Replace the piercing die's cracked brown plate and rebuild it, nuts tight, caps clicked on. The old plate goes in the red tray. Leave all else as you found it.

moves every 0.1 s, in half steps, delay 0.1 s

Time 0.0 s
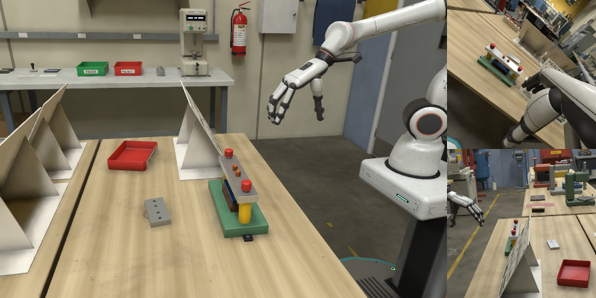C523 R567582518500600499404500473136t521485675i530648677m506649678r482650673l460647646e692493502

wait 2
Ri501500500m501500500r500485502l500497502
Ri503500500m502500500r501441491l502469509
Ri503500500m503500500r502417458l509424494
Rr503432425l510415454
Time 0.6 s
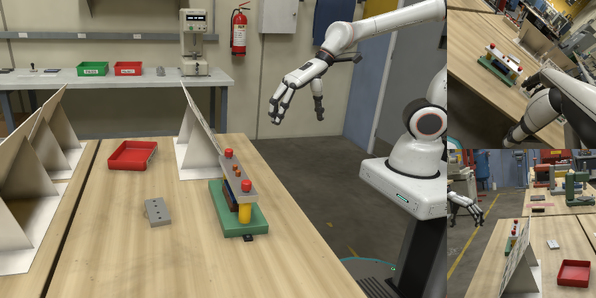C523 R567582518500600499404500473136t521485675i533648677m508649678r483587660l464607654e692493502

Rr502470436l506448436
Rl501487452
Rr501500492l500500482
Rr501500497l501500497
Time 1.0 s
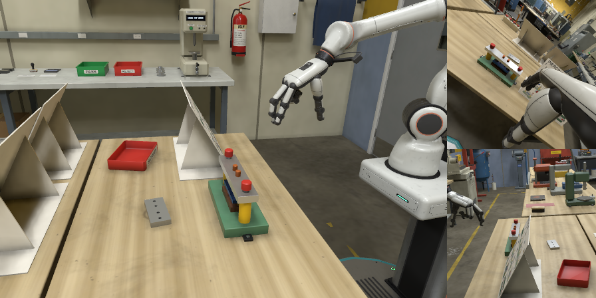C523 R567582518500600499404500473136t521484675i533648677m509649678r486557596l469554589e693493502

R500504500l501500497
R500514500l501500497e500514500
R500528500l501500497e500532500
R500542500i501500500l501501498e500542500
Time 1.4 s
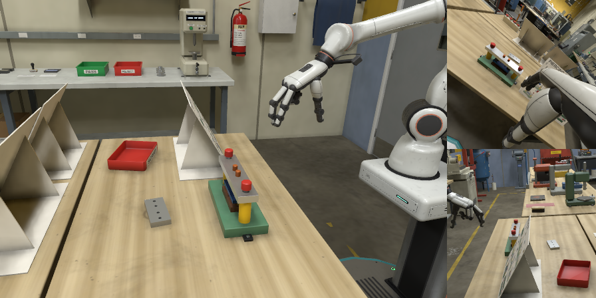C523 R567586518501600499404500473136t521484675i533648677m509649678r486557594l470554586e692496502

R500550502l500501499e498542500
R500552502l500501499e498542501
R502546500e500544500
R502540500e502542499
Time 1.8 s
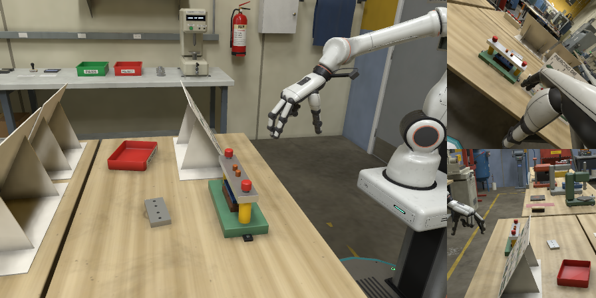C523 R567597518501600499404500473136t521484675i534648677m509649678r486557594l470555585e692506502

R500538500e502540500
R500542500e500540500
R500540500e500540500
R500538500e500540500
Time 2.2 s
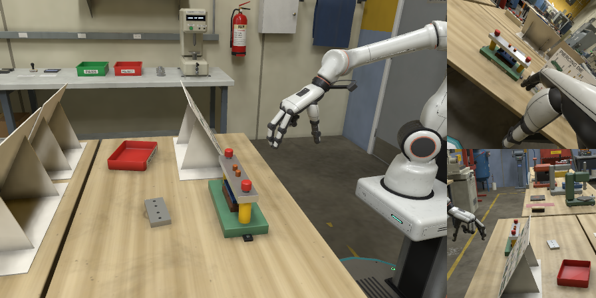C523 R567606518500600499404500473136t521484675i534648677m509649678r486557594l470555585e692514502

R500538500e500542500
R500540500e500542500
R500534500e502542499
R500520500e504536499
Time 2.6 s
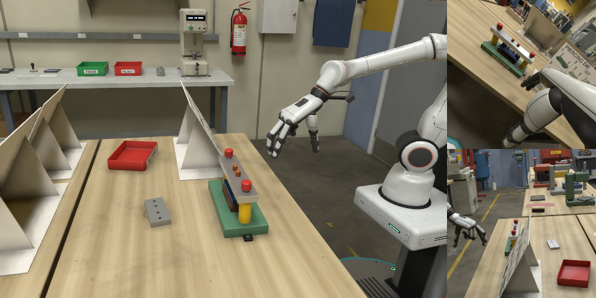C523 R567614518501600499404500473136t521484675i534648677m509649678r486557594l470555585e692524502

hold
hold
hold
hold
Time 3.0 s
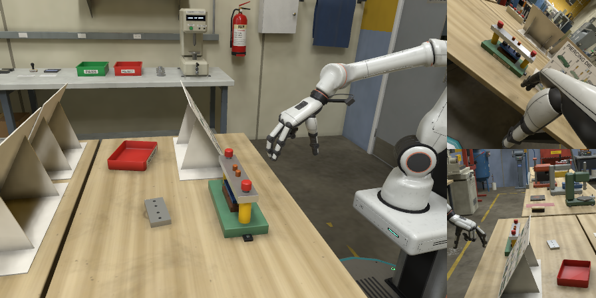C523 R567615518500600499404500473136t521484675i534648677m509649678r486557594l470555585e693526502

hold
R500492500t500504501i500493501m500496500
R498490500t500509501i500488501m500491500
Rt500511501i500486500m500488500
R500500500t500513500i500489500m500488500
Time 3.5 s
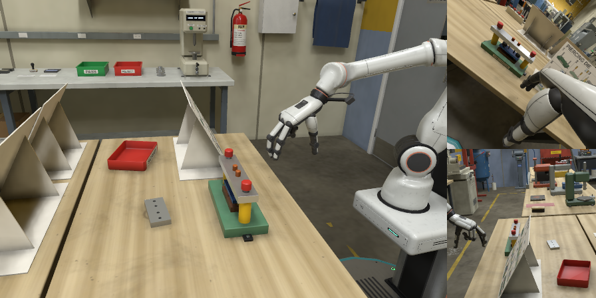C523 R567613518500600499404500473128t522491677i534638678m509642678r486557594l470555585e693526502

Rt500512500i500488500m500488500
Rt500512500i500487500m500488500
Rt500513500i500488500m500488500
Rt500512500i500488500m500488500
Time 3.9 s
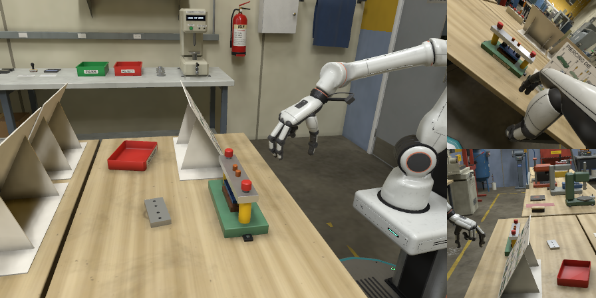C523 R567613518500600499404500473096t522507677i534621678m509626678r486557594l470555585e693526502

Rt500511500i500488500m500488500
Rt500510500i500488500m500488500
Rt500510500i500488500m500488500
Rt500509500i500495500m500488500
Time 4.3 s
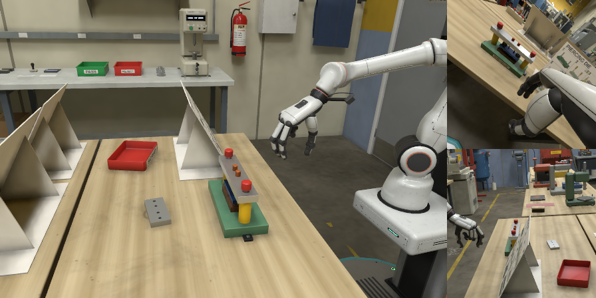C523 R567613518500600499404500473066t522521677i534606678m509611678r486557594l470555585e693526502

Rt500509500i500495500m500495500
Rt500508500m500495500
Rt500503499i500496499m500497499r500500499l500500499
Rt501515497i499490498m500489497r500501496l500501497
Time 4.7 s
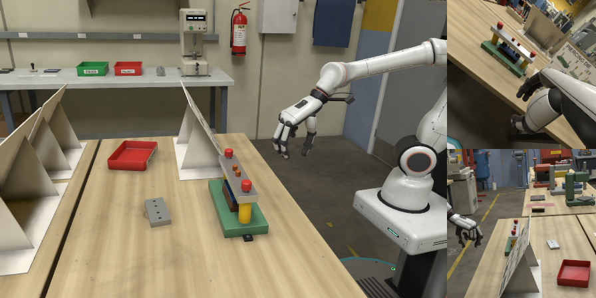C523 R567613518500600499404500473047t522532677i534599678m509601678r486557594l470555585e693526502

R495490495t500501500i500499500m500499500r499500500l501500500
R483476487t500510499i499496500m500496500r499500499l500500499
R470460472t499494502i500506501m500504502r500500502l500500502
R456448454l500500501
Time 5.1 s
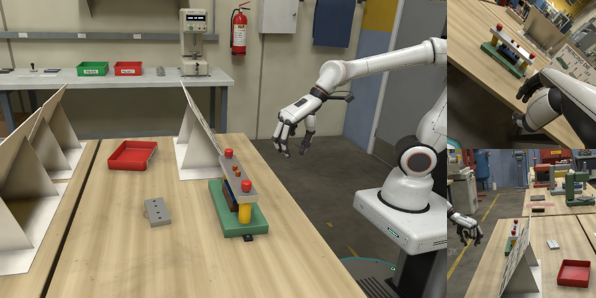C523 R564610516501600499404500473034t522540675i533594677m509596677r486557592l470556584e692525503

R449444438500502500500
R446448429t500498500r500500501
R446452421500502502500
R446458419
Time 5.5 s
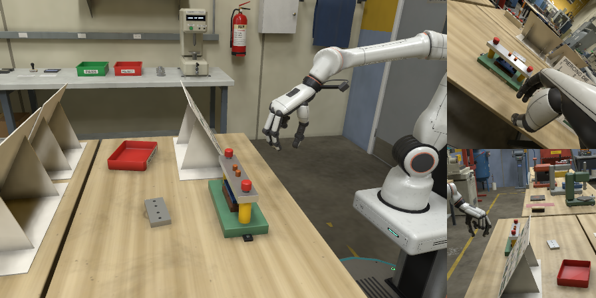C523 R553599502501600500403501474044t521534677i533599678m509599678r486557594l470555585e684523509

R449462415497502503500
R449464413497504503500
R449468413
R450472411498502501500
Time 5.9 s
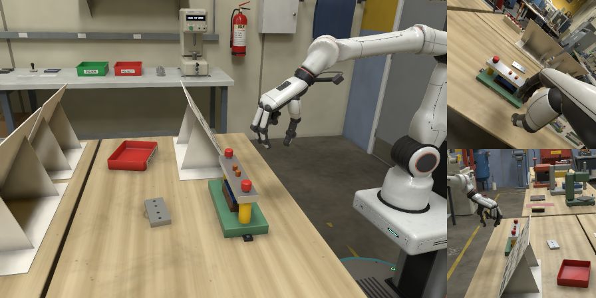C523 R542590483501600500403501477044t521534677i533599678m509599678r486557594l470555585e673522511

R450478409498502501500
R450480409499502504500
R452484410499504504500
R452488410
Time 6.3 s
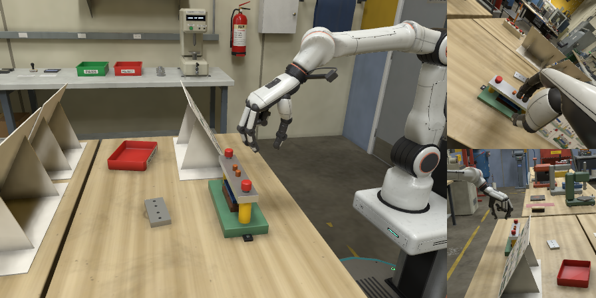C523 R530586463501600501402501479044t521534677i533599678m509599678r486557594l470555585e658522507

R454498410498502501500
R456508413498502501500
R466520430498502501500
R478528457
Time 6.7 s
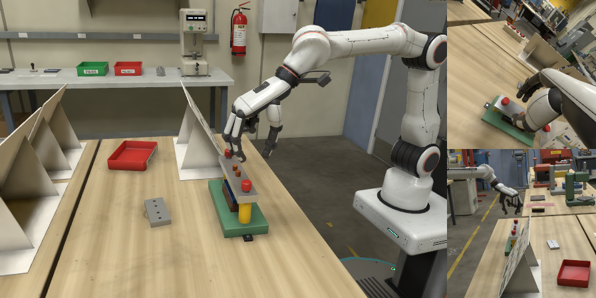C523 R520586444501600501402501481044t521534677i533599678m509599678r486557594l470555585e644526499

R490524483
R499512498
hold
hold
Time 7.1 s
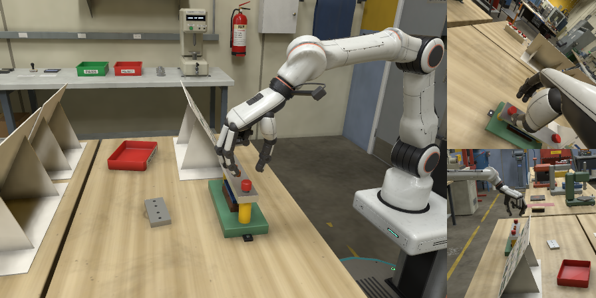C523 R518591439500600500402501481044t521534677i533599678m509599678r486557594l470555585e642526498

R501498502
hold
R501496502
R503496505
hold
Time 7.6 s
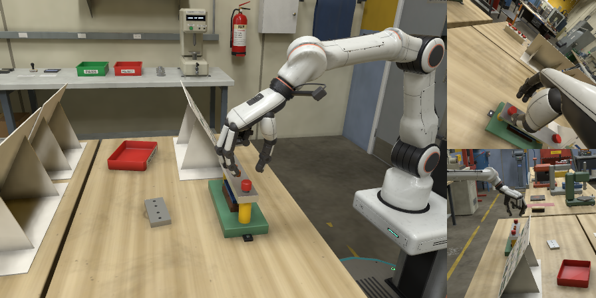C523 R518590440500600500402500481044t521534677i533599678m509599678r486557594l470555585e643526498

hold
hold
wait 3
R504516501500502500500t500504500i500496500m500496500
R504534501
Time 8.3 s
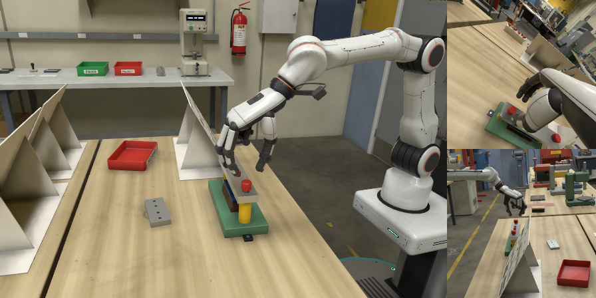C523 R519592440500600500402500482042t521535677i533599678m509598678r486557594l470555585e643526498

R503544503t500501500i501500500m500499500
R503540503t501506499i500498500m500497499r500500499l500500499
R503532503t500501500m500499500r499500500l501500500
R501520502500500502500t500504499m500497499r500500499l501500499
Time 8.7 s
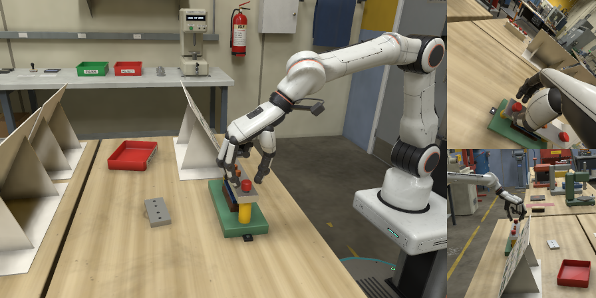C523 R519601440500600500402500482033t522540676i533595678m509594678r486557593l470555584e643526498

R501510502t500498500m500501500r500500501l501500500
hold
Rt500498501
hold
Rt500501500i500498500m500498500
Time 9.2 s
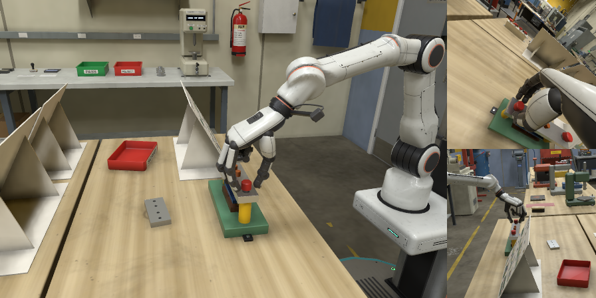C523 R519602440500600500402500482035t521538677i533594678m509595678r486557594l470555584e643526498

Rt500505500i500496500m500496500
Rt500505500i500496500m500496500
Rt500504500i500496500m500496500
Rt500504500i500496500m500496500
Rt500504500i500496500m500496500
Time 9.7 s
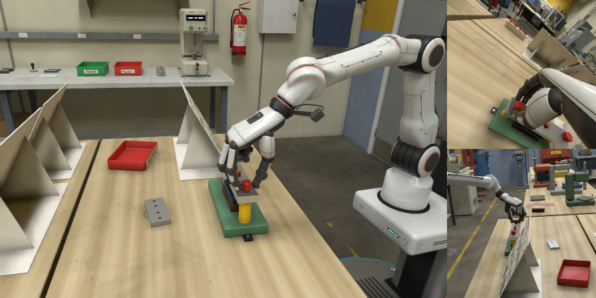C523 R519602440500600500402500482025t522543677i533589678m509590678r486557594l470555584e643526498

Rt500501500i500495500m500496500
Rt500499500i500495500m500496500
Rt500508498i500497499m500498499r500500499
Rt502525492i498491496m500491495r500501496l500501497
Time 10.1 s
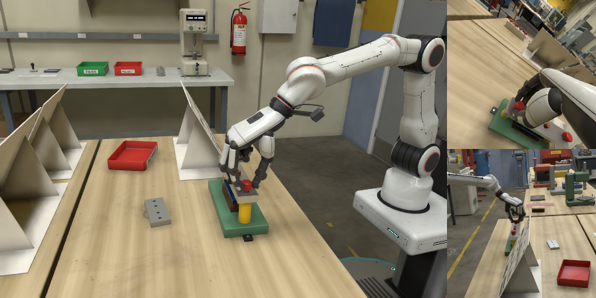C523 R519602440500600500402500482020t522544677i534585678m509586678r486557594l470555584e643526498

Rt504539485i497484493m499484492r500500496l500500496
Rt505542482i497481492m499482491r500500496l501500496
Ri497481493r500500496l501501496
Rt504540483r500500496
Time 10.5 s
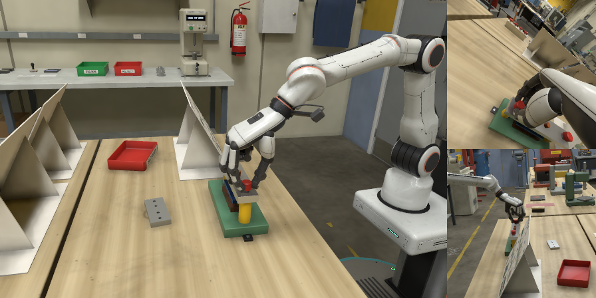C523 R519602440500600500402500482015t522548676i534584677m508585677r486557589l470556579e643526498

R500494502r500501496l500501497
R500488502r500501496l500501497
R500480502
R501462502500500500500r499501496l500501497
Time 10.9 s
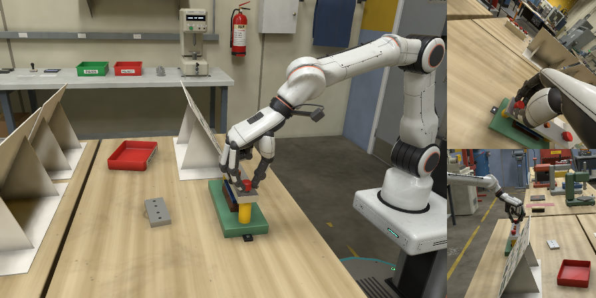C523 R519601440500600500402500482015t522548676i534584677m508585677r486558584l470558576e643526498

R508452508
R529468524
R552486540r500502498l500501498
R569512552
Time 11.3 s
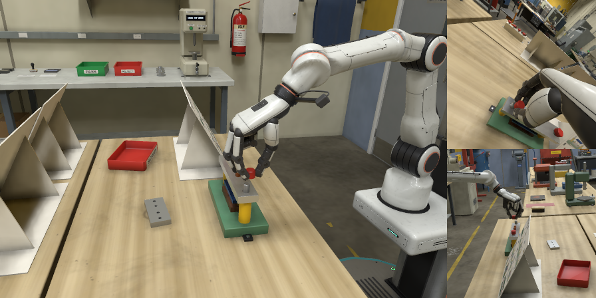C523 R525595444500600500402500482015t522548676i534584677m508585677r486559581l469559573e650524501

R575534556
R575554556
R569564552
R561574546
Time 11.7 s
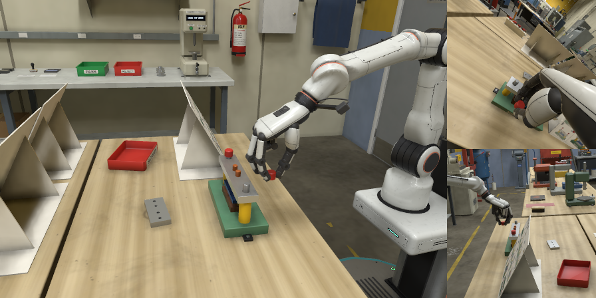C523 R540605456499600500402499482015t522548676i534584677m508585677r486560580l469560572e666522509

R552582540
R540592530
R528592521
R516576512
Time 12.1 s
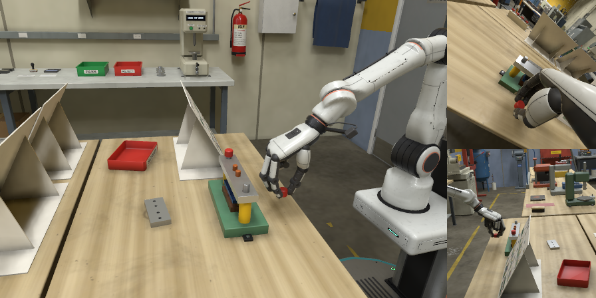C523 R549624463500600500402500482015t522548676i534584677m508585677r486560580l469560572e670522511

R507558506
R503538503
R502520500
R500508500
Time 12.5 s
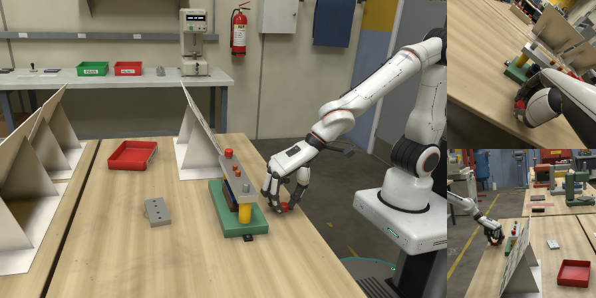C523 R550634463500600500402500482015t522548676i534584677m508585677r486560580l469560572e667522510

R500504502
hold
hold
Rt502520493i498490496m500491496
Rt501500500i500499500m500499500
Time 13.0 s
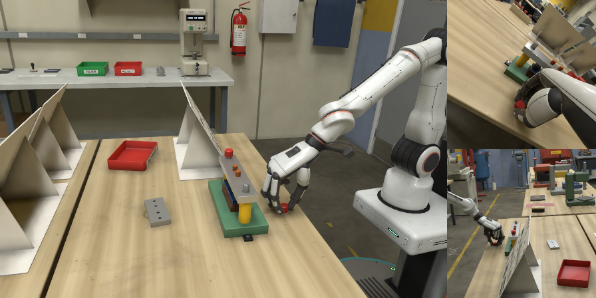C523 R550634463500600500402500482015t522548676i534584677m508585677r486560580l469560572e667522510

Rt500499500i500501500m500501500
Rt500499500i500501500m500501500
Rt500498500i500502500m500501500
Rt500497500i500502500m500502500
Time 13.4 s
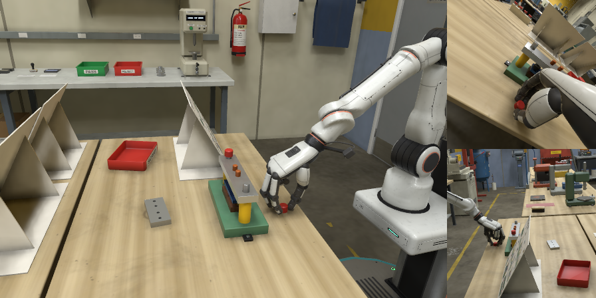C523 R550634463500600500402500482019t521547676i535587678m508588678r486560580l469560572e667522510

Rt500491501i499508500m500507500r500500504l501498504
Rt500489501i499509500m501509500r500498505l500498504
Rt500488501i499509500m501506500r500496506l501497508
Rt500490501i500503500m501500500r500498508l500499505
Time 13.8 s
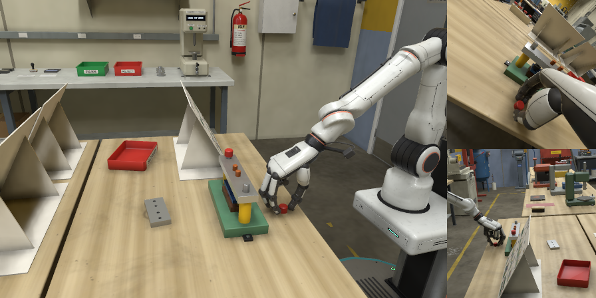C523 R550634463500600500402500482032t522542676i534595678m509596678r486559584l469557576e667522510

Rt500491501i500499500m500498500l500500505
R503502503t500500501i500500501m500499500r500501506l501499505
R503496503t500506500i500499500m500499500r500501501l501499502
R503486503t500511499i500497499m500497499r500500496l501501496
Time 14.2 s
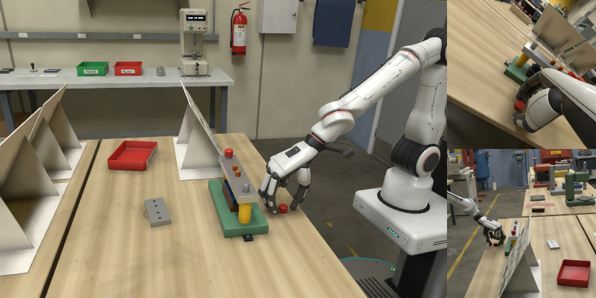C523 R550634463500600500402500482036t522538676i534596678m509595678r486557592l469556583e667522510

R500464502i499496499r500500496l501501496
R498438501t500495501i500500501m500501501r500500503l500500502
R490418508m500502501r500500503l500498504
R477406517r500500503
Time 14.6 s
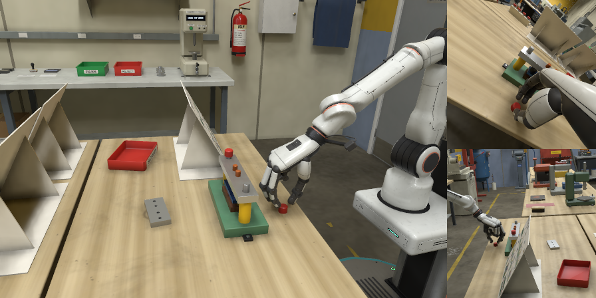C523 R550624464500600500402500482030t522543676i533594678m509594678r486557591l470556582e671522511

R464408528r500500502l500500502
R450414535
R438424544
R430434551l501500500
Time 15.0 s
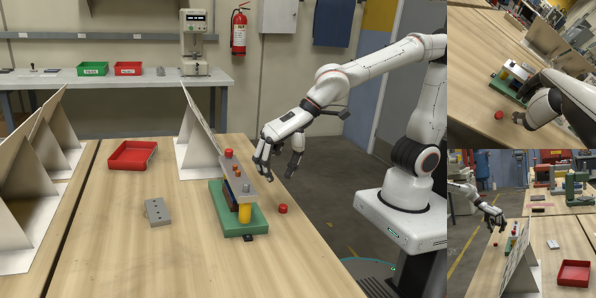C523 R541605470500600500402500482035t522539677i534595678m509595678r486557594l469556585e669522510

R424444555
R420454556
R420466558
R417476560
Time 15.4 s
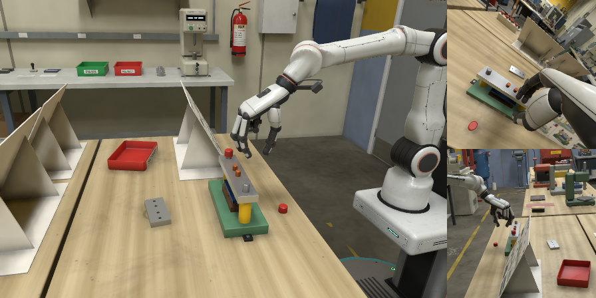C523 R524594481501600500402501482035t522538677i534595678m509595678r486557594l470555585e655523508

R429492553
R447512538
R470528521
R489538510
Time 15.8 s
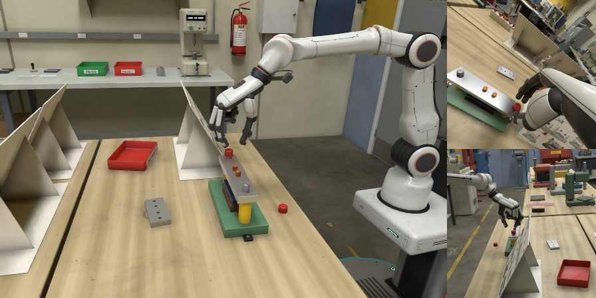C523 R510594491501600499402501482035t522538677i534595678m509595678r486557594l470555585e644525509

R501538502
R504528499
R504516499
hold
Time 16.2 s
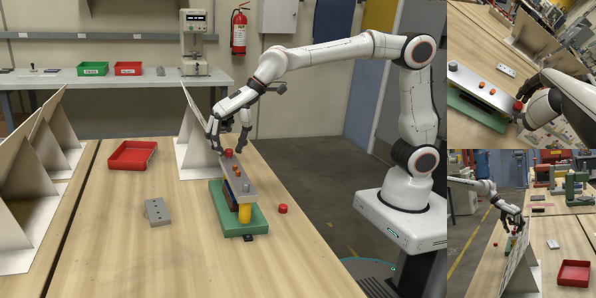C523 R509601492500600500402500482035t522538677i534595678m509595678r486557594l470555585e643525509

hold
hold
hold
Rt500503500i500496500m500497500
R500500500t500505500i500493500m500495500
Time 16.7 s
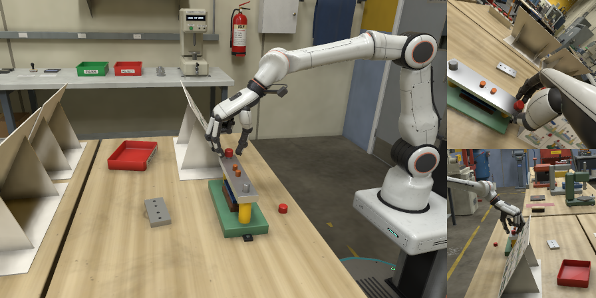C523 R509602492500600500402500482034t522539677i534594679m509594678r486557594l470555585e644525509

Rt500505500m500495500
Rt500505500i500493500m500495500
Rt500504500i500493500m500495500
Rt500504500i500498499m500495500
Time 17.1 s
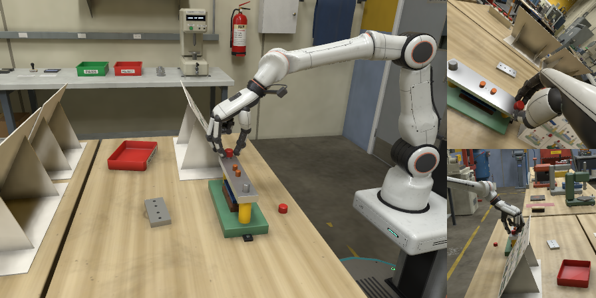C523 R509602492500600500402500482021t522545677i534587679m509588678r486557594l470555585e643525509

Rt500506498i499494498m500497499
R504498501t502522492i498487495m499490495r499500496l500500497
Rt503530489i497482494m499486493l501500496
Rm499487494r500500496
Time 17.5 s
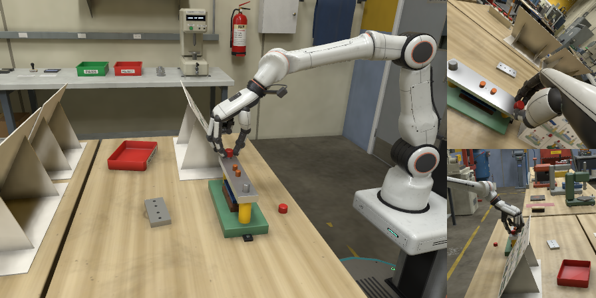C523 R509602492500600500402500482017t522548676i534585678m509586677r486557591l470556582e643525509

Rr500500496l501501496
R502496500502498500500r500500496
Rr500501496l501501497
R502496500500500500500t502528490r500501496l500501497
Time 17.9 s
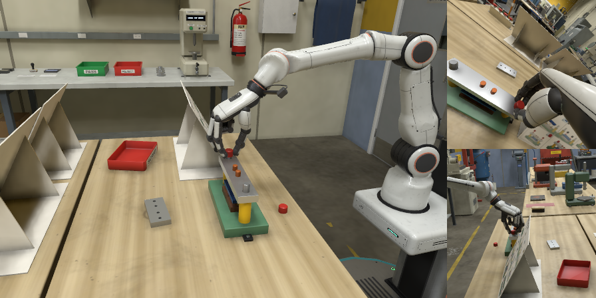C523 R509602492500600501402500481016t522548676i534585678m508585677r486557586l470557578e643525509

R502488500
R504480501r500501496l500501497
R506462501t503532487i496481493m500485493l500501497
R513458499t503528490i497484495m500487495r499501497
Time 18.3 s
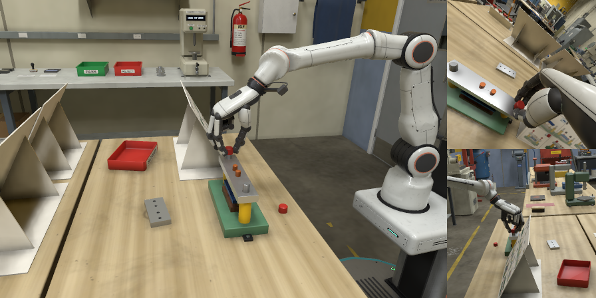C523 R509598492500600500402500482016t521548676i534584678m509586677r486558582l469558574e644525509

R535470492t504528490r499502498l500501498
R560488482m499487494
R582512477
R590534477t505532488i496482493m499484493r500502499
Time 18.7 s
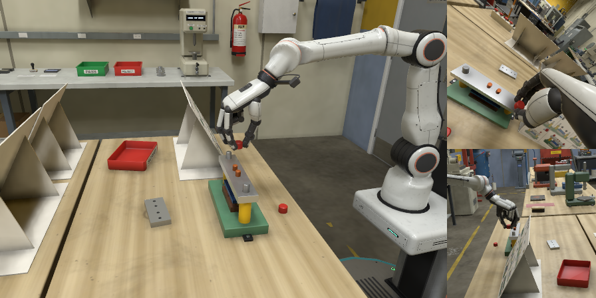C523 R521595488499600500402499482016t521548676i535584678m508586677r486560580l469559572e656522509

R590554477t505536485i496480492m499483492
R581564479t506540483i495478491m499481491
R575578479i495479491
R564584483i495480492
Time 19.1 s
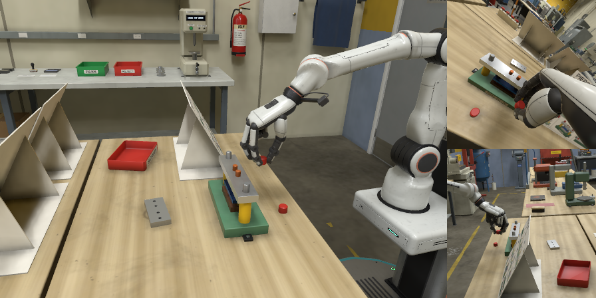C523 R539609484499600501402499482014t520549676i534583678m508586677r486561579l469559572e670522510

R548592487
R533590492
R520580495t507536485i496481493m500482492
R509558498t506529489i496485494m501485493
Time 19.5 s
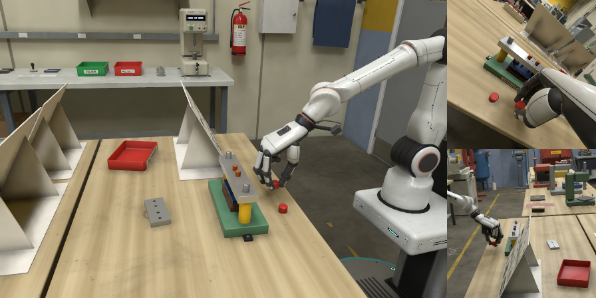C523 R547629481500600501402500482014t520549676i535583678m507586677r486561579l469559572e671522511

R502536500t506533487i496483493m500483492
R500522502t506537484i495480492m500481491
Rt505531488i496483494m500484493
Rt505529489i496485494m500486493
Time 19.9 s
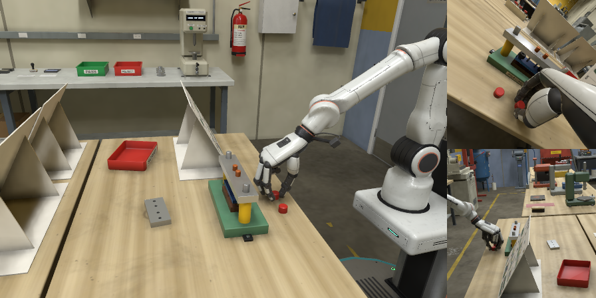C523 R547634481500600500402500481015t521548676i534583678m508586677r486561579l469559572e668522510

R502504500500500500500t506533487i496482493m499483492
Rt506537484i496480492m499481491
Rt505530488i497484494m500485493
Rt501510497i499495498m501495498
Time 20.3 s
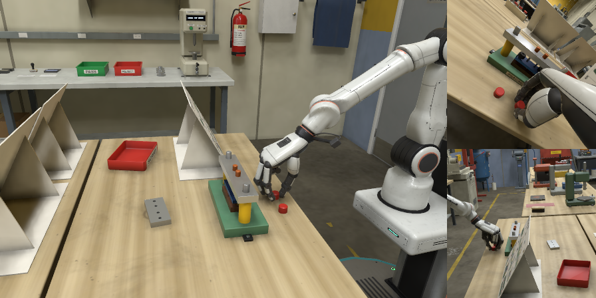C523 R547634481500600500402500481014t521549676i535583678m508586677r486561579l469559572e669522510

Rt500499500i499501500m500501500
Rt500499500i499502500m500501500
Rt500498500i499502500m500501500
Rt501498500i500502500m500502500
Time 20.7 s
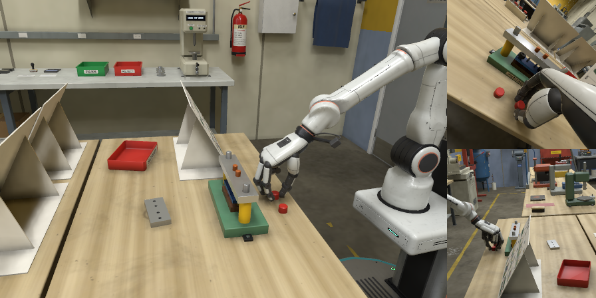C523 R547634481500600500402500481019t520547676i534585678m508588678r486561579l469559572e669522510

R501504502t501494500i500507500m500505500r500499502l500499502
Rt501487501i500515500m501512500
Rt501479501i500522500m501517500r500497508l500499506
Rt501474501i499524499m501515500r500498505l502496506
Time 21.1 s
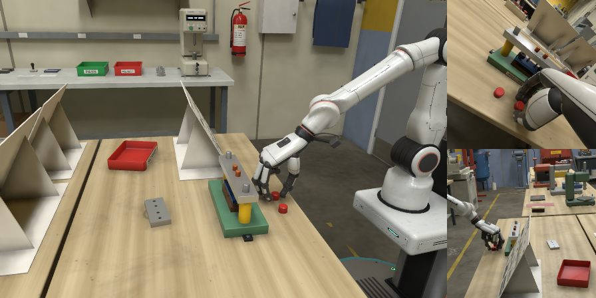C523 R546634481500600500402500481042t521537676i534600678m509601678r486559583l468558575e668522510

Rt501477500i499514499m500507500r500496506l501498508
Rt500483500i500501500m500501500r500497505
Ri500494501l500501504
Rt500508501i500500501r500501504l501500502
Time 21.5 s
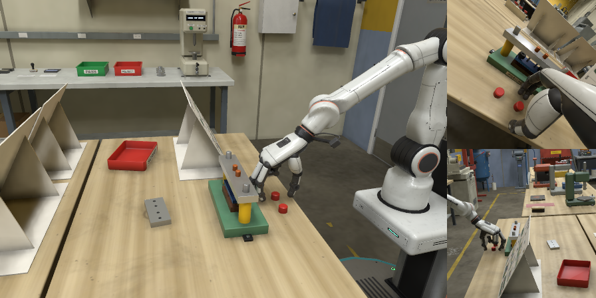C523 R546634481500600500402500481073t522515676i534610677m509608678r486555590l469556583e668522510

R504500501t500516500i500501500m500497499r500502500l501500499
R504492501t500521499i499500500m500496499r500501497l501501496
R500480502i500498500r500500496
R500454502i500497500m500497500r500500496l501501496
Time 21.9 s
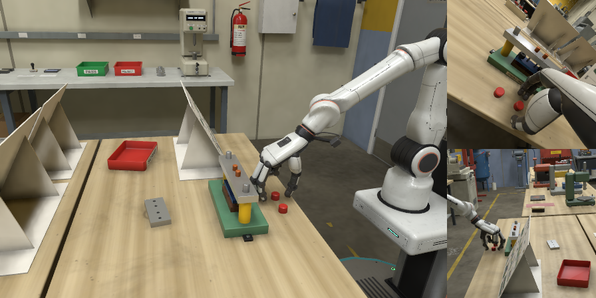C523 R547632481500600500402500482052t522534675i533610678m509604677r486557589l470557580e670522510

R496432499t499492501m500503501r500501505l500500502
R485414494i500498500r499501505
R472406487
R458410479r500500502l500499502
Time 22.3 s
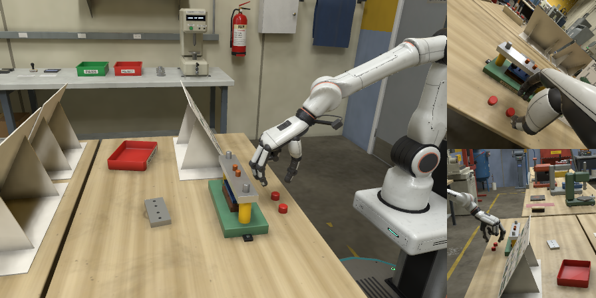C523 R544615480499600500402500482059t521527676i533607678m509607678r486557592l470557582e673522511

R443418473
R430432468l500499502
R422446464
R415464460l501500501
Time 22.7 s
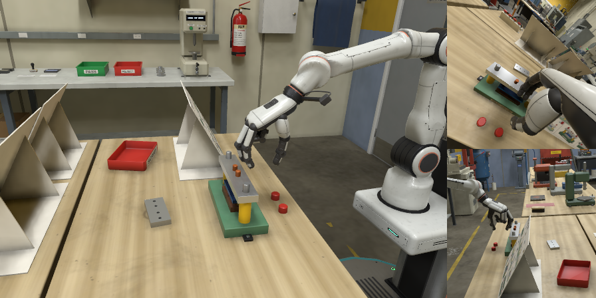C523 R529600473501600501402501481060t521526676i533607678m509607678r486557594l469556584e660522508

R416482463
R435510470
R459530482
R482540491
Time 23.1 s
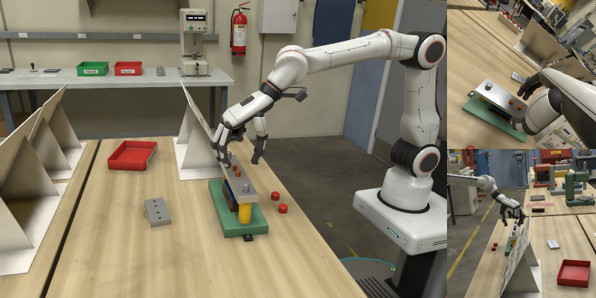C523 R515601466502600501402502481060t521526676i533607678m509607678r486557594l470556585e645525504

R496540499
R501534502
R503524503
hold
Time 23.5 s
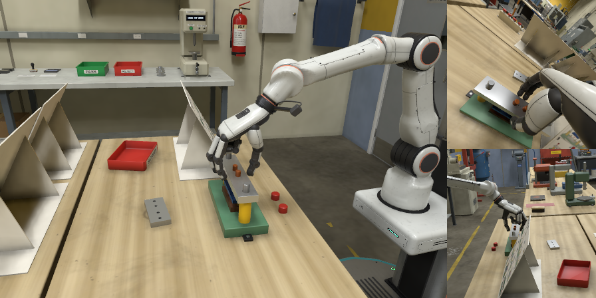C523 R514608466500600501402500481060t521526676i533607678m509607678r486557594l470556585e643525503

hold
R501498502
hold
Rt500503500i500498500m500497500
Rt500505500i500496500m500495500
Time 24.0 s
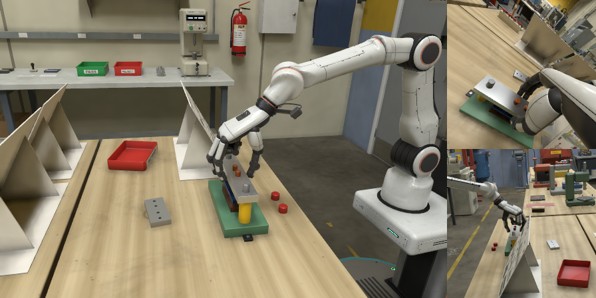C523 R514609466500600500402500481059t521527676i533607678m509606678r486557594l470556585e644525504

Rm500495500
R501498502498500500500t500504500i500496500m500495500
Rt500499500i500496500m500500499
Rt501506499i500498500m500496499
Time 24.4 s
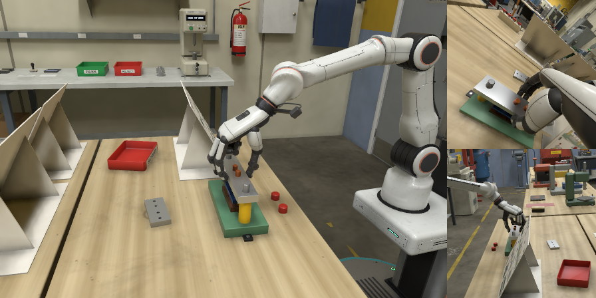C523 R513609466500600500402500481052t521530677i533602678m509603678r486557594l470556585e644525504

Rt502523495i499491498m499489496r500500496l500500497
Rt504539489i498483496m499481494
Rt504543486i498480495m499479493r500500496l501501496
Rt504543486i498479495m499478493r500500496l501501496
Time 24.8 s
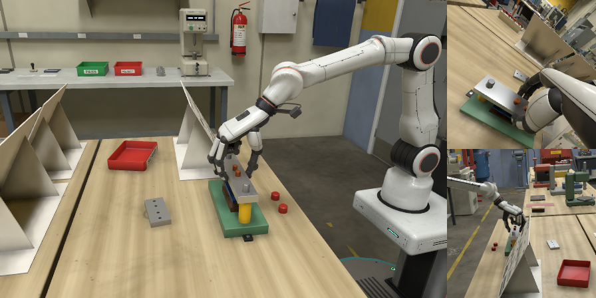C523 R514609466500600500402500481048t521533676i533602678m509602677r486557590l470556581e644525504

Rr500500496
Rr500500496l500501497
R502496500r500501496l500501497
R502490500
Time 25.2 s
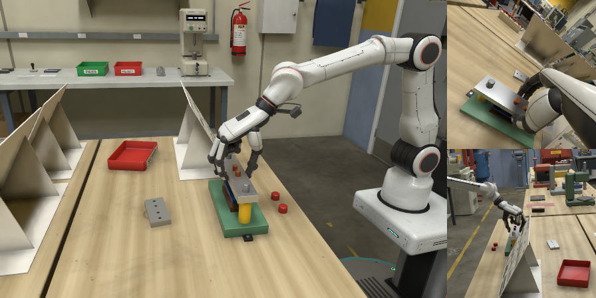C523 R514609466500600500402500481047t521533676i533601678m508601678r486557585l470558577e644525504

R501480502r499501496l500501497
R501460502
R501440502m500478492r499501497l500501497
R502428499
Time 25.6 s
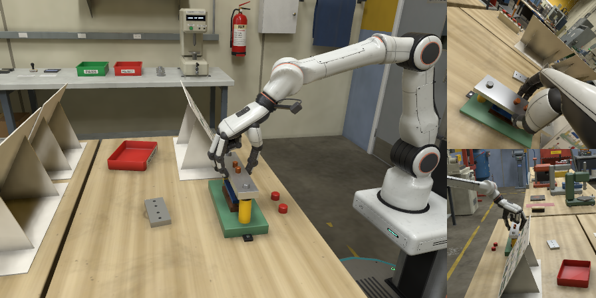C523 R514603466500600500402500481047t521533676i533601678m509601678r486558581l469559573e645525504

R508430492r500502499
R528446470
R548464448r500502499
R565484430
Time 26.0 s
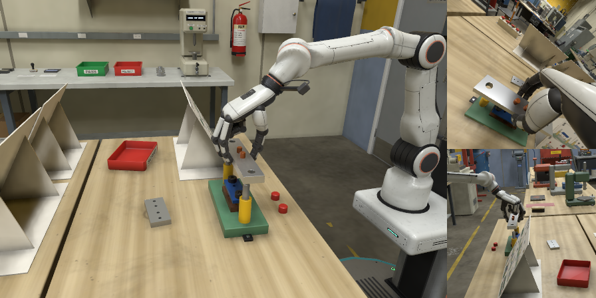C523 R519592460500600500402500482047t521533676i533601678m509601678r486560580l469559572e649524504

R571496421
R574510417500500500500
R572516419
R569524422
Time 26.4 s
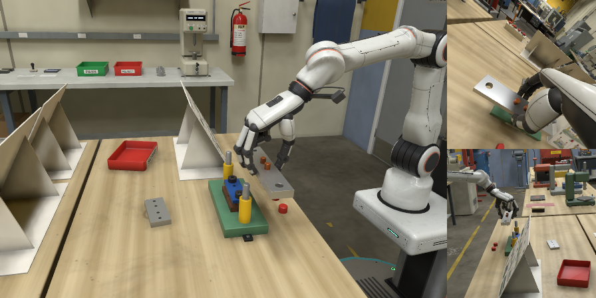C523 R534595442499600500402499482047t521533676i533601678m509601678r486561580l469559572e657523504

R569532422
R567540428
R562550433
R556562440
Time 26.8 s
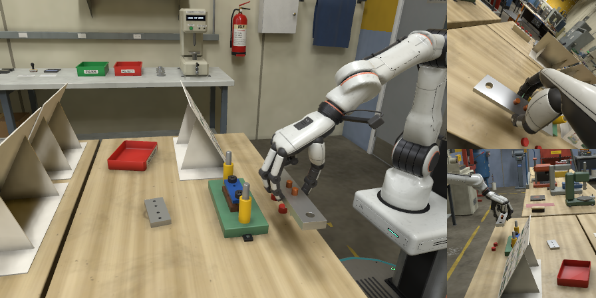C523 R548605426499600501402499482047t521533676i533601678m509601678r486561580l469559572e659522503

R547574450
R530574468
R514564487
R505554497
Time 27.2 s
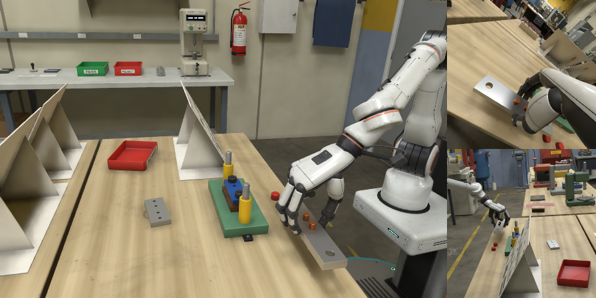C523 R555621418500600501402500482047t521533676i533601678m509601678r486561580l469559572e656523499

R501544502
R501536502498500500500
R501530504
R501522504
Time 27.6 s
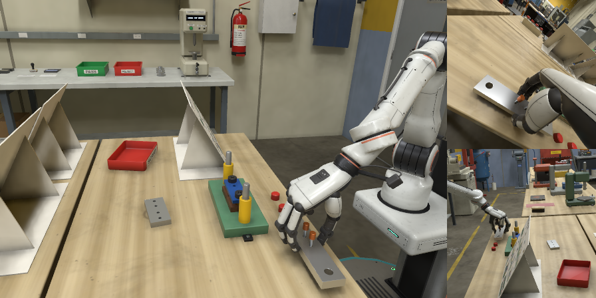C523 R556631417500600500402500482047t521533676i533601678m509601678r486561580l469559572e654524496

R501514502
R501504502
R501496502
hold
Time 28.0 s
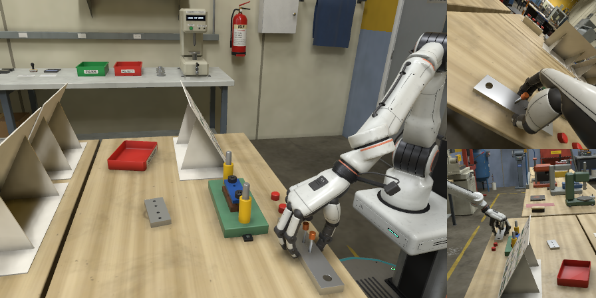C523 R556634417500600500402500482047t521533676i533601678m509601678r486561580l469559572e653524495

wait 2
R501500502t502522495i499489498m499489497
Rt500501500i500499500m500499500
Rt500499500i500501500m500501500
Rt500499500i500502500m500501500
Rt500499500i500502500m500502500
Rt500498500i500502500m500502500
Rt500496500i500503500m500504500
Rt500495500i500502500
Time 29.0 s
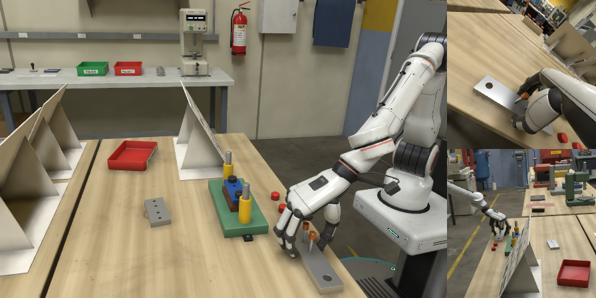C523 R556634417500600500402500482054t521530676i534605678m509605678r486561580l469559572e653524495

R501494502i500499500m500502500
R501484502t500496500
R500462502m500499500r500499502l500499502
R499436504t500501500m500498500r500496505l501496504
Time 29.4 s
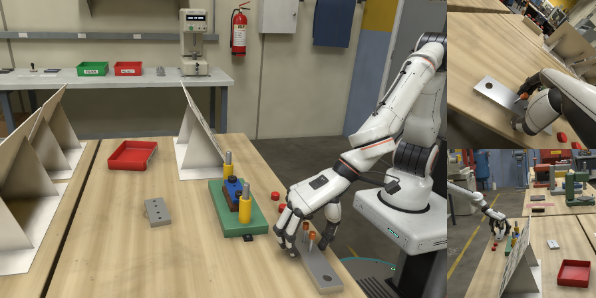C523 R556631417500600500402500482060t521525676i534605678m509607678r486561580l469559572e654524496

R491418512i500501500r500498508l500497507
R480404522500502500500r500499505l501499505
R469404534500506500500t500501500r500500503l501500503
R459406541500508500500r500500503l501500502
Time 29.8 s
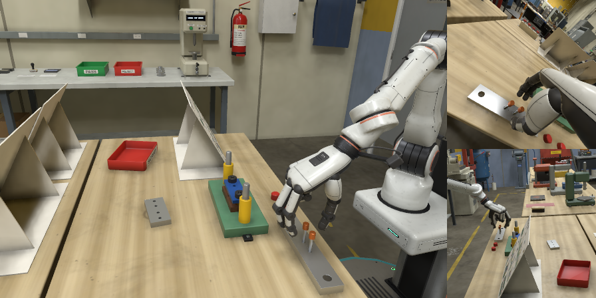C523 R553614420499600500401499483058t521526676i534606678m509606678r486558587l469556579e658523501

R451418550500508498500l500500502
R442426558500508498500r500500503l500500502
R437438563502510500500r500500503l501500502
R432448568501510502500r500500503l501500503
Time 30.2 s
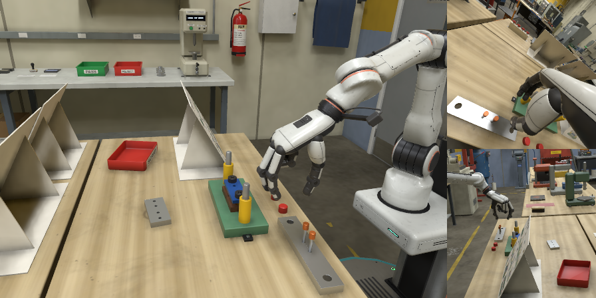C523 R541596431501600499401501489058t521527676i534606678m509606678r486558590l469556581e656523502

R427464570502512500500r500500503
R424484572500512500500l500500502
R429514569500512502500
R439546561501510502500
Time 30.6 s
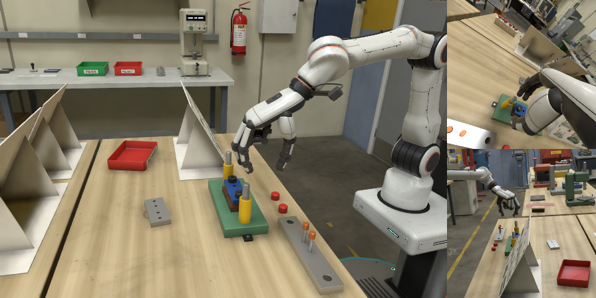C523 R525591446501600499400501498058t521527676i534606678m509606678r486557594l470555584e649524501

R454574544501508502500
R473590526
R491586512
R499566504
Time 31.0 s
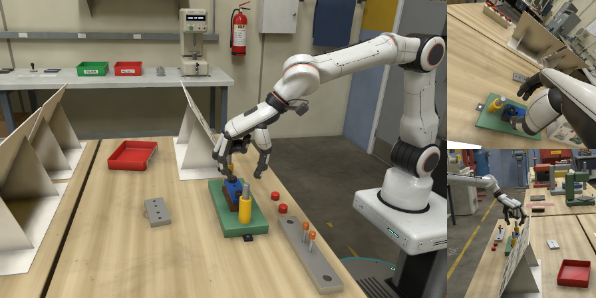C523 R516607454501600499400501502058t521527676i534606678m509606678r486558594l470555585e643526500

R502546500
R504530501
R504516501
hold
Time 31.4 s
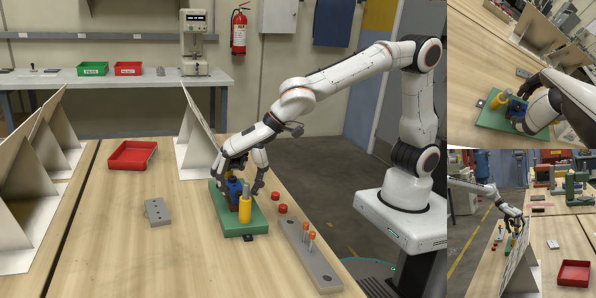C523 R516616455500600500400500502058t521527676i534606678m509606678r486558594l470555585e642526499

R502500500
hold
hold
Rt500504500i500495500m500495500
R502498500502502500500
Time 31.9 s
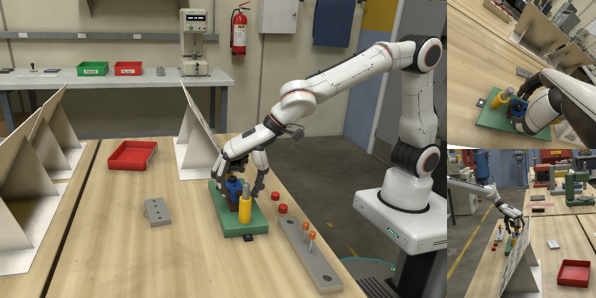C523 R516617454500600500400500502057t521527676i534606678m509605678r486558594l470555585e642526499

Rt500504500i500495500m500494500
R502498500500500500500t500504500i500495500m500494500
Ri500495500m500495500
Rt500503500i500495500m500499500
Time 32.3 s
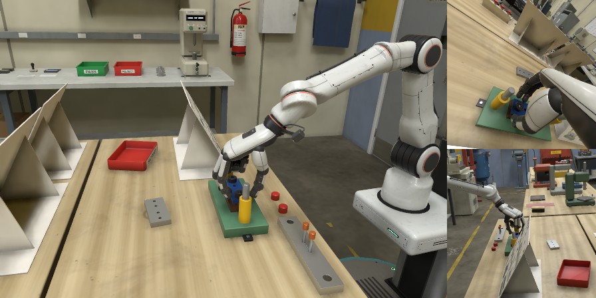C523 R516617454500600500400500503045t521532676i534598678m509598678r486558594l470555585e641526499

R501498502t500504500i500495500
Rt500504500i500495500
Rt500504500i500495500
Rt500504500i500495500
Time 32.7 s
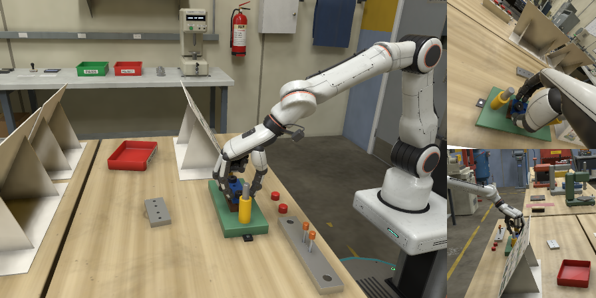C523 R516617454500600500400500503037t522536676i534592678m509598678r486558594l470555585e641526499

Rt500504500i500495500
Rt500504500i500494500
Rt500504500i500499499
Rt500504500i500500499
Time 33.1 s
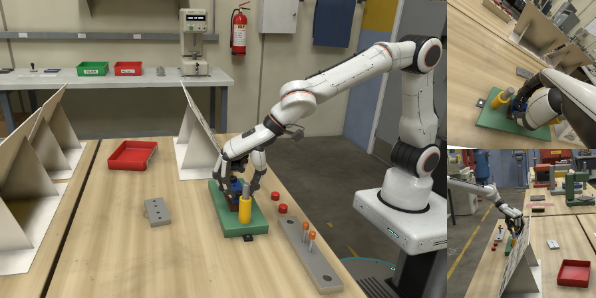C523 R516617454500600500400500503030t522541676i534587679m509598678r486558594l470555585e641526499

Rt500504500
Rt499504500
Rt499504500
R501498502500496500500t500508498i499496499m499494498r500500499l501500499
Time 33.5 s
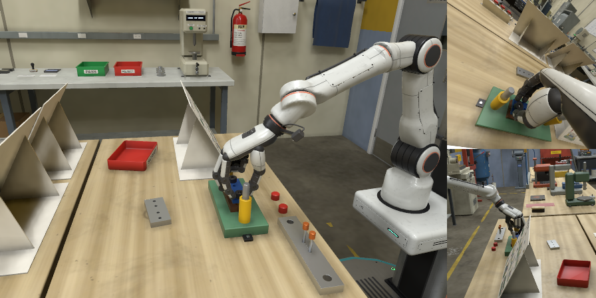C523 R516617454500600500400500503027t521545677i534588678m509598678r486558594l470555585e641526499

R501498502500480500500t502521493i498489497m499488496r500500496l501500496
R503498503500464500500t504534486i497482494m499481493
R503498503500456500500t504538483i497479492m499480492r500500496l501501496
R500496502500454500500t503537484i496474490m500488495r500500496l501501496
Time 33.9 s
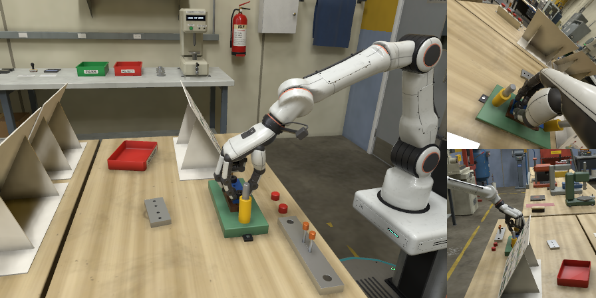C523 R516617455500600501402500480019t525549676i534591679m508586675r486557590l470556581e642526501

R500496502498452500500t500537484i496472490m500490496r500500496
R500498502499452498500t498536485r500501496l500501497
R502498500499452498500t497536485m500492497r499501496l500501497
R502498500499452498500
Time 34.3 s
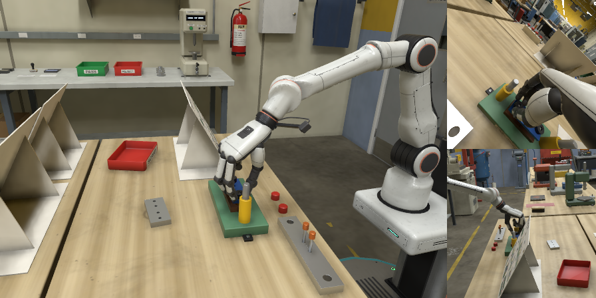C523 R516617455499600501414500448019t527549676i533593680m508585675r486558585l470557576e639527502

R502498500499452498500t496536485i496470489r499501496l500501497
R498498501500464500500t499536484i496480492m500489495
R498498501498484500500i497483493m500488495l500501498
Rr500502498
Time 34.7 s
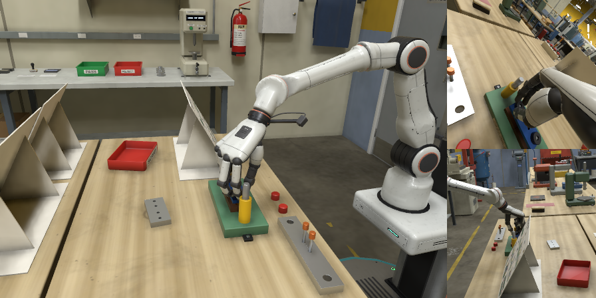C523 R517617455500600500430500429015t523550676i534584677m508587675r486559581l469559573e635528503

hold
Rt500534486
Rt500517494i498492497m500494498
Rt501500500i500501500m500499500r500499501
Rt500499500m500501500
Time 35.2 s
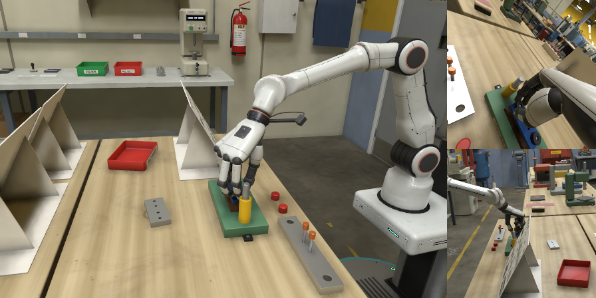C523 R517617455500600500430500429016t523548676i534584677m508587675r486560580l469559573e634528503

Rt500499500i500502500m500502500
R500498502t500500499i500502500m500503500
Rt500499499i500503500m500504500
Rt499490500i500512500m500511501r500500504l501497503
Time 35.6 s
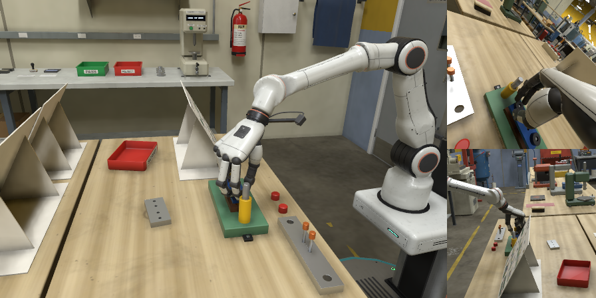C523 R516617455500600500430500429022t524545676i534587677m508590675r486559581l469559573e634528503

Rt498481500i499516500m501516502r500499505l501497507
Rt498479501i499519501m501520502l501497507
Rt499484500i500515500m501516501r500499508l500499503
Rt500493500i500509500m500508500l500500502
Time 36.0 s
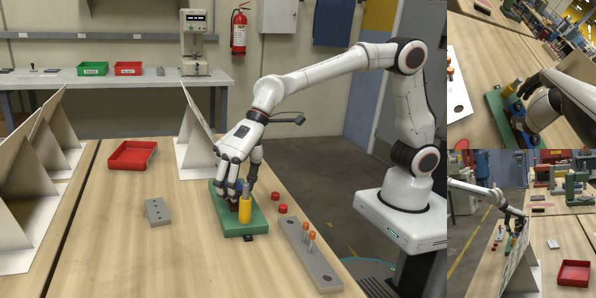C523 R516617455500600500430500429066t521523676i534608678m509612678r486558587l469555580e634528503

Rm500501500r500499506l501500502
Rm500498500
R502498500l501500503
R500498500500510500500r500500501
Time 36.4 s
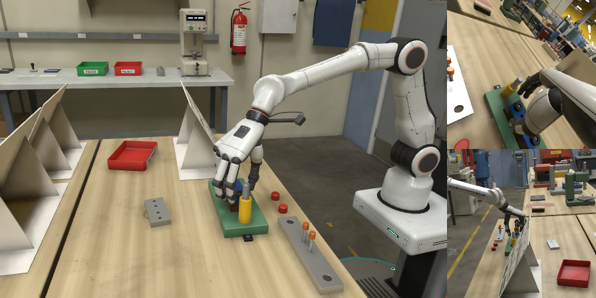C523 R516617455500600500430500429070t521521676i534612678m509613677r486557593l470555582e634528503

R499498498500524500500l500500502
R497496497502532500500
R493498496502536500500l500500501
R489498495500536502500
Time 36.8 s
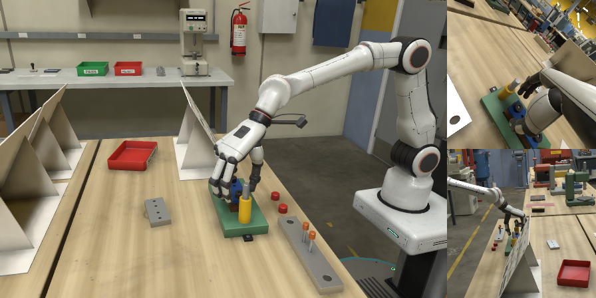C523 R515617454501600500416501446070t522521676i534612678m509613677r486557594l470555584e637528502

R487496495500536502500
R486494499501536502500
R484496500501536502500
R485496502501536502500
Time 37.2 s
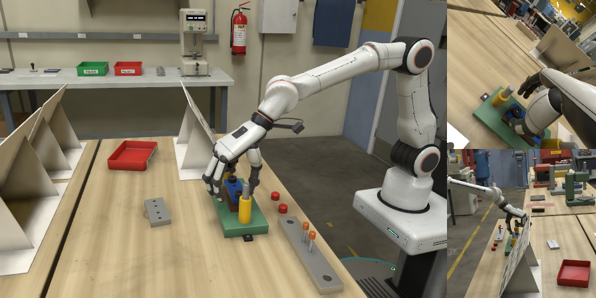C523 R511616453500600500404500471070t522521676i534612678m509613677r486557594l470555584e637528500

R486496505502536500500
R492498508502536500500
R496498509501534502500
R490496516501526502500
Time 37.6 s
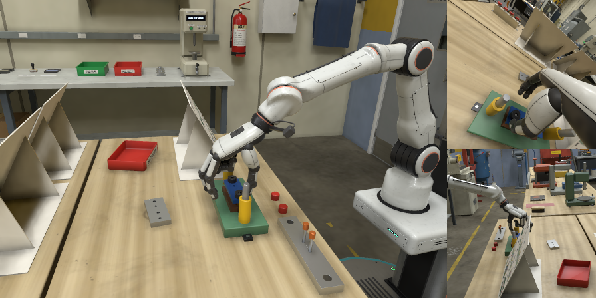C523 R509616454500600500400500497073t521518676i534612678m509613677r486557594l470555584e636528498

R482498524t501504500
R472498528t501506500
R469498525t499511500
R471500509t501514500
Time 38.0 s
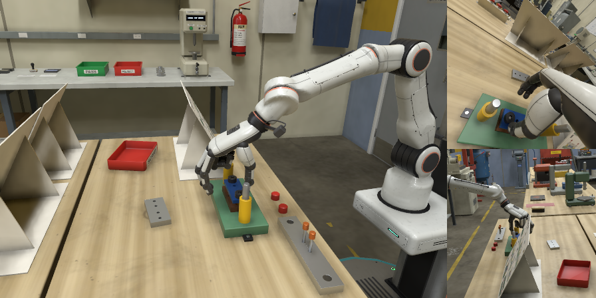C523 R504616459500600500400500502078t519513676i534612678m509613677r486557594l470555584e633530498

R477500492t503514500
R484498480500502502500t505510500
R487498476
R496500474t506500501
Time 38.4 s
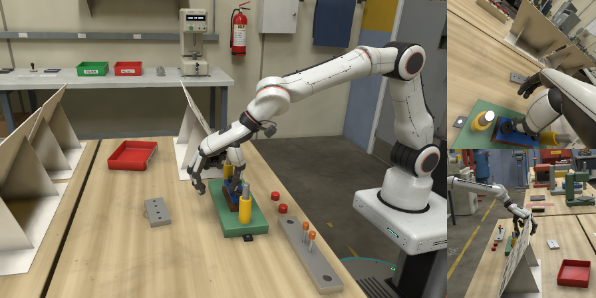C523 R500616456500600500400500503063t521528676i534612678m509613677r486557594l470555584e629532496

R506498477t502496501
R513498481t500493500
R519498488t499492500
R524500496t499490500
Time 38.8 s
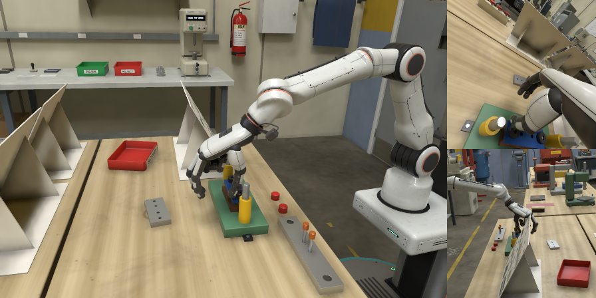C523 R502616452499600500400499503060t523531676i534612678m509613677r486557594l470555584e630531495

R528500505t498486501
R525500515t495484501
R518502525t492483500
R508502533t489486500
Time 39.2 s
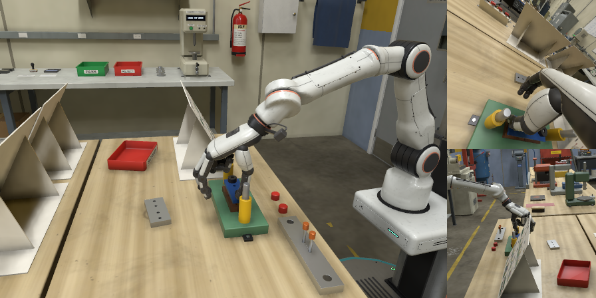C523 R506616452499600500400499504071t531520677i534612678m509613677r486557594l470555584e633530496

R500502535t486491499
R490500533t486501499
R482500522t491508500
R477498511t496511500
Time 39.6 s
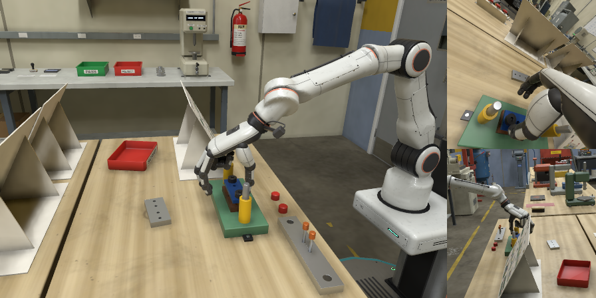C523 R504616458500600500400500503082t514509676i534612678m509613677r486557594l470555584e633530497

R477498501t501511501
R482496489t504510500
R488498481t506509500
R498498477t507505500
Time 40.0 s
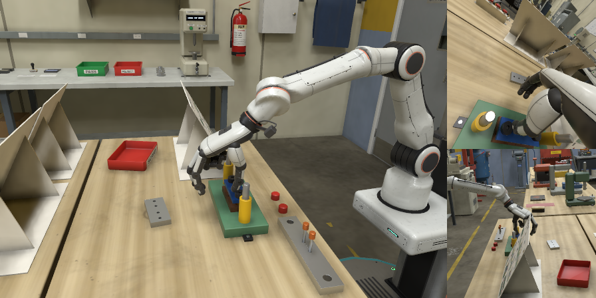C523 R500616456500600500400500502070t511521676i534612678m509613677r486557594l470555584e629532496

R504498474t511504501
R514498475t513500501
R523500483t510495501
R526500494t507492501
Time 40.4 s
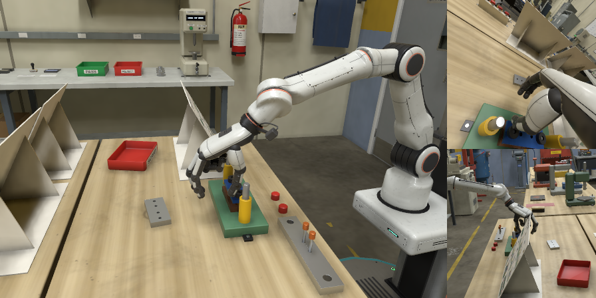C523 R502616452500600500400500503060t523531676i534612678m509613677r486557594l470555584e630531495

R526500504t503488502
R523502514t499487501
R519502523t495488501
R511502530t491490500
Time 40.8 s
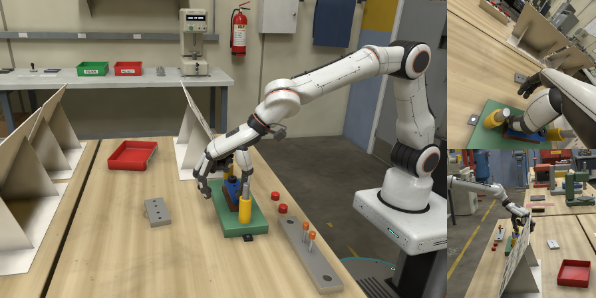C523 R506616453499600500400499503069t533522677i534612678m509613677r486557594l470555584e633530496

R500500533t489492500
R495500530t487499500
Rt486506500
Rt487513499
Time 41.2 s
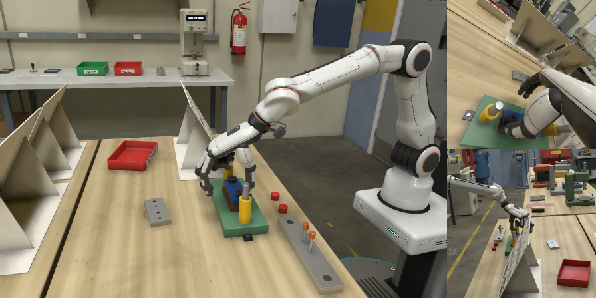C523 R506616457500600500400500504084t522507677i534612678m509613677r486557594l470555584e634529497

Rt492515499
Rt498516499
Rt502514500
Rt505513500
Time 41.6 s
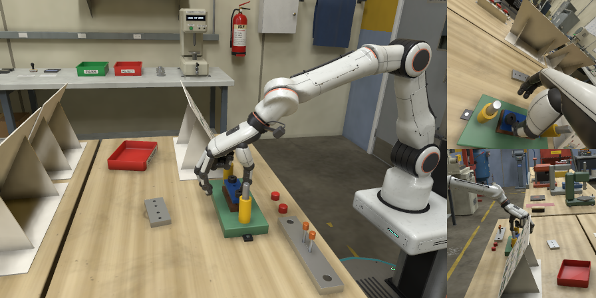C523 R506616458500600500400500503074t512517676i534612678m509613677r486557594l470555584e634529497

R500496502500500500500t507512500
R498496501t509511500
R489496503t511509500
R480496505t512508500
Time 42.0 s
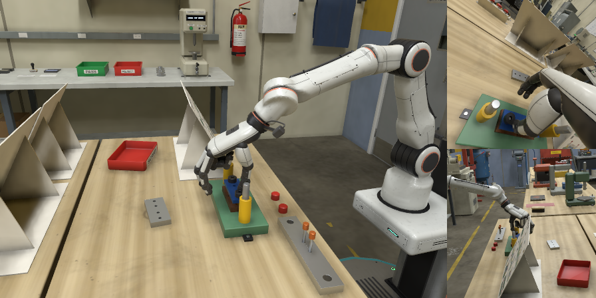C523 R505616458500600500400500502069t513522676i534612678m509613677r486557594l470555584e633529497

R478498499t513507500
R482498491t510502500
R486498482t509500501
R494498476t508498501
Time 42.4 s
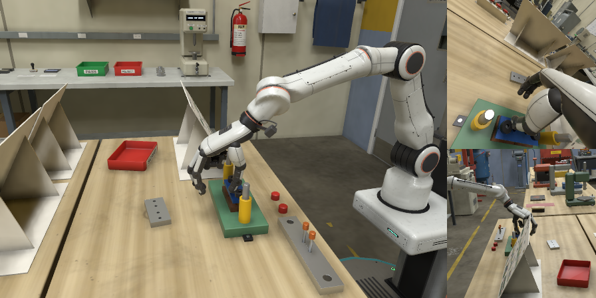C523 R500616457500600500400500502061t525530676i534612678m509613677r486557594l470555584e629532496

R504500476t503495501
R511498480t500494500
R516498485t498493500
R521498491t497492500
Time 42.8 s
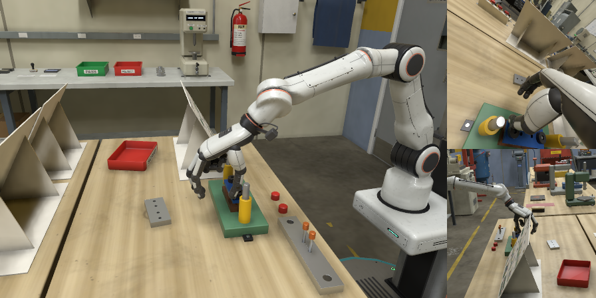C523 R502616452500600500400500503064t528527676i534612678m509613677r486557594l470555584e629532495

R524500502t495492500
R524500512t494491501
R519500521t492490501
R512500528t489491500
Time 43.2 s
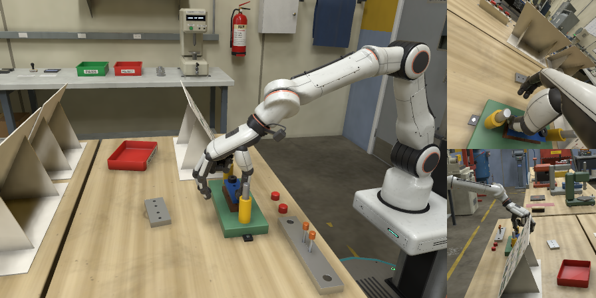C523 R506616452500600500400500504070t530521677i534612678m509613677r486557594l470555584e633530496

R502500533t487495499
R491500535t486501499
R483500529t487508499
R481498518t493513500
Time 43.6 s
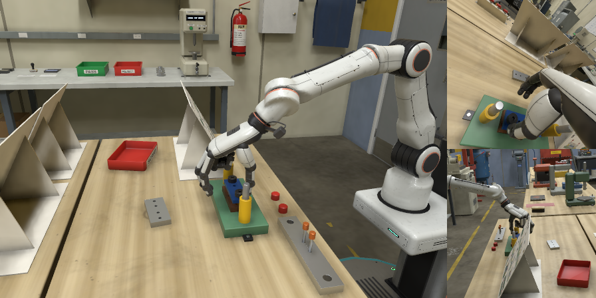C523 R505616458500600500400500503082t515509676i534612678m509613677r486557594l470555584e633530497

R488496507t499514500
R495496503t503511500
Rt505508500
Rt506505500
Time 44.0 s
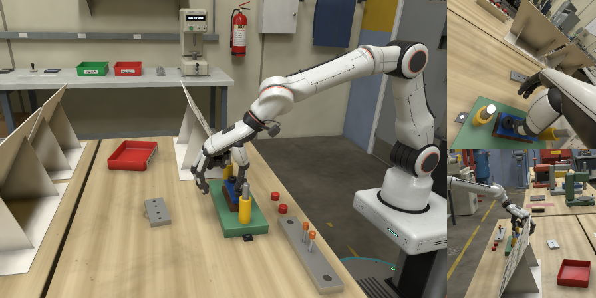C523 R503616459500600500400500503068t514523676i534612678m509613677r486557594l470555584e632530497

Rt507502501
Rt507500501
R497500497t507498501
R487500493t508497501
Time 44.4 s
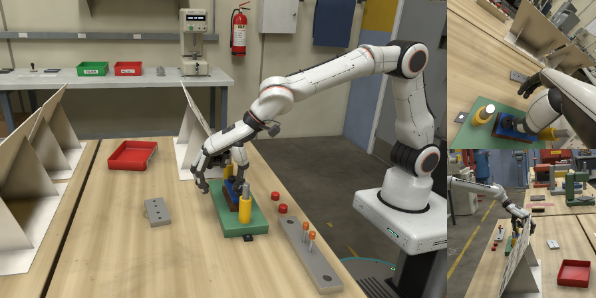C523 R503616459500600500400500502066t517525676i534612678m509613677r486557594l470555584e631530497

R485500486t508497500
R489498479t509497500
R498498475t510497500
R505498472t510494501
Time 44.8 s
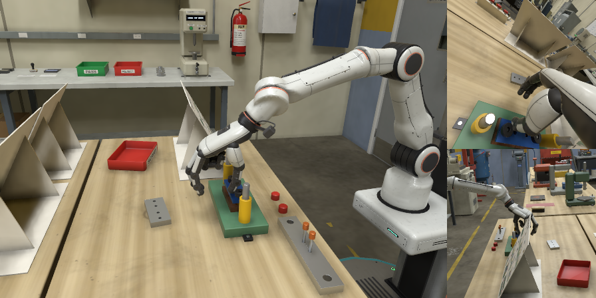C523 R499616455500600500400500502064t521527676i534612678m509613677r486557594l470555584e628532496

R514500477t508492501
R521502482t504490501
R524500494t500490501
R526498504t496492500
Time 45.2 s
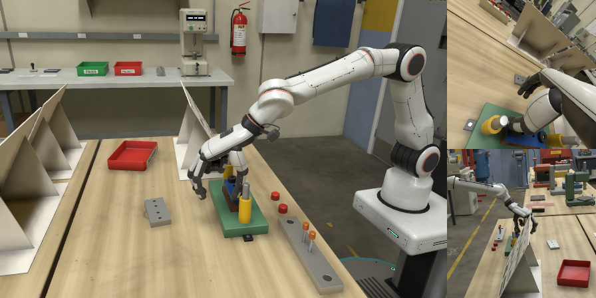C523 R503616451500600500400500503070t530521677i534612678m509613677r486557594l470555584e630531495

R522498512t494494500
R518500519t493497500
R510500527t491498500
R502498532t489500500
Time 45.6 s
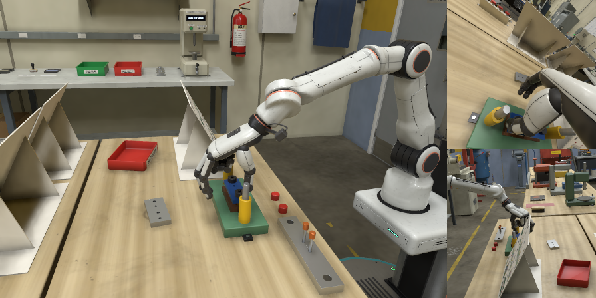C523 R507616453500600500400500504078t529513677i534612678m509613677r486557594l470555584e634529496

R492498533t488505499
R484498533t488510499
R475498525t492515499
R473496510t498515499
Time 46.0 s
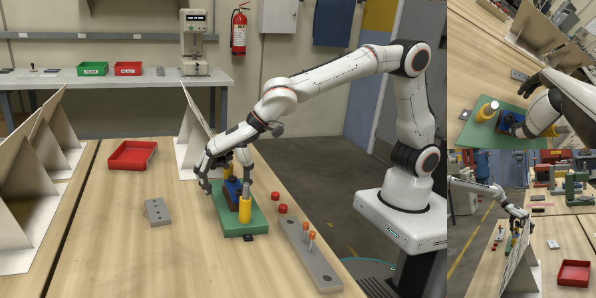C523 R504616459500600500400500503074t515517676i534612678m509613677r486557594l470555584e632530498

R477498494t502508500
R481498485t505500500
R491498494t505497501
R503498513
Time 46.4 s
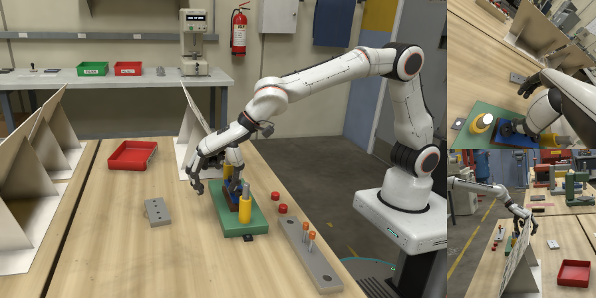C523 R499616458500600500400500503068t519523676i534612678m509613677r486557594l470555584e628532496

R509498523t503497501
R508498516
R518498511
R533498508
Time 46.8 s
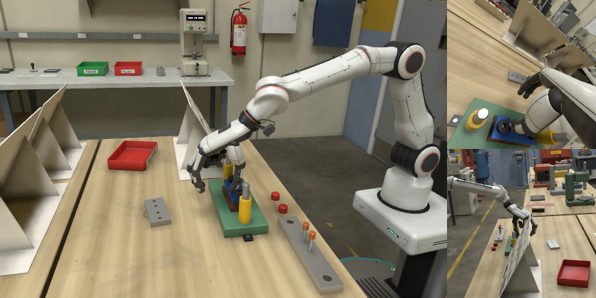C523 R501616461500600500400500503071t522520677i534612678m509613677r486557594l470555584e631530498

R539496499
R538498487
R533498473
R527498466
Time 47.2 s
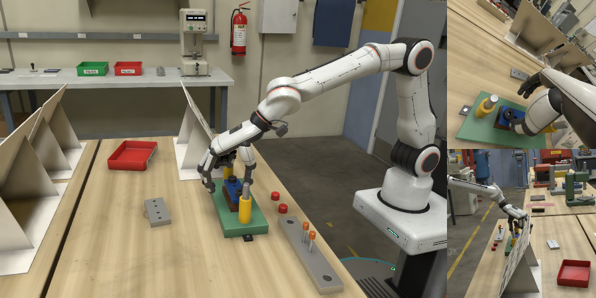C523 R509616458499600500400499503071t522520677i534612678m509613677r486557594l470555584e637528499

R519500474
hold
hold
R480496516
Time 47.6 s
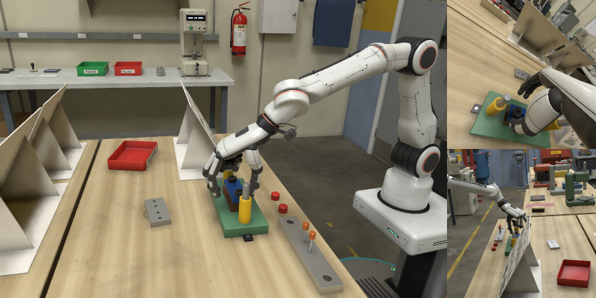C523 R511616455500600500400500503071t522520677i534612678m509613677r486557594l470555584e638528498

R461498525
R460500527
R470498519t499508499
R473496510t501513499
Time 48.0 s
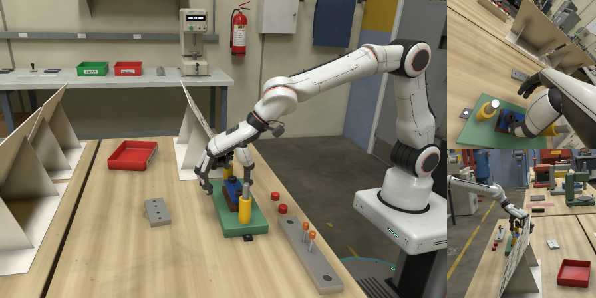C523 R504616459501600500400501503078t519513677i534612678m509613677r486557594l470555584e633530498

R474496498t503513499
R477498486t504510500
R484498482t504506500
R496498499t503502500
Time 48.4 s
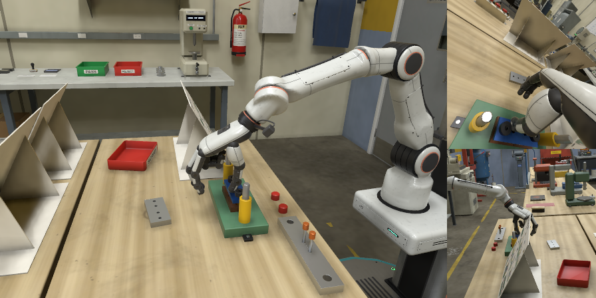C523 R499616457501600500400501503065t521526676i534612678m509613677r486557594l470555584e628532496

R505496520t501497500
R507496522t499495501
R509498515t499495501
R522500510
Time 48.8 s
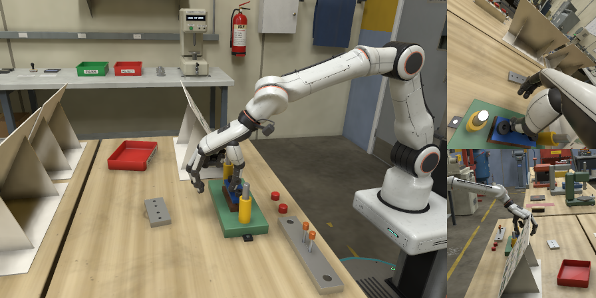C523 R500616460500600500400500503069t522522677i534612678m509613677r486557594l470555584e630531497

R537498509
R542496498
R539498483
R532500469
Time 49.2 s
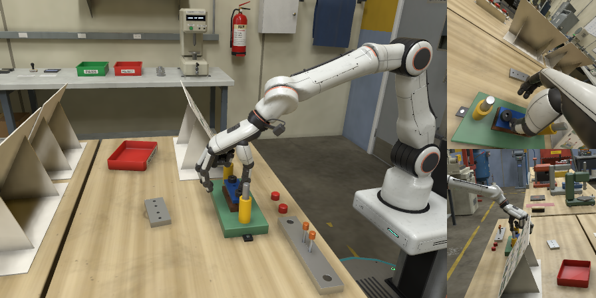C523 R508616460499600500400499503070t522521677i534612678m509613677r486557594l470555584e637528499

R525498465
R516498477
hold
hold
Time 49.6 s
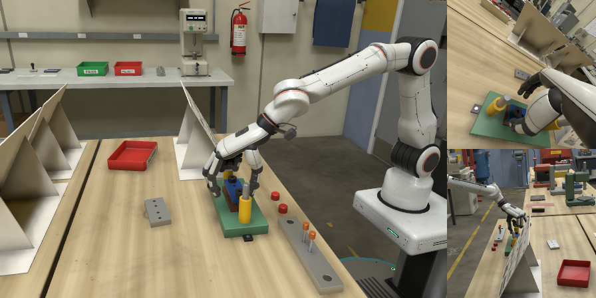C523 R511616455500600500400500503070t521521677i534612678m509613677r486557594l470555584e638528498

hold
R506498501t500506500i500495501m500496501
R510498500
R514496501i500495500m500495500
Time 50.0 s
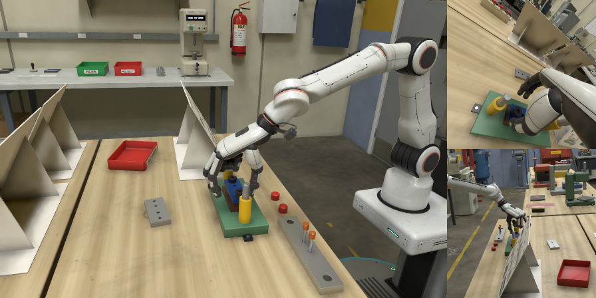C523 R512616455500600500400500503062t522525677i534608679m509610678r486557594l470555584e639527498

R516496502t500504500i500493500m500494500
R516498502t500504500m500494500
R514498501t500504500i500494500m500495500
R510496500t500504500i500493500m500494500
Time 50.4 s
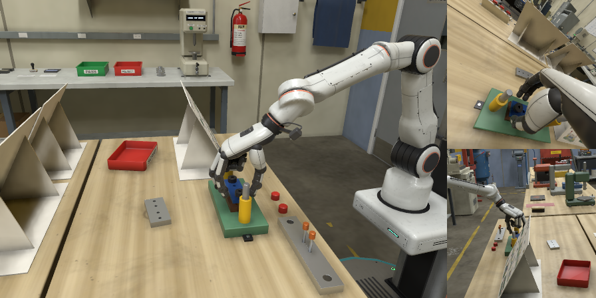C523 R515616455500600500400500503051t522530677i534601678m509603678r486557594l470555584e641526499

R508496500t500505500i500493500m500494500
Rt500505500i500494500m500495500
Rt500505500i500493500m500494500
R501500502t499505500i500493500m500494500
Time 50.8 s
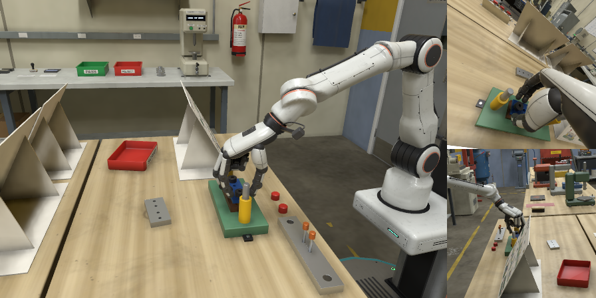C523 R516616454500600500400500503037t522535677i534592679m509596678r486557594l470555584e642526499

Rt499505500i500493500m500494500
Rt500506500i500493500m500494500
Rt500506500i500493500m500494500
Rt500506499i500498499m500494499
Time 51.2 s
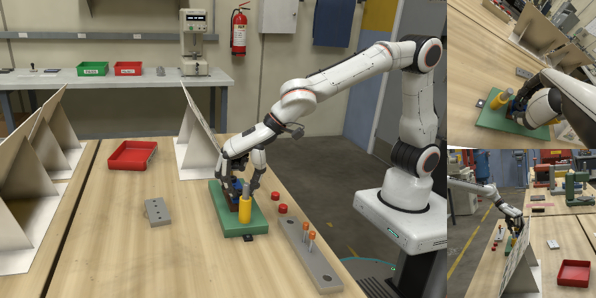C523 R516616454500600500400500503023t521542677i534585679m509588678r486557594l470555584e642526499

Rt500506500m500494500
Rt500502500i499495499m500499500
Rt501508498i499491498m500496498r500500498l501501499
Rt501515495i498488497m499493496r500500496l501501496
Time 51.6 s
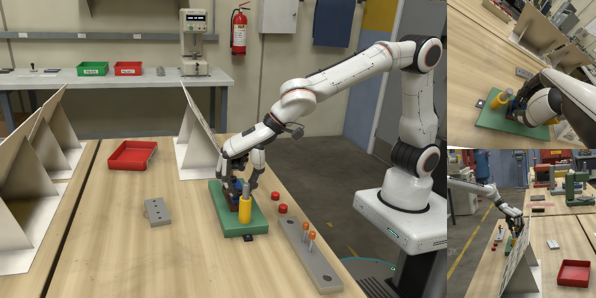C523 R516616454500600500400500503019t521545677i534584679m509586679r486557594l470555584e642526499

Rt502519494i498487496m499490496r500500496
Rr500500496l501501496
R503498503500496500500r500500496l501501496
R504498501500480500500i497488496r500500496
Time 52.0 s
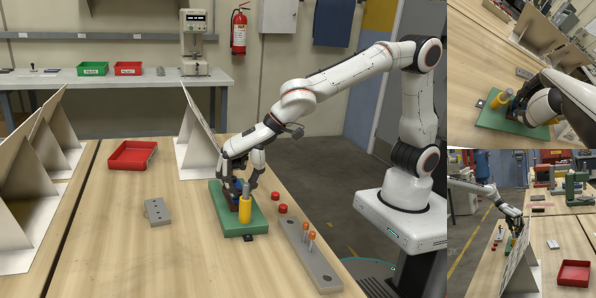C523 R516616455500600500400500502017t521546676i535583679m508585678r486557588l470557579e642526499

R504498501500464500500m500492496r500501496l500501497
R503498503500456500500r499501496l500501497
R503498503500454500500
R503498503500454498500r499501496l500501497
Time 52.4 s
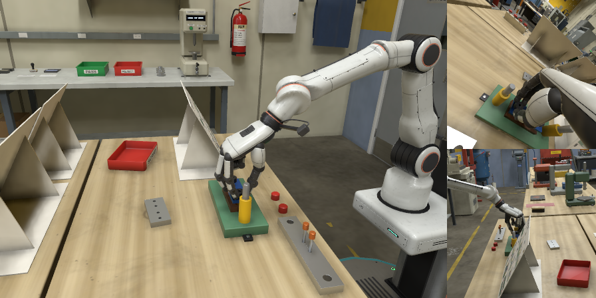C523 R516616454500600501404500472017t522546676i535583679m509585678r486558583l470558575e642526501

R503498503499454498500
R503500503498454500500
R503498503498454500500r500502499l500501499
R501498502498454500500
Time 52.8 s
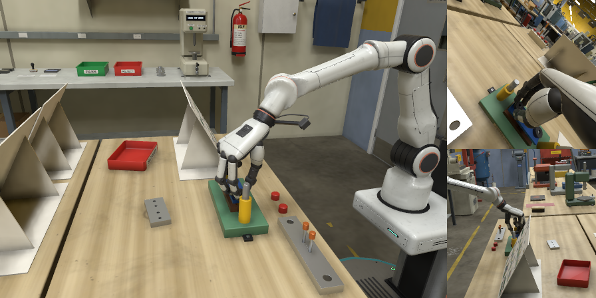C523 R516616454500600501420500441017t521546676i535583679m509585678r486559580l469559573e638527503

R501498502498466500500
R503494503r500502499
R501492502
hold
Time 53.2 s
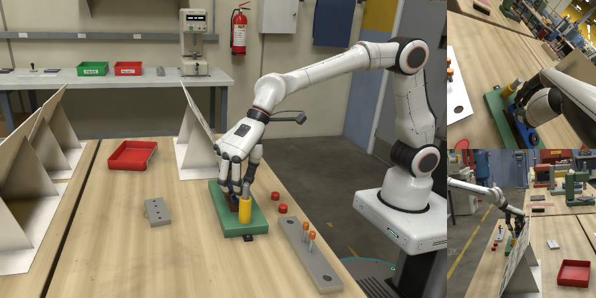C523 R516616454500600500429500429017t521546676i535583679m509585678r486561579l469560572e635528503

hold
R502496500500498500500t501512496i498491497m500494497
R502498500500502500500t500504499i499497499m500498499
R501498502500520500500t500499500i500501500m500501500
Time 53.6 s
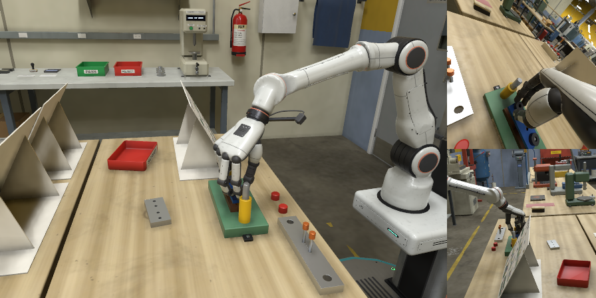C523 R516616454500600500429500430018t521545676i535583679m509585678r486561579l469560572e635528503

R501498502500538500500t500499500i500502500m500502500
R502498500500546500500t500498500i500502500m500502500
R502498500501546502500t501498500i500502500m500502500
R502498500501546502500t501495500i499508500m500505500r500499502l500499502
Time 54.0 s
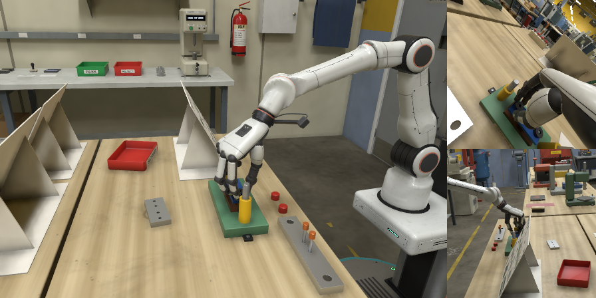C523 R516616454501600500411501455023t521543677i535586679m509589678r486561579l469560572e640526502

R502496500501546502500t500495500i500511499m500506500r500498506l501497504
R500496500502546500500t500498500i499508499m500504500r500495507l501497508
R500496500502546500500i500502499r500498508l501499504
R500496500501546502500l500500502
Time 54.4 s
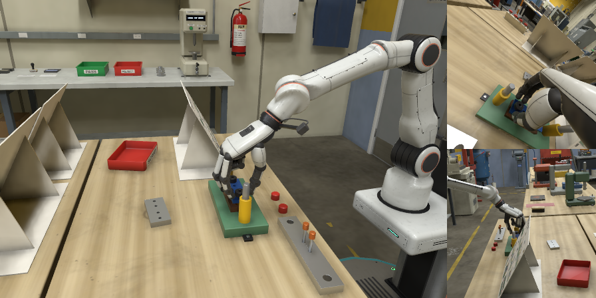C523 R516616454501600499401501488034t521539677i534595678m509594678r486557587l469557579e642526500

R500496500501532502500i500498500r500501505l500500502
Rr500500503
R502498500502502500500r500500503l500500502
Rl500500502
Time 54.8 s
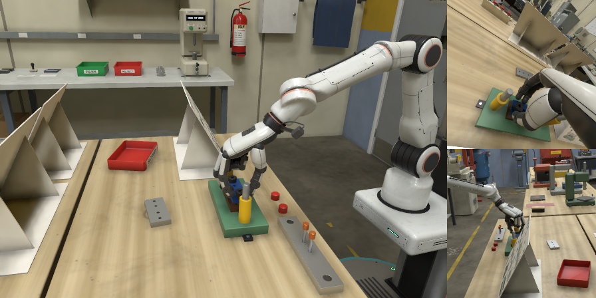C523 R516615454500600500400500503033t522540677i534594678m509594678r486557592l469557581e642526499

R501498502l501500502
Rt500501500i500499500m500499500r500500501l501499503
Rt500505500i500495500m500495500
Rm500495500
Rt500504500i500495500m500495500
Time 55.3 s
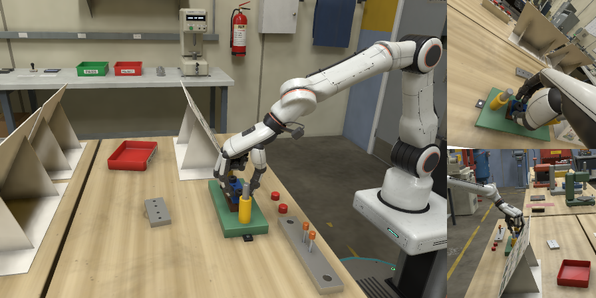C523 R516616454500600500400500503027t522542677i534591678m509591678r486557594l470556584e642526499

Rt500504500i500495500m500495500
Rt500499500i500495500m500495500
Ri500495500m500494500
Rt500503499i499499499m500498499
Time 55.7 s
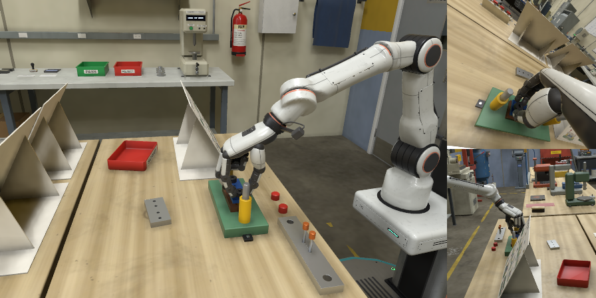C523 R516615454500600500400500503021t522543677i534585678m509585679r486557594l470556585e642526499

R504500501t500511497i499496498m500496497r500500497l500500498
Rt501518495i498493497m500493496r500500496l501500496
Rt501519495i498491497m499491496r500500496l501501496
Rr500500496l501501496
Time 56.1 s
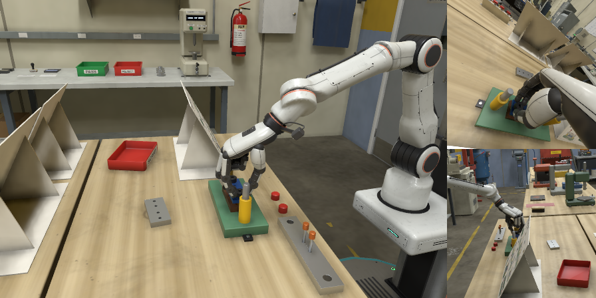C523 R516616454500600500400500503017t522546676i534585678m509585678r486557590l470556581e642526499

Rr500500496l501501497
Rr499500496l501501497
Rr499501496l500501497
hold
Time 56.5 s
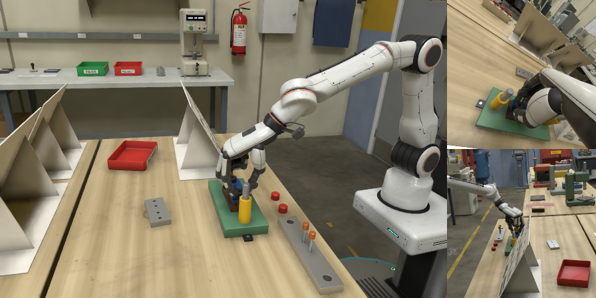C523 R516616454500600500400500503017t521547676i533585678m508585678r486558585l470558577e642526499

Rr500501496l500501497
R503500503
Rr500501497l500501497
R501500502500486500500
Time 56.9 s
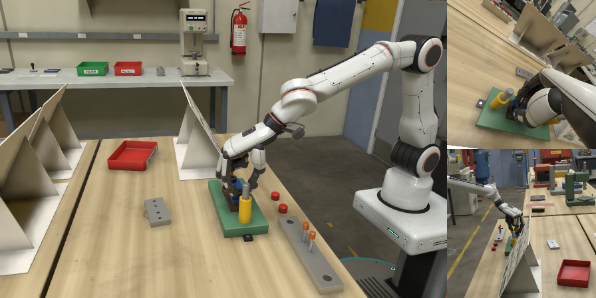C523 R516616454500600500400500503017t521547676i533585678m508585678r486558581l469559574e642526499

R501500502500468498500r500502498
R503500503500456500500
R503500503500454500500
R501500504500454500500
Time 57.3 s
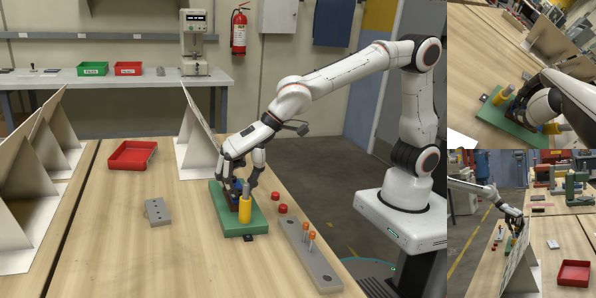C523 R516616454500600501403500474017t522547676i533585678m508585678r486560580l469559572e642526501

R501500504498454500500
R501500504498454500500
R501500502498454500500
R501500502498454500500
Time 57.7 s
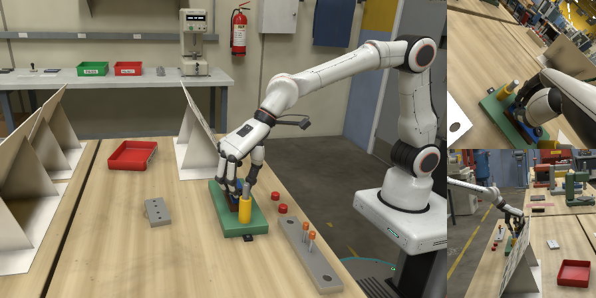C523 R516616454500600501418501443017t522547676i533585678m508585678r486560580l469559572e638527502

R501498502498462500500
R501496502498478500500
R501494502
hold
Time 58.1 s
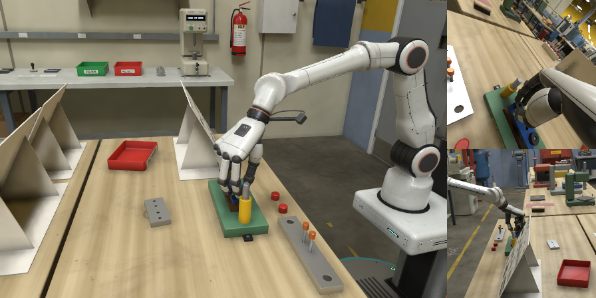C523 R516615455500600501430500429017t522547676i533585678m508585678r486560580l469559572e635528503

Rt500517495r499501499
hold
hold
R502490500
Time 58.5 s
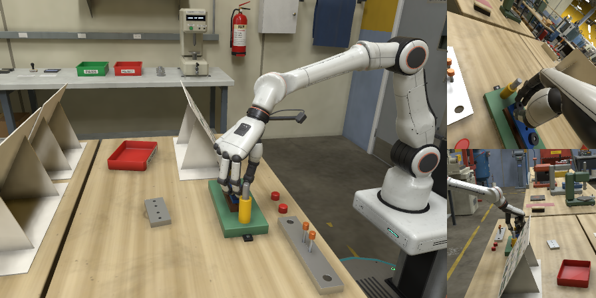C523 R516615455500600500430500429017t521547676i533585678m508585678r486561579l469559572e635528503

R502478500
R500458500
R499440496500502500500
R497420481500508500500
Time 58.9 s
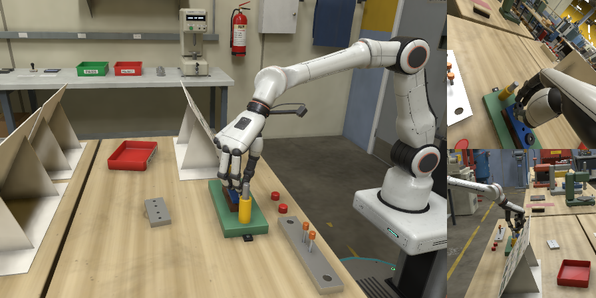C523 R516607454500600500429500429017t521547676i533585678m508585678r485561579l469559572e636528503

R492412459500514500500
R483432434500524500500
R477466412500532500500
R473504401500534500500
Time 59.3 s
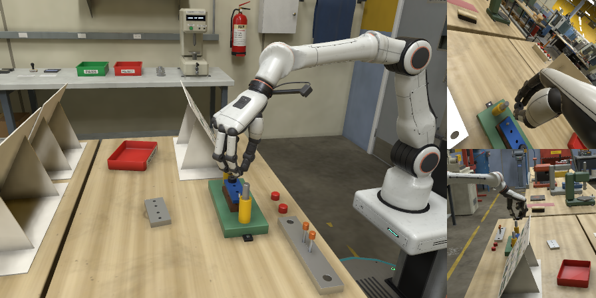C523 R512594441501600500418501442017t521547676i533585678m508585678r485561579l469559572e634529498

R473530401500534502500
R475554403500534502500
R477566412499530504500
R479578420499528504500
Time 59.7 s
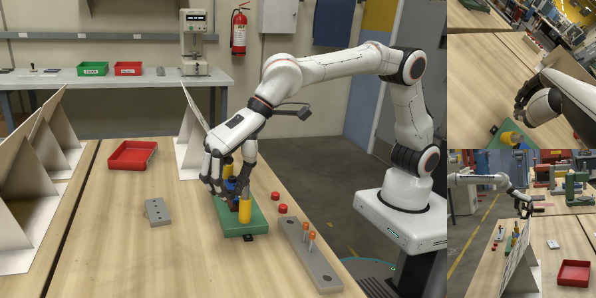C523 R506604420501600500406501465017t521547676i533585678m508585678r485561579l469559572e625536487

R482584432499524504500
R485592443500520502500
R489596454500516502500
R494584474500510502500
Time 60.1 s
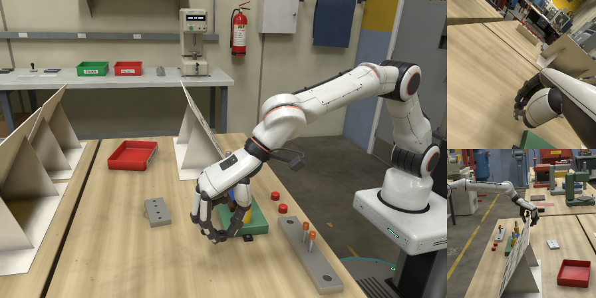C523 R503623407501600501402501480017t521547676i533585678m508585678r485561579l469559572e618544477

R499564489
R500542500
R501528502500500502500
R501508502
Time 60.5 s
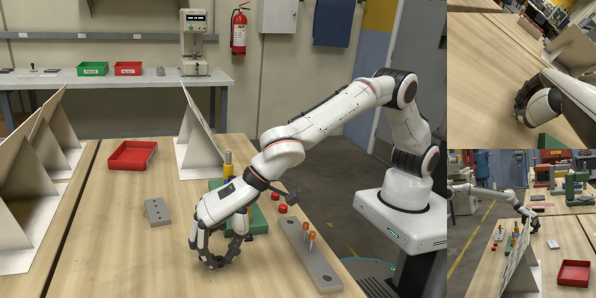C523 R502634405500600500402500482017t521547676i533585678m508585678r485561579l469559572e617547475

hold
hold
Rt500509498i499496499m500496499
Rt501500500i500500501m500499500
Rt500499500i500501500m500501500
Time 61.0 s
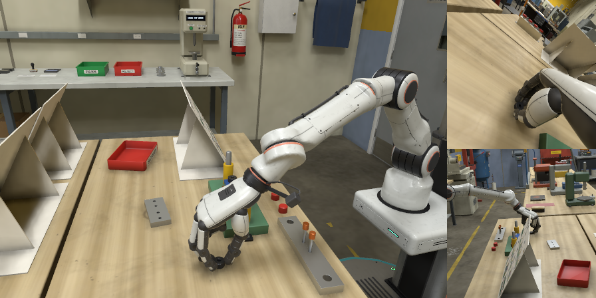C523 R502634405500600500402500482018t520547676i533585678m508586678r485561579l469559572e617546475

Rt500498500i500501499m500501499
Rt500498500i500502499m500502499
Rt500497500i500502500m500502500
Rt500491500i500507500m500507500r500498505l501498504
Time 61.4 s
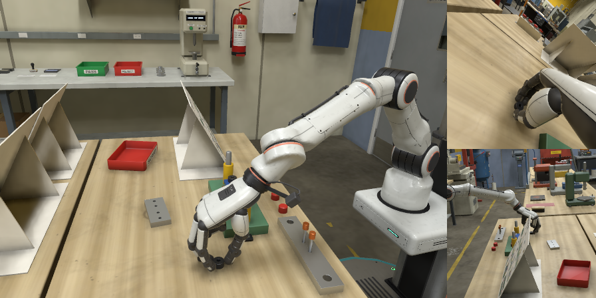C523 R502634405500600500402500482021t521546676i534588678m508589678r485561579l469559572e617546475

Rt501490500i500507500l500498504
Rt501490501i500505500m501504500r501496506l501497508
Rt501493501r500499507l500499505
Rr500499506l501500504
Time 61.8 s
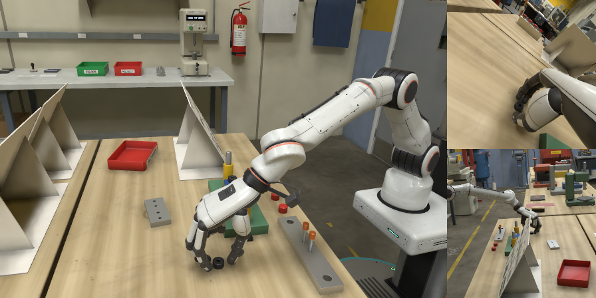C523 R502634405500600500402500482036t521538676i534595678m509595678r486557586l469556579e617546475

Rr500501505l501500502
R503494503t500497501r500500503l501500502
R503484503r500500503l500500502
R501462502t500501501l500500502
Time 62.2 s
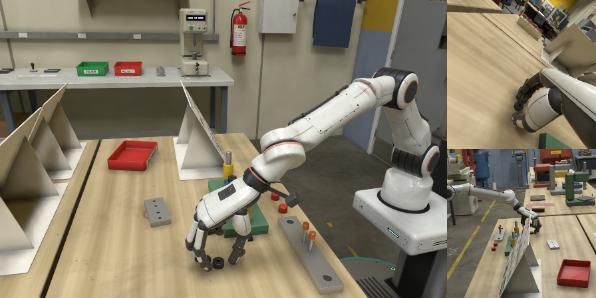C523 R502633405500600500402500482040t521534677i534595678m509595678r486557592l470556582e617546475

R501436504t500504500
R502414515l501499501
R505402528500498500500t500503499
R506400543500496500500
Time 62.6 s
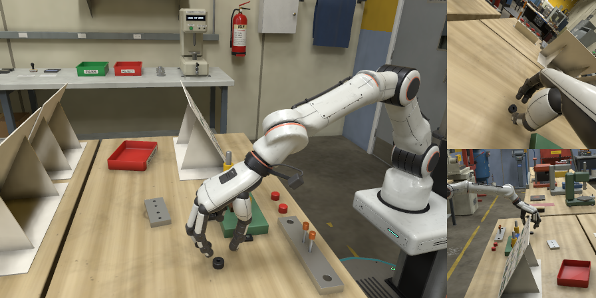C523 R503619407500600500402500482036t522537677i534595678m509595678r486557594l470556584e620542478

R508406560
R510420575500496498500
R513432588500494498500
R515446597500492498500
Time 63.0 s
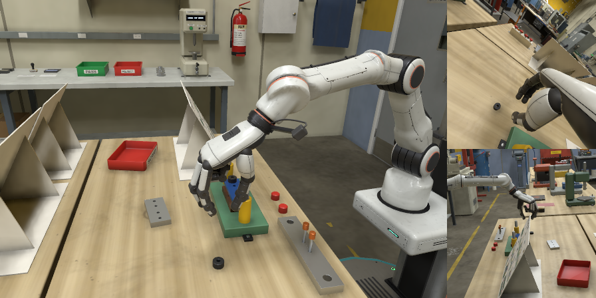C523 R504600420500600500402500479035t522538676i534595678m509595678r486557594l470555584e626535487

R516458603500492500500
R515472607500494498500
R516484609500494498500
R516496609502492499500
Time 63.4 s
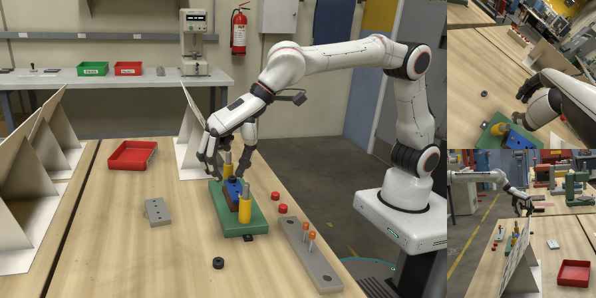C523 R507592442499600500404499473035t522538676i534595678m509595678r486557594l470555584e635529497

R516508609502492499500
R513524604500494498500
R514540600500494498500
R514556586
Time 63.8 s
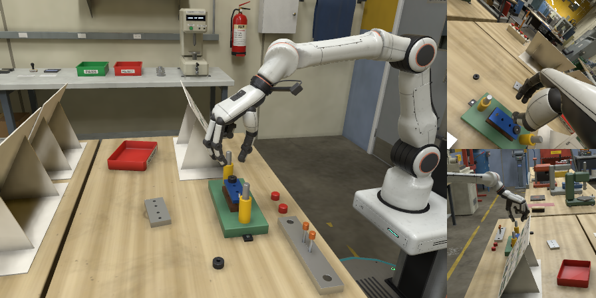C523 R510596465500600500405500468035t522538676i534595678m509595678r486557594l470555584e642526505

R511572564500496500500
R506574541
R503564519
R503546505
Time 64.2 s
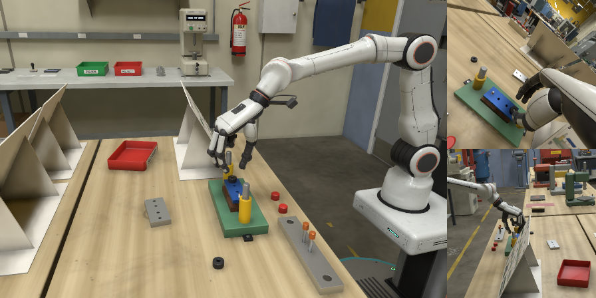C523 R512611477500600499406500465035t522538676i534595678m509595678r486557594l470555584e642526507

R504530501
R502514500502500500500
hold
hold
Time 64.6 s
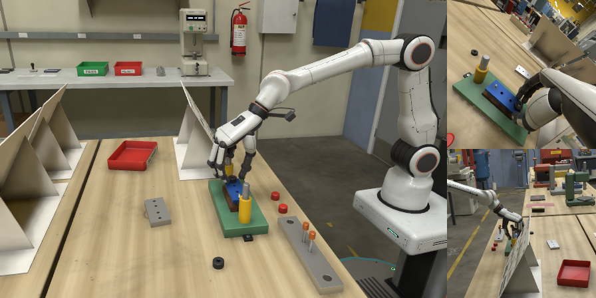C523 R512617477500600500406500465035t522538676i534594678m509595678r486557594l470555584e641526507

hold
Rt500504500i500496500m500495500
R502498500498500500500
Ri500496500m500494500
Rt499503500i500496500m500494500
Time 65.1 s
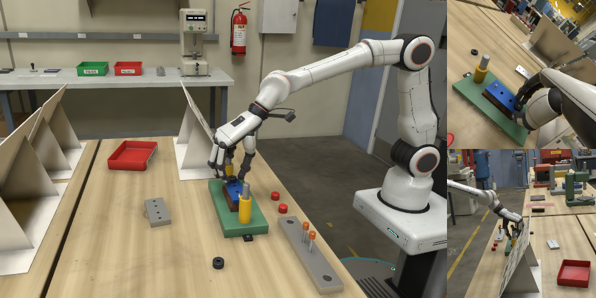C523 R512617477500600500406500465028t522542676i534591678m509590678r486557594l470555584e641526507

Rt499503500i500496500m500494500
Rt500504500i500496500m500499499
R504500501t500504500i500496500m500500499
Rt500504500i500501500
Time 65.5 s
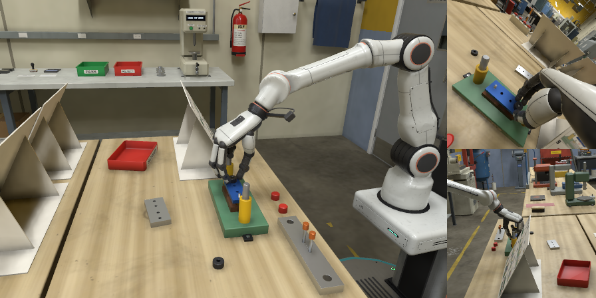C523 R512617477500600500406500465021t521545676i534587678m509587678r486557594l470555584e641526507

Rt501512496i499494498m499491497r500500498l500500499
R502500500500496500500t503527490i497486495m499483493r500500496l500500496
R502500500500480500500t505538483i497479492m499478490r500500496l501501496
R504498501500462500500t505537484r500500496l501501496
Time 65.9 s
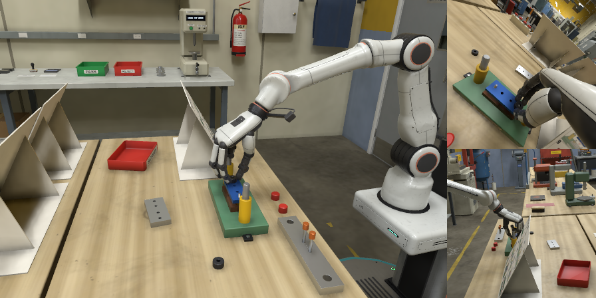C523 R512617477500600500407500462016t521548676i533586678m509586678r486557591l470555582e640526507

R504498501500452498500i497480493r500500496l501501496
R502498499500450498500t503537485r500500496
R504500499498444500500r500501496l500501497
R504500499498436500500t503537484m498480491r500501496l500501497
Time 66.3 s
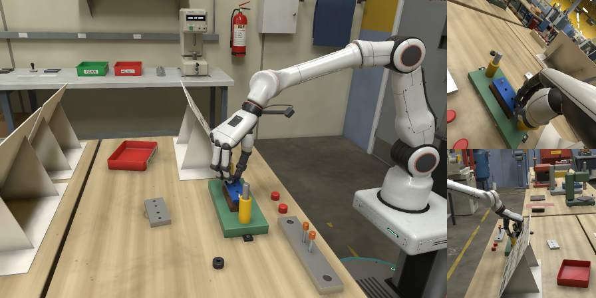C523 R512617477500600501427500432016t522549676i534585678m510585677r486557586l470557577e632529509

R504500499499430498500
R504500499499448498500r499501497l500501497
R504500499499476498500
Rr499502498l500501498
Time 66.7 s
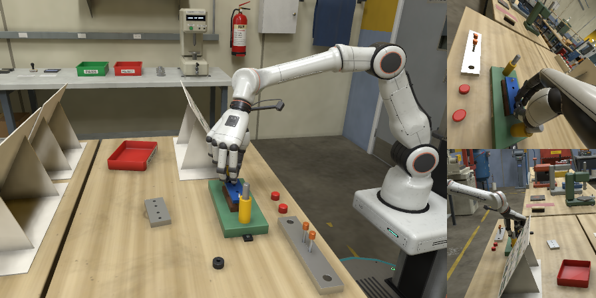C523 R512617477499600500461499408015t521548676i534585677m509585678r486558582l469558573e622534510

hold
Rt504535485i496482493m499481491
Rt502518494i498491497m499491496
Rt500499500i501500500m500499500r500499500
Ri501501500m500501500
Rt500499500i500502500m500502500
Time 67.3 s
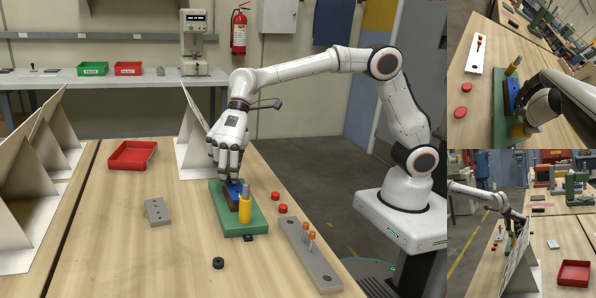C523 R512616477499600499462499408018t521546676i535585678m509586678r486559580l469559572e622534510

Rt501499500i500503500m500502500l500500501
Rt501498500i500504500m500503500
Rt501491500i500511500m501509500r500498504l500500504
Rt500485500i500518500m501516499r500499509l500499505
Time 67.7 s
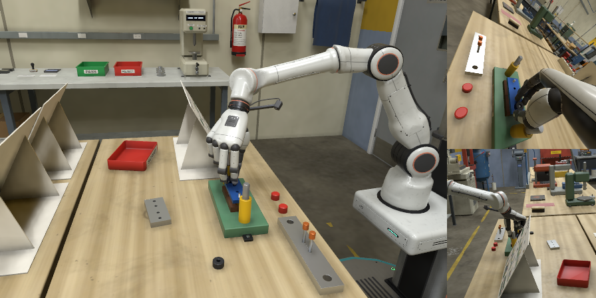C523 R512617477500600500462499408024t521544676i535589677m509589678r486558581l468559573e622534510

Rt500483500i500524500m500523499l501497507
Rt500484500i498526499m500519499r500500504l501499504
Ri498520499m500509501r500500503l501500502
Ri498509500m500500501r500500503l501500502
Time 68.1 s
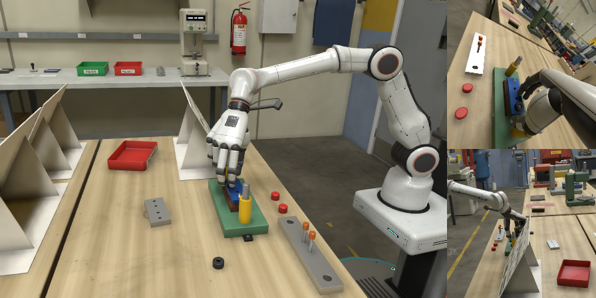C523 R512617477500600500462499408071t521524676i533619677m509614677r486557589l469557580e622534510

Ri500493501r500500503l500500502
Ri501489501r500500503l500500502
R500498500500510500500i501489501l500500502
R499498498500524500500i501493500
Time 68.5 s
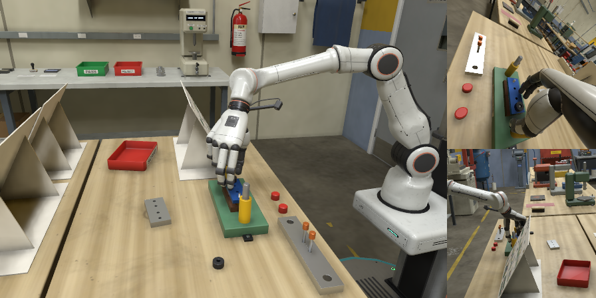C523 R512617477500600499461499408072t521521676i533615678m509612678r486557593l469557582e623534510

R497498495500532500500i500495500l501499501
R496498493500536500500i500497500l501499501
R492496492501536502500i500499500
R488496489501536502500i500501500
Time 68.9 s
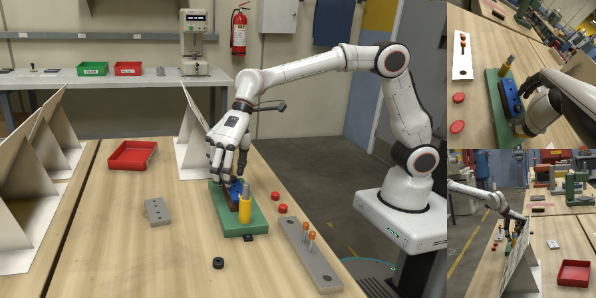C523 R511617476501600499440500420069t521521676i534609678m509612678r486557594l470556584e628531509

R488496491501536502500i500502500
R487496495501536502500i500503500
R486496497500536502500
R486494499500536502500
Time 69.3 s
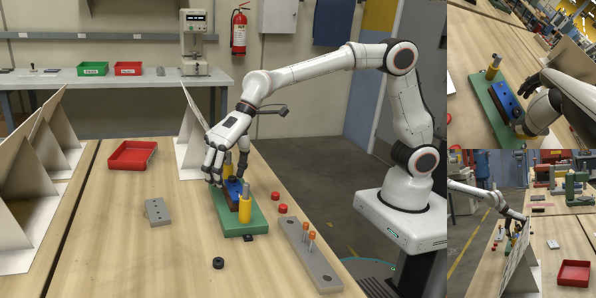C523 R508617474501600499420501440070t521521676i534611678m509612678r486557594l470556584e631529507

R489494501501534502500
R495496505501534502500
R487496509501526502500
R474496514t501503500
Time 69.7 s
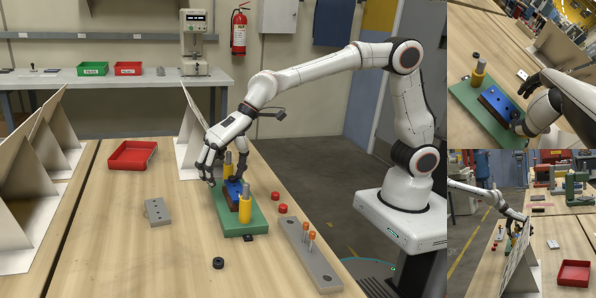C523 R505616475501600499407500463072t520518676i534612678m509612678r486557594l470556584e633529506

R466496514
R465496510t500509500
R472496495500500502500t501511500
R482498481t503512500
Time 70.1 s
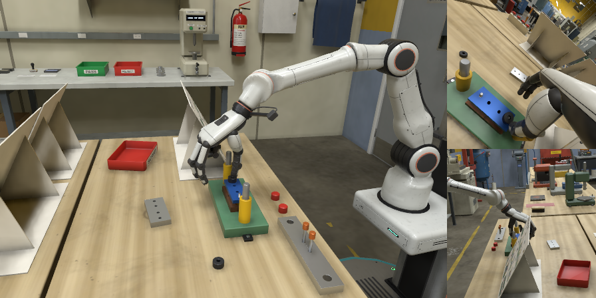C523 R499616477501600500407501464075t519516676i534612678m509612678r486557594l470556584e628531506

R492498473
R499498471t506506500
R509498473t507502501
R516498475500502500500t509499501
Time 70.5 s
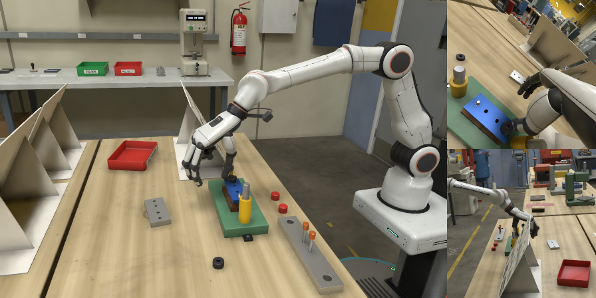C523 R496616473500600500407500464062t517528676i534612678m509612678r486557594l470556584e626532504

R523498483t506495501
R525500492t504492501
R526500502t502490501
R526500513t500487501
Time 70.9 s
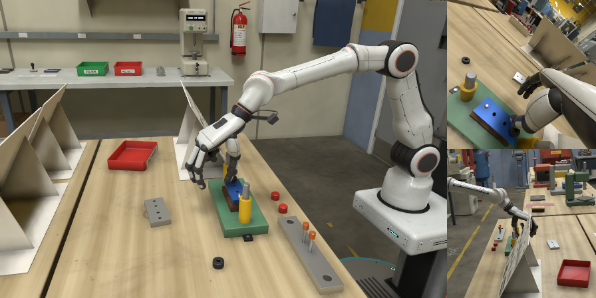C523 R500616469500600500406500465060t526531676i534612678m509612678r486557594l470556584e630530504

R517500521t496487500
R507498529t493488500
R497500530t491491499
R486498530t489496499
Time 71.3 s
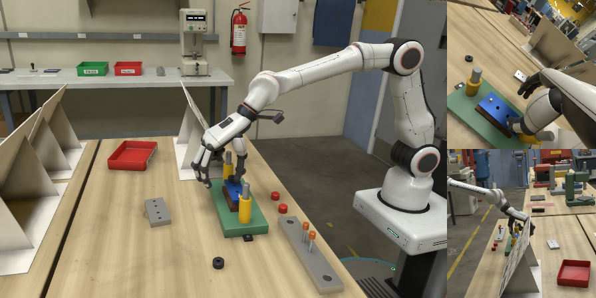C523 R503616472500600499406500466076t530515677i534612678m509612678r486557594l470556584e632529505

R480498522t488503499
R476496513t490510500
R475496500t494513500
R480498489t499514500
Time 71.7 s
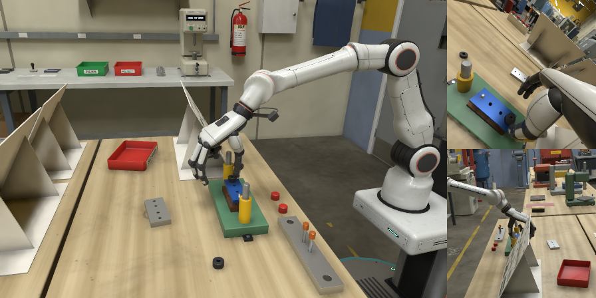C523 R499616476500600500406500465080t515511676i534612678m509612678r486557594l470556584e628531505

R488498481t503512500
R496496474t506509500
R506496475t508506501
R514498475t510502501
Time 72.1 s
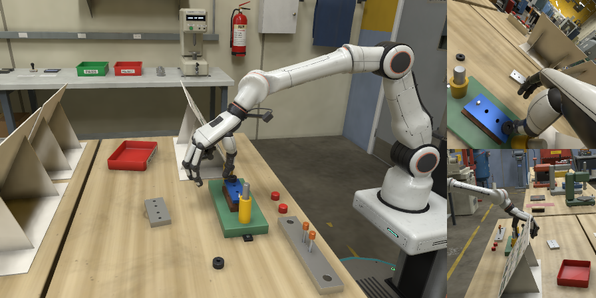C523 R496616473500600500406500465065t513526675i534612678m509612678r486557594l470556584e626532504

R523498481t511497501
R527500492t508493501
R526502502t505490501
R524502512t503486502
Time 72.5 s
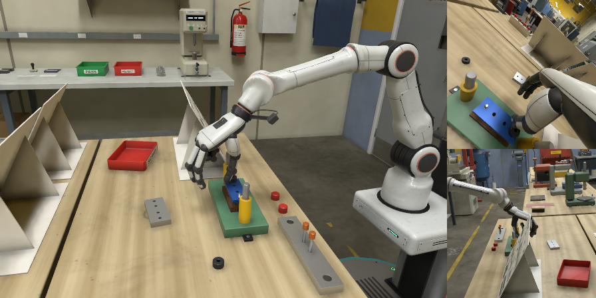C523 R500616469500600500406500465057t525533675i534612678m509612678r486557594l470556584e630530504

R517502521t499484501
R509500529t495485501
R499500531t492489500
R488500530t489493500
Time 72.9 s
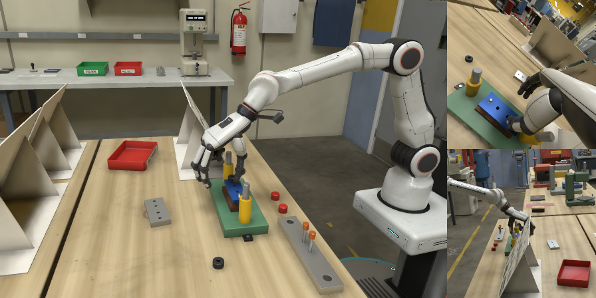C523 R503616472500600499406500466074t532516677i534612678m509612678r486557594l470556584e632529505

R486498521t487501500
Rt488508500
Rt492512499
R500496502t496513499
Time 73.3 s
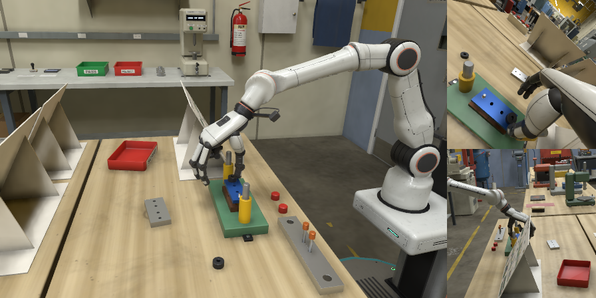C523 R501616476501600500406500465081t518510677i534612678m509612678r486557594l470556584e631530505

Rt499513499
Rt502512500
Rt505511500
Rt506510500
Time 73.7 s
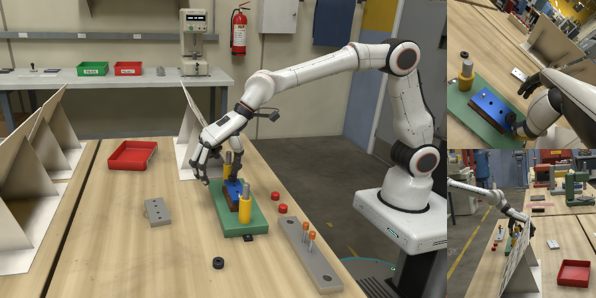C523 R501616476500600500406500465073t514518676i534612678m509612678r486557594l470556584e631530506

R499496498t508510500
R490496498t509510500
R481496495t510510500
R478496488t511511500
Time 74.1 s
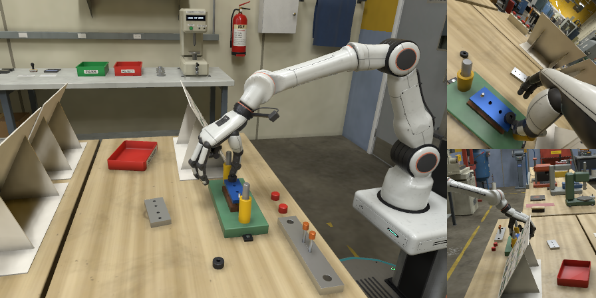C523 R500616477500600500406500465071t515520676i534612678m509612678r486557594l470556584e629531505

R484498482t511509500
R494498476t509503500
R503498472t508499500
R513498474t506495501
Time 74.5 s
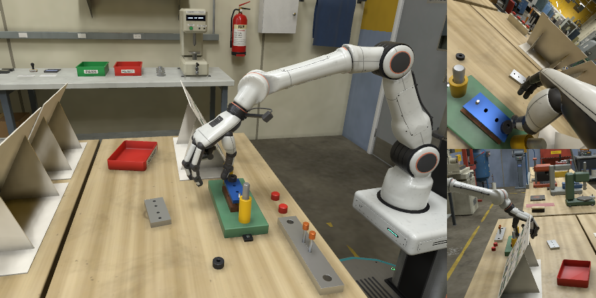C523 R496616473501600500406500465060t524531676i534612678m509612678r486557594l470556584e626532504

R519498482t502493501
R523498491t499492501
R523498499t497492500
R523500508t496491500
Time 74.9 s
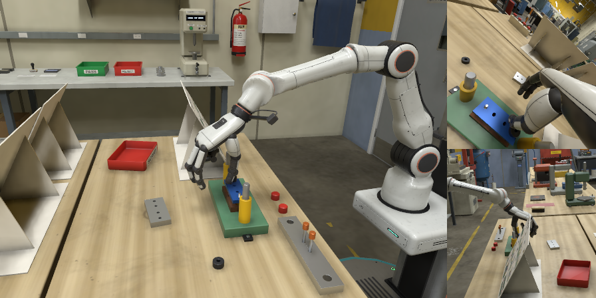C523 R500616469500600500406500465063t528528676i534612678m509612678r486557594l470556584e630530503

R518500517t494490500
R512500526t493490500
R502498532t491491500
R492498533t488494500
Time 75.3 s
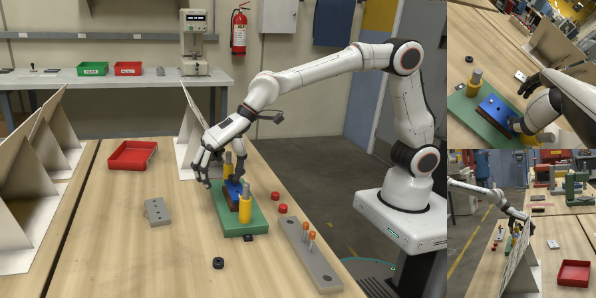C523 R503616471500600500406500466072t530518676i534612678m509612678r486557594l470556584e633529505

R483498529t487500500
R477498517t488507500
R476498506t493511500
Rt499512500
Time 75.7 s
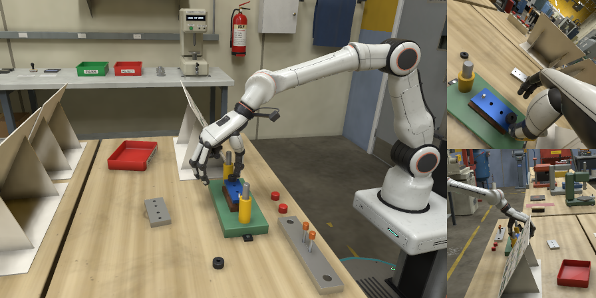C523 R500616476500600500406500465079t515512676i534612678m509612678r486557594l470556584e629530505

Rt503510500
R502496500t505508500
Rt506506500
R499498498t507504500
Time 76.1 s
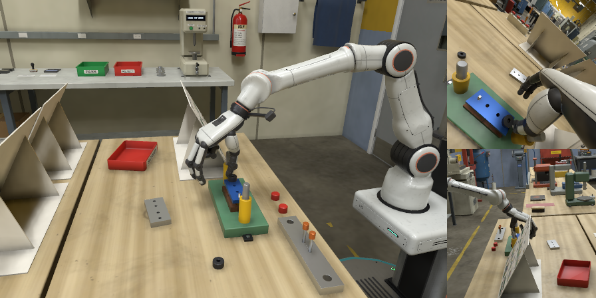C523 R499616476500600500406500465069t514522676i534612678m509612678r486557594l470556584e628531505

R492498490t508503500
R488496481t509502500
R494498474t510502500
R505498472t510500501
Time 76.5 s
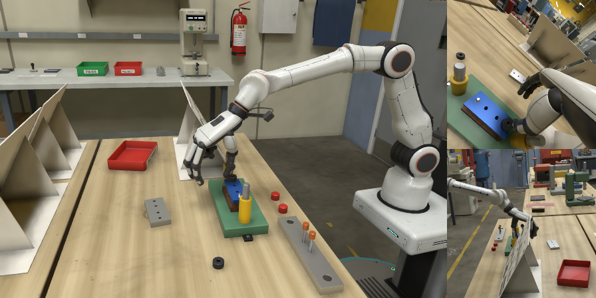C523 R496616474500600500407500464066t516525676i534612678m509612678r486557594l470556584e626532504

R517500473t511497501
R524500479t509493501
R526502486t506490501
R525502492t501489501
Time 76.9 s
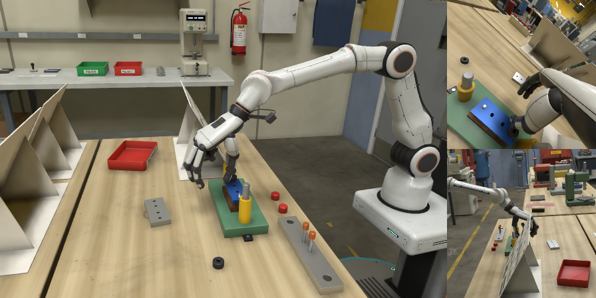C523 R499616469500600500406500465064t528527676i534612678m509612678r486557594l470556584e629531503

R522498503t498492501
R519498515t495498500
R512498526t494501500
R509498529t493503499
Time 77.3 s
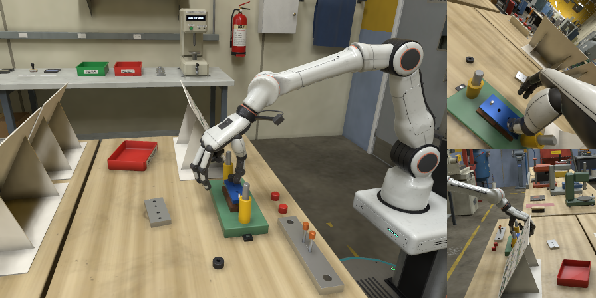C523 R504616470500600500406500465072t527519677i534612678m509612678r486557594l470556584e633529504

R518498527t492503499
R527498523t490503499
R521498514t492504499
Rt499501500
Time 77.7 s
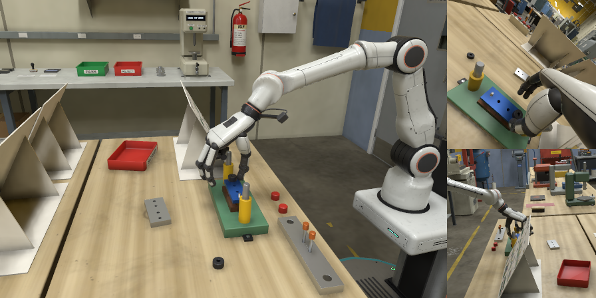C523 R508616475500600500406500465070t519521676i534612678m509612678r486557594l470556584e637527506

Rt503500500
Rt503499501
R495496503
R471496509
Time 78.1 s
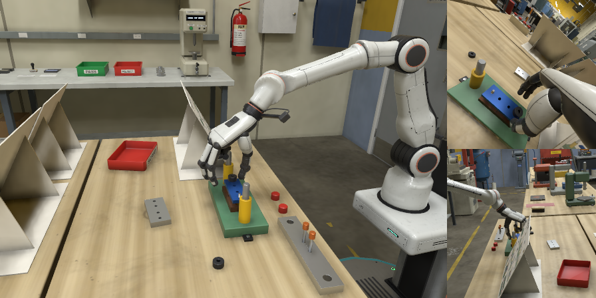C523 R508616475500600500406500465070t521521677i534612678m509612678r486557594l470556584e636527506

R451498515t501500500
R450500510
R464498503t501507499
R490498506t502510499
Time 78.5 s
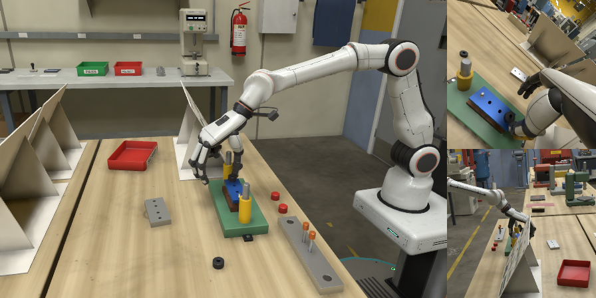C523 R499616477501600500406501465076t519514677i534612678m509612678r486557594l470556584e628531506

R513496514t503509500
R526496513
R532498504
R541500485t500498500
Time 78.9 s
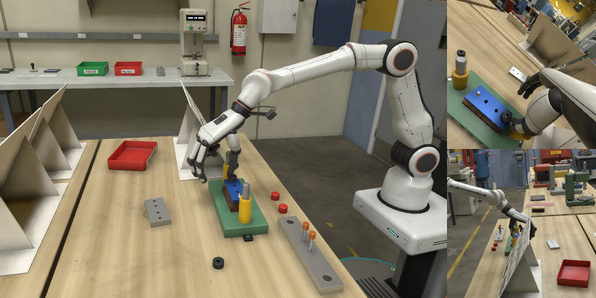C523 R501616479500600500406500465066t522524676i534612678m509612678r486557594l470556584e632529506

R543498476t500496500
R528498480
R510498494
hold
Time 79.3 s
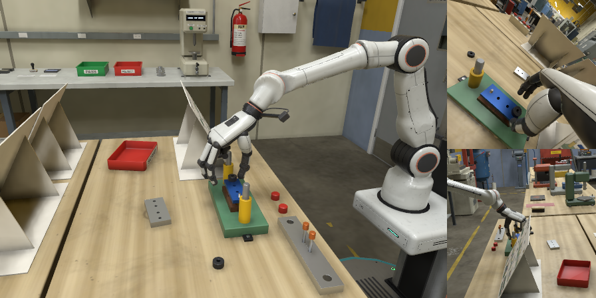C523 R508616475500600500406500465070t521521676i534612678m509612678r486557594l470556584e637527506

R501498502
Rt500504500i500497500m500497500
R508498502t500505500i500495500m500495500
R511496505t500505500m500495500
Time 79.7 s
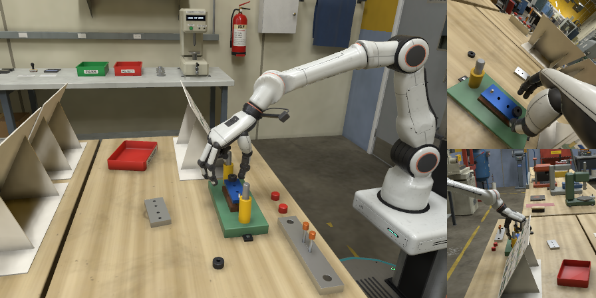C523 R508616476500600500406500465066t521523676i534610678m509610678r486557594l470556584e637527506

R515496506t500504500i500495500m500495500
R515498506t500504500i500496500m500495500
R513498505i500495500m500495500
R511496505t500504500i500496500m500495500
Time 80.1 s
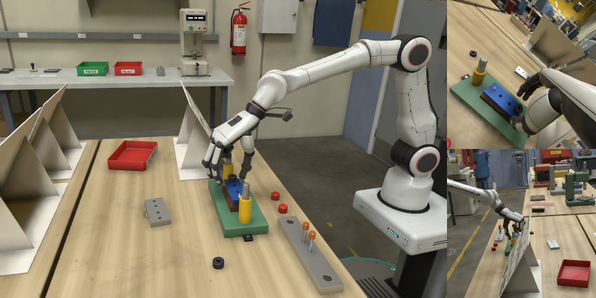C523 R510616477500600500406500465055t521528676i534604678m509604678r486557594l470556584e640526506

R511498505t500504500i500496500m500495500
R509498504t500504500i500496500m500495500
Rt500504500i500496500m500495500
Rt500504500i500496500m500495500
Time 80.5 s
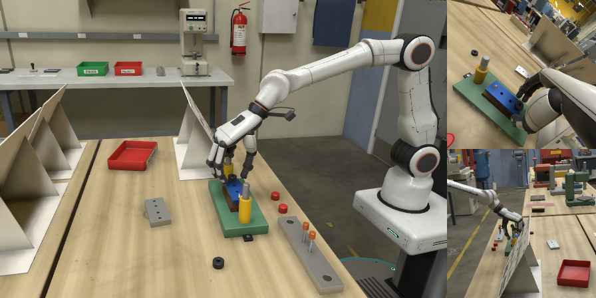C523 R512616477500600500406500465044t522533677i534599678m509597678r486557594l470556584e641526507

Rt500504500i500496500m500495500
Rt500504500i500496500m500495500
Rt500504500i500496500m500495500
Rt500504500i500496500m500495500
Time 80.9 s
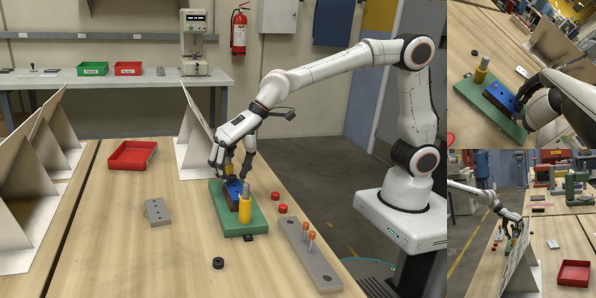C523 R512616477500600500406500465034t522537677i534594678m509591678r486557594l470556584e641526507

Rt499504500i500496500m500495500
Rt499505500i500496500m500500499
Rt500505500i500496500m500501499
Rt500505500i500495500
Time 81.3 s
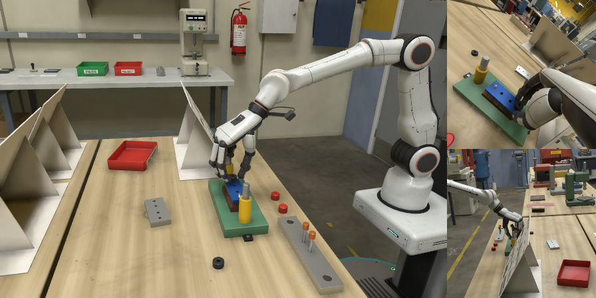C523 R512616477500600500406500465025t521543677i534589678m509588678r486557594l470556584e641526507

Rt500505500i500501500
Rt500505500i500501500
Rt500503499i499496499m500499500
R502498500500496500500t501508497i499491498m500496498r500501496l500500497
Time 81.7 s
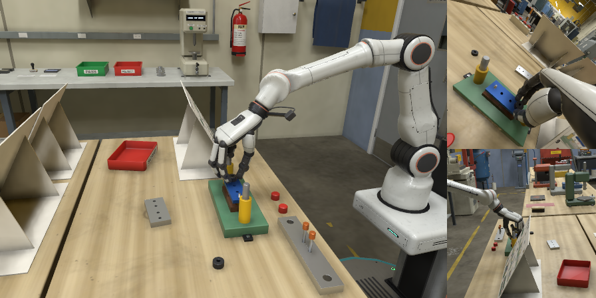C523 R512616477500600500406500465021t521547677i534589678m509589678r486557594l470556584e641526507

R502498500500478500500t501512496i499490498m500494498r500500496l501500496
R501498502500460500500i499492498r500500496l501501496
R501498502500450500500t501512496m500494498r500500496l501501496
R502498500498448500500t501515495i498491497m499493497r500500496
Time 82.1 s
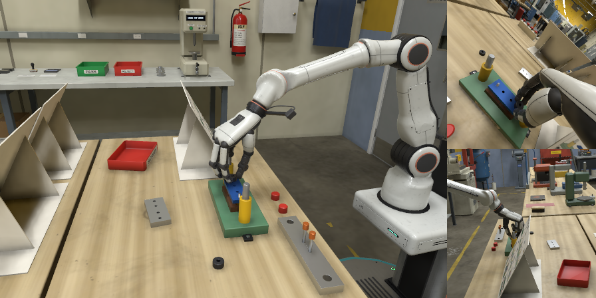C523 R512616477500600501415500447018t522548676i534586678m509588677r486557589l470556580e637527508

R502498500498444500500t501516495i498490497r500501496l500501497
R502498500498436500500t502517495r500501496l500501497
R502498500499432498500i498491497r500501496l500501497
R502496500499448498500r500501496l500501497
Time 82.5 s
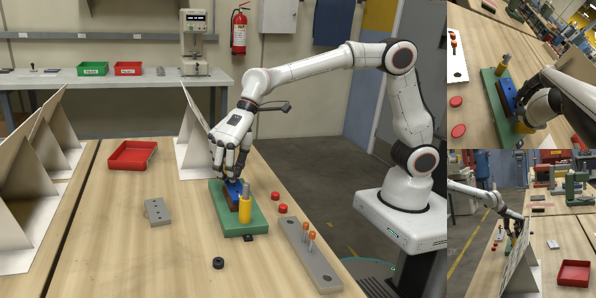C523 R512616477499600500447500415017t521548676i534585678m508587677r486558584l470558576e625532510

R502492500
Rr499502498l500501498
hold
hold
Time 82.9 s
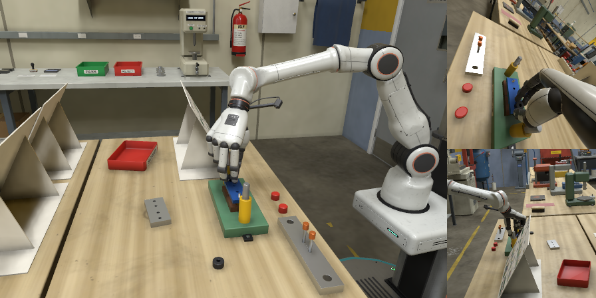C523 R512616477500600500462500408017t521548676i534585678m508587677r486559581l469559573e622534510

R502496500500500500500t501511497i499494498m500496498r500501499
R504498501500504500500t500503500i500499500m500499500r500499500
R504498501500530500500t500499500i500501500m500501500
R502498500500558500500t500499500i500501500m500501500
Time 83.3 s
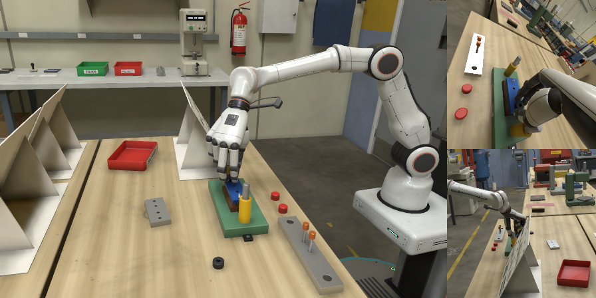C523 R512616477501600500453500412019t520547677i534586678m508588677r486559580l469559572e625533510

R502498500500568502500t501498500i500502500m500502500
R501498502500564502500t501498500i500502500m500502500
R504498501501556502500t501494500i500506500m500505500r500499503l500499502
R504498501501550502500r500497504l501496504
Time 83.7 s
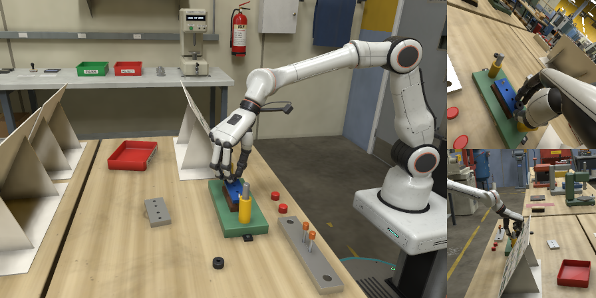C523 R512616478501600499418500442026t521544676i534590678m508592677r486559581l469559573e636527508

R504498501501548502500m501502500r500499508l501497507
R502498500501536502500r500499505l501499504
Rt500499500r500499504l501500503
Rm500500501r500500503l501500502
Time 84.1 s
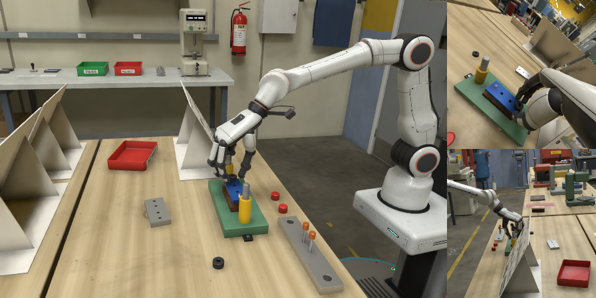C523 R512616477500600499406500465032t521540676i534594678m509594677r486556588l470556579e641526507

R501500502502500500500r500500503l500500502
Rr500500503l500500502
Rr500500503l500500503
Ri499499500m500499500l501500503
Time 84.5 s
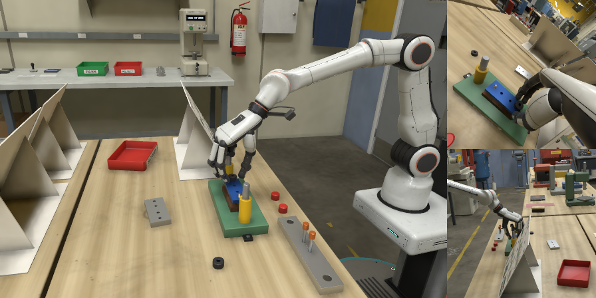C523 R512616478500600499406500465033t521539676i534594678m509594678r486556592l469556582e641526507

Rt500504500i499494500m500494500
Rr500501501
R502498500t500504500i500494500m500494500
Rt500504500i500499499m500494499
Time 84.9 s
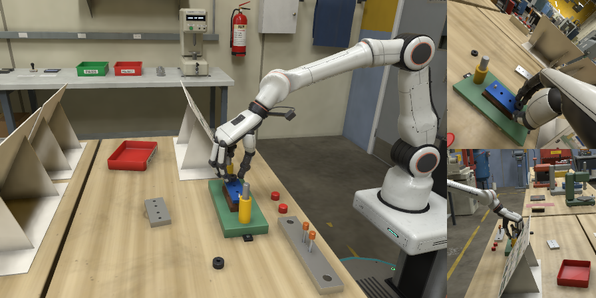C523 R512616477500600500406500465024t521543676i534589679m509588678r486557594l470556584e641526507

Ri500500499m500499499
Rt500504500
Rt500504500
Rt500499500i500501500
Rt500505498i499497499m500496498r500500498l500500499
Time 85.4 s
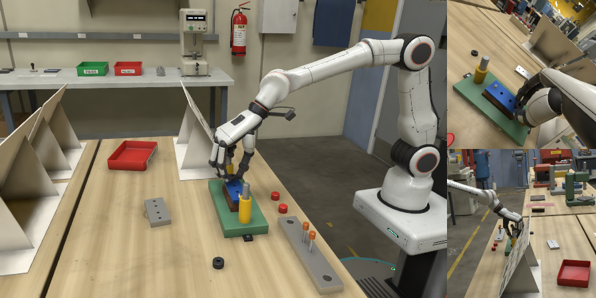C523 R512616477500600500406500465021t522547676i533589678m509588678r486557594l470556584e641526507

Rt501512496i499493498m499492497r500500496l500500496
Rt502518495i499491498m499490497r500500496l501500496
Rr500500496l501501496
Rr500500496l501501496
Rt501516495r500500496
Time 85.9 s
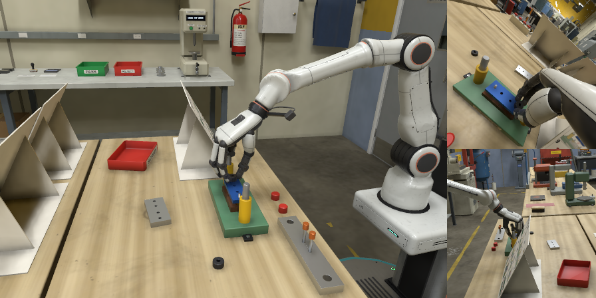C523 R512616477500600500406500465017t522549676i534588678m508587678r486557588l470557579e641526507

Rr500501496l500501497
Rr499501496l500501497
hold
Rr499501496l500501497
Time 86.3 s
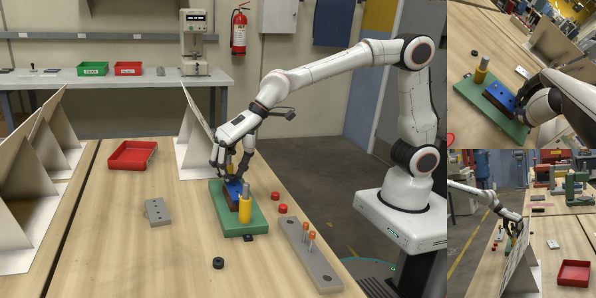C523 R512616477500600500406500465017t521549676i534588678m508587678r486558583l470558575e641526507

hold
hold
R502498500500486500500r500502499l500501499
R502498500500466500500
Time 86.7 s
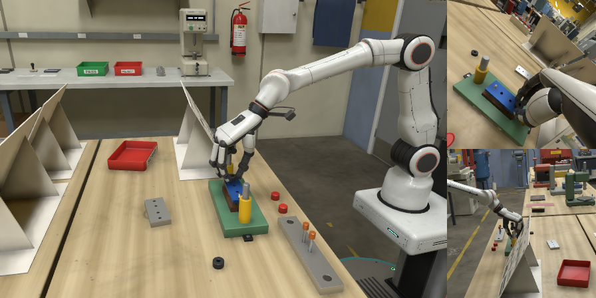C523 R512616477500600500408500461017t522549676i534588678m508587678r486559580l469559573e640526507

R502498500500456500500
R502498500500452500500m500492496r500502499
R502498500498448500500
R502498500499440498500
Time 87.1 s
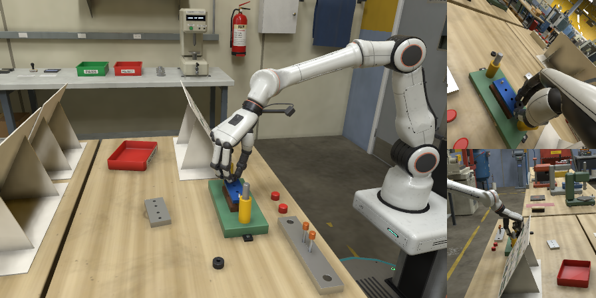C523 R512616478499600500428500431017t522549676i534587678m508587678r486561580l469560572e634528509

R502498499499432498500
R504498499499438498500
R504496501498464500500
R502494500
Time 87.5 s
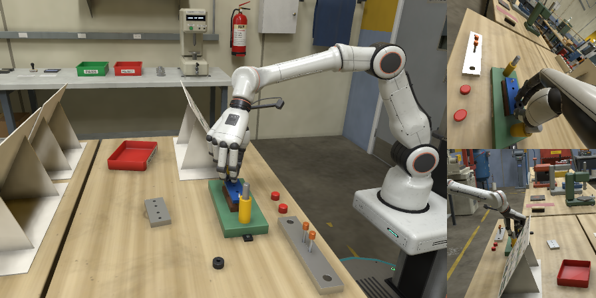C523 R512615478499600500462499408017t521549676i534587678m508587677r486561579l469560572e623534510

R504494499500500498500
hold
hold
R502490499
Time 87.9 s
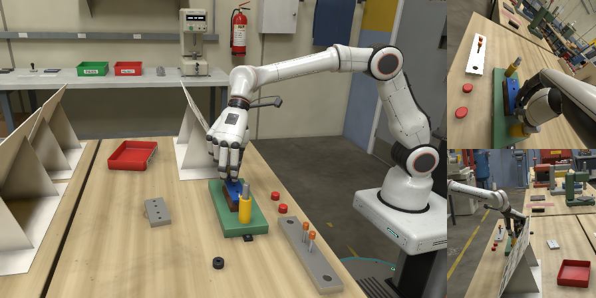C523 R512615477500600500462500407017t521549676i534587678m508587677r486561579l469560572e622534510

R504482501
R513474505500506500500
R523474514500512500500
R541478525500520500500
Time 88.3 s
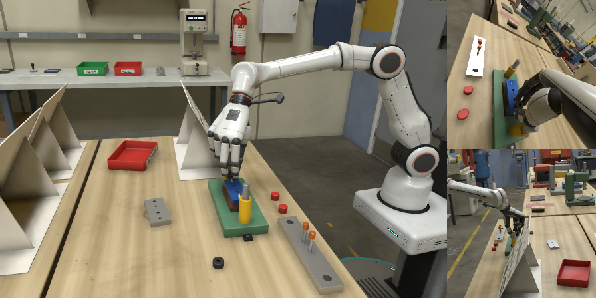C523 R514610479500600500458500409017t521549676i534587678m508587677r486561579l469560572e626532510

R553486536500528500500
R560492542500534500500
R557500543500536500500
R552506540500536500500
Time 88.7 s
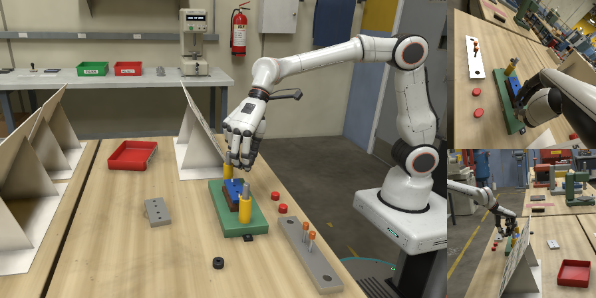C523 R526609487500600499437499422017t521549676i534587678m508587677r486561579l469560572e644525511

R546508538502536499500
R542510537502536499500
R536514536502536500500
R532518537502536500500
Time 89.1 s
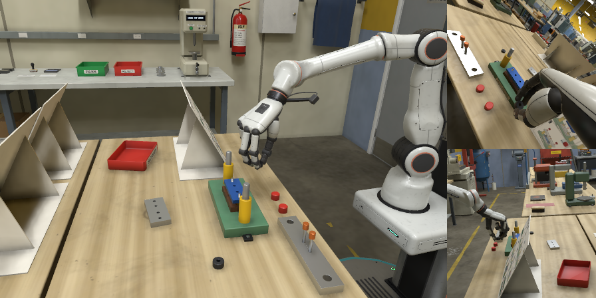C523 R535612495500600499418499443017t521549676i534587678m508587677r486561579l469560572e659522511

R526522535502534500500
R520528534500536498500
R517536533502536499500
R509550529502532500500
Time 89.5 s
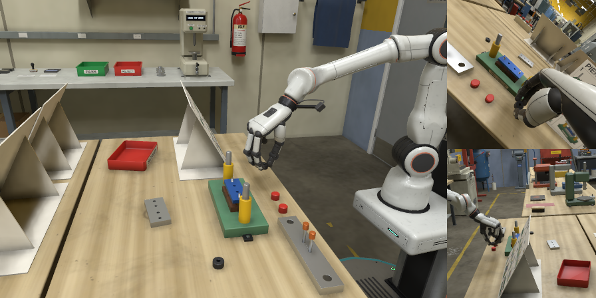C523 R540619503500600499405500467017t521549676i534587678m508587677r486561579l469560572e667522510

R502560523502528500500
R500560516502518499500
R500550506502508500500
R500536502
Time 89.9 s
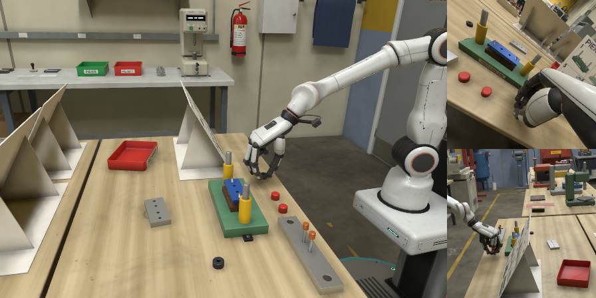C523 R540631506501600499402500482017t521549676i534587678m508587677r486561579l469560572e664522510

R500522500502500500500
R500510500
hold
hold
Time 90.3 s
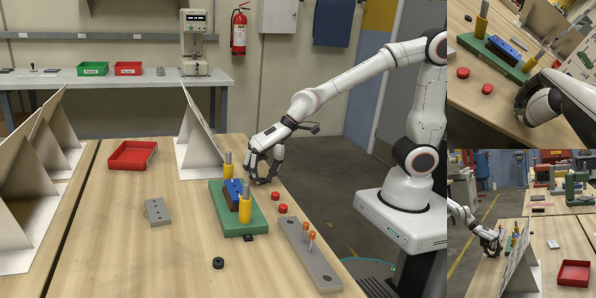C523 R540634506500600499402500482017t521549676i534587678m508587677r486561579l469560572e663522510

Rt501508498i499496499m500496499
Rt500499500i500499500m500499500
Ri500501500m500501500
Rt500498500i500502500m500501500
Rt500498500i500503500m500502499
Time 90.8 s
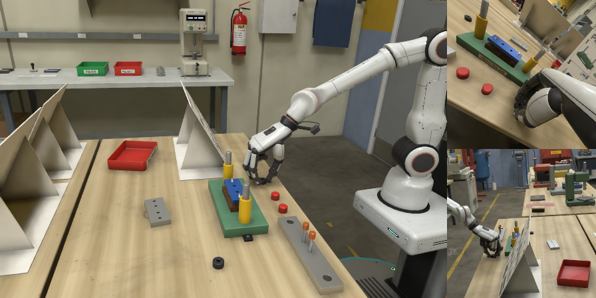C523 R540634506500600500402500482019t521548676i534588678m508588678r486561579l469560572e663522510

Rt500497500i500503500m500503499
Rt500488501i500510500m500509500r500497504l501498504
Rt500479501i500517500m500515500r500496505l500498504
Rt500476501i500519500m500511501r500497509l501497508
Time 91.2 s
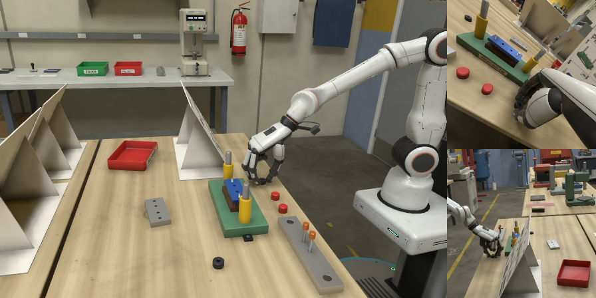C523 R540634506500600500402500482031t521543676i534595678m508595678r486559582l469558574e663522510

Rt500479500i500510500r500499506l500499505
Rt500486500i500499500l500500504
Ri500495500r500500503l500500502
R502502500t500507500i500501500m500499500r500500505l501499504
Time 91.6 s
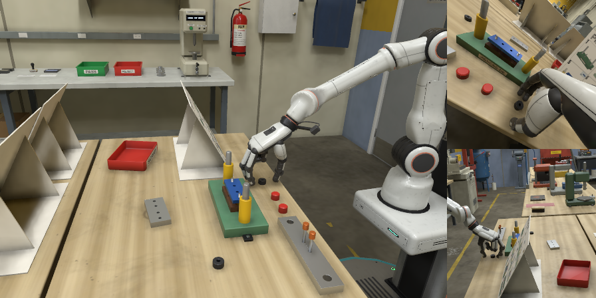C523 R540634506500600500402500482064t521520676i534607678m508603678r486557589l469557581e663522510

Rt500514500i500501500m500497499r500500501l501499501
R502496500t501518499i499499500m500495499r500500496l501501496
R502484500r500500496l501501496
R502462499t500508499i500497500r500500496l501501496
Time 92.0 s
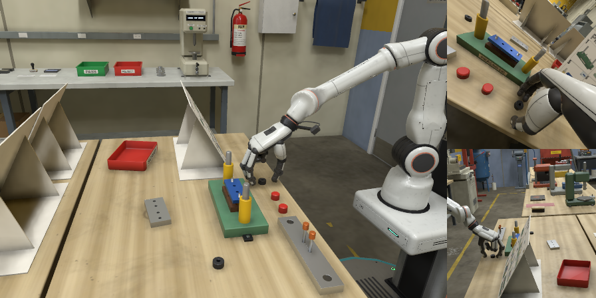C523 R540633506501600500402500482047t522535676i533606678m508599677r486557589l470557580e664522510

R501434496t499493501m501505501r500501505l500500502
R500414482r500500506l499500504
R499406463
R490412440m500501500l500500502
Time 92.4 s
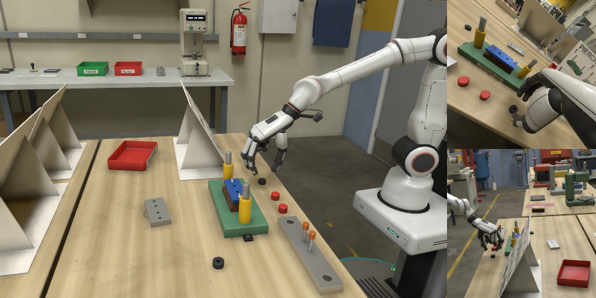C523 R540618504500600499402500482052t521531676i534604678m509603678r486557593l469557582e671522510

R476430424l501499501
R458452413l501499501
R445470408l501499501
R435492412
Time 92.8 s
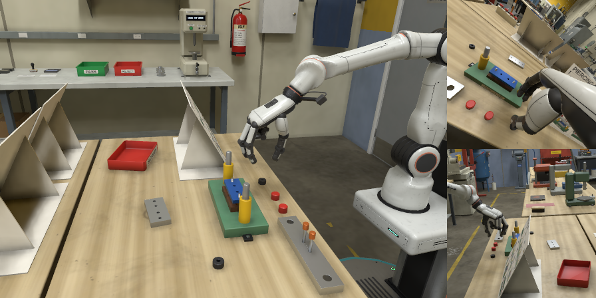C523 R533605487500600500402501482053t521529676i534604678m509603678r486557594l470556584e664522509

R428508416
R430526427
R436544441
R456554460
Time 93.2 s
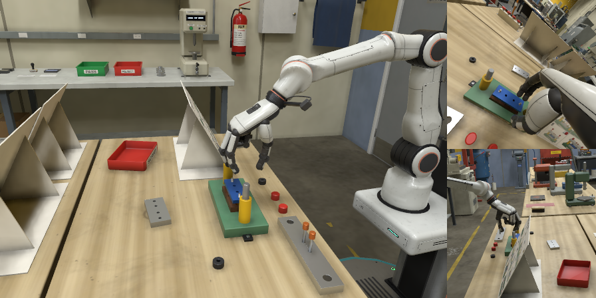C523 R518608470502600501402502482053t521529676i534604678m509604678r486557594l470556584e646524504

R480556483
R497546497
R501532502
R501516502
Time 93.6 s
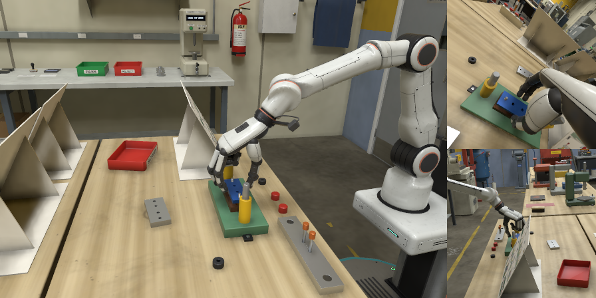C523 R514619466501600500402501482053t521529676i534604678m509604678r486557594l470556584e641526503

R501506502
hold
hold
hold
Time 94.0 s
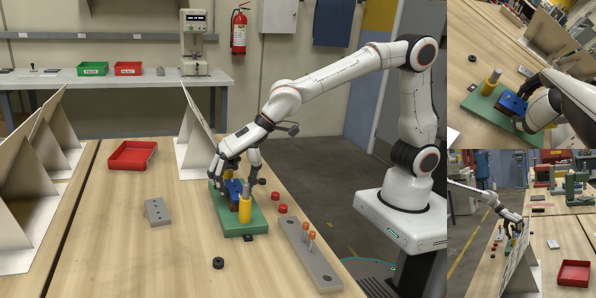C523 R514621466501600500402500482053t521529676i534604678m509604678r486557594l470556584e641526503

R501498502500500502500t500505500i500496500m500495500
hold
R501498502i500496500m500495500
Rt500504500i500496500m500495500
Rt500499500i500496500m499500500
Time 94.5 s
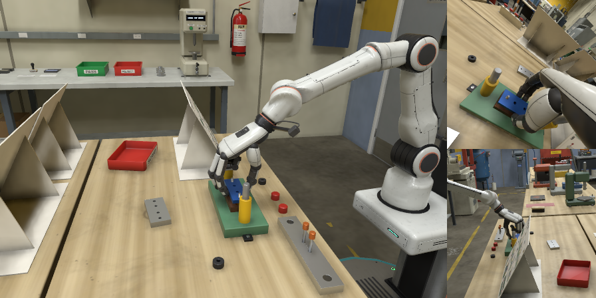C523 R514621466500600500402500482043t521534677i534599678m509598678r486557594l470556584e641526503

Ri500500501m500501500
Rt500509498i500498499m500495498r500500498l500500499
Rt501519496i499493498m500490497r500500496l500500496
Rt502525494i499489497m499487496r500500496l501501496
R501498502r500500496l501501496
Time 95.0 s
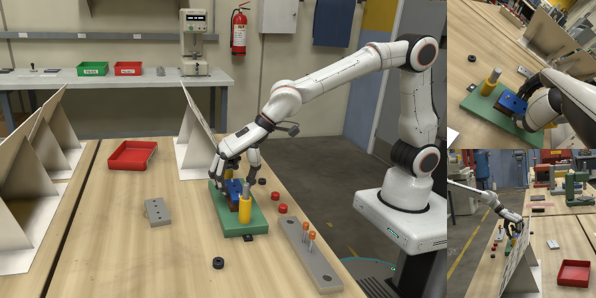C523 R514621466500600500402500482041t521536676i534598678m509598678r486557590l470556581e641526503

Rt502524494i499489498m499487496r500500496l501501497
Rr499500496l501501497
R501490502r499501496l500501497
R501482502r500501496l500501497
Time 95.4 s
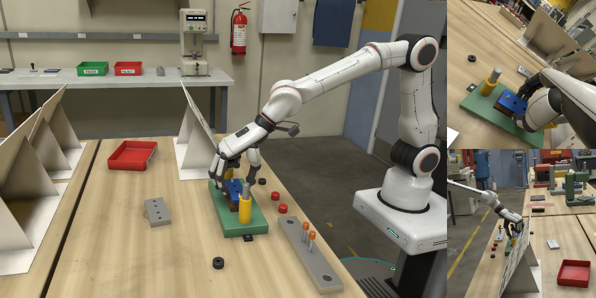C523 R514621466500600500402500482040t521536676i534597678m509597678r486557586l470557577e641526503

R501466502
R505452503r500501496l500501497
R521450505
R545462509
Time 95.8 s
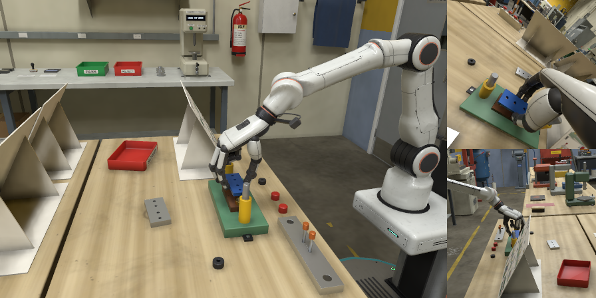C523 R515613466500600500402499482040t521536676i534598678m509598678r486558581l469559573e645525504

R575484514r499502499l500501499
R593502517
R600518519
R597530518r500502499
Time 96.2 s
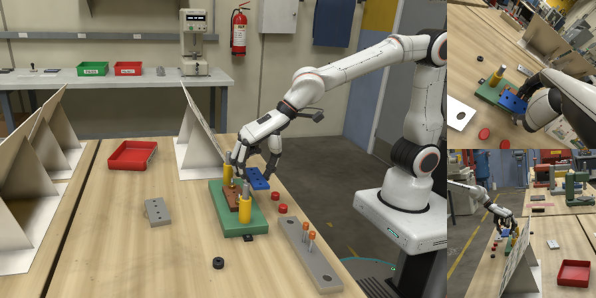C523 R533613470499600499402498482040t521536676i534598678m509598678r486560580l469560572e662522508

R585550515
R567560511
R541560508
R516546504
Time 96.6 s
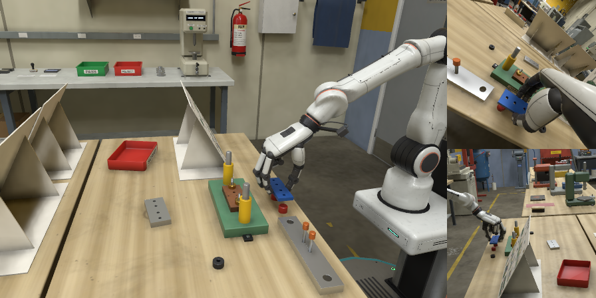C523 R548625472499600500402499482040t521536676i534597678m509597678r486561579l469560572e672522511

R504530501
R502518500
R500506500
hold
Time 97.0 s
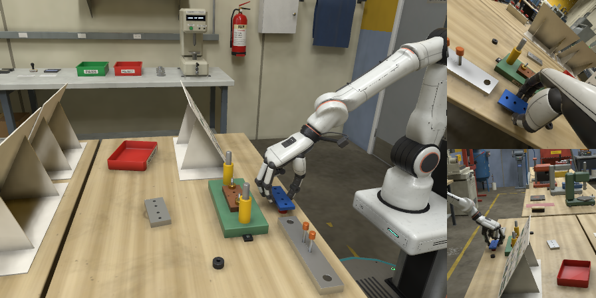C523 R548630472500600500402500482040t521536676i534597678m508597678r486561579l469560572e670522511

hold
R501502502t501512498i499494499m500493498
Rt501500500i500500501m500499500
Rt500499500i500501500m500501500
Rt500499500i500502500m500502500
Rt500499500i500502500m500502500
R500500500t500498500i500503500m500503500
Rt500497500
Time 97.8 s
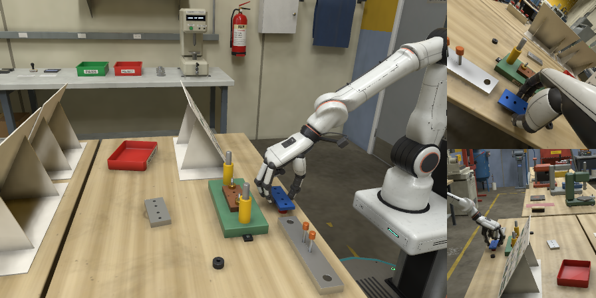C523 R548630472500600500402500482046t522533677i534600679m509600678r486561579l469560572e670522511

Rt500498500
Rr500499502l500499502
Rr500500506l501497507
R501494502r500498506l501498505
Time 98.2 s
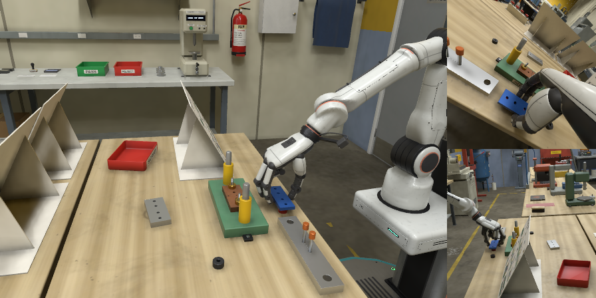C523 R548630472500600500402500482050t521531677i534602678m509602678r486561581l468559573e670522511

R501488502r500495506l501498507
R500478500r500497506l500500504
R500470500r500499507l500500504
R502474500l500500502
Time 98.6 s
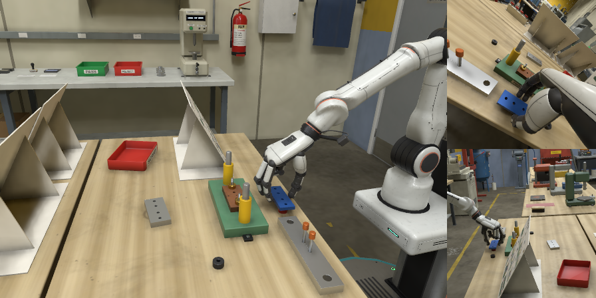C523 R548627472500600500402500482050t521531677i534602678m509602678r486557590l469557581e672522511

R501486502
Rr500500501l501499501
Rl501499501
Rl501499501
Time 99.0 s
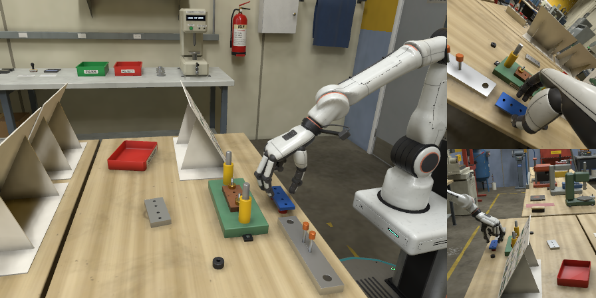C523 R548625472500600500402500482050t521531677i534602678m509602678r486557594l470556584e672522511

Rl501500501
hold
Rt500495501i499507501m500494497l500500501
Rt500481503i496522503m498475481
Rt500467502i492534501m499463456
Rt500463498i491531498m501469444
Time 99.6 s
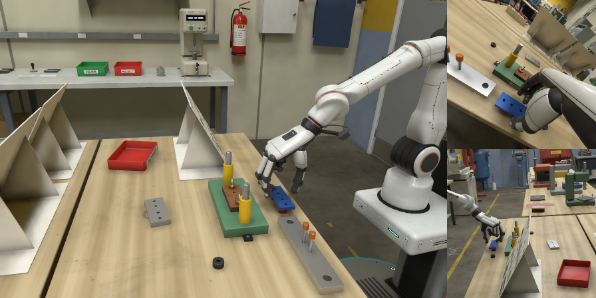C523 R548625472500600500402500482068t521511680i530626681m507575655r486557594l470556585e672522511

Rt500473496i492523495m502487457
Rm501498474
Rm500500488
Rt500499500m500500494
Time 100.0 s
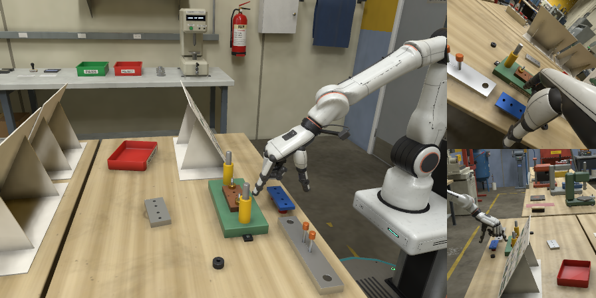C523 R548625472500600500402500482099t521485675i522647677m509562608r486557594l470556585e672522511

R500496500t500506502i500497501
R495478497t500511501i500491501
R485458492t500512501i500488501
R462444480t500511500i500489500
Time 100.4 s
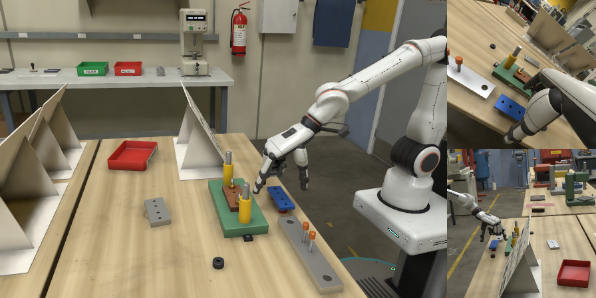C523 R547620471499600500402499482083t521496677i522637678m509562606r486557594l470556585e672522511

R434442465t500511500i500488500
R415456454t500511500i500488500
R409476451t500511500i500488500
R407498452t500511500i500488500
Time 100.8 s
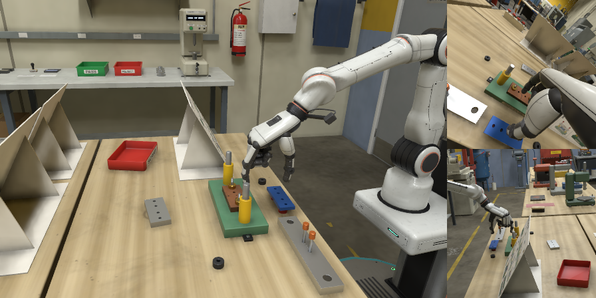C523 R530611462501600500402501482062t521509677i522622678m509562606r486557594l470556585e657522506

R414514456t500510500i500488495
R442530469t500508498i499488488
R469534482t500508493i501488480
R489522495499500504500t500510485i502490484
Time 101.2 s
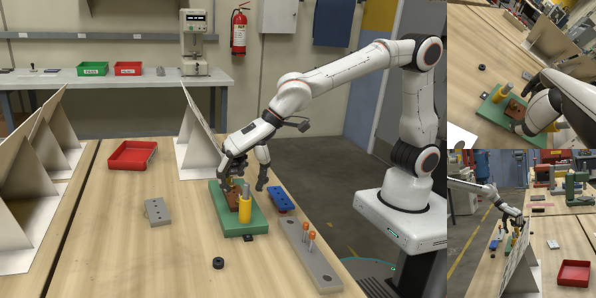C523 R516617455501600500402501482040t522522674i522604665m509562606r486557594l470556585e642526501

Rt501508485i503490492
Rt500503491i501497498
Rt501506492i500496500
Rt502510494
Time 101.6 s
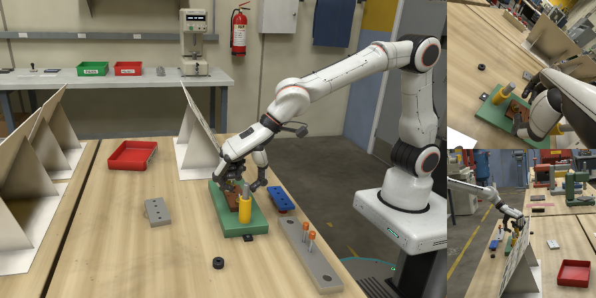C523 R516617455500600500402500482027t522530659i524596656m509562606r486557594l470556585e641526501

Rt500506500i501493498m500500498r500500498l501500498
Rt500498499i500499500m500501500r499500500l501500500
R502498500t500498499m500500501r500500501
Rm500500501r500500501l500500501
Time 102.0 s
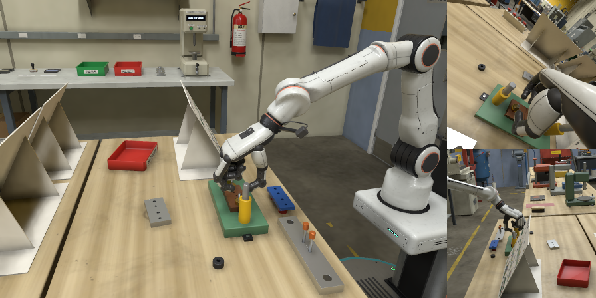C523 R516617455500600500402500482022t523534656i524594657m509562605r486557594l470556584e642526501

Rt501505499
hold
hold
hold
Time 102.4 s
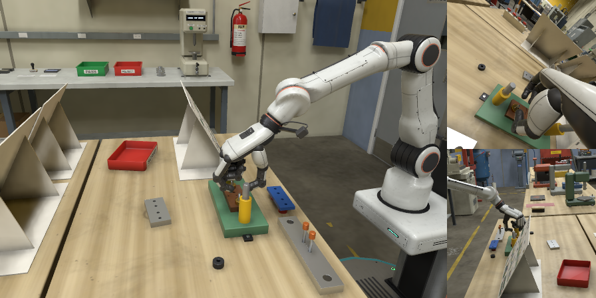C523 R516617455500600500402500482017t524539655i524594657m509562606r486557594l470556585e642526501

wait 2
R501516502
R501534502
R501544502
R502538500
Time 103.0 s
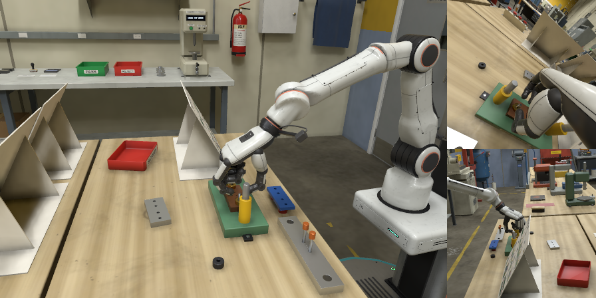C523 R516623455500600500402500482017t524539655i524594657m509562605r486557594l470556585e640527500

R502528500
R502520500
R501510502
hold
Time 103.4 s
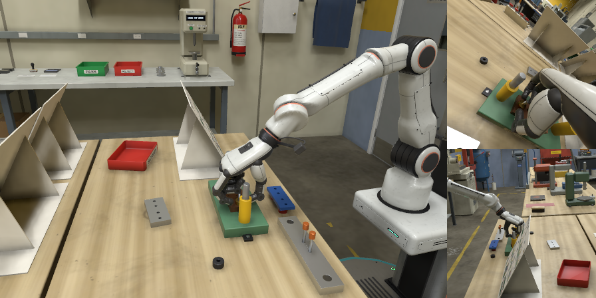C523 R516628455500600500402500482017t524539655i524593656m509562605r486557594l470556585e638527499

Rt500499500
Rt500501499i500498500m500500498r500500499l500500499
Rt500504499i501495499m500500495r500500496l501500496
Rt500507498i501492498r500500496
R505502503500500498500t501508498i501492498m500500495r500500496l501501496
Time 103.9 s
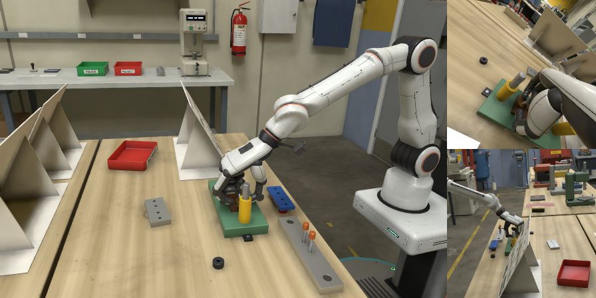C523 R516628455500600500402500482013t524542654i525590655m509562602r486557591l470556582e639527499

Rt501506498m500500496r500500496l501501496
Rt501505499i501495499m500500496r500500496
Ri501494499m500500496r500501496l500501497
Rt500505499i501493499m500500496r500501496l500501497
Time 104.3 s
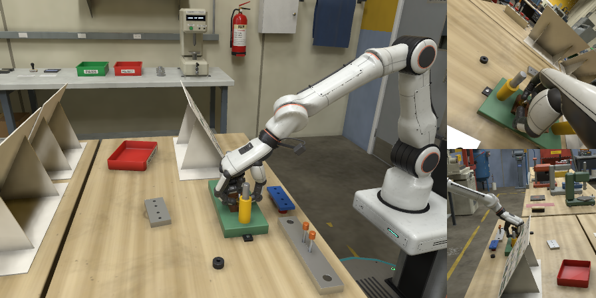C523 R516628455500600500402500482006t525547653i525587654m509562596r486557586l470557578e639527500

Rt500506498m500500496r500501496l500501497
Ri501492498m500501496r499501496l500501497
Rt500507498m500501497
Rm500502498r499502498l500501498
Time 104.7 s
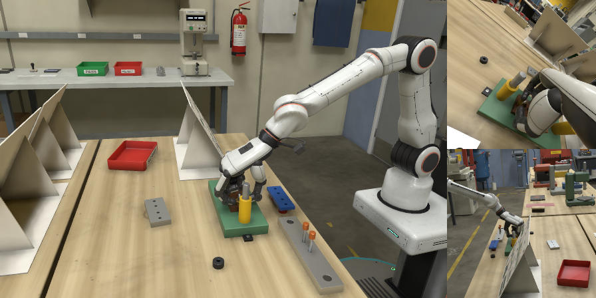C523 R516628455500600500402500482006t525547653i525586655m509562591r486558581l469558574e639527500

Rm500501498
R503500503
R503494503r500502499
R503486503
R501480502
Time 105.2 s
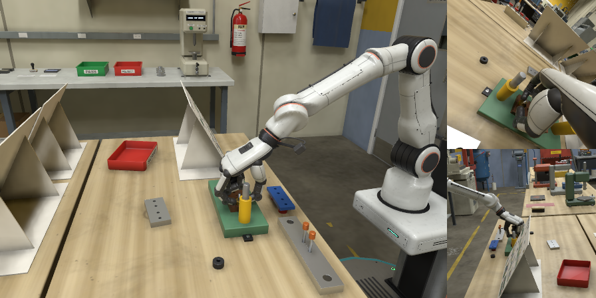C523 R516628455500600500402501482007t525547654i525587656m509564589r486560580l469559572e639527500

R501474502
R501474502
R503476503
R501478502
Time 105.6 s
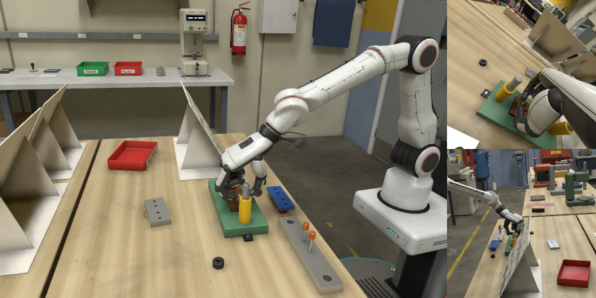C523 R516623455500600500402500482006t525547654i525587656m509564589r486561579l469559572e640526500

R501476502i502491496
R501474502
R502468500
R503450497t500505498i501493496
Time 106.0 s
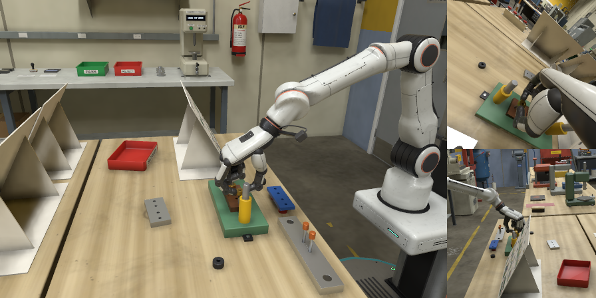C523 R516619455500600500402500482007t524547654i526586656m509564589r486561579l469559572e642526501

R502430490t500502499i500496498
R506412477
R511412457i500497499
R515430432t501504499
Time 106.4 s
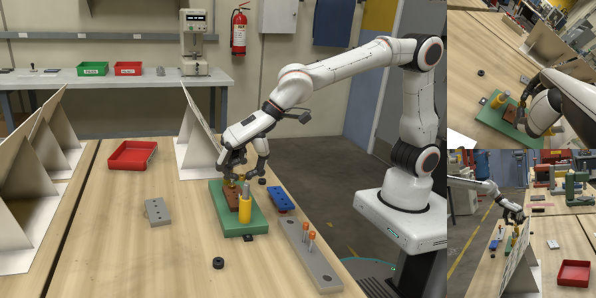C523 R517603451500600500402500482008t524546654i525586656m509564589r486561579l469559572e644525500

R518460412t501505499i501495498
R518500403t501506498i501494497
R520532404
R517560414t501507497i502493496
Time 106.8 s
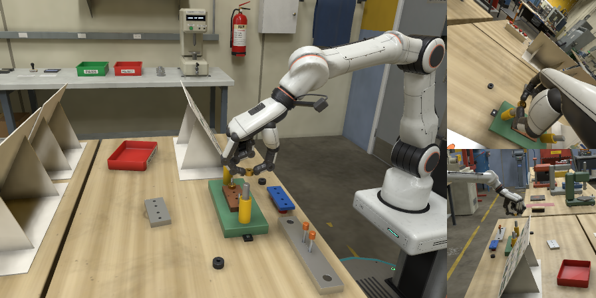C523 R520598432500600501402501482007t524546654i525586656m509564589r486561579l469559572e641527494

R516574426t501508497
R514586442t501509497i502492496
R512594453
R508600469
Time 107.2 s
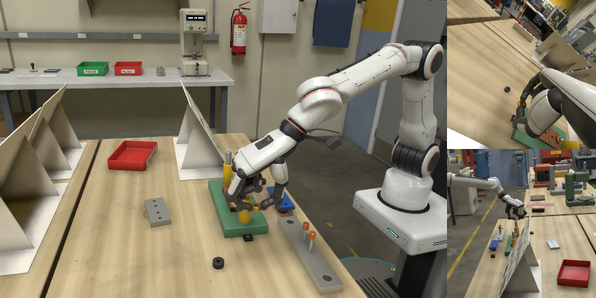C523 R523615417501600501402501482007t524546654i526585655m509564589r486561579l469559572e636531487

R507600479
R504584491
R502564499
R501542502
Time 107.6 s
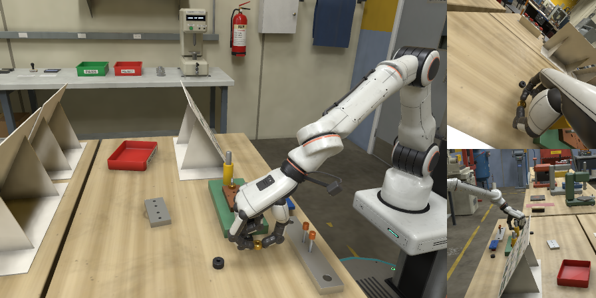C523 R524635412501600501402501482007t524546654i526585655m509564589r486561579l469559572e632534482

R503524503
R501508502
Rt501505499i500494498
R501500504t501503499i500496499
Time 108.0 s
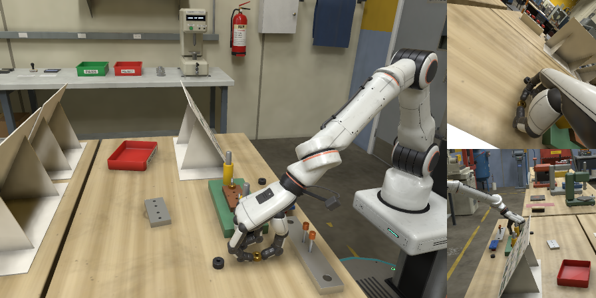C523 R524640412500600501402500482007t524546654i526585655m509564589r486561579l469559572e631534482

Ri500496499m500500501
Rt500503499i500497499
Rt500501500i500499500m500500501
Rt499500500i500501500m500500499
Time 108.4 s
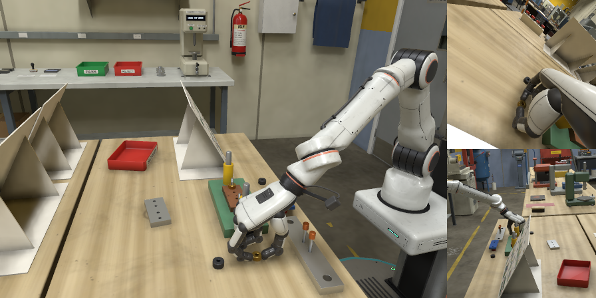C523 R524640412500600500402500482008t525546654i525586656m509564590r486561579l469559572e631534482

Rt500499500
Rt500498500i500502500
Rt500497500i500503500
Rt500494500i499507500m500499503r500499502l500499502
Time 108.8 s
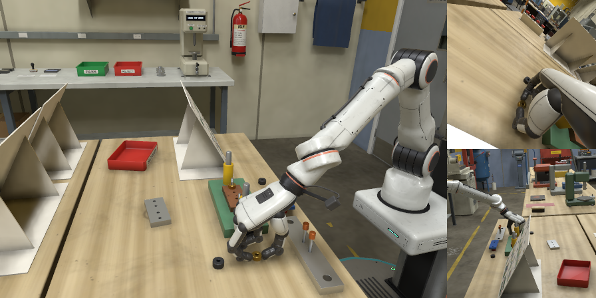C523 R524640412500600500402500482010t524544654i526587655m509564589r486561579l469559572e631534482

Ri499508501m500499508r500496505
Rt500495500i499507501m500497510r500497509l501497507
Rt500496501i499505502m500499510r500499506l501499505
R501496502t500499501m500500508r500500504l502497505
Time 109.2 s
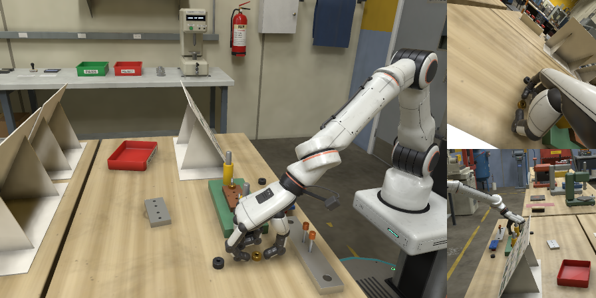C523 R524640412500600500402500482018t524538654i525594655m509561598r486557587l469556577e631534482

R501488502t500501500i498503502m500501506r500500503l501498504
R501474502t500502500r500500503
R500448502t500502500i500499500r500500503l500500502
R500422506500498500500i501497499r500500503l500501502
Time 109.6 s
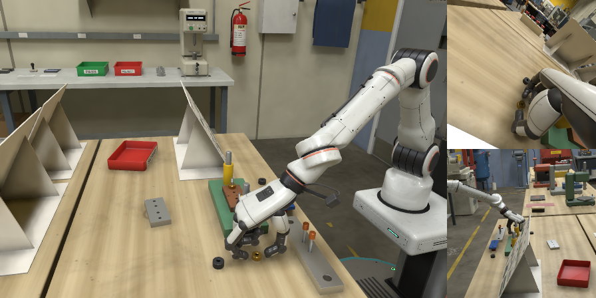C523 R524636412500600500402500482020t524538655i524597657m509562605r486557591l470554582e633533483

R498404516500494500500
R495396530500492500500l500501502
R491398545500488500500i500499500
R489406559500482498500
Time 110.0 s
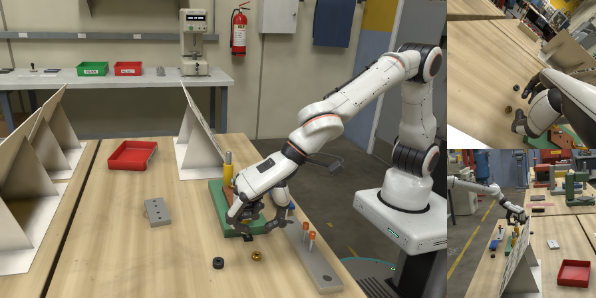C523 R523616416500600500403500477017t524539655i525594656m509562605r486557593l469555584e638529489

R488420575500478498500
R485434587500474498500
R482450599498472500500
R480466604498470500500
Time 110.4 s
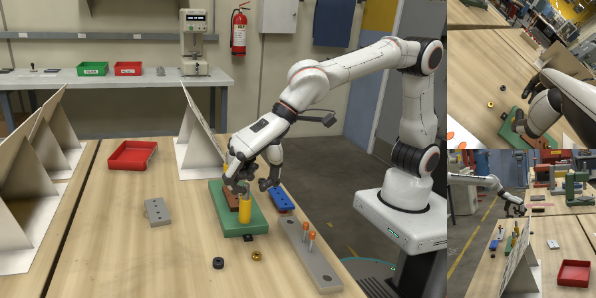C523 R520600433500600501408500460017t524540655i524594656m509562605r486557593l469556585e641526498

R481488611500468498500
R481502611500468498500
R482522605500470498500
R481538602500470500500
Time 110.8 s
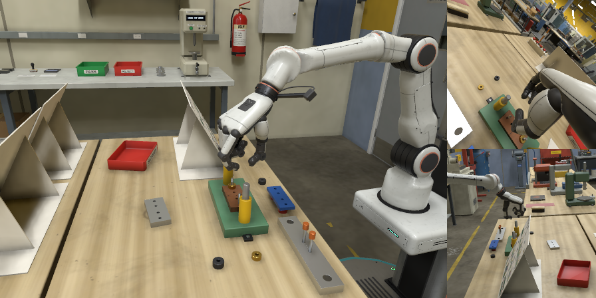C523 R516598456500600500420500439017t524540655i524594656m509562605r486557593l469556585e639527504

R483556593500472500500
R486572581502476499500
R492584558502482499500
R495588538500490498500
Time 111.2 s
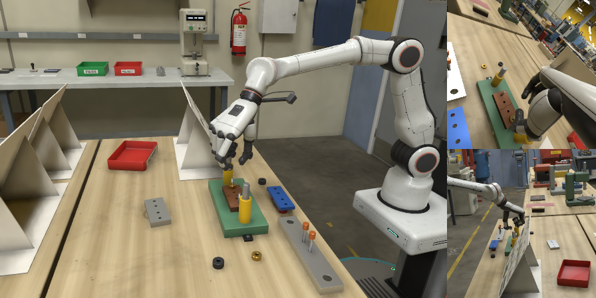C523 R512611474500600500434500425017t524540655i524594656m509562605r486557593l469556585e631530508

R500574518500496500500
R502556507
R504536501
R502522500
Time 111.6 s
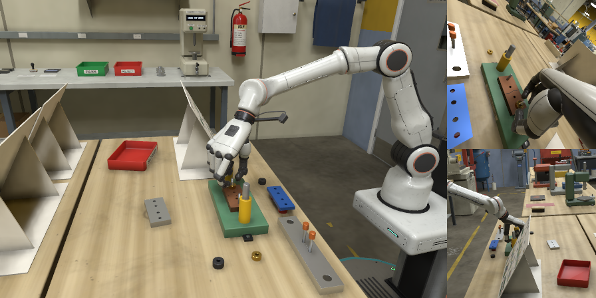C523 R511627478501600500437500423017t524540655i524594656m509562605r486557593l469556585e627531509

R502510500
hold
hold
Rt500504500i500496501
R502504500502500499500
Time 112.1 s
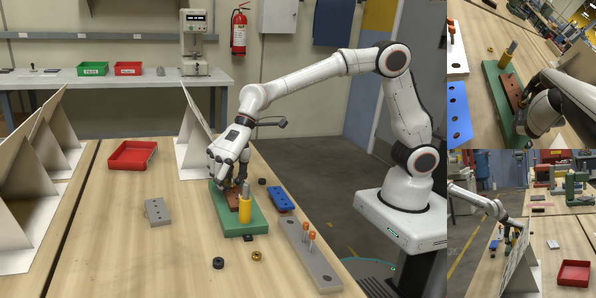C523 R511628478500600499436500423017t524540655i525593656m509562605r486557593l469556585e627531509

Rt500504500i500496501
R504502501t500503500i500496501
hold
Rt500502500i500500501
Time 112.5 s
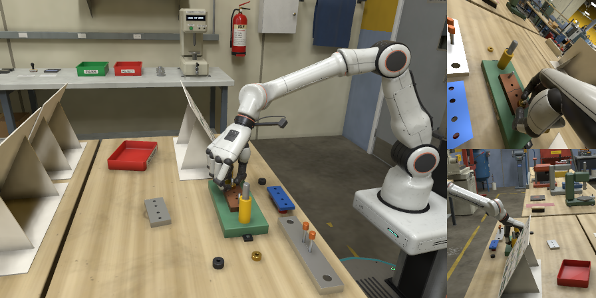C523 R511628478500600500436500423008t524545655i525588656m509562605r486557593l469556585e627532509

R504504501t500503500
Rt500503500
Rt500499499
Rt500502498i500496499m500500499r500500499l501500499
Rt501505497i501493498m500499495r500500496l501501496
R504502501t501508497i501492497
R504494501m500500495r500500496l501501496
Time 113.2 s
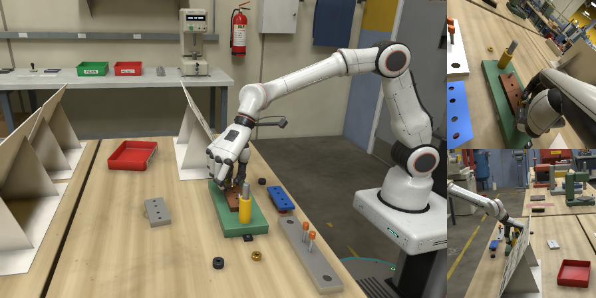C523 R511628478500600500436501423006t525547654i525587655m509561602r486557591l470556582e626532509

R504486501i501493498m500500495r500500496l501501497
R504478501i501492497r500500496l501501497
R504476501m500500496r500501496l500501497
R502476500m500500496r500501496l500500497
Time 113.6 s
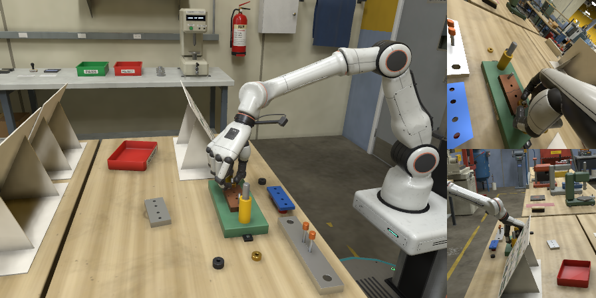C523 R511625478501600501436501423005t524548654i525587656m509561596r486557586l470558578e627531509

R502476500m500500496r500501496l500501497
R504474501m500501496r499501496l500501497
R502476500
R500472498m500502498r499502498l500501498
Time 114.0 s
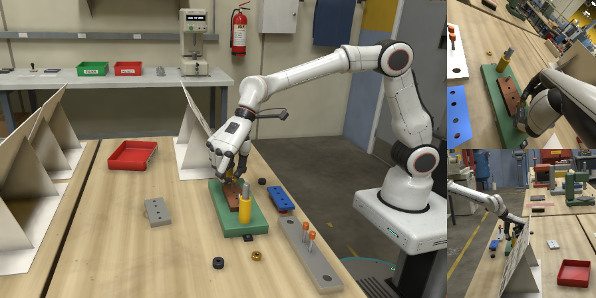C523 R511621478501600501436501423005t524548654i525587656m509562591r486559581l469559574e629531509

R497468489
R483468461500506502500
R469472433500512500500
R461482410500514500500
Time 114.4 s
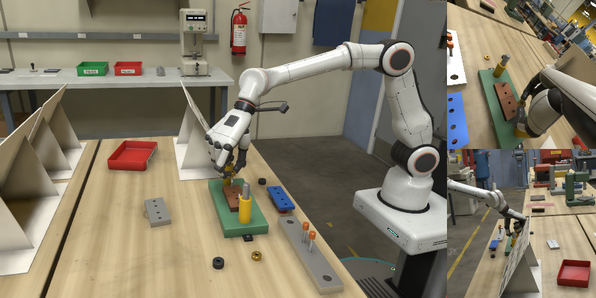C523 R509615472501600500434501425006t525547654i525587656m509563590r485560580l469560572e627531507

R457492401500516502500
R456504396500516502500
R455510398499516504500
R455518398499516504500
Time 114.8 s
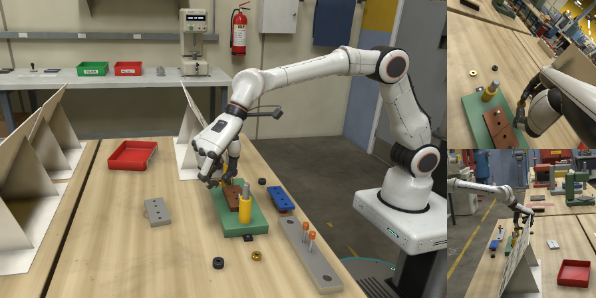C523 R499614451502600501426502433006t525547654i525587656m509563589r485560580l469560572e618537498

R457524399499516504500
R457534401499516504500
R458542405499514504500
R462556414499514504500
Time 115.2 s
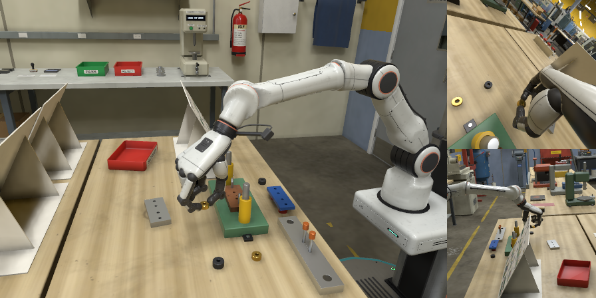C523 R489621429502600501418502442006t525547654i525587656m509563589r485560580l469560572e608549487

R466566428499512504500
R479570452497508503500
R489564477
R497544495
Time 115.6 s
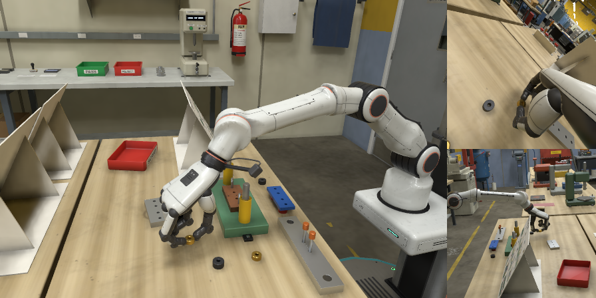C523 R483635415502600501414503449006t525547654i525587656m509563589r485560580l469560572e601559480

R500526500
R501508502
R501502502500500502500
hold
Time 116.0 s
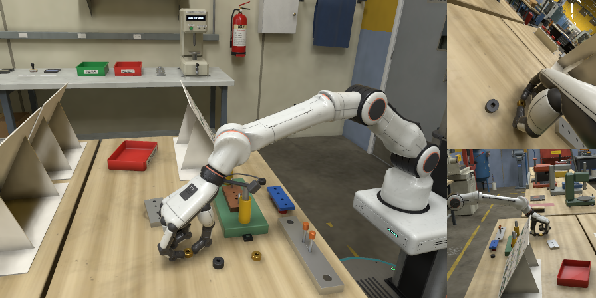C523 R483640415501600500414501449007t525547654i525586655m509563589r485560580l469560572e601559479

R501502502
Rt500505498i501495498r500501499
Rt500502499i500498499
Rt500499500i500501500r500499500
Rt500499500r500499500
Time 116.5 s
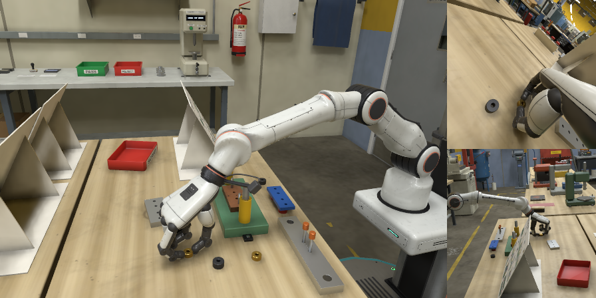C523 R483640415500600500414500449008t525546654i525587655m509563589r486560580l469560572e601559479

Rt500498500i500502500
Rt500498500i499503500
Rt500495501i499506501m500499502r500500502l500499502
Rt500494501i499507502m500499508r500499505
Rt500494501i499507502m500498510l501497507
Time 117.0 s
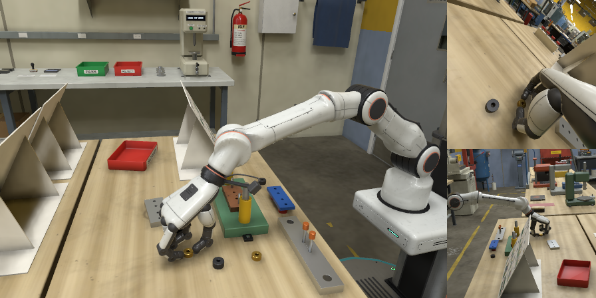C523 R483640415500600501414501449013t524542654i525590655m509563591r486559581l469559573e601559479

Rt500495501i499506502m500499510r500498509l502496506
R501500502i499505502m500500507l501498507
R501494502m500501505r500499506l501499505
R501486502i499504502
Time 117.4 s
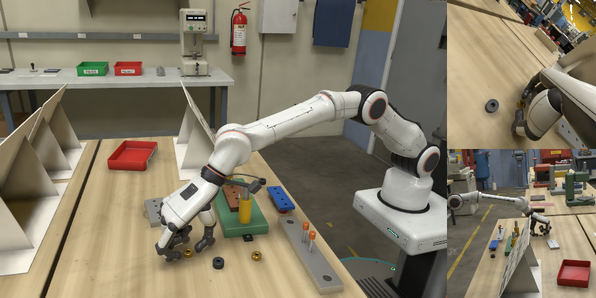C523 R483640415500600500414501449020t524537655i524595656m509561603r486557590l470555581e601559480

R501468502t500502500r500500503l500500502
R501454502i500498500
R501452502i501496499
R501464502t500501500
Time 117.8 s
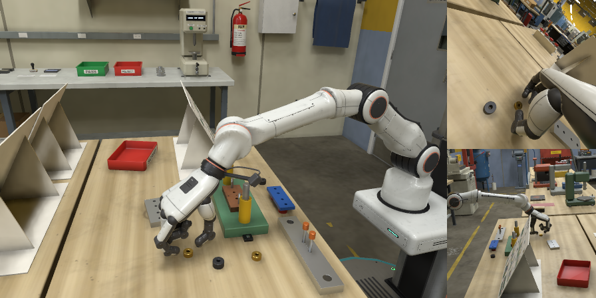C523 R483633415500600501414500449020t524538655i524597657m509562605r486557594l469555584e602558480

R500478500
R502492500
hold
hold
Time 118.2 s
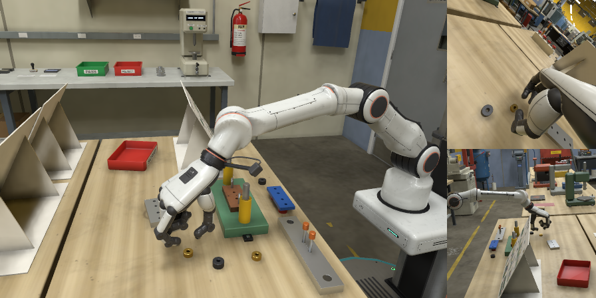C523 R483629415500600501414501449018t524539655i524594657m509562605r486557594l469555584e602558480

hold
Rt500497505i499506508m499500507
Rt500483517i500522519m498502529
Rt501465522i501541520m498531559
Rt498454514i507543510m500577562
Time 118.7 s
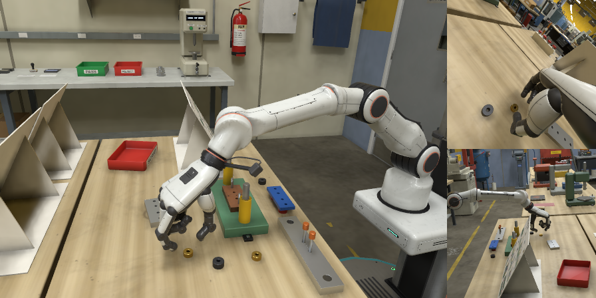C523 R483629415500600501414501449052t525520673i524621677m507567640r486557594l469555584e602558480

Rt497466503i505526501m501573538
Ri508510498m502547509
Rt499493498i505503499m501521500
hold
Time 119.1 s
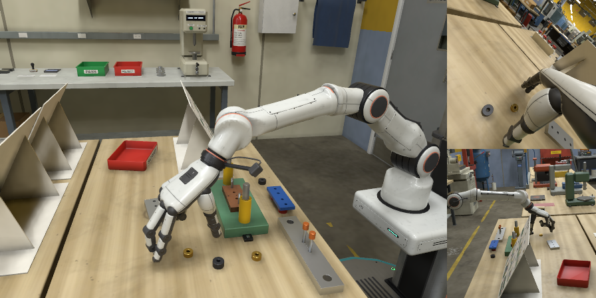C523 R483629415500600501414501449136t522486676i533644679m509643678r486557594l469555584e602558480

hold
hold
R501492502
R501480502e498486500
R501468502e498470500
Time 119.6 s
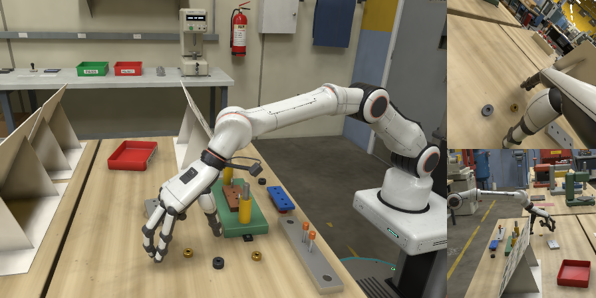C523 R483629415501600501414501449136t522484675i533645678m509649678r486557594l469555584e602557480

R501458502e498462500
R501454502e498462500
R501446502e498460500
R501450502e498460500
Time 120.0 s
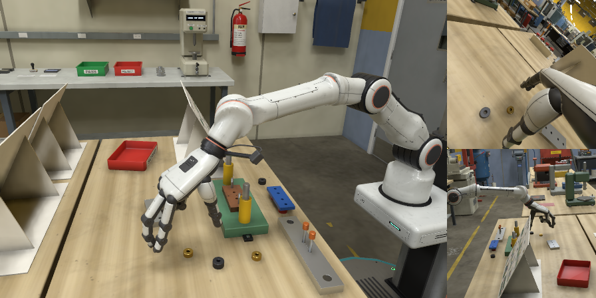C523 R483619415500600501414501449136t522484675i533645678m509649678r486557594l469555584e602548480

R501454502e498460500
R501456502e499460498
R501454502e498460500
R502454500e499460498
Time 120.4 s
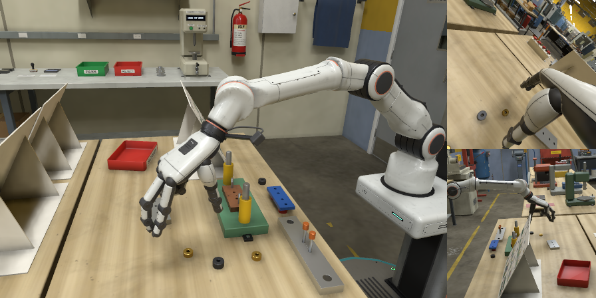C523 R483609415501600501414501449136t522484675i533645678m509649678r486557594l469555584e602538480

R502458500e499460498
R501460502e498460500
R501454502e498460500
R501452502e500460500
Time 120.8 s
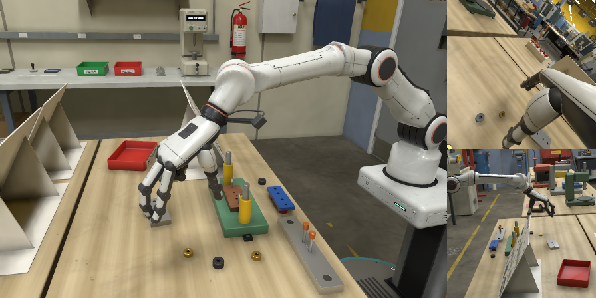C523 R483600415501600501414501449136t522484675i533645678m509649678r486557594l469555584e602529480

R501456502e498460500
R501456502e498460500
R501456502e498458500
R503454503e500458500
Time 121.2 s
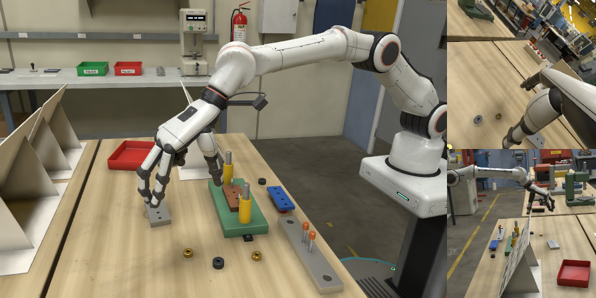C523 R483591415500600501414501449136t522484675i533645678m509649678r486557594l469555584e602520480

R503458503e500462500
R501464502e498464500
R501474502e497468497
Re498482500
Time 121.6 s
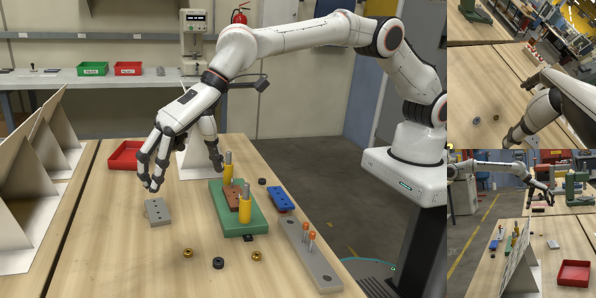C523 R483583415500600501414501449136t522484675i533645678m509649678r486557594l469555584e602511480

hold
hold
hold
hold
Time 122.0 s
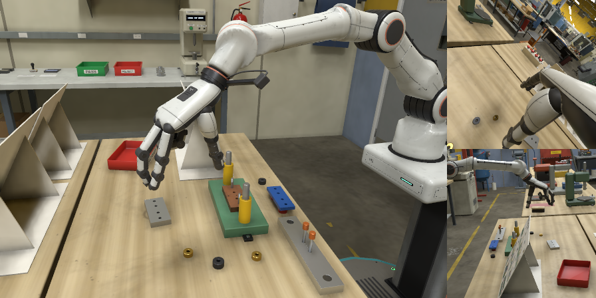C523 R483582415501600501414501449136t522484675i533645678m509649678r486557594l469555584e602511480

hold
B502496500
B505488500
B509478500
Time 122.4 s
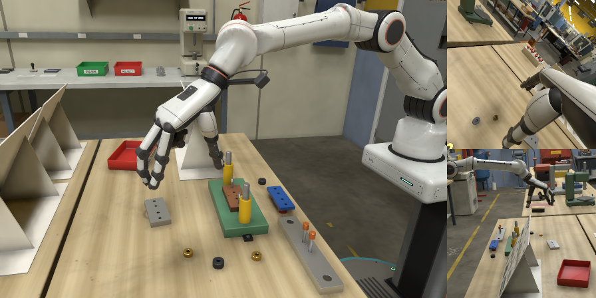C523 R482582415500600501414501449136t522484675i533645678m509649678r486557594l469555584e601511482

B513468500
B517460500
B520452500
B523446500
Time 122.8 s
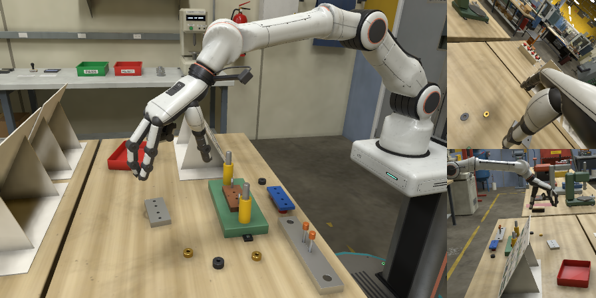C523 R472582428500600501414501449136t522484675i534645678m509649678r486557594l469555584e589511496

B524442500
B526439500
B526438500
B525439500
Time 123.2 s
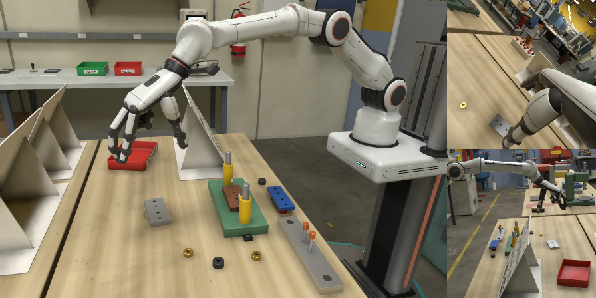C523 R455582450500600501414501449136t522484675i534645678m509649678r486557594l469555584e572511518

B524442500
B523445500
B521451500
B517458500
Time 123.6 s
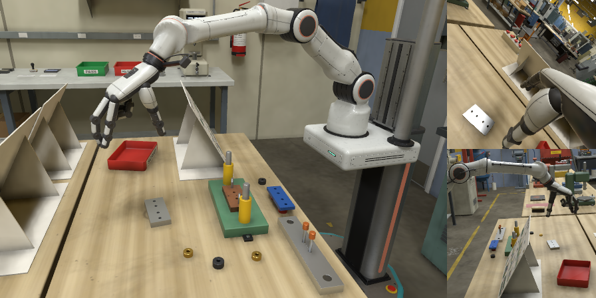C523 R438582471501600501414501449136t522484675i533645678m509649678r486557594l469555584e556511538

B514466500
R504496499 B510475500
B506486500
hold
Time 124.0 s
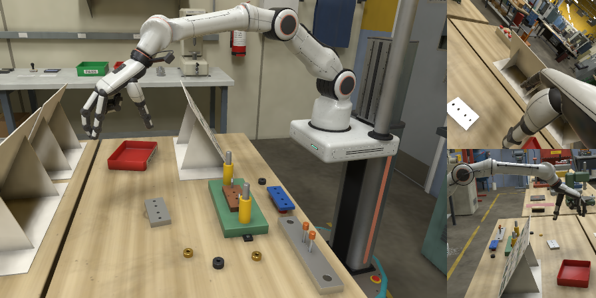C523 R429582483501600500414501449136t522484675i533645678m509649678r486557594l469555584e548510548

hold
hold
hold
hold
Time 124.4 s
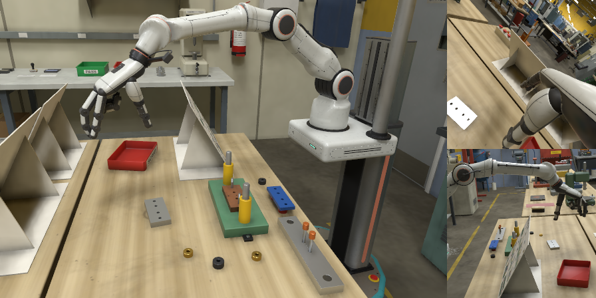C523 R429582483500600501414501449136t522484675i534645678m509649678r486557594l469555584e548511548

hold
hold
R516482500500502500500t500504501i500499500m500496500
R534468496500504500500t500509502i500493500m500491500
R564466489500508502500t500513501i500492499m500489499
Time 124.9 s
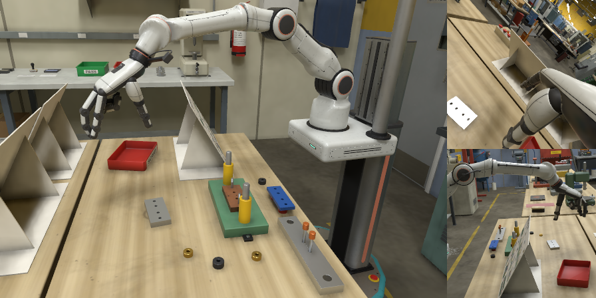C523 R431580482501600500414501450136t522487676i533641679m509647678r486557594l469555584e551507548

R590480485500510500500t500513500m500489499
R606494479500512500500t499510500i500493499m500488500
R610504480500512498500t499511500i500489500m500487501
R610514480502512499500t500513500i500488500m500488500
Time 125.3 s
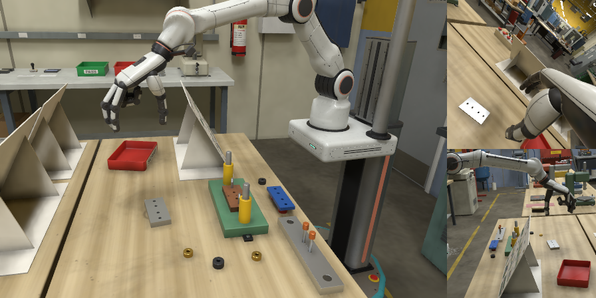C523 R450577478499600499410499457108t521502677i533631678m509631678r486557594l469555584e568492550

R608520479502512499500t500511500i500488500m500488500
R608526479500512498500t500510500i500488500m500488500
R606532481500512498500t500502500i500498500m500499500
R604536480500512498500t501516499i500492500m500493499r500501497l501501498
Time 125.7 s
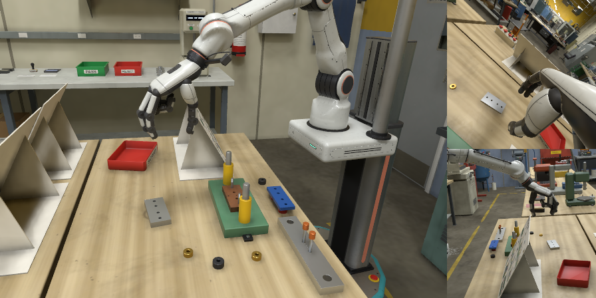C523 R473582474499600499406499466078t521516677i533615678m509615678r486557594l469555584e582484552

R602542480501512496500t500501500i500497500m500497500r499500500l501500500
R599548481503512497500t500499500i500499500m500499500r500500501
R595556484502510499500t500497500i501500500m500500501
R588564485500510498500m500499500
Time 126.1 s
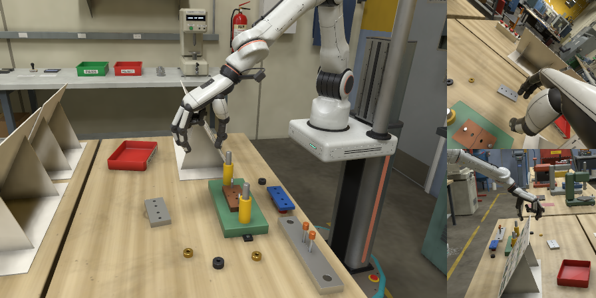C523 R494591469499600500403499475073t521519677i533613678m509614678r486557594l470555584e590482552

R580574485500508498500i500499500
R567584488500508498500
R551586492500506498500
R530572497
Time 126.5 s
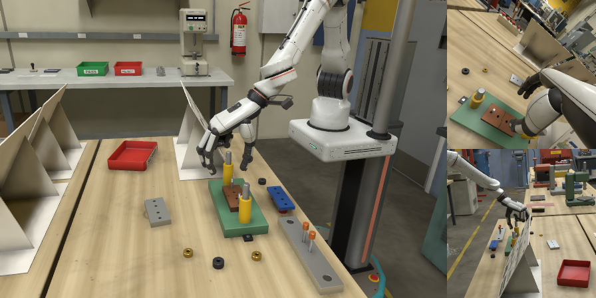C523 R510608466499600500402499481070t522521676i534612678m509612678r486557594l470555584e590484545

R515552499
R506528501
hold
hold
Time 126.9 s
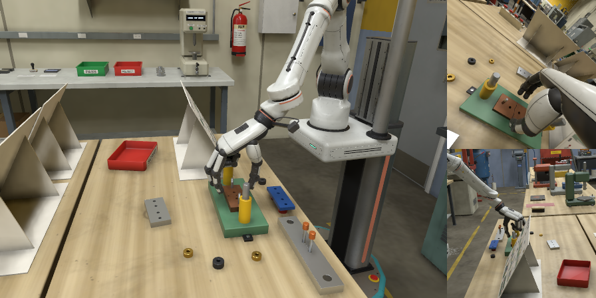C523 R513618465500600500402500482070t522521676i534612678m509612678r486557594l470555584e589486542

hold
hold
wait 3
R502508507t500505500i500495500m500495500
R504518509498500500500
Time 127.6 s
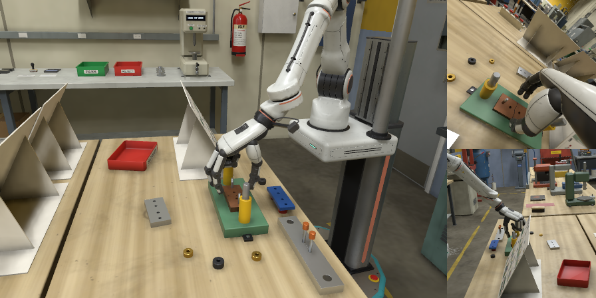C523 R513618466500600500402500482070t522521676i534612678m509612678r486557594l470555584e588486542

R504528507
R501532504t500507499i500497499m500497499r500500499l500500499
R501528502t499500500i500499500m500499500r499500500l500500501
R501518502t500504500i500497500m500497500r500500499l500500499
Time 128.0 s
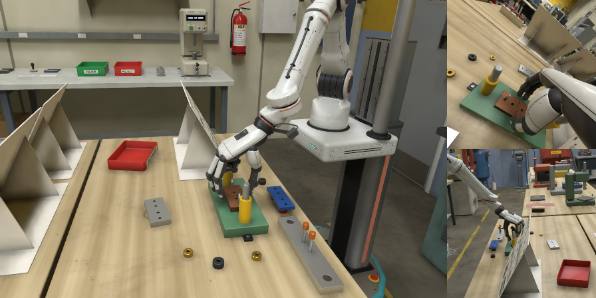C523 R513625467500600500402500482057t522528676i533606678m508606677r486557594l470555584e586488539

R501506502t500498501i500501501m500501501r500500501l500500501
Ri500501500
Rt500498500
hold
Rt500502500i500497500m500497500
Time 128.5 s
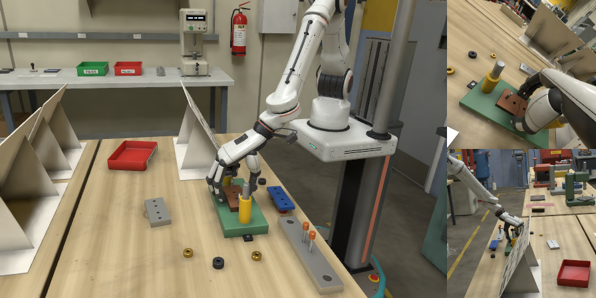C523 R513626467500600499402500482058t522527677i534607678m508606678r486557594l470555585e586488539

R502498500t500505500i500495500m500495500
R502498500502500500500
Rt499500500i500499500m501500500
Rt501515497i499493498m500493497r500500497l501500498
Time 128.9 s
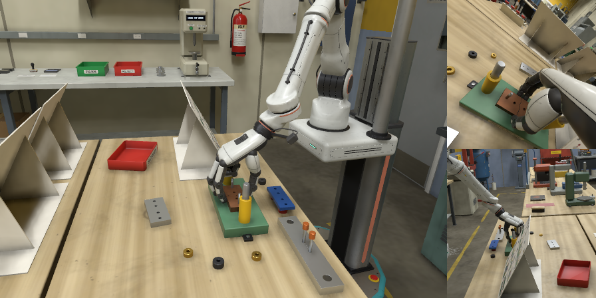C523 R514626466500600500402500482054t521529677i534603678m509604678r486557594l470555585e586488538

R501498502t503532492i499485497m500485495r500500496l501500496
Rt504545486i498479495m499478493r500500496
Rt504543486i498479495m499479493r500500496l501501496
Rt504544486i498478495m499478493r500500496l501501496
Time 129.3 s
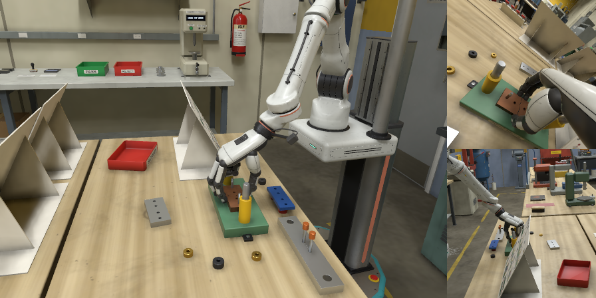C523 R514626466500600500402500482049t521531676i534602678m509602678r486557590l470556581e586488538

Rr500500496
R500496502r500501496l500501497
R501490502r500501496l500501497
R501480502
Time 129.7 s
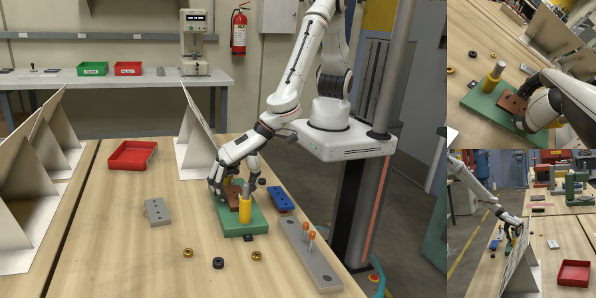C523 R514626467500600501402500482049t521531676i534602678m509602678r486558584l470557576e586488539

R500464500r499501496l500501497
R500448500
R502436500
R500438502r500502498l500501499
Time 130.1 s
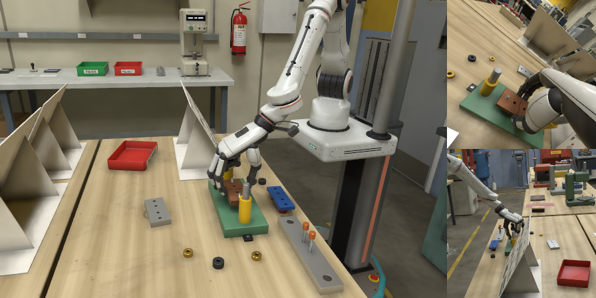C523 R514618466500600500402500482049t521531676i534602678m509602678r486558581l469558573e589485543

R494438500500502500500
R482438498
R452438492500506500500r499502499
R422444491500512500500
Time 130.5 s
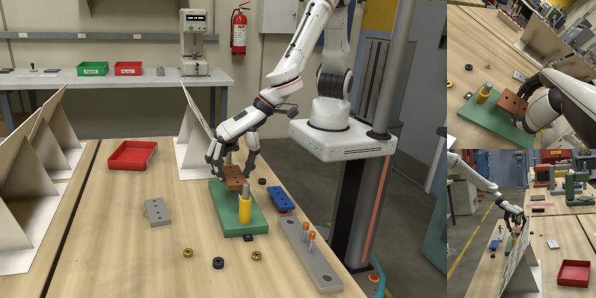C523 R509606465500600500401500484049t521531676i534602678m509602678r486560579l469559572e590484546

R403456492500516500500
R396466497500518500500
R394476505498518501500
R394480513497520503500
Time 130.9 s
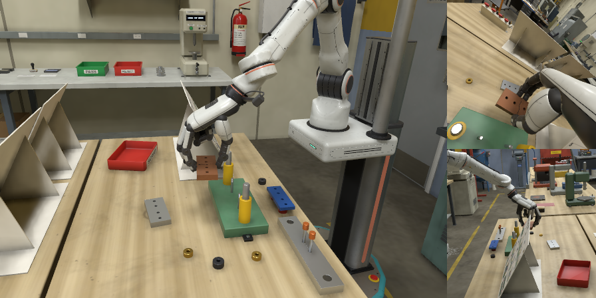C523 R486599464501600500400501497049t521531676i534602678m509602678r485561579l469559572e580490541

R397486526499524504500
R397488534499524504500
R402492546500524502500
R404494556499526504500
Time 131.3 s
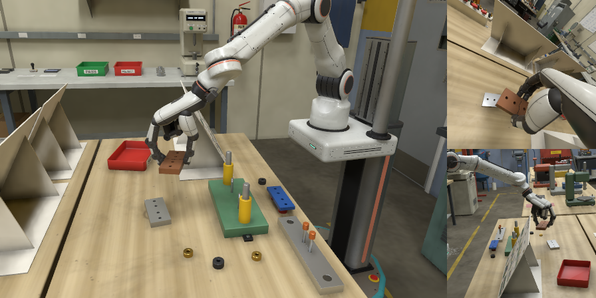C523 R464598471502600500401502515049t521531676i534602678m509602678r485561579l469559572e568498537

R411496567501526504500t505544485
R420498575501526504500
R428500583499526504500
R434502591500526502500
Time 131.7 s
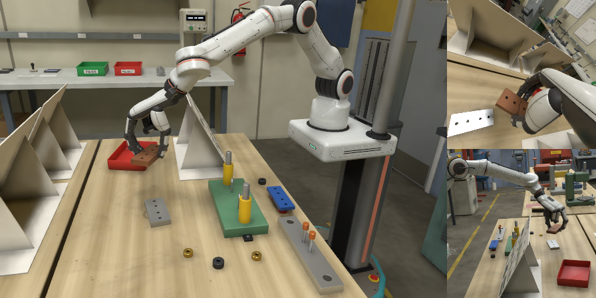C523 R446600486501600500406501534049t522531676i534602678m509602678r485561579l469559572e559505539

R441504595501524502500
R449506597501522502500
R456508600501522502500
R460508603500522502500
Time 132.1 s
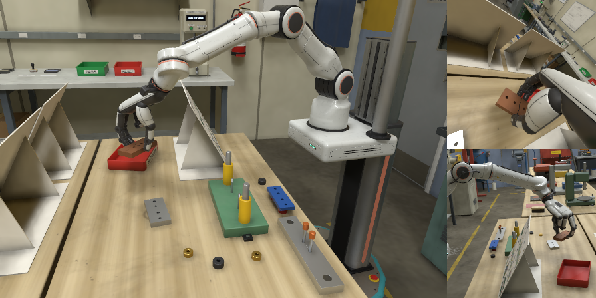C523 R434603507501600500413501550049t522531676i534602678m509602678r485561579l469559572e552509544

R464510602500520502500
R468514605501520502500
R472518602502518500500
R476522603502516500500
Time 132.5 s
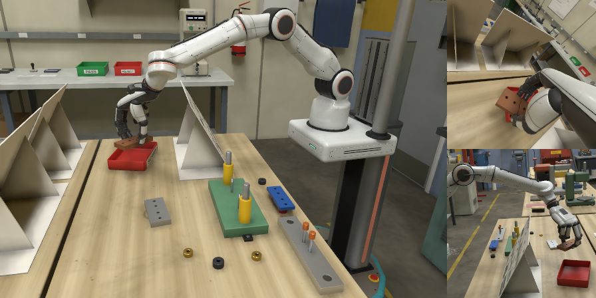C523 R426607529501600500422501562049t522531676i534602678m509602678r485561579l469559572e546511551

R480530598501516502500
R484536589501514502500
R491538562502510500500
R495532536
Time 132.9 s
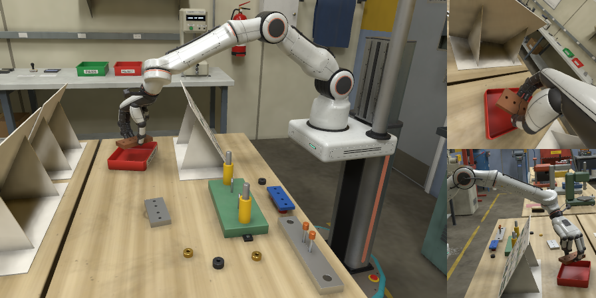C523 R422616547501600500428500570049t522532676i534602678m509602678r485561579l469559572e542514556

R499516512
hold
hold
hold
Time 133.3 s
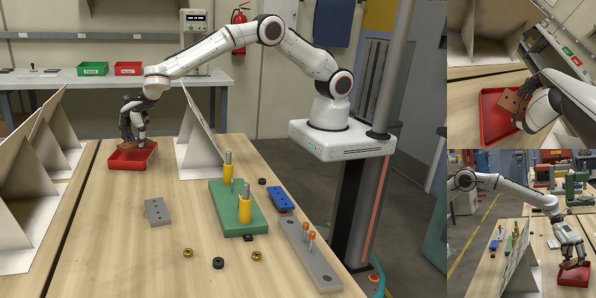C523 R421619549500600500429500570049t522531676i534602678m509602678r485561579l469559572e541516557

hold
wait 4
R495502497498500501500
R489514493
R491528496
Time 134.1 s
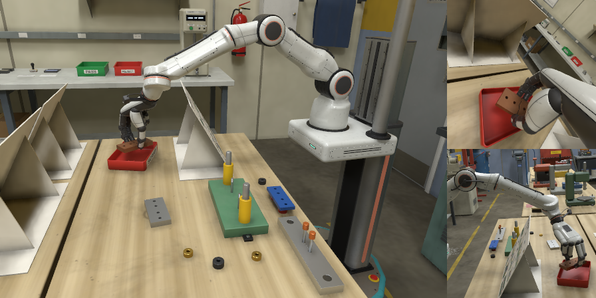C523 R420620548500600500429500570049t522531676i534602678m509602678r485561579l469559572e540518556

R499534498
R502534500
R502528500
R502520500
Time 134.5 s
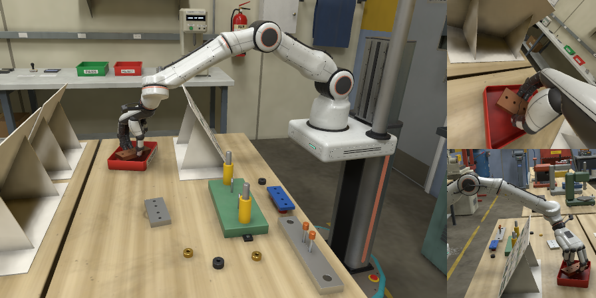C523 R420629547500600500429500570049t522532676i534602678m509602678r485561579l469559572e538522556

R502512500
hold
hold
hold
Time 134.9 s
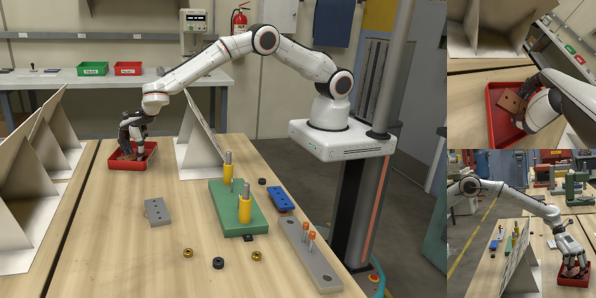C523 R420633547500600500429500570049t522531676i534602678m509602678r485561579l469559572e537523555

hold
R501498502t502523495i499489498m499489497
Rt500501500i500499500m500499500
Rt500499500i500501500m500501500
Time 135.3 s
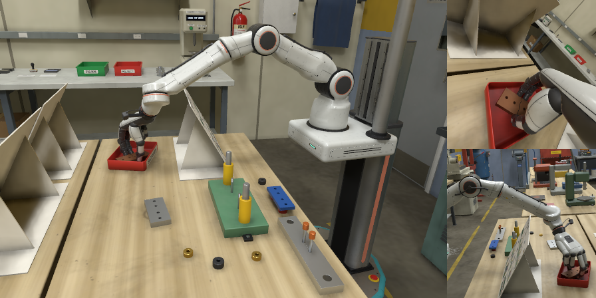C523 R419633548499600500429500570052t522529677i534603678m509603678r485561579l469559572e537523555

Rt500499500i500502500m500502500
R504498501t500499500i500502500m500502500
Rt500499500i500503500m500503500
Rt500492500i500507500m500507500r500498505l501498503
Rt500492500i500508500m500507500l501497505
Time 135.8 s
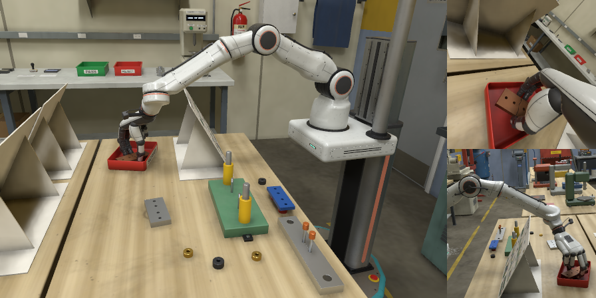C523 R420632547499600500429500570060t522526677i534608678m509608678r485560580l469559573e537523555

Ri500505500r500497509l501497508
Rt499498500r500499506l501499505
Rr500500505
Rt500501500r500500503l501500502
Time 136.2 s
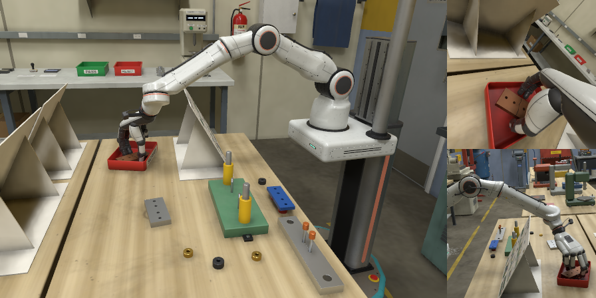C523 R420632548500600500429500570071t521520677i534612678m509612679r486558589l469556581e537523555

R502492500t500501500r500500503l500500502
R502482500r500500503l500500503
R502460500r500500502
R501436502r500499502l501500502
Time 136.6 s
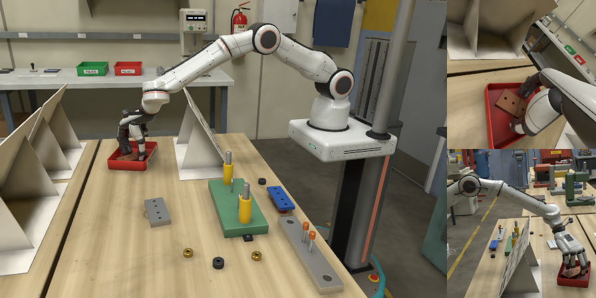C523 R420629547499600500429500570070t521521677i534612678m509612679r486558593l469556584e538521556

R504414491500496500500
R507406471500488498500
R509410447500480498500
R513420429500472500500
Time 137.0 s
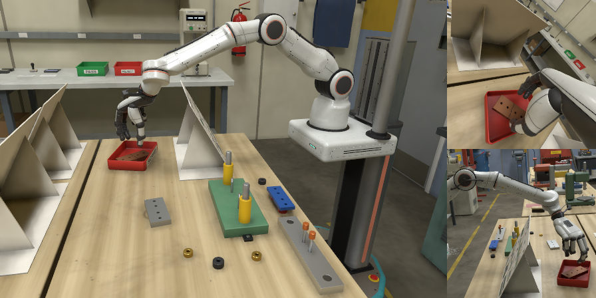C523 R421610541500600500423500564070t521521677i534612678m509612679r486557594l470556585e543513555

R518430418500466500500
R522438413500464500500
R524448413500464500500
R527452410498462500500
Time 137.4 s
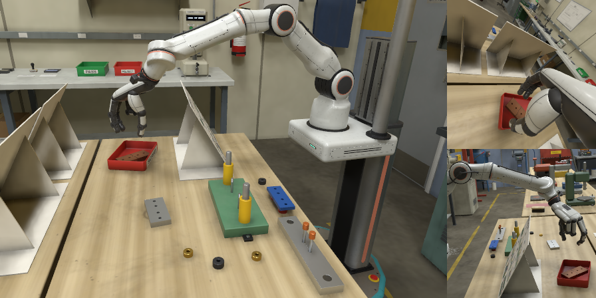C523 R425597522499600501409499541070t521521677i534612678m509612679r486557594l470556585e550506552

R530456411498462500500
R534462412498462500500
R539468411498462500500
R541470409498462500500
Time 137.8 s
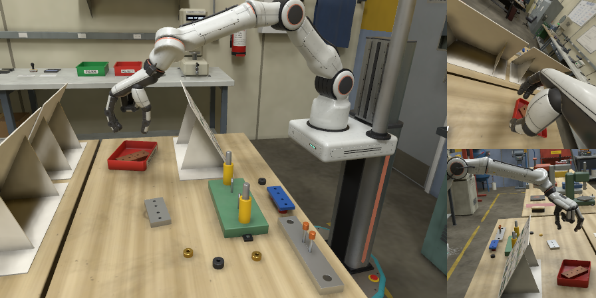C523 R432588502499600501401499513070t521521677i534612678m509612679r486557594l470556585e556502549

R544474408498464500500
R548478407498464500500
R552484408496466499500
R554488406496468499500
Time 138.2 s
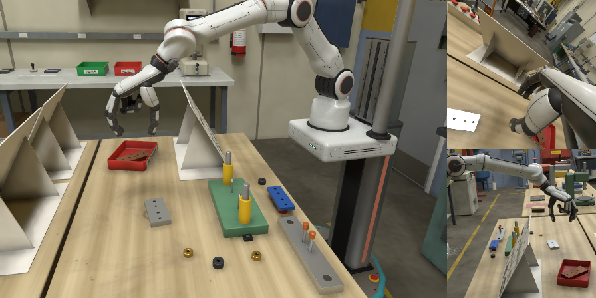C523 R442584482499600501401499486070t521521677i534612678m509612679r486557594l470556585e561500545

R556494409498472500500
R556500409498478500500
R548504423496486499500
R537506443496492499500
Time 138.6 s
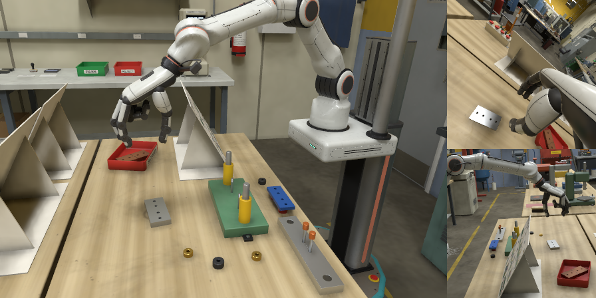C523 R453584462499600500405499469070t521521677i534612678m509612679r486557594l470556585e564500540

R522502468
R509500490
hold
hold
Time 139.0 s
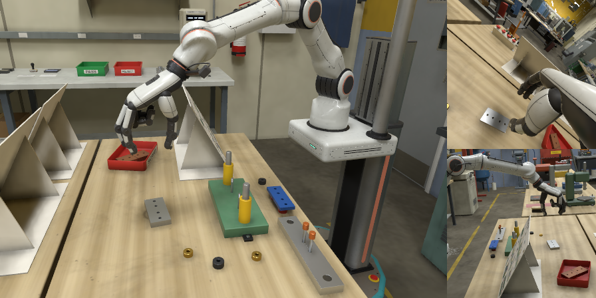C523 R456584457499600499405499468070t521521677i534612678m509612679r486557594l470556585e565500538

hold
R501500502
R501508502e499514498
R501522502e499528498
R501534502e499540498
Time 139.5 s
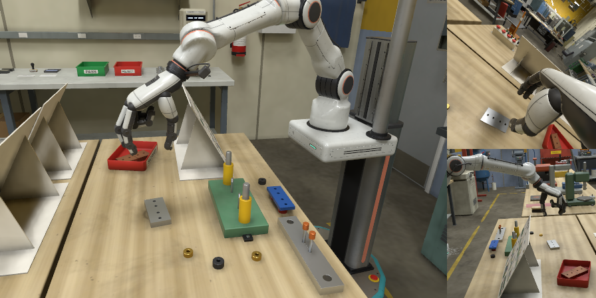C523 R456586457500600499405499468070t521521677i534612678m509612679r486557594l470556585e564503538

R501542502e499544498
R503552503e497546497
R501550502e497546497
R501542502500500500500e499546498
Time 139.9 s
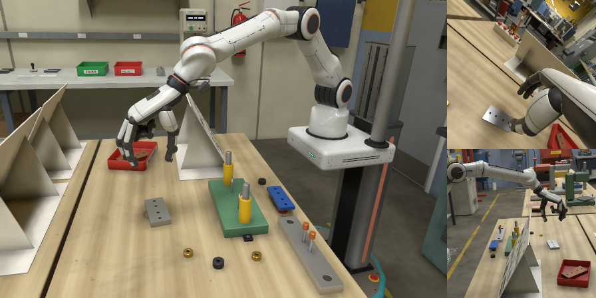C523 R456597457500600499405499468070t521521677i534612678m509612679r486557594l470556585e564513538

R501538504e498544500
R501538504e498542500
R501540502e498542500
R501538502e499542498
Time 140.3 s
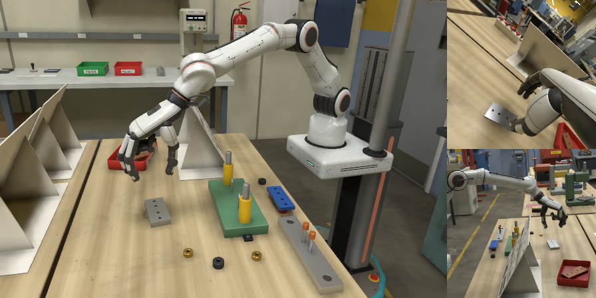C523 R456606457500600499405500468070t521521677i534612678m509612679r486557594l470556585e564522538

R503538503e498542500
R501536502e498542500
R501536502e498542500
R501538502e498544500
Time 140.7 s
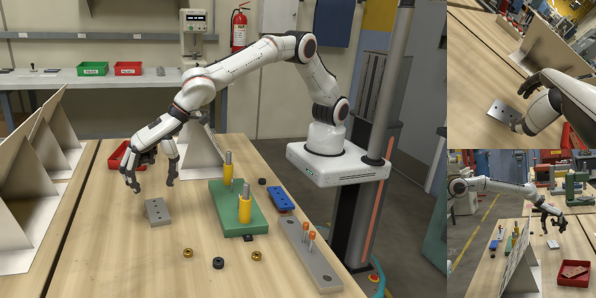C523 R456615457500600499405499468070t521521677i534612678m509612679r486557594l470556585e564531538

R501540502e498544500
R501538502e498544500
R501530502e500542500
R501518502e500534500
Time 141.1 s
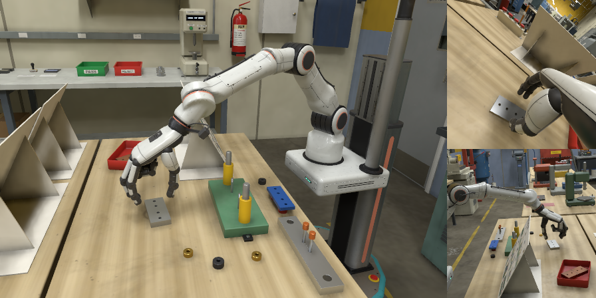C523 R456624457500600499405500468070t521521677i534612678m509612679r486557594l470556585e564540538

R501506502
hold
hold
hold
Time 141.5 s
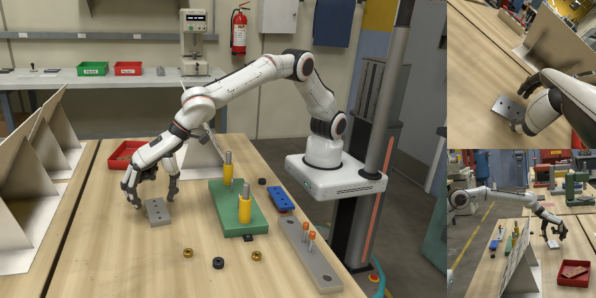C523 R456626457500600499405499468070t521521677i534612678m509612679r486557594l470556585e564542538

hold
hold
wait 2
R507506504500498500500t500505500i500494500m500494500
R512516503502496499500
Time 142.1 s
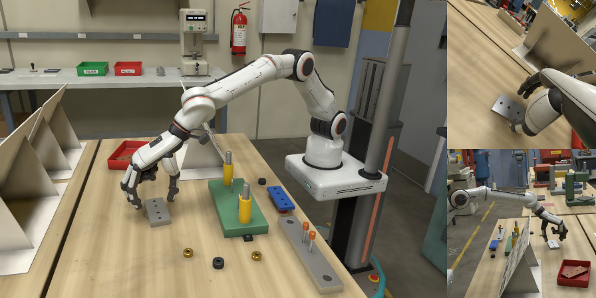C523 R456626457500600499405500468070t521521677i534612678m509612679r486557594l470556585e565542538

R510526502t500501500i499499500m500499500
R503532503t500508499i499497499m500496499r500500498l500500498
R501530502t500502500i500499500m500499500r501500500l500499500
R501518502t500501500m500499500r500500501
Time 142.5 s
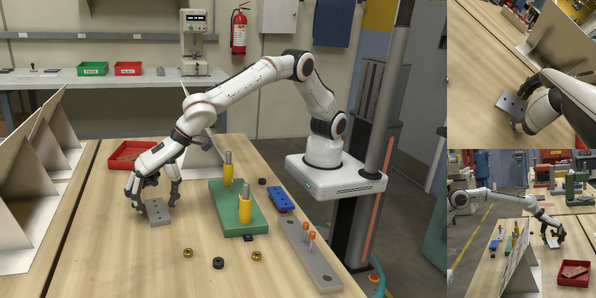C523 R457632458501600501406501467058t521528676i533607678m509606678r486557593l470556584e564543538

R501506502m500501500r500500501l501500501
hold
Rt500498500
hold
Rt500502500i500497500m500497500
Rt500505500i500494500m500495500
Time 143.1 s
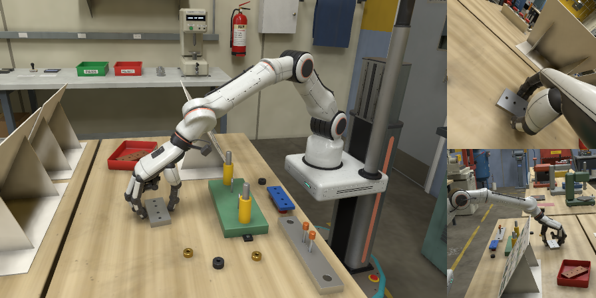C523 R457634458500600500406500467058t521527677i534606678m509606678r486557594l470555585e564543538

R503500503500500502500m500495500
Rt499500500i500494500m500499500
R501500502t501515497i499492498m500492497r500500498l500500498
Rt502532492i498484496m499484495r500500496l500500496
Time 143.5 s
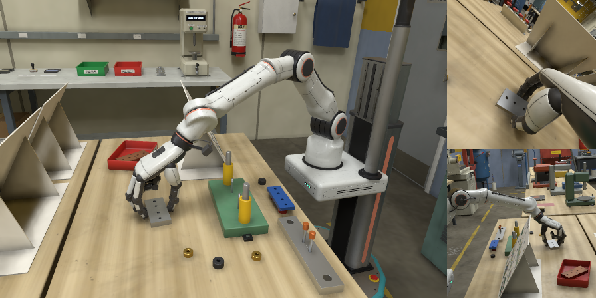C523 R457634457500600500406500467052t521529677i534602679m509603678r486557594l470555584e564543538

Rt504545486i497478494m499479493r500500496l501500496
Rr500500496l501501496
Rt505544486i498477494m499478493r500500496l501501496
Rr500500496
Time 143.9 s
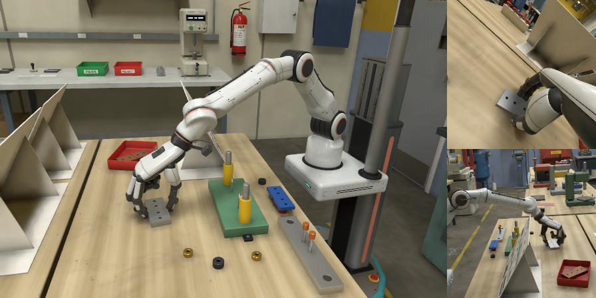C523 R457634457500600500406500467049t521531676i534601678m509602678r486557588l470556579e564543538

R501498502r500501496l500501497
R501490502r500501496l500501497
R501480502
R503460503t504544486i497477494r499501497l500501497
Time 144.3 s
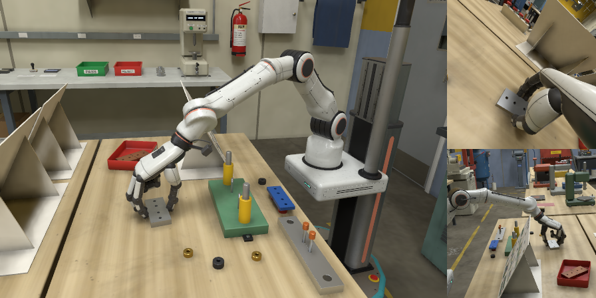C523 R457633458500600501406500467049t521531676i534601678m508601678r486558583l470557575e564542538

R511436505
R533418506498502500500r499502498l500501498
R559410511498504500500
R581420514500506500500
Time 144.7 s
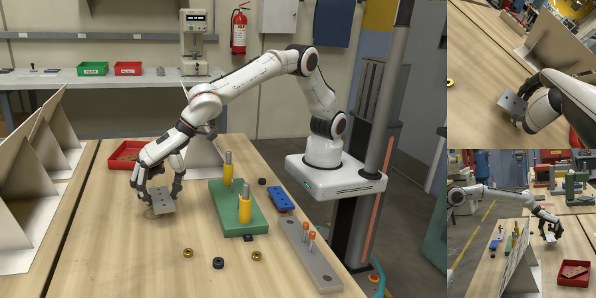C523 R464619459500600499405499468049t521531676i533601678m508601678r486559581l469559573e571535542

R595434517502508500500r500502498l500501500
R603452517502508499500
R607460518500508498500
R609470519500508498500
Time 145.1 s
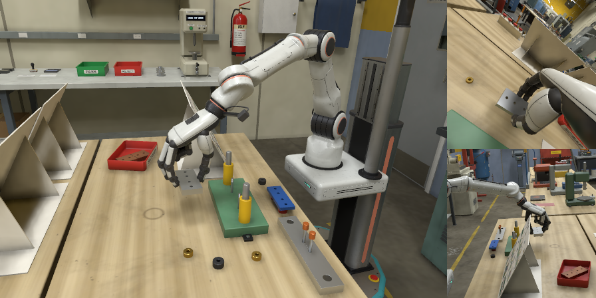C523 R485609462498600499403498474049t521531676i533601678m508601678r486561579l469560572e587524551

R607478518501508496500
R607492518503508497500
R599502516503508497500
R575514513
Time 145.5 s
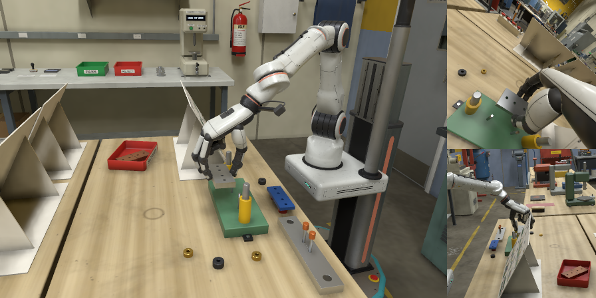C523 R508608466498600499402498480049t521531676i533601678m508601678r486561579l469560572e599519560

R545520509501502496500
R519516507
hold
hold
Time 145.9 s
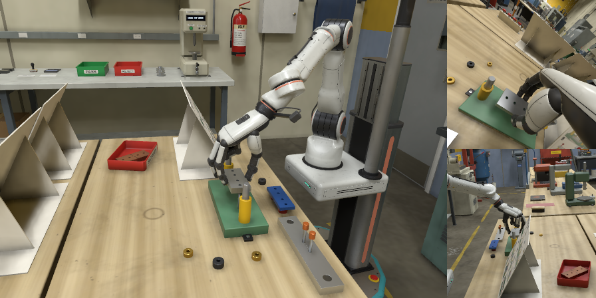C523 R514612467499600500402499481049t521531676i533601678m508601678r486561579l469560572e601518561

hold
hold
hold
hold
R502496499502500500500
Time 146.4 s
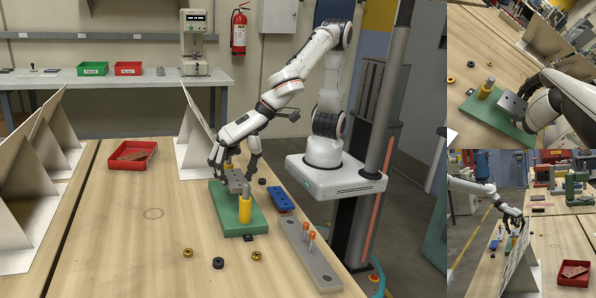C523 R514612467500600500402500481049t521531676i533601678m508601678r486561579l469560572e601518561

R503500495504500501500
R503506497504500501500
R502508500502500499500
R500506502503500497500
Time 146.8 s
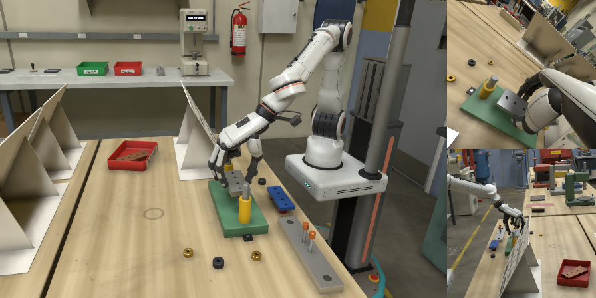C523 R514614466500600503402501481049t521531676i533601678m508601678r486561579l469560572e600519559

R500504500507500496500
R499502498507500496500
R499500498505500495500
R498498500
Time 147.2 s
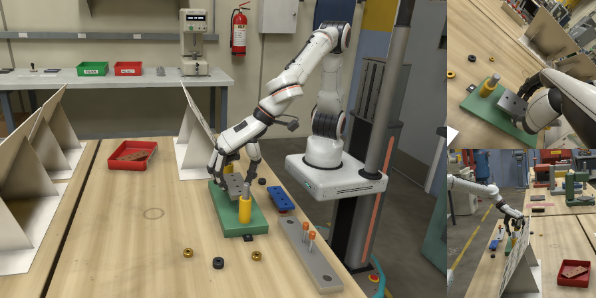C523 R513616466504600507402505481049t521531676i533601678m508601678r486561579l469560572e598520555

R500500500
R502502500
R502502500498500501500
R503500503495500505500
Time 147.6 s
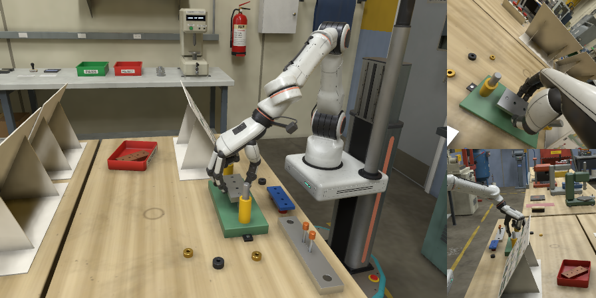C523 R513618466504600507402505482049t521530676i533601678m508601678r486561579l469560572e597520555

R505496505492500506500
R505496505493500504500
hold
hold
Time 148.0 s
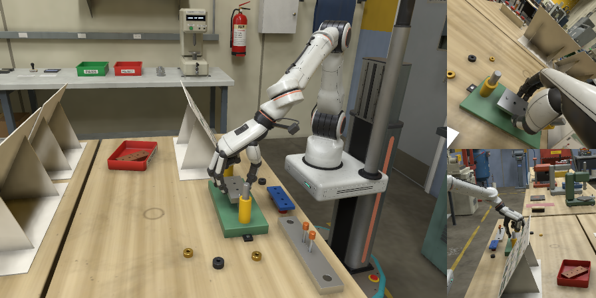C523 R514618466501600503402501482049t521531676i533601678m508601678r486561579l469560572e599520557

R503502503500500502500
R503512503498500501500
R503522503
R501524502
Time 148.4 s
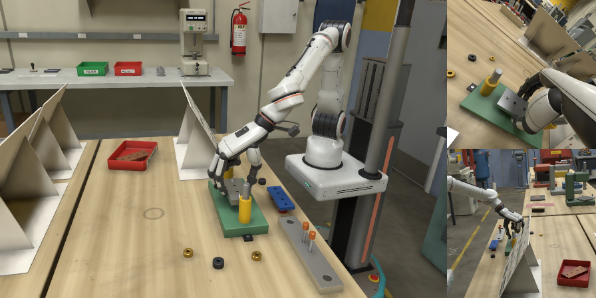C523 R514622466500600502402501482049t521531676i533601678m508601678r486561579l469560572e599520557

R501520502
R503512503
R503504503
hold
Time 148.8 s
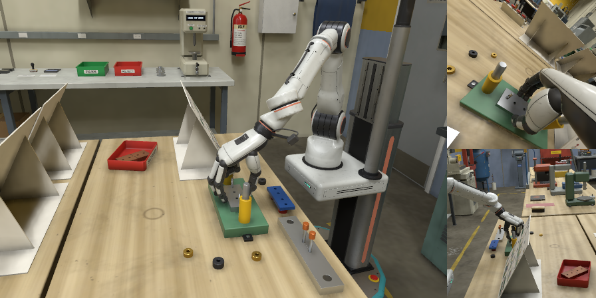C523 R514626466500600502402500482049t521531676i533601678m508601678r486561579l469560572e598520555

hold
R501500502500500500500t501523495i499488498m500489497
Rt500499500i500499500m500499500
Ri500501500m500501500
Rt500499500i500502500m500501500
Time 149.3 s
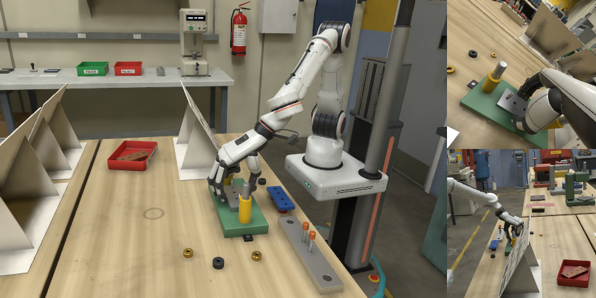C523 R514626466500600502402500482052t521529677i533602678m508602678r486561579l469560572e598520555

Rt500499500i500502500m500502500
Rt500498500i500503500m500502500
Rt500496500i500505500m500505500r500498505l501497503
Rt500498500i500505500l500498504
Rt501499500i500505500m501501500r500496506l501497508
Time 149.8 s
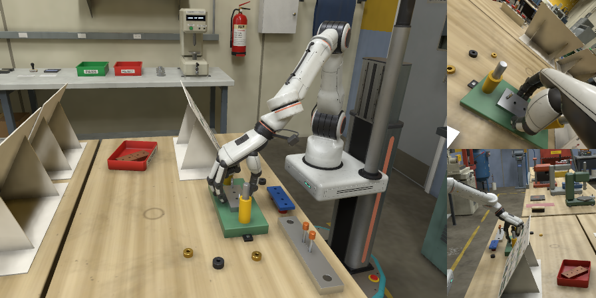C523 R514626466500600502402500482060t521525677i533606678m508607679r486559582l469558574e598520555

Rt501501500r500498507l501499505
R501494502m500499499r500499506
R501486502r500501505l501500502
R500476502i500499500r500500503l500500502
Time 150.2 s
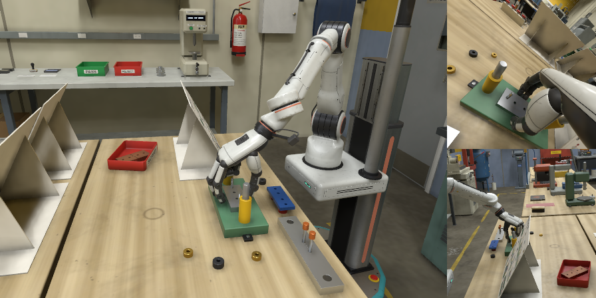C523 R514626466500600502402500482061t521526677i533610678m509607678r486557590l469556580e598520556

R500468502i500497500r500500503l500500502
R501472502l500500502
R501486502l501500502
hold
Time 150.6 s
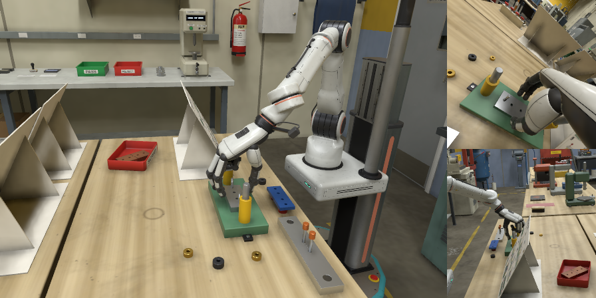C523 R514620466500600502402500482060t521526677i533607678m509607678r486557593l469556583e599519557

Rl501499501
hold
Rt500499500i500502500m500499500
Rt500490502i498512502m499487495
Rt500476502i494523502m498465471
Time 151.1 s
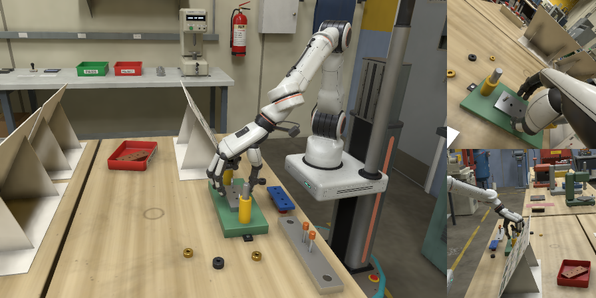C523 R514620466500600502402500482063t521523677i533611679m508603676r486557594l470555584e599520557

Rt501469500i493532499m500458442
Rt500470497i492527497m502472443
Ri494516496m502492467
Ri496506498m501497489
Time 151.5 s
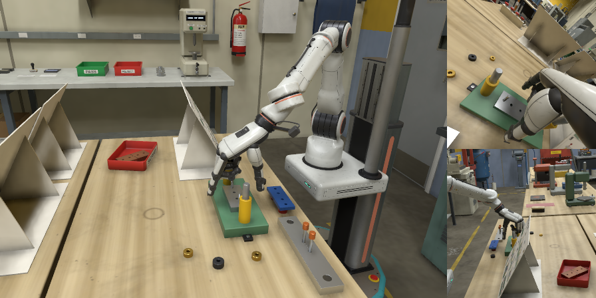C523 R514620466500600502402500482096t521487676i523647677m509561613r486557594l470555584e599520557

Rm500500493
hold
hold
hold
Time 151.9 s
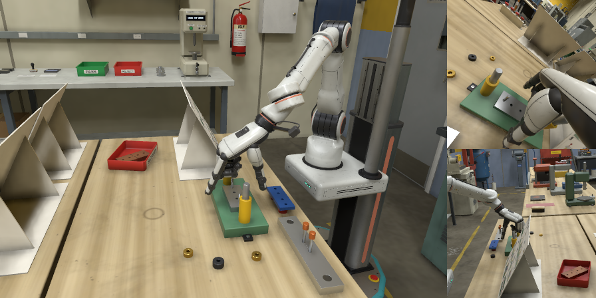C523 R514620466500600502402500482099t521485675i522648676m509561606r486557594l470555584e599520557

R502474500t500510501i500495501
R501448494t500515502i499489502
R506422475t500515501i500489501
R511416455t500511500i500488500
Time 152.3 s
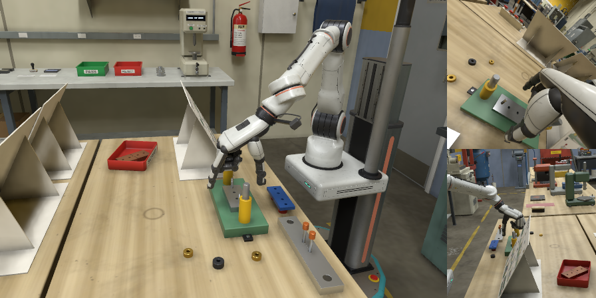C523 R514611463500600502402500482079t521499677i521637678m509561606r486557594l470555584e600519558

R515424430500500500500t500510500i500489500
R518444412t500511500i500488500
R521470398t500511500i500487500
R522492394498500500500t500509500i500488500
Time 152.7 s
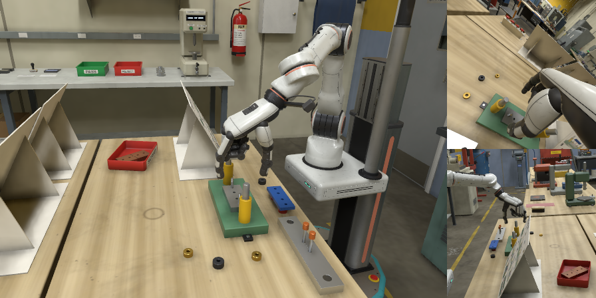C523 R518598445500600502402500482058t521513677i521622678m509561606r486557594l470555584e597523547

R520516394t500508499i500488494
R519536400t500508494i500488486
R518558410t500509487i502488480
R517576422496498501500t501508484i502490485
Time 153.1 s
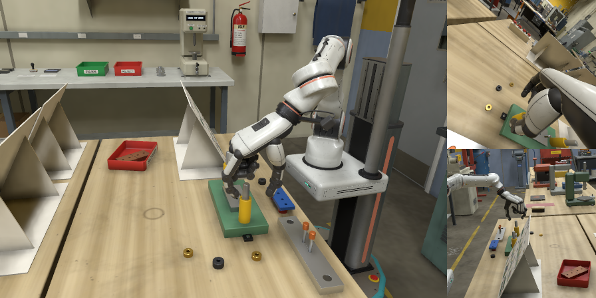C523 R522606423500600502402501482037t522525671i522603663m509561606r486557594l470555584e593534529

R513590441t500503491i502492493
R508592461496500501500t501505490i500497499
R505580479t501506493i500497500
R504558493t501504495
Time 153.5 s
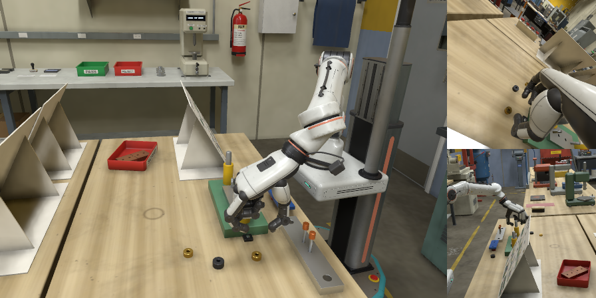C523 R524624413500600501402500482026t523532656i524597657m509561606r486557594l470555584e591542520

R502530500t501503499
hold
Rt501504500
Rt500503499i500498499m500501499
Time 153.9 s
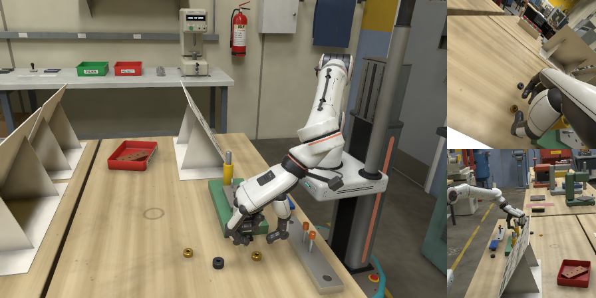C523 R524628413500600500402500482022t524535655i524595657m509561606r486557594l470555584e591542519

Rt500502500i500500499m500501500
Ri500501500
Ri500501500
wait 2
R501518502
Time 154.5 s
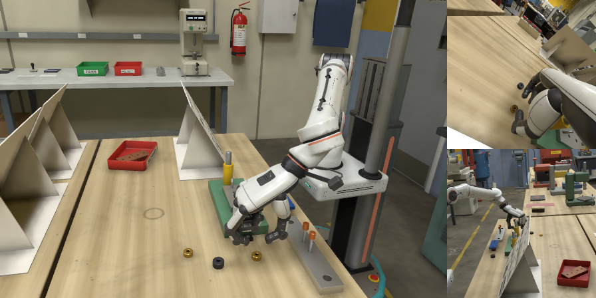C523 R524629413500600500402500482020t524538655i524596656m509562605r486557594l470555584e591542519

R501536502
R501530502
R500506502
hold
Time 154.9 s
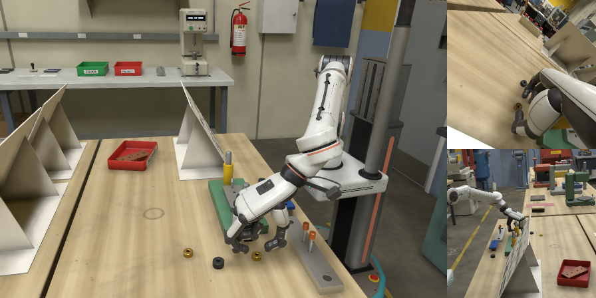C523 R524634413500600500402500482020t524538655i524596656m509562605r486557594l470555584e591543518

hold
R501498502
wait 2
R503512503t500501499
R505526505t500505499i500496499m500500498r500500498l500501499
R505530505t500501500i500499500m500499500r499500500l500501500
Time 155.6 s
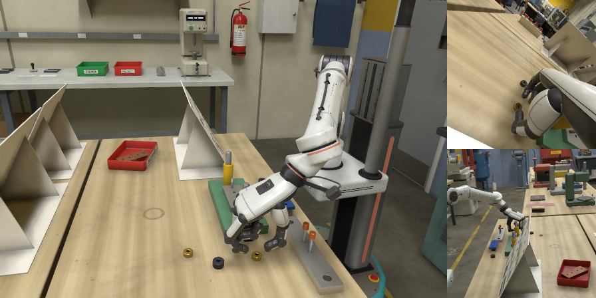C523 R524636413500600500402500482020t524538654i524596656m509562605r486557594l470555584e591543518

R503518503t501504499i501496499m500500498r500500498l500500498
R501510502t500499501i500500501m500500501r500500501l500499501
Rt500501500i500497500m500500499r500500499l501500500
R501500502t500498501i499501502m500500502r500500501l501500501
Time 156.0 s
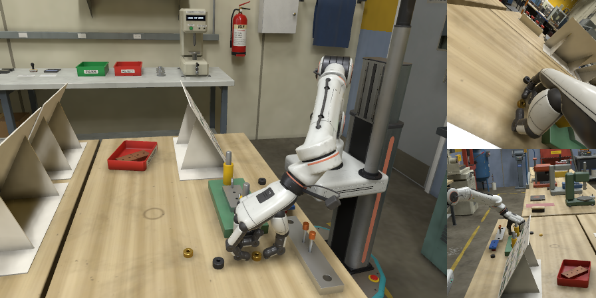C523 R524640413499600500402500482015t524541654i525592655m509562604r486557593l470555584e591544517

Ri499502501
Rt500501500i500499501l500500501
R501502502500500498500t500505500i500496501
hold
R503502503t500504500i500495500
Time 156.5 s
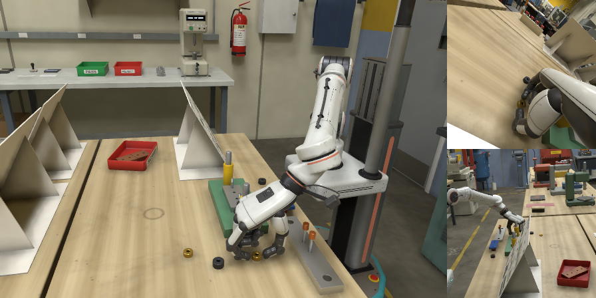C523 R524640413500600500402500482010t524544655i525590656m509562605r486557594l470556585e590544517

R503502503t500502500i500495500
Rt500502500
Rt500499499i500499499
Rt501503498i501496498m500500496r500501497l500500497
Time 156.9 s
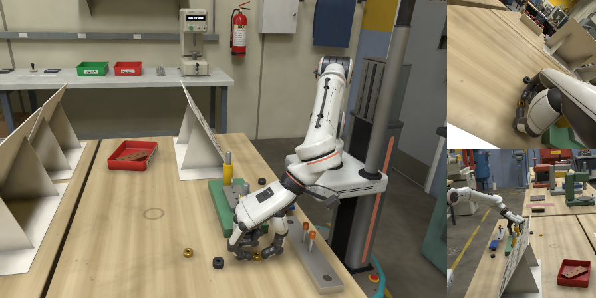C523 R525640413500600500402500482008t524545655i525588656m509562605r486557594l470556585e590544517

Rt501506497i501493497m500499495r500500496l501500496
Rt501507497r500500496l501501496
Rt501508498i501493498m500500495r500500496l501501496
Ri501493498m500500495r500500496l501501496
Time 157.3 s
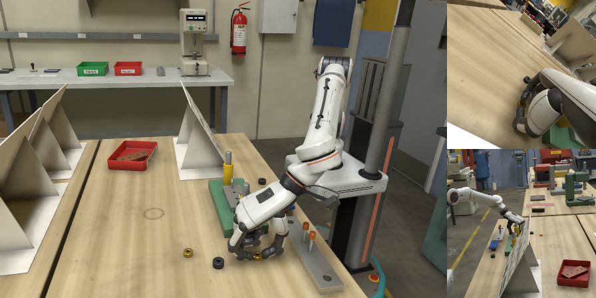C523 R525640413500600500402500482006t525546654i525586655m509561600r486557589l470556580e590544517

R501498502m500500496r500501496
R501492502m500500496r500501496l500501497
R501484502t500508497i501492497m500500496r500501496l500501497
R501476502t500505498i501495498m500500496r499501496l500501497
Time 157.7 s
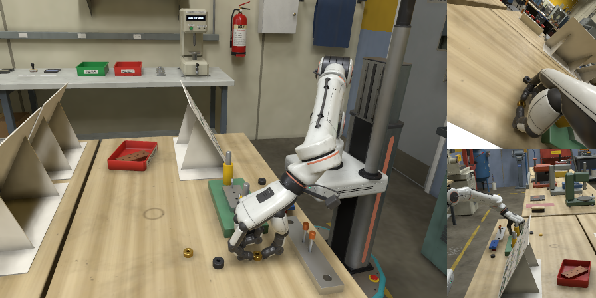C523 R525639413500600500402500482006t525546654i525586656m509561594r486558583l470558575e591544518

R501470502t500503499i500497499m500501497l500501497
R499454504m500502498r499502498l500501498
R498432508
R498410518m500502499r500502499
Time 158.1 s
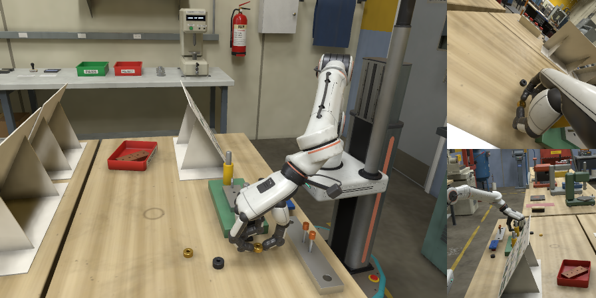C523 R524629414500600500402500482008t524546654i525586656m509563590r486559580l469559573e591541520

R497398528
R492394541
R489400553t501505498i501495498
R487412567t501506498i501494498
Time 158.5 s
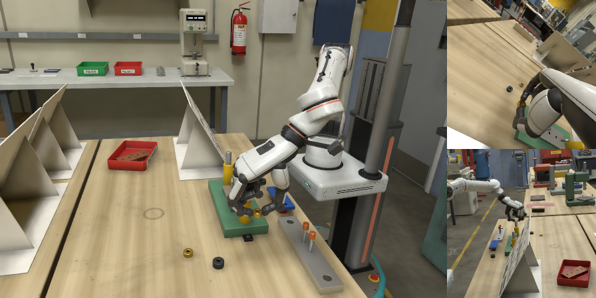C523 R523608422500600500402500482008t524546654i525586656m509564590r486560580l469559572e593533529

R486422581t501507497i501494497
R483444595t501508497i501493497m500500499
R479470602i501492497
R480510598t501508497
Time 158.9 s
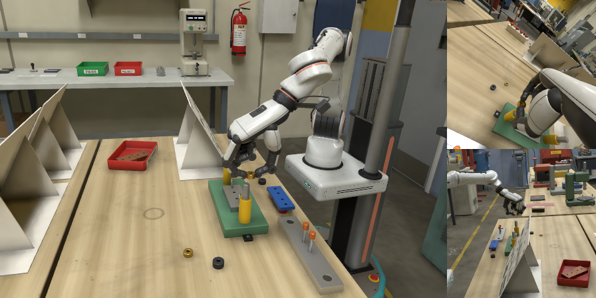C523 R519596441500600499402500482008t524546654i525586656m509564589r486560580l469559572e597524545

R485546585t501509497i501491497
R491578562
R494588540
R497576520
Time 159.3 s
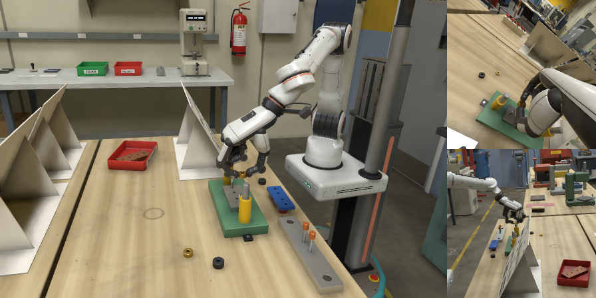C523 R516610454501600500402501481007t524546654i525585657m509564589r486560580l469559572e598521553

R500554510
R501528504
hold
Rt501508497i501492496r500501499
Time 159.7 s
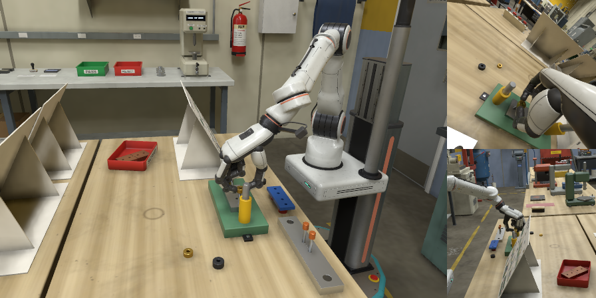C523 R516618455501600500402501482007t524546654i525585657m509564589r486560580l469559572e597521552

Rt501505498i501495497
Rt501504499i501496498
Rm500500501r499500500
hold
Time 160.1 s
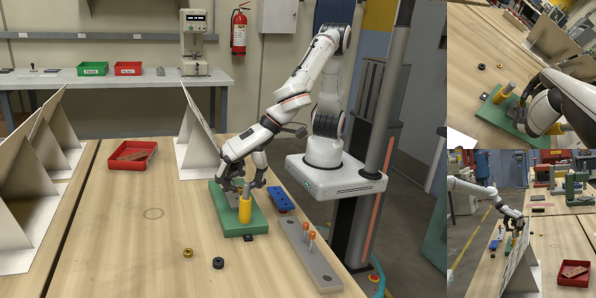C523 R516618455500600500402500482008t525546655i525586657m509564589r486561580l469559572e597521552

hold
R500506502
R498514501
R498520501
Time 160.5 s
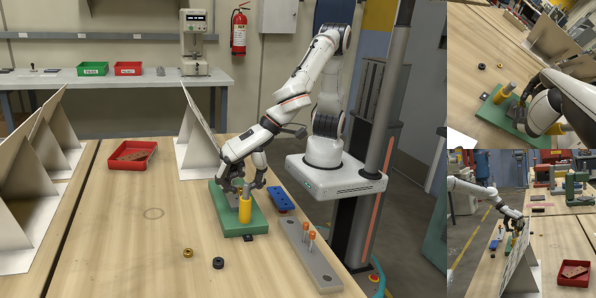C523 R516620455500600500402501482008t525546655i525586657m509564590r485561580l469559572e597522551

R500522502
R501524502
R501526502
R501522502
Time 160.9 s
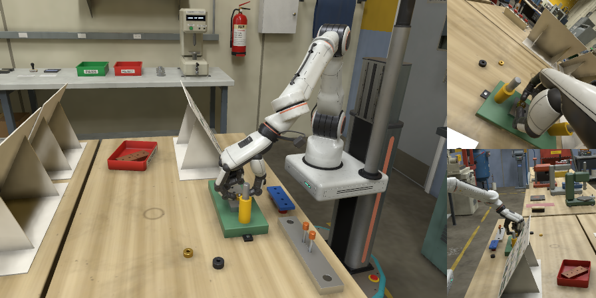C523 R516625455500600500402500482008t525545655i525586657m509564590r485561580l469559572e596522549

R501516502
R501506502
hold
hold
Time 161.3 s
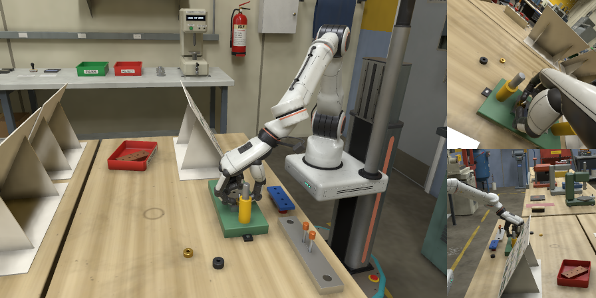C523 R516628455500600500402500482009t524544655i525586657m509564590r485561580l469559572e596523549

Rt500502499i500498499
Rt500499500i500499500
Ri500501500
Rt500498500i500502500
Rt500498500i500503500
Rt500497500i500503500
Rt500494500i499509500m500499506r500499502l500500503
Ri498509500m500499508r500497509l500498505
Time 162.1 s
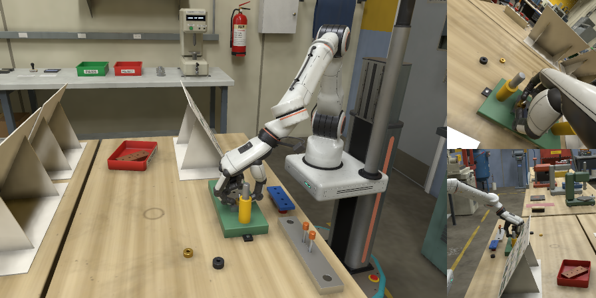C523 R516628455500600500402500482015t524541655i525591656m509564591r485560580l469559573e596523549

Ri498508500m500500508r500499507l502496506
R500498502i499505500m500500508r500499504l501498507
Rm500499507r500500503l500500504
Ri500501501m500499505r500500503l500501504
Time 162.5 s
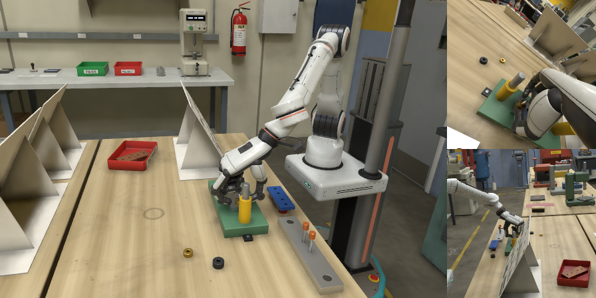C523 R516628455500600500402500482023t524537655i523599656m509563603r486558588l469556581e596523549

R501492502t500501500i500498501m500499503r500500503
R501482502i500496500r500500503l501500502
R500462502l501499501
R500438500r500499502l501499501
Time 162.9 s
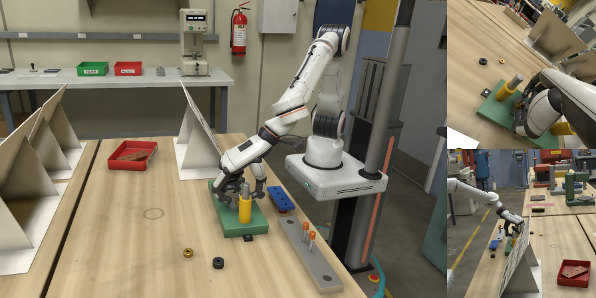C523 R516624455500600500402500482020t524538655i524596657m509562605r486558592l469556584e596522550

R497416497i500499500
R490402489r500499501
R479402476
R466410461r500500501
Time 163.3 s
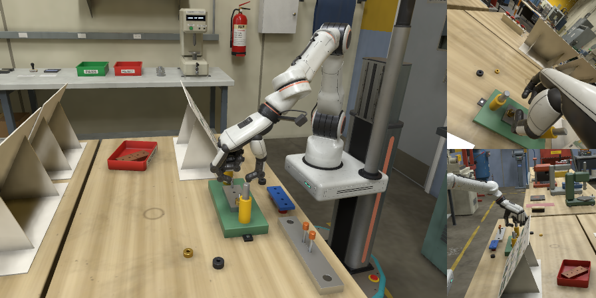C523 R513604452500600500402500482019t524538655i524596657m509562605r486557593l470555585e597522551

R454434445
R441464430
R435500422
R436530424
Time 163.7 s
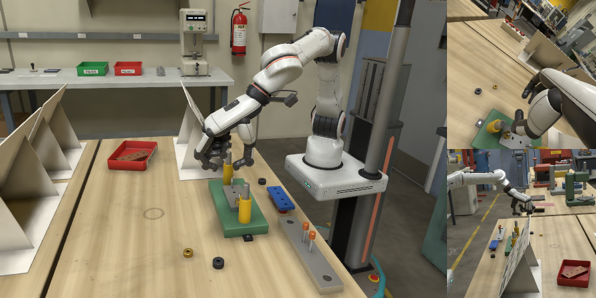C523 R502596438501600501402501482019t524538655i524596657m509562605r486557594l470555585e587530537

R439550429
R446564437
R452574443
R457584448
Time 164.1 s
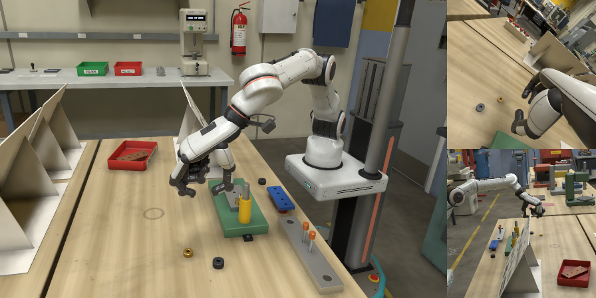C523 R490609423502600501402502482019t524538655i524596657m509562605r486557594l470555585e576547521

R465590458
R473594469
R483586479
R490566489
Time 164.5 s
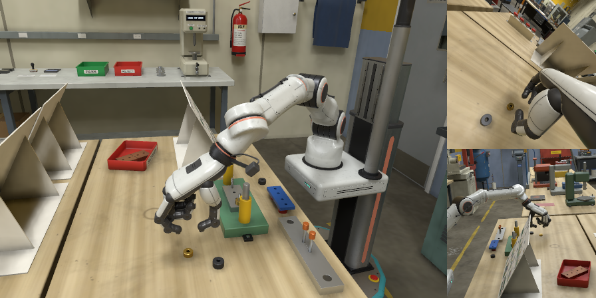C523 R484629416501600501402502482019t524538655i524596657m509562605r486557594l470555585e571560514

R497540497
hold
hold
hold
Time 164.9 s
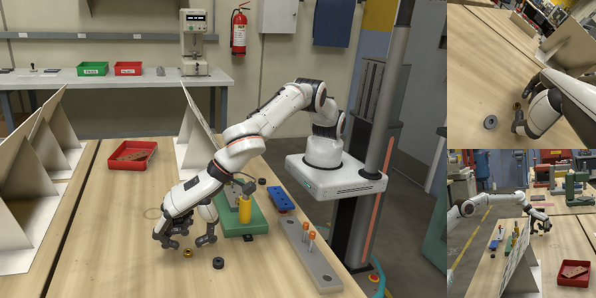C523 R483634415501600500402501482019t524538655i524596657m509562605r486557594l470555585e571561513

hold
hold
R501498502
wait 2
R504514501500500502500t499501499i500498499
R506528501t500504499i501496499m500500498r500500498l500500498
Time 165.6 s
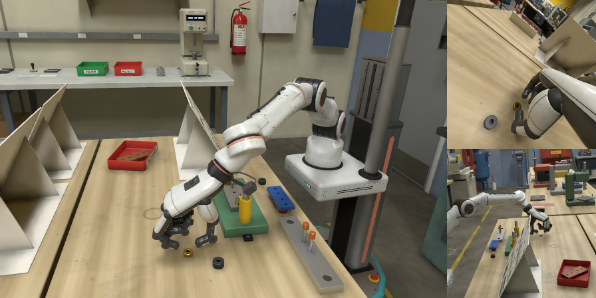C523 R483634415500600500402500482019t524538655i524596657m509562605r486557594l470555585e571561513

R504530501t500501500i500498500m499500500r500500499l501500500
R502518500t500504499i500496499m500500498r500500498l500501498
R501508502t500499501i500501501m500500501r500500501l500500501
R503502503l500500501
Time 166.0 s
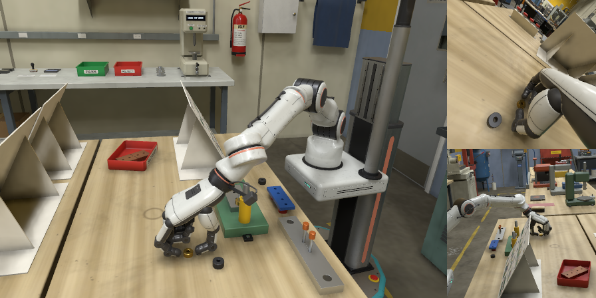C523 R483640415500600500402500482014t524542654i524592655m509561604r486557592l470556583e571561513

hold
Rt500498500i499502501
Rt500502500i499498501
R501502502t500505500i500496501
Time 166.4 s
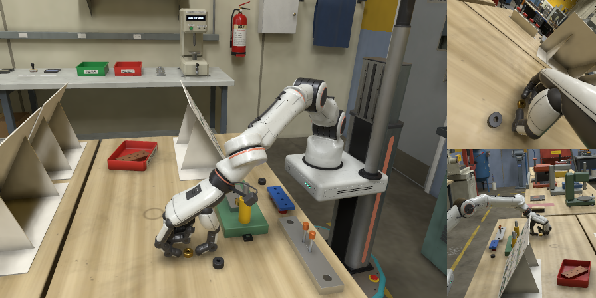C523 R483640415499600500402499482016t524540655i524593656m509561605r486557593l469555584e571561513

hold
R503502503500500498500t500504500i500495500
R503502503i500495500
Ri500495500
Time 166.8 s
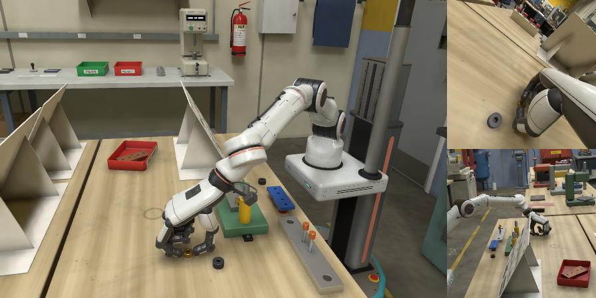C523 R483640415500600500402500482008t524545655i525588656m509561605r486557593l469555584e571561513

Rt500499499i500499499
Rt501502498i501497498m500500498r500500498l501500498
Rt501506497i501494497m500500495r500500496l501501496
Rt501507497i501493497r500500496
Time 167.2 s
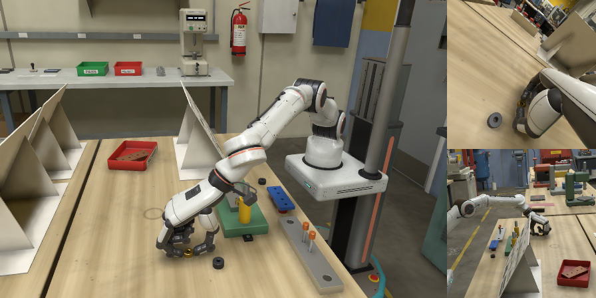C523 R483640415500600500402500482007t525545654i525586655m509561603r486557591l470556582e571562513

Rt501508498i501493498m500500495r500500496l501501496
Rm500500496r500500496l501501497
R501498502m500500496r500501496l501501497
R501492502t501508497i501493498m500500496r500501496l500501497
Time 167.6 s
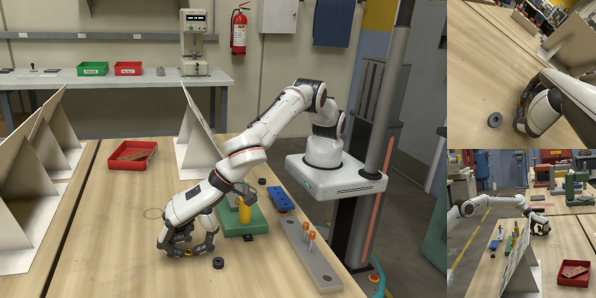C523 R483640415500600500402500482006t525546654i525586655m509562597r486557586l470557578e571562513

R501484502m500500496r500501496l500501497
R501476502i501492497m500500496r500501496l500501497
R501470504m500501496r500501496l500501497
R504456509500498500500
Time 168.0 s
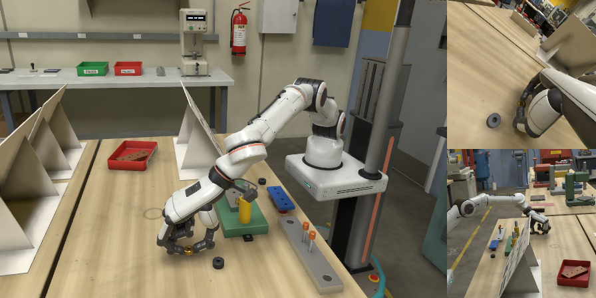C523 R484636415500600500402500482006t525546654i525586656m509562591r486559581l469559574e571561513

R508440518500496500500m500502498r499502498l500501498
R517430539500490500500
R525428558500482500500
R533432574500478500500
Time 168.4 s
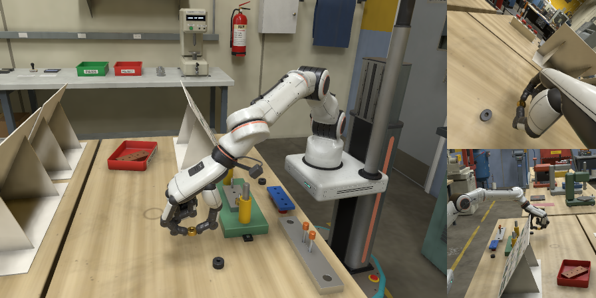C523 R487623422500600500403500474007t525546654i525586656m509564589r486560580l469560572e575547522

R537444583500476498500
R541456591500472498500
R542462595500470498500
R544472597500470498500
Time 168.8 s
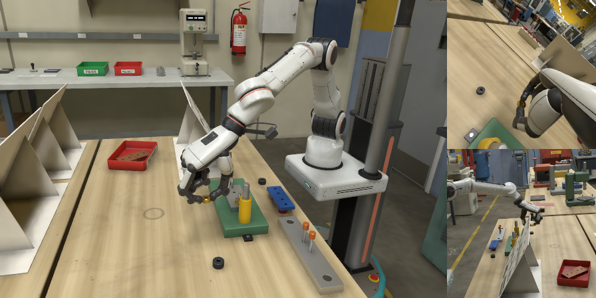C523 R495613441499600500411499454007t525546654i525586656m509564589r486560580l469560572e585529542

R543480599500470498500
R544488604500470498500
R544494604503470497500
R543508599503470497500
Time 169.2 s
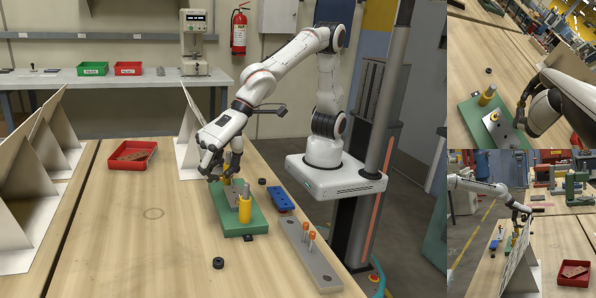C523 R505610463499600499424499435007t525546654i525586656m509564589r486560580l469560572e597519561

R541522593501470496500
R530532569501478496500
R518538544501488496500
R508530518503494497500
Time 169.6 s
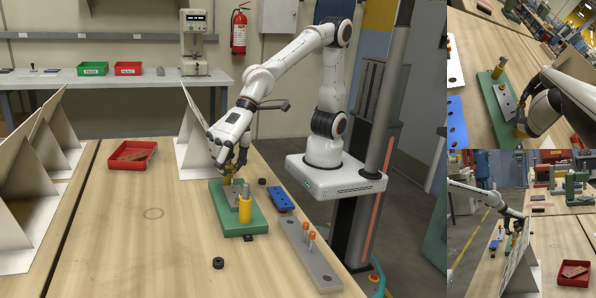C523 R511616478499600499435499424007t525546654i525586656m509564589r486560580l469560572e603517570

hold
hold
hold
hold
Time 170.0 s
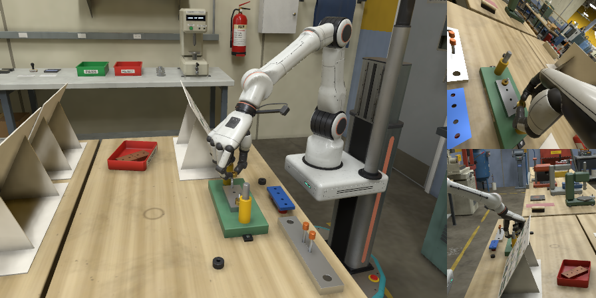C523 R512618478500600500436500423007t525546654i525586656m509564589r486560580l469560572e603517569

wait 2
R500506500
R498514500
R500522500
R500524502
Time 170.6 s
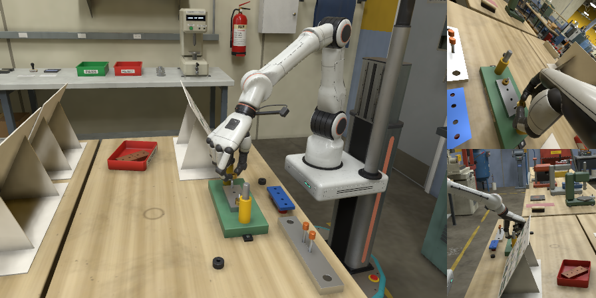C523 R511620478501600500436501423007t525547654i525586656m509564589r486560580l469560572e601517568

R501526502
R501524502
R501522502
R501518502
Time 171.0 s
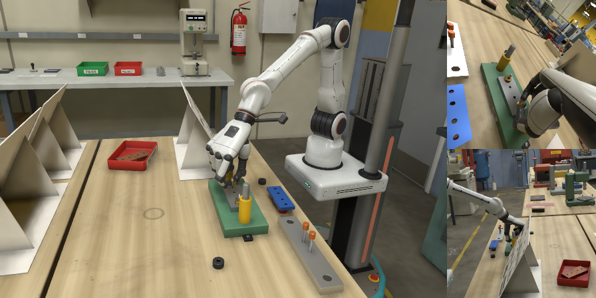C523 R511626478501600500436501423007t524547654i525586656m509564589r486560580l469560572e600518567

R501508502
hold
hold
hold
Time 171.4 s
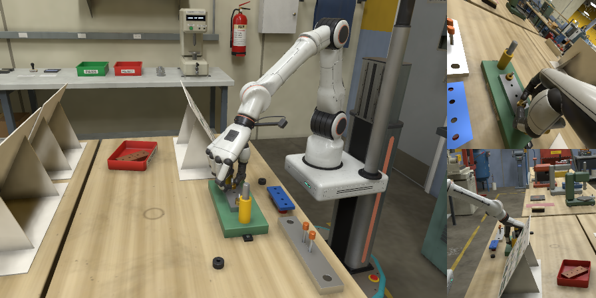C523 R511628478501600500436500423007t524547654i525586656m509564589r486560580l469560572e599518566

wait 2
Rt501504499i501496499
Rt500499500i500499500
Ri500501500
Rt500499500i500502500
Rt500498500i499502500
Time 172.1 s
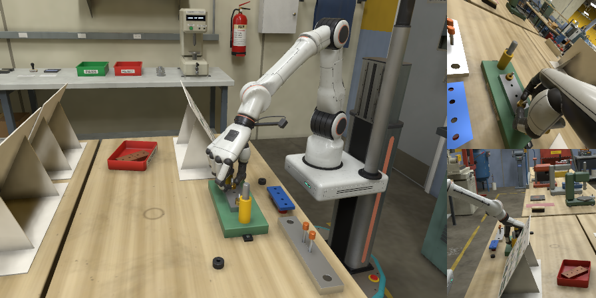C523 R511628478501600500436501423009t524545654i525587656m509564589r486560580l469560572e599518567

Rt500497500i499503500
Rt500494500i499507500m500499506r500500504l501498504
Rt500496500i499508501m500498510r500498505l500498504
Ri499507501m500498511r500496506l501497508
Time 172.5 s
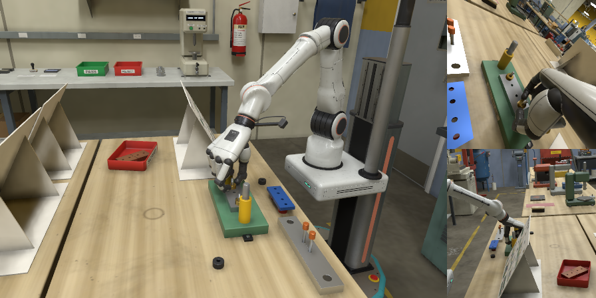C523 R511628478501600500436500423017t524540654i524593655m509562595r486559583l469558575e599518567

Rm500500508r500498508l500499505
R500492502m500500506l500500504
R501482502r500501505l501500502
R501470502i500499501r500500503l501500502
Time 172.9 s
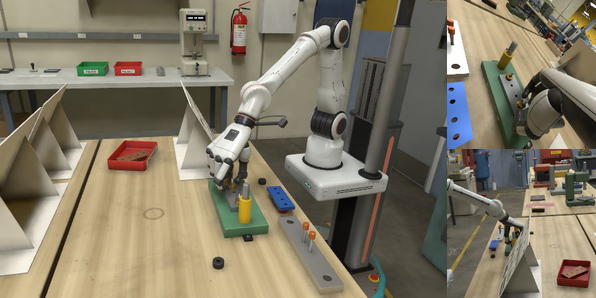C523 R511626478500600500436500423019t524539654i524597656m509562605r486557591l469557581e600518567

R501460502i500498500r500500503l501500502
R500464502i500497500l500500502
Rl500499502
hold
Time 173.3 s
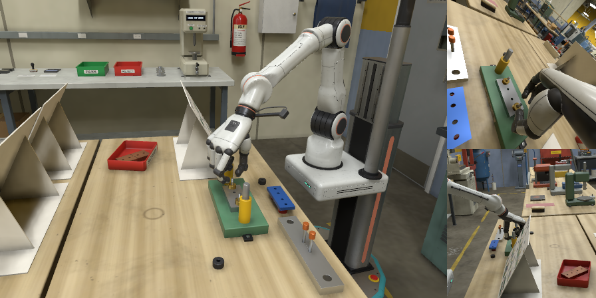C523 R511620478500600500436500423017t524539654i524594657m509562605r486557594l469556584e602517569

R501500502l501499501
hold
Rt500499502i500502503m500500502
Rt500491511i499513513m499501512
Rt500473522i500531521m497518547
Rt499456519i504545516m498558566
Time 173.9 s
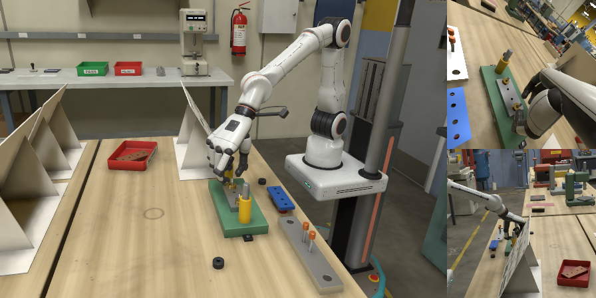C523 R511620478500600500436501423028t524533662i523604667m508561614r486557594l470555585e602517569

Rt500458508i509536505m501575554
Rt498475499i508515499m503563522
Rt498489498i506507499m502534503
Ri503504499m501514499
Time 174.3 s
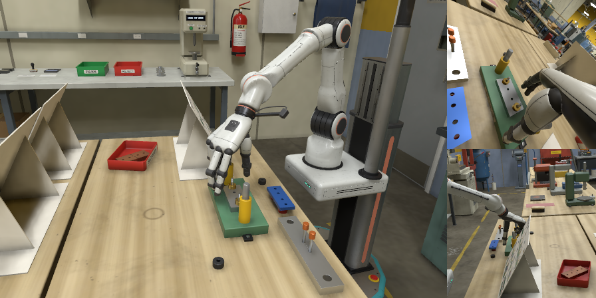C523 R511620478500600500436501423134t523487676i532645678m509640679r486557594l470555585e602517569

hold
Rm500502500
R502486500t500505501i500490501m500494500
R506468501500502502500t500511501i500484501m500488500
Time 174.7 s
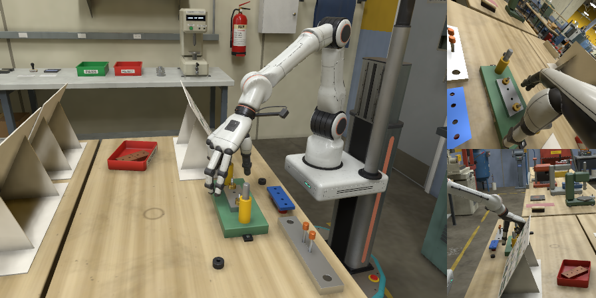C523 R511620478501600500436501423136t521485675i534648677m509649678r486557594l470555585e602517569

R518452500498510501500t500515501i500486501m500488500
R538450497498520500500t500513500i500488500m500488500
R553458495500526498500t500511500i500488500m500488500
R559476494502530499500t500512500i500489500m500488500
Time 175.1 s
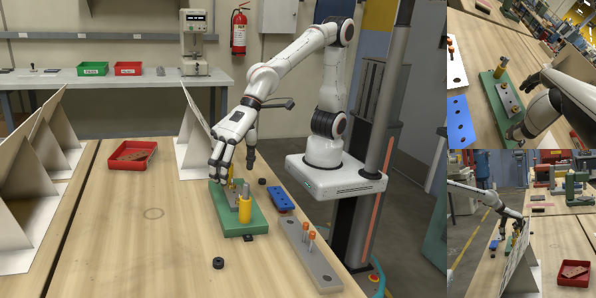C523 R517611477500600499428499430107t522502677i534628678m509632678r486557594l470555585e609516574

R562494493502532500500t500513500i500488500m500488500
R564506491500534500500t500511500i500488500m500488500
R568514492500536500500t500510500i500488500m500488500
R566524492500536498500t500510500i500495500m500489500
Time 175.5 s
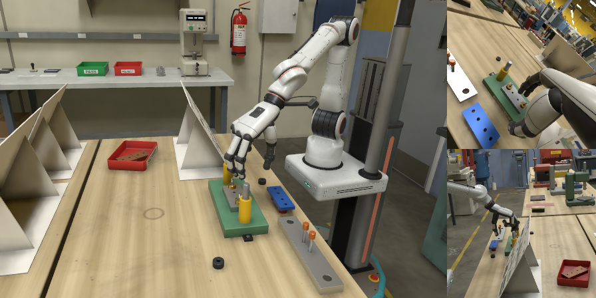C523 R530610475500600499413499451077t522517677i534613678m509616678r486557594l470555585e614516579

R566532490500534498500i500496500m500495500
R566542492502534499500t500502500m500496500
R557546494502530499500m500499500
R538546495500520498500t500506499i500496499m500495499r500500498l500500498
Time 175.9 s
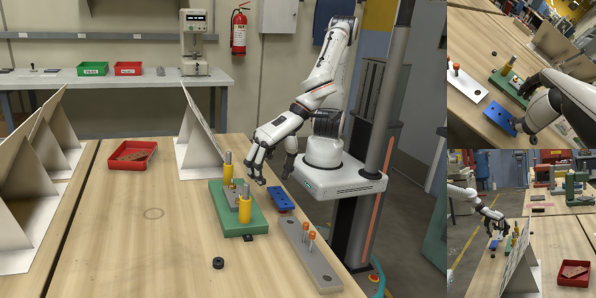C523 R544617473499600499403499475062t522524677i534607678m509608678r486557594l470555585e612516576

R521538497500510498500t499500500i500499500m500499500r500500499l501500500
R510520502t500501500i500501500l500500501
Rm500502500r500500501l500500501
R500498502m500501500
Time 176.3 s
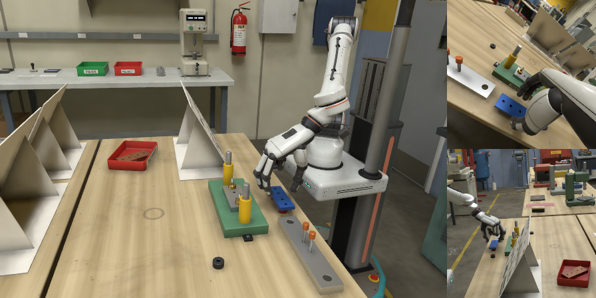C523 R548624473499600499402499482059t521526677i534606678m509606678r486557593l470555585e611516573

hold
hold
hold
hold
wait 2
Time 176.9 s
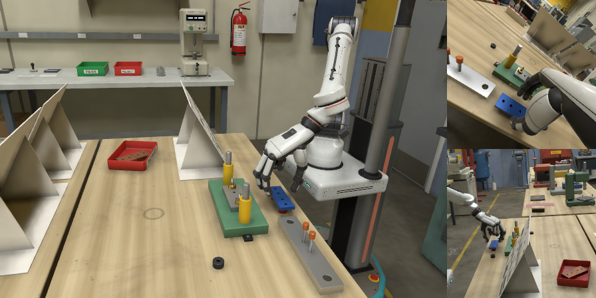C523 R548623473500600499402500482060t522526677i534607678m509607678r486557594l470555585e611516573

R499500504
hold
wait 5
R500514502t500505500i500495500m500495500
R500528500502502500500t500510499m500495499r500500498l501500499
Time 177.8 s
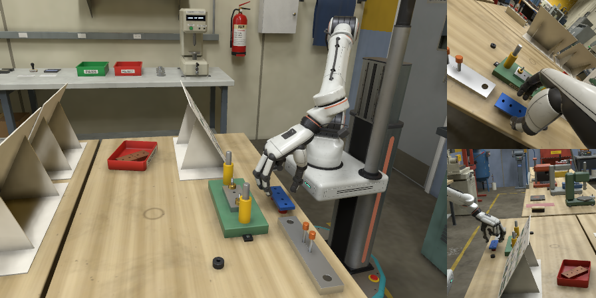C523 R548624473500600499402500482060t522526677i534607678m509607678r486557594l470555585e611516573

R501528502t500501500i500499500m500499500r500501500l501500500
R501518502500500500500t500504500i500498500m500498500r500501500
R500508502t501515497i499491498m500492498r500500497l500501497
R500502502t500502500i500498500m500499500r500499500l499500500
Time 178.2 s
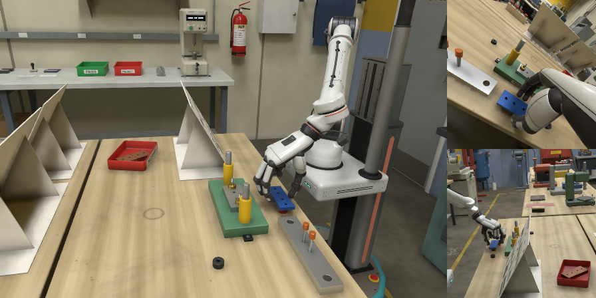C523 R548629473500600500402500483049t522532676i534602678m509602678r486558593l470556584e610516570

Rt500496501i500502501m500502501l500500501
Rt499494501i500503501r500500502
Rt500497500i500498500m500498500
R500500502t499500500i500494500m500495500
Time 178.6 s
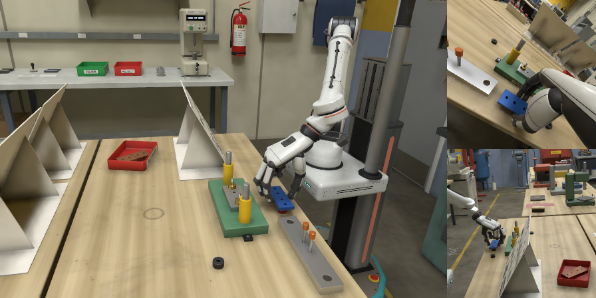C523 R548630473500600500402500482050t521531677i533602678m509602678r486557593l470556585e610516570

Rt500501500m500495500
Rt500501500i500499500m499500500
Rt501510499i500496499m500497499r500500498l500500498
Rt502519496i499492497m500493497r500500496l501500496
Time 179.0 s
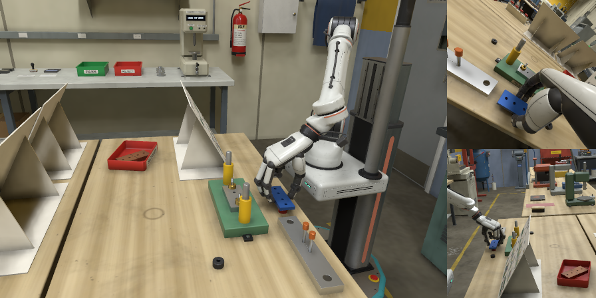C523 R548630473500600500402500482045t521532677i534598678m509599678r486557594l470556585e610516570

Rt502524494i499489497m500489496r500500496
Rr500500496l501501496
Rt502523494i498487497m499488497r500500496l501501496
Rr500500496
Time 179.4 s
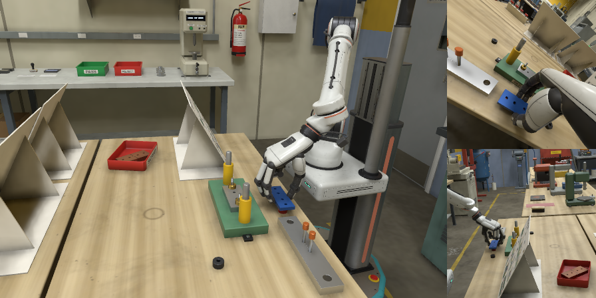C523 R548630473500600500402500482040t522536676i534597678m509598677r486557588l470556580e610516570

Rr500501496l500501497
R500490502i499487497r500501496l500501497
R499480504
R496464501498498500500m500489496r499501497l500501497
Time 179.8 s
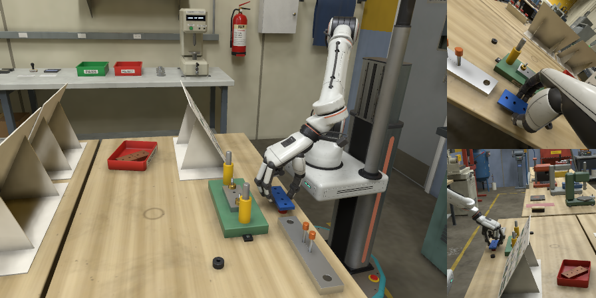C523 R548629473500600500402500483040t522535676i534597678m508597678r487557583l470558575e610516571

R488448499
R462432495
R435430490r500502499l500501499
R413442485
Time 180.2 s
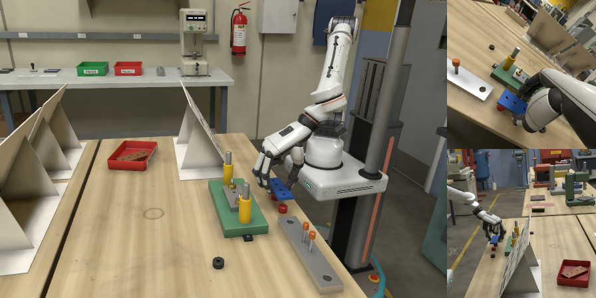C523 R542618472500600499402500482040t522535676i534597678m509597678r486558581l469559573e611516572

R405458485
R401474484t501524494r499502499
R405488485
R431506489
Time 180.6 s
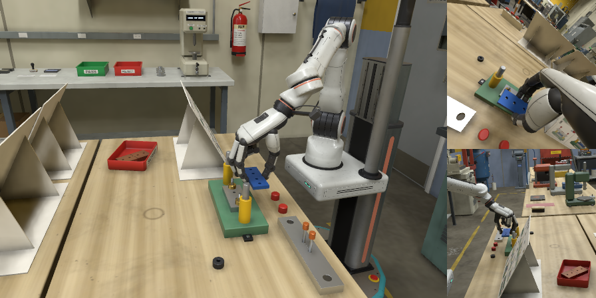C523 R522611468502600500402502482040t521535676i534597678m509597678r486561580l469560572e604518563

R456516493499500504500
R482512498
hold
hold
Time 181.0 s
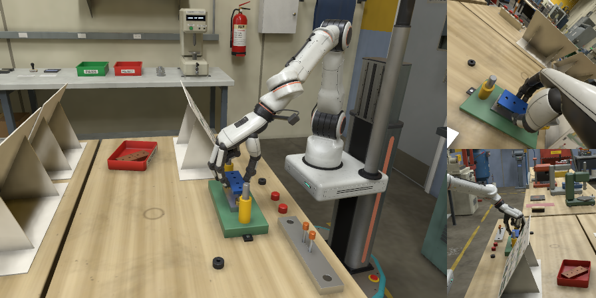C523 R513614466501600500402501481040t521535676i534597678m509597678r485561580l469560572e600519560

R501496502
hold
hold
hold
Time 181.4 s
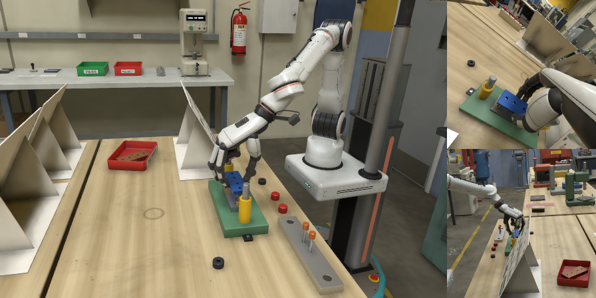C523 R513614466500600500402500481040t521535676i534597678m509597678r485561580l469560572e601519560

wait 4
R502494500
hold
R501494502
hold
hold
R501498502502502500500
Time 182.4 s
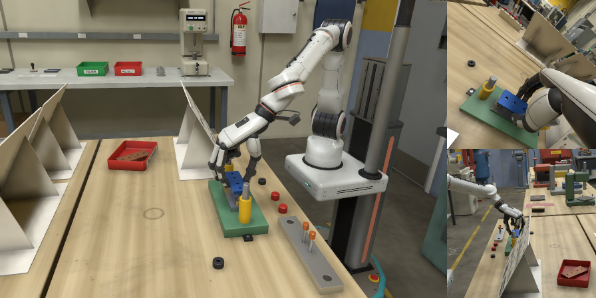C523 R513613466500600500402500481040t521535676i534597678m509597678r485561580l469560572e601519560

R503502503503504503500
R501508502
R501510502500500500500
R500508502505500497500
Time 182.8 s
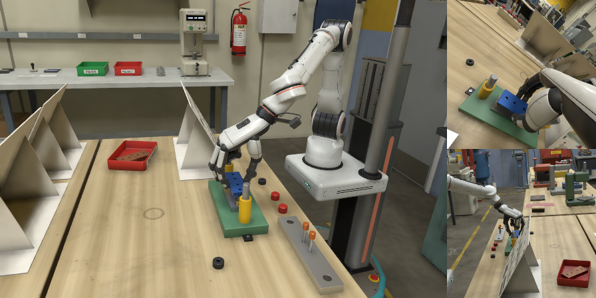C523 R514615466499600502401499483040t521535676i534597678m509597678r485561580l469560572e600519559

R498504500508500494500
R497502497508500494500
R499504498508500494500
R500502500t503524494i498489498
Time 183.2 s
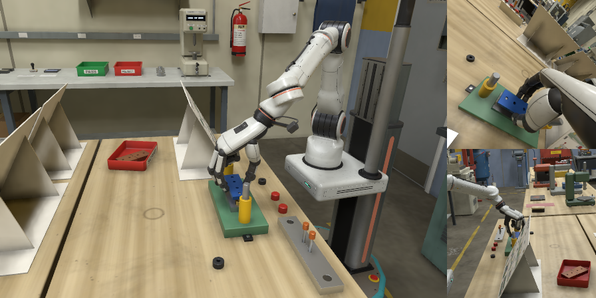C523 R513617466503600507402504483040t521535676i534596678m509597678r485561580l469560572e597521554

R500504500
R500504502
R501504502497500503500
R503502505492500506500
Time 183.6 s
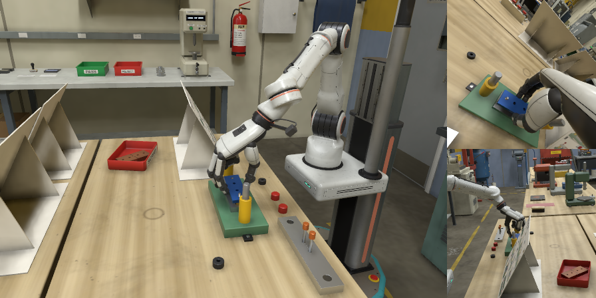C523 R513619466504600508402505483040t521535676i533596678m509597678r485561580l469560572e597521554

R504502507490500508500
R504502507490500506500
R503502505
hold
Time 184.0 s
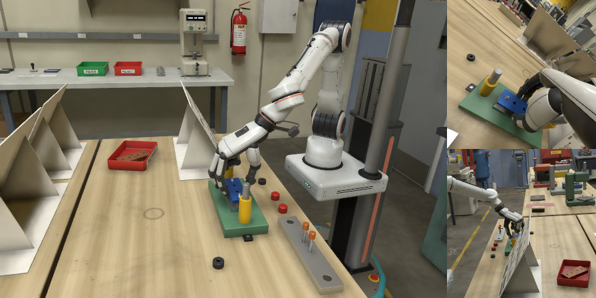C523 R514620466499600502402500483040t521535676i533597678m509597678r485561580l469560572e599519557

hold
R501500502t502518496i499491498m500491497
Rt501506499i500497499m500497499
Rt500499500i500501500m500501500
Rt500499500i500501500m500501500
Rt500498500i500502500m500502500
Rt500498500i500502500m500502500
Rt500497500i500503500m500503500
Rt500498500i500503500r500499501l500499501
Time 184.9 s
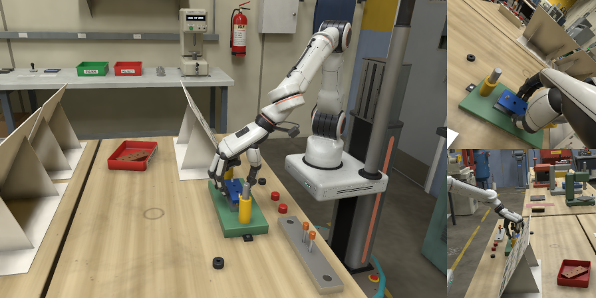C523 R514621466500600502401500483047t521532677i533600678m509600678r485561580l469560572e599520557

Rr501496504l501497504
Rr500497509l502496506
R500496502l500499506
R500486502r500500505l500499504
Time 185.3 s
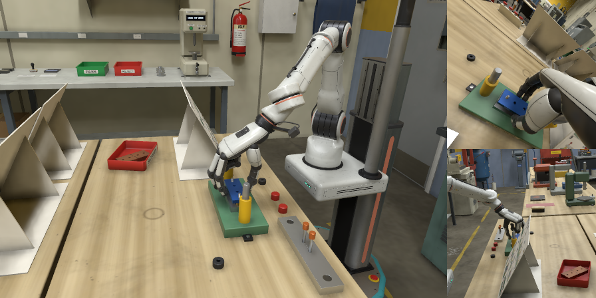C523 R514621466500600502401500483050t521530677i533602678m509602678r486557586l470556578e599520557

R501472502r500500503l500500502
R502446500r500500503l501500502
R499424496r500500503l501500502
R496406483r500500503l501500502
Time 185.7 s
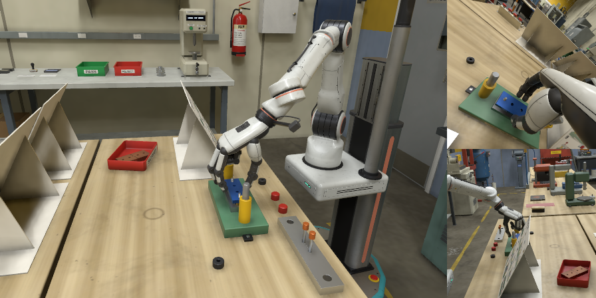C523 R514613466499600502401500483051t521530677i533602678m509602678r486557591l469556581e601519559

R494402466500500500500l500500502
R488418439l500500502
R483438418r500500501
R481468403498498500500
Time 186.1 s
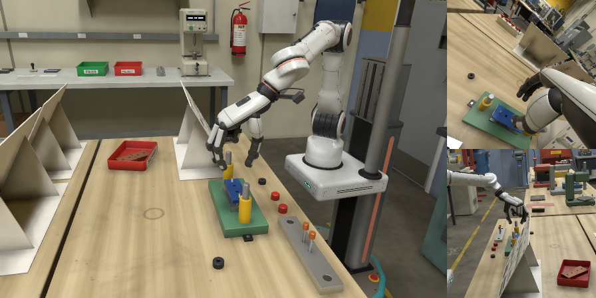C523 R512594456499600502401500483051t521530677i533602678m509602678r486557593l469556584e597522552

R480490396
R480514396
R480532398
R483550403
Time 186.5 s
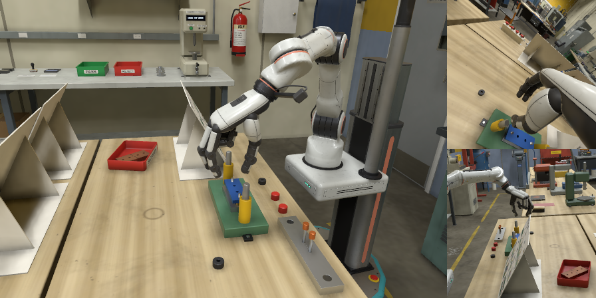C523 R507593433500600502402500482051t521530677i533602678m509602678r486557594l469556584e588533532

R483560409
R485570420496500501500
R487582429
R489590444496498501500
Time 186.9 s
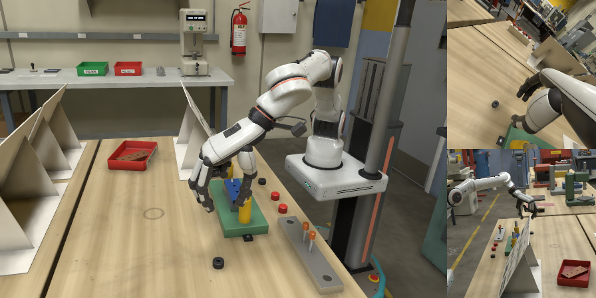C523 R504607414500600502402501483051t521530677i533602678m509602678r486557594l469556584e581550515

R492590459
R496574476
R499554489
R500528500
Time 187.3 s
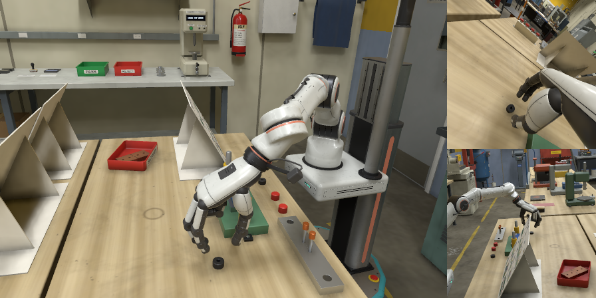C523 R502625406500600501402501482051t521530677i533602678m509602678r486557594l469556584e579558510

R500508502
hold
hold
hold
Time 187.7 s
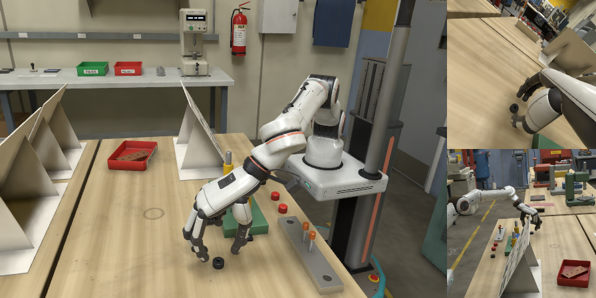C523 R502627406500600500402500482051t521530677i533602678m509602678r486557594l469556584e580558510

R501498502
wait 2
R501514502t500505500i500494500m500495500
R501532502
R501534502t500505500i500494500m500495500
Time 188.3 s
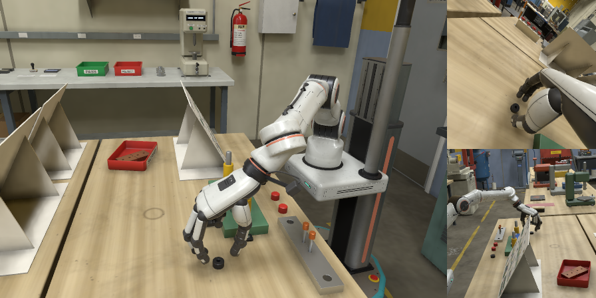C523 R502631406500600500402500482043t521534677i533598678m509598678r486557594l469556584e579558510

R500522502t500504500i500495500m500495500
R500506502t500504500
R501502502t500499500i500498500m500499500
Rt500506499i500496499m500497499r500500498l501500499
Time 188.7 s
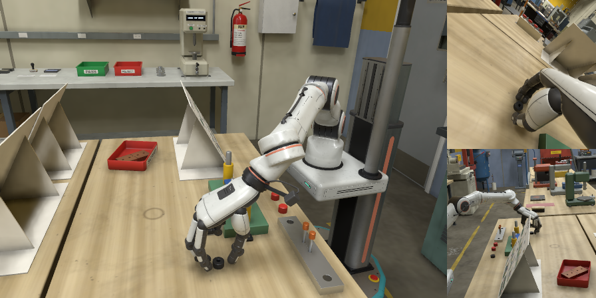C523 R502634406500600500402500482035t521537677i533593678m509594678r486557594l469556584e579559510

Rt501513497i499494498m500494498r500500496l501501496
Ri499494498r500500496
R501498502t501513497i499494498m500494498r500500496l501501496
Rt501511497i500493498m500495498r500500496l501501497
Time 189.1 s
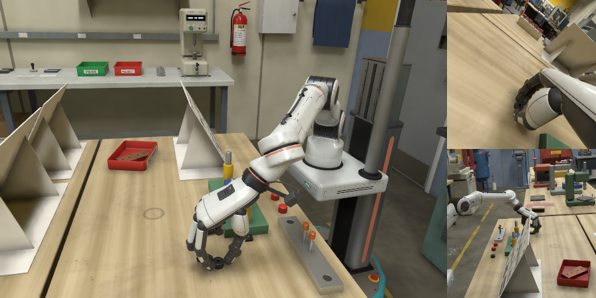C523 R502634406500600500402500482020t522547674i533588677m509588676r486557589l470557580e579559510

R501494502r500500496l501501497
Rt501510498i499493499m499495499r500501496l500501497
Rt501511498i499493499r500501496l500500497
Rt501511497i499492498m500494498r500501496l500501497
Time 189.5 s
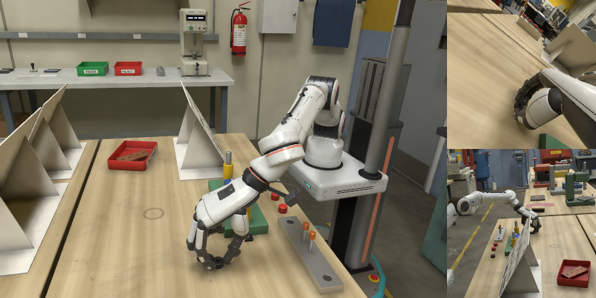C523 R502634406500600500402500482018t521548675i533587677m508587676r486558584l470558576e579559510

Rt502513497i499491498m500493498r499501496l500501497
Rt502513496
Ri498491498r499502498l500501498
Rt502515496i498490498m500493498
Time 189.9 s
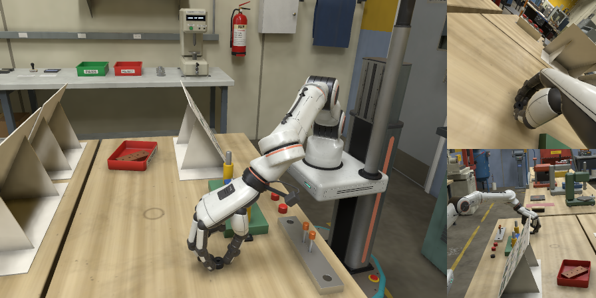C523 R502634406500600500402500482017t521548675i534586678m509586677r486559580l469559573e579559510

hold
hold
R501490502
R501480502
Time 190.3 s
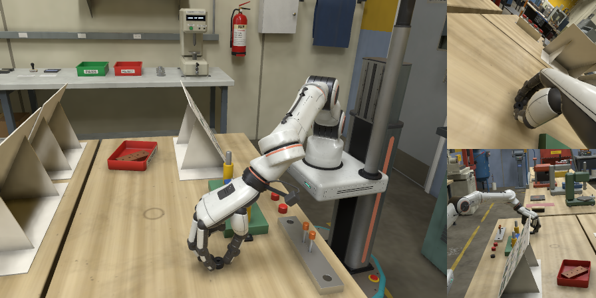C523 R502633406500600500402500482017t521547676i533585678m509586677r485560580l469560572e579559510

R501462504
R502444509500498500500
R507420522500494500500
R513406538502488500500
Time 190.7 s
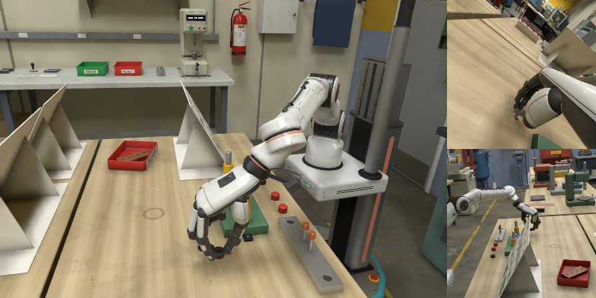C523 R503622407500600500402500480017t521547676i533585678m509586677r485560580l469560572e580554513

R516400553500482500500
R518408562500480500500
R520414571500476500500
R523418574502474499500
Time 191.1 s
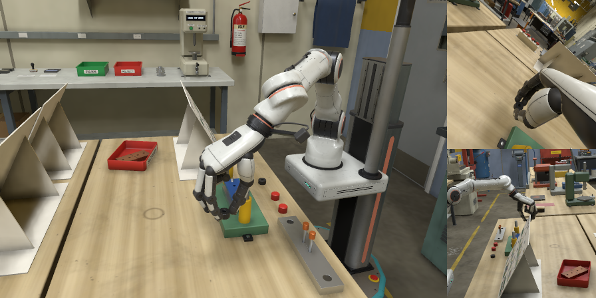C523 R506603420499600500406499465017t521547676i533585678m509586677r485560580l469560572e586536528

R523426582502472499500
R526438587500470498500
R528456596500468498500
R529478598500468498500
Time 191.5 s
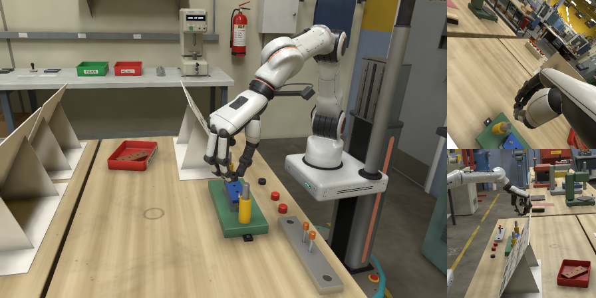C523 R511589438499600500417499444017t521547676i533585678m509586677r485560580l469560572e593523548

R525518589500472498500
R520554571500476498500
R513584548502484499500
R507590529502492499500t503515495i498490496r500501499
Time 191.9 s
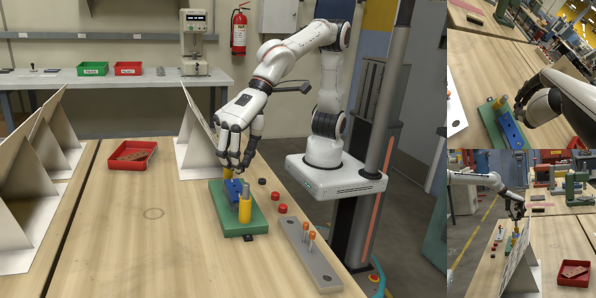C523 R516599453499600500428499430017t521547676i533585678m509586677r485560580l469560572e600519561

R504578516
R502552509500498498500
R501526504
hold
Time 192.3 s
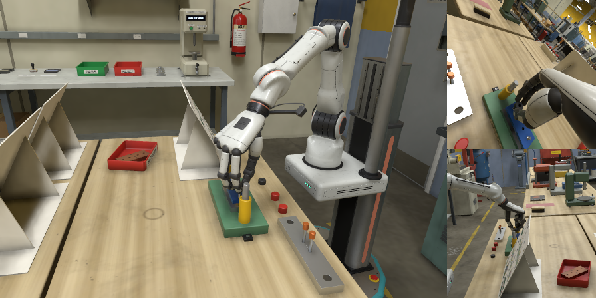C523 R516612455500600501430501429017t522547676i533585678m509586677r486561579l469560572e598519560

R501496502
hold
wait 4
R502504500
R504510501
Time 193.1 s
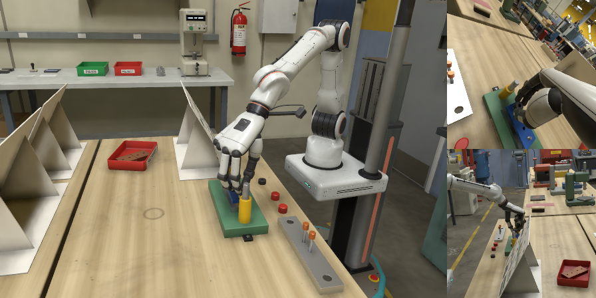C523 R516612455500600501430500429017t522547676i533585678m509586677r486561579l469560572e598519560

R504514501
R501512502500504502500
R501508502500520500500
R501502502498536500500
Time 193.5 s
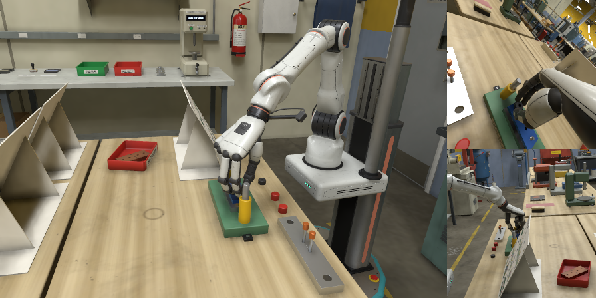C523 R516615455500600501428500431017t522547675i533586678m509586677r486561579l469560572e598519559

R503498503500544500500
R503498503500544500500
R502498500500550500500
R502498500502566500500
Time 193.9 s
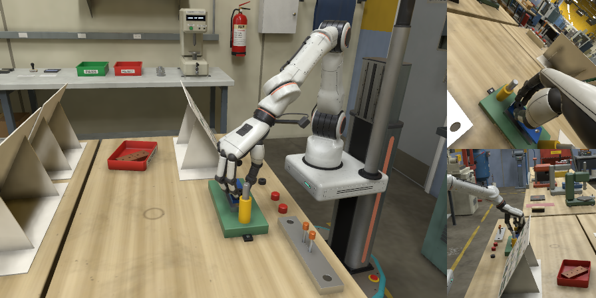C523 R516615455501600499409500458017t522548675i533586678m509586677r486561579l469560572e599520556

R501496502502580500500
R501496502501560502500
R501496502501526502500
hold
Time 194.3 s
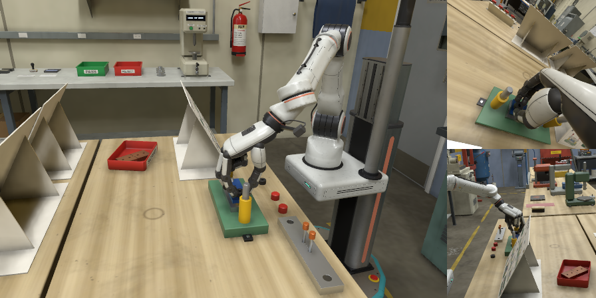C523 R516615455499600499400499502017t522547675i533586678m509586677r486561579l469560572e597523548

R501496502502500499500
hold
hold
R499496504t503513496i498491497
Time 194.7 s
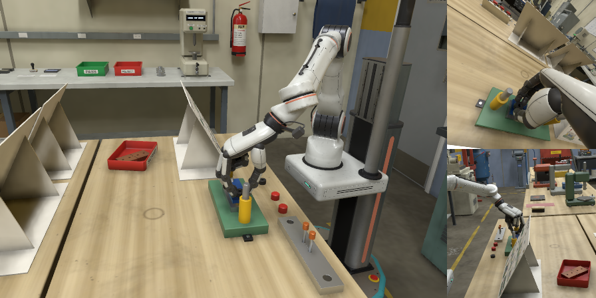C523 R516615455500600500400500503017t522547675i533586678m509586677r486561579l469560572e597523548

R497498503t501506499i499496499m500497499
R491498504t499500500i500501500m500501500
R483498504t499500500m500502500
R477500502t500500499i500503500m500503500
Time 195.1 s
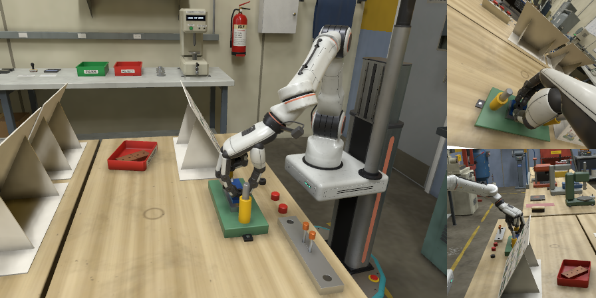C523 R515615455500600500400500503021t522543677i533585678m509585677r486561579l469560572e596523547

R474502504t500503499i500503500m500503500
R472502503t500505498i500504500m500504500
R471502501t500502498i500511500m500510500r500500504l501498505
R467504490500500502500t500499498i500515500m500515501r500498505l500498504
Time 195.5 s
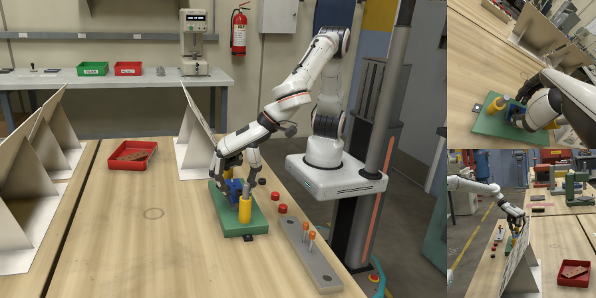C523 R511615455501600500400501503041t521527678i533590678m509590677r486561579l469560572e594524546

R464504481t501497498i500518500m500518501r500497510l501497508
R464502481t503500498i501514500m500514500r500499506l500499505
R464502489t502506499m500508500r500500505l500501504
R468498502t499508499i500503500r500500503l500500502
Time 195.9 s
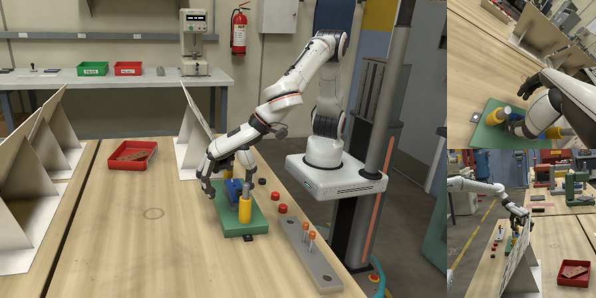C523 R505616451501600500400501503076t524514676i534611678m509610678r486558589l469557580e590528541

R472498514t497508500r500500503l501500502
R479498526t496507500r500500502
R490500533t494505500r500499502l501499502
R504500534t493502500
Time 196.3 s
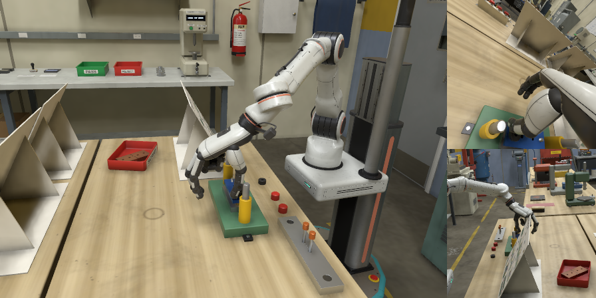C523 R499616453500600500400500503068t524523676i533612678m509612678r486558592l469557582e589527542

R516498529t496499501
R524498520t498497501l500499501
R526500513t498493501
R526500502t499490501
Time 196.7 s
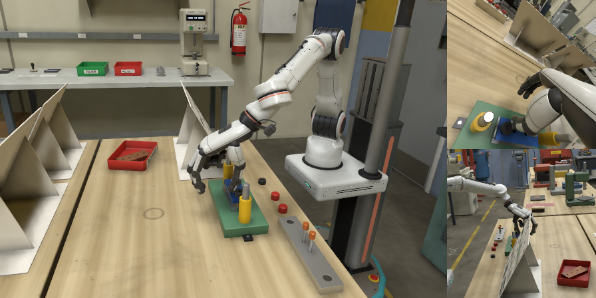C523 R502615459500600500400500503062t519529676i533612678m509612678r486557593l469555584e592524547

R527500492t501488501
R521500482t504487501
R515498475t508487501
R505498470t512492501
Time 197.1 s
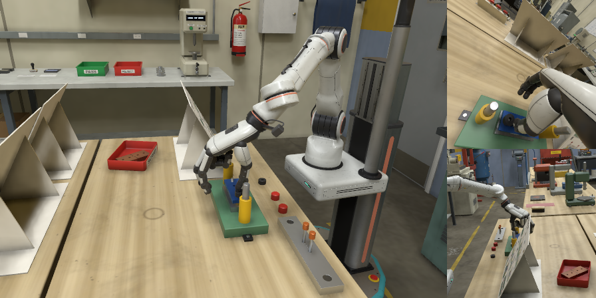C523 R506616457500600500400500502073t511518676i533612678m509612678r486557594l469555584e593524546

R495498472t515499501
R484498480t513506501
R478498490t509511501
R475498502t504512500
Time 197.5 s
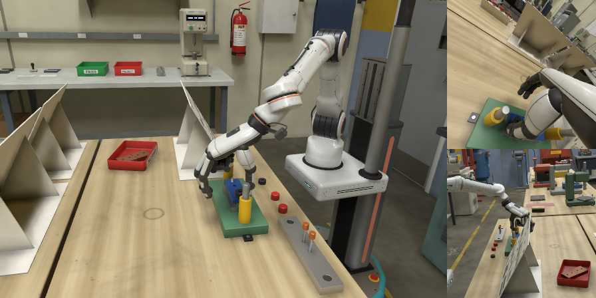C523 R505616452500600500400500502082t526509677i533612678m509612678r486557594l469555584e591527542

R477496511t499512500
R483498518t495509500
R492498525t493506500
R499498529t490505500
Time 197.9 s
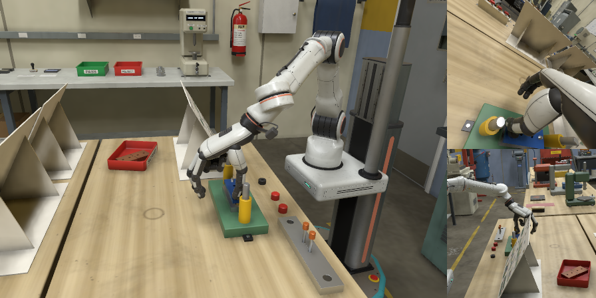C523 R501616453500600500400500503069t533521677i533612678m509612678r486557594l469555584e590527543

R507500529t488500499
R517500523t489495499
R525500515t491492500
R528498503t494489500
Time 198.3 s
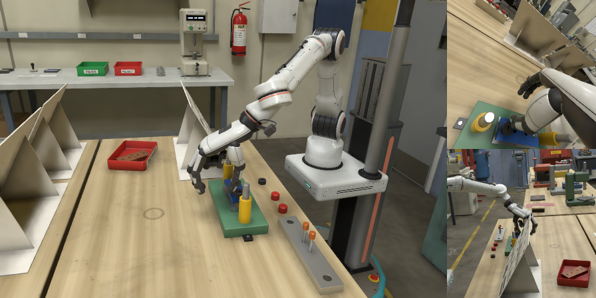C523 R502616459500600500400500503060t520530675i533612678m509612678r486557594l469555584e592524547

R525498492t498487501
R520500484t502487501
R514500477t506488501
R505500472t511492501
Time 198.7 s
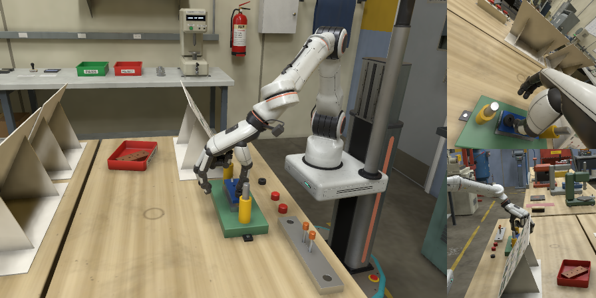C523 R506615457500600500400500502072t510518676i533612678m509612678r486557594l469555584e593524546

R495500472t514498501
R484498480t515505501
R478498488t511511501
R475498502t506514501
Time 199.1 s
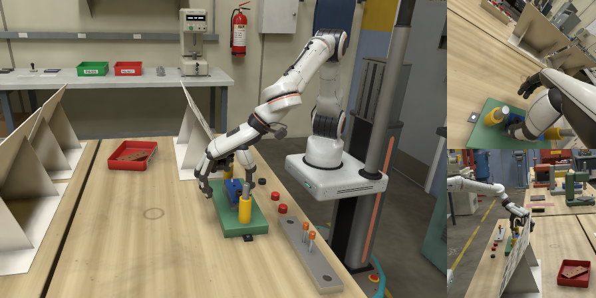C523 R505616452500600500400500502084t524507676i533612678m509612678r486557594l469555584e591527542

R477498511t501514501
R481498520t497513500
R490498522t494508499
R495498519t491507499
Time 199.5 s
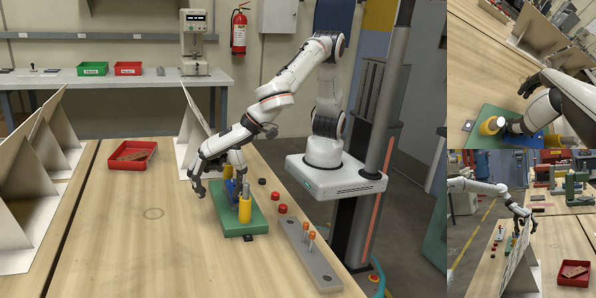C523 R500616453500600500400500503070t533521677i533612678m509612678r486557594l469555584e589527543

Rt488501500
Rt491498500
Rt493496500
R503498503t495494500
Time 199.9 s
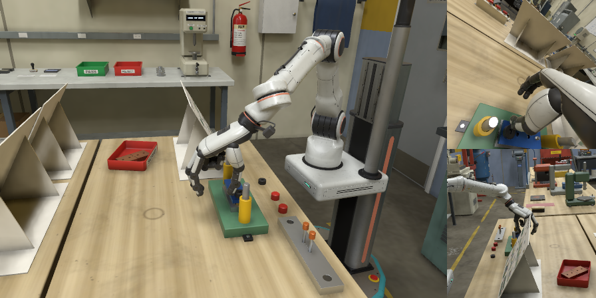C523 R500616455500600500400500503064t521527676i533612678m509612678r486557594l469555584e590526543

R507498512t497493500
R511500521t498492500
R517500521t498489500
R523498514t498487501
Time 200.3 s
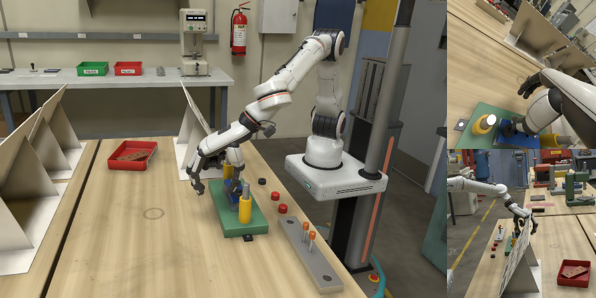C523 R501616458500600500400500503063t519527676i533612678m509612678r486557594l469555584e591525546

R526498502t500487501
R527498492t503488501
R521500483t506490500
R514498477t509494500
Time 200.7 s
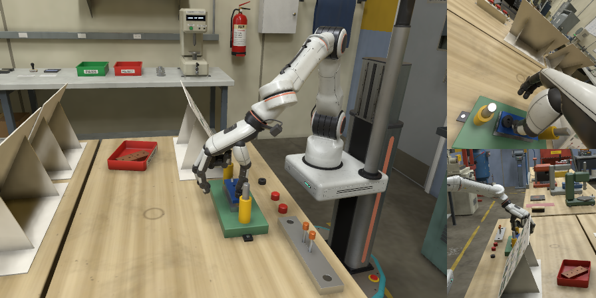C523 R505616458500600500400500503075t513516676i533612678m509612678r486557594l469555584e593524547

R502498474t511499501
R492498475t510504501
R484498482t509508501
R478498490t506512500
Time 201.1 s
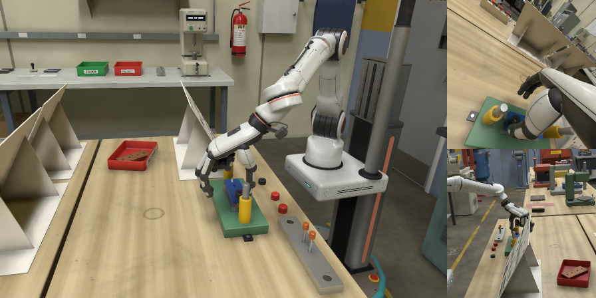C523 R506616453500600500400500502083t523507677i533612678m509612678r486557594l469555584e591526542

R475498502t502513500
R477498511t498513500
R483498520t495512500
R489498526t492508500
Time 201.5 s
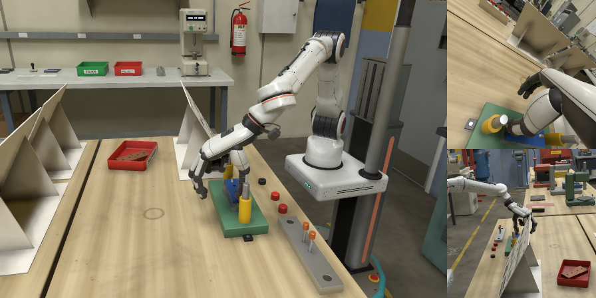C523 R501616452500600500400500503071t531520677i533612678m509612678r486557594l469555584e589527542

R499500531t489505500
R509500529t488499500
R517498521t492496500
R521498514t494492500
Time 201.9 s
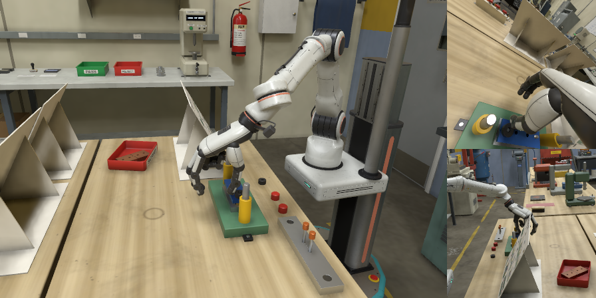C523 R501616458500600500400500503060t522530676i533612678m509612678r486557594l469555584e591525546

R517498508t496489500
Rt500489500
Rt502491500
Rt504492500
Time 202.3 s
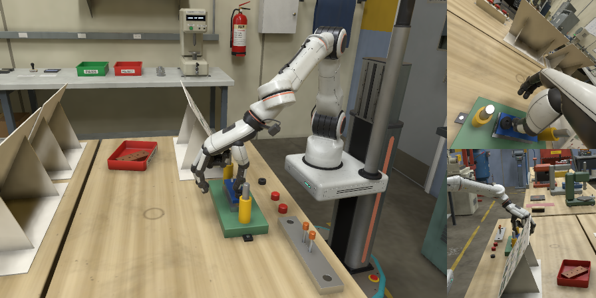C523 R503616459500600500400500503068t515523676i533612678m509612678r486557594l469555584e592524547

Rt505493500
Rt506493501
Rt507494501
Rt508495501
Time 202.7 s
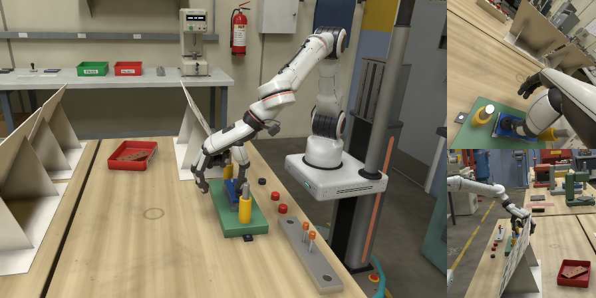C523 R503616459500600500400500502072t516519676i533612678m509612678r486557594l469555584e592524547

Rt509496501
Rt509497501
R509498496t510497501
R516500492
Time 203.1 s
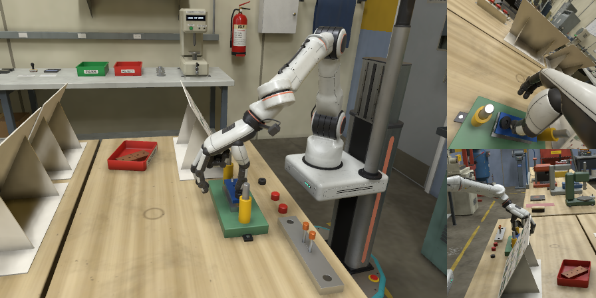C523 R503616459500600500400500502072t518519677i533612678m509612678r486557594l469555584e592524547

R520500484t511497500
R518498476t512497500
R509500471t514499500
R499500471t514504501
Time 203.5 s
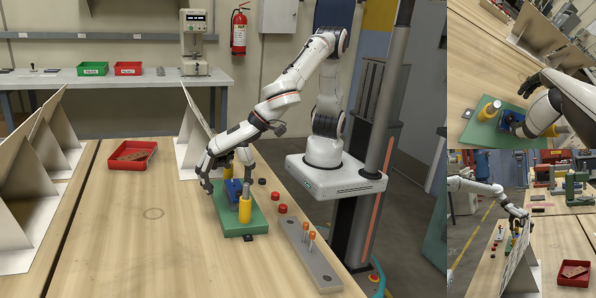C523 R507615456500600500400500502080t522510676i533612678m509612678r486557594l469555584e593525546

R487500478t509509500
R481498485t503510500
R477498494t499508500
R474496498t496505500
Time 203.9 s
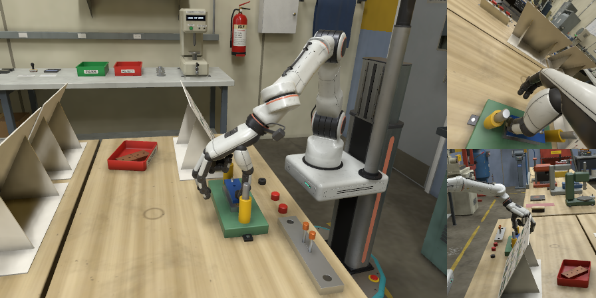C523 R503616452500600500400500503071t531520677i533612678m509612678r486557594l469555584e590527541

R475498508t493501500
R482498522t492500500
R494498532t494499500
R503496536t494498500
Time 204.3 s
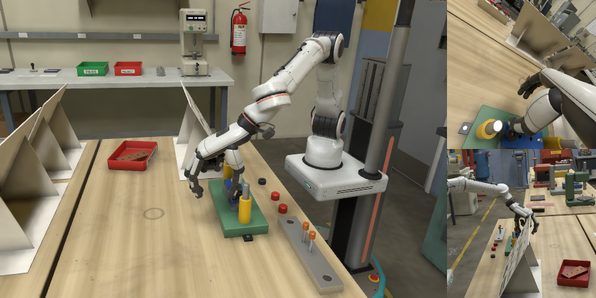C523 R499616455500600500400500503068t524523677i533612678m509612678r486557594l469555584e589527543

R515498532
R525500525t496496500
R530500512t496494500
R531500499t498494500
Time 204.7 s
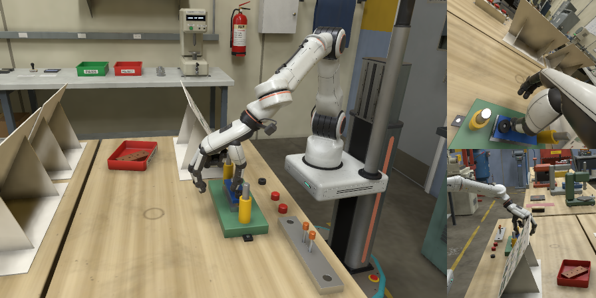C523 R503616460500600499400500503067t518523676i533612678m509612678r486557594l469555584e592524547

R528500486t501494500
R521498474t503495500
R510498467t506496501
R500498465t511497501
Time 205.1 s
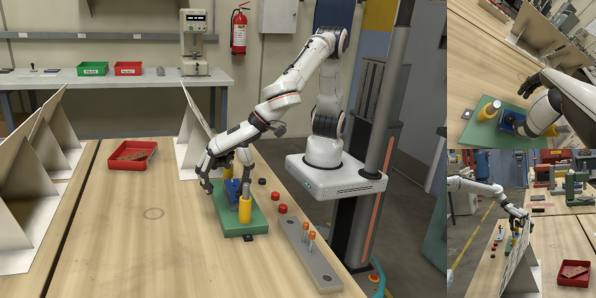C523 R507615456500600500400500502073t510518675i533612678m509612678r486557594l469555584e593525546

R490500467t515500502
R479502470t520504502
R472506481498494501500t517510501
R473504493498478501500t508511500
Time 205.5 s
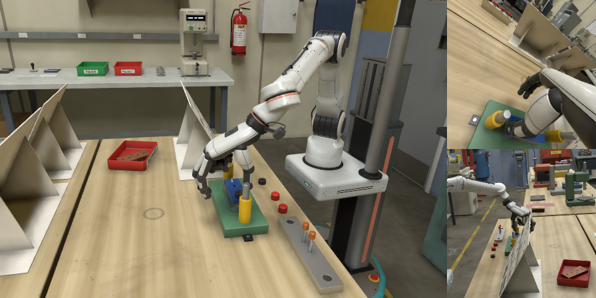C523 R503616450501600500400501500073t527517677i533612678m509612678r486557594l469555584e590528541

R481496501498468501500t499505500
R486494507497464503500t494501500
R491494510497464503500t493499500
R500496516500464502500t493498499
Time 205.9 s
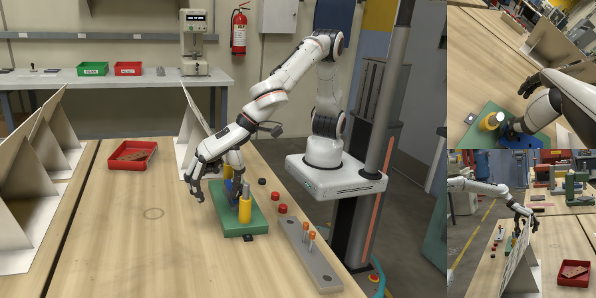C523 R500616450500600500403500474068t525523677i533612678m509612678r486557594l469555584e589525546

R509498515500464500500t495497499
R517498513498464500500t495495500
R527498507498464500500t496493500
R533496498498464500500t499494501
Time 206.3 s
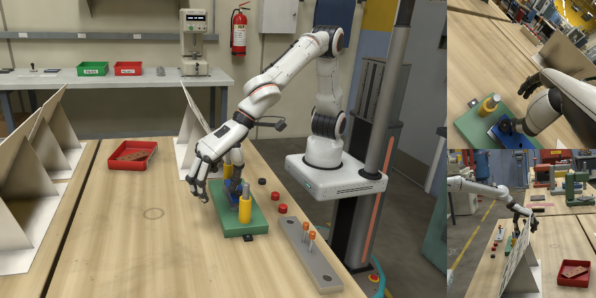C523 R503616452500600500414500449069t518522676i533612678m509612678r486557594l469555584e591523551

R534498488500464500500
R536498480498464500500t504496501
R537500491498474500500t506498501
R536500511t511498501
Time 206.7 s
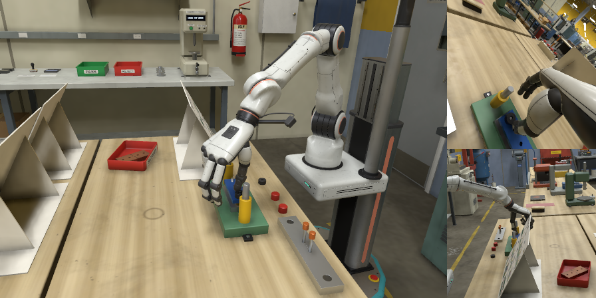C523 R509615450499600501430499429072t512519676i533612678m509612678r486557594l469555584e593522554

R529500517t513499501
Rt505502500
R500498506t500503500
Rt498503499
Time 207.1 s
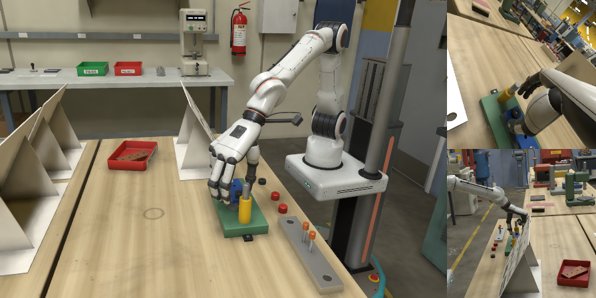C523 R513616452499600500430499429072t524519677i533612678m509612678r486557594l469555584e595520556

Rt498502500
hold
R501498502t499503500i500497500m500497500
R505498505t499505500i500495500m500495500
R508498508t500505500m500495500
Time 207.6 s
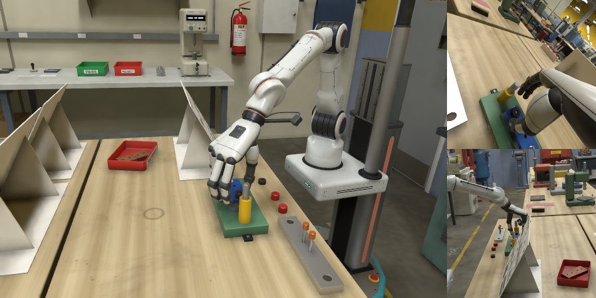C523 R513616452499600500430499429065t521523677i533609678m509609678r486557594l469555584e595520557

R512498511t500504500i500496500m500495500
R511500513t500504500i500496500m500495500
R509500513t500504500i500496500m500495500
R508500510t500504500i500496500m500495500
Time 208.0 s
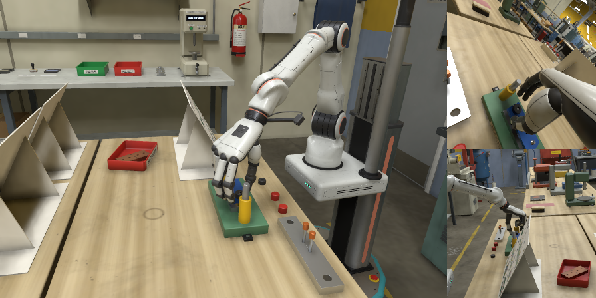C523 R515616454499600500430499429054t521528677i533604678m509603678r486557594l469555584e597520559

R508500508t500505500i500496500m500495500
R507498506t500505500i500496500m500495500
R503498505t500505500i500496500m500495500
Rt500505500i500496500m500495500
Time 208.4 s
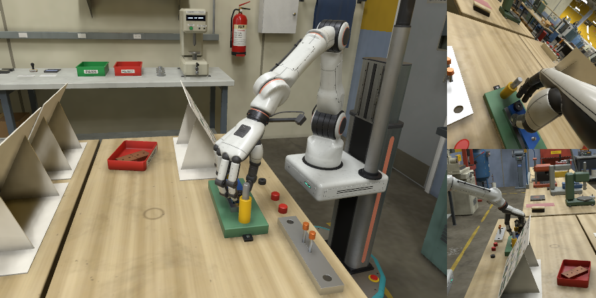C523 R516616455499600500430499429042t522534677i533599678m509596678r486557594l469555584e598519559

Rt500505500i500496500m500495500
Rt500505500i500496500m500495500
Rt500505500i500496500m500495500
Rt500505500i500496500m500495500
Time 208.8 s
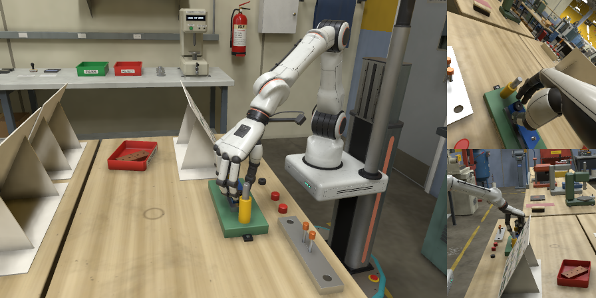C523 R516616455499600500430499429030t522540677i533594678m509590678r486557594l469555584e598519559

Rt500505500i500496500m500495500
Rt499505500i500496500m500495500
Rt499505500i500496501m500500499
Rt500501499i500496500m500500499
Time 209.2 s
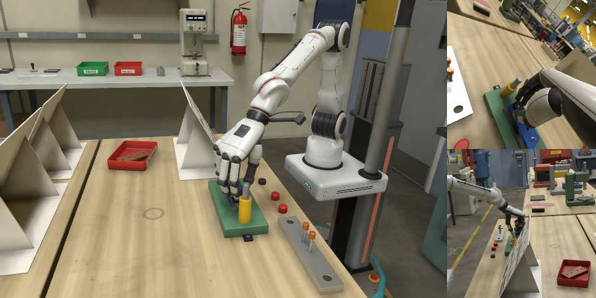C523 R516616455499600500430499429021t521545677i533589678m509586678r486557594l469555584e598519559

Ri500495500
Rt500503499i500498499
Rt501516496i499493498m499494498r500500498l501501498
Rt502526492i498489496m499489495r500500496l501501496
Rt502522493m499490496r500500496
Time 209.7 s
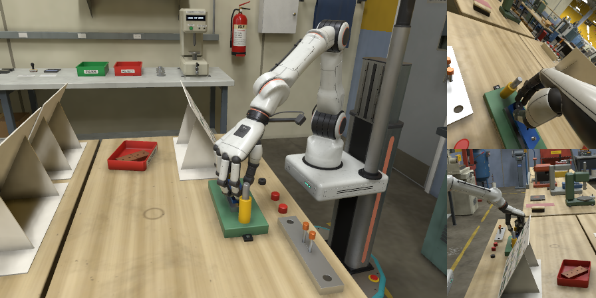C523 R516616455499600500430499429018t521547676i534586678m509586678r486557592l470556583e598519559

R501496502500504500500t503524492i498488496m500489495r500500496l501501496
R501496502500520500500t503525492r500500496l501501497
R502498500500536500500i498487496r500501496l501501497
R502498500500542500500t504527491m499488495r500501496l500501497
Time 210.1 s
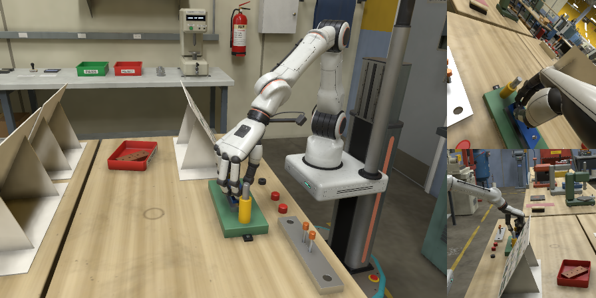C523 R516616455500600500423500436016t520548676i534586678m509586677r486557587l470557578e599519559

R500496502500544500500t506530489i497485495m499486494r500501496l500501497
R500498502500550500500t508533487i497484494m499484493r500501496l500501497
R500498502500566500500r499501496l500501497
R500496502502580500500t509533487r499501497
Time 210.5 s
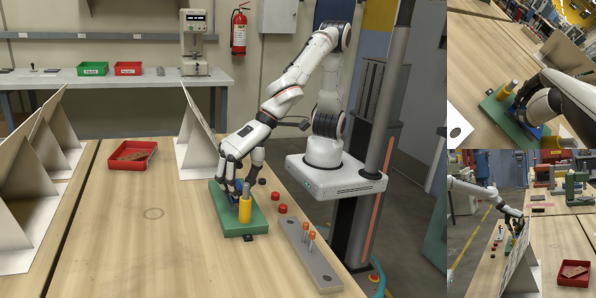C523 R517617455500600499405500468015t517549676i535585678m508586677r486558582l470558574e598521554

R500496502502560500500t510533488r499502498l500501498
R499496504502526500500
R499496506502508500500t513533487m499483492r500502499
hold
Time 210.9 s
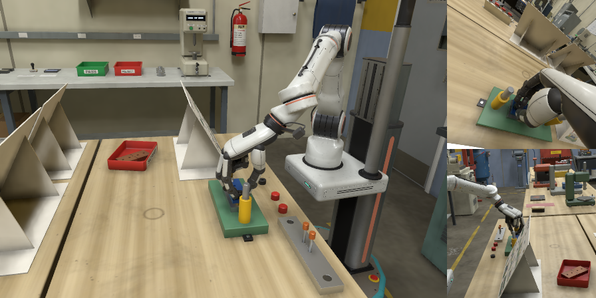C523 R517616455500600499400500502015t515549676i535584677m509587678r485560580l469560572e597523548

Rt513530489i496487495m499485493
Rt506514496i498494498m500493497
Rt500499500i500501500m501500500r500499500
Rt500499500m500501500
Rt500499500i500501500m500502500
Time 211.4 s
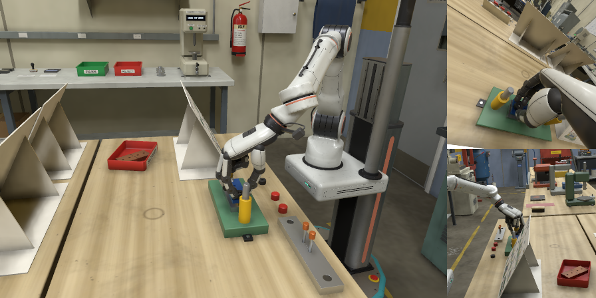C523 R516616455500600499400500503018t515547676i535585678m509587678r486560579l469560572e597523548

Rt500499500i500502500m500503500
Rt500498500i500503500m500504500
Rt503490500i500510500m500509500r500499506l501497504
Rt505488500i499511500m500509500r500499505l501497507
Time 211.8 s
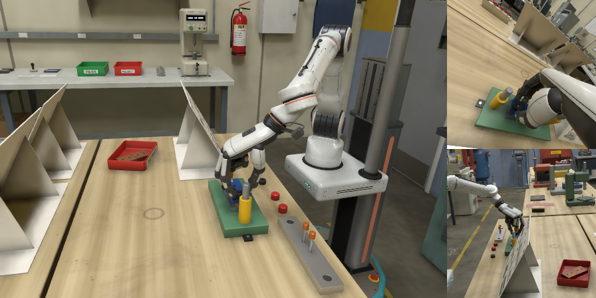C523 R516616455500600499400500503024t515544676i535588678m508591678r486560580l469559572e597523548

Rt505492500i499508500m500505500r500498510l500498505
Ri499503500r500499506l501499508
Rr500501505
Rr500500503
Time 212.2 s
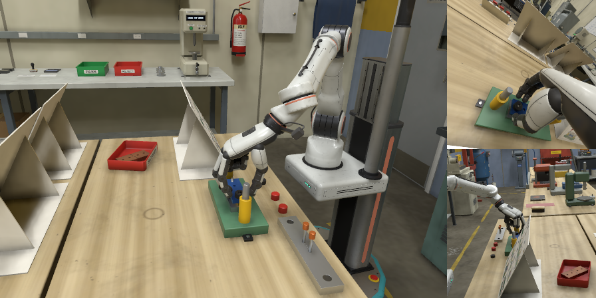C523 R516616455500600499400500503042t520535676i534598678m508598678r486558590l470556581e597523548

Rt501500500r500500503l500500502
R500496502
R500490502r500499502
R501482502
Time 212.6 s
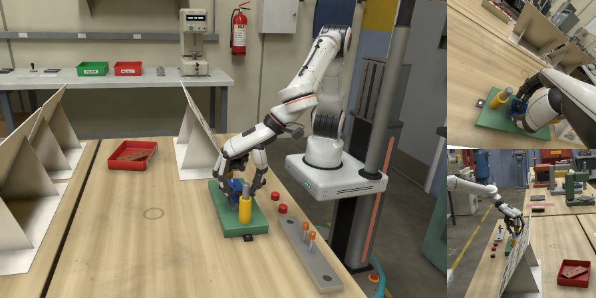C523 R516616455500600500400500503042t521534676i534598678m508598678r486558593l470556585e597523548

R503468505
R506458508500498500500
R521460524
R540470545500496500500
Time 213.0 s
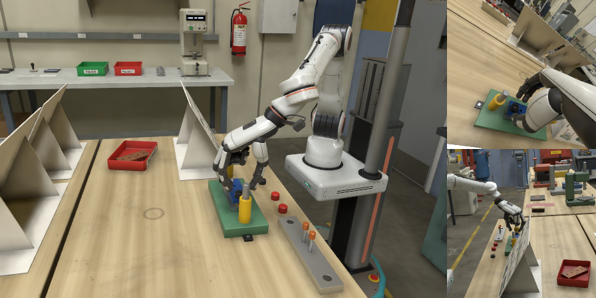C523 R517609456500600499400500502042t521534676i534598678m508598678r486557594l470556585e599521552

R552480563500492500500
R559488577500492500500
R559500585500492498500
R556508588502490499500
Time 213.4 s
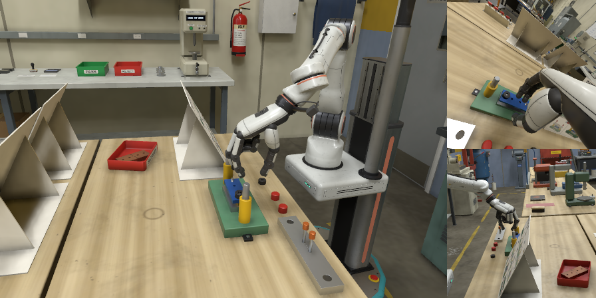C523 R528606470499600499400499497042t521534676i534598678m508598678r486557594l470556585e609516570

R547516592502490499500
R539522592502490499500
R531532592500490498500
R523540588500490498500
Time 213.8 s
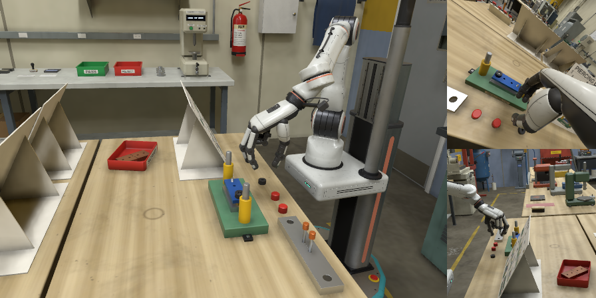C523 R538610490499600499401499489042t521534676i534598678m508598678r486557594l470556585e619517589

R511552579502492499500
R502564566502492499500
R498562543502494499500
R499548520
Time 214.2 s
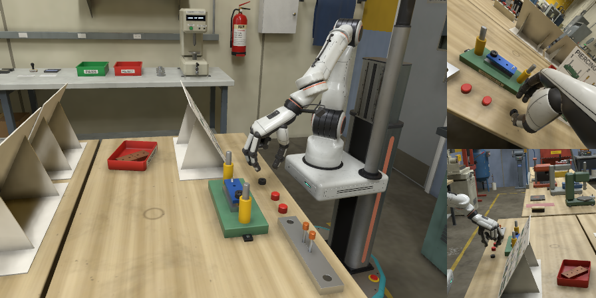C523 R540622505500600499402500482042t521534676i534598678m508598678r486557594l470556585e626519596

R500530508
R500510502
hold
hold
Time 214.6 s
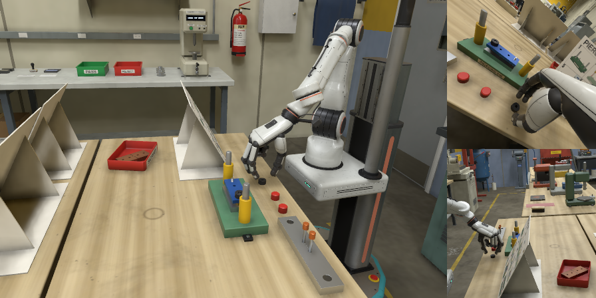C523 R540628507500600500402500482042t521534676i534598678m508598678r486557594l470556585e625518595

hold
hold
R500500502
R498500501
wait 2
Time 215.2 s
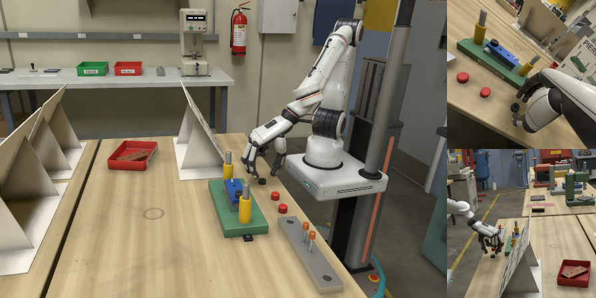C523 R540628507500600500402500482042t521534676i534598678m508598678r486557594l470556585e625518595

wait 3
R498516501t500504500i500496500m501496500
R496530501
R496532501t500504500i500496500m500496500
R498522501i499499500m500499500r500500499
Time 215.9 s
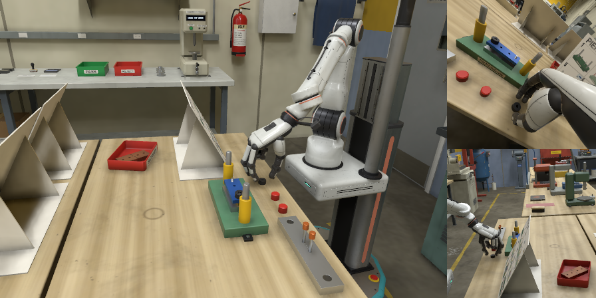C523 R539632507500600500402500482035t521538676i534595678m509594678r486557594l470556585e623517592

R500510502t501510498i499495499m500495499r500501497l501500498
R501504502t501500500i499500500m500499500r499500500l501500500
Rt501508498i500496499m500496499r500500498l500500498
Rt500497502i501502501m500502501r500500501l500500501
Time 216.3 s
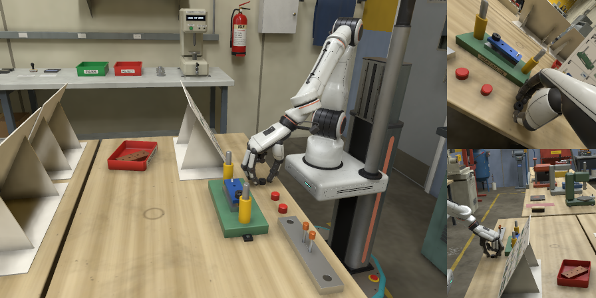C523 R539634507500600500402500482027t522543675i533592677m509591677r486557593l470556584e622517591

Ri501500501m500499501r500500501
R500502502t500500501i500497501m500497501
R500502502t500503500i500495500m500495500
Rt500504500i500494500m500494500
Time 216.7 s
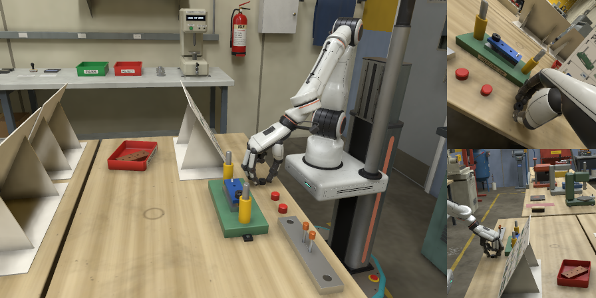C523 R539633507500600500402500482024t522543676i534589678m509588678r486557594l470556584e622517591

Ri500494500m500495500
Rt500505500i500494500m500499500
Rt500500499i500493500
Rt500507498i499497498m500495498r500500499l500500499
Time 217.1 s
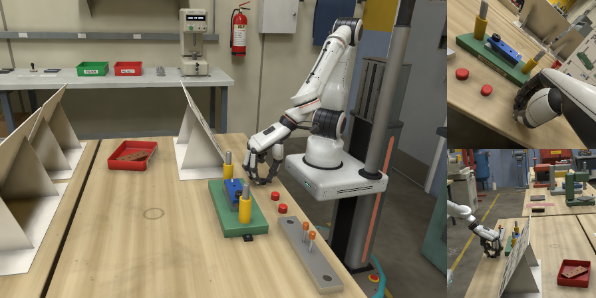C523 R539633507500600500402500482020t521544677i534584679m509586678r486557594l470556584e622517591

Rt501515496i498494497m499491497r500500496l501500496
Rt502522494i498493496m499490496
Rt502521494r500500496l501501496
Rt502520494i499492497r500500496l501501496
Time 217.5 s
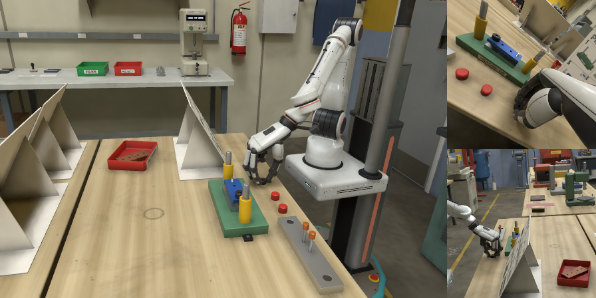C523 R539633507500600500402500482017t521545676i533583678m509584678r486557589l470556580e622517591

R500500502r500501496
R500494502r500501496l500501497
R500484502r500501496l500501497
R500466502500498500500
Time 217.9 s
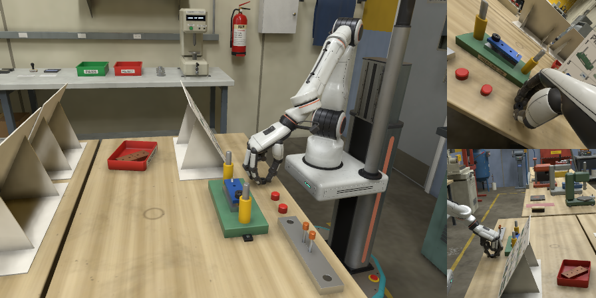C523 R539632507500600500402500482017t521546676i534583678m509584678r486558584l470558576e623518592

R500452498500494500500r499501496l500501497
R500440490500486500500
R500438482500476500500
R494442474500468500500r500502499l500501499
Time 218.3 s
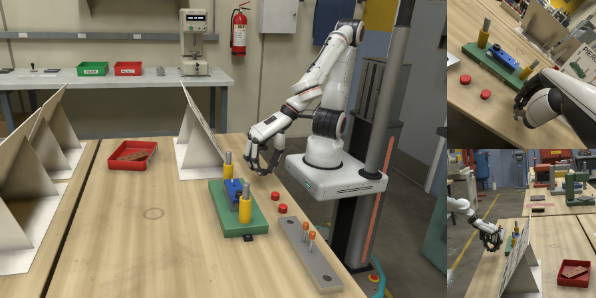C523 R539620504500600500404499472017t521546676i534583678m509584678r486558581l469559573e627519597

R489456470500466500500
R483468469500464498500
R477472468500464500500r499502499
R471478466498464500500
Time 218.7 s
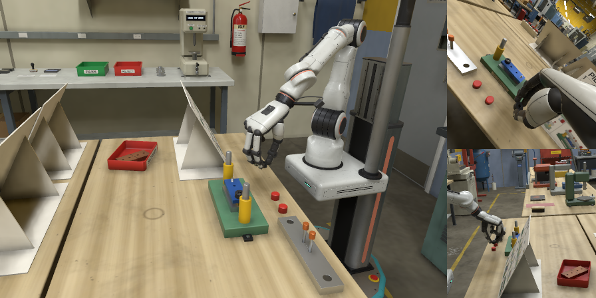C523 R536613497500600501415500447017t521546676i534583678m509584678r486560580l469560572e627518594

R467480465498464500500
R461484466498464500500
R455488464498464501500
R451492463498464501500
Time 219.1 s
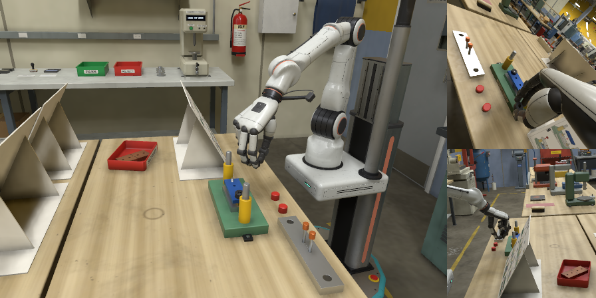C523 R528609489500600501433501426017t521546676i534583678m509584678r485561579l469560572e620516584

R448496462498464500500
R443502463498466500500
R443508463496468499500
R453514472496476499500
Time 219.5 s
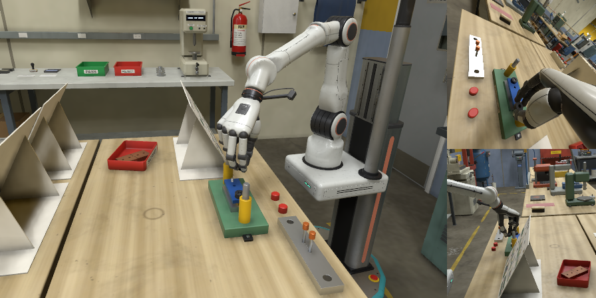C523 R516609481500600501455501411017t521546676i534583678m509584678r485561579l469560572e606516573

R467518482498484500500
R483514494
R496504501498498501500
R501498502
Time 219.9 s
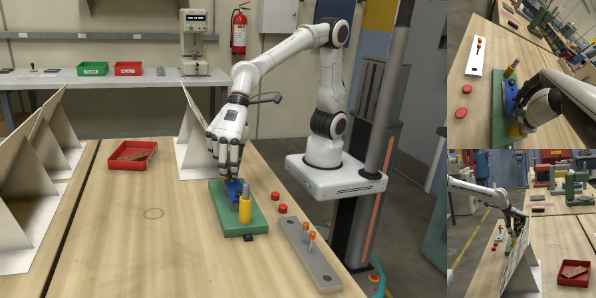C523 R512612478500600501462500407017t521546676i534583678m509584678r485561579l469560572e600517569

hold
hold
hold
R503498503
hold
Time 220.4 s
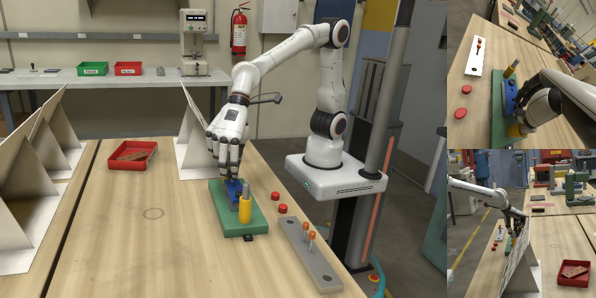C523 R512612478500600500462500407017t521546676i534583678m509584678r485561579l469560572e600517569

hold
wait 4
R502504500
R500510498
R500514500
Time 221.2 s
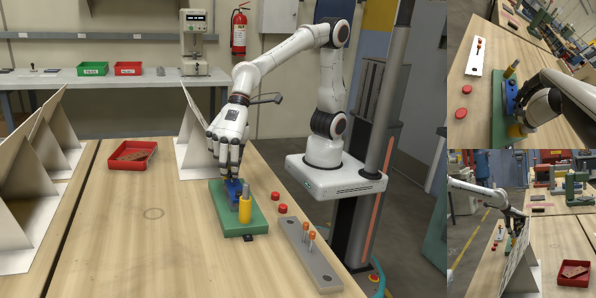C523 R512613478500600500462500407017t521546676i534583678m509584678r485561579l469560572e600517568

R500512502500504500500
R501508502500518500500
R503502503500530500500
R503498503500538500500
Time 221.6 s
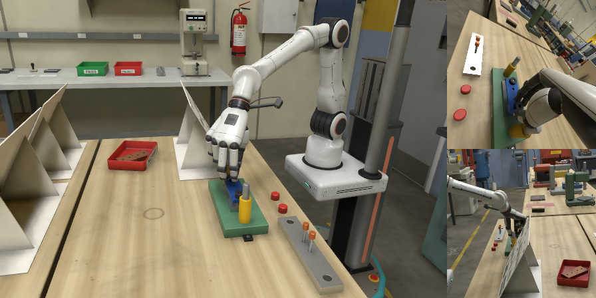C523 R512615477500600500454500411017t521546676i534584678m509584678r485561579l469560572e601517569

R503498503500540500500
R503498503500540500500m500489496
R503498503500540502500
R503498503500540502500
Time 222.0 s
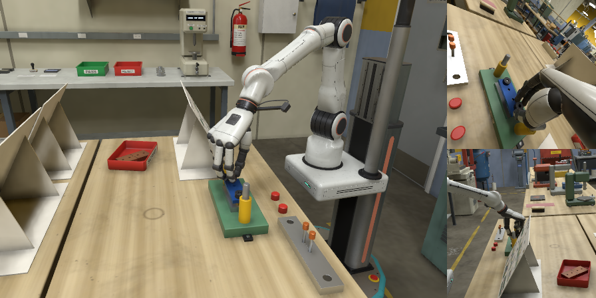C523 R512615477501600500430500429017t521546676i534584678m509585678r485561579l469560572e604517570

R504498501500540500500
R504498501500540500500
R504498501502540500500
R504498501502536500500
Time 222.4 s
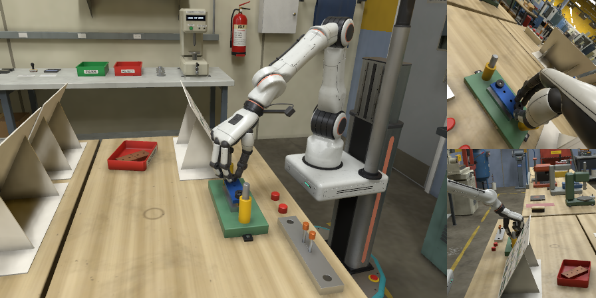C523 R512615477500600499412500453017t521547676i534584678m509585678r485561579l469560572e605517569

R503498503500522500500
hold
hold
Rt502517495m499489495
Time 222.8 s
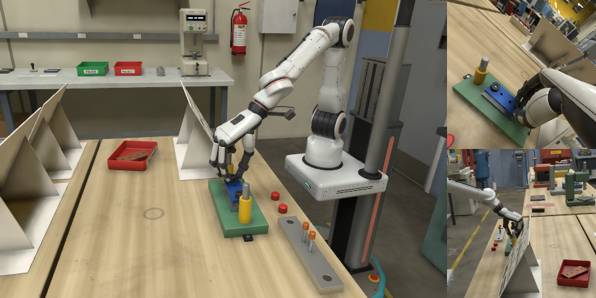C523 R512615477500600500406500465017t521547676i534584678m509585678r485561579l469560572e605517569

R500498500t501508498i499496499m500495498
R498498500t500499500i500501500m500500501
R492498498m500501500
R486500497t500499500i500502500m500502500
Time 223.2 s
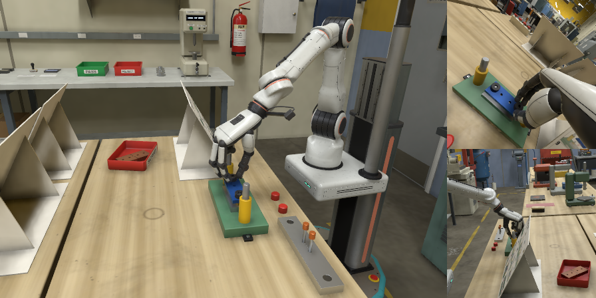C523 R511615477500600500406500465021t520543677i534584678m509585679r485561579l469560572e604517568

R481500495t501500499i500503500m500503499
R477500494500500500500t501501499i500504500m500504500
R475502494t501499499i500510500m500510500r500499502l500500503
R475502492t502497498i500514500m500514500r500497509l501497507
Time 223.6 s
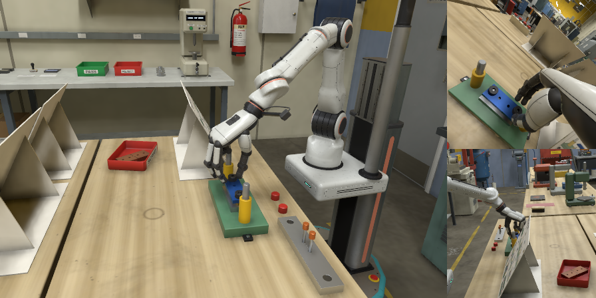C523 R508615476501600500406501465041t520528678i534590678m509591678r485561580l468560573e602518565

R476502480t502494498i500517500m500517500r500498506l502495506
R477502468t502493498i500516500m500516500r501496506l501498506
R477500468t503499499r501498505l500501504
R475498475r500498504l500501504
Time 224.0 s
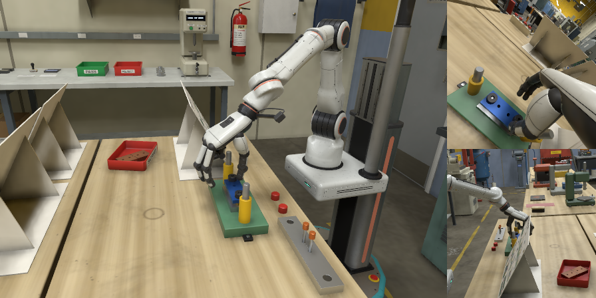C523 R503616470501600500406501465077t523512676i534610678m509611678r486556589l469556581e597519560

R474498489t500507500r500500503
R470498503t499508500r500501502
R473498518t498505500r500501502l501499501
R479498528t496503500
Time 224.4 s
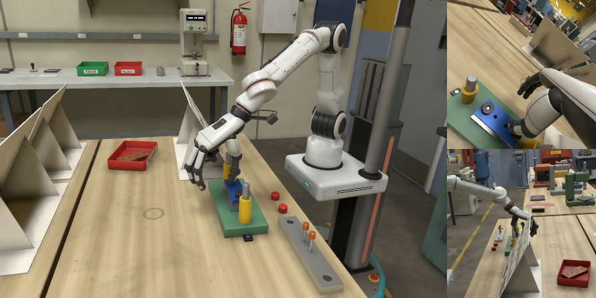C523 R498616469501600500406501465071t528520676i534611678m509612678r486557593l469556584e594520558

R490500533t492502500l501499501
R504500534t492498501
R515500531t492495501
R521500524t494491501
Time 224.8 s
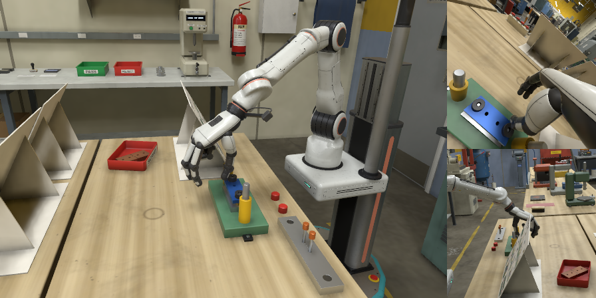C523 R497615475500600500406500465060t521530676i534611678m509612678r486557593l470555585e596519561

R525502515t496487501
R528500503t501486501
R527500492t504486501
R520500484t507490501
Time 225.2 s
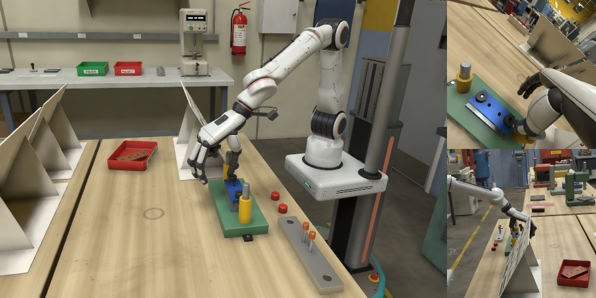C523 R501616476500600500407500465074t512517676i534611678m509612678r486557593l470555585e599518563

R514498477t511495501
R505498472t512501501
R494498476t511507500
R485498484t507511500
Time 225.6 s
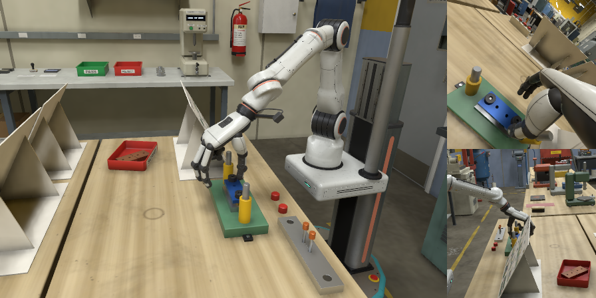C523 R503616471500600500406500465083t523507677i534611678m509612678r486557593l470555585e597519561

R479496493t503513500
R475496500t499513500
R477498511t496512500
R480498522t493508499
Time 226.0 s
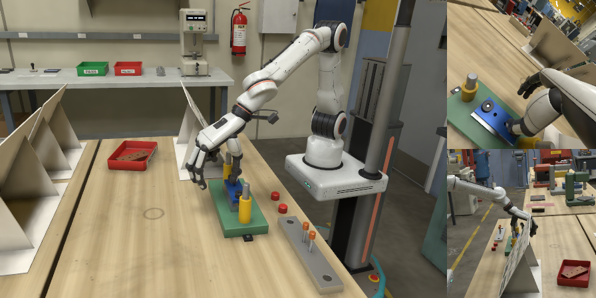C523 R499616470501600500406501465071t531520677i534611678m509612678r486557593l470555585e595520559

R489498528t490505499
R497498530t487500500
R509498529t490495500
R517502523t493492501
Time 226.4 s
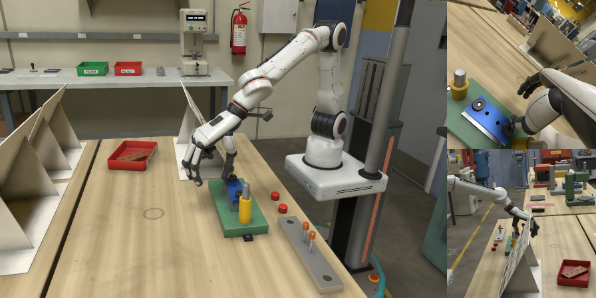C523 R497615475500600500406500465059t521531675i534611678m509612678r486557593l470555585e596519561

R523502514t495488501
R528500505t499486501
R526500494t503486501
R523500483t507487501
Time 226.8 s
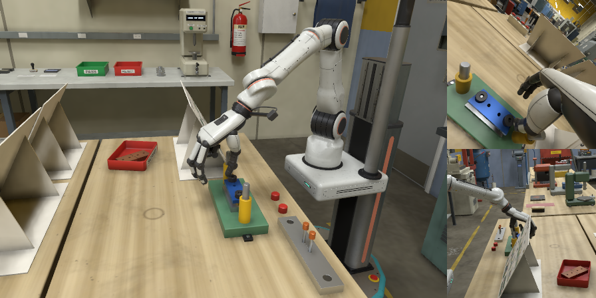C523 R501616476500600500407500464070t510521676i534611678m509612678r486557593l470555585e599518563

R516498475t511491501
R507498473t514498501
R494496476t514505501
R484498482t510510501
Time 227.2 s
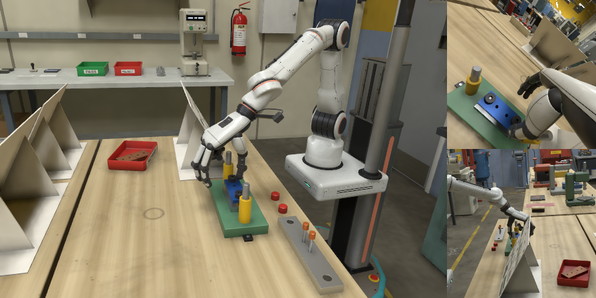C523 R503616471500600500406500465084t522506676i534611678m509612678r486557593l470555585e598519561

R480498491t505512500
R477498501t500513500
R478498513t497510500
R481496520t494508500
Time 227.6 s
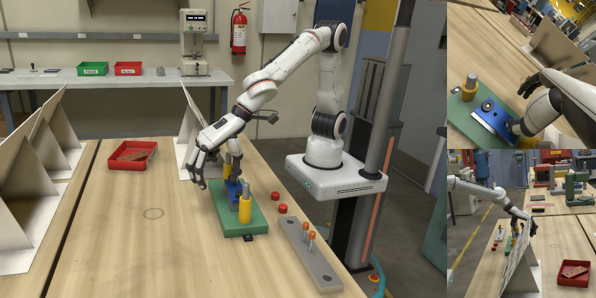C523 R499616470501600500406501465072t532519677i534611678m509612678r486557593l470555585e595520559

Rt491505500
R495498511t488502500
Rt488498499
Rt490495499
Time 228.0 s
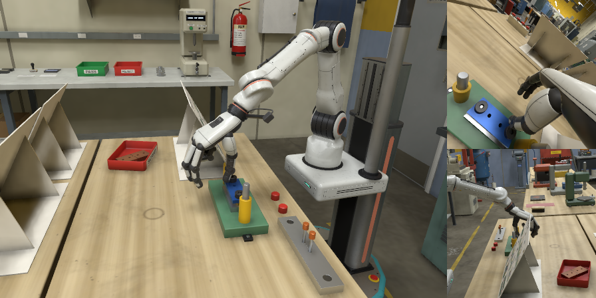C523 R497616471500600500406500465063t524527676i534611678m509612678r486557593l470555585e595520559

Rt492493500
Rt494491500
Rt496490500
Rt497489500
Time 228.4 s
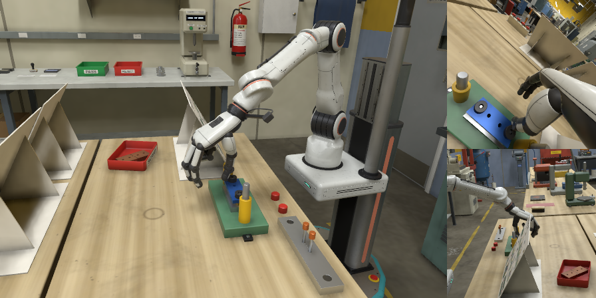C523 R496616471500600500406500465064t519526676i534611678m509612678r486557593l470555585e595520559

R503498511t498488501
R503498521t498486501
R508500527t498485501
R516500527t496482500
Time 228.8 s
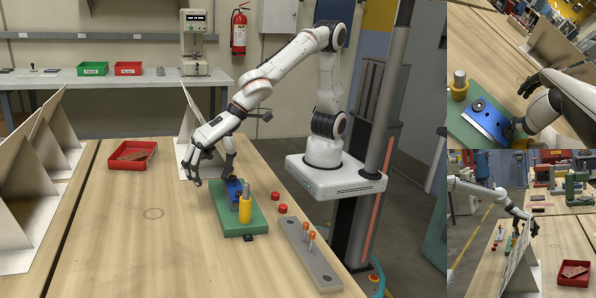C523 R496616474500600500406499465063t519527676i534611678m509612678r486557593l470555585e596519561

R524500518t499481500
R529500507t503484500
R528500497t506490500
R524500487t508497501
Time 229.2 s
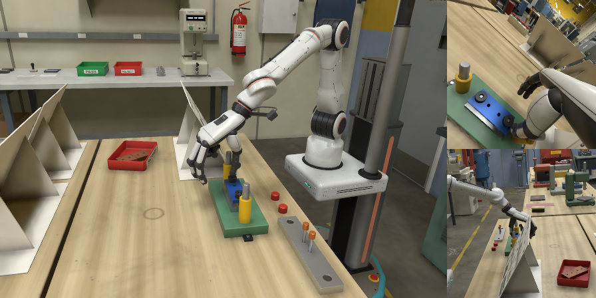C523 R501616476500600500406500465083t517508676i534611678m509612678r486557593l470555585e599518563

R515498481t506503501
R508498477t504506501
R497498481t503508500
R488498483t502510500
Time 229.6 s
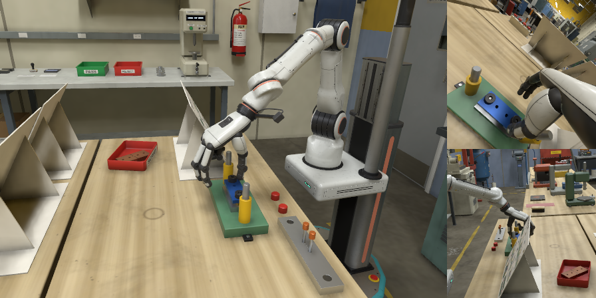C523 R503616471500600500406500465083t522507677i534611678m509612678r486557593l470555585e598519561

R483498487t501512500
R476498496t499514500
R475498508t497514500
R477498519t494512499
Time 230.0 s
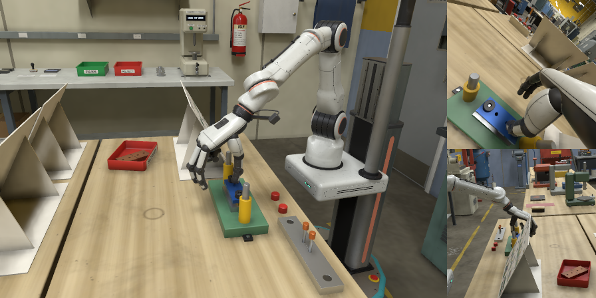C523 R499616469501600500406501465073t529518677i534611678m509612678r486557593l470555585e595520559

R483498527t491509499
R490498533t488505499
R503498530t490498500
R515500524t494495500
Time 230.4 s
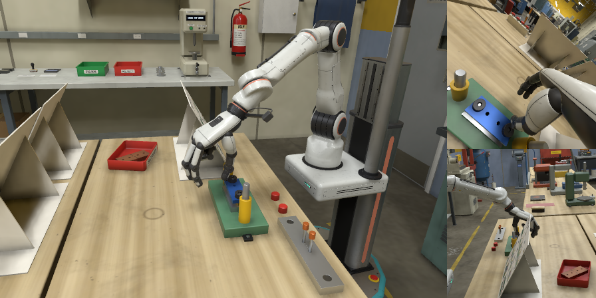C523 R497616474500600500406500465060t521530675i534611678m509612678r486557593l470555585e596519561

R516500518t496491501
Rt500490501
Rt502490501
Rt504490501
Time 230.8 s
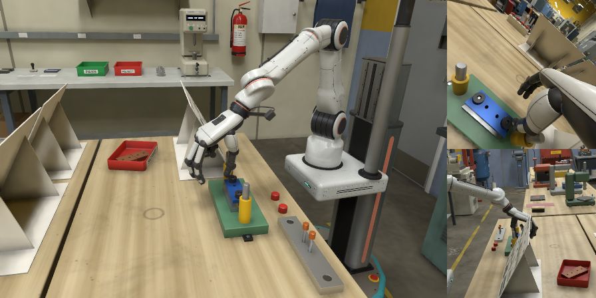C523 R498616476500600500406500465066t515524676i534611678m509612678r486557593l470555585e597519563

Rt505490501
Rt506491501
Rt507492500
Rt508493500
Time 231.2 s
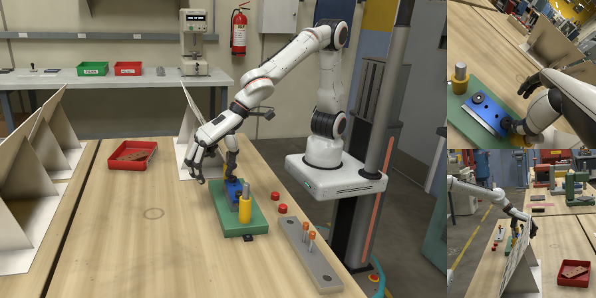C523 R498616477500600500407500464072t516519677i534611678m509612678r486557593l470555585e597519563

Rt509494500
Rt510495500
Rt510496501
R507500498t511497501
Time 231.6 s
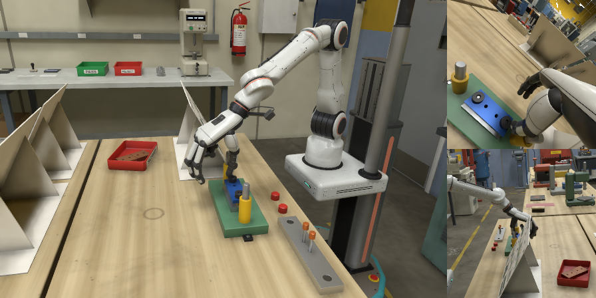C523 R498616477500600500407500464073t517517676i534611678m509612678r486557593l470555585e597519563

R515500498t511497501
R524500496t512497501
R528500488
R524500477t514498500
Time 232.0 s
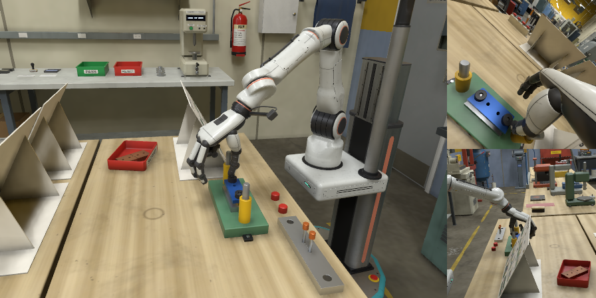C523 R501616476500600500407500464078t518513677i534611678m509612678r486557593l470555585e599518564

R513498472t514504500
R503498472t510509500
R493498480t503510500
R485500484t499507500
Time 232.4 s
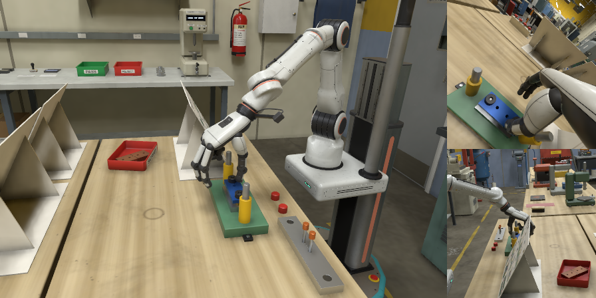C523 R503616471500600500406500465073t532517677i534611678m509612678r486557593l470555585e597519561

R480498489t492503500
R475498494t491500500
R475498508t493501500
R478498523t493501500
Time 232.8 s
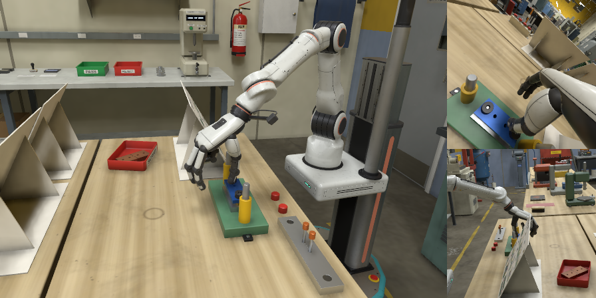C523 R498616469501600500406501465071t527520677i534611678m509612678r486557593l470555585e594520558

R487498536
R497498538t492499499
R510498533t495497499
R520498526t496494500
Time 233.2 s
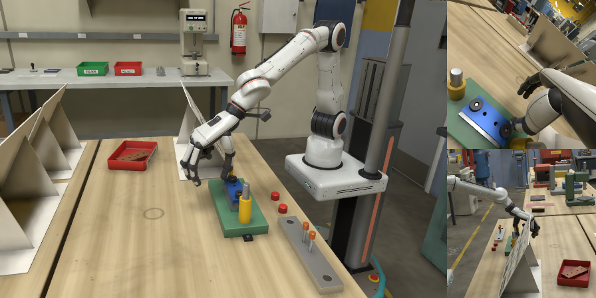C523 R496616476500600500406500465068t518523676i534611678m509612678r486557593l470555585e596519561

R527498515t500497500
R530498503t502497501
R529498491t504497501
R524500479t506496501
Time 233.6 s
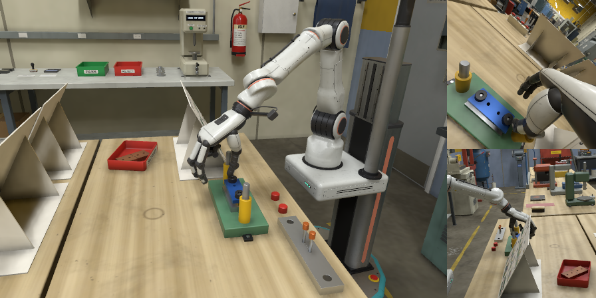C523 R501616477500600500407500464068t513523676i534611678m509612678r486557593l470555585e599518564

R518500469t510496501
R509500463t514497501
R497502464t520501501
R487506468498500500500t522507501
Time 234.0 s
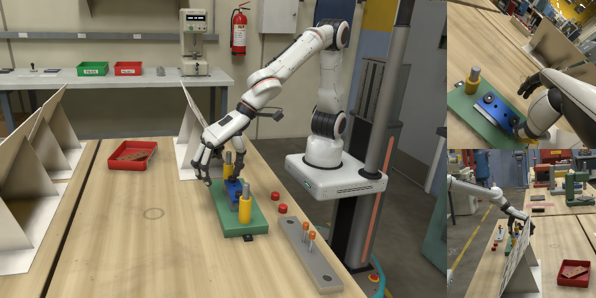C523 R503615471501600501407501464081t517510676i534611678m509612678r486557593l470555585e597519561

R481508477498488500500t515512500
R481500487498474501500t502507500
R482494498498466501500t493502500
R486496507498464501500t491500500
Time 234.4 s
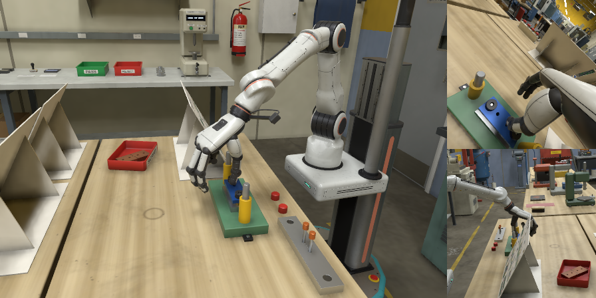C523 R499616467501600501414501449069t528522677i534611678m509612678r486557593l470555585e594520558

R491498512498464501500
R498498518498464501500t494498500
R508498518498464500500t495496500
R516500518498464500500t495493501
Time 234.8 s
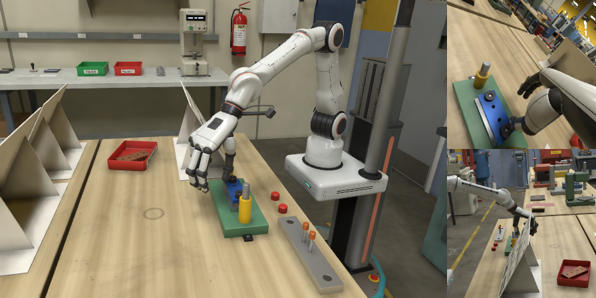C523 R499616469500600501431501427064t521527676i534611678m509612678r486557593l470555585e593520561

R526498513498464500500t497491501
R533498508500464500500t500493500
R539498499500466498500
R542498496499468498500t504496500
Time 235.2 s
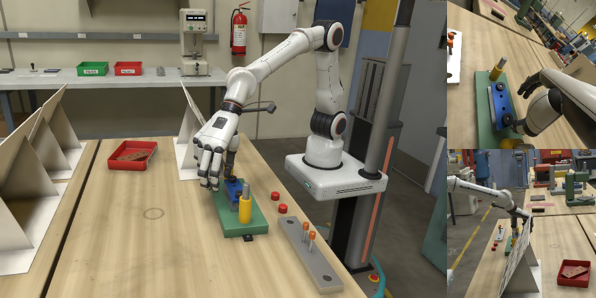C523 R505616470499600501454500411072t514518676i534611678m509612678r486557593l470555585e593519563

R536500511499480498500t507498501
R524500527t510502501
R511498523t507504501
R503498511t501504500
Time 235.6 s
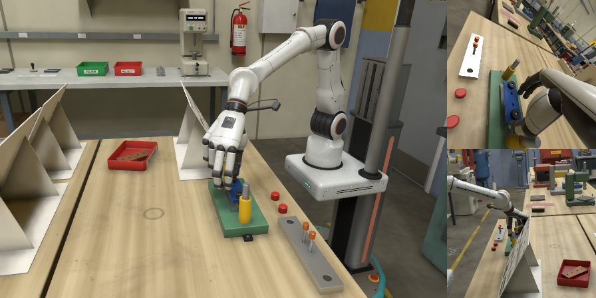C523 R510616473499600500462500408073t523517677i534611678m509612678r486557593l470555585e596518565

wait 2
Rt499501500
hold
R501498504t499505500i500495501m500494500
R504498509
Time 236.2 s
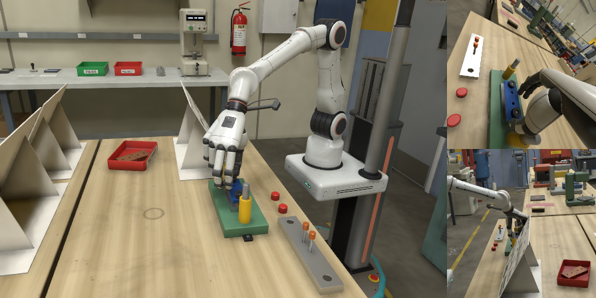C523 R510616473500600500462500408070t522520677i534611678m509612678r486557593l470555585e596518565

R505498514t500505500i500495500m500494500
R506500516t500504500i500493500m500494500
R506500516t500504500i500493500m500494500
R505500514t500504500i500494500m500494500
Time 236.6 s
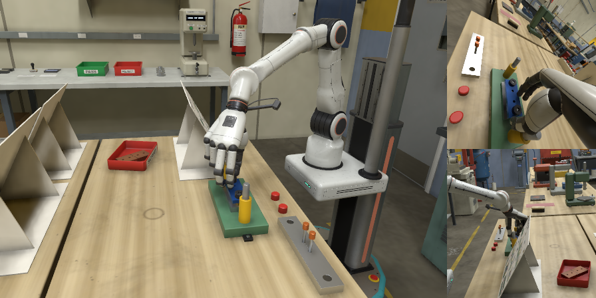C523 R511616476500600500462500408055t521527677i534603678m509603678r486557593l470555585e598518567

R503500511t500505500i499493500m500494500
R504498509t500505500i500493500m500494500
R504498507t500505500i500493500m500494500
Rt500506500i500493500m500494500
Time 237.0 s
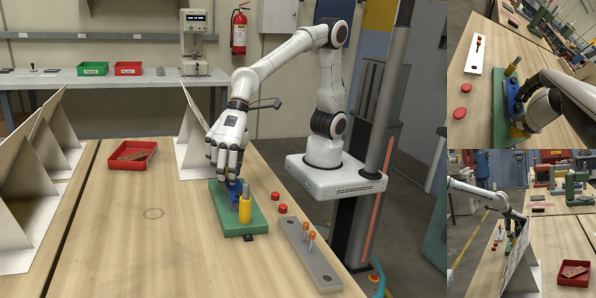C523 R512616478500600500462500408041t521532677i534594679m509595678r486557593l470555585e599518568

Rt500506500i500493500m500494500
Rt500506500i500493500m500494500
Rt500506500i500493500m500494500
Rt500506499i500499499m500494499
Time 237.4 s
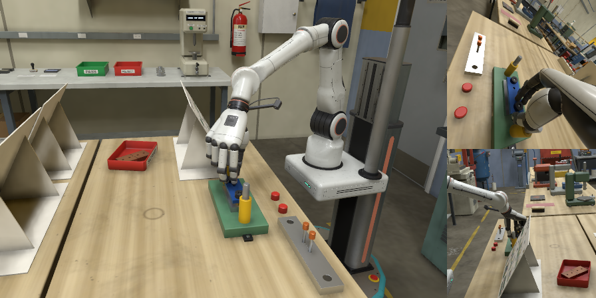C523 R512616478500600500462500408027t522539677i534587679m509588678r486557593l470555585e599518568

Rt500506499m500499499
Rt500505500
hold
Rt500504499i499497499m500496499
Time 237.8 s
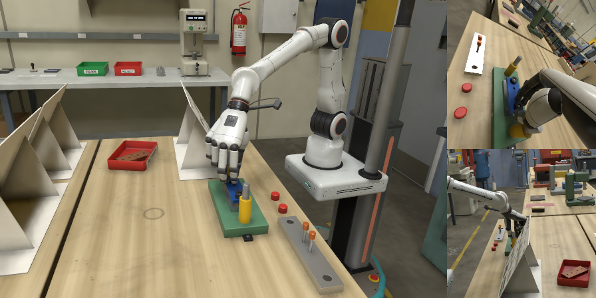C523 R512616478500600500462500408019t522546677i534586678m509587678r486557593l470555585e599518568

Rt501516494i498490497m499489496r500501497l500501497
Rt503528489i497484495m499483493r500500496l501500496
Rt503531488i497483494m499483492r500500496l501501496
Rm499483492r500500496l501501496
Ri497484494r500500496
Rr500501496l500501497
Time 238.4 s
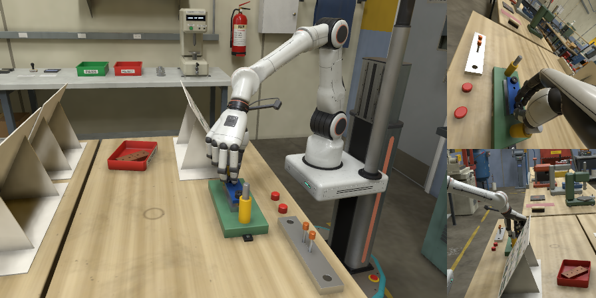C523 R512617478500600500462500408016t521548676i534585678m509585678r486557588l470557579e599518568

R501496502500508500500r500501496l500501497
R501496502500524500500
R501496502500536500500r499501496l500501497
R501496502500540500500
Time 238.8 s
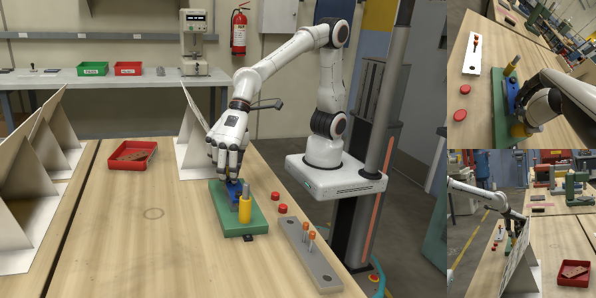C523 R512617478501600500451500413016t519548676i534584677m509586678r487558583l470558576e601517569

R499496504500540500500t507531488r499501497l500501497
R499496504500540502500r500502498l500501498
R500496502500540502500
R501496502502540500500
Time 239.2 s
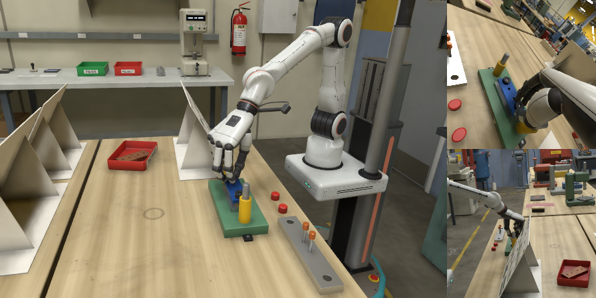C523 R512617478501600500428500431015t518548675i534584677m509586678r486559580l469559572e605517570

R500496502502540500500t508524492i497488496m499485494r499502499
R499496504500540500500
R499496504500540500500t510527490i497487495m499483493
R499496504502532500500t510531489i496485495m500482492
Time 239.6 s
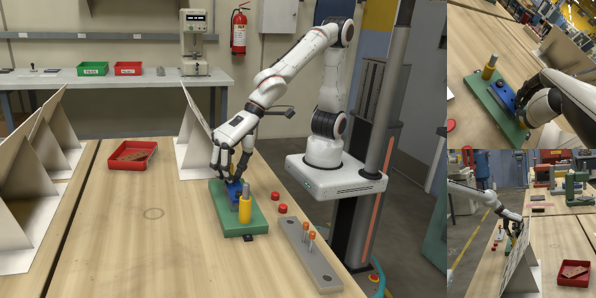C523 R512617477501600499411500455015t517548675i535583677m508586678r485561579l469560572e605517569

Rt511531489
hold
Rm499481491
hold
R499498506500514500500
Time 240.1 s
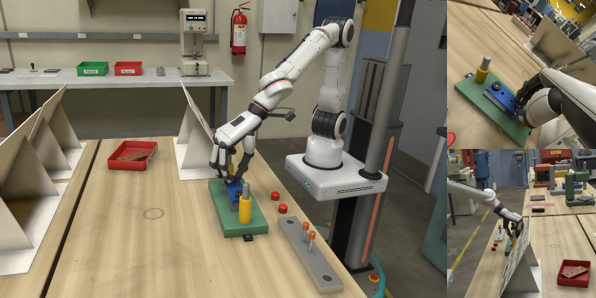C523 R512617477500600500407500464015t518548676i534583678m509587678r485561579l469560572e605517568

R499498506500534500500
R499496506500538500500t511531488i496486494
hold
hold
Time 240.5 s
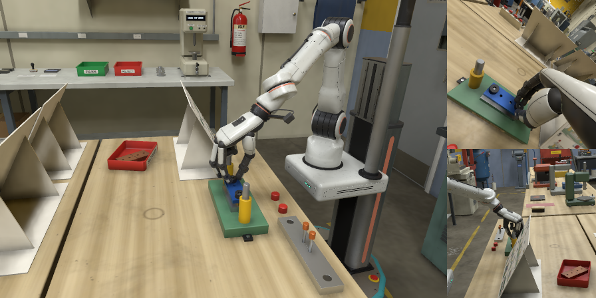C523 R512616477500600499402500482015t518548676i534582677m509587678r485561579l469560572e604517566

Rt513531488
hold
Rt507516495i498493497m499490496
Rt499500500i500499500m500499500
Rt500499500i500501500m500501500
R500498506t500499500i500501500m500502500
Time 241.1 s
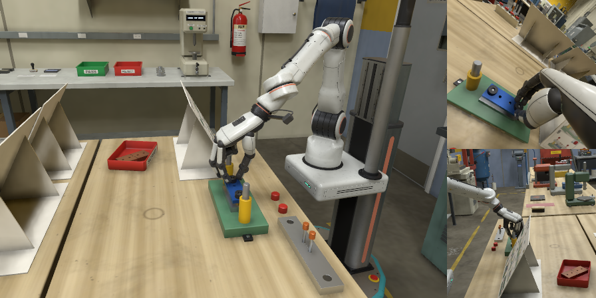C523 R512616477500600500402500482019t518545676i534584678m509587679r485561579l469560572e604517566

Rt500499500i500501500m500503500
Rt500499500i500502500m500503500
Rt501494500i499508500m500506500r500498505l501498504
Rt502494500i499509499m500504499l500498504
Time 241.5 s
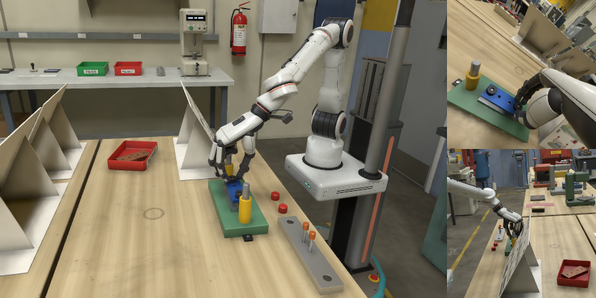C523 R512616478500600500401500483026t518543676i534588678m509591678r486560580l469559573e604517566

Rt503496500i499507500r500498510l501497508
Ri500502501r500498507l500499505
R501498502500490500500r500500505l500501504
R501498502500468500500r500500503l501500502
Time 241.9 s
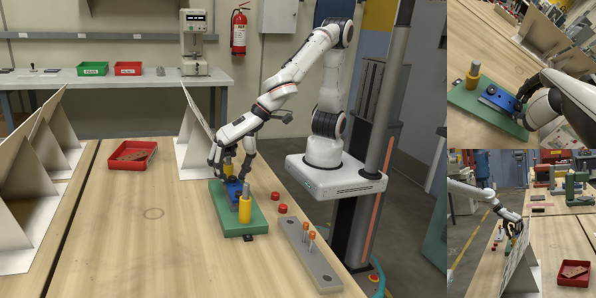C523 R512616478500600500402500480034t521539676i534595678m509594678r486558590l469557581e604517566

R501498504500454500500r500500503l501500502
R501498504500450500500
R500498502498454500500r500499502l500499502
R499498504498458500500
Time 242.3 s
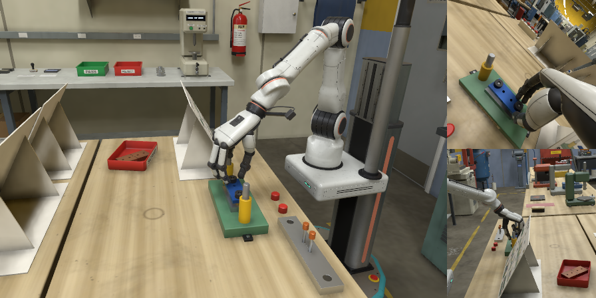C523 R512616478500600501415501447034t521539676i534594678m509594678r486557593l469557583e605517569

R499498504498460500500
R499498504498462500500l501500501
R499498504498468500500
R500498502498480500500
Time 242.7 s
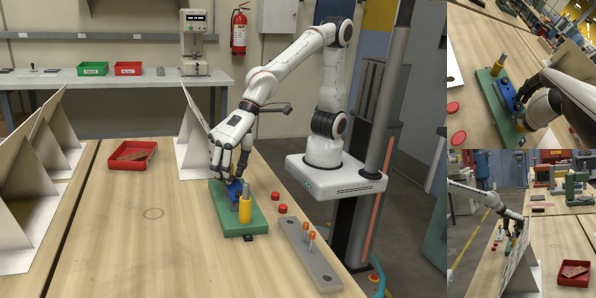C523 R512616478500600501433501426034t521539676i534594678m509594678r486557594l470556584e604517570

hold
R501498502
hold
Rt500503500i500494499m500497500
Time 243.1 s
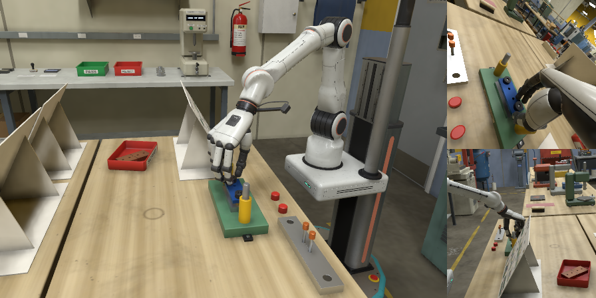C523 R512616478500600500435500424034t521539676i534594678m509594678r486557594l470556584e603517570

Rt500504500m500496500
Ri500494500m500496501
Rt500503500i500496500m500495500
Rt500503500i500496500m500495500
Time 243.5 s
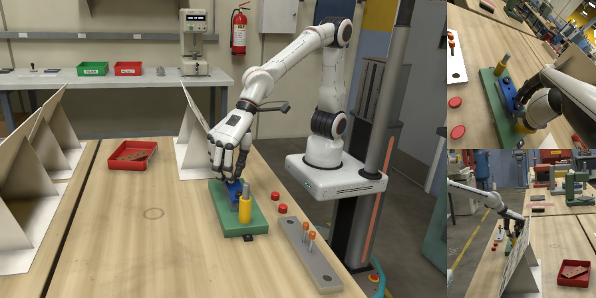C523 R512616478500600500435500424024t521543676i534588678m509589678r486557594l470556584e603517570

Ri500499500m500494500
Rt500503501m499500500
Rt500503501
Rt501507498i499494498m499494497r500500499l500500499
Rt502518493i498488496m500487495r500500496l500500496
Rt502522492i498486496m500486495l501501496
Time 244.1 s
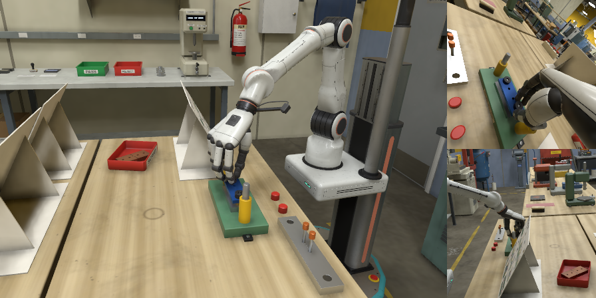C523 R512616478500600500435500424018t521547677i534586678m508586678r486557593l470556584e603517570

Rt502524492i497486496m499487495r500500496l501501496
Rt502527490i497485495m499486494r500500496l501501497
Rt503530488i497484494m499484493r500501496l501501497
R501498502t503531488r500501496l500501497
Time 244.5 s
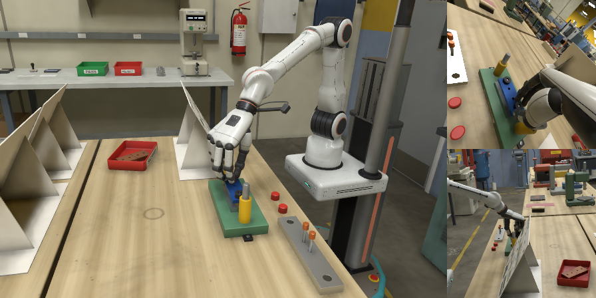C523 R512616478500600500435500424016t521547676i534585678m508584678r486557587l470557579e603517570

Rt503526491i497486495m500486494r500501496l500501497
Rt502520493i497489496m500489495r500501496l500501497
Rt502521493r500501496l500501497
R503498503500506500500t502522492i498488496l500501497
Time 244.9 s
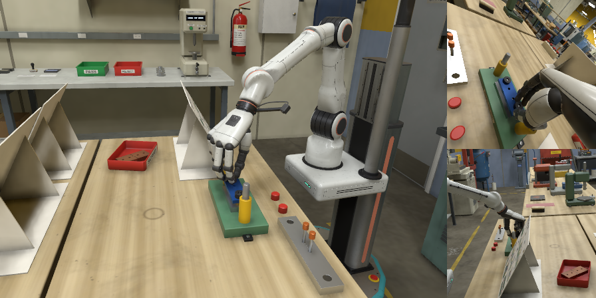C523 R512616478500600500435500424016t521547676i533585678m509584678r486558582l470559575e603517570

R503498503500520500500t502524492i498487496m499488495r499502498
R503498503500532500500t502527490i498485495m499486494
R503498503500538500500t504530489i497484494m499484493r499502499
R501498502500540500500m499483492r500502499
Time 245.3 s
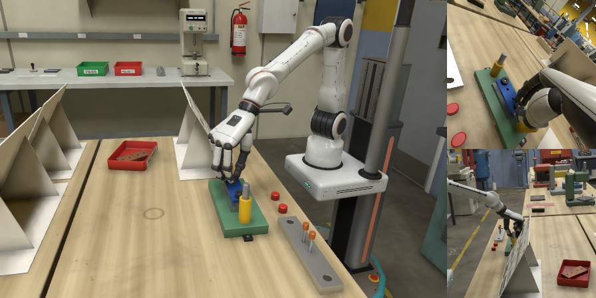C523 R512616478500600500423500436016t519548675i534584678m509585678r486560580l469560572e605517570

R501498502500544500500t507530489
R501498502502548500500t509530489m499482492
R501498502502550500500
R501498504502550500500t513529489
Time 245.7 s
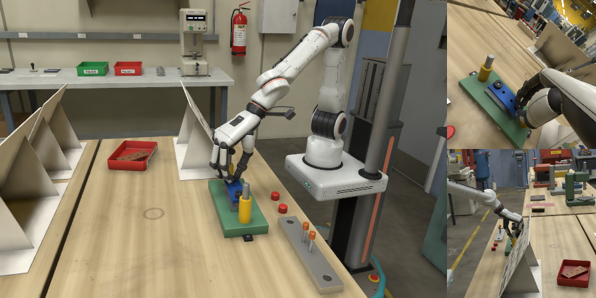C523 R512617477500600500407500464014t513549675i534582677m508586678r486561579l469560572e604517568

R500496506502534500500
Rt516529489m499481491
hold
Rt518529489
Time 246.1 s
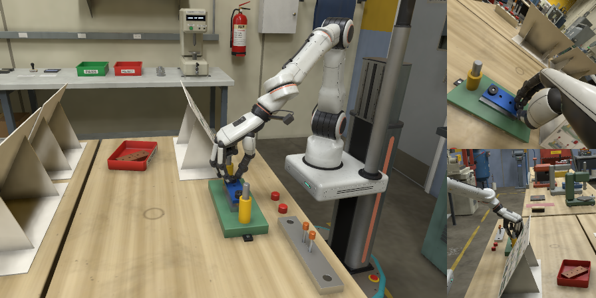C523 R512617477500600500402500482014t512549675i535582677m508586678r486561579l469560572e604517566

Rt515524492i497489496m500484493
Rt506509498i499496499m500494498
R499496506t499500500i500501500m499500500
Rt500499500m499501500
Rt500498500i499502500m500502500
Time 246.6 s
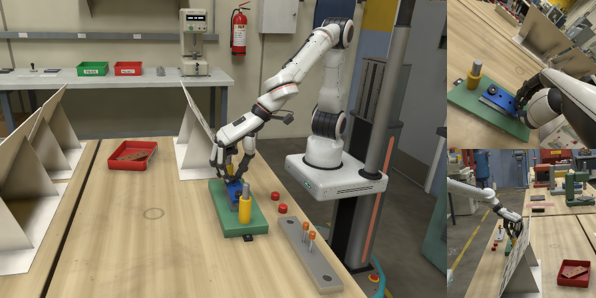C523 R512616478500600500401500483017t512547675i536585678m508587679r486561579l469560572e603517566

Rt500498500i499501500m500503500
R501498502t501495500i499504500m500505500r500499501l500499501
Rt505490501i500512500m500509500r500498506l501498505
Rt507485501i500520499m501513499r500498505l500498504
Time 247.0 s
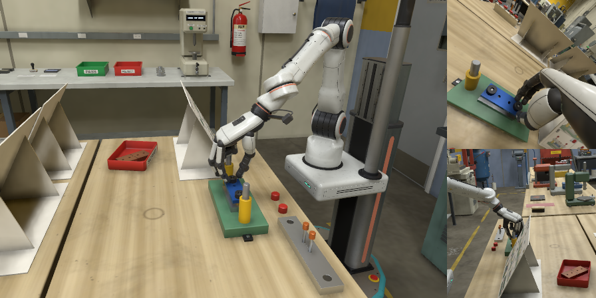C523 R512616478500600500401500483029t514542675i535591678m508593679r486560581l469558574e603517566

Rt506482501i499519500m501516499r500498509l501498507
Rt504485500i499513500m501514499r500500506
Rt502491501m500508500r500500505l500500504
Rr500500503l500500502
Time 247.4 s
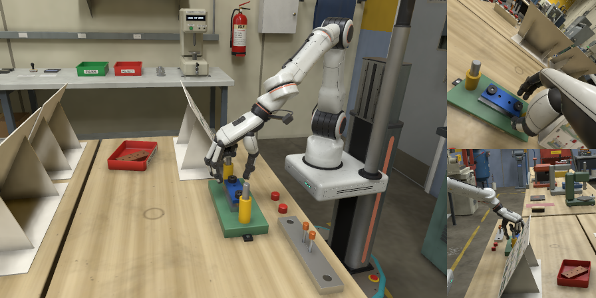C523 R512616478500600500401500483067t520523676i534610678m509611678r486559590l469556581e603517566

Rt501499500l500500502
Rr500499502l501500502
Rr500499502l501500502
R501496502
R501488502l500499501
R501478502
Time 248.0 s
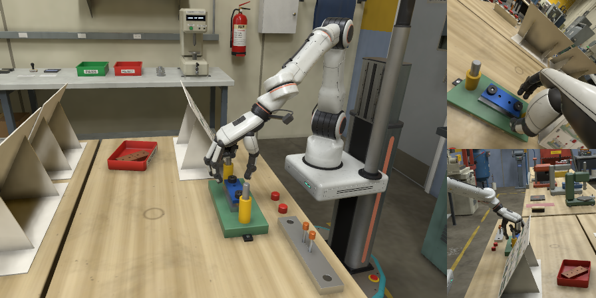C523 R512615478500600500401500483068t521522676i534611678m509611678r486557594l470556584e604517566

R504462501
R509450496
R530446479l501500500
R553450460
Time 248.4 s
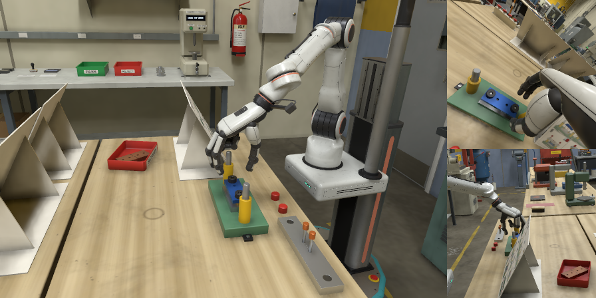C523 R515606475500600500401500483068t521522676i534611678m509611678r486557594l469555584e606517568

R569460445
R576472436
R573482432
R570488427
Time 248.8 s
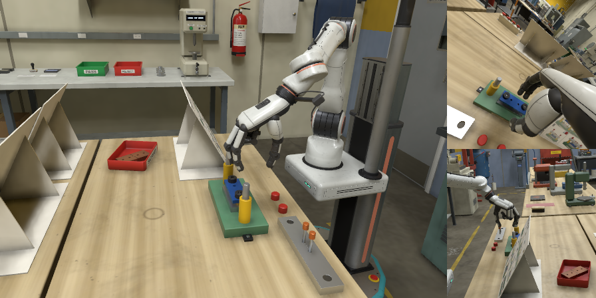C523 R530599462499600500401499483068t521522676i534611678m509611678r486557594l470556584e607517565

R566494424499498498500
R565498421
R560502418
R556508415
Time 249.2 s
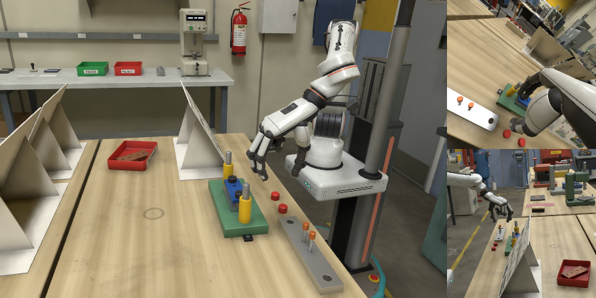C523 R544599444499600500401500483068t521522676i534611678m509611678r486557594l470555584e606520554

R548514415
R542520414
R533534416
R525544426
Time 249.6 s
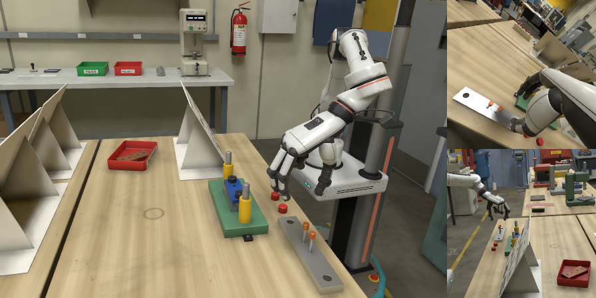C523 R553604425500600501401500483068t521522676i534611678m509611678r486557594l470555584e605526537

R514544450
R506538477
R500522494
R500506500
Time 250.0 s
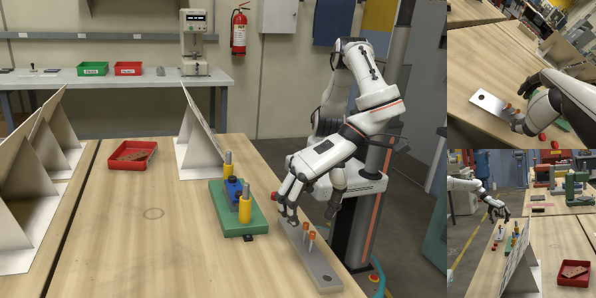C523 R556612418500600501402500483068t521522676i534611678m509611678r486557594l470555584e605531529

hold
hold
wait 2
R499498504
R497498503
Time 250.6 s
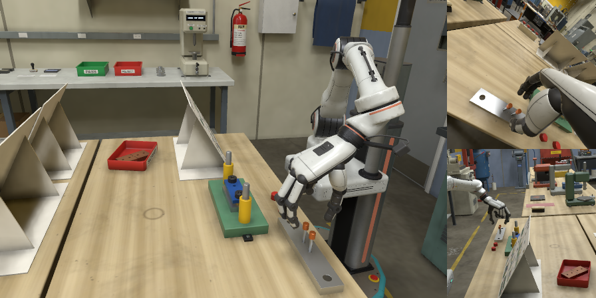C523 R556612418500600500402500483068t521522676i534611678m509611678r486557594l470555584e605531530

hold
hold
hold
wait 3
R501514502500498500500t500505500i500495500m500495500
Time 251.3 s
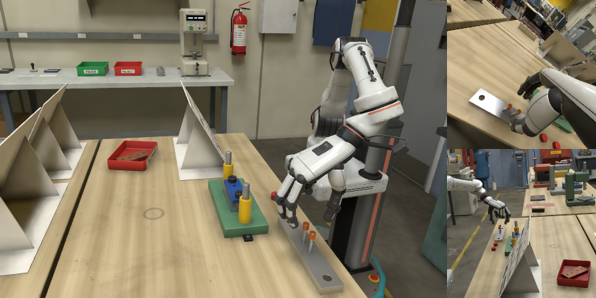C523 R555612418500600500402500483068t521522676i534611678m509611678r486557594l470555584e604531530

R501532502
R501542502
R502542500t500503500
R502544500t501510499i499496500m500495499r500501497l500500497
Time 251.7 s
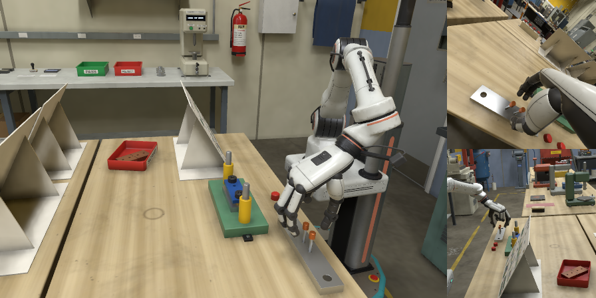C523 R555620418500600500402500482058t521527676i534606678m509606678r486557594l470555584e604532528

R502544500t500501500i499500500m500499500r499500500l500500501
R501544502i500501500m500501500r500500501l500500501
R501540502
R500530502
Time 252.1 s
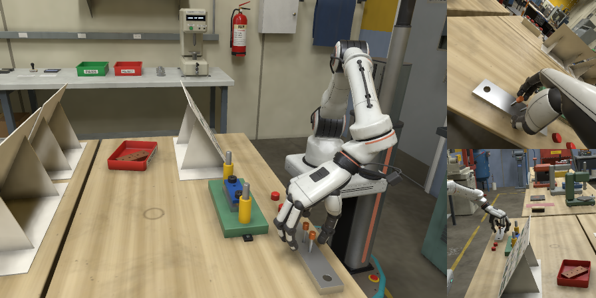C523 R556630418500600500402500482056t521528676i534606678m509606678r486557594l470555585e604533526

R500520502
R500508502
hold
R501498502500498500500
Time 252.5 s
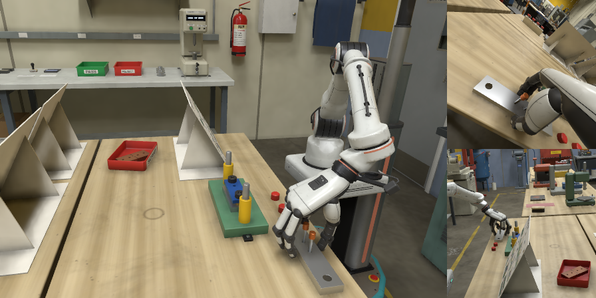C523 R555633418500600500402500482057t521528676i534606678m509606678r486557594l470555585e604534525

hold
hold
R500498502498502500500t500502500i500498500m500498500
Rt500504500i500496500m500495500
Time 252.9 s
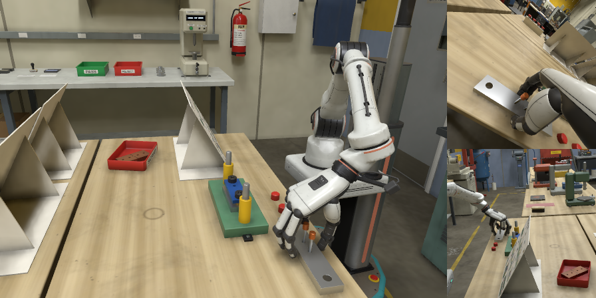C523 R556633418500600500402500481056t521528676i534606678m509606678r486557594l470555585e604534525

Rt500504500
Rt500499500i500496500m500495500
Rt499500500i500501500m500499500
Rt501516497i499494499m500493498r500500498l500500498
Rt503534492i498486497m500486495r500500496l501500496
Rt504544486i498479495m499479492r500500496l501501496
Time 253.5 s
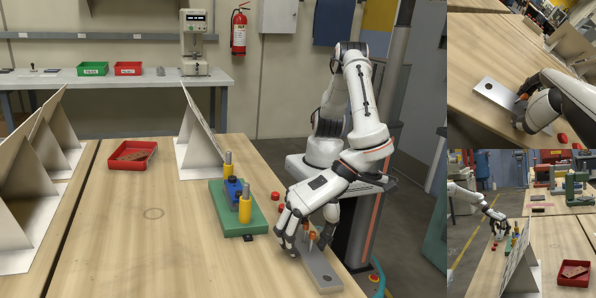C523 R556633418500600500402500482049t521531676i533602678m509602678r486557593l470556583e604534525

R500496500r500500496l501501496
Rt504543486i498478495m499478493r500500496l501501496
Rr500500496
R500496502r499501496l500501497
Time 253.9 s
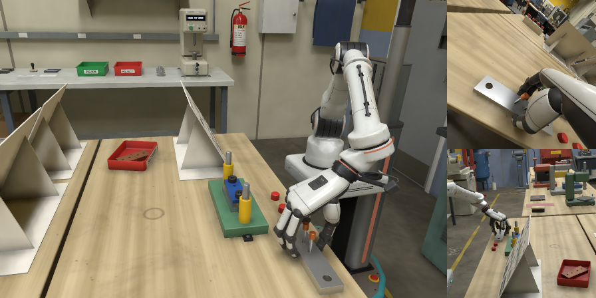C523 R556633418500600500402500482047t521533676i533601678m509601678r486557587l470557578e604534525

R500490502m499478492r499501496l500501497
R500480502
R500460502r500501496l500501497
R500442502
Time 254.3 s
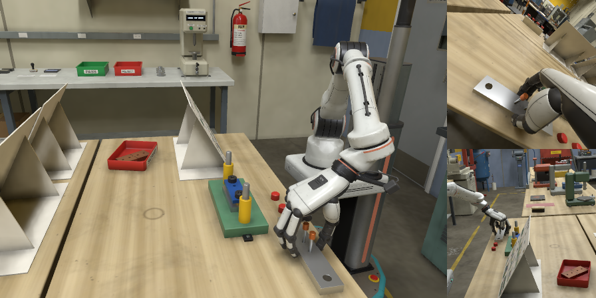C523 R555632418500600500402500482047t521532676i534601678m509601678r486558583l470558575e604533526

R500424502
R498420508r499502499l500501499
R487412519
R472408536
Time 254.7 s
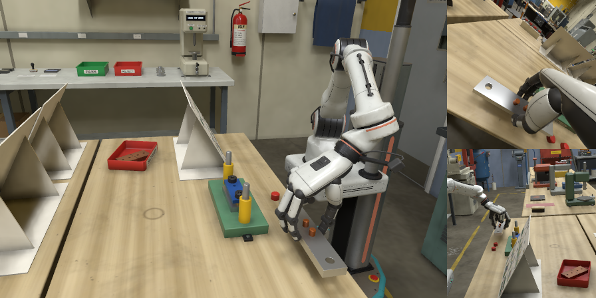C523 R555617418500600500402500482047t521532676i534601678m509601678r486559580l469559572e604530531

R456410553
R449422564r500501499
R441438572
R438448577
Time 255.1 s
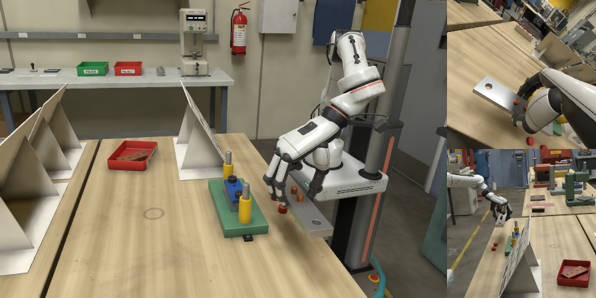C523 R545600430501600499402501482047t521532676i534601678m509601678r485560580l469560572e603524543

R435456581
R435462581
R432470582
R429478585
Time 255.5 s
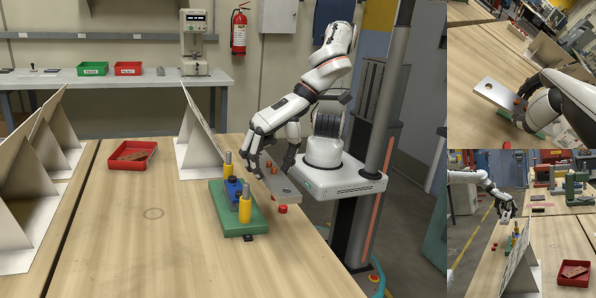C523 R530593447501600499402501481047t521532676i534601678m509601678r486561579l469560572e603520555

R434490583
R440500576
R455512557
R472518536
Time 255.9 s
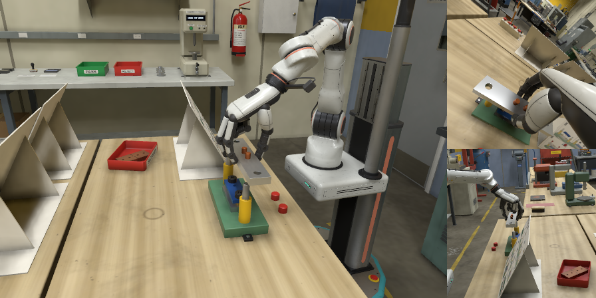C523 R516592463501600499402501481047t521532676i534601678m509601678r486561579l469560572e603518563

R490512516
R499500506
hold
R504492501501500502500
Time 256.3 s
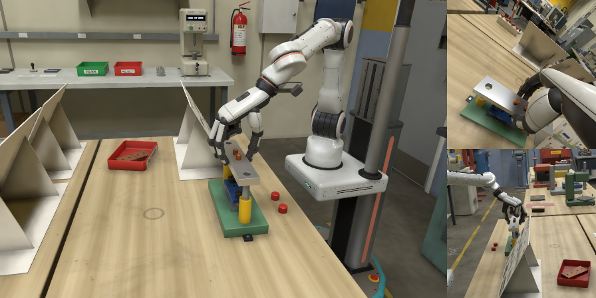C523 R514596466501600499402501482047t521532676i534601678m509601678r486561579l469560572e603518563

hold
R501494502
hold
hold
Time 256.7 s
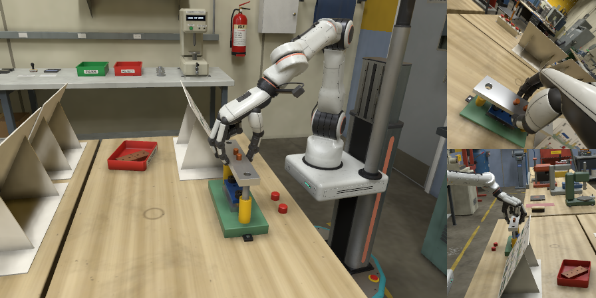C523 R514596466500600500402500482047t521532676i534601678m509601678r486561579l469560572e603518563

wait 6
R503492503
hold
hold
hold
R502502500500502500500
R504512501
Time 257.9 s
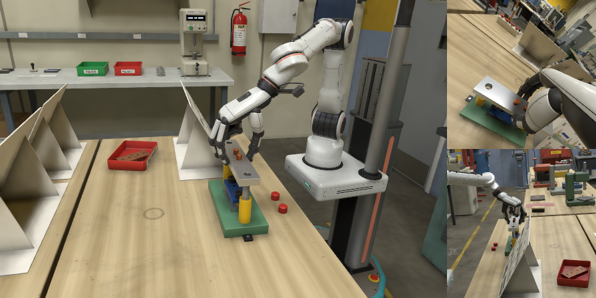C523 R514596466500600500402500482047t521532676i534601678m509601678r486561579l469560572e603518563

R504524501500502500500
R501526502
R504534501
R503532503
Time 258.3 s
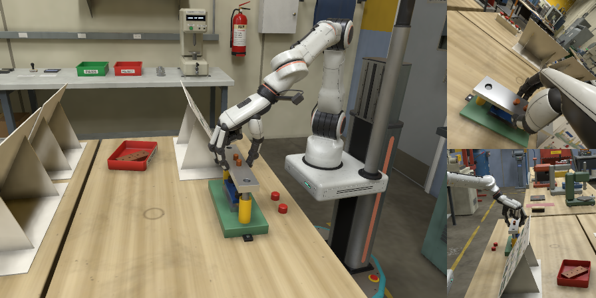C523 R514602466500600500401500483047t521532676i534601678m509601678r486561579l469560572e602518562

R503526503498500500500t506543486
R504518501
R504508501
hold
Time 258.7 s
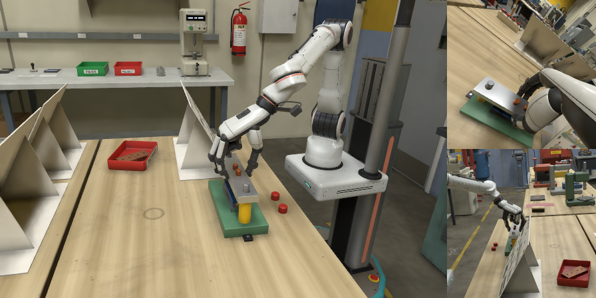C523 R514608466500600500401500483047t521533676i534601678m509601678r486561579l469560572e602518561

hold
R504500501t503523495i499489498m500488497
Rt501500500i500499500m500499500
Rt500499500i500501500m500501500
Rt500499500i500502500m500501500
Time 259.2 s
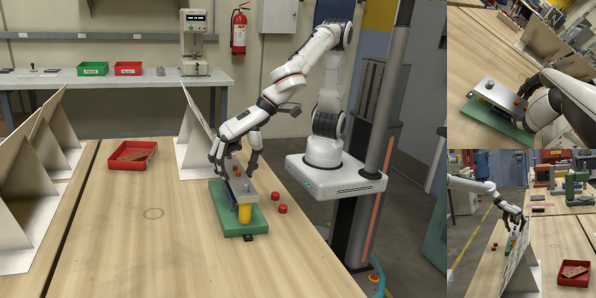C523 R514608466500600499401500483051t521530677i534603678m509603679r486561579l469560572e602518561

Rt500499500i500502500m500502500
Rt500498500i500502500m500502500
Rt501495500i500504500m500504499r500500504l501498504
Rt501497500m500503499r500498505l500498504
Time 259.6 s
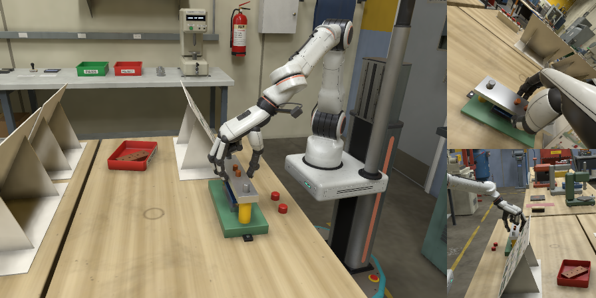C523 R514608466500600499401500483057t521528677i534606678m509606678r486560580l469559573e602518561

Ri500501500m500501500r500497510l501497508
Ri500498500m500498500l500499505
R499492504r500500505l500500504
R500484502r500500503l501500502
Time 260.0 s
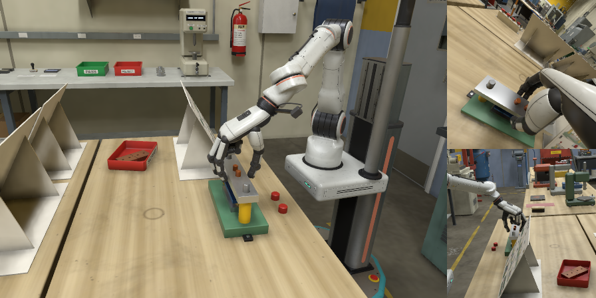C523 R514608466500600500401500483058t521527677i534606678m509606678r486558590l469557580e602518561

R501468502t500501500r500500503l501500502
R503450503l501500502
R514442510r500499502l500500502
R534452519
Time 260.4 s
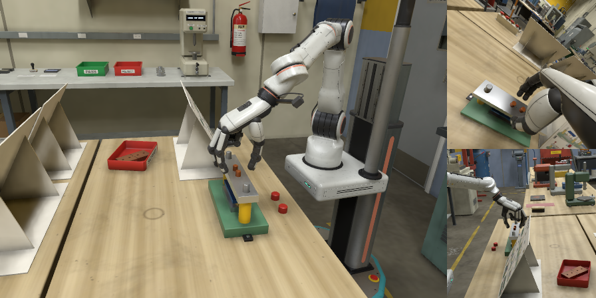C523 R515599466500600499401500483057t521527677i534606678m509606678r486557593l469557583e603518563

R557472529r500500501l501499501
R573500537l501499501
R581526541
R579544540
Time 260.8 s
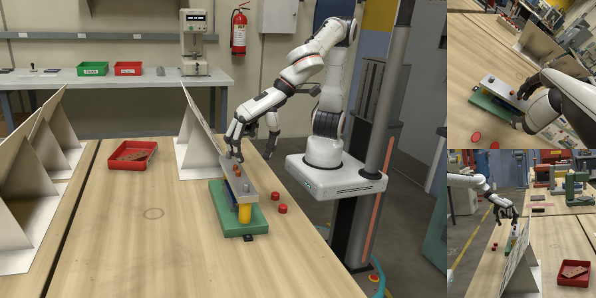C523 R530598473499600499401499483057t521527677i534606678m509606678r486557594l470556584e611516575

R571558536502498499500
R562570532
R550578525
R538584520
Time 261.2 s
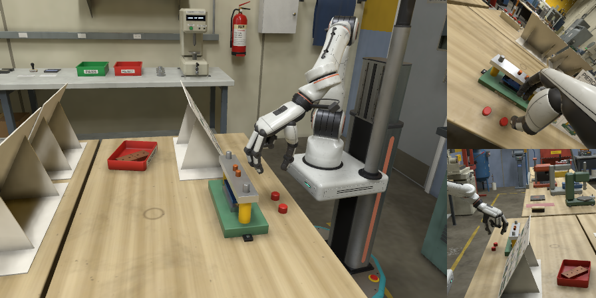C523 R543613480499600500402499482057t521527677i534606678m509606678r486557594l470556584e615516582

R524576512
R513558507
R505534503
R501514502
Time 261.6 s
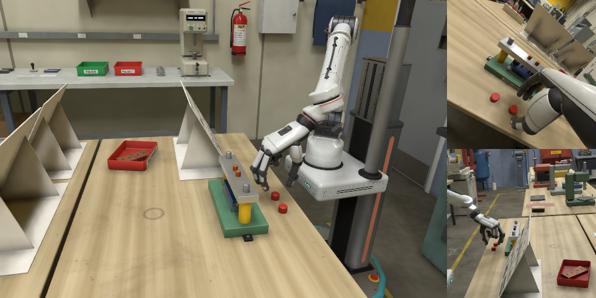C523 R547626481500600500402500482057t521527677i534606678m509606678r486557594l470556584e613516579

hold
hold
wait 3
R498498501
hold
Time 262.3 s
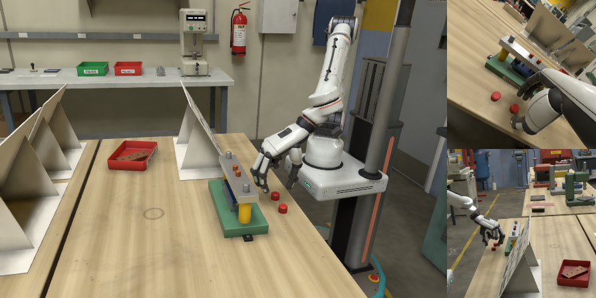C523 R547626481500600500402500482057t521527677i534606678m509606678r486557594l470556584e613516579

R500500502
hold
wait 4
R501518502498498500500t500505500i500493500m500494500
R501536502t500511500i500488500m500489500
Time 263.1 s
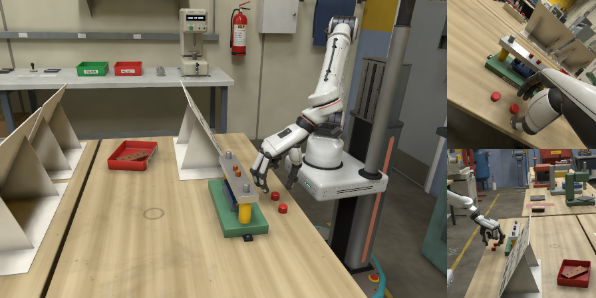C523 R547626481500600500402500482057t521527677i534605678m509606678r486557594l470556584e613516578

R500536502t500511500i500494500m500489500
R500524502t500504500i500494500m500495500
R501512502t500503500m500497500
Rt500502499i500496499m500498499r500500499
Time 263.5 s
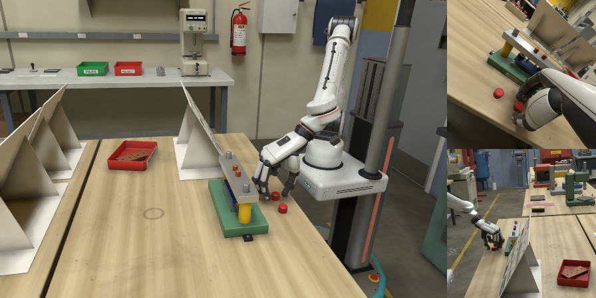C523 R547633482500600499402500481036t521538677i534595679m509594678r486557594l470556584e612516576

Rt501509498i499494498m500494498r500500496l500500497
Rt501512497i499494498m500494498l501500496
Rt501511498i499494499m500494499r500500496l501501496
R497498503t501514496i499493498m500493498r500500496l501501496
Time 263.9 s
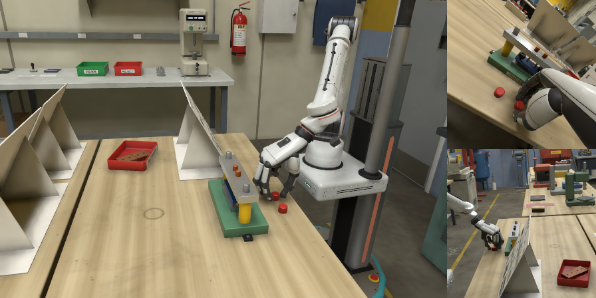C523 R547634481500600499402500481021t522547675i533588677m509589676r486557591l470556581e612516575

R497496503502500500500t501516495i499492498m499492497r500500496
Rt501517495i499490498m499491497r500501496l501501497
Rm499490497r500501496l500501497
Rt501517495i499490497m500490497r500501496l500501497
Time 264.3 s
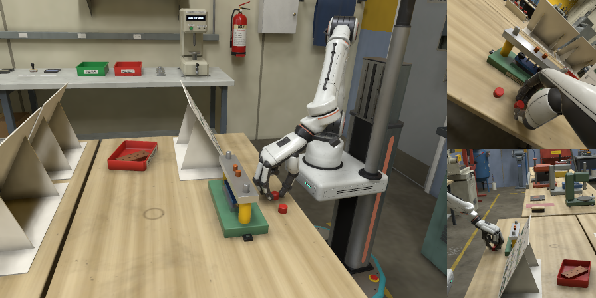C523 R547633482500600500402500481017t523548674i533587677m508587676r486557586l470557577e612516575

Rt501518495i499490497r500501496l500501497
Rt501519494i499490497m500490496l500501497
Rr499502498
hold
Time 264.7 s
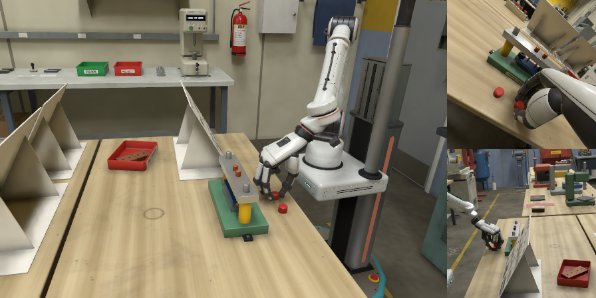C523 R547633482500600500402500481017t523548675i534586677m509587677r486558581l469559573e612516575

hold
Ri498490497r500502498l500501500
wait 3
R500492502
R500484502
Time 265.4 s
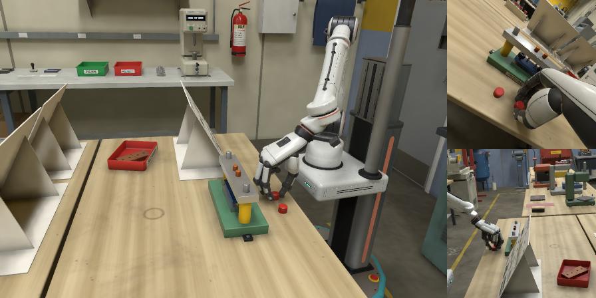C523 R547633482500600500402500481017t523548675i534586677m509587677r486561579l469560572e612516576

R500470502
R498456501
R491436504
R482418508
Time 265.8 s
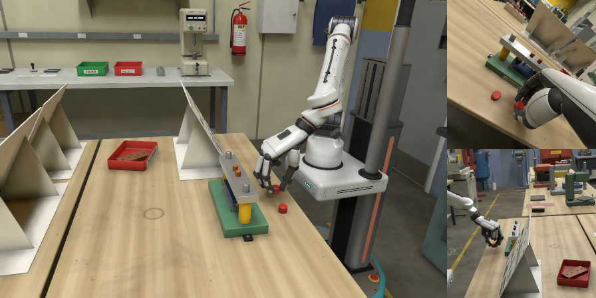C523 R546624482500600500402500481017t523548675i534586677m509587677r486561579l469560572e614516580

R468412513
R453416515
R439424520
R429432521500502500500
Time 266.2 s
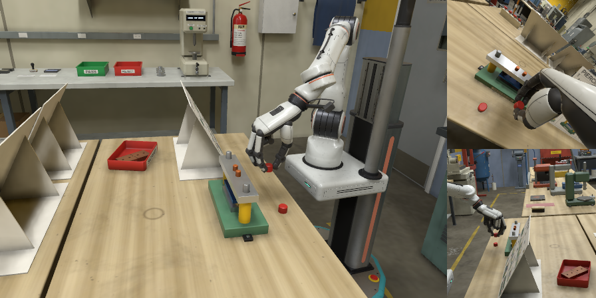C523 R536606484500600500402500481017t523548675i534586677m509587677r486561579l469560572e616516584

R421442526
R418452525
R415464526
R420478525
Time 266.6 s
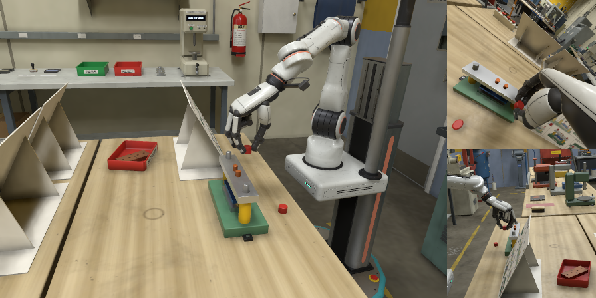C523 R519595489501600500402501482017t523548675i534586677m509587677r486561579l469560572e615516580

R439498520
R464512514
R486512507
hold
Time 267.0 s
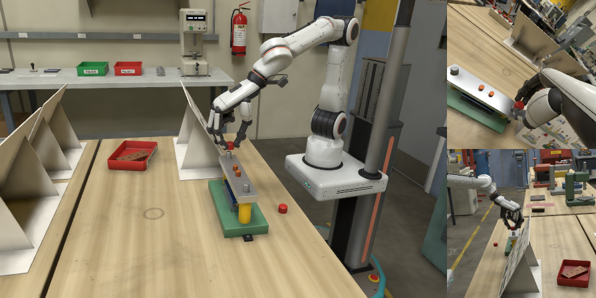C523 R509596492501600500402501482017t523548675i534586677m509587677r486561579l469560572e612516577

hold
hold
hold
hold
hold
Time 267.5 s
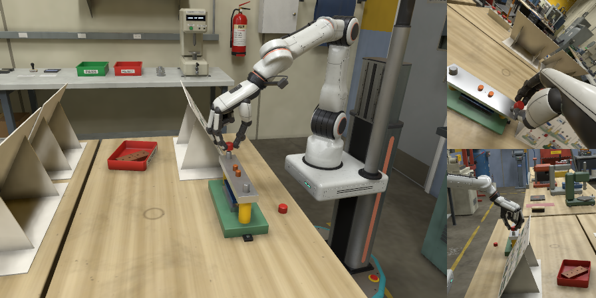C523 R509596492500600500402500482017t523548675i534586677m509587677r486561579l469560572e612516577

R500498502
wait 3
R502506500
R502514499
R502518499
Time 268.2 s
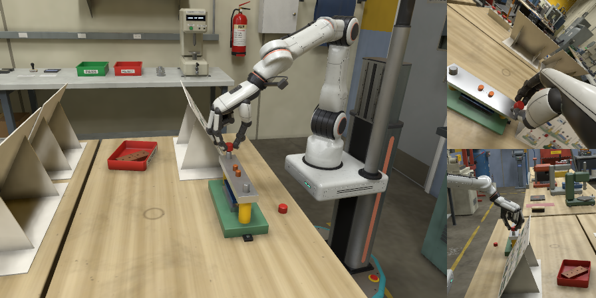C523 R509598492500600500402500482017t523548675i534586677m509587677r486561579l469560572e612516577

R502518500
R501518502
R501514502
R502508500
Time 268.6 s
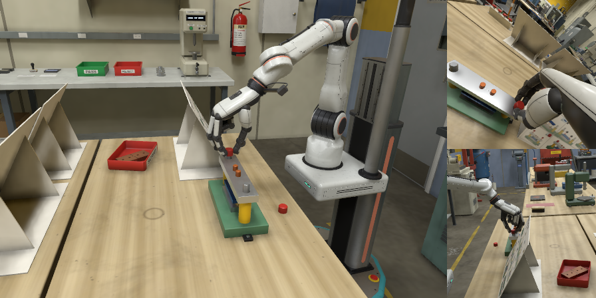C523 R509601492500600500402500482017t523548675i534586677m508587677r486561579l469560572e611516576

hold
hold
R501512502
R501520502
R501520502
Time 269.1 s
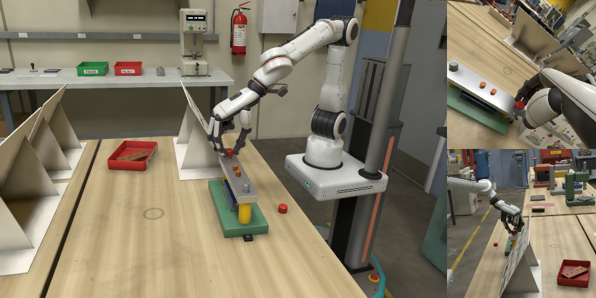C523 R509602492500600500402500482017t522548675i534585677m508586676r486561579l469560572e611516576

hold
hold
R502514500
R502502500
R502490500
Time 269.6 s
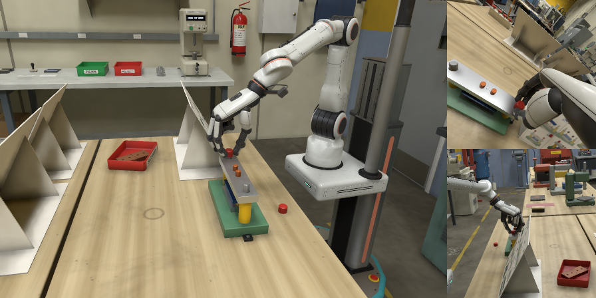C523 R509602492500600500402500482017t522548675i534585677m508587677r486561579l469560572e611516576

R502488500
Rt500518494i498489496
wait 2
Rt500509497i499494498m500495498
R502490500t501500500i500501500m500499500
Rt500499500m500501500
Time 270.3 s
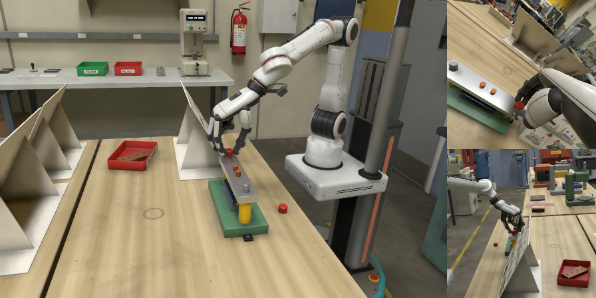C523 R509601492500600500402500482018t522548675i534586677m508587677r486561579l469560572e611516576

Rt500499500i500501500m500501500
Rt500498500i500502500m500502500
R501496502t500498500i500503500m500502499
Rt500491500i500510500m500509499r500498505l501497503
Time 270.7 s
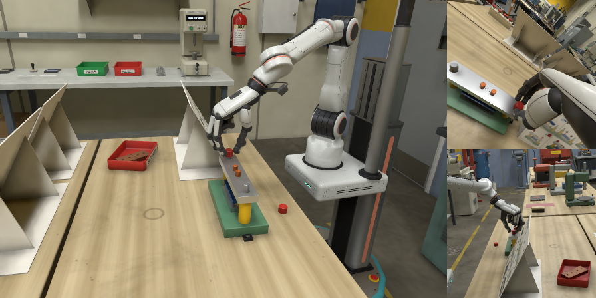C523 R510600492500600500402500482023t522545675i534589678m508590678r486561579l469560572e612516576

Rt499490501m500510500l500498504
Ri500507500m500507501r500497510l501497508
Rt500496501r500499506l501499505
Rr500500505
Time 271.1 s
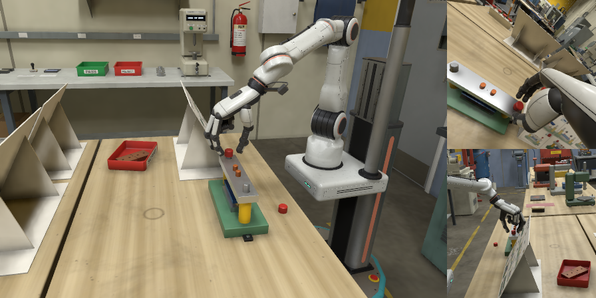C523 R510600492500600500402500482042t521535676i534598678m508600678r486558588l469556579e612516576

R500498502t500499500r500500503l500500502
R500492502r500500503l500500502
R501484502r500500503l500500502
R501470502r500499502l501500502
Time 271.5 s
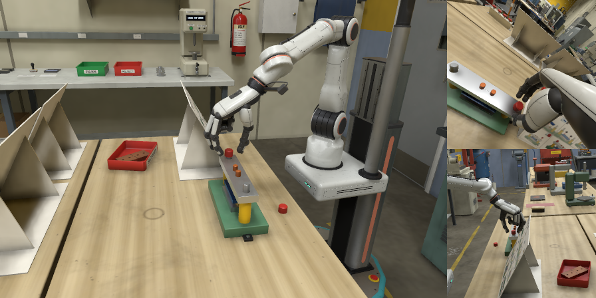C523 R510599492500600500402500482044t521534676i534599678m508600678r486558592l469556582e612516577

R502456500l501500502
R514456493
R534470478l500499501
R556490465
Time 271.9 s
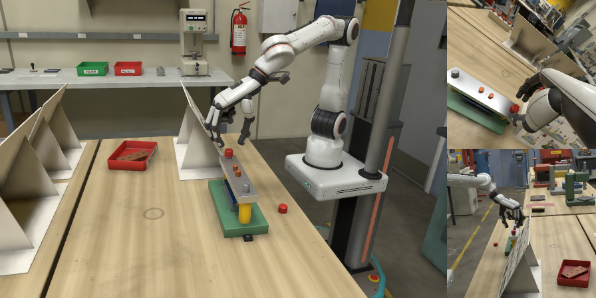C523 R512591490500600500402500482044t521534676i534599678m508600678r486557594l470556584e613516578

R571508454
R581522448
R581534446
R576544451500498498500
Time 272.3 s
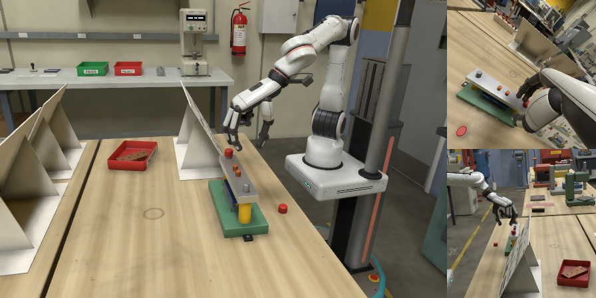C523 R527594480499600500402499482044t521534676i534599678m508600678r486557594l469555584e613516578

R574554452
R566562457
R562570460
R551578467
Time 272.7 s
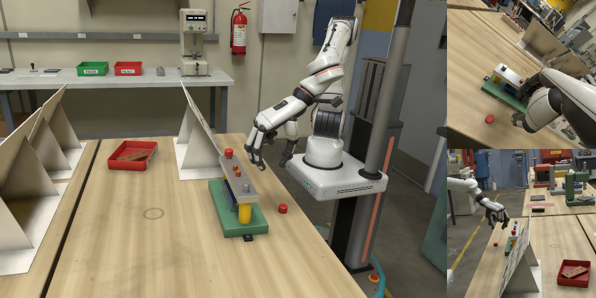C523 R543606469499600501402499482044t521534676i534599678m508600678r486557594l469555584e611516573

R539584477
R524576485
R512558495
R504534501
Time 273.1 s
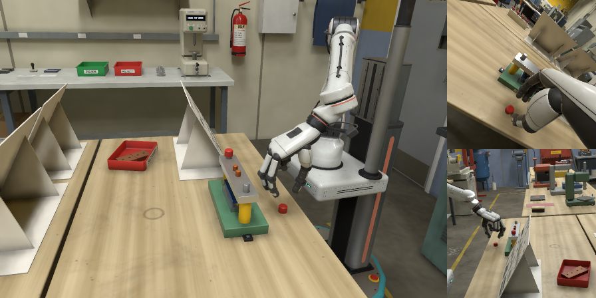C523 R550623464500600501402500482044t521534676i534599678m508600678r486557594l469555584e609517565

R501514502
hold
hold
hold
hold
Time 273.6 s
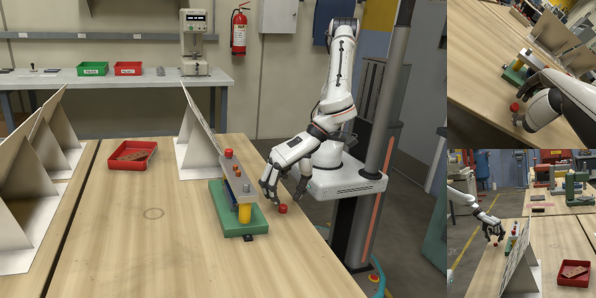C523 R551626464500600500402500482044t521534676i534599678m508600678r486557594l469555584e609517565

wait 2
R496506501t500504500i500496500m501495500
R492516500498500500500
R494526500t500504500i500496500m500495500
R498528501i499499500m500499500
R500524502t501512498i499495499m499494498r500501497l501501498
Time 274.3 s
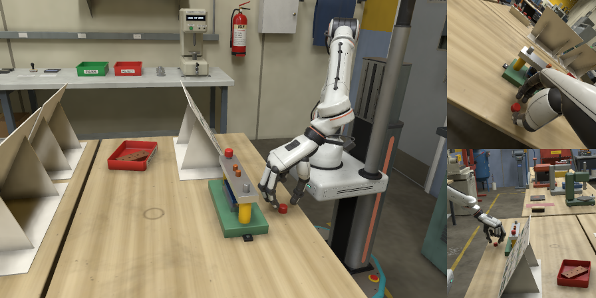C523 R549630464500600500402500482035t522538676i534595678m509594678r486557594l469555584e608517562

R500516502t500499500i500501500m500499500r499500500l501500500
R501508502t500507498i500496499m500495498r500500499l501500499
Rt499495501i500501501m500502501r500500502l500500501
Rl500500501
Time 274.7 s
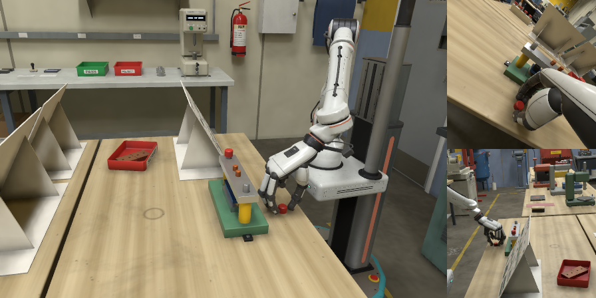C523 R550634464500600500402500482026t522544675i533592677m509590676r486557593l470555584e608518561

R500498502m500502501
R500500502t500502500i500499500m500499500r500500499l500500499
R500502502t500505499i500498499m500497499r500500496l501500496
R500504502t500504499m500498499
Rt500497501i500502501m500502501r500500502l500500502
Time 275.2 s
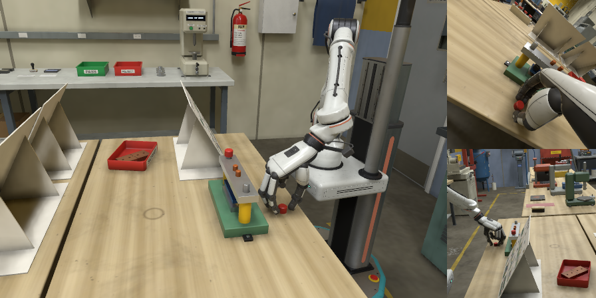C523 R550634464500600500402500482026t521543676i533591677m509591677r486557591l470556582e608518561

Ri500502501m500503501r500500503l500500503
Rt500495502
Rt500495501i501502500
Rt500500501i501498500m500497500
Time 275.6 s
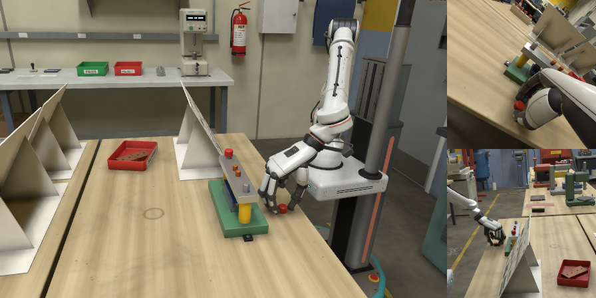C523 R549634464500600499402500482029t521542676i533593678m509593678r486557593l470555584e608518561

R501502502501500502500t500504500i500495500m500495500
R503500503m500495500
R501500502t500505500i500495500m500495500
Rt500505500i500495500m500495500
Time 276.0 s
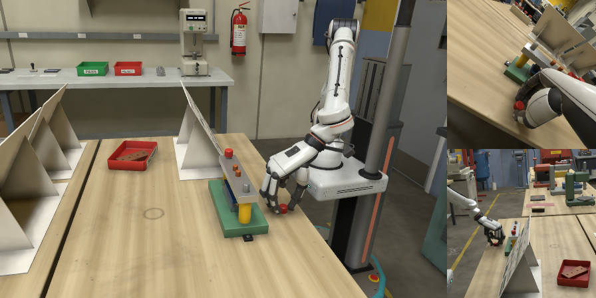C523 R550633464500600500402500482022t521545677i534588678m509588678r486557593l470555584e608518561

Rt500500499i500495500m500499500
Rt500506498i499498499m500498499
Rt501515496i499495498m500494497r500500497l500500498
Rt502525493i498491497m500490496r500500496l501501496
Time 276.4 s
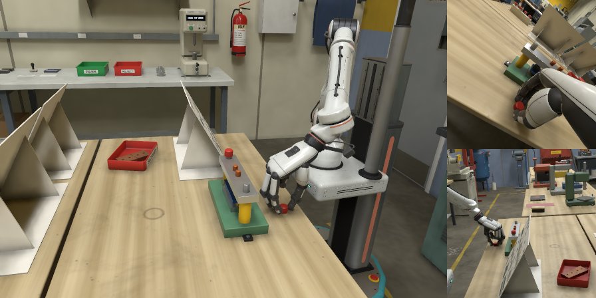C523 R550633464500600500402500482019t521546676i534585678m509586678r486557593l470555584e608518561

Rt503526492i498489496m500488495r500500496
Ri498488496m499488495r500500496l501501496
Ri498487496r500500496l501501497
R500498502r500501496l501501497
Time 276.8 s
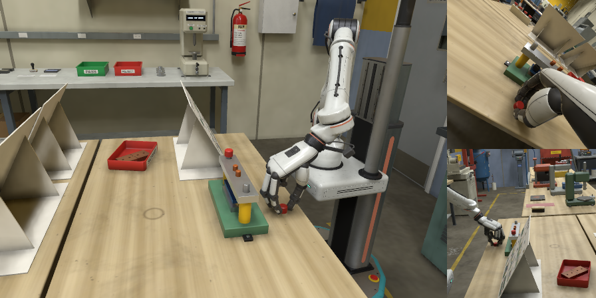C523 R550633464500600500402500482017t521548676i534585678m508585678r486557587l470557578e608518561

R500492502r500501496l500501497
R500484502
R500470502r499501496l500501497
R500456502
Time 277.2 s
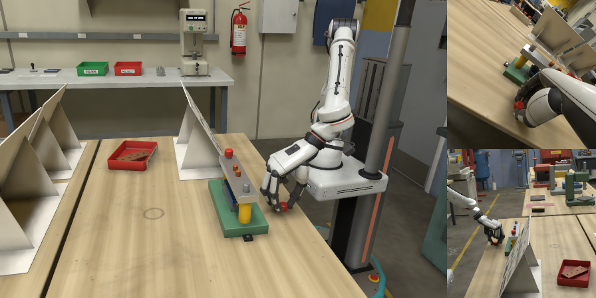C523 R550630464499600500402499482016t521547676i534585678m508585678r486558583l470558575e608517563

R495436497t502524492r499501497l500501497
R486418490
R472410481r500502499
R460414471
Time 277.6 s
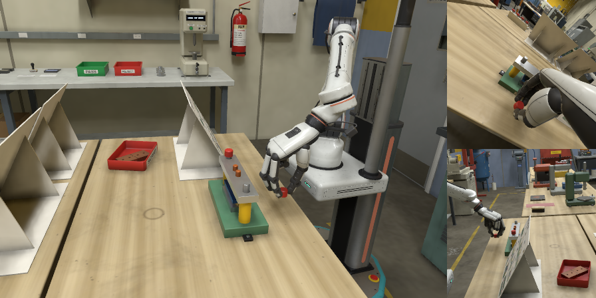C523 R546614461499600500402499482016t521547676i534585678m508585678r486559580l469559572e609517566

R449424463
R442434459
R435442455
R432450450
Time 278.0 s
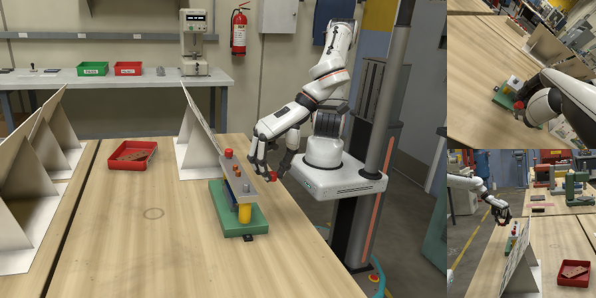C523 R534599452500600501402500482016t521547676i534585678m508585678r486560580l469559572e605519558

R431464448
R433478453
R451498465
R468510480
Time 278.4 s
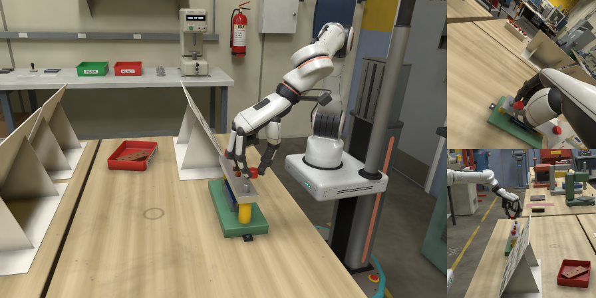C523 R521595442501600501402501482016t521547676i534585678m508585678r486560580l469559572e597524546

R487510493
hold
hold
hold
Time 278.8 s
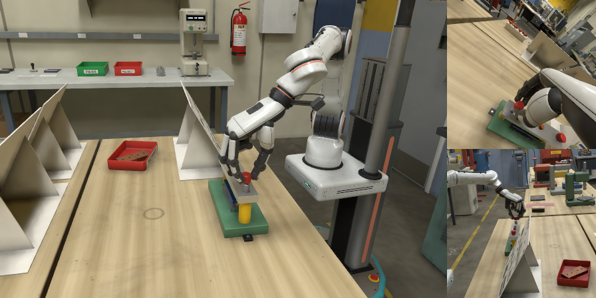C523 R519596440500600500402500481016t521547676i534585678m508585678r486560580l469559572e596524544

hold
hold
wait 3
R504504501
R508512502
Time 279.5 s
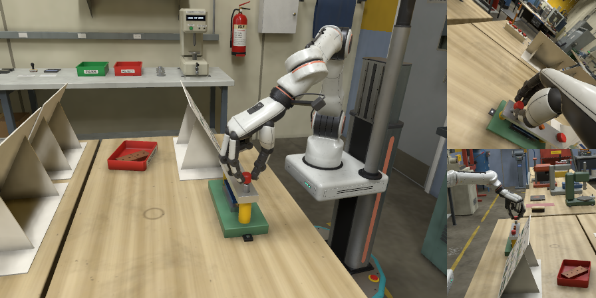C523 R519597440500600500402500482016t521547676i534585678m508585678r486560580l469559572e596524544

R506518501
R503518503
R501516502
R501516502
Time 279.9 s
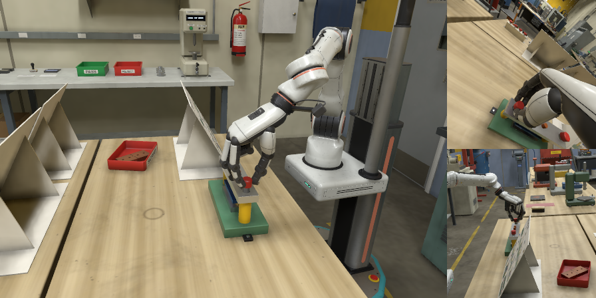C523 R519601440499600500402500482016t521547676i534585678m508585678r486560580l469559572e597524544

hold
hold
hold
R504512501
R504518501
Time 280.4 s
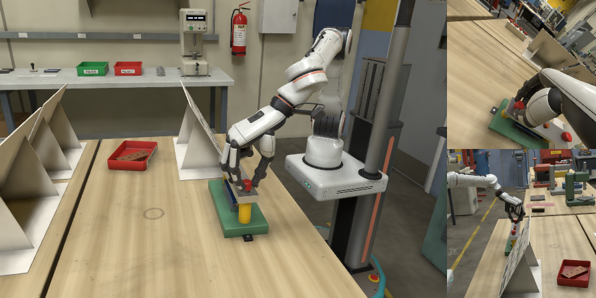C523 R519602440499600500402499481016t521548676i534585678m508585678r486560580l469559572e596524544

R503518503
hold
R502516500t504523492i497487495r499501499
R502514500
R502500500
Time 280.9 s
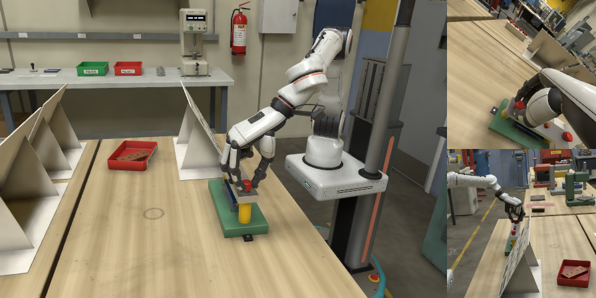C523 R519602440499600500402499482016t520548676i534584678m508585677r486561580l469559572e596524544

R503488503
R503486503
hold
hold
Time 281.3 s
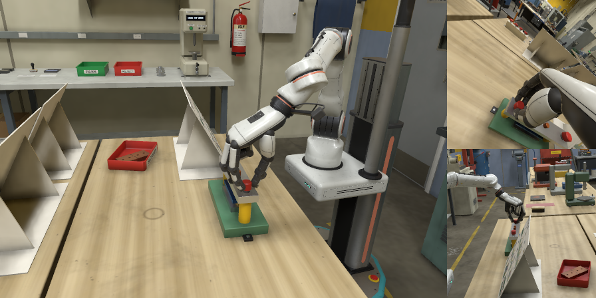C523 R519602440500600501402500481016t521548676i534585678m508586678r485561579l469559572e596524544

Rt502512497i499493498m500494498
Rt499500500i500499500m500499500
R502488500t500499500i500501500m500501500
Rt500498500i500501500m500501500
Ri499502499m500501499
Rt500498500i500502500m500502499
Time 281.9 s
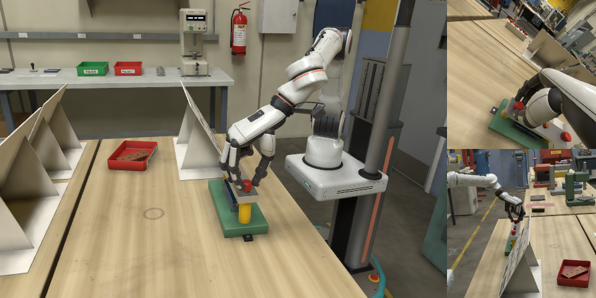C523 R519600440500600500402500482021t520545676i534587678m508589679r485561579l469559572e596524544

Rt500492500i500508500m500508499r500498505l501498504
Rt501487500i500513500m501515499l500498505
Rt501483500i500517500m501517500r501496506l501498508
Rt501482500i500517500m501516500r500499507l501499506
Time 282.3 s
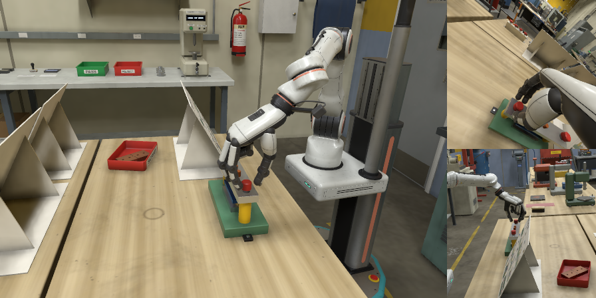C523 R520600440500600500402500481043t521535676i534598678m509601677r486559584l469557576e597524544

Rt500482500i500517500m500515500r500499506l500500504
Rt500482500i500517500m500516500r500501505l500500502
Rt500485500i500515500m500514500r500500503l500500502
Rr500500503
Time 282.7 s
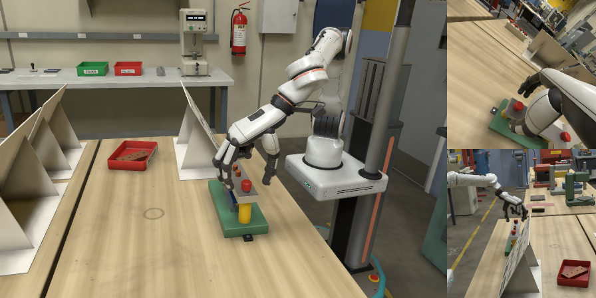C523 R520600440500600500402500481088t521512677i534621678m509621678r486557592l469556582e597524544

Rl501499502
hold
hold
R501496502
R501490502
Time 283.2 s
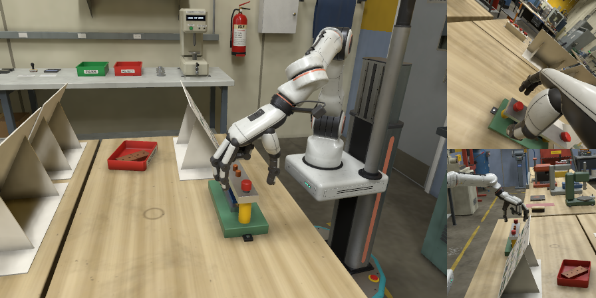C523 R520600440500600500402500482100t521506677i534627678m509627678r486557594l470555584e596524544

R501480502
R503460503
R505436503
R519418507
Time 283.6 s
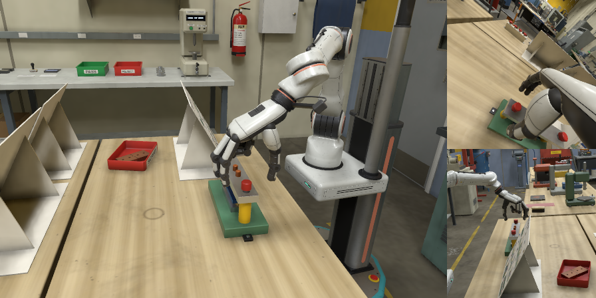C523 R520594440500600500402500481100t521506677i534627678m509627678r486557594l470555584e597524545

R539410510
R562416515
R580428518
R590446520
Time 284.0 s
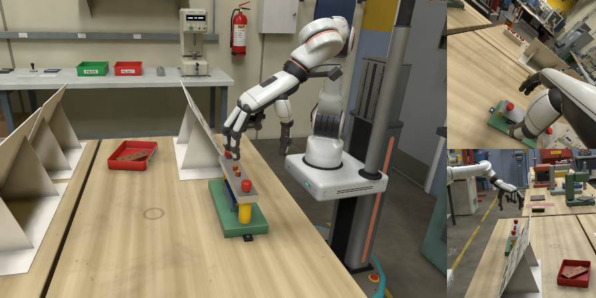C523 R530576442499600499402499481100t521506677i534627678m509627678r486557594l470555584e602521550

R596462522
R584484519
R561506513
R533516508
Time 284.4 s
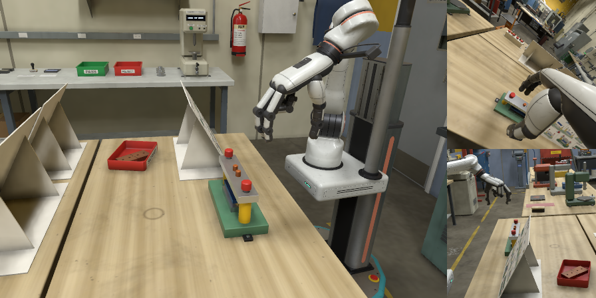C523 R548570446498600499402498482100t521506677i534627678m509627678r486557594l470555584e608518558

hold
hold
hold
R501500502
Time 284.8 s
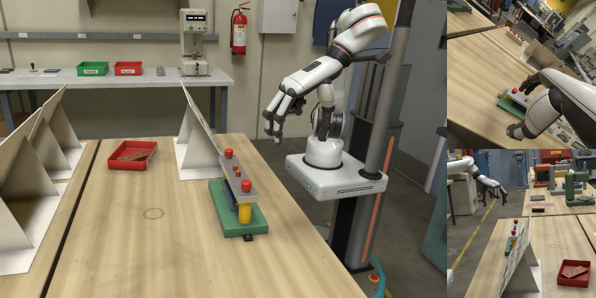C523 R551572446499600500402499481100t521506677i534627678m509627678r486557594l470555584e608518558

hold
hold
hold
hold
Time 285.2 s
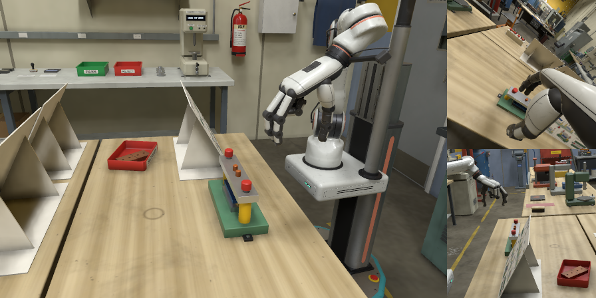C523 R551572446500600500402500481100t521506677i534627678m509627678r486557594l470555584e608518558

hold
hold
hold
hold
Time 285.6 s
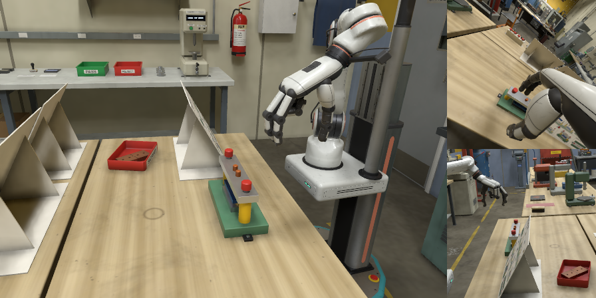C523 R551572446500600500402500481100t521506677i534627678m509627678r486557594l470555584e608518558

done
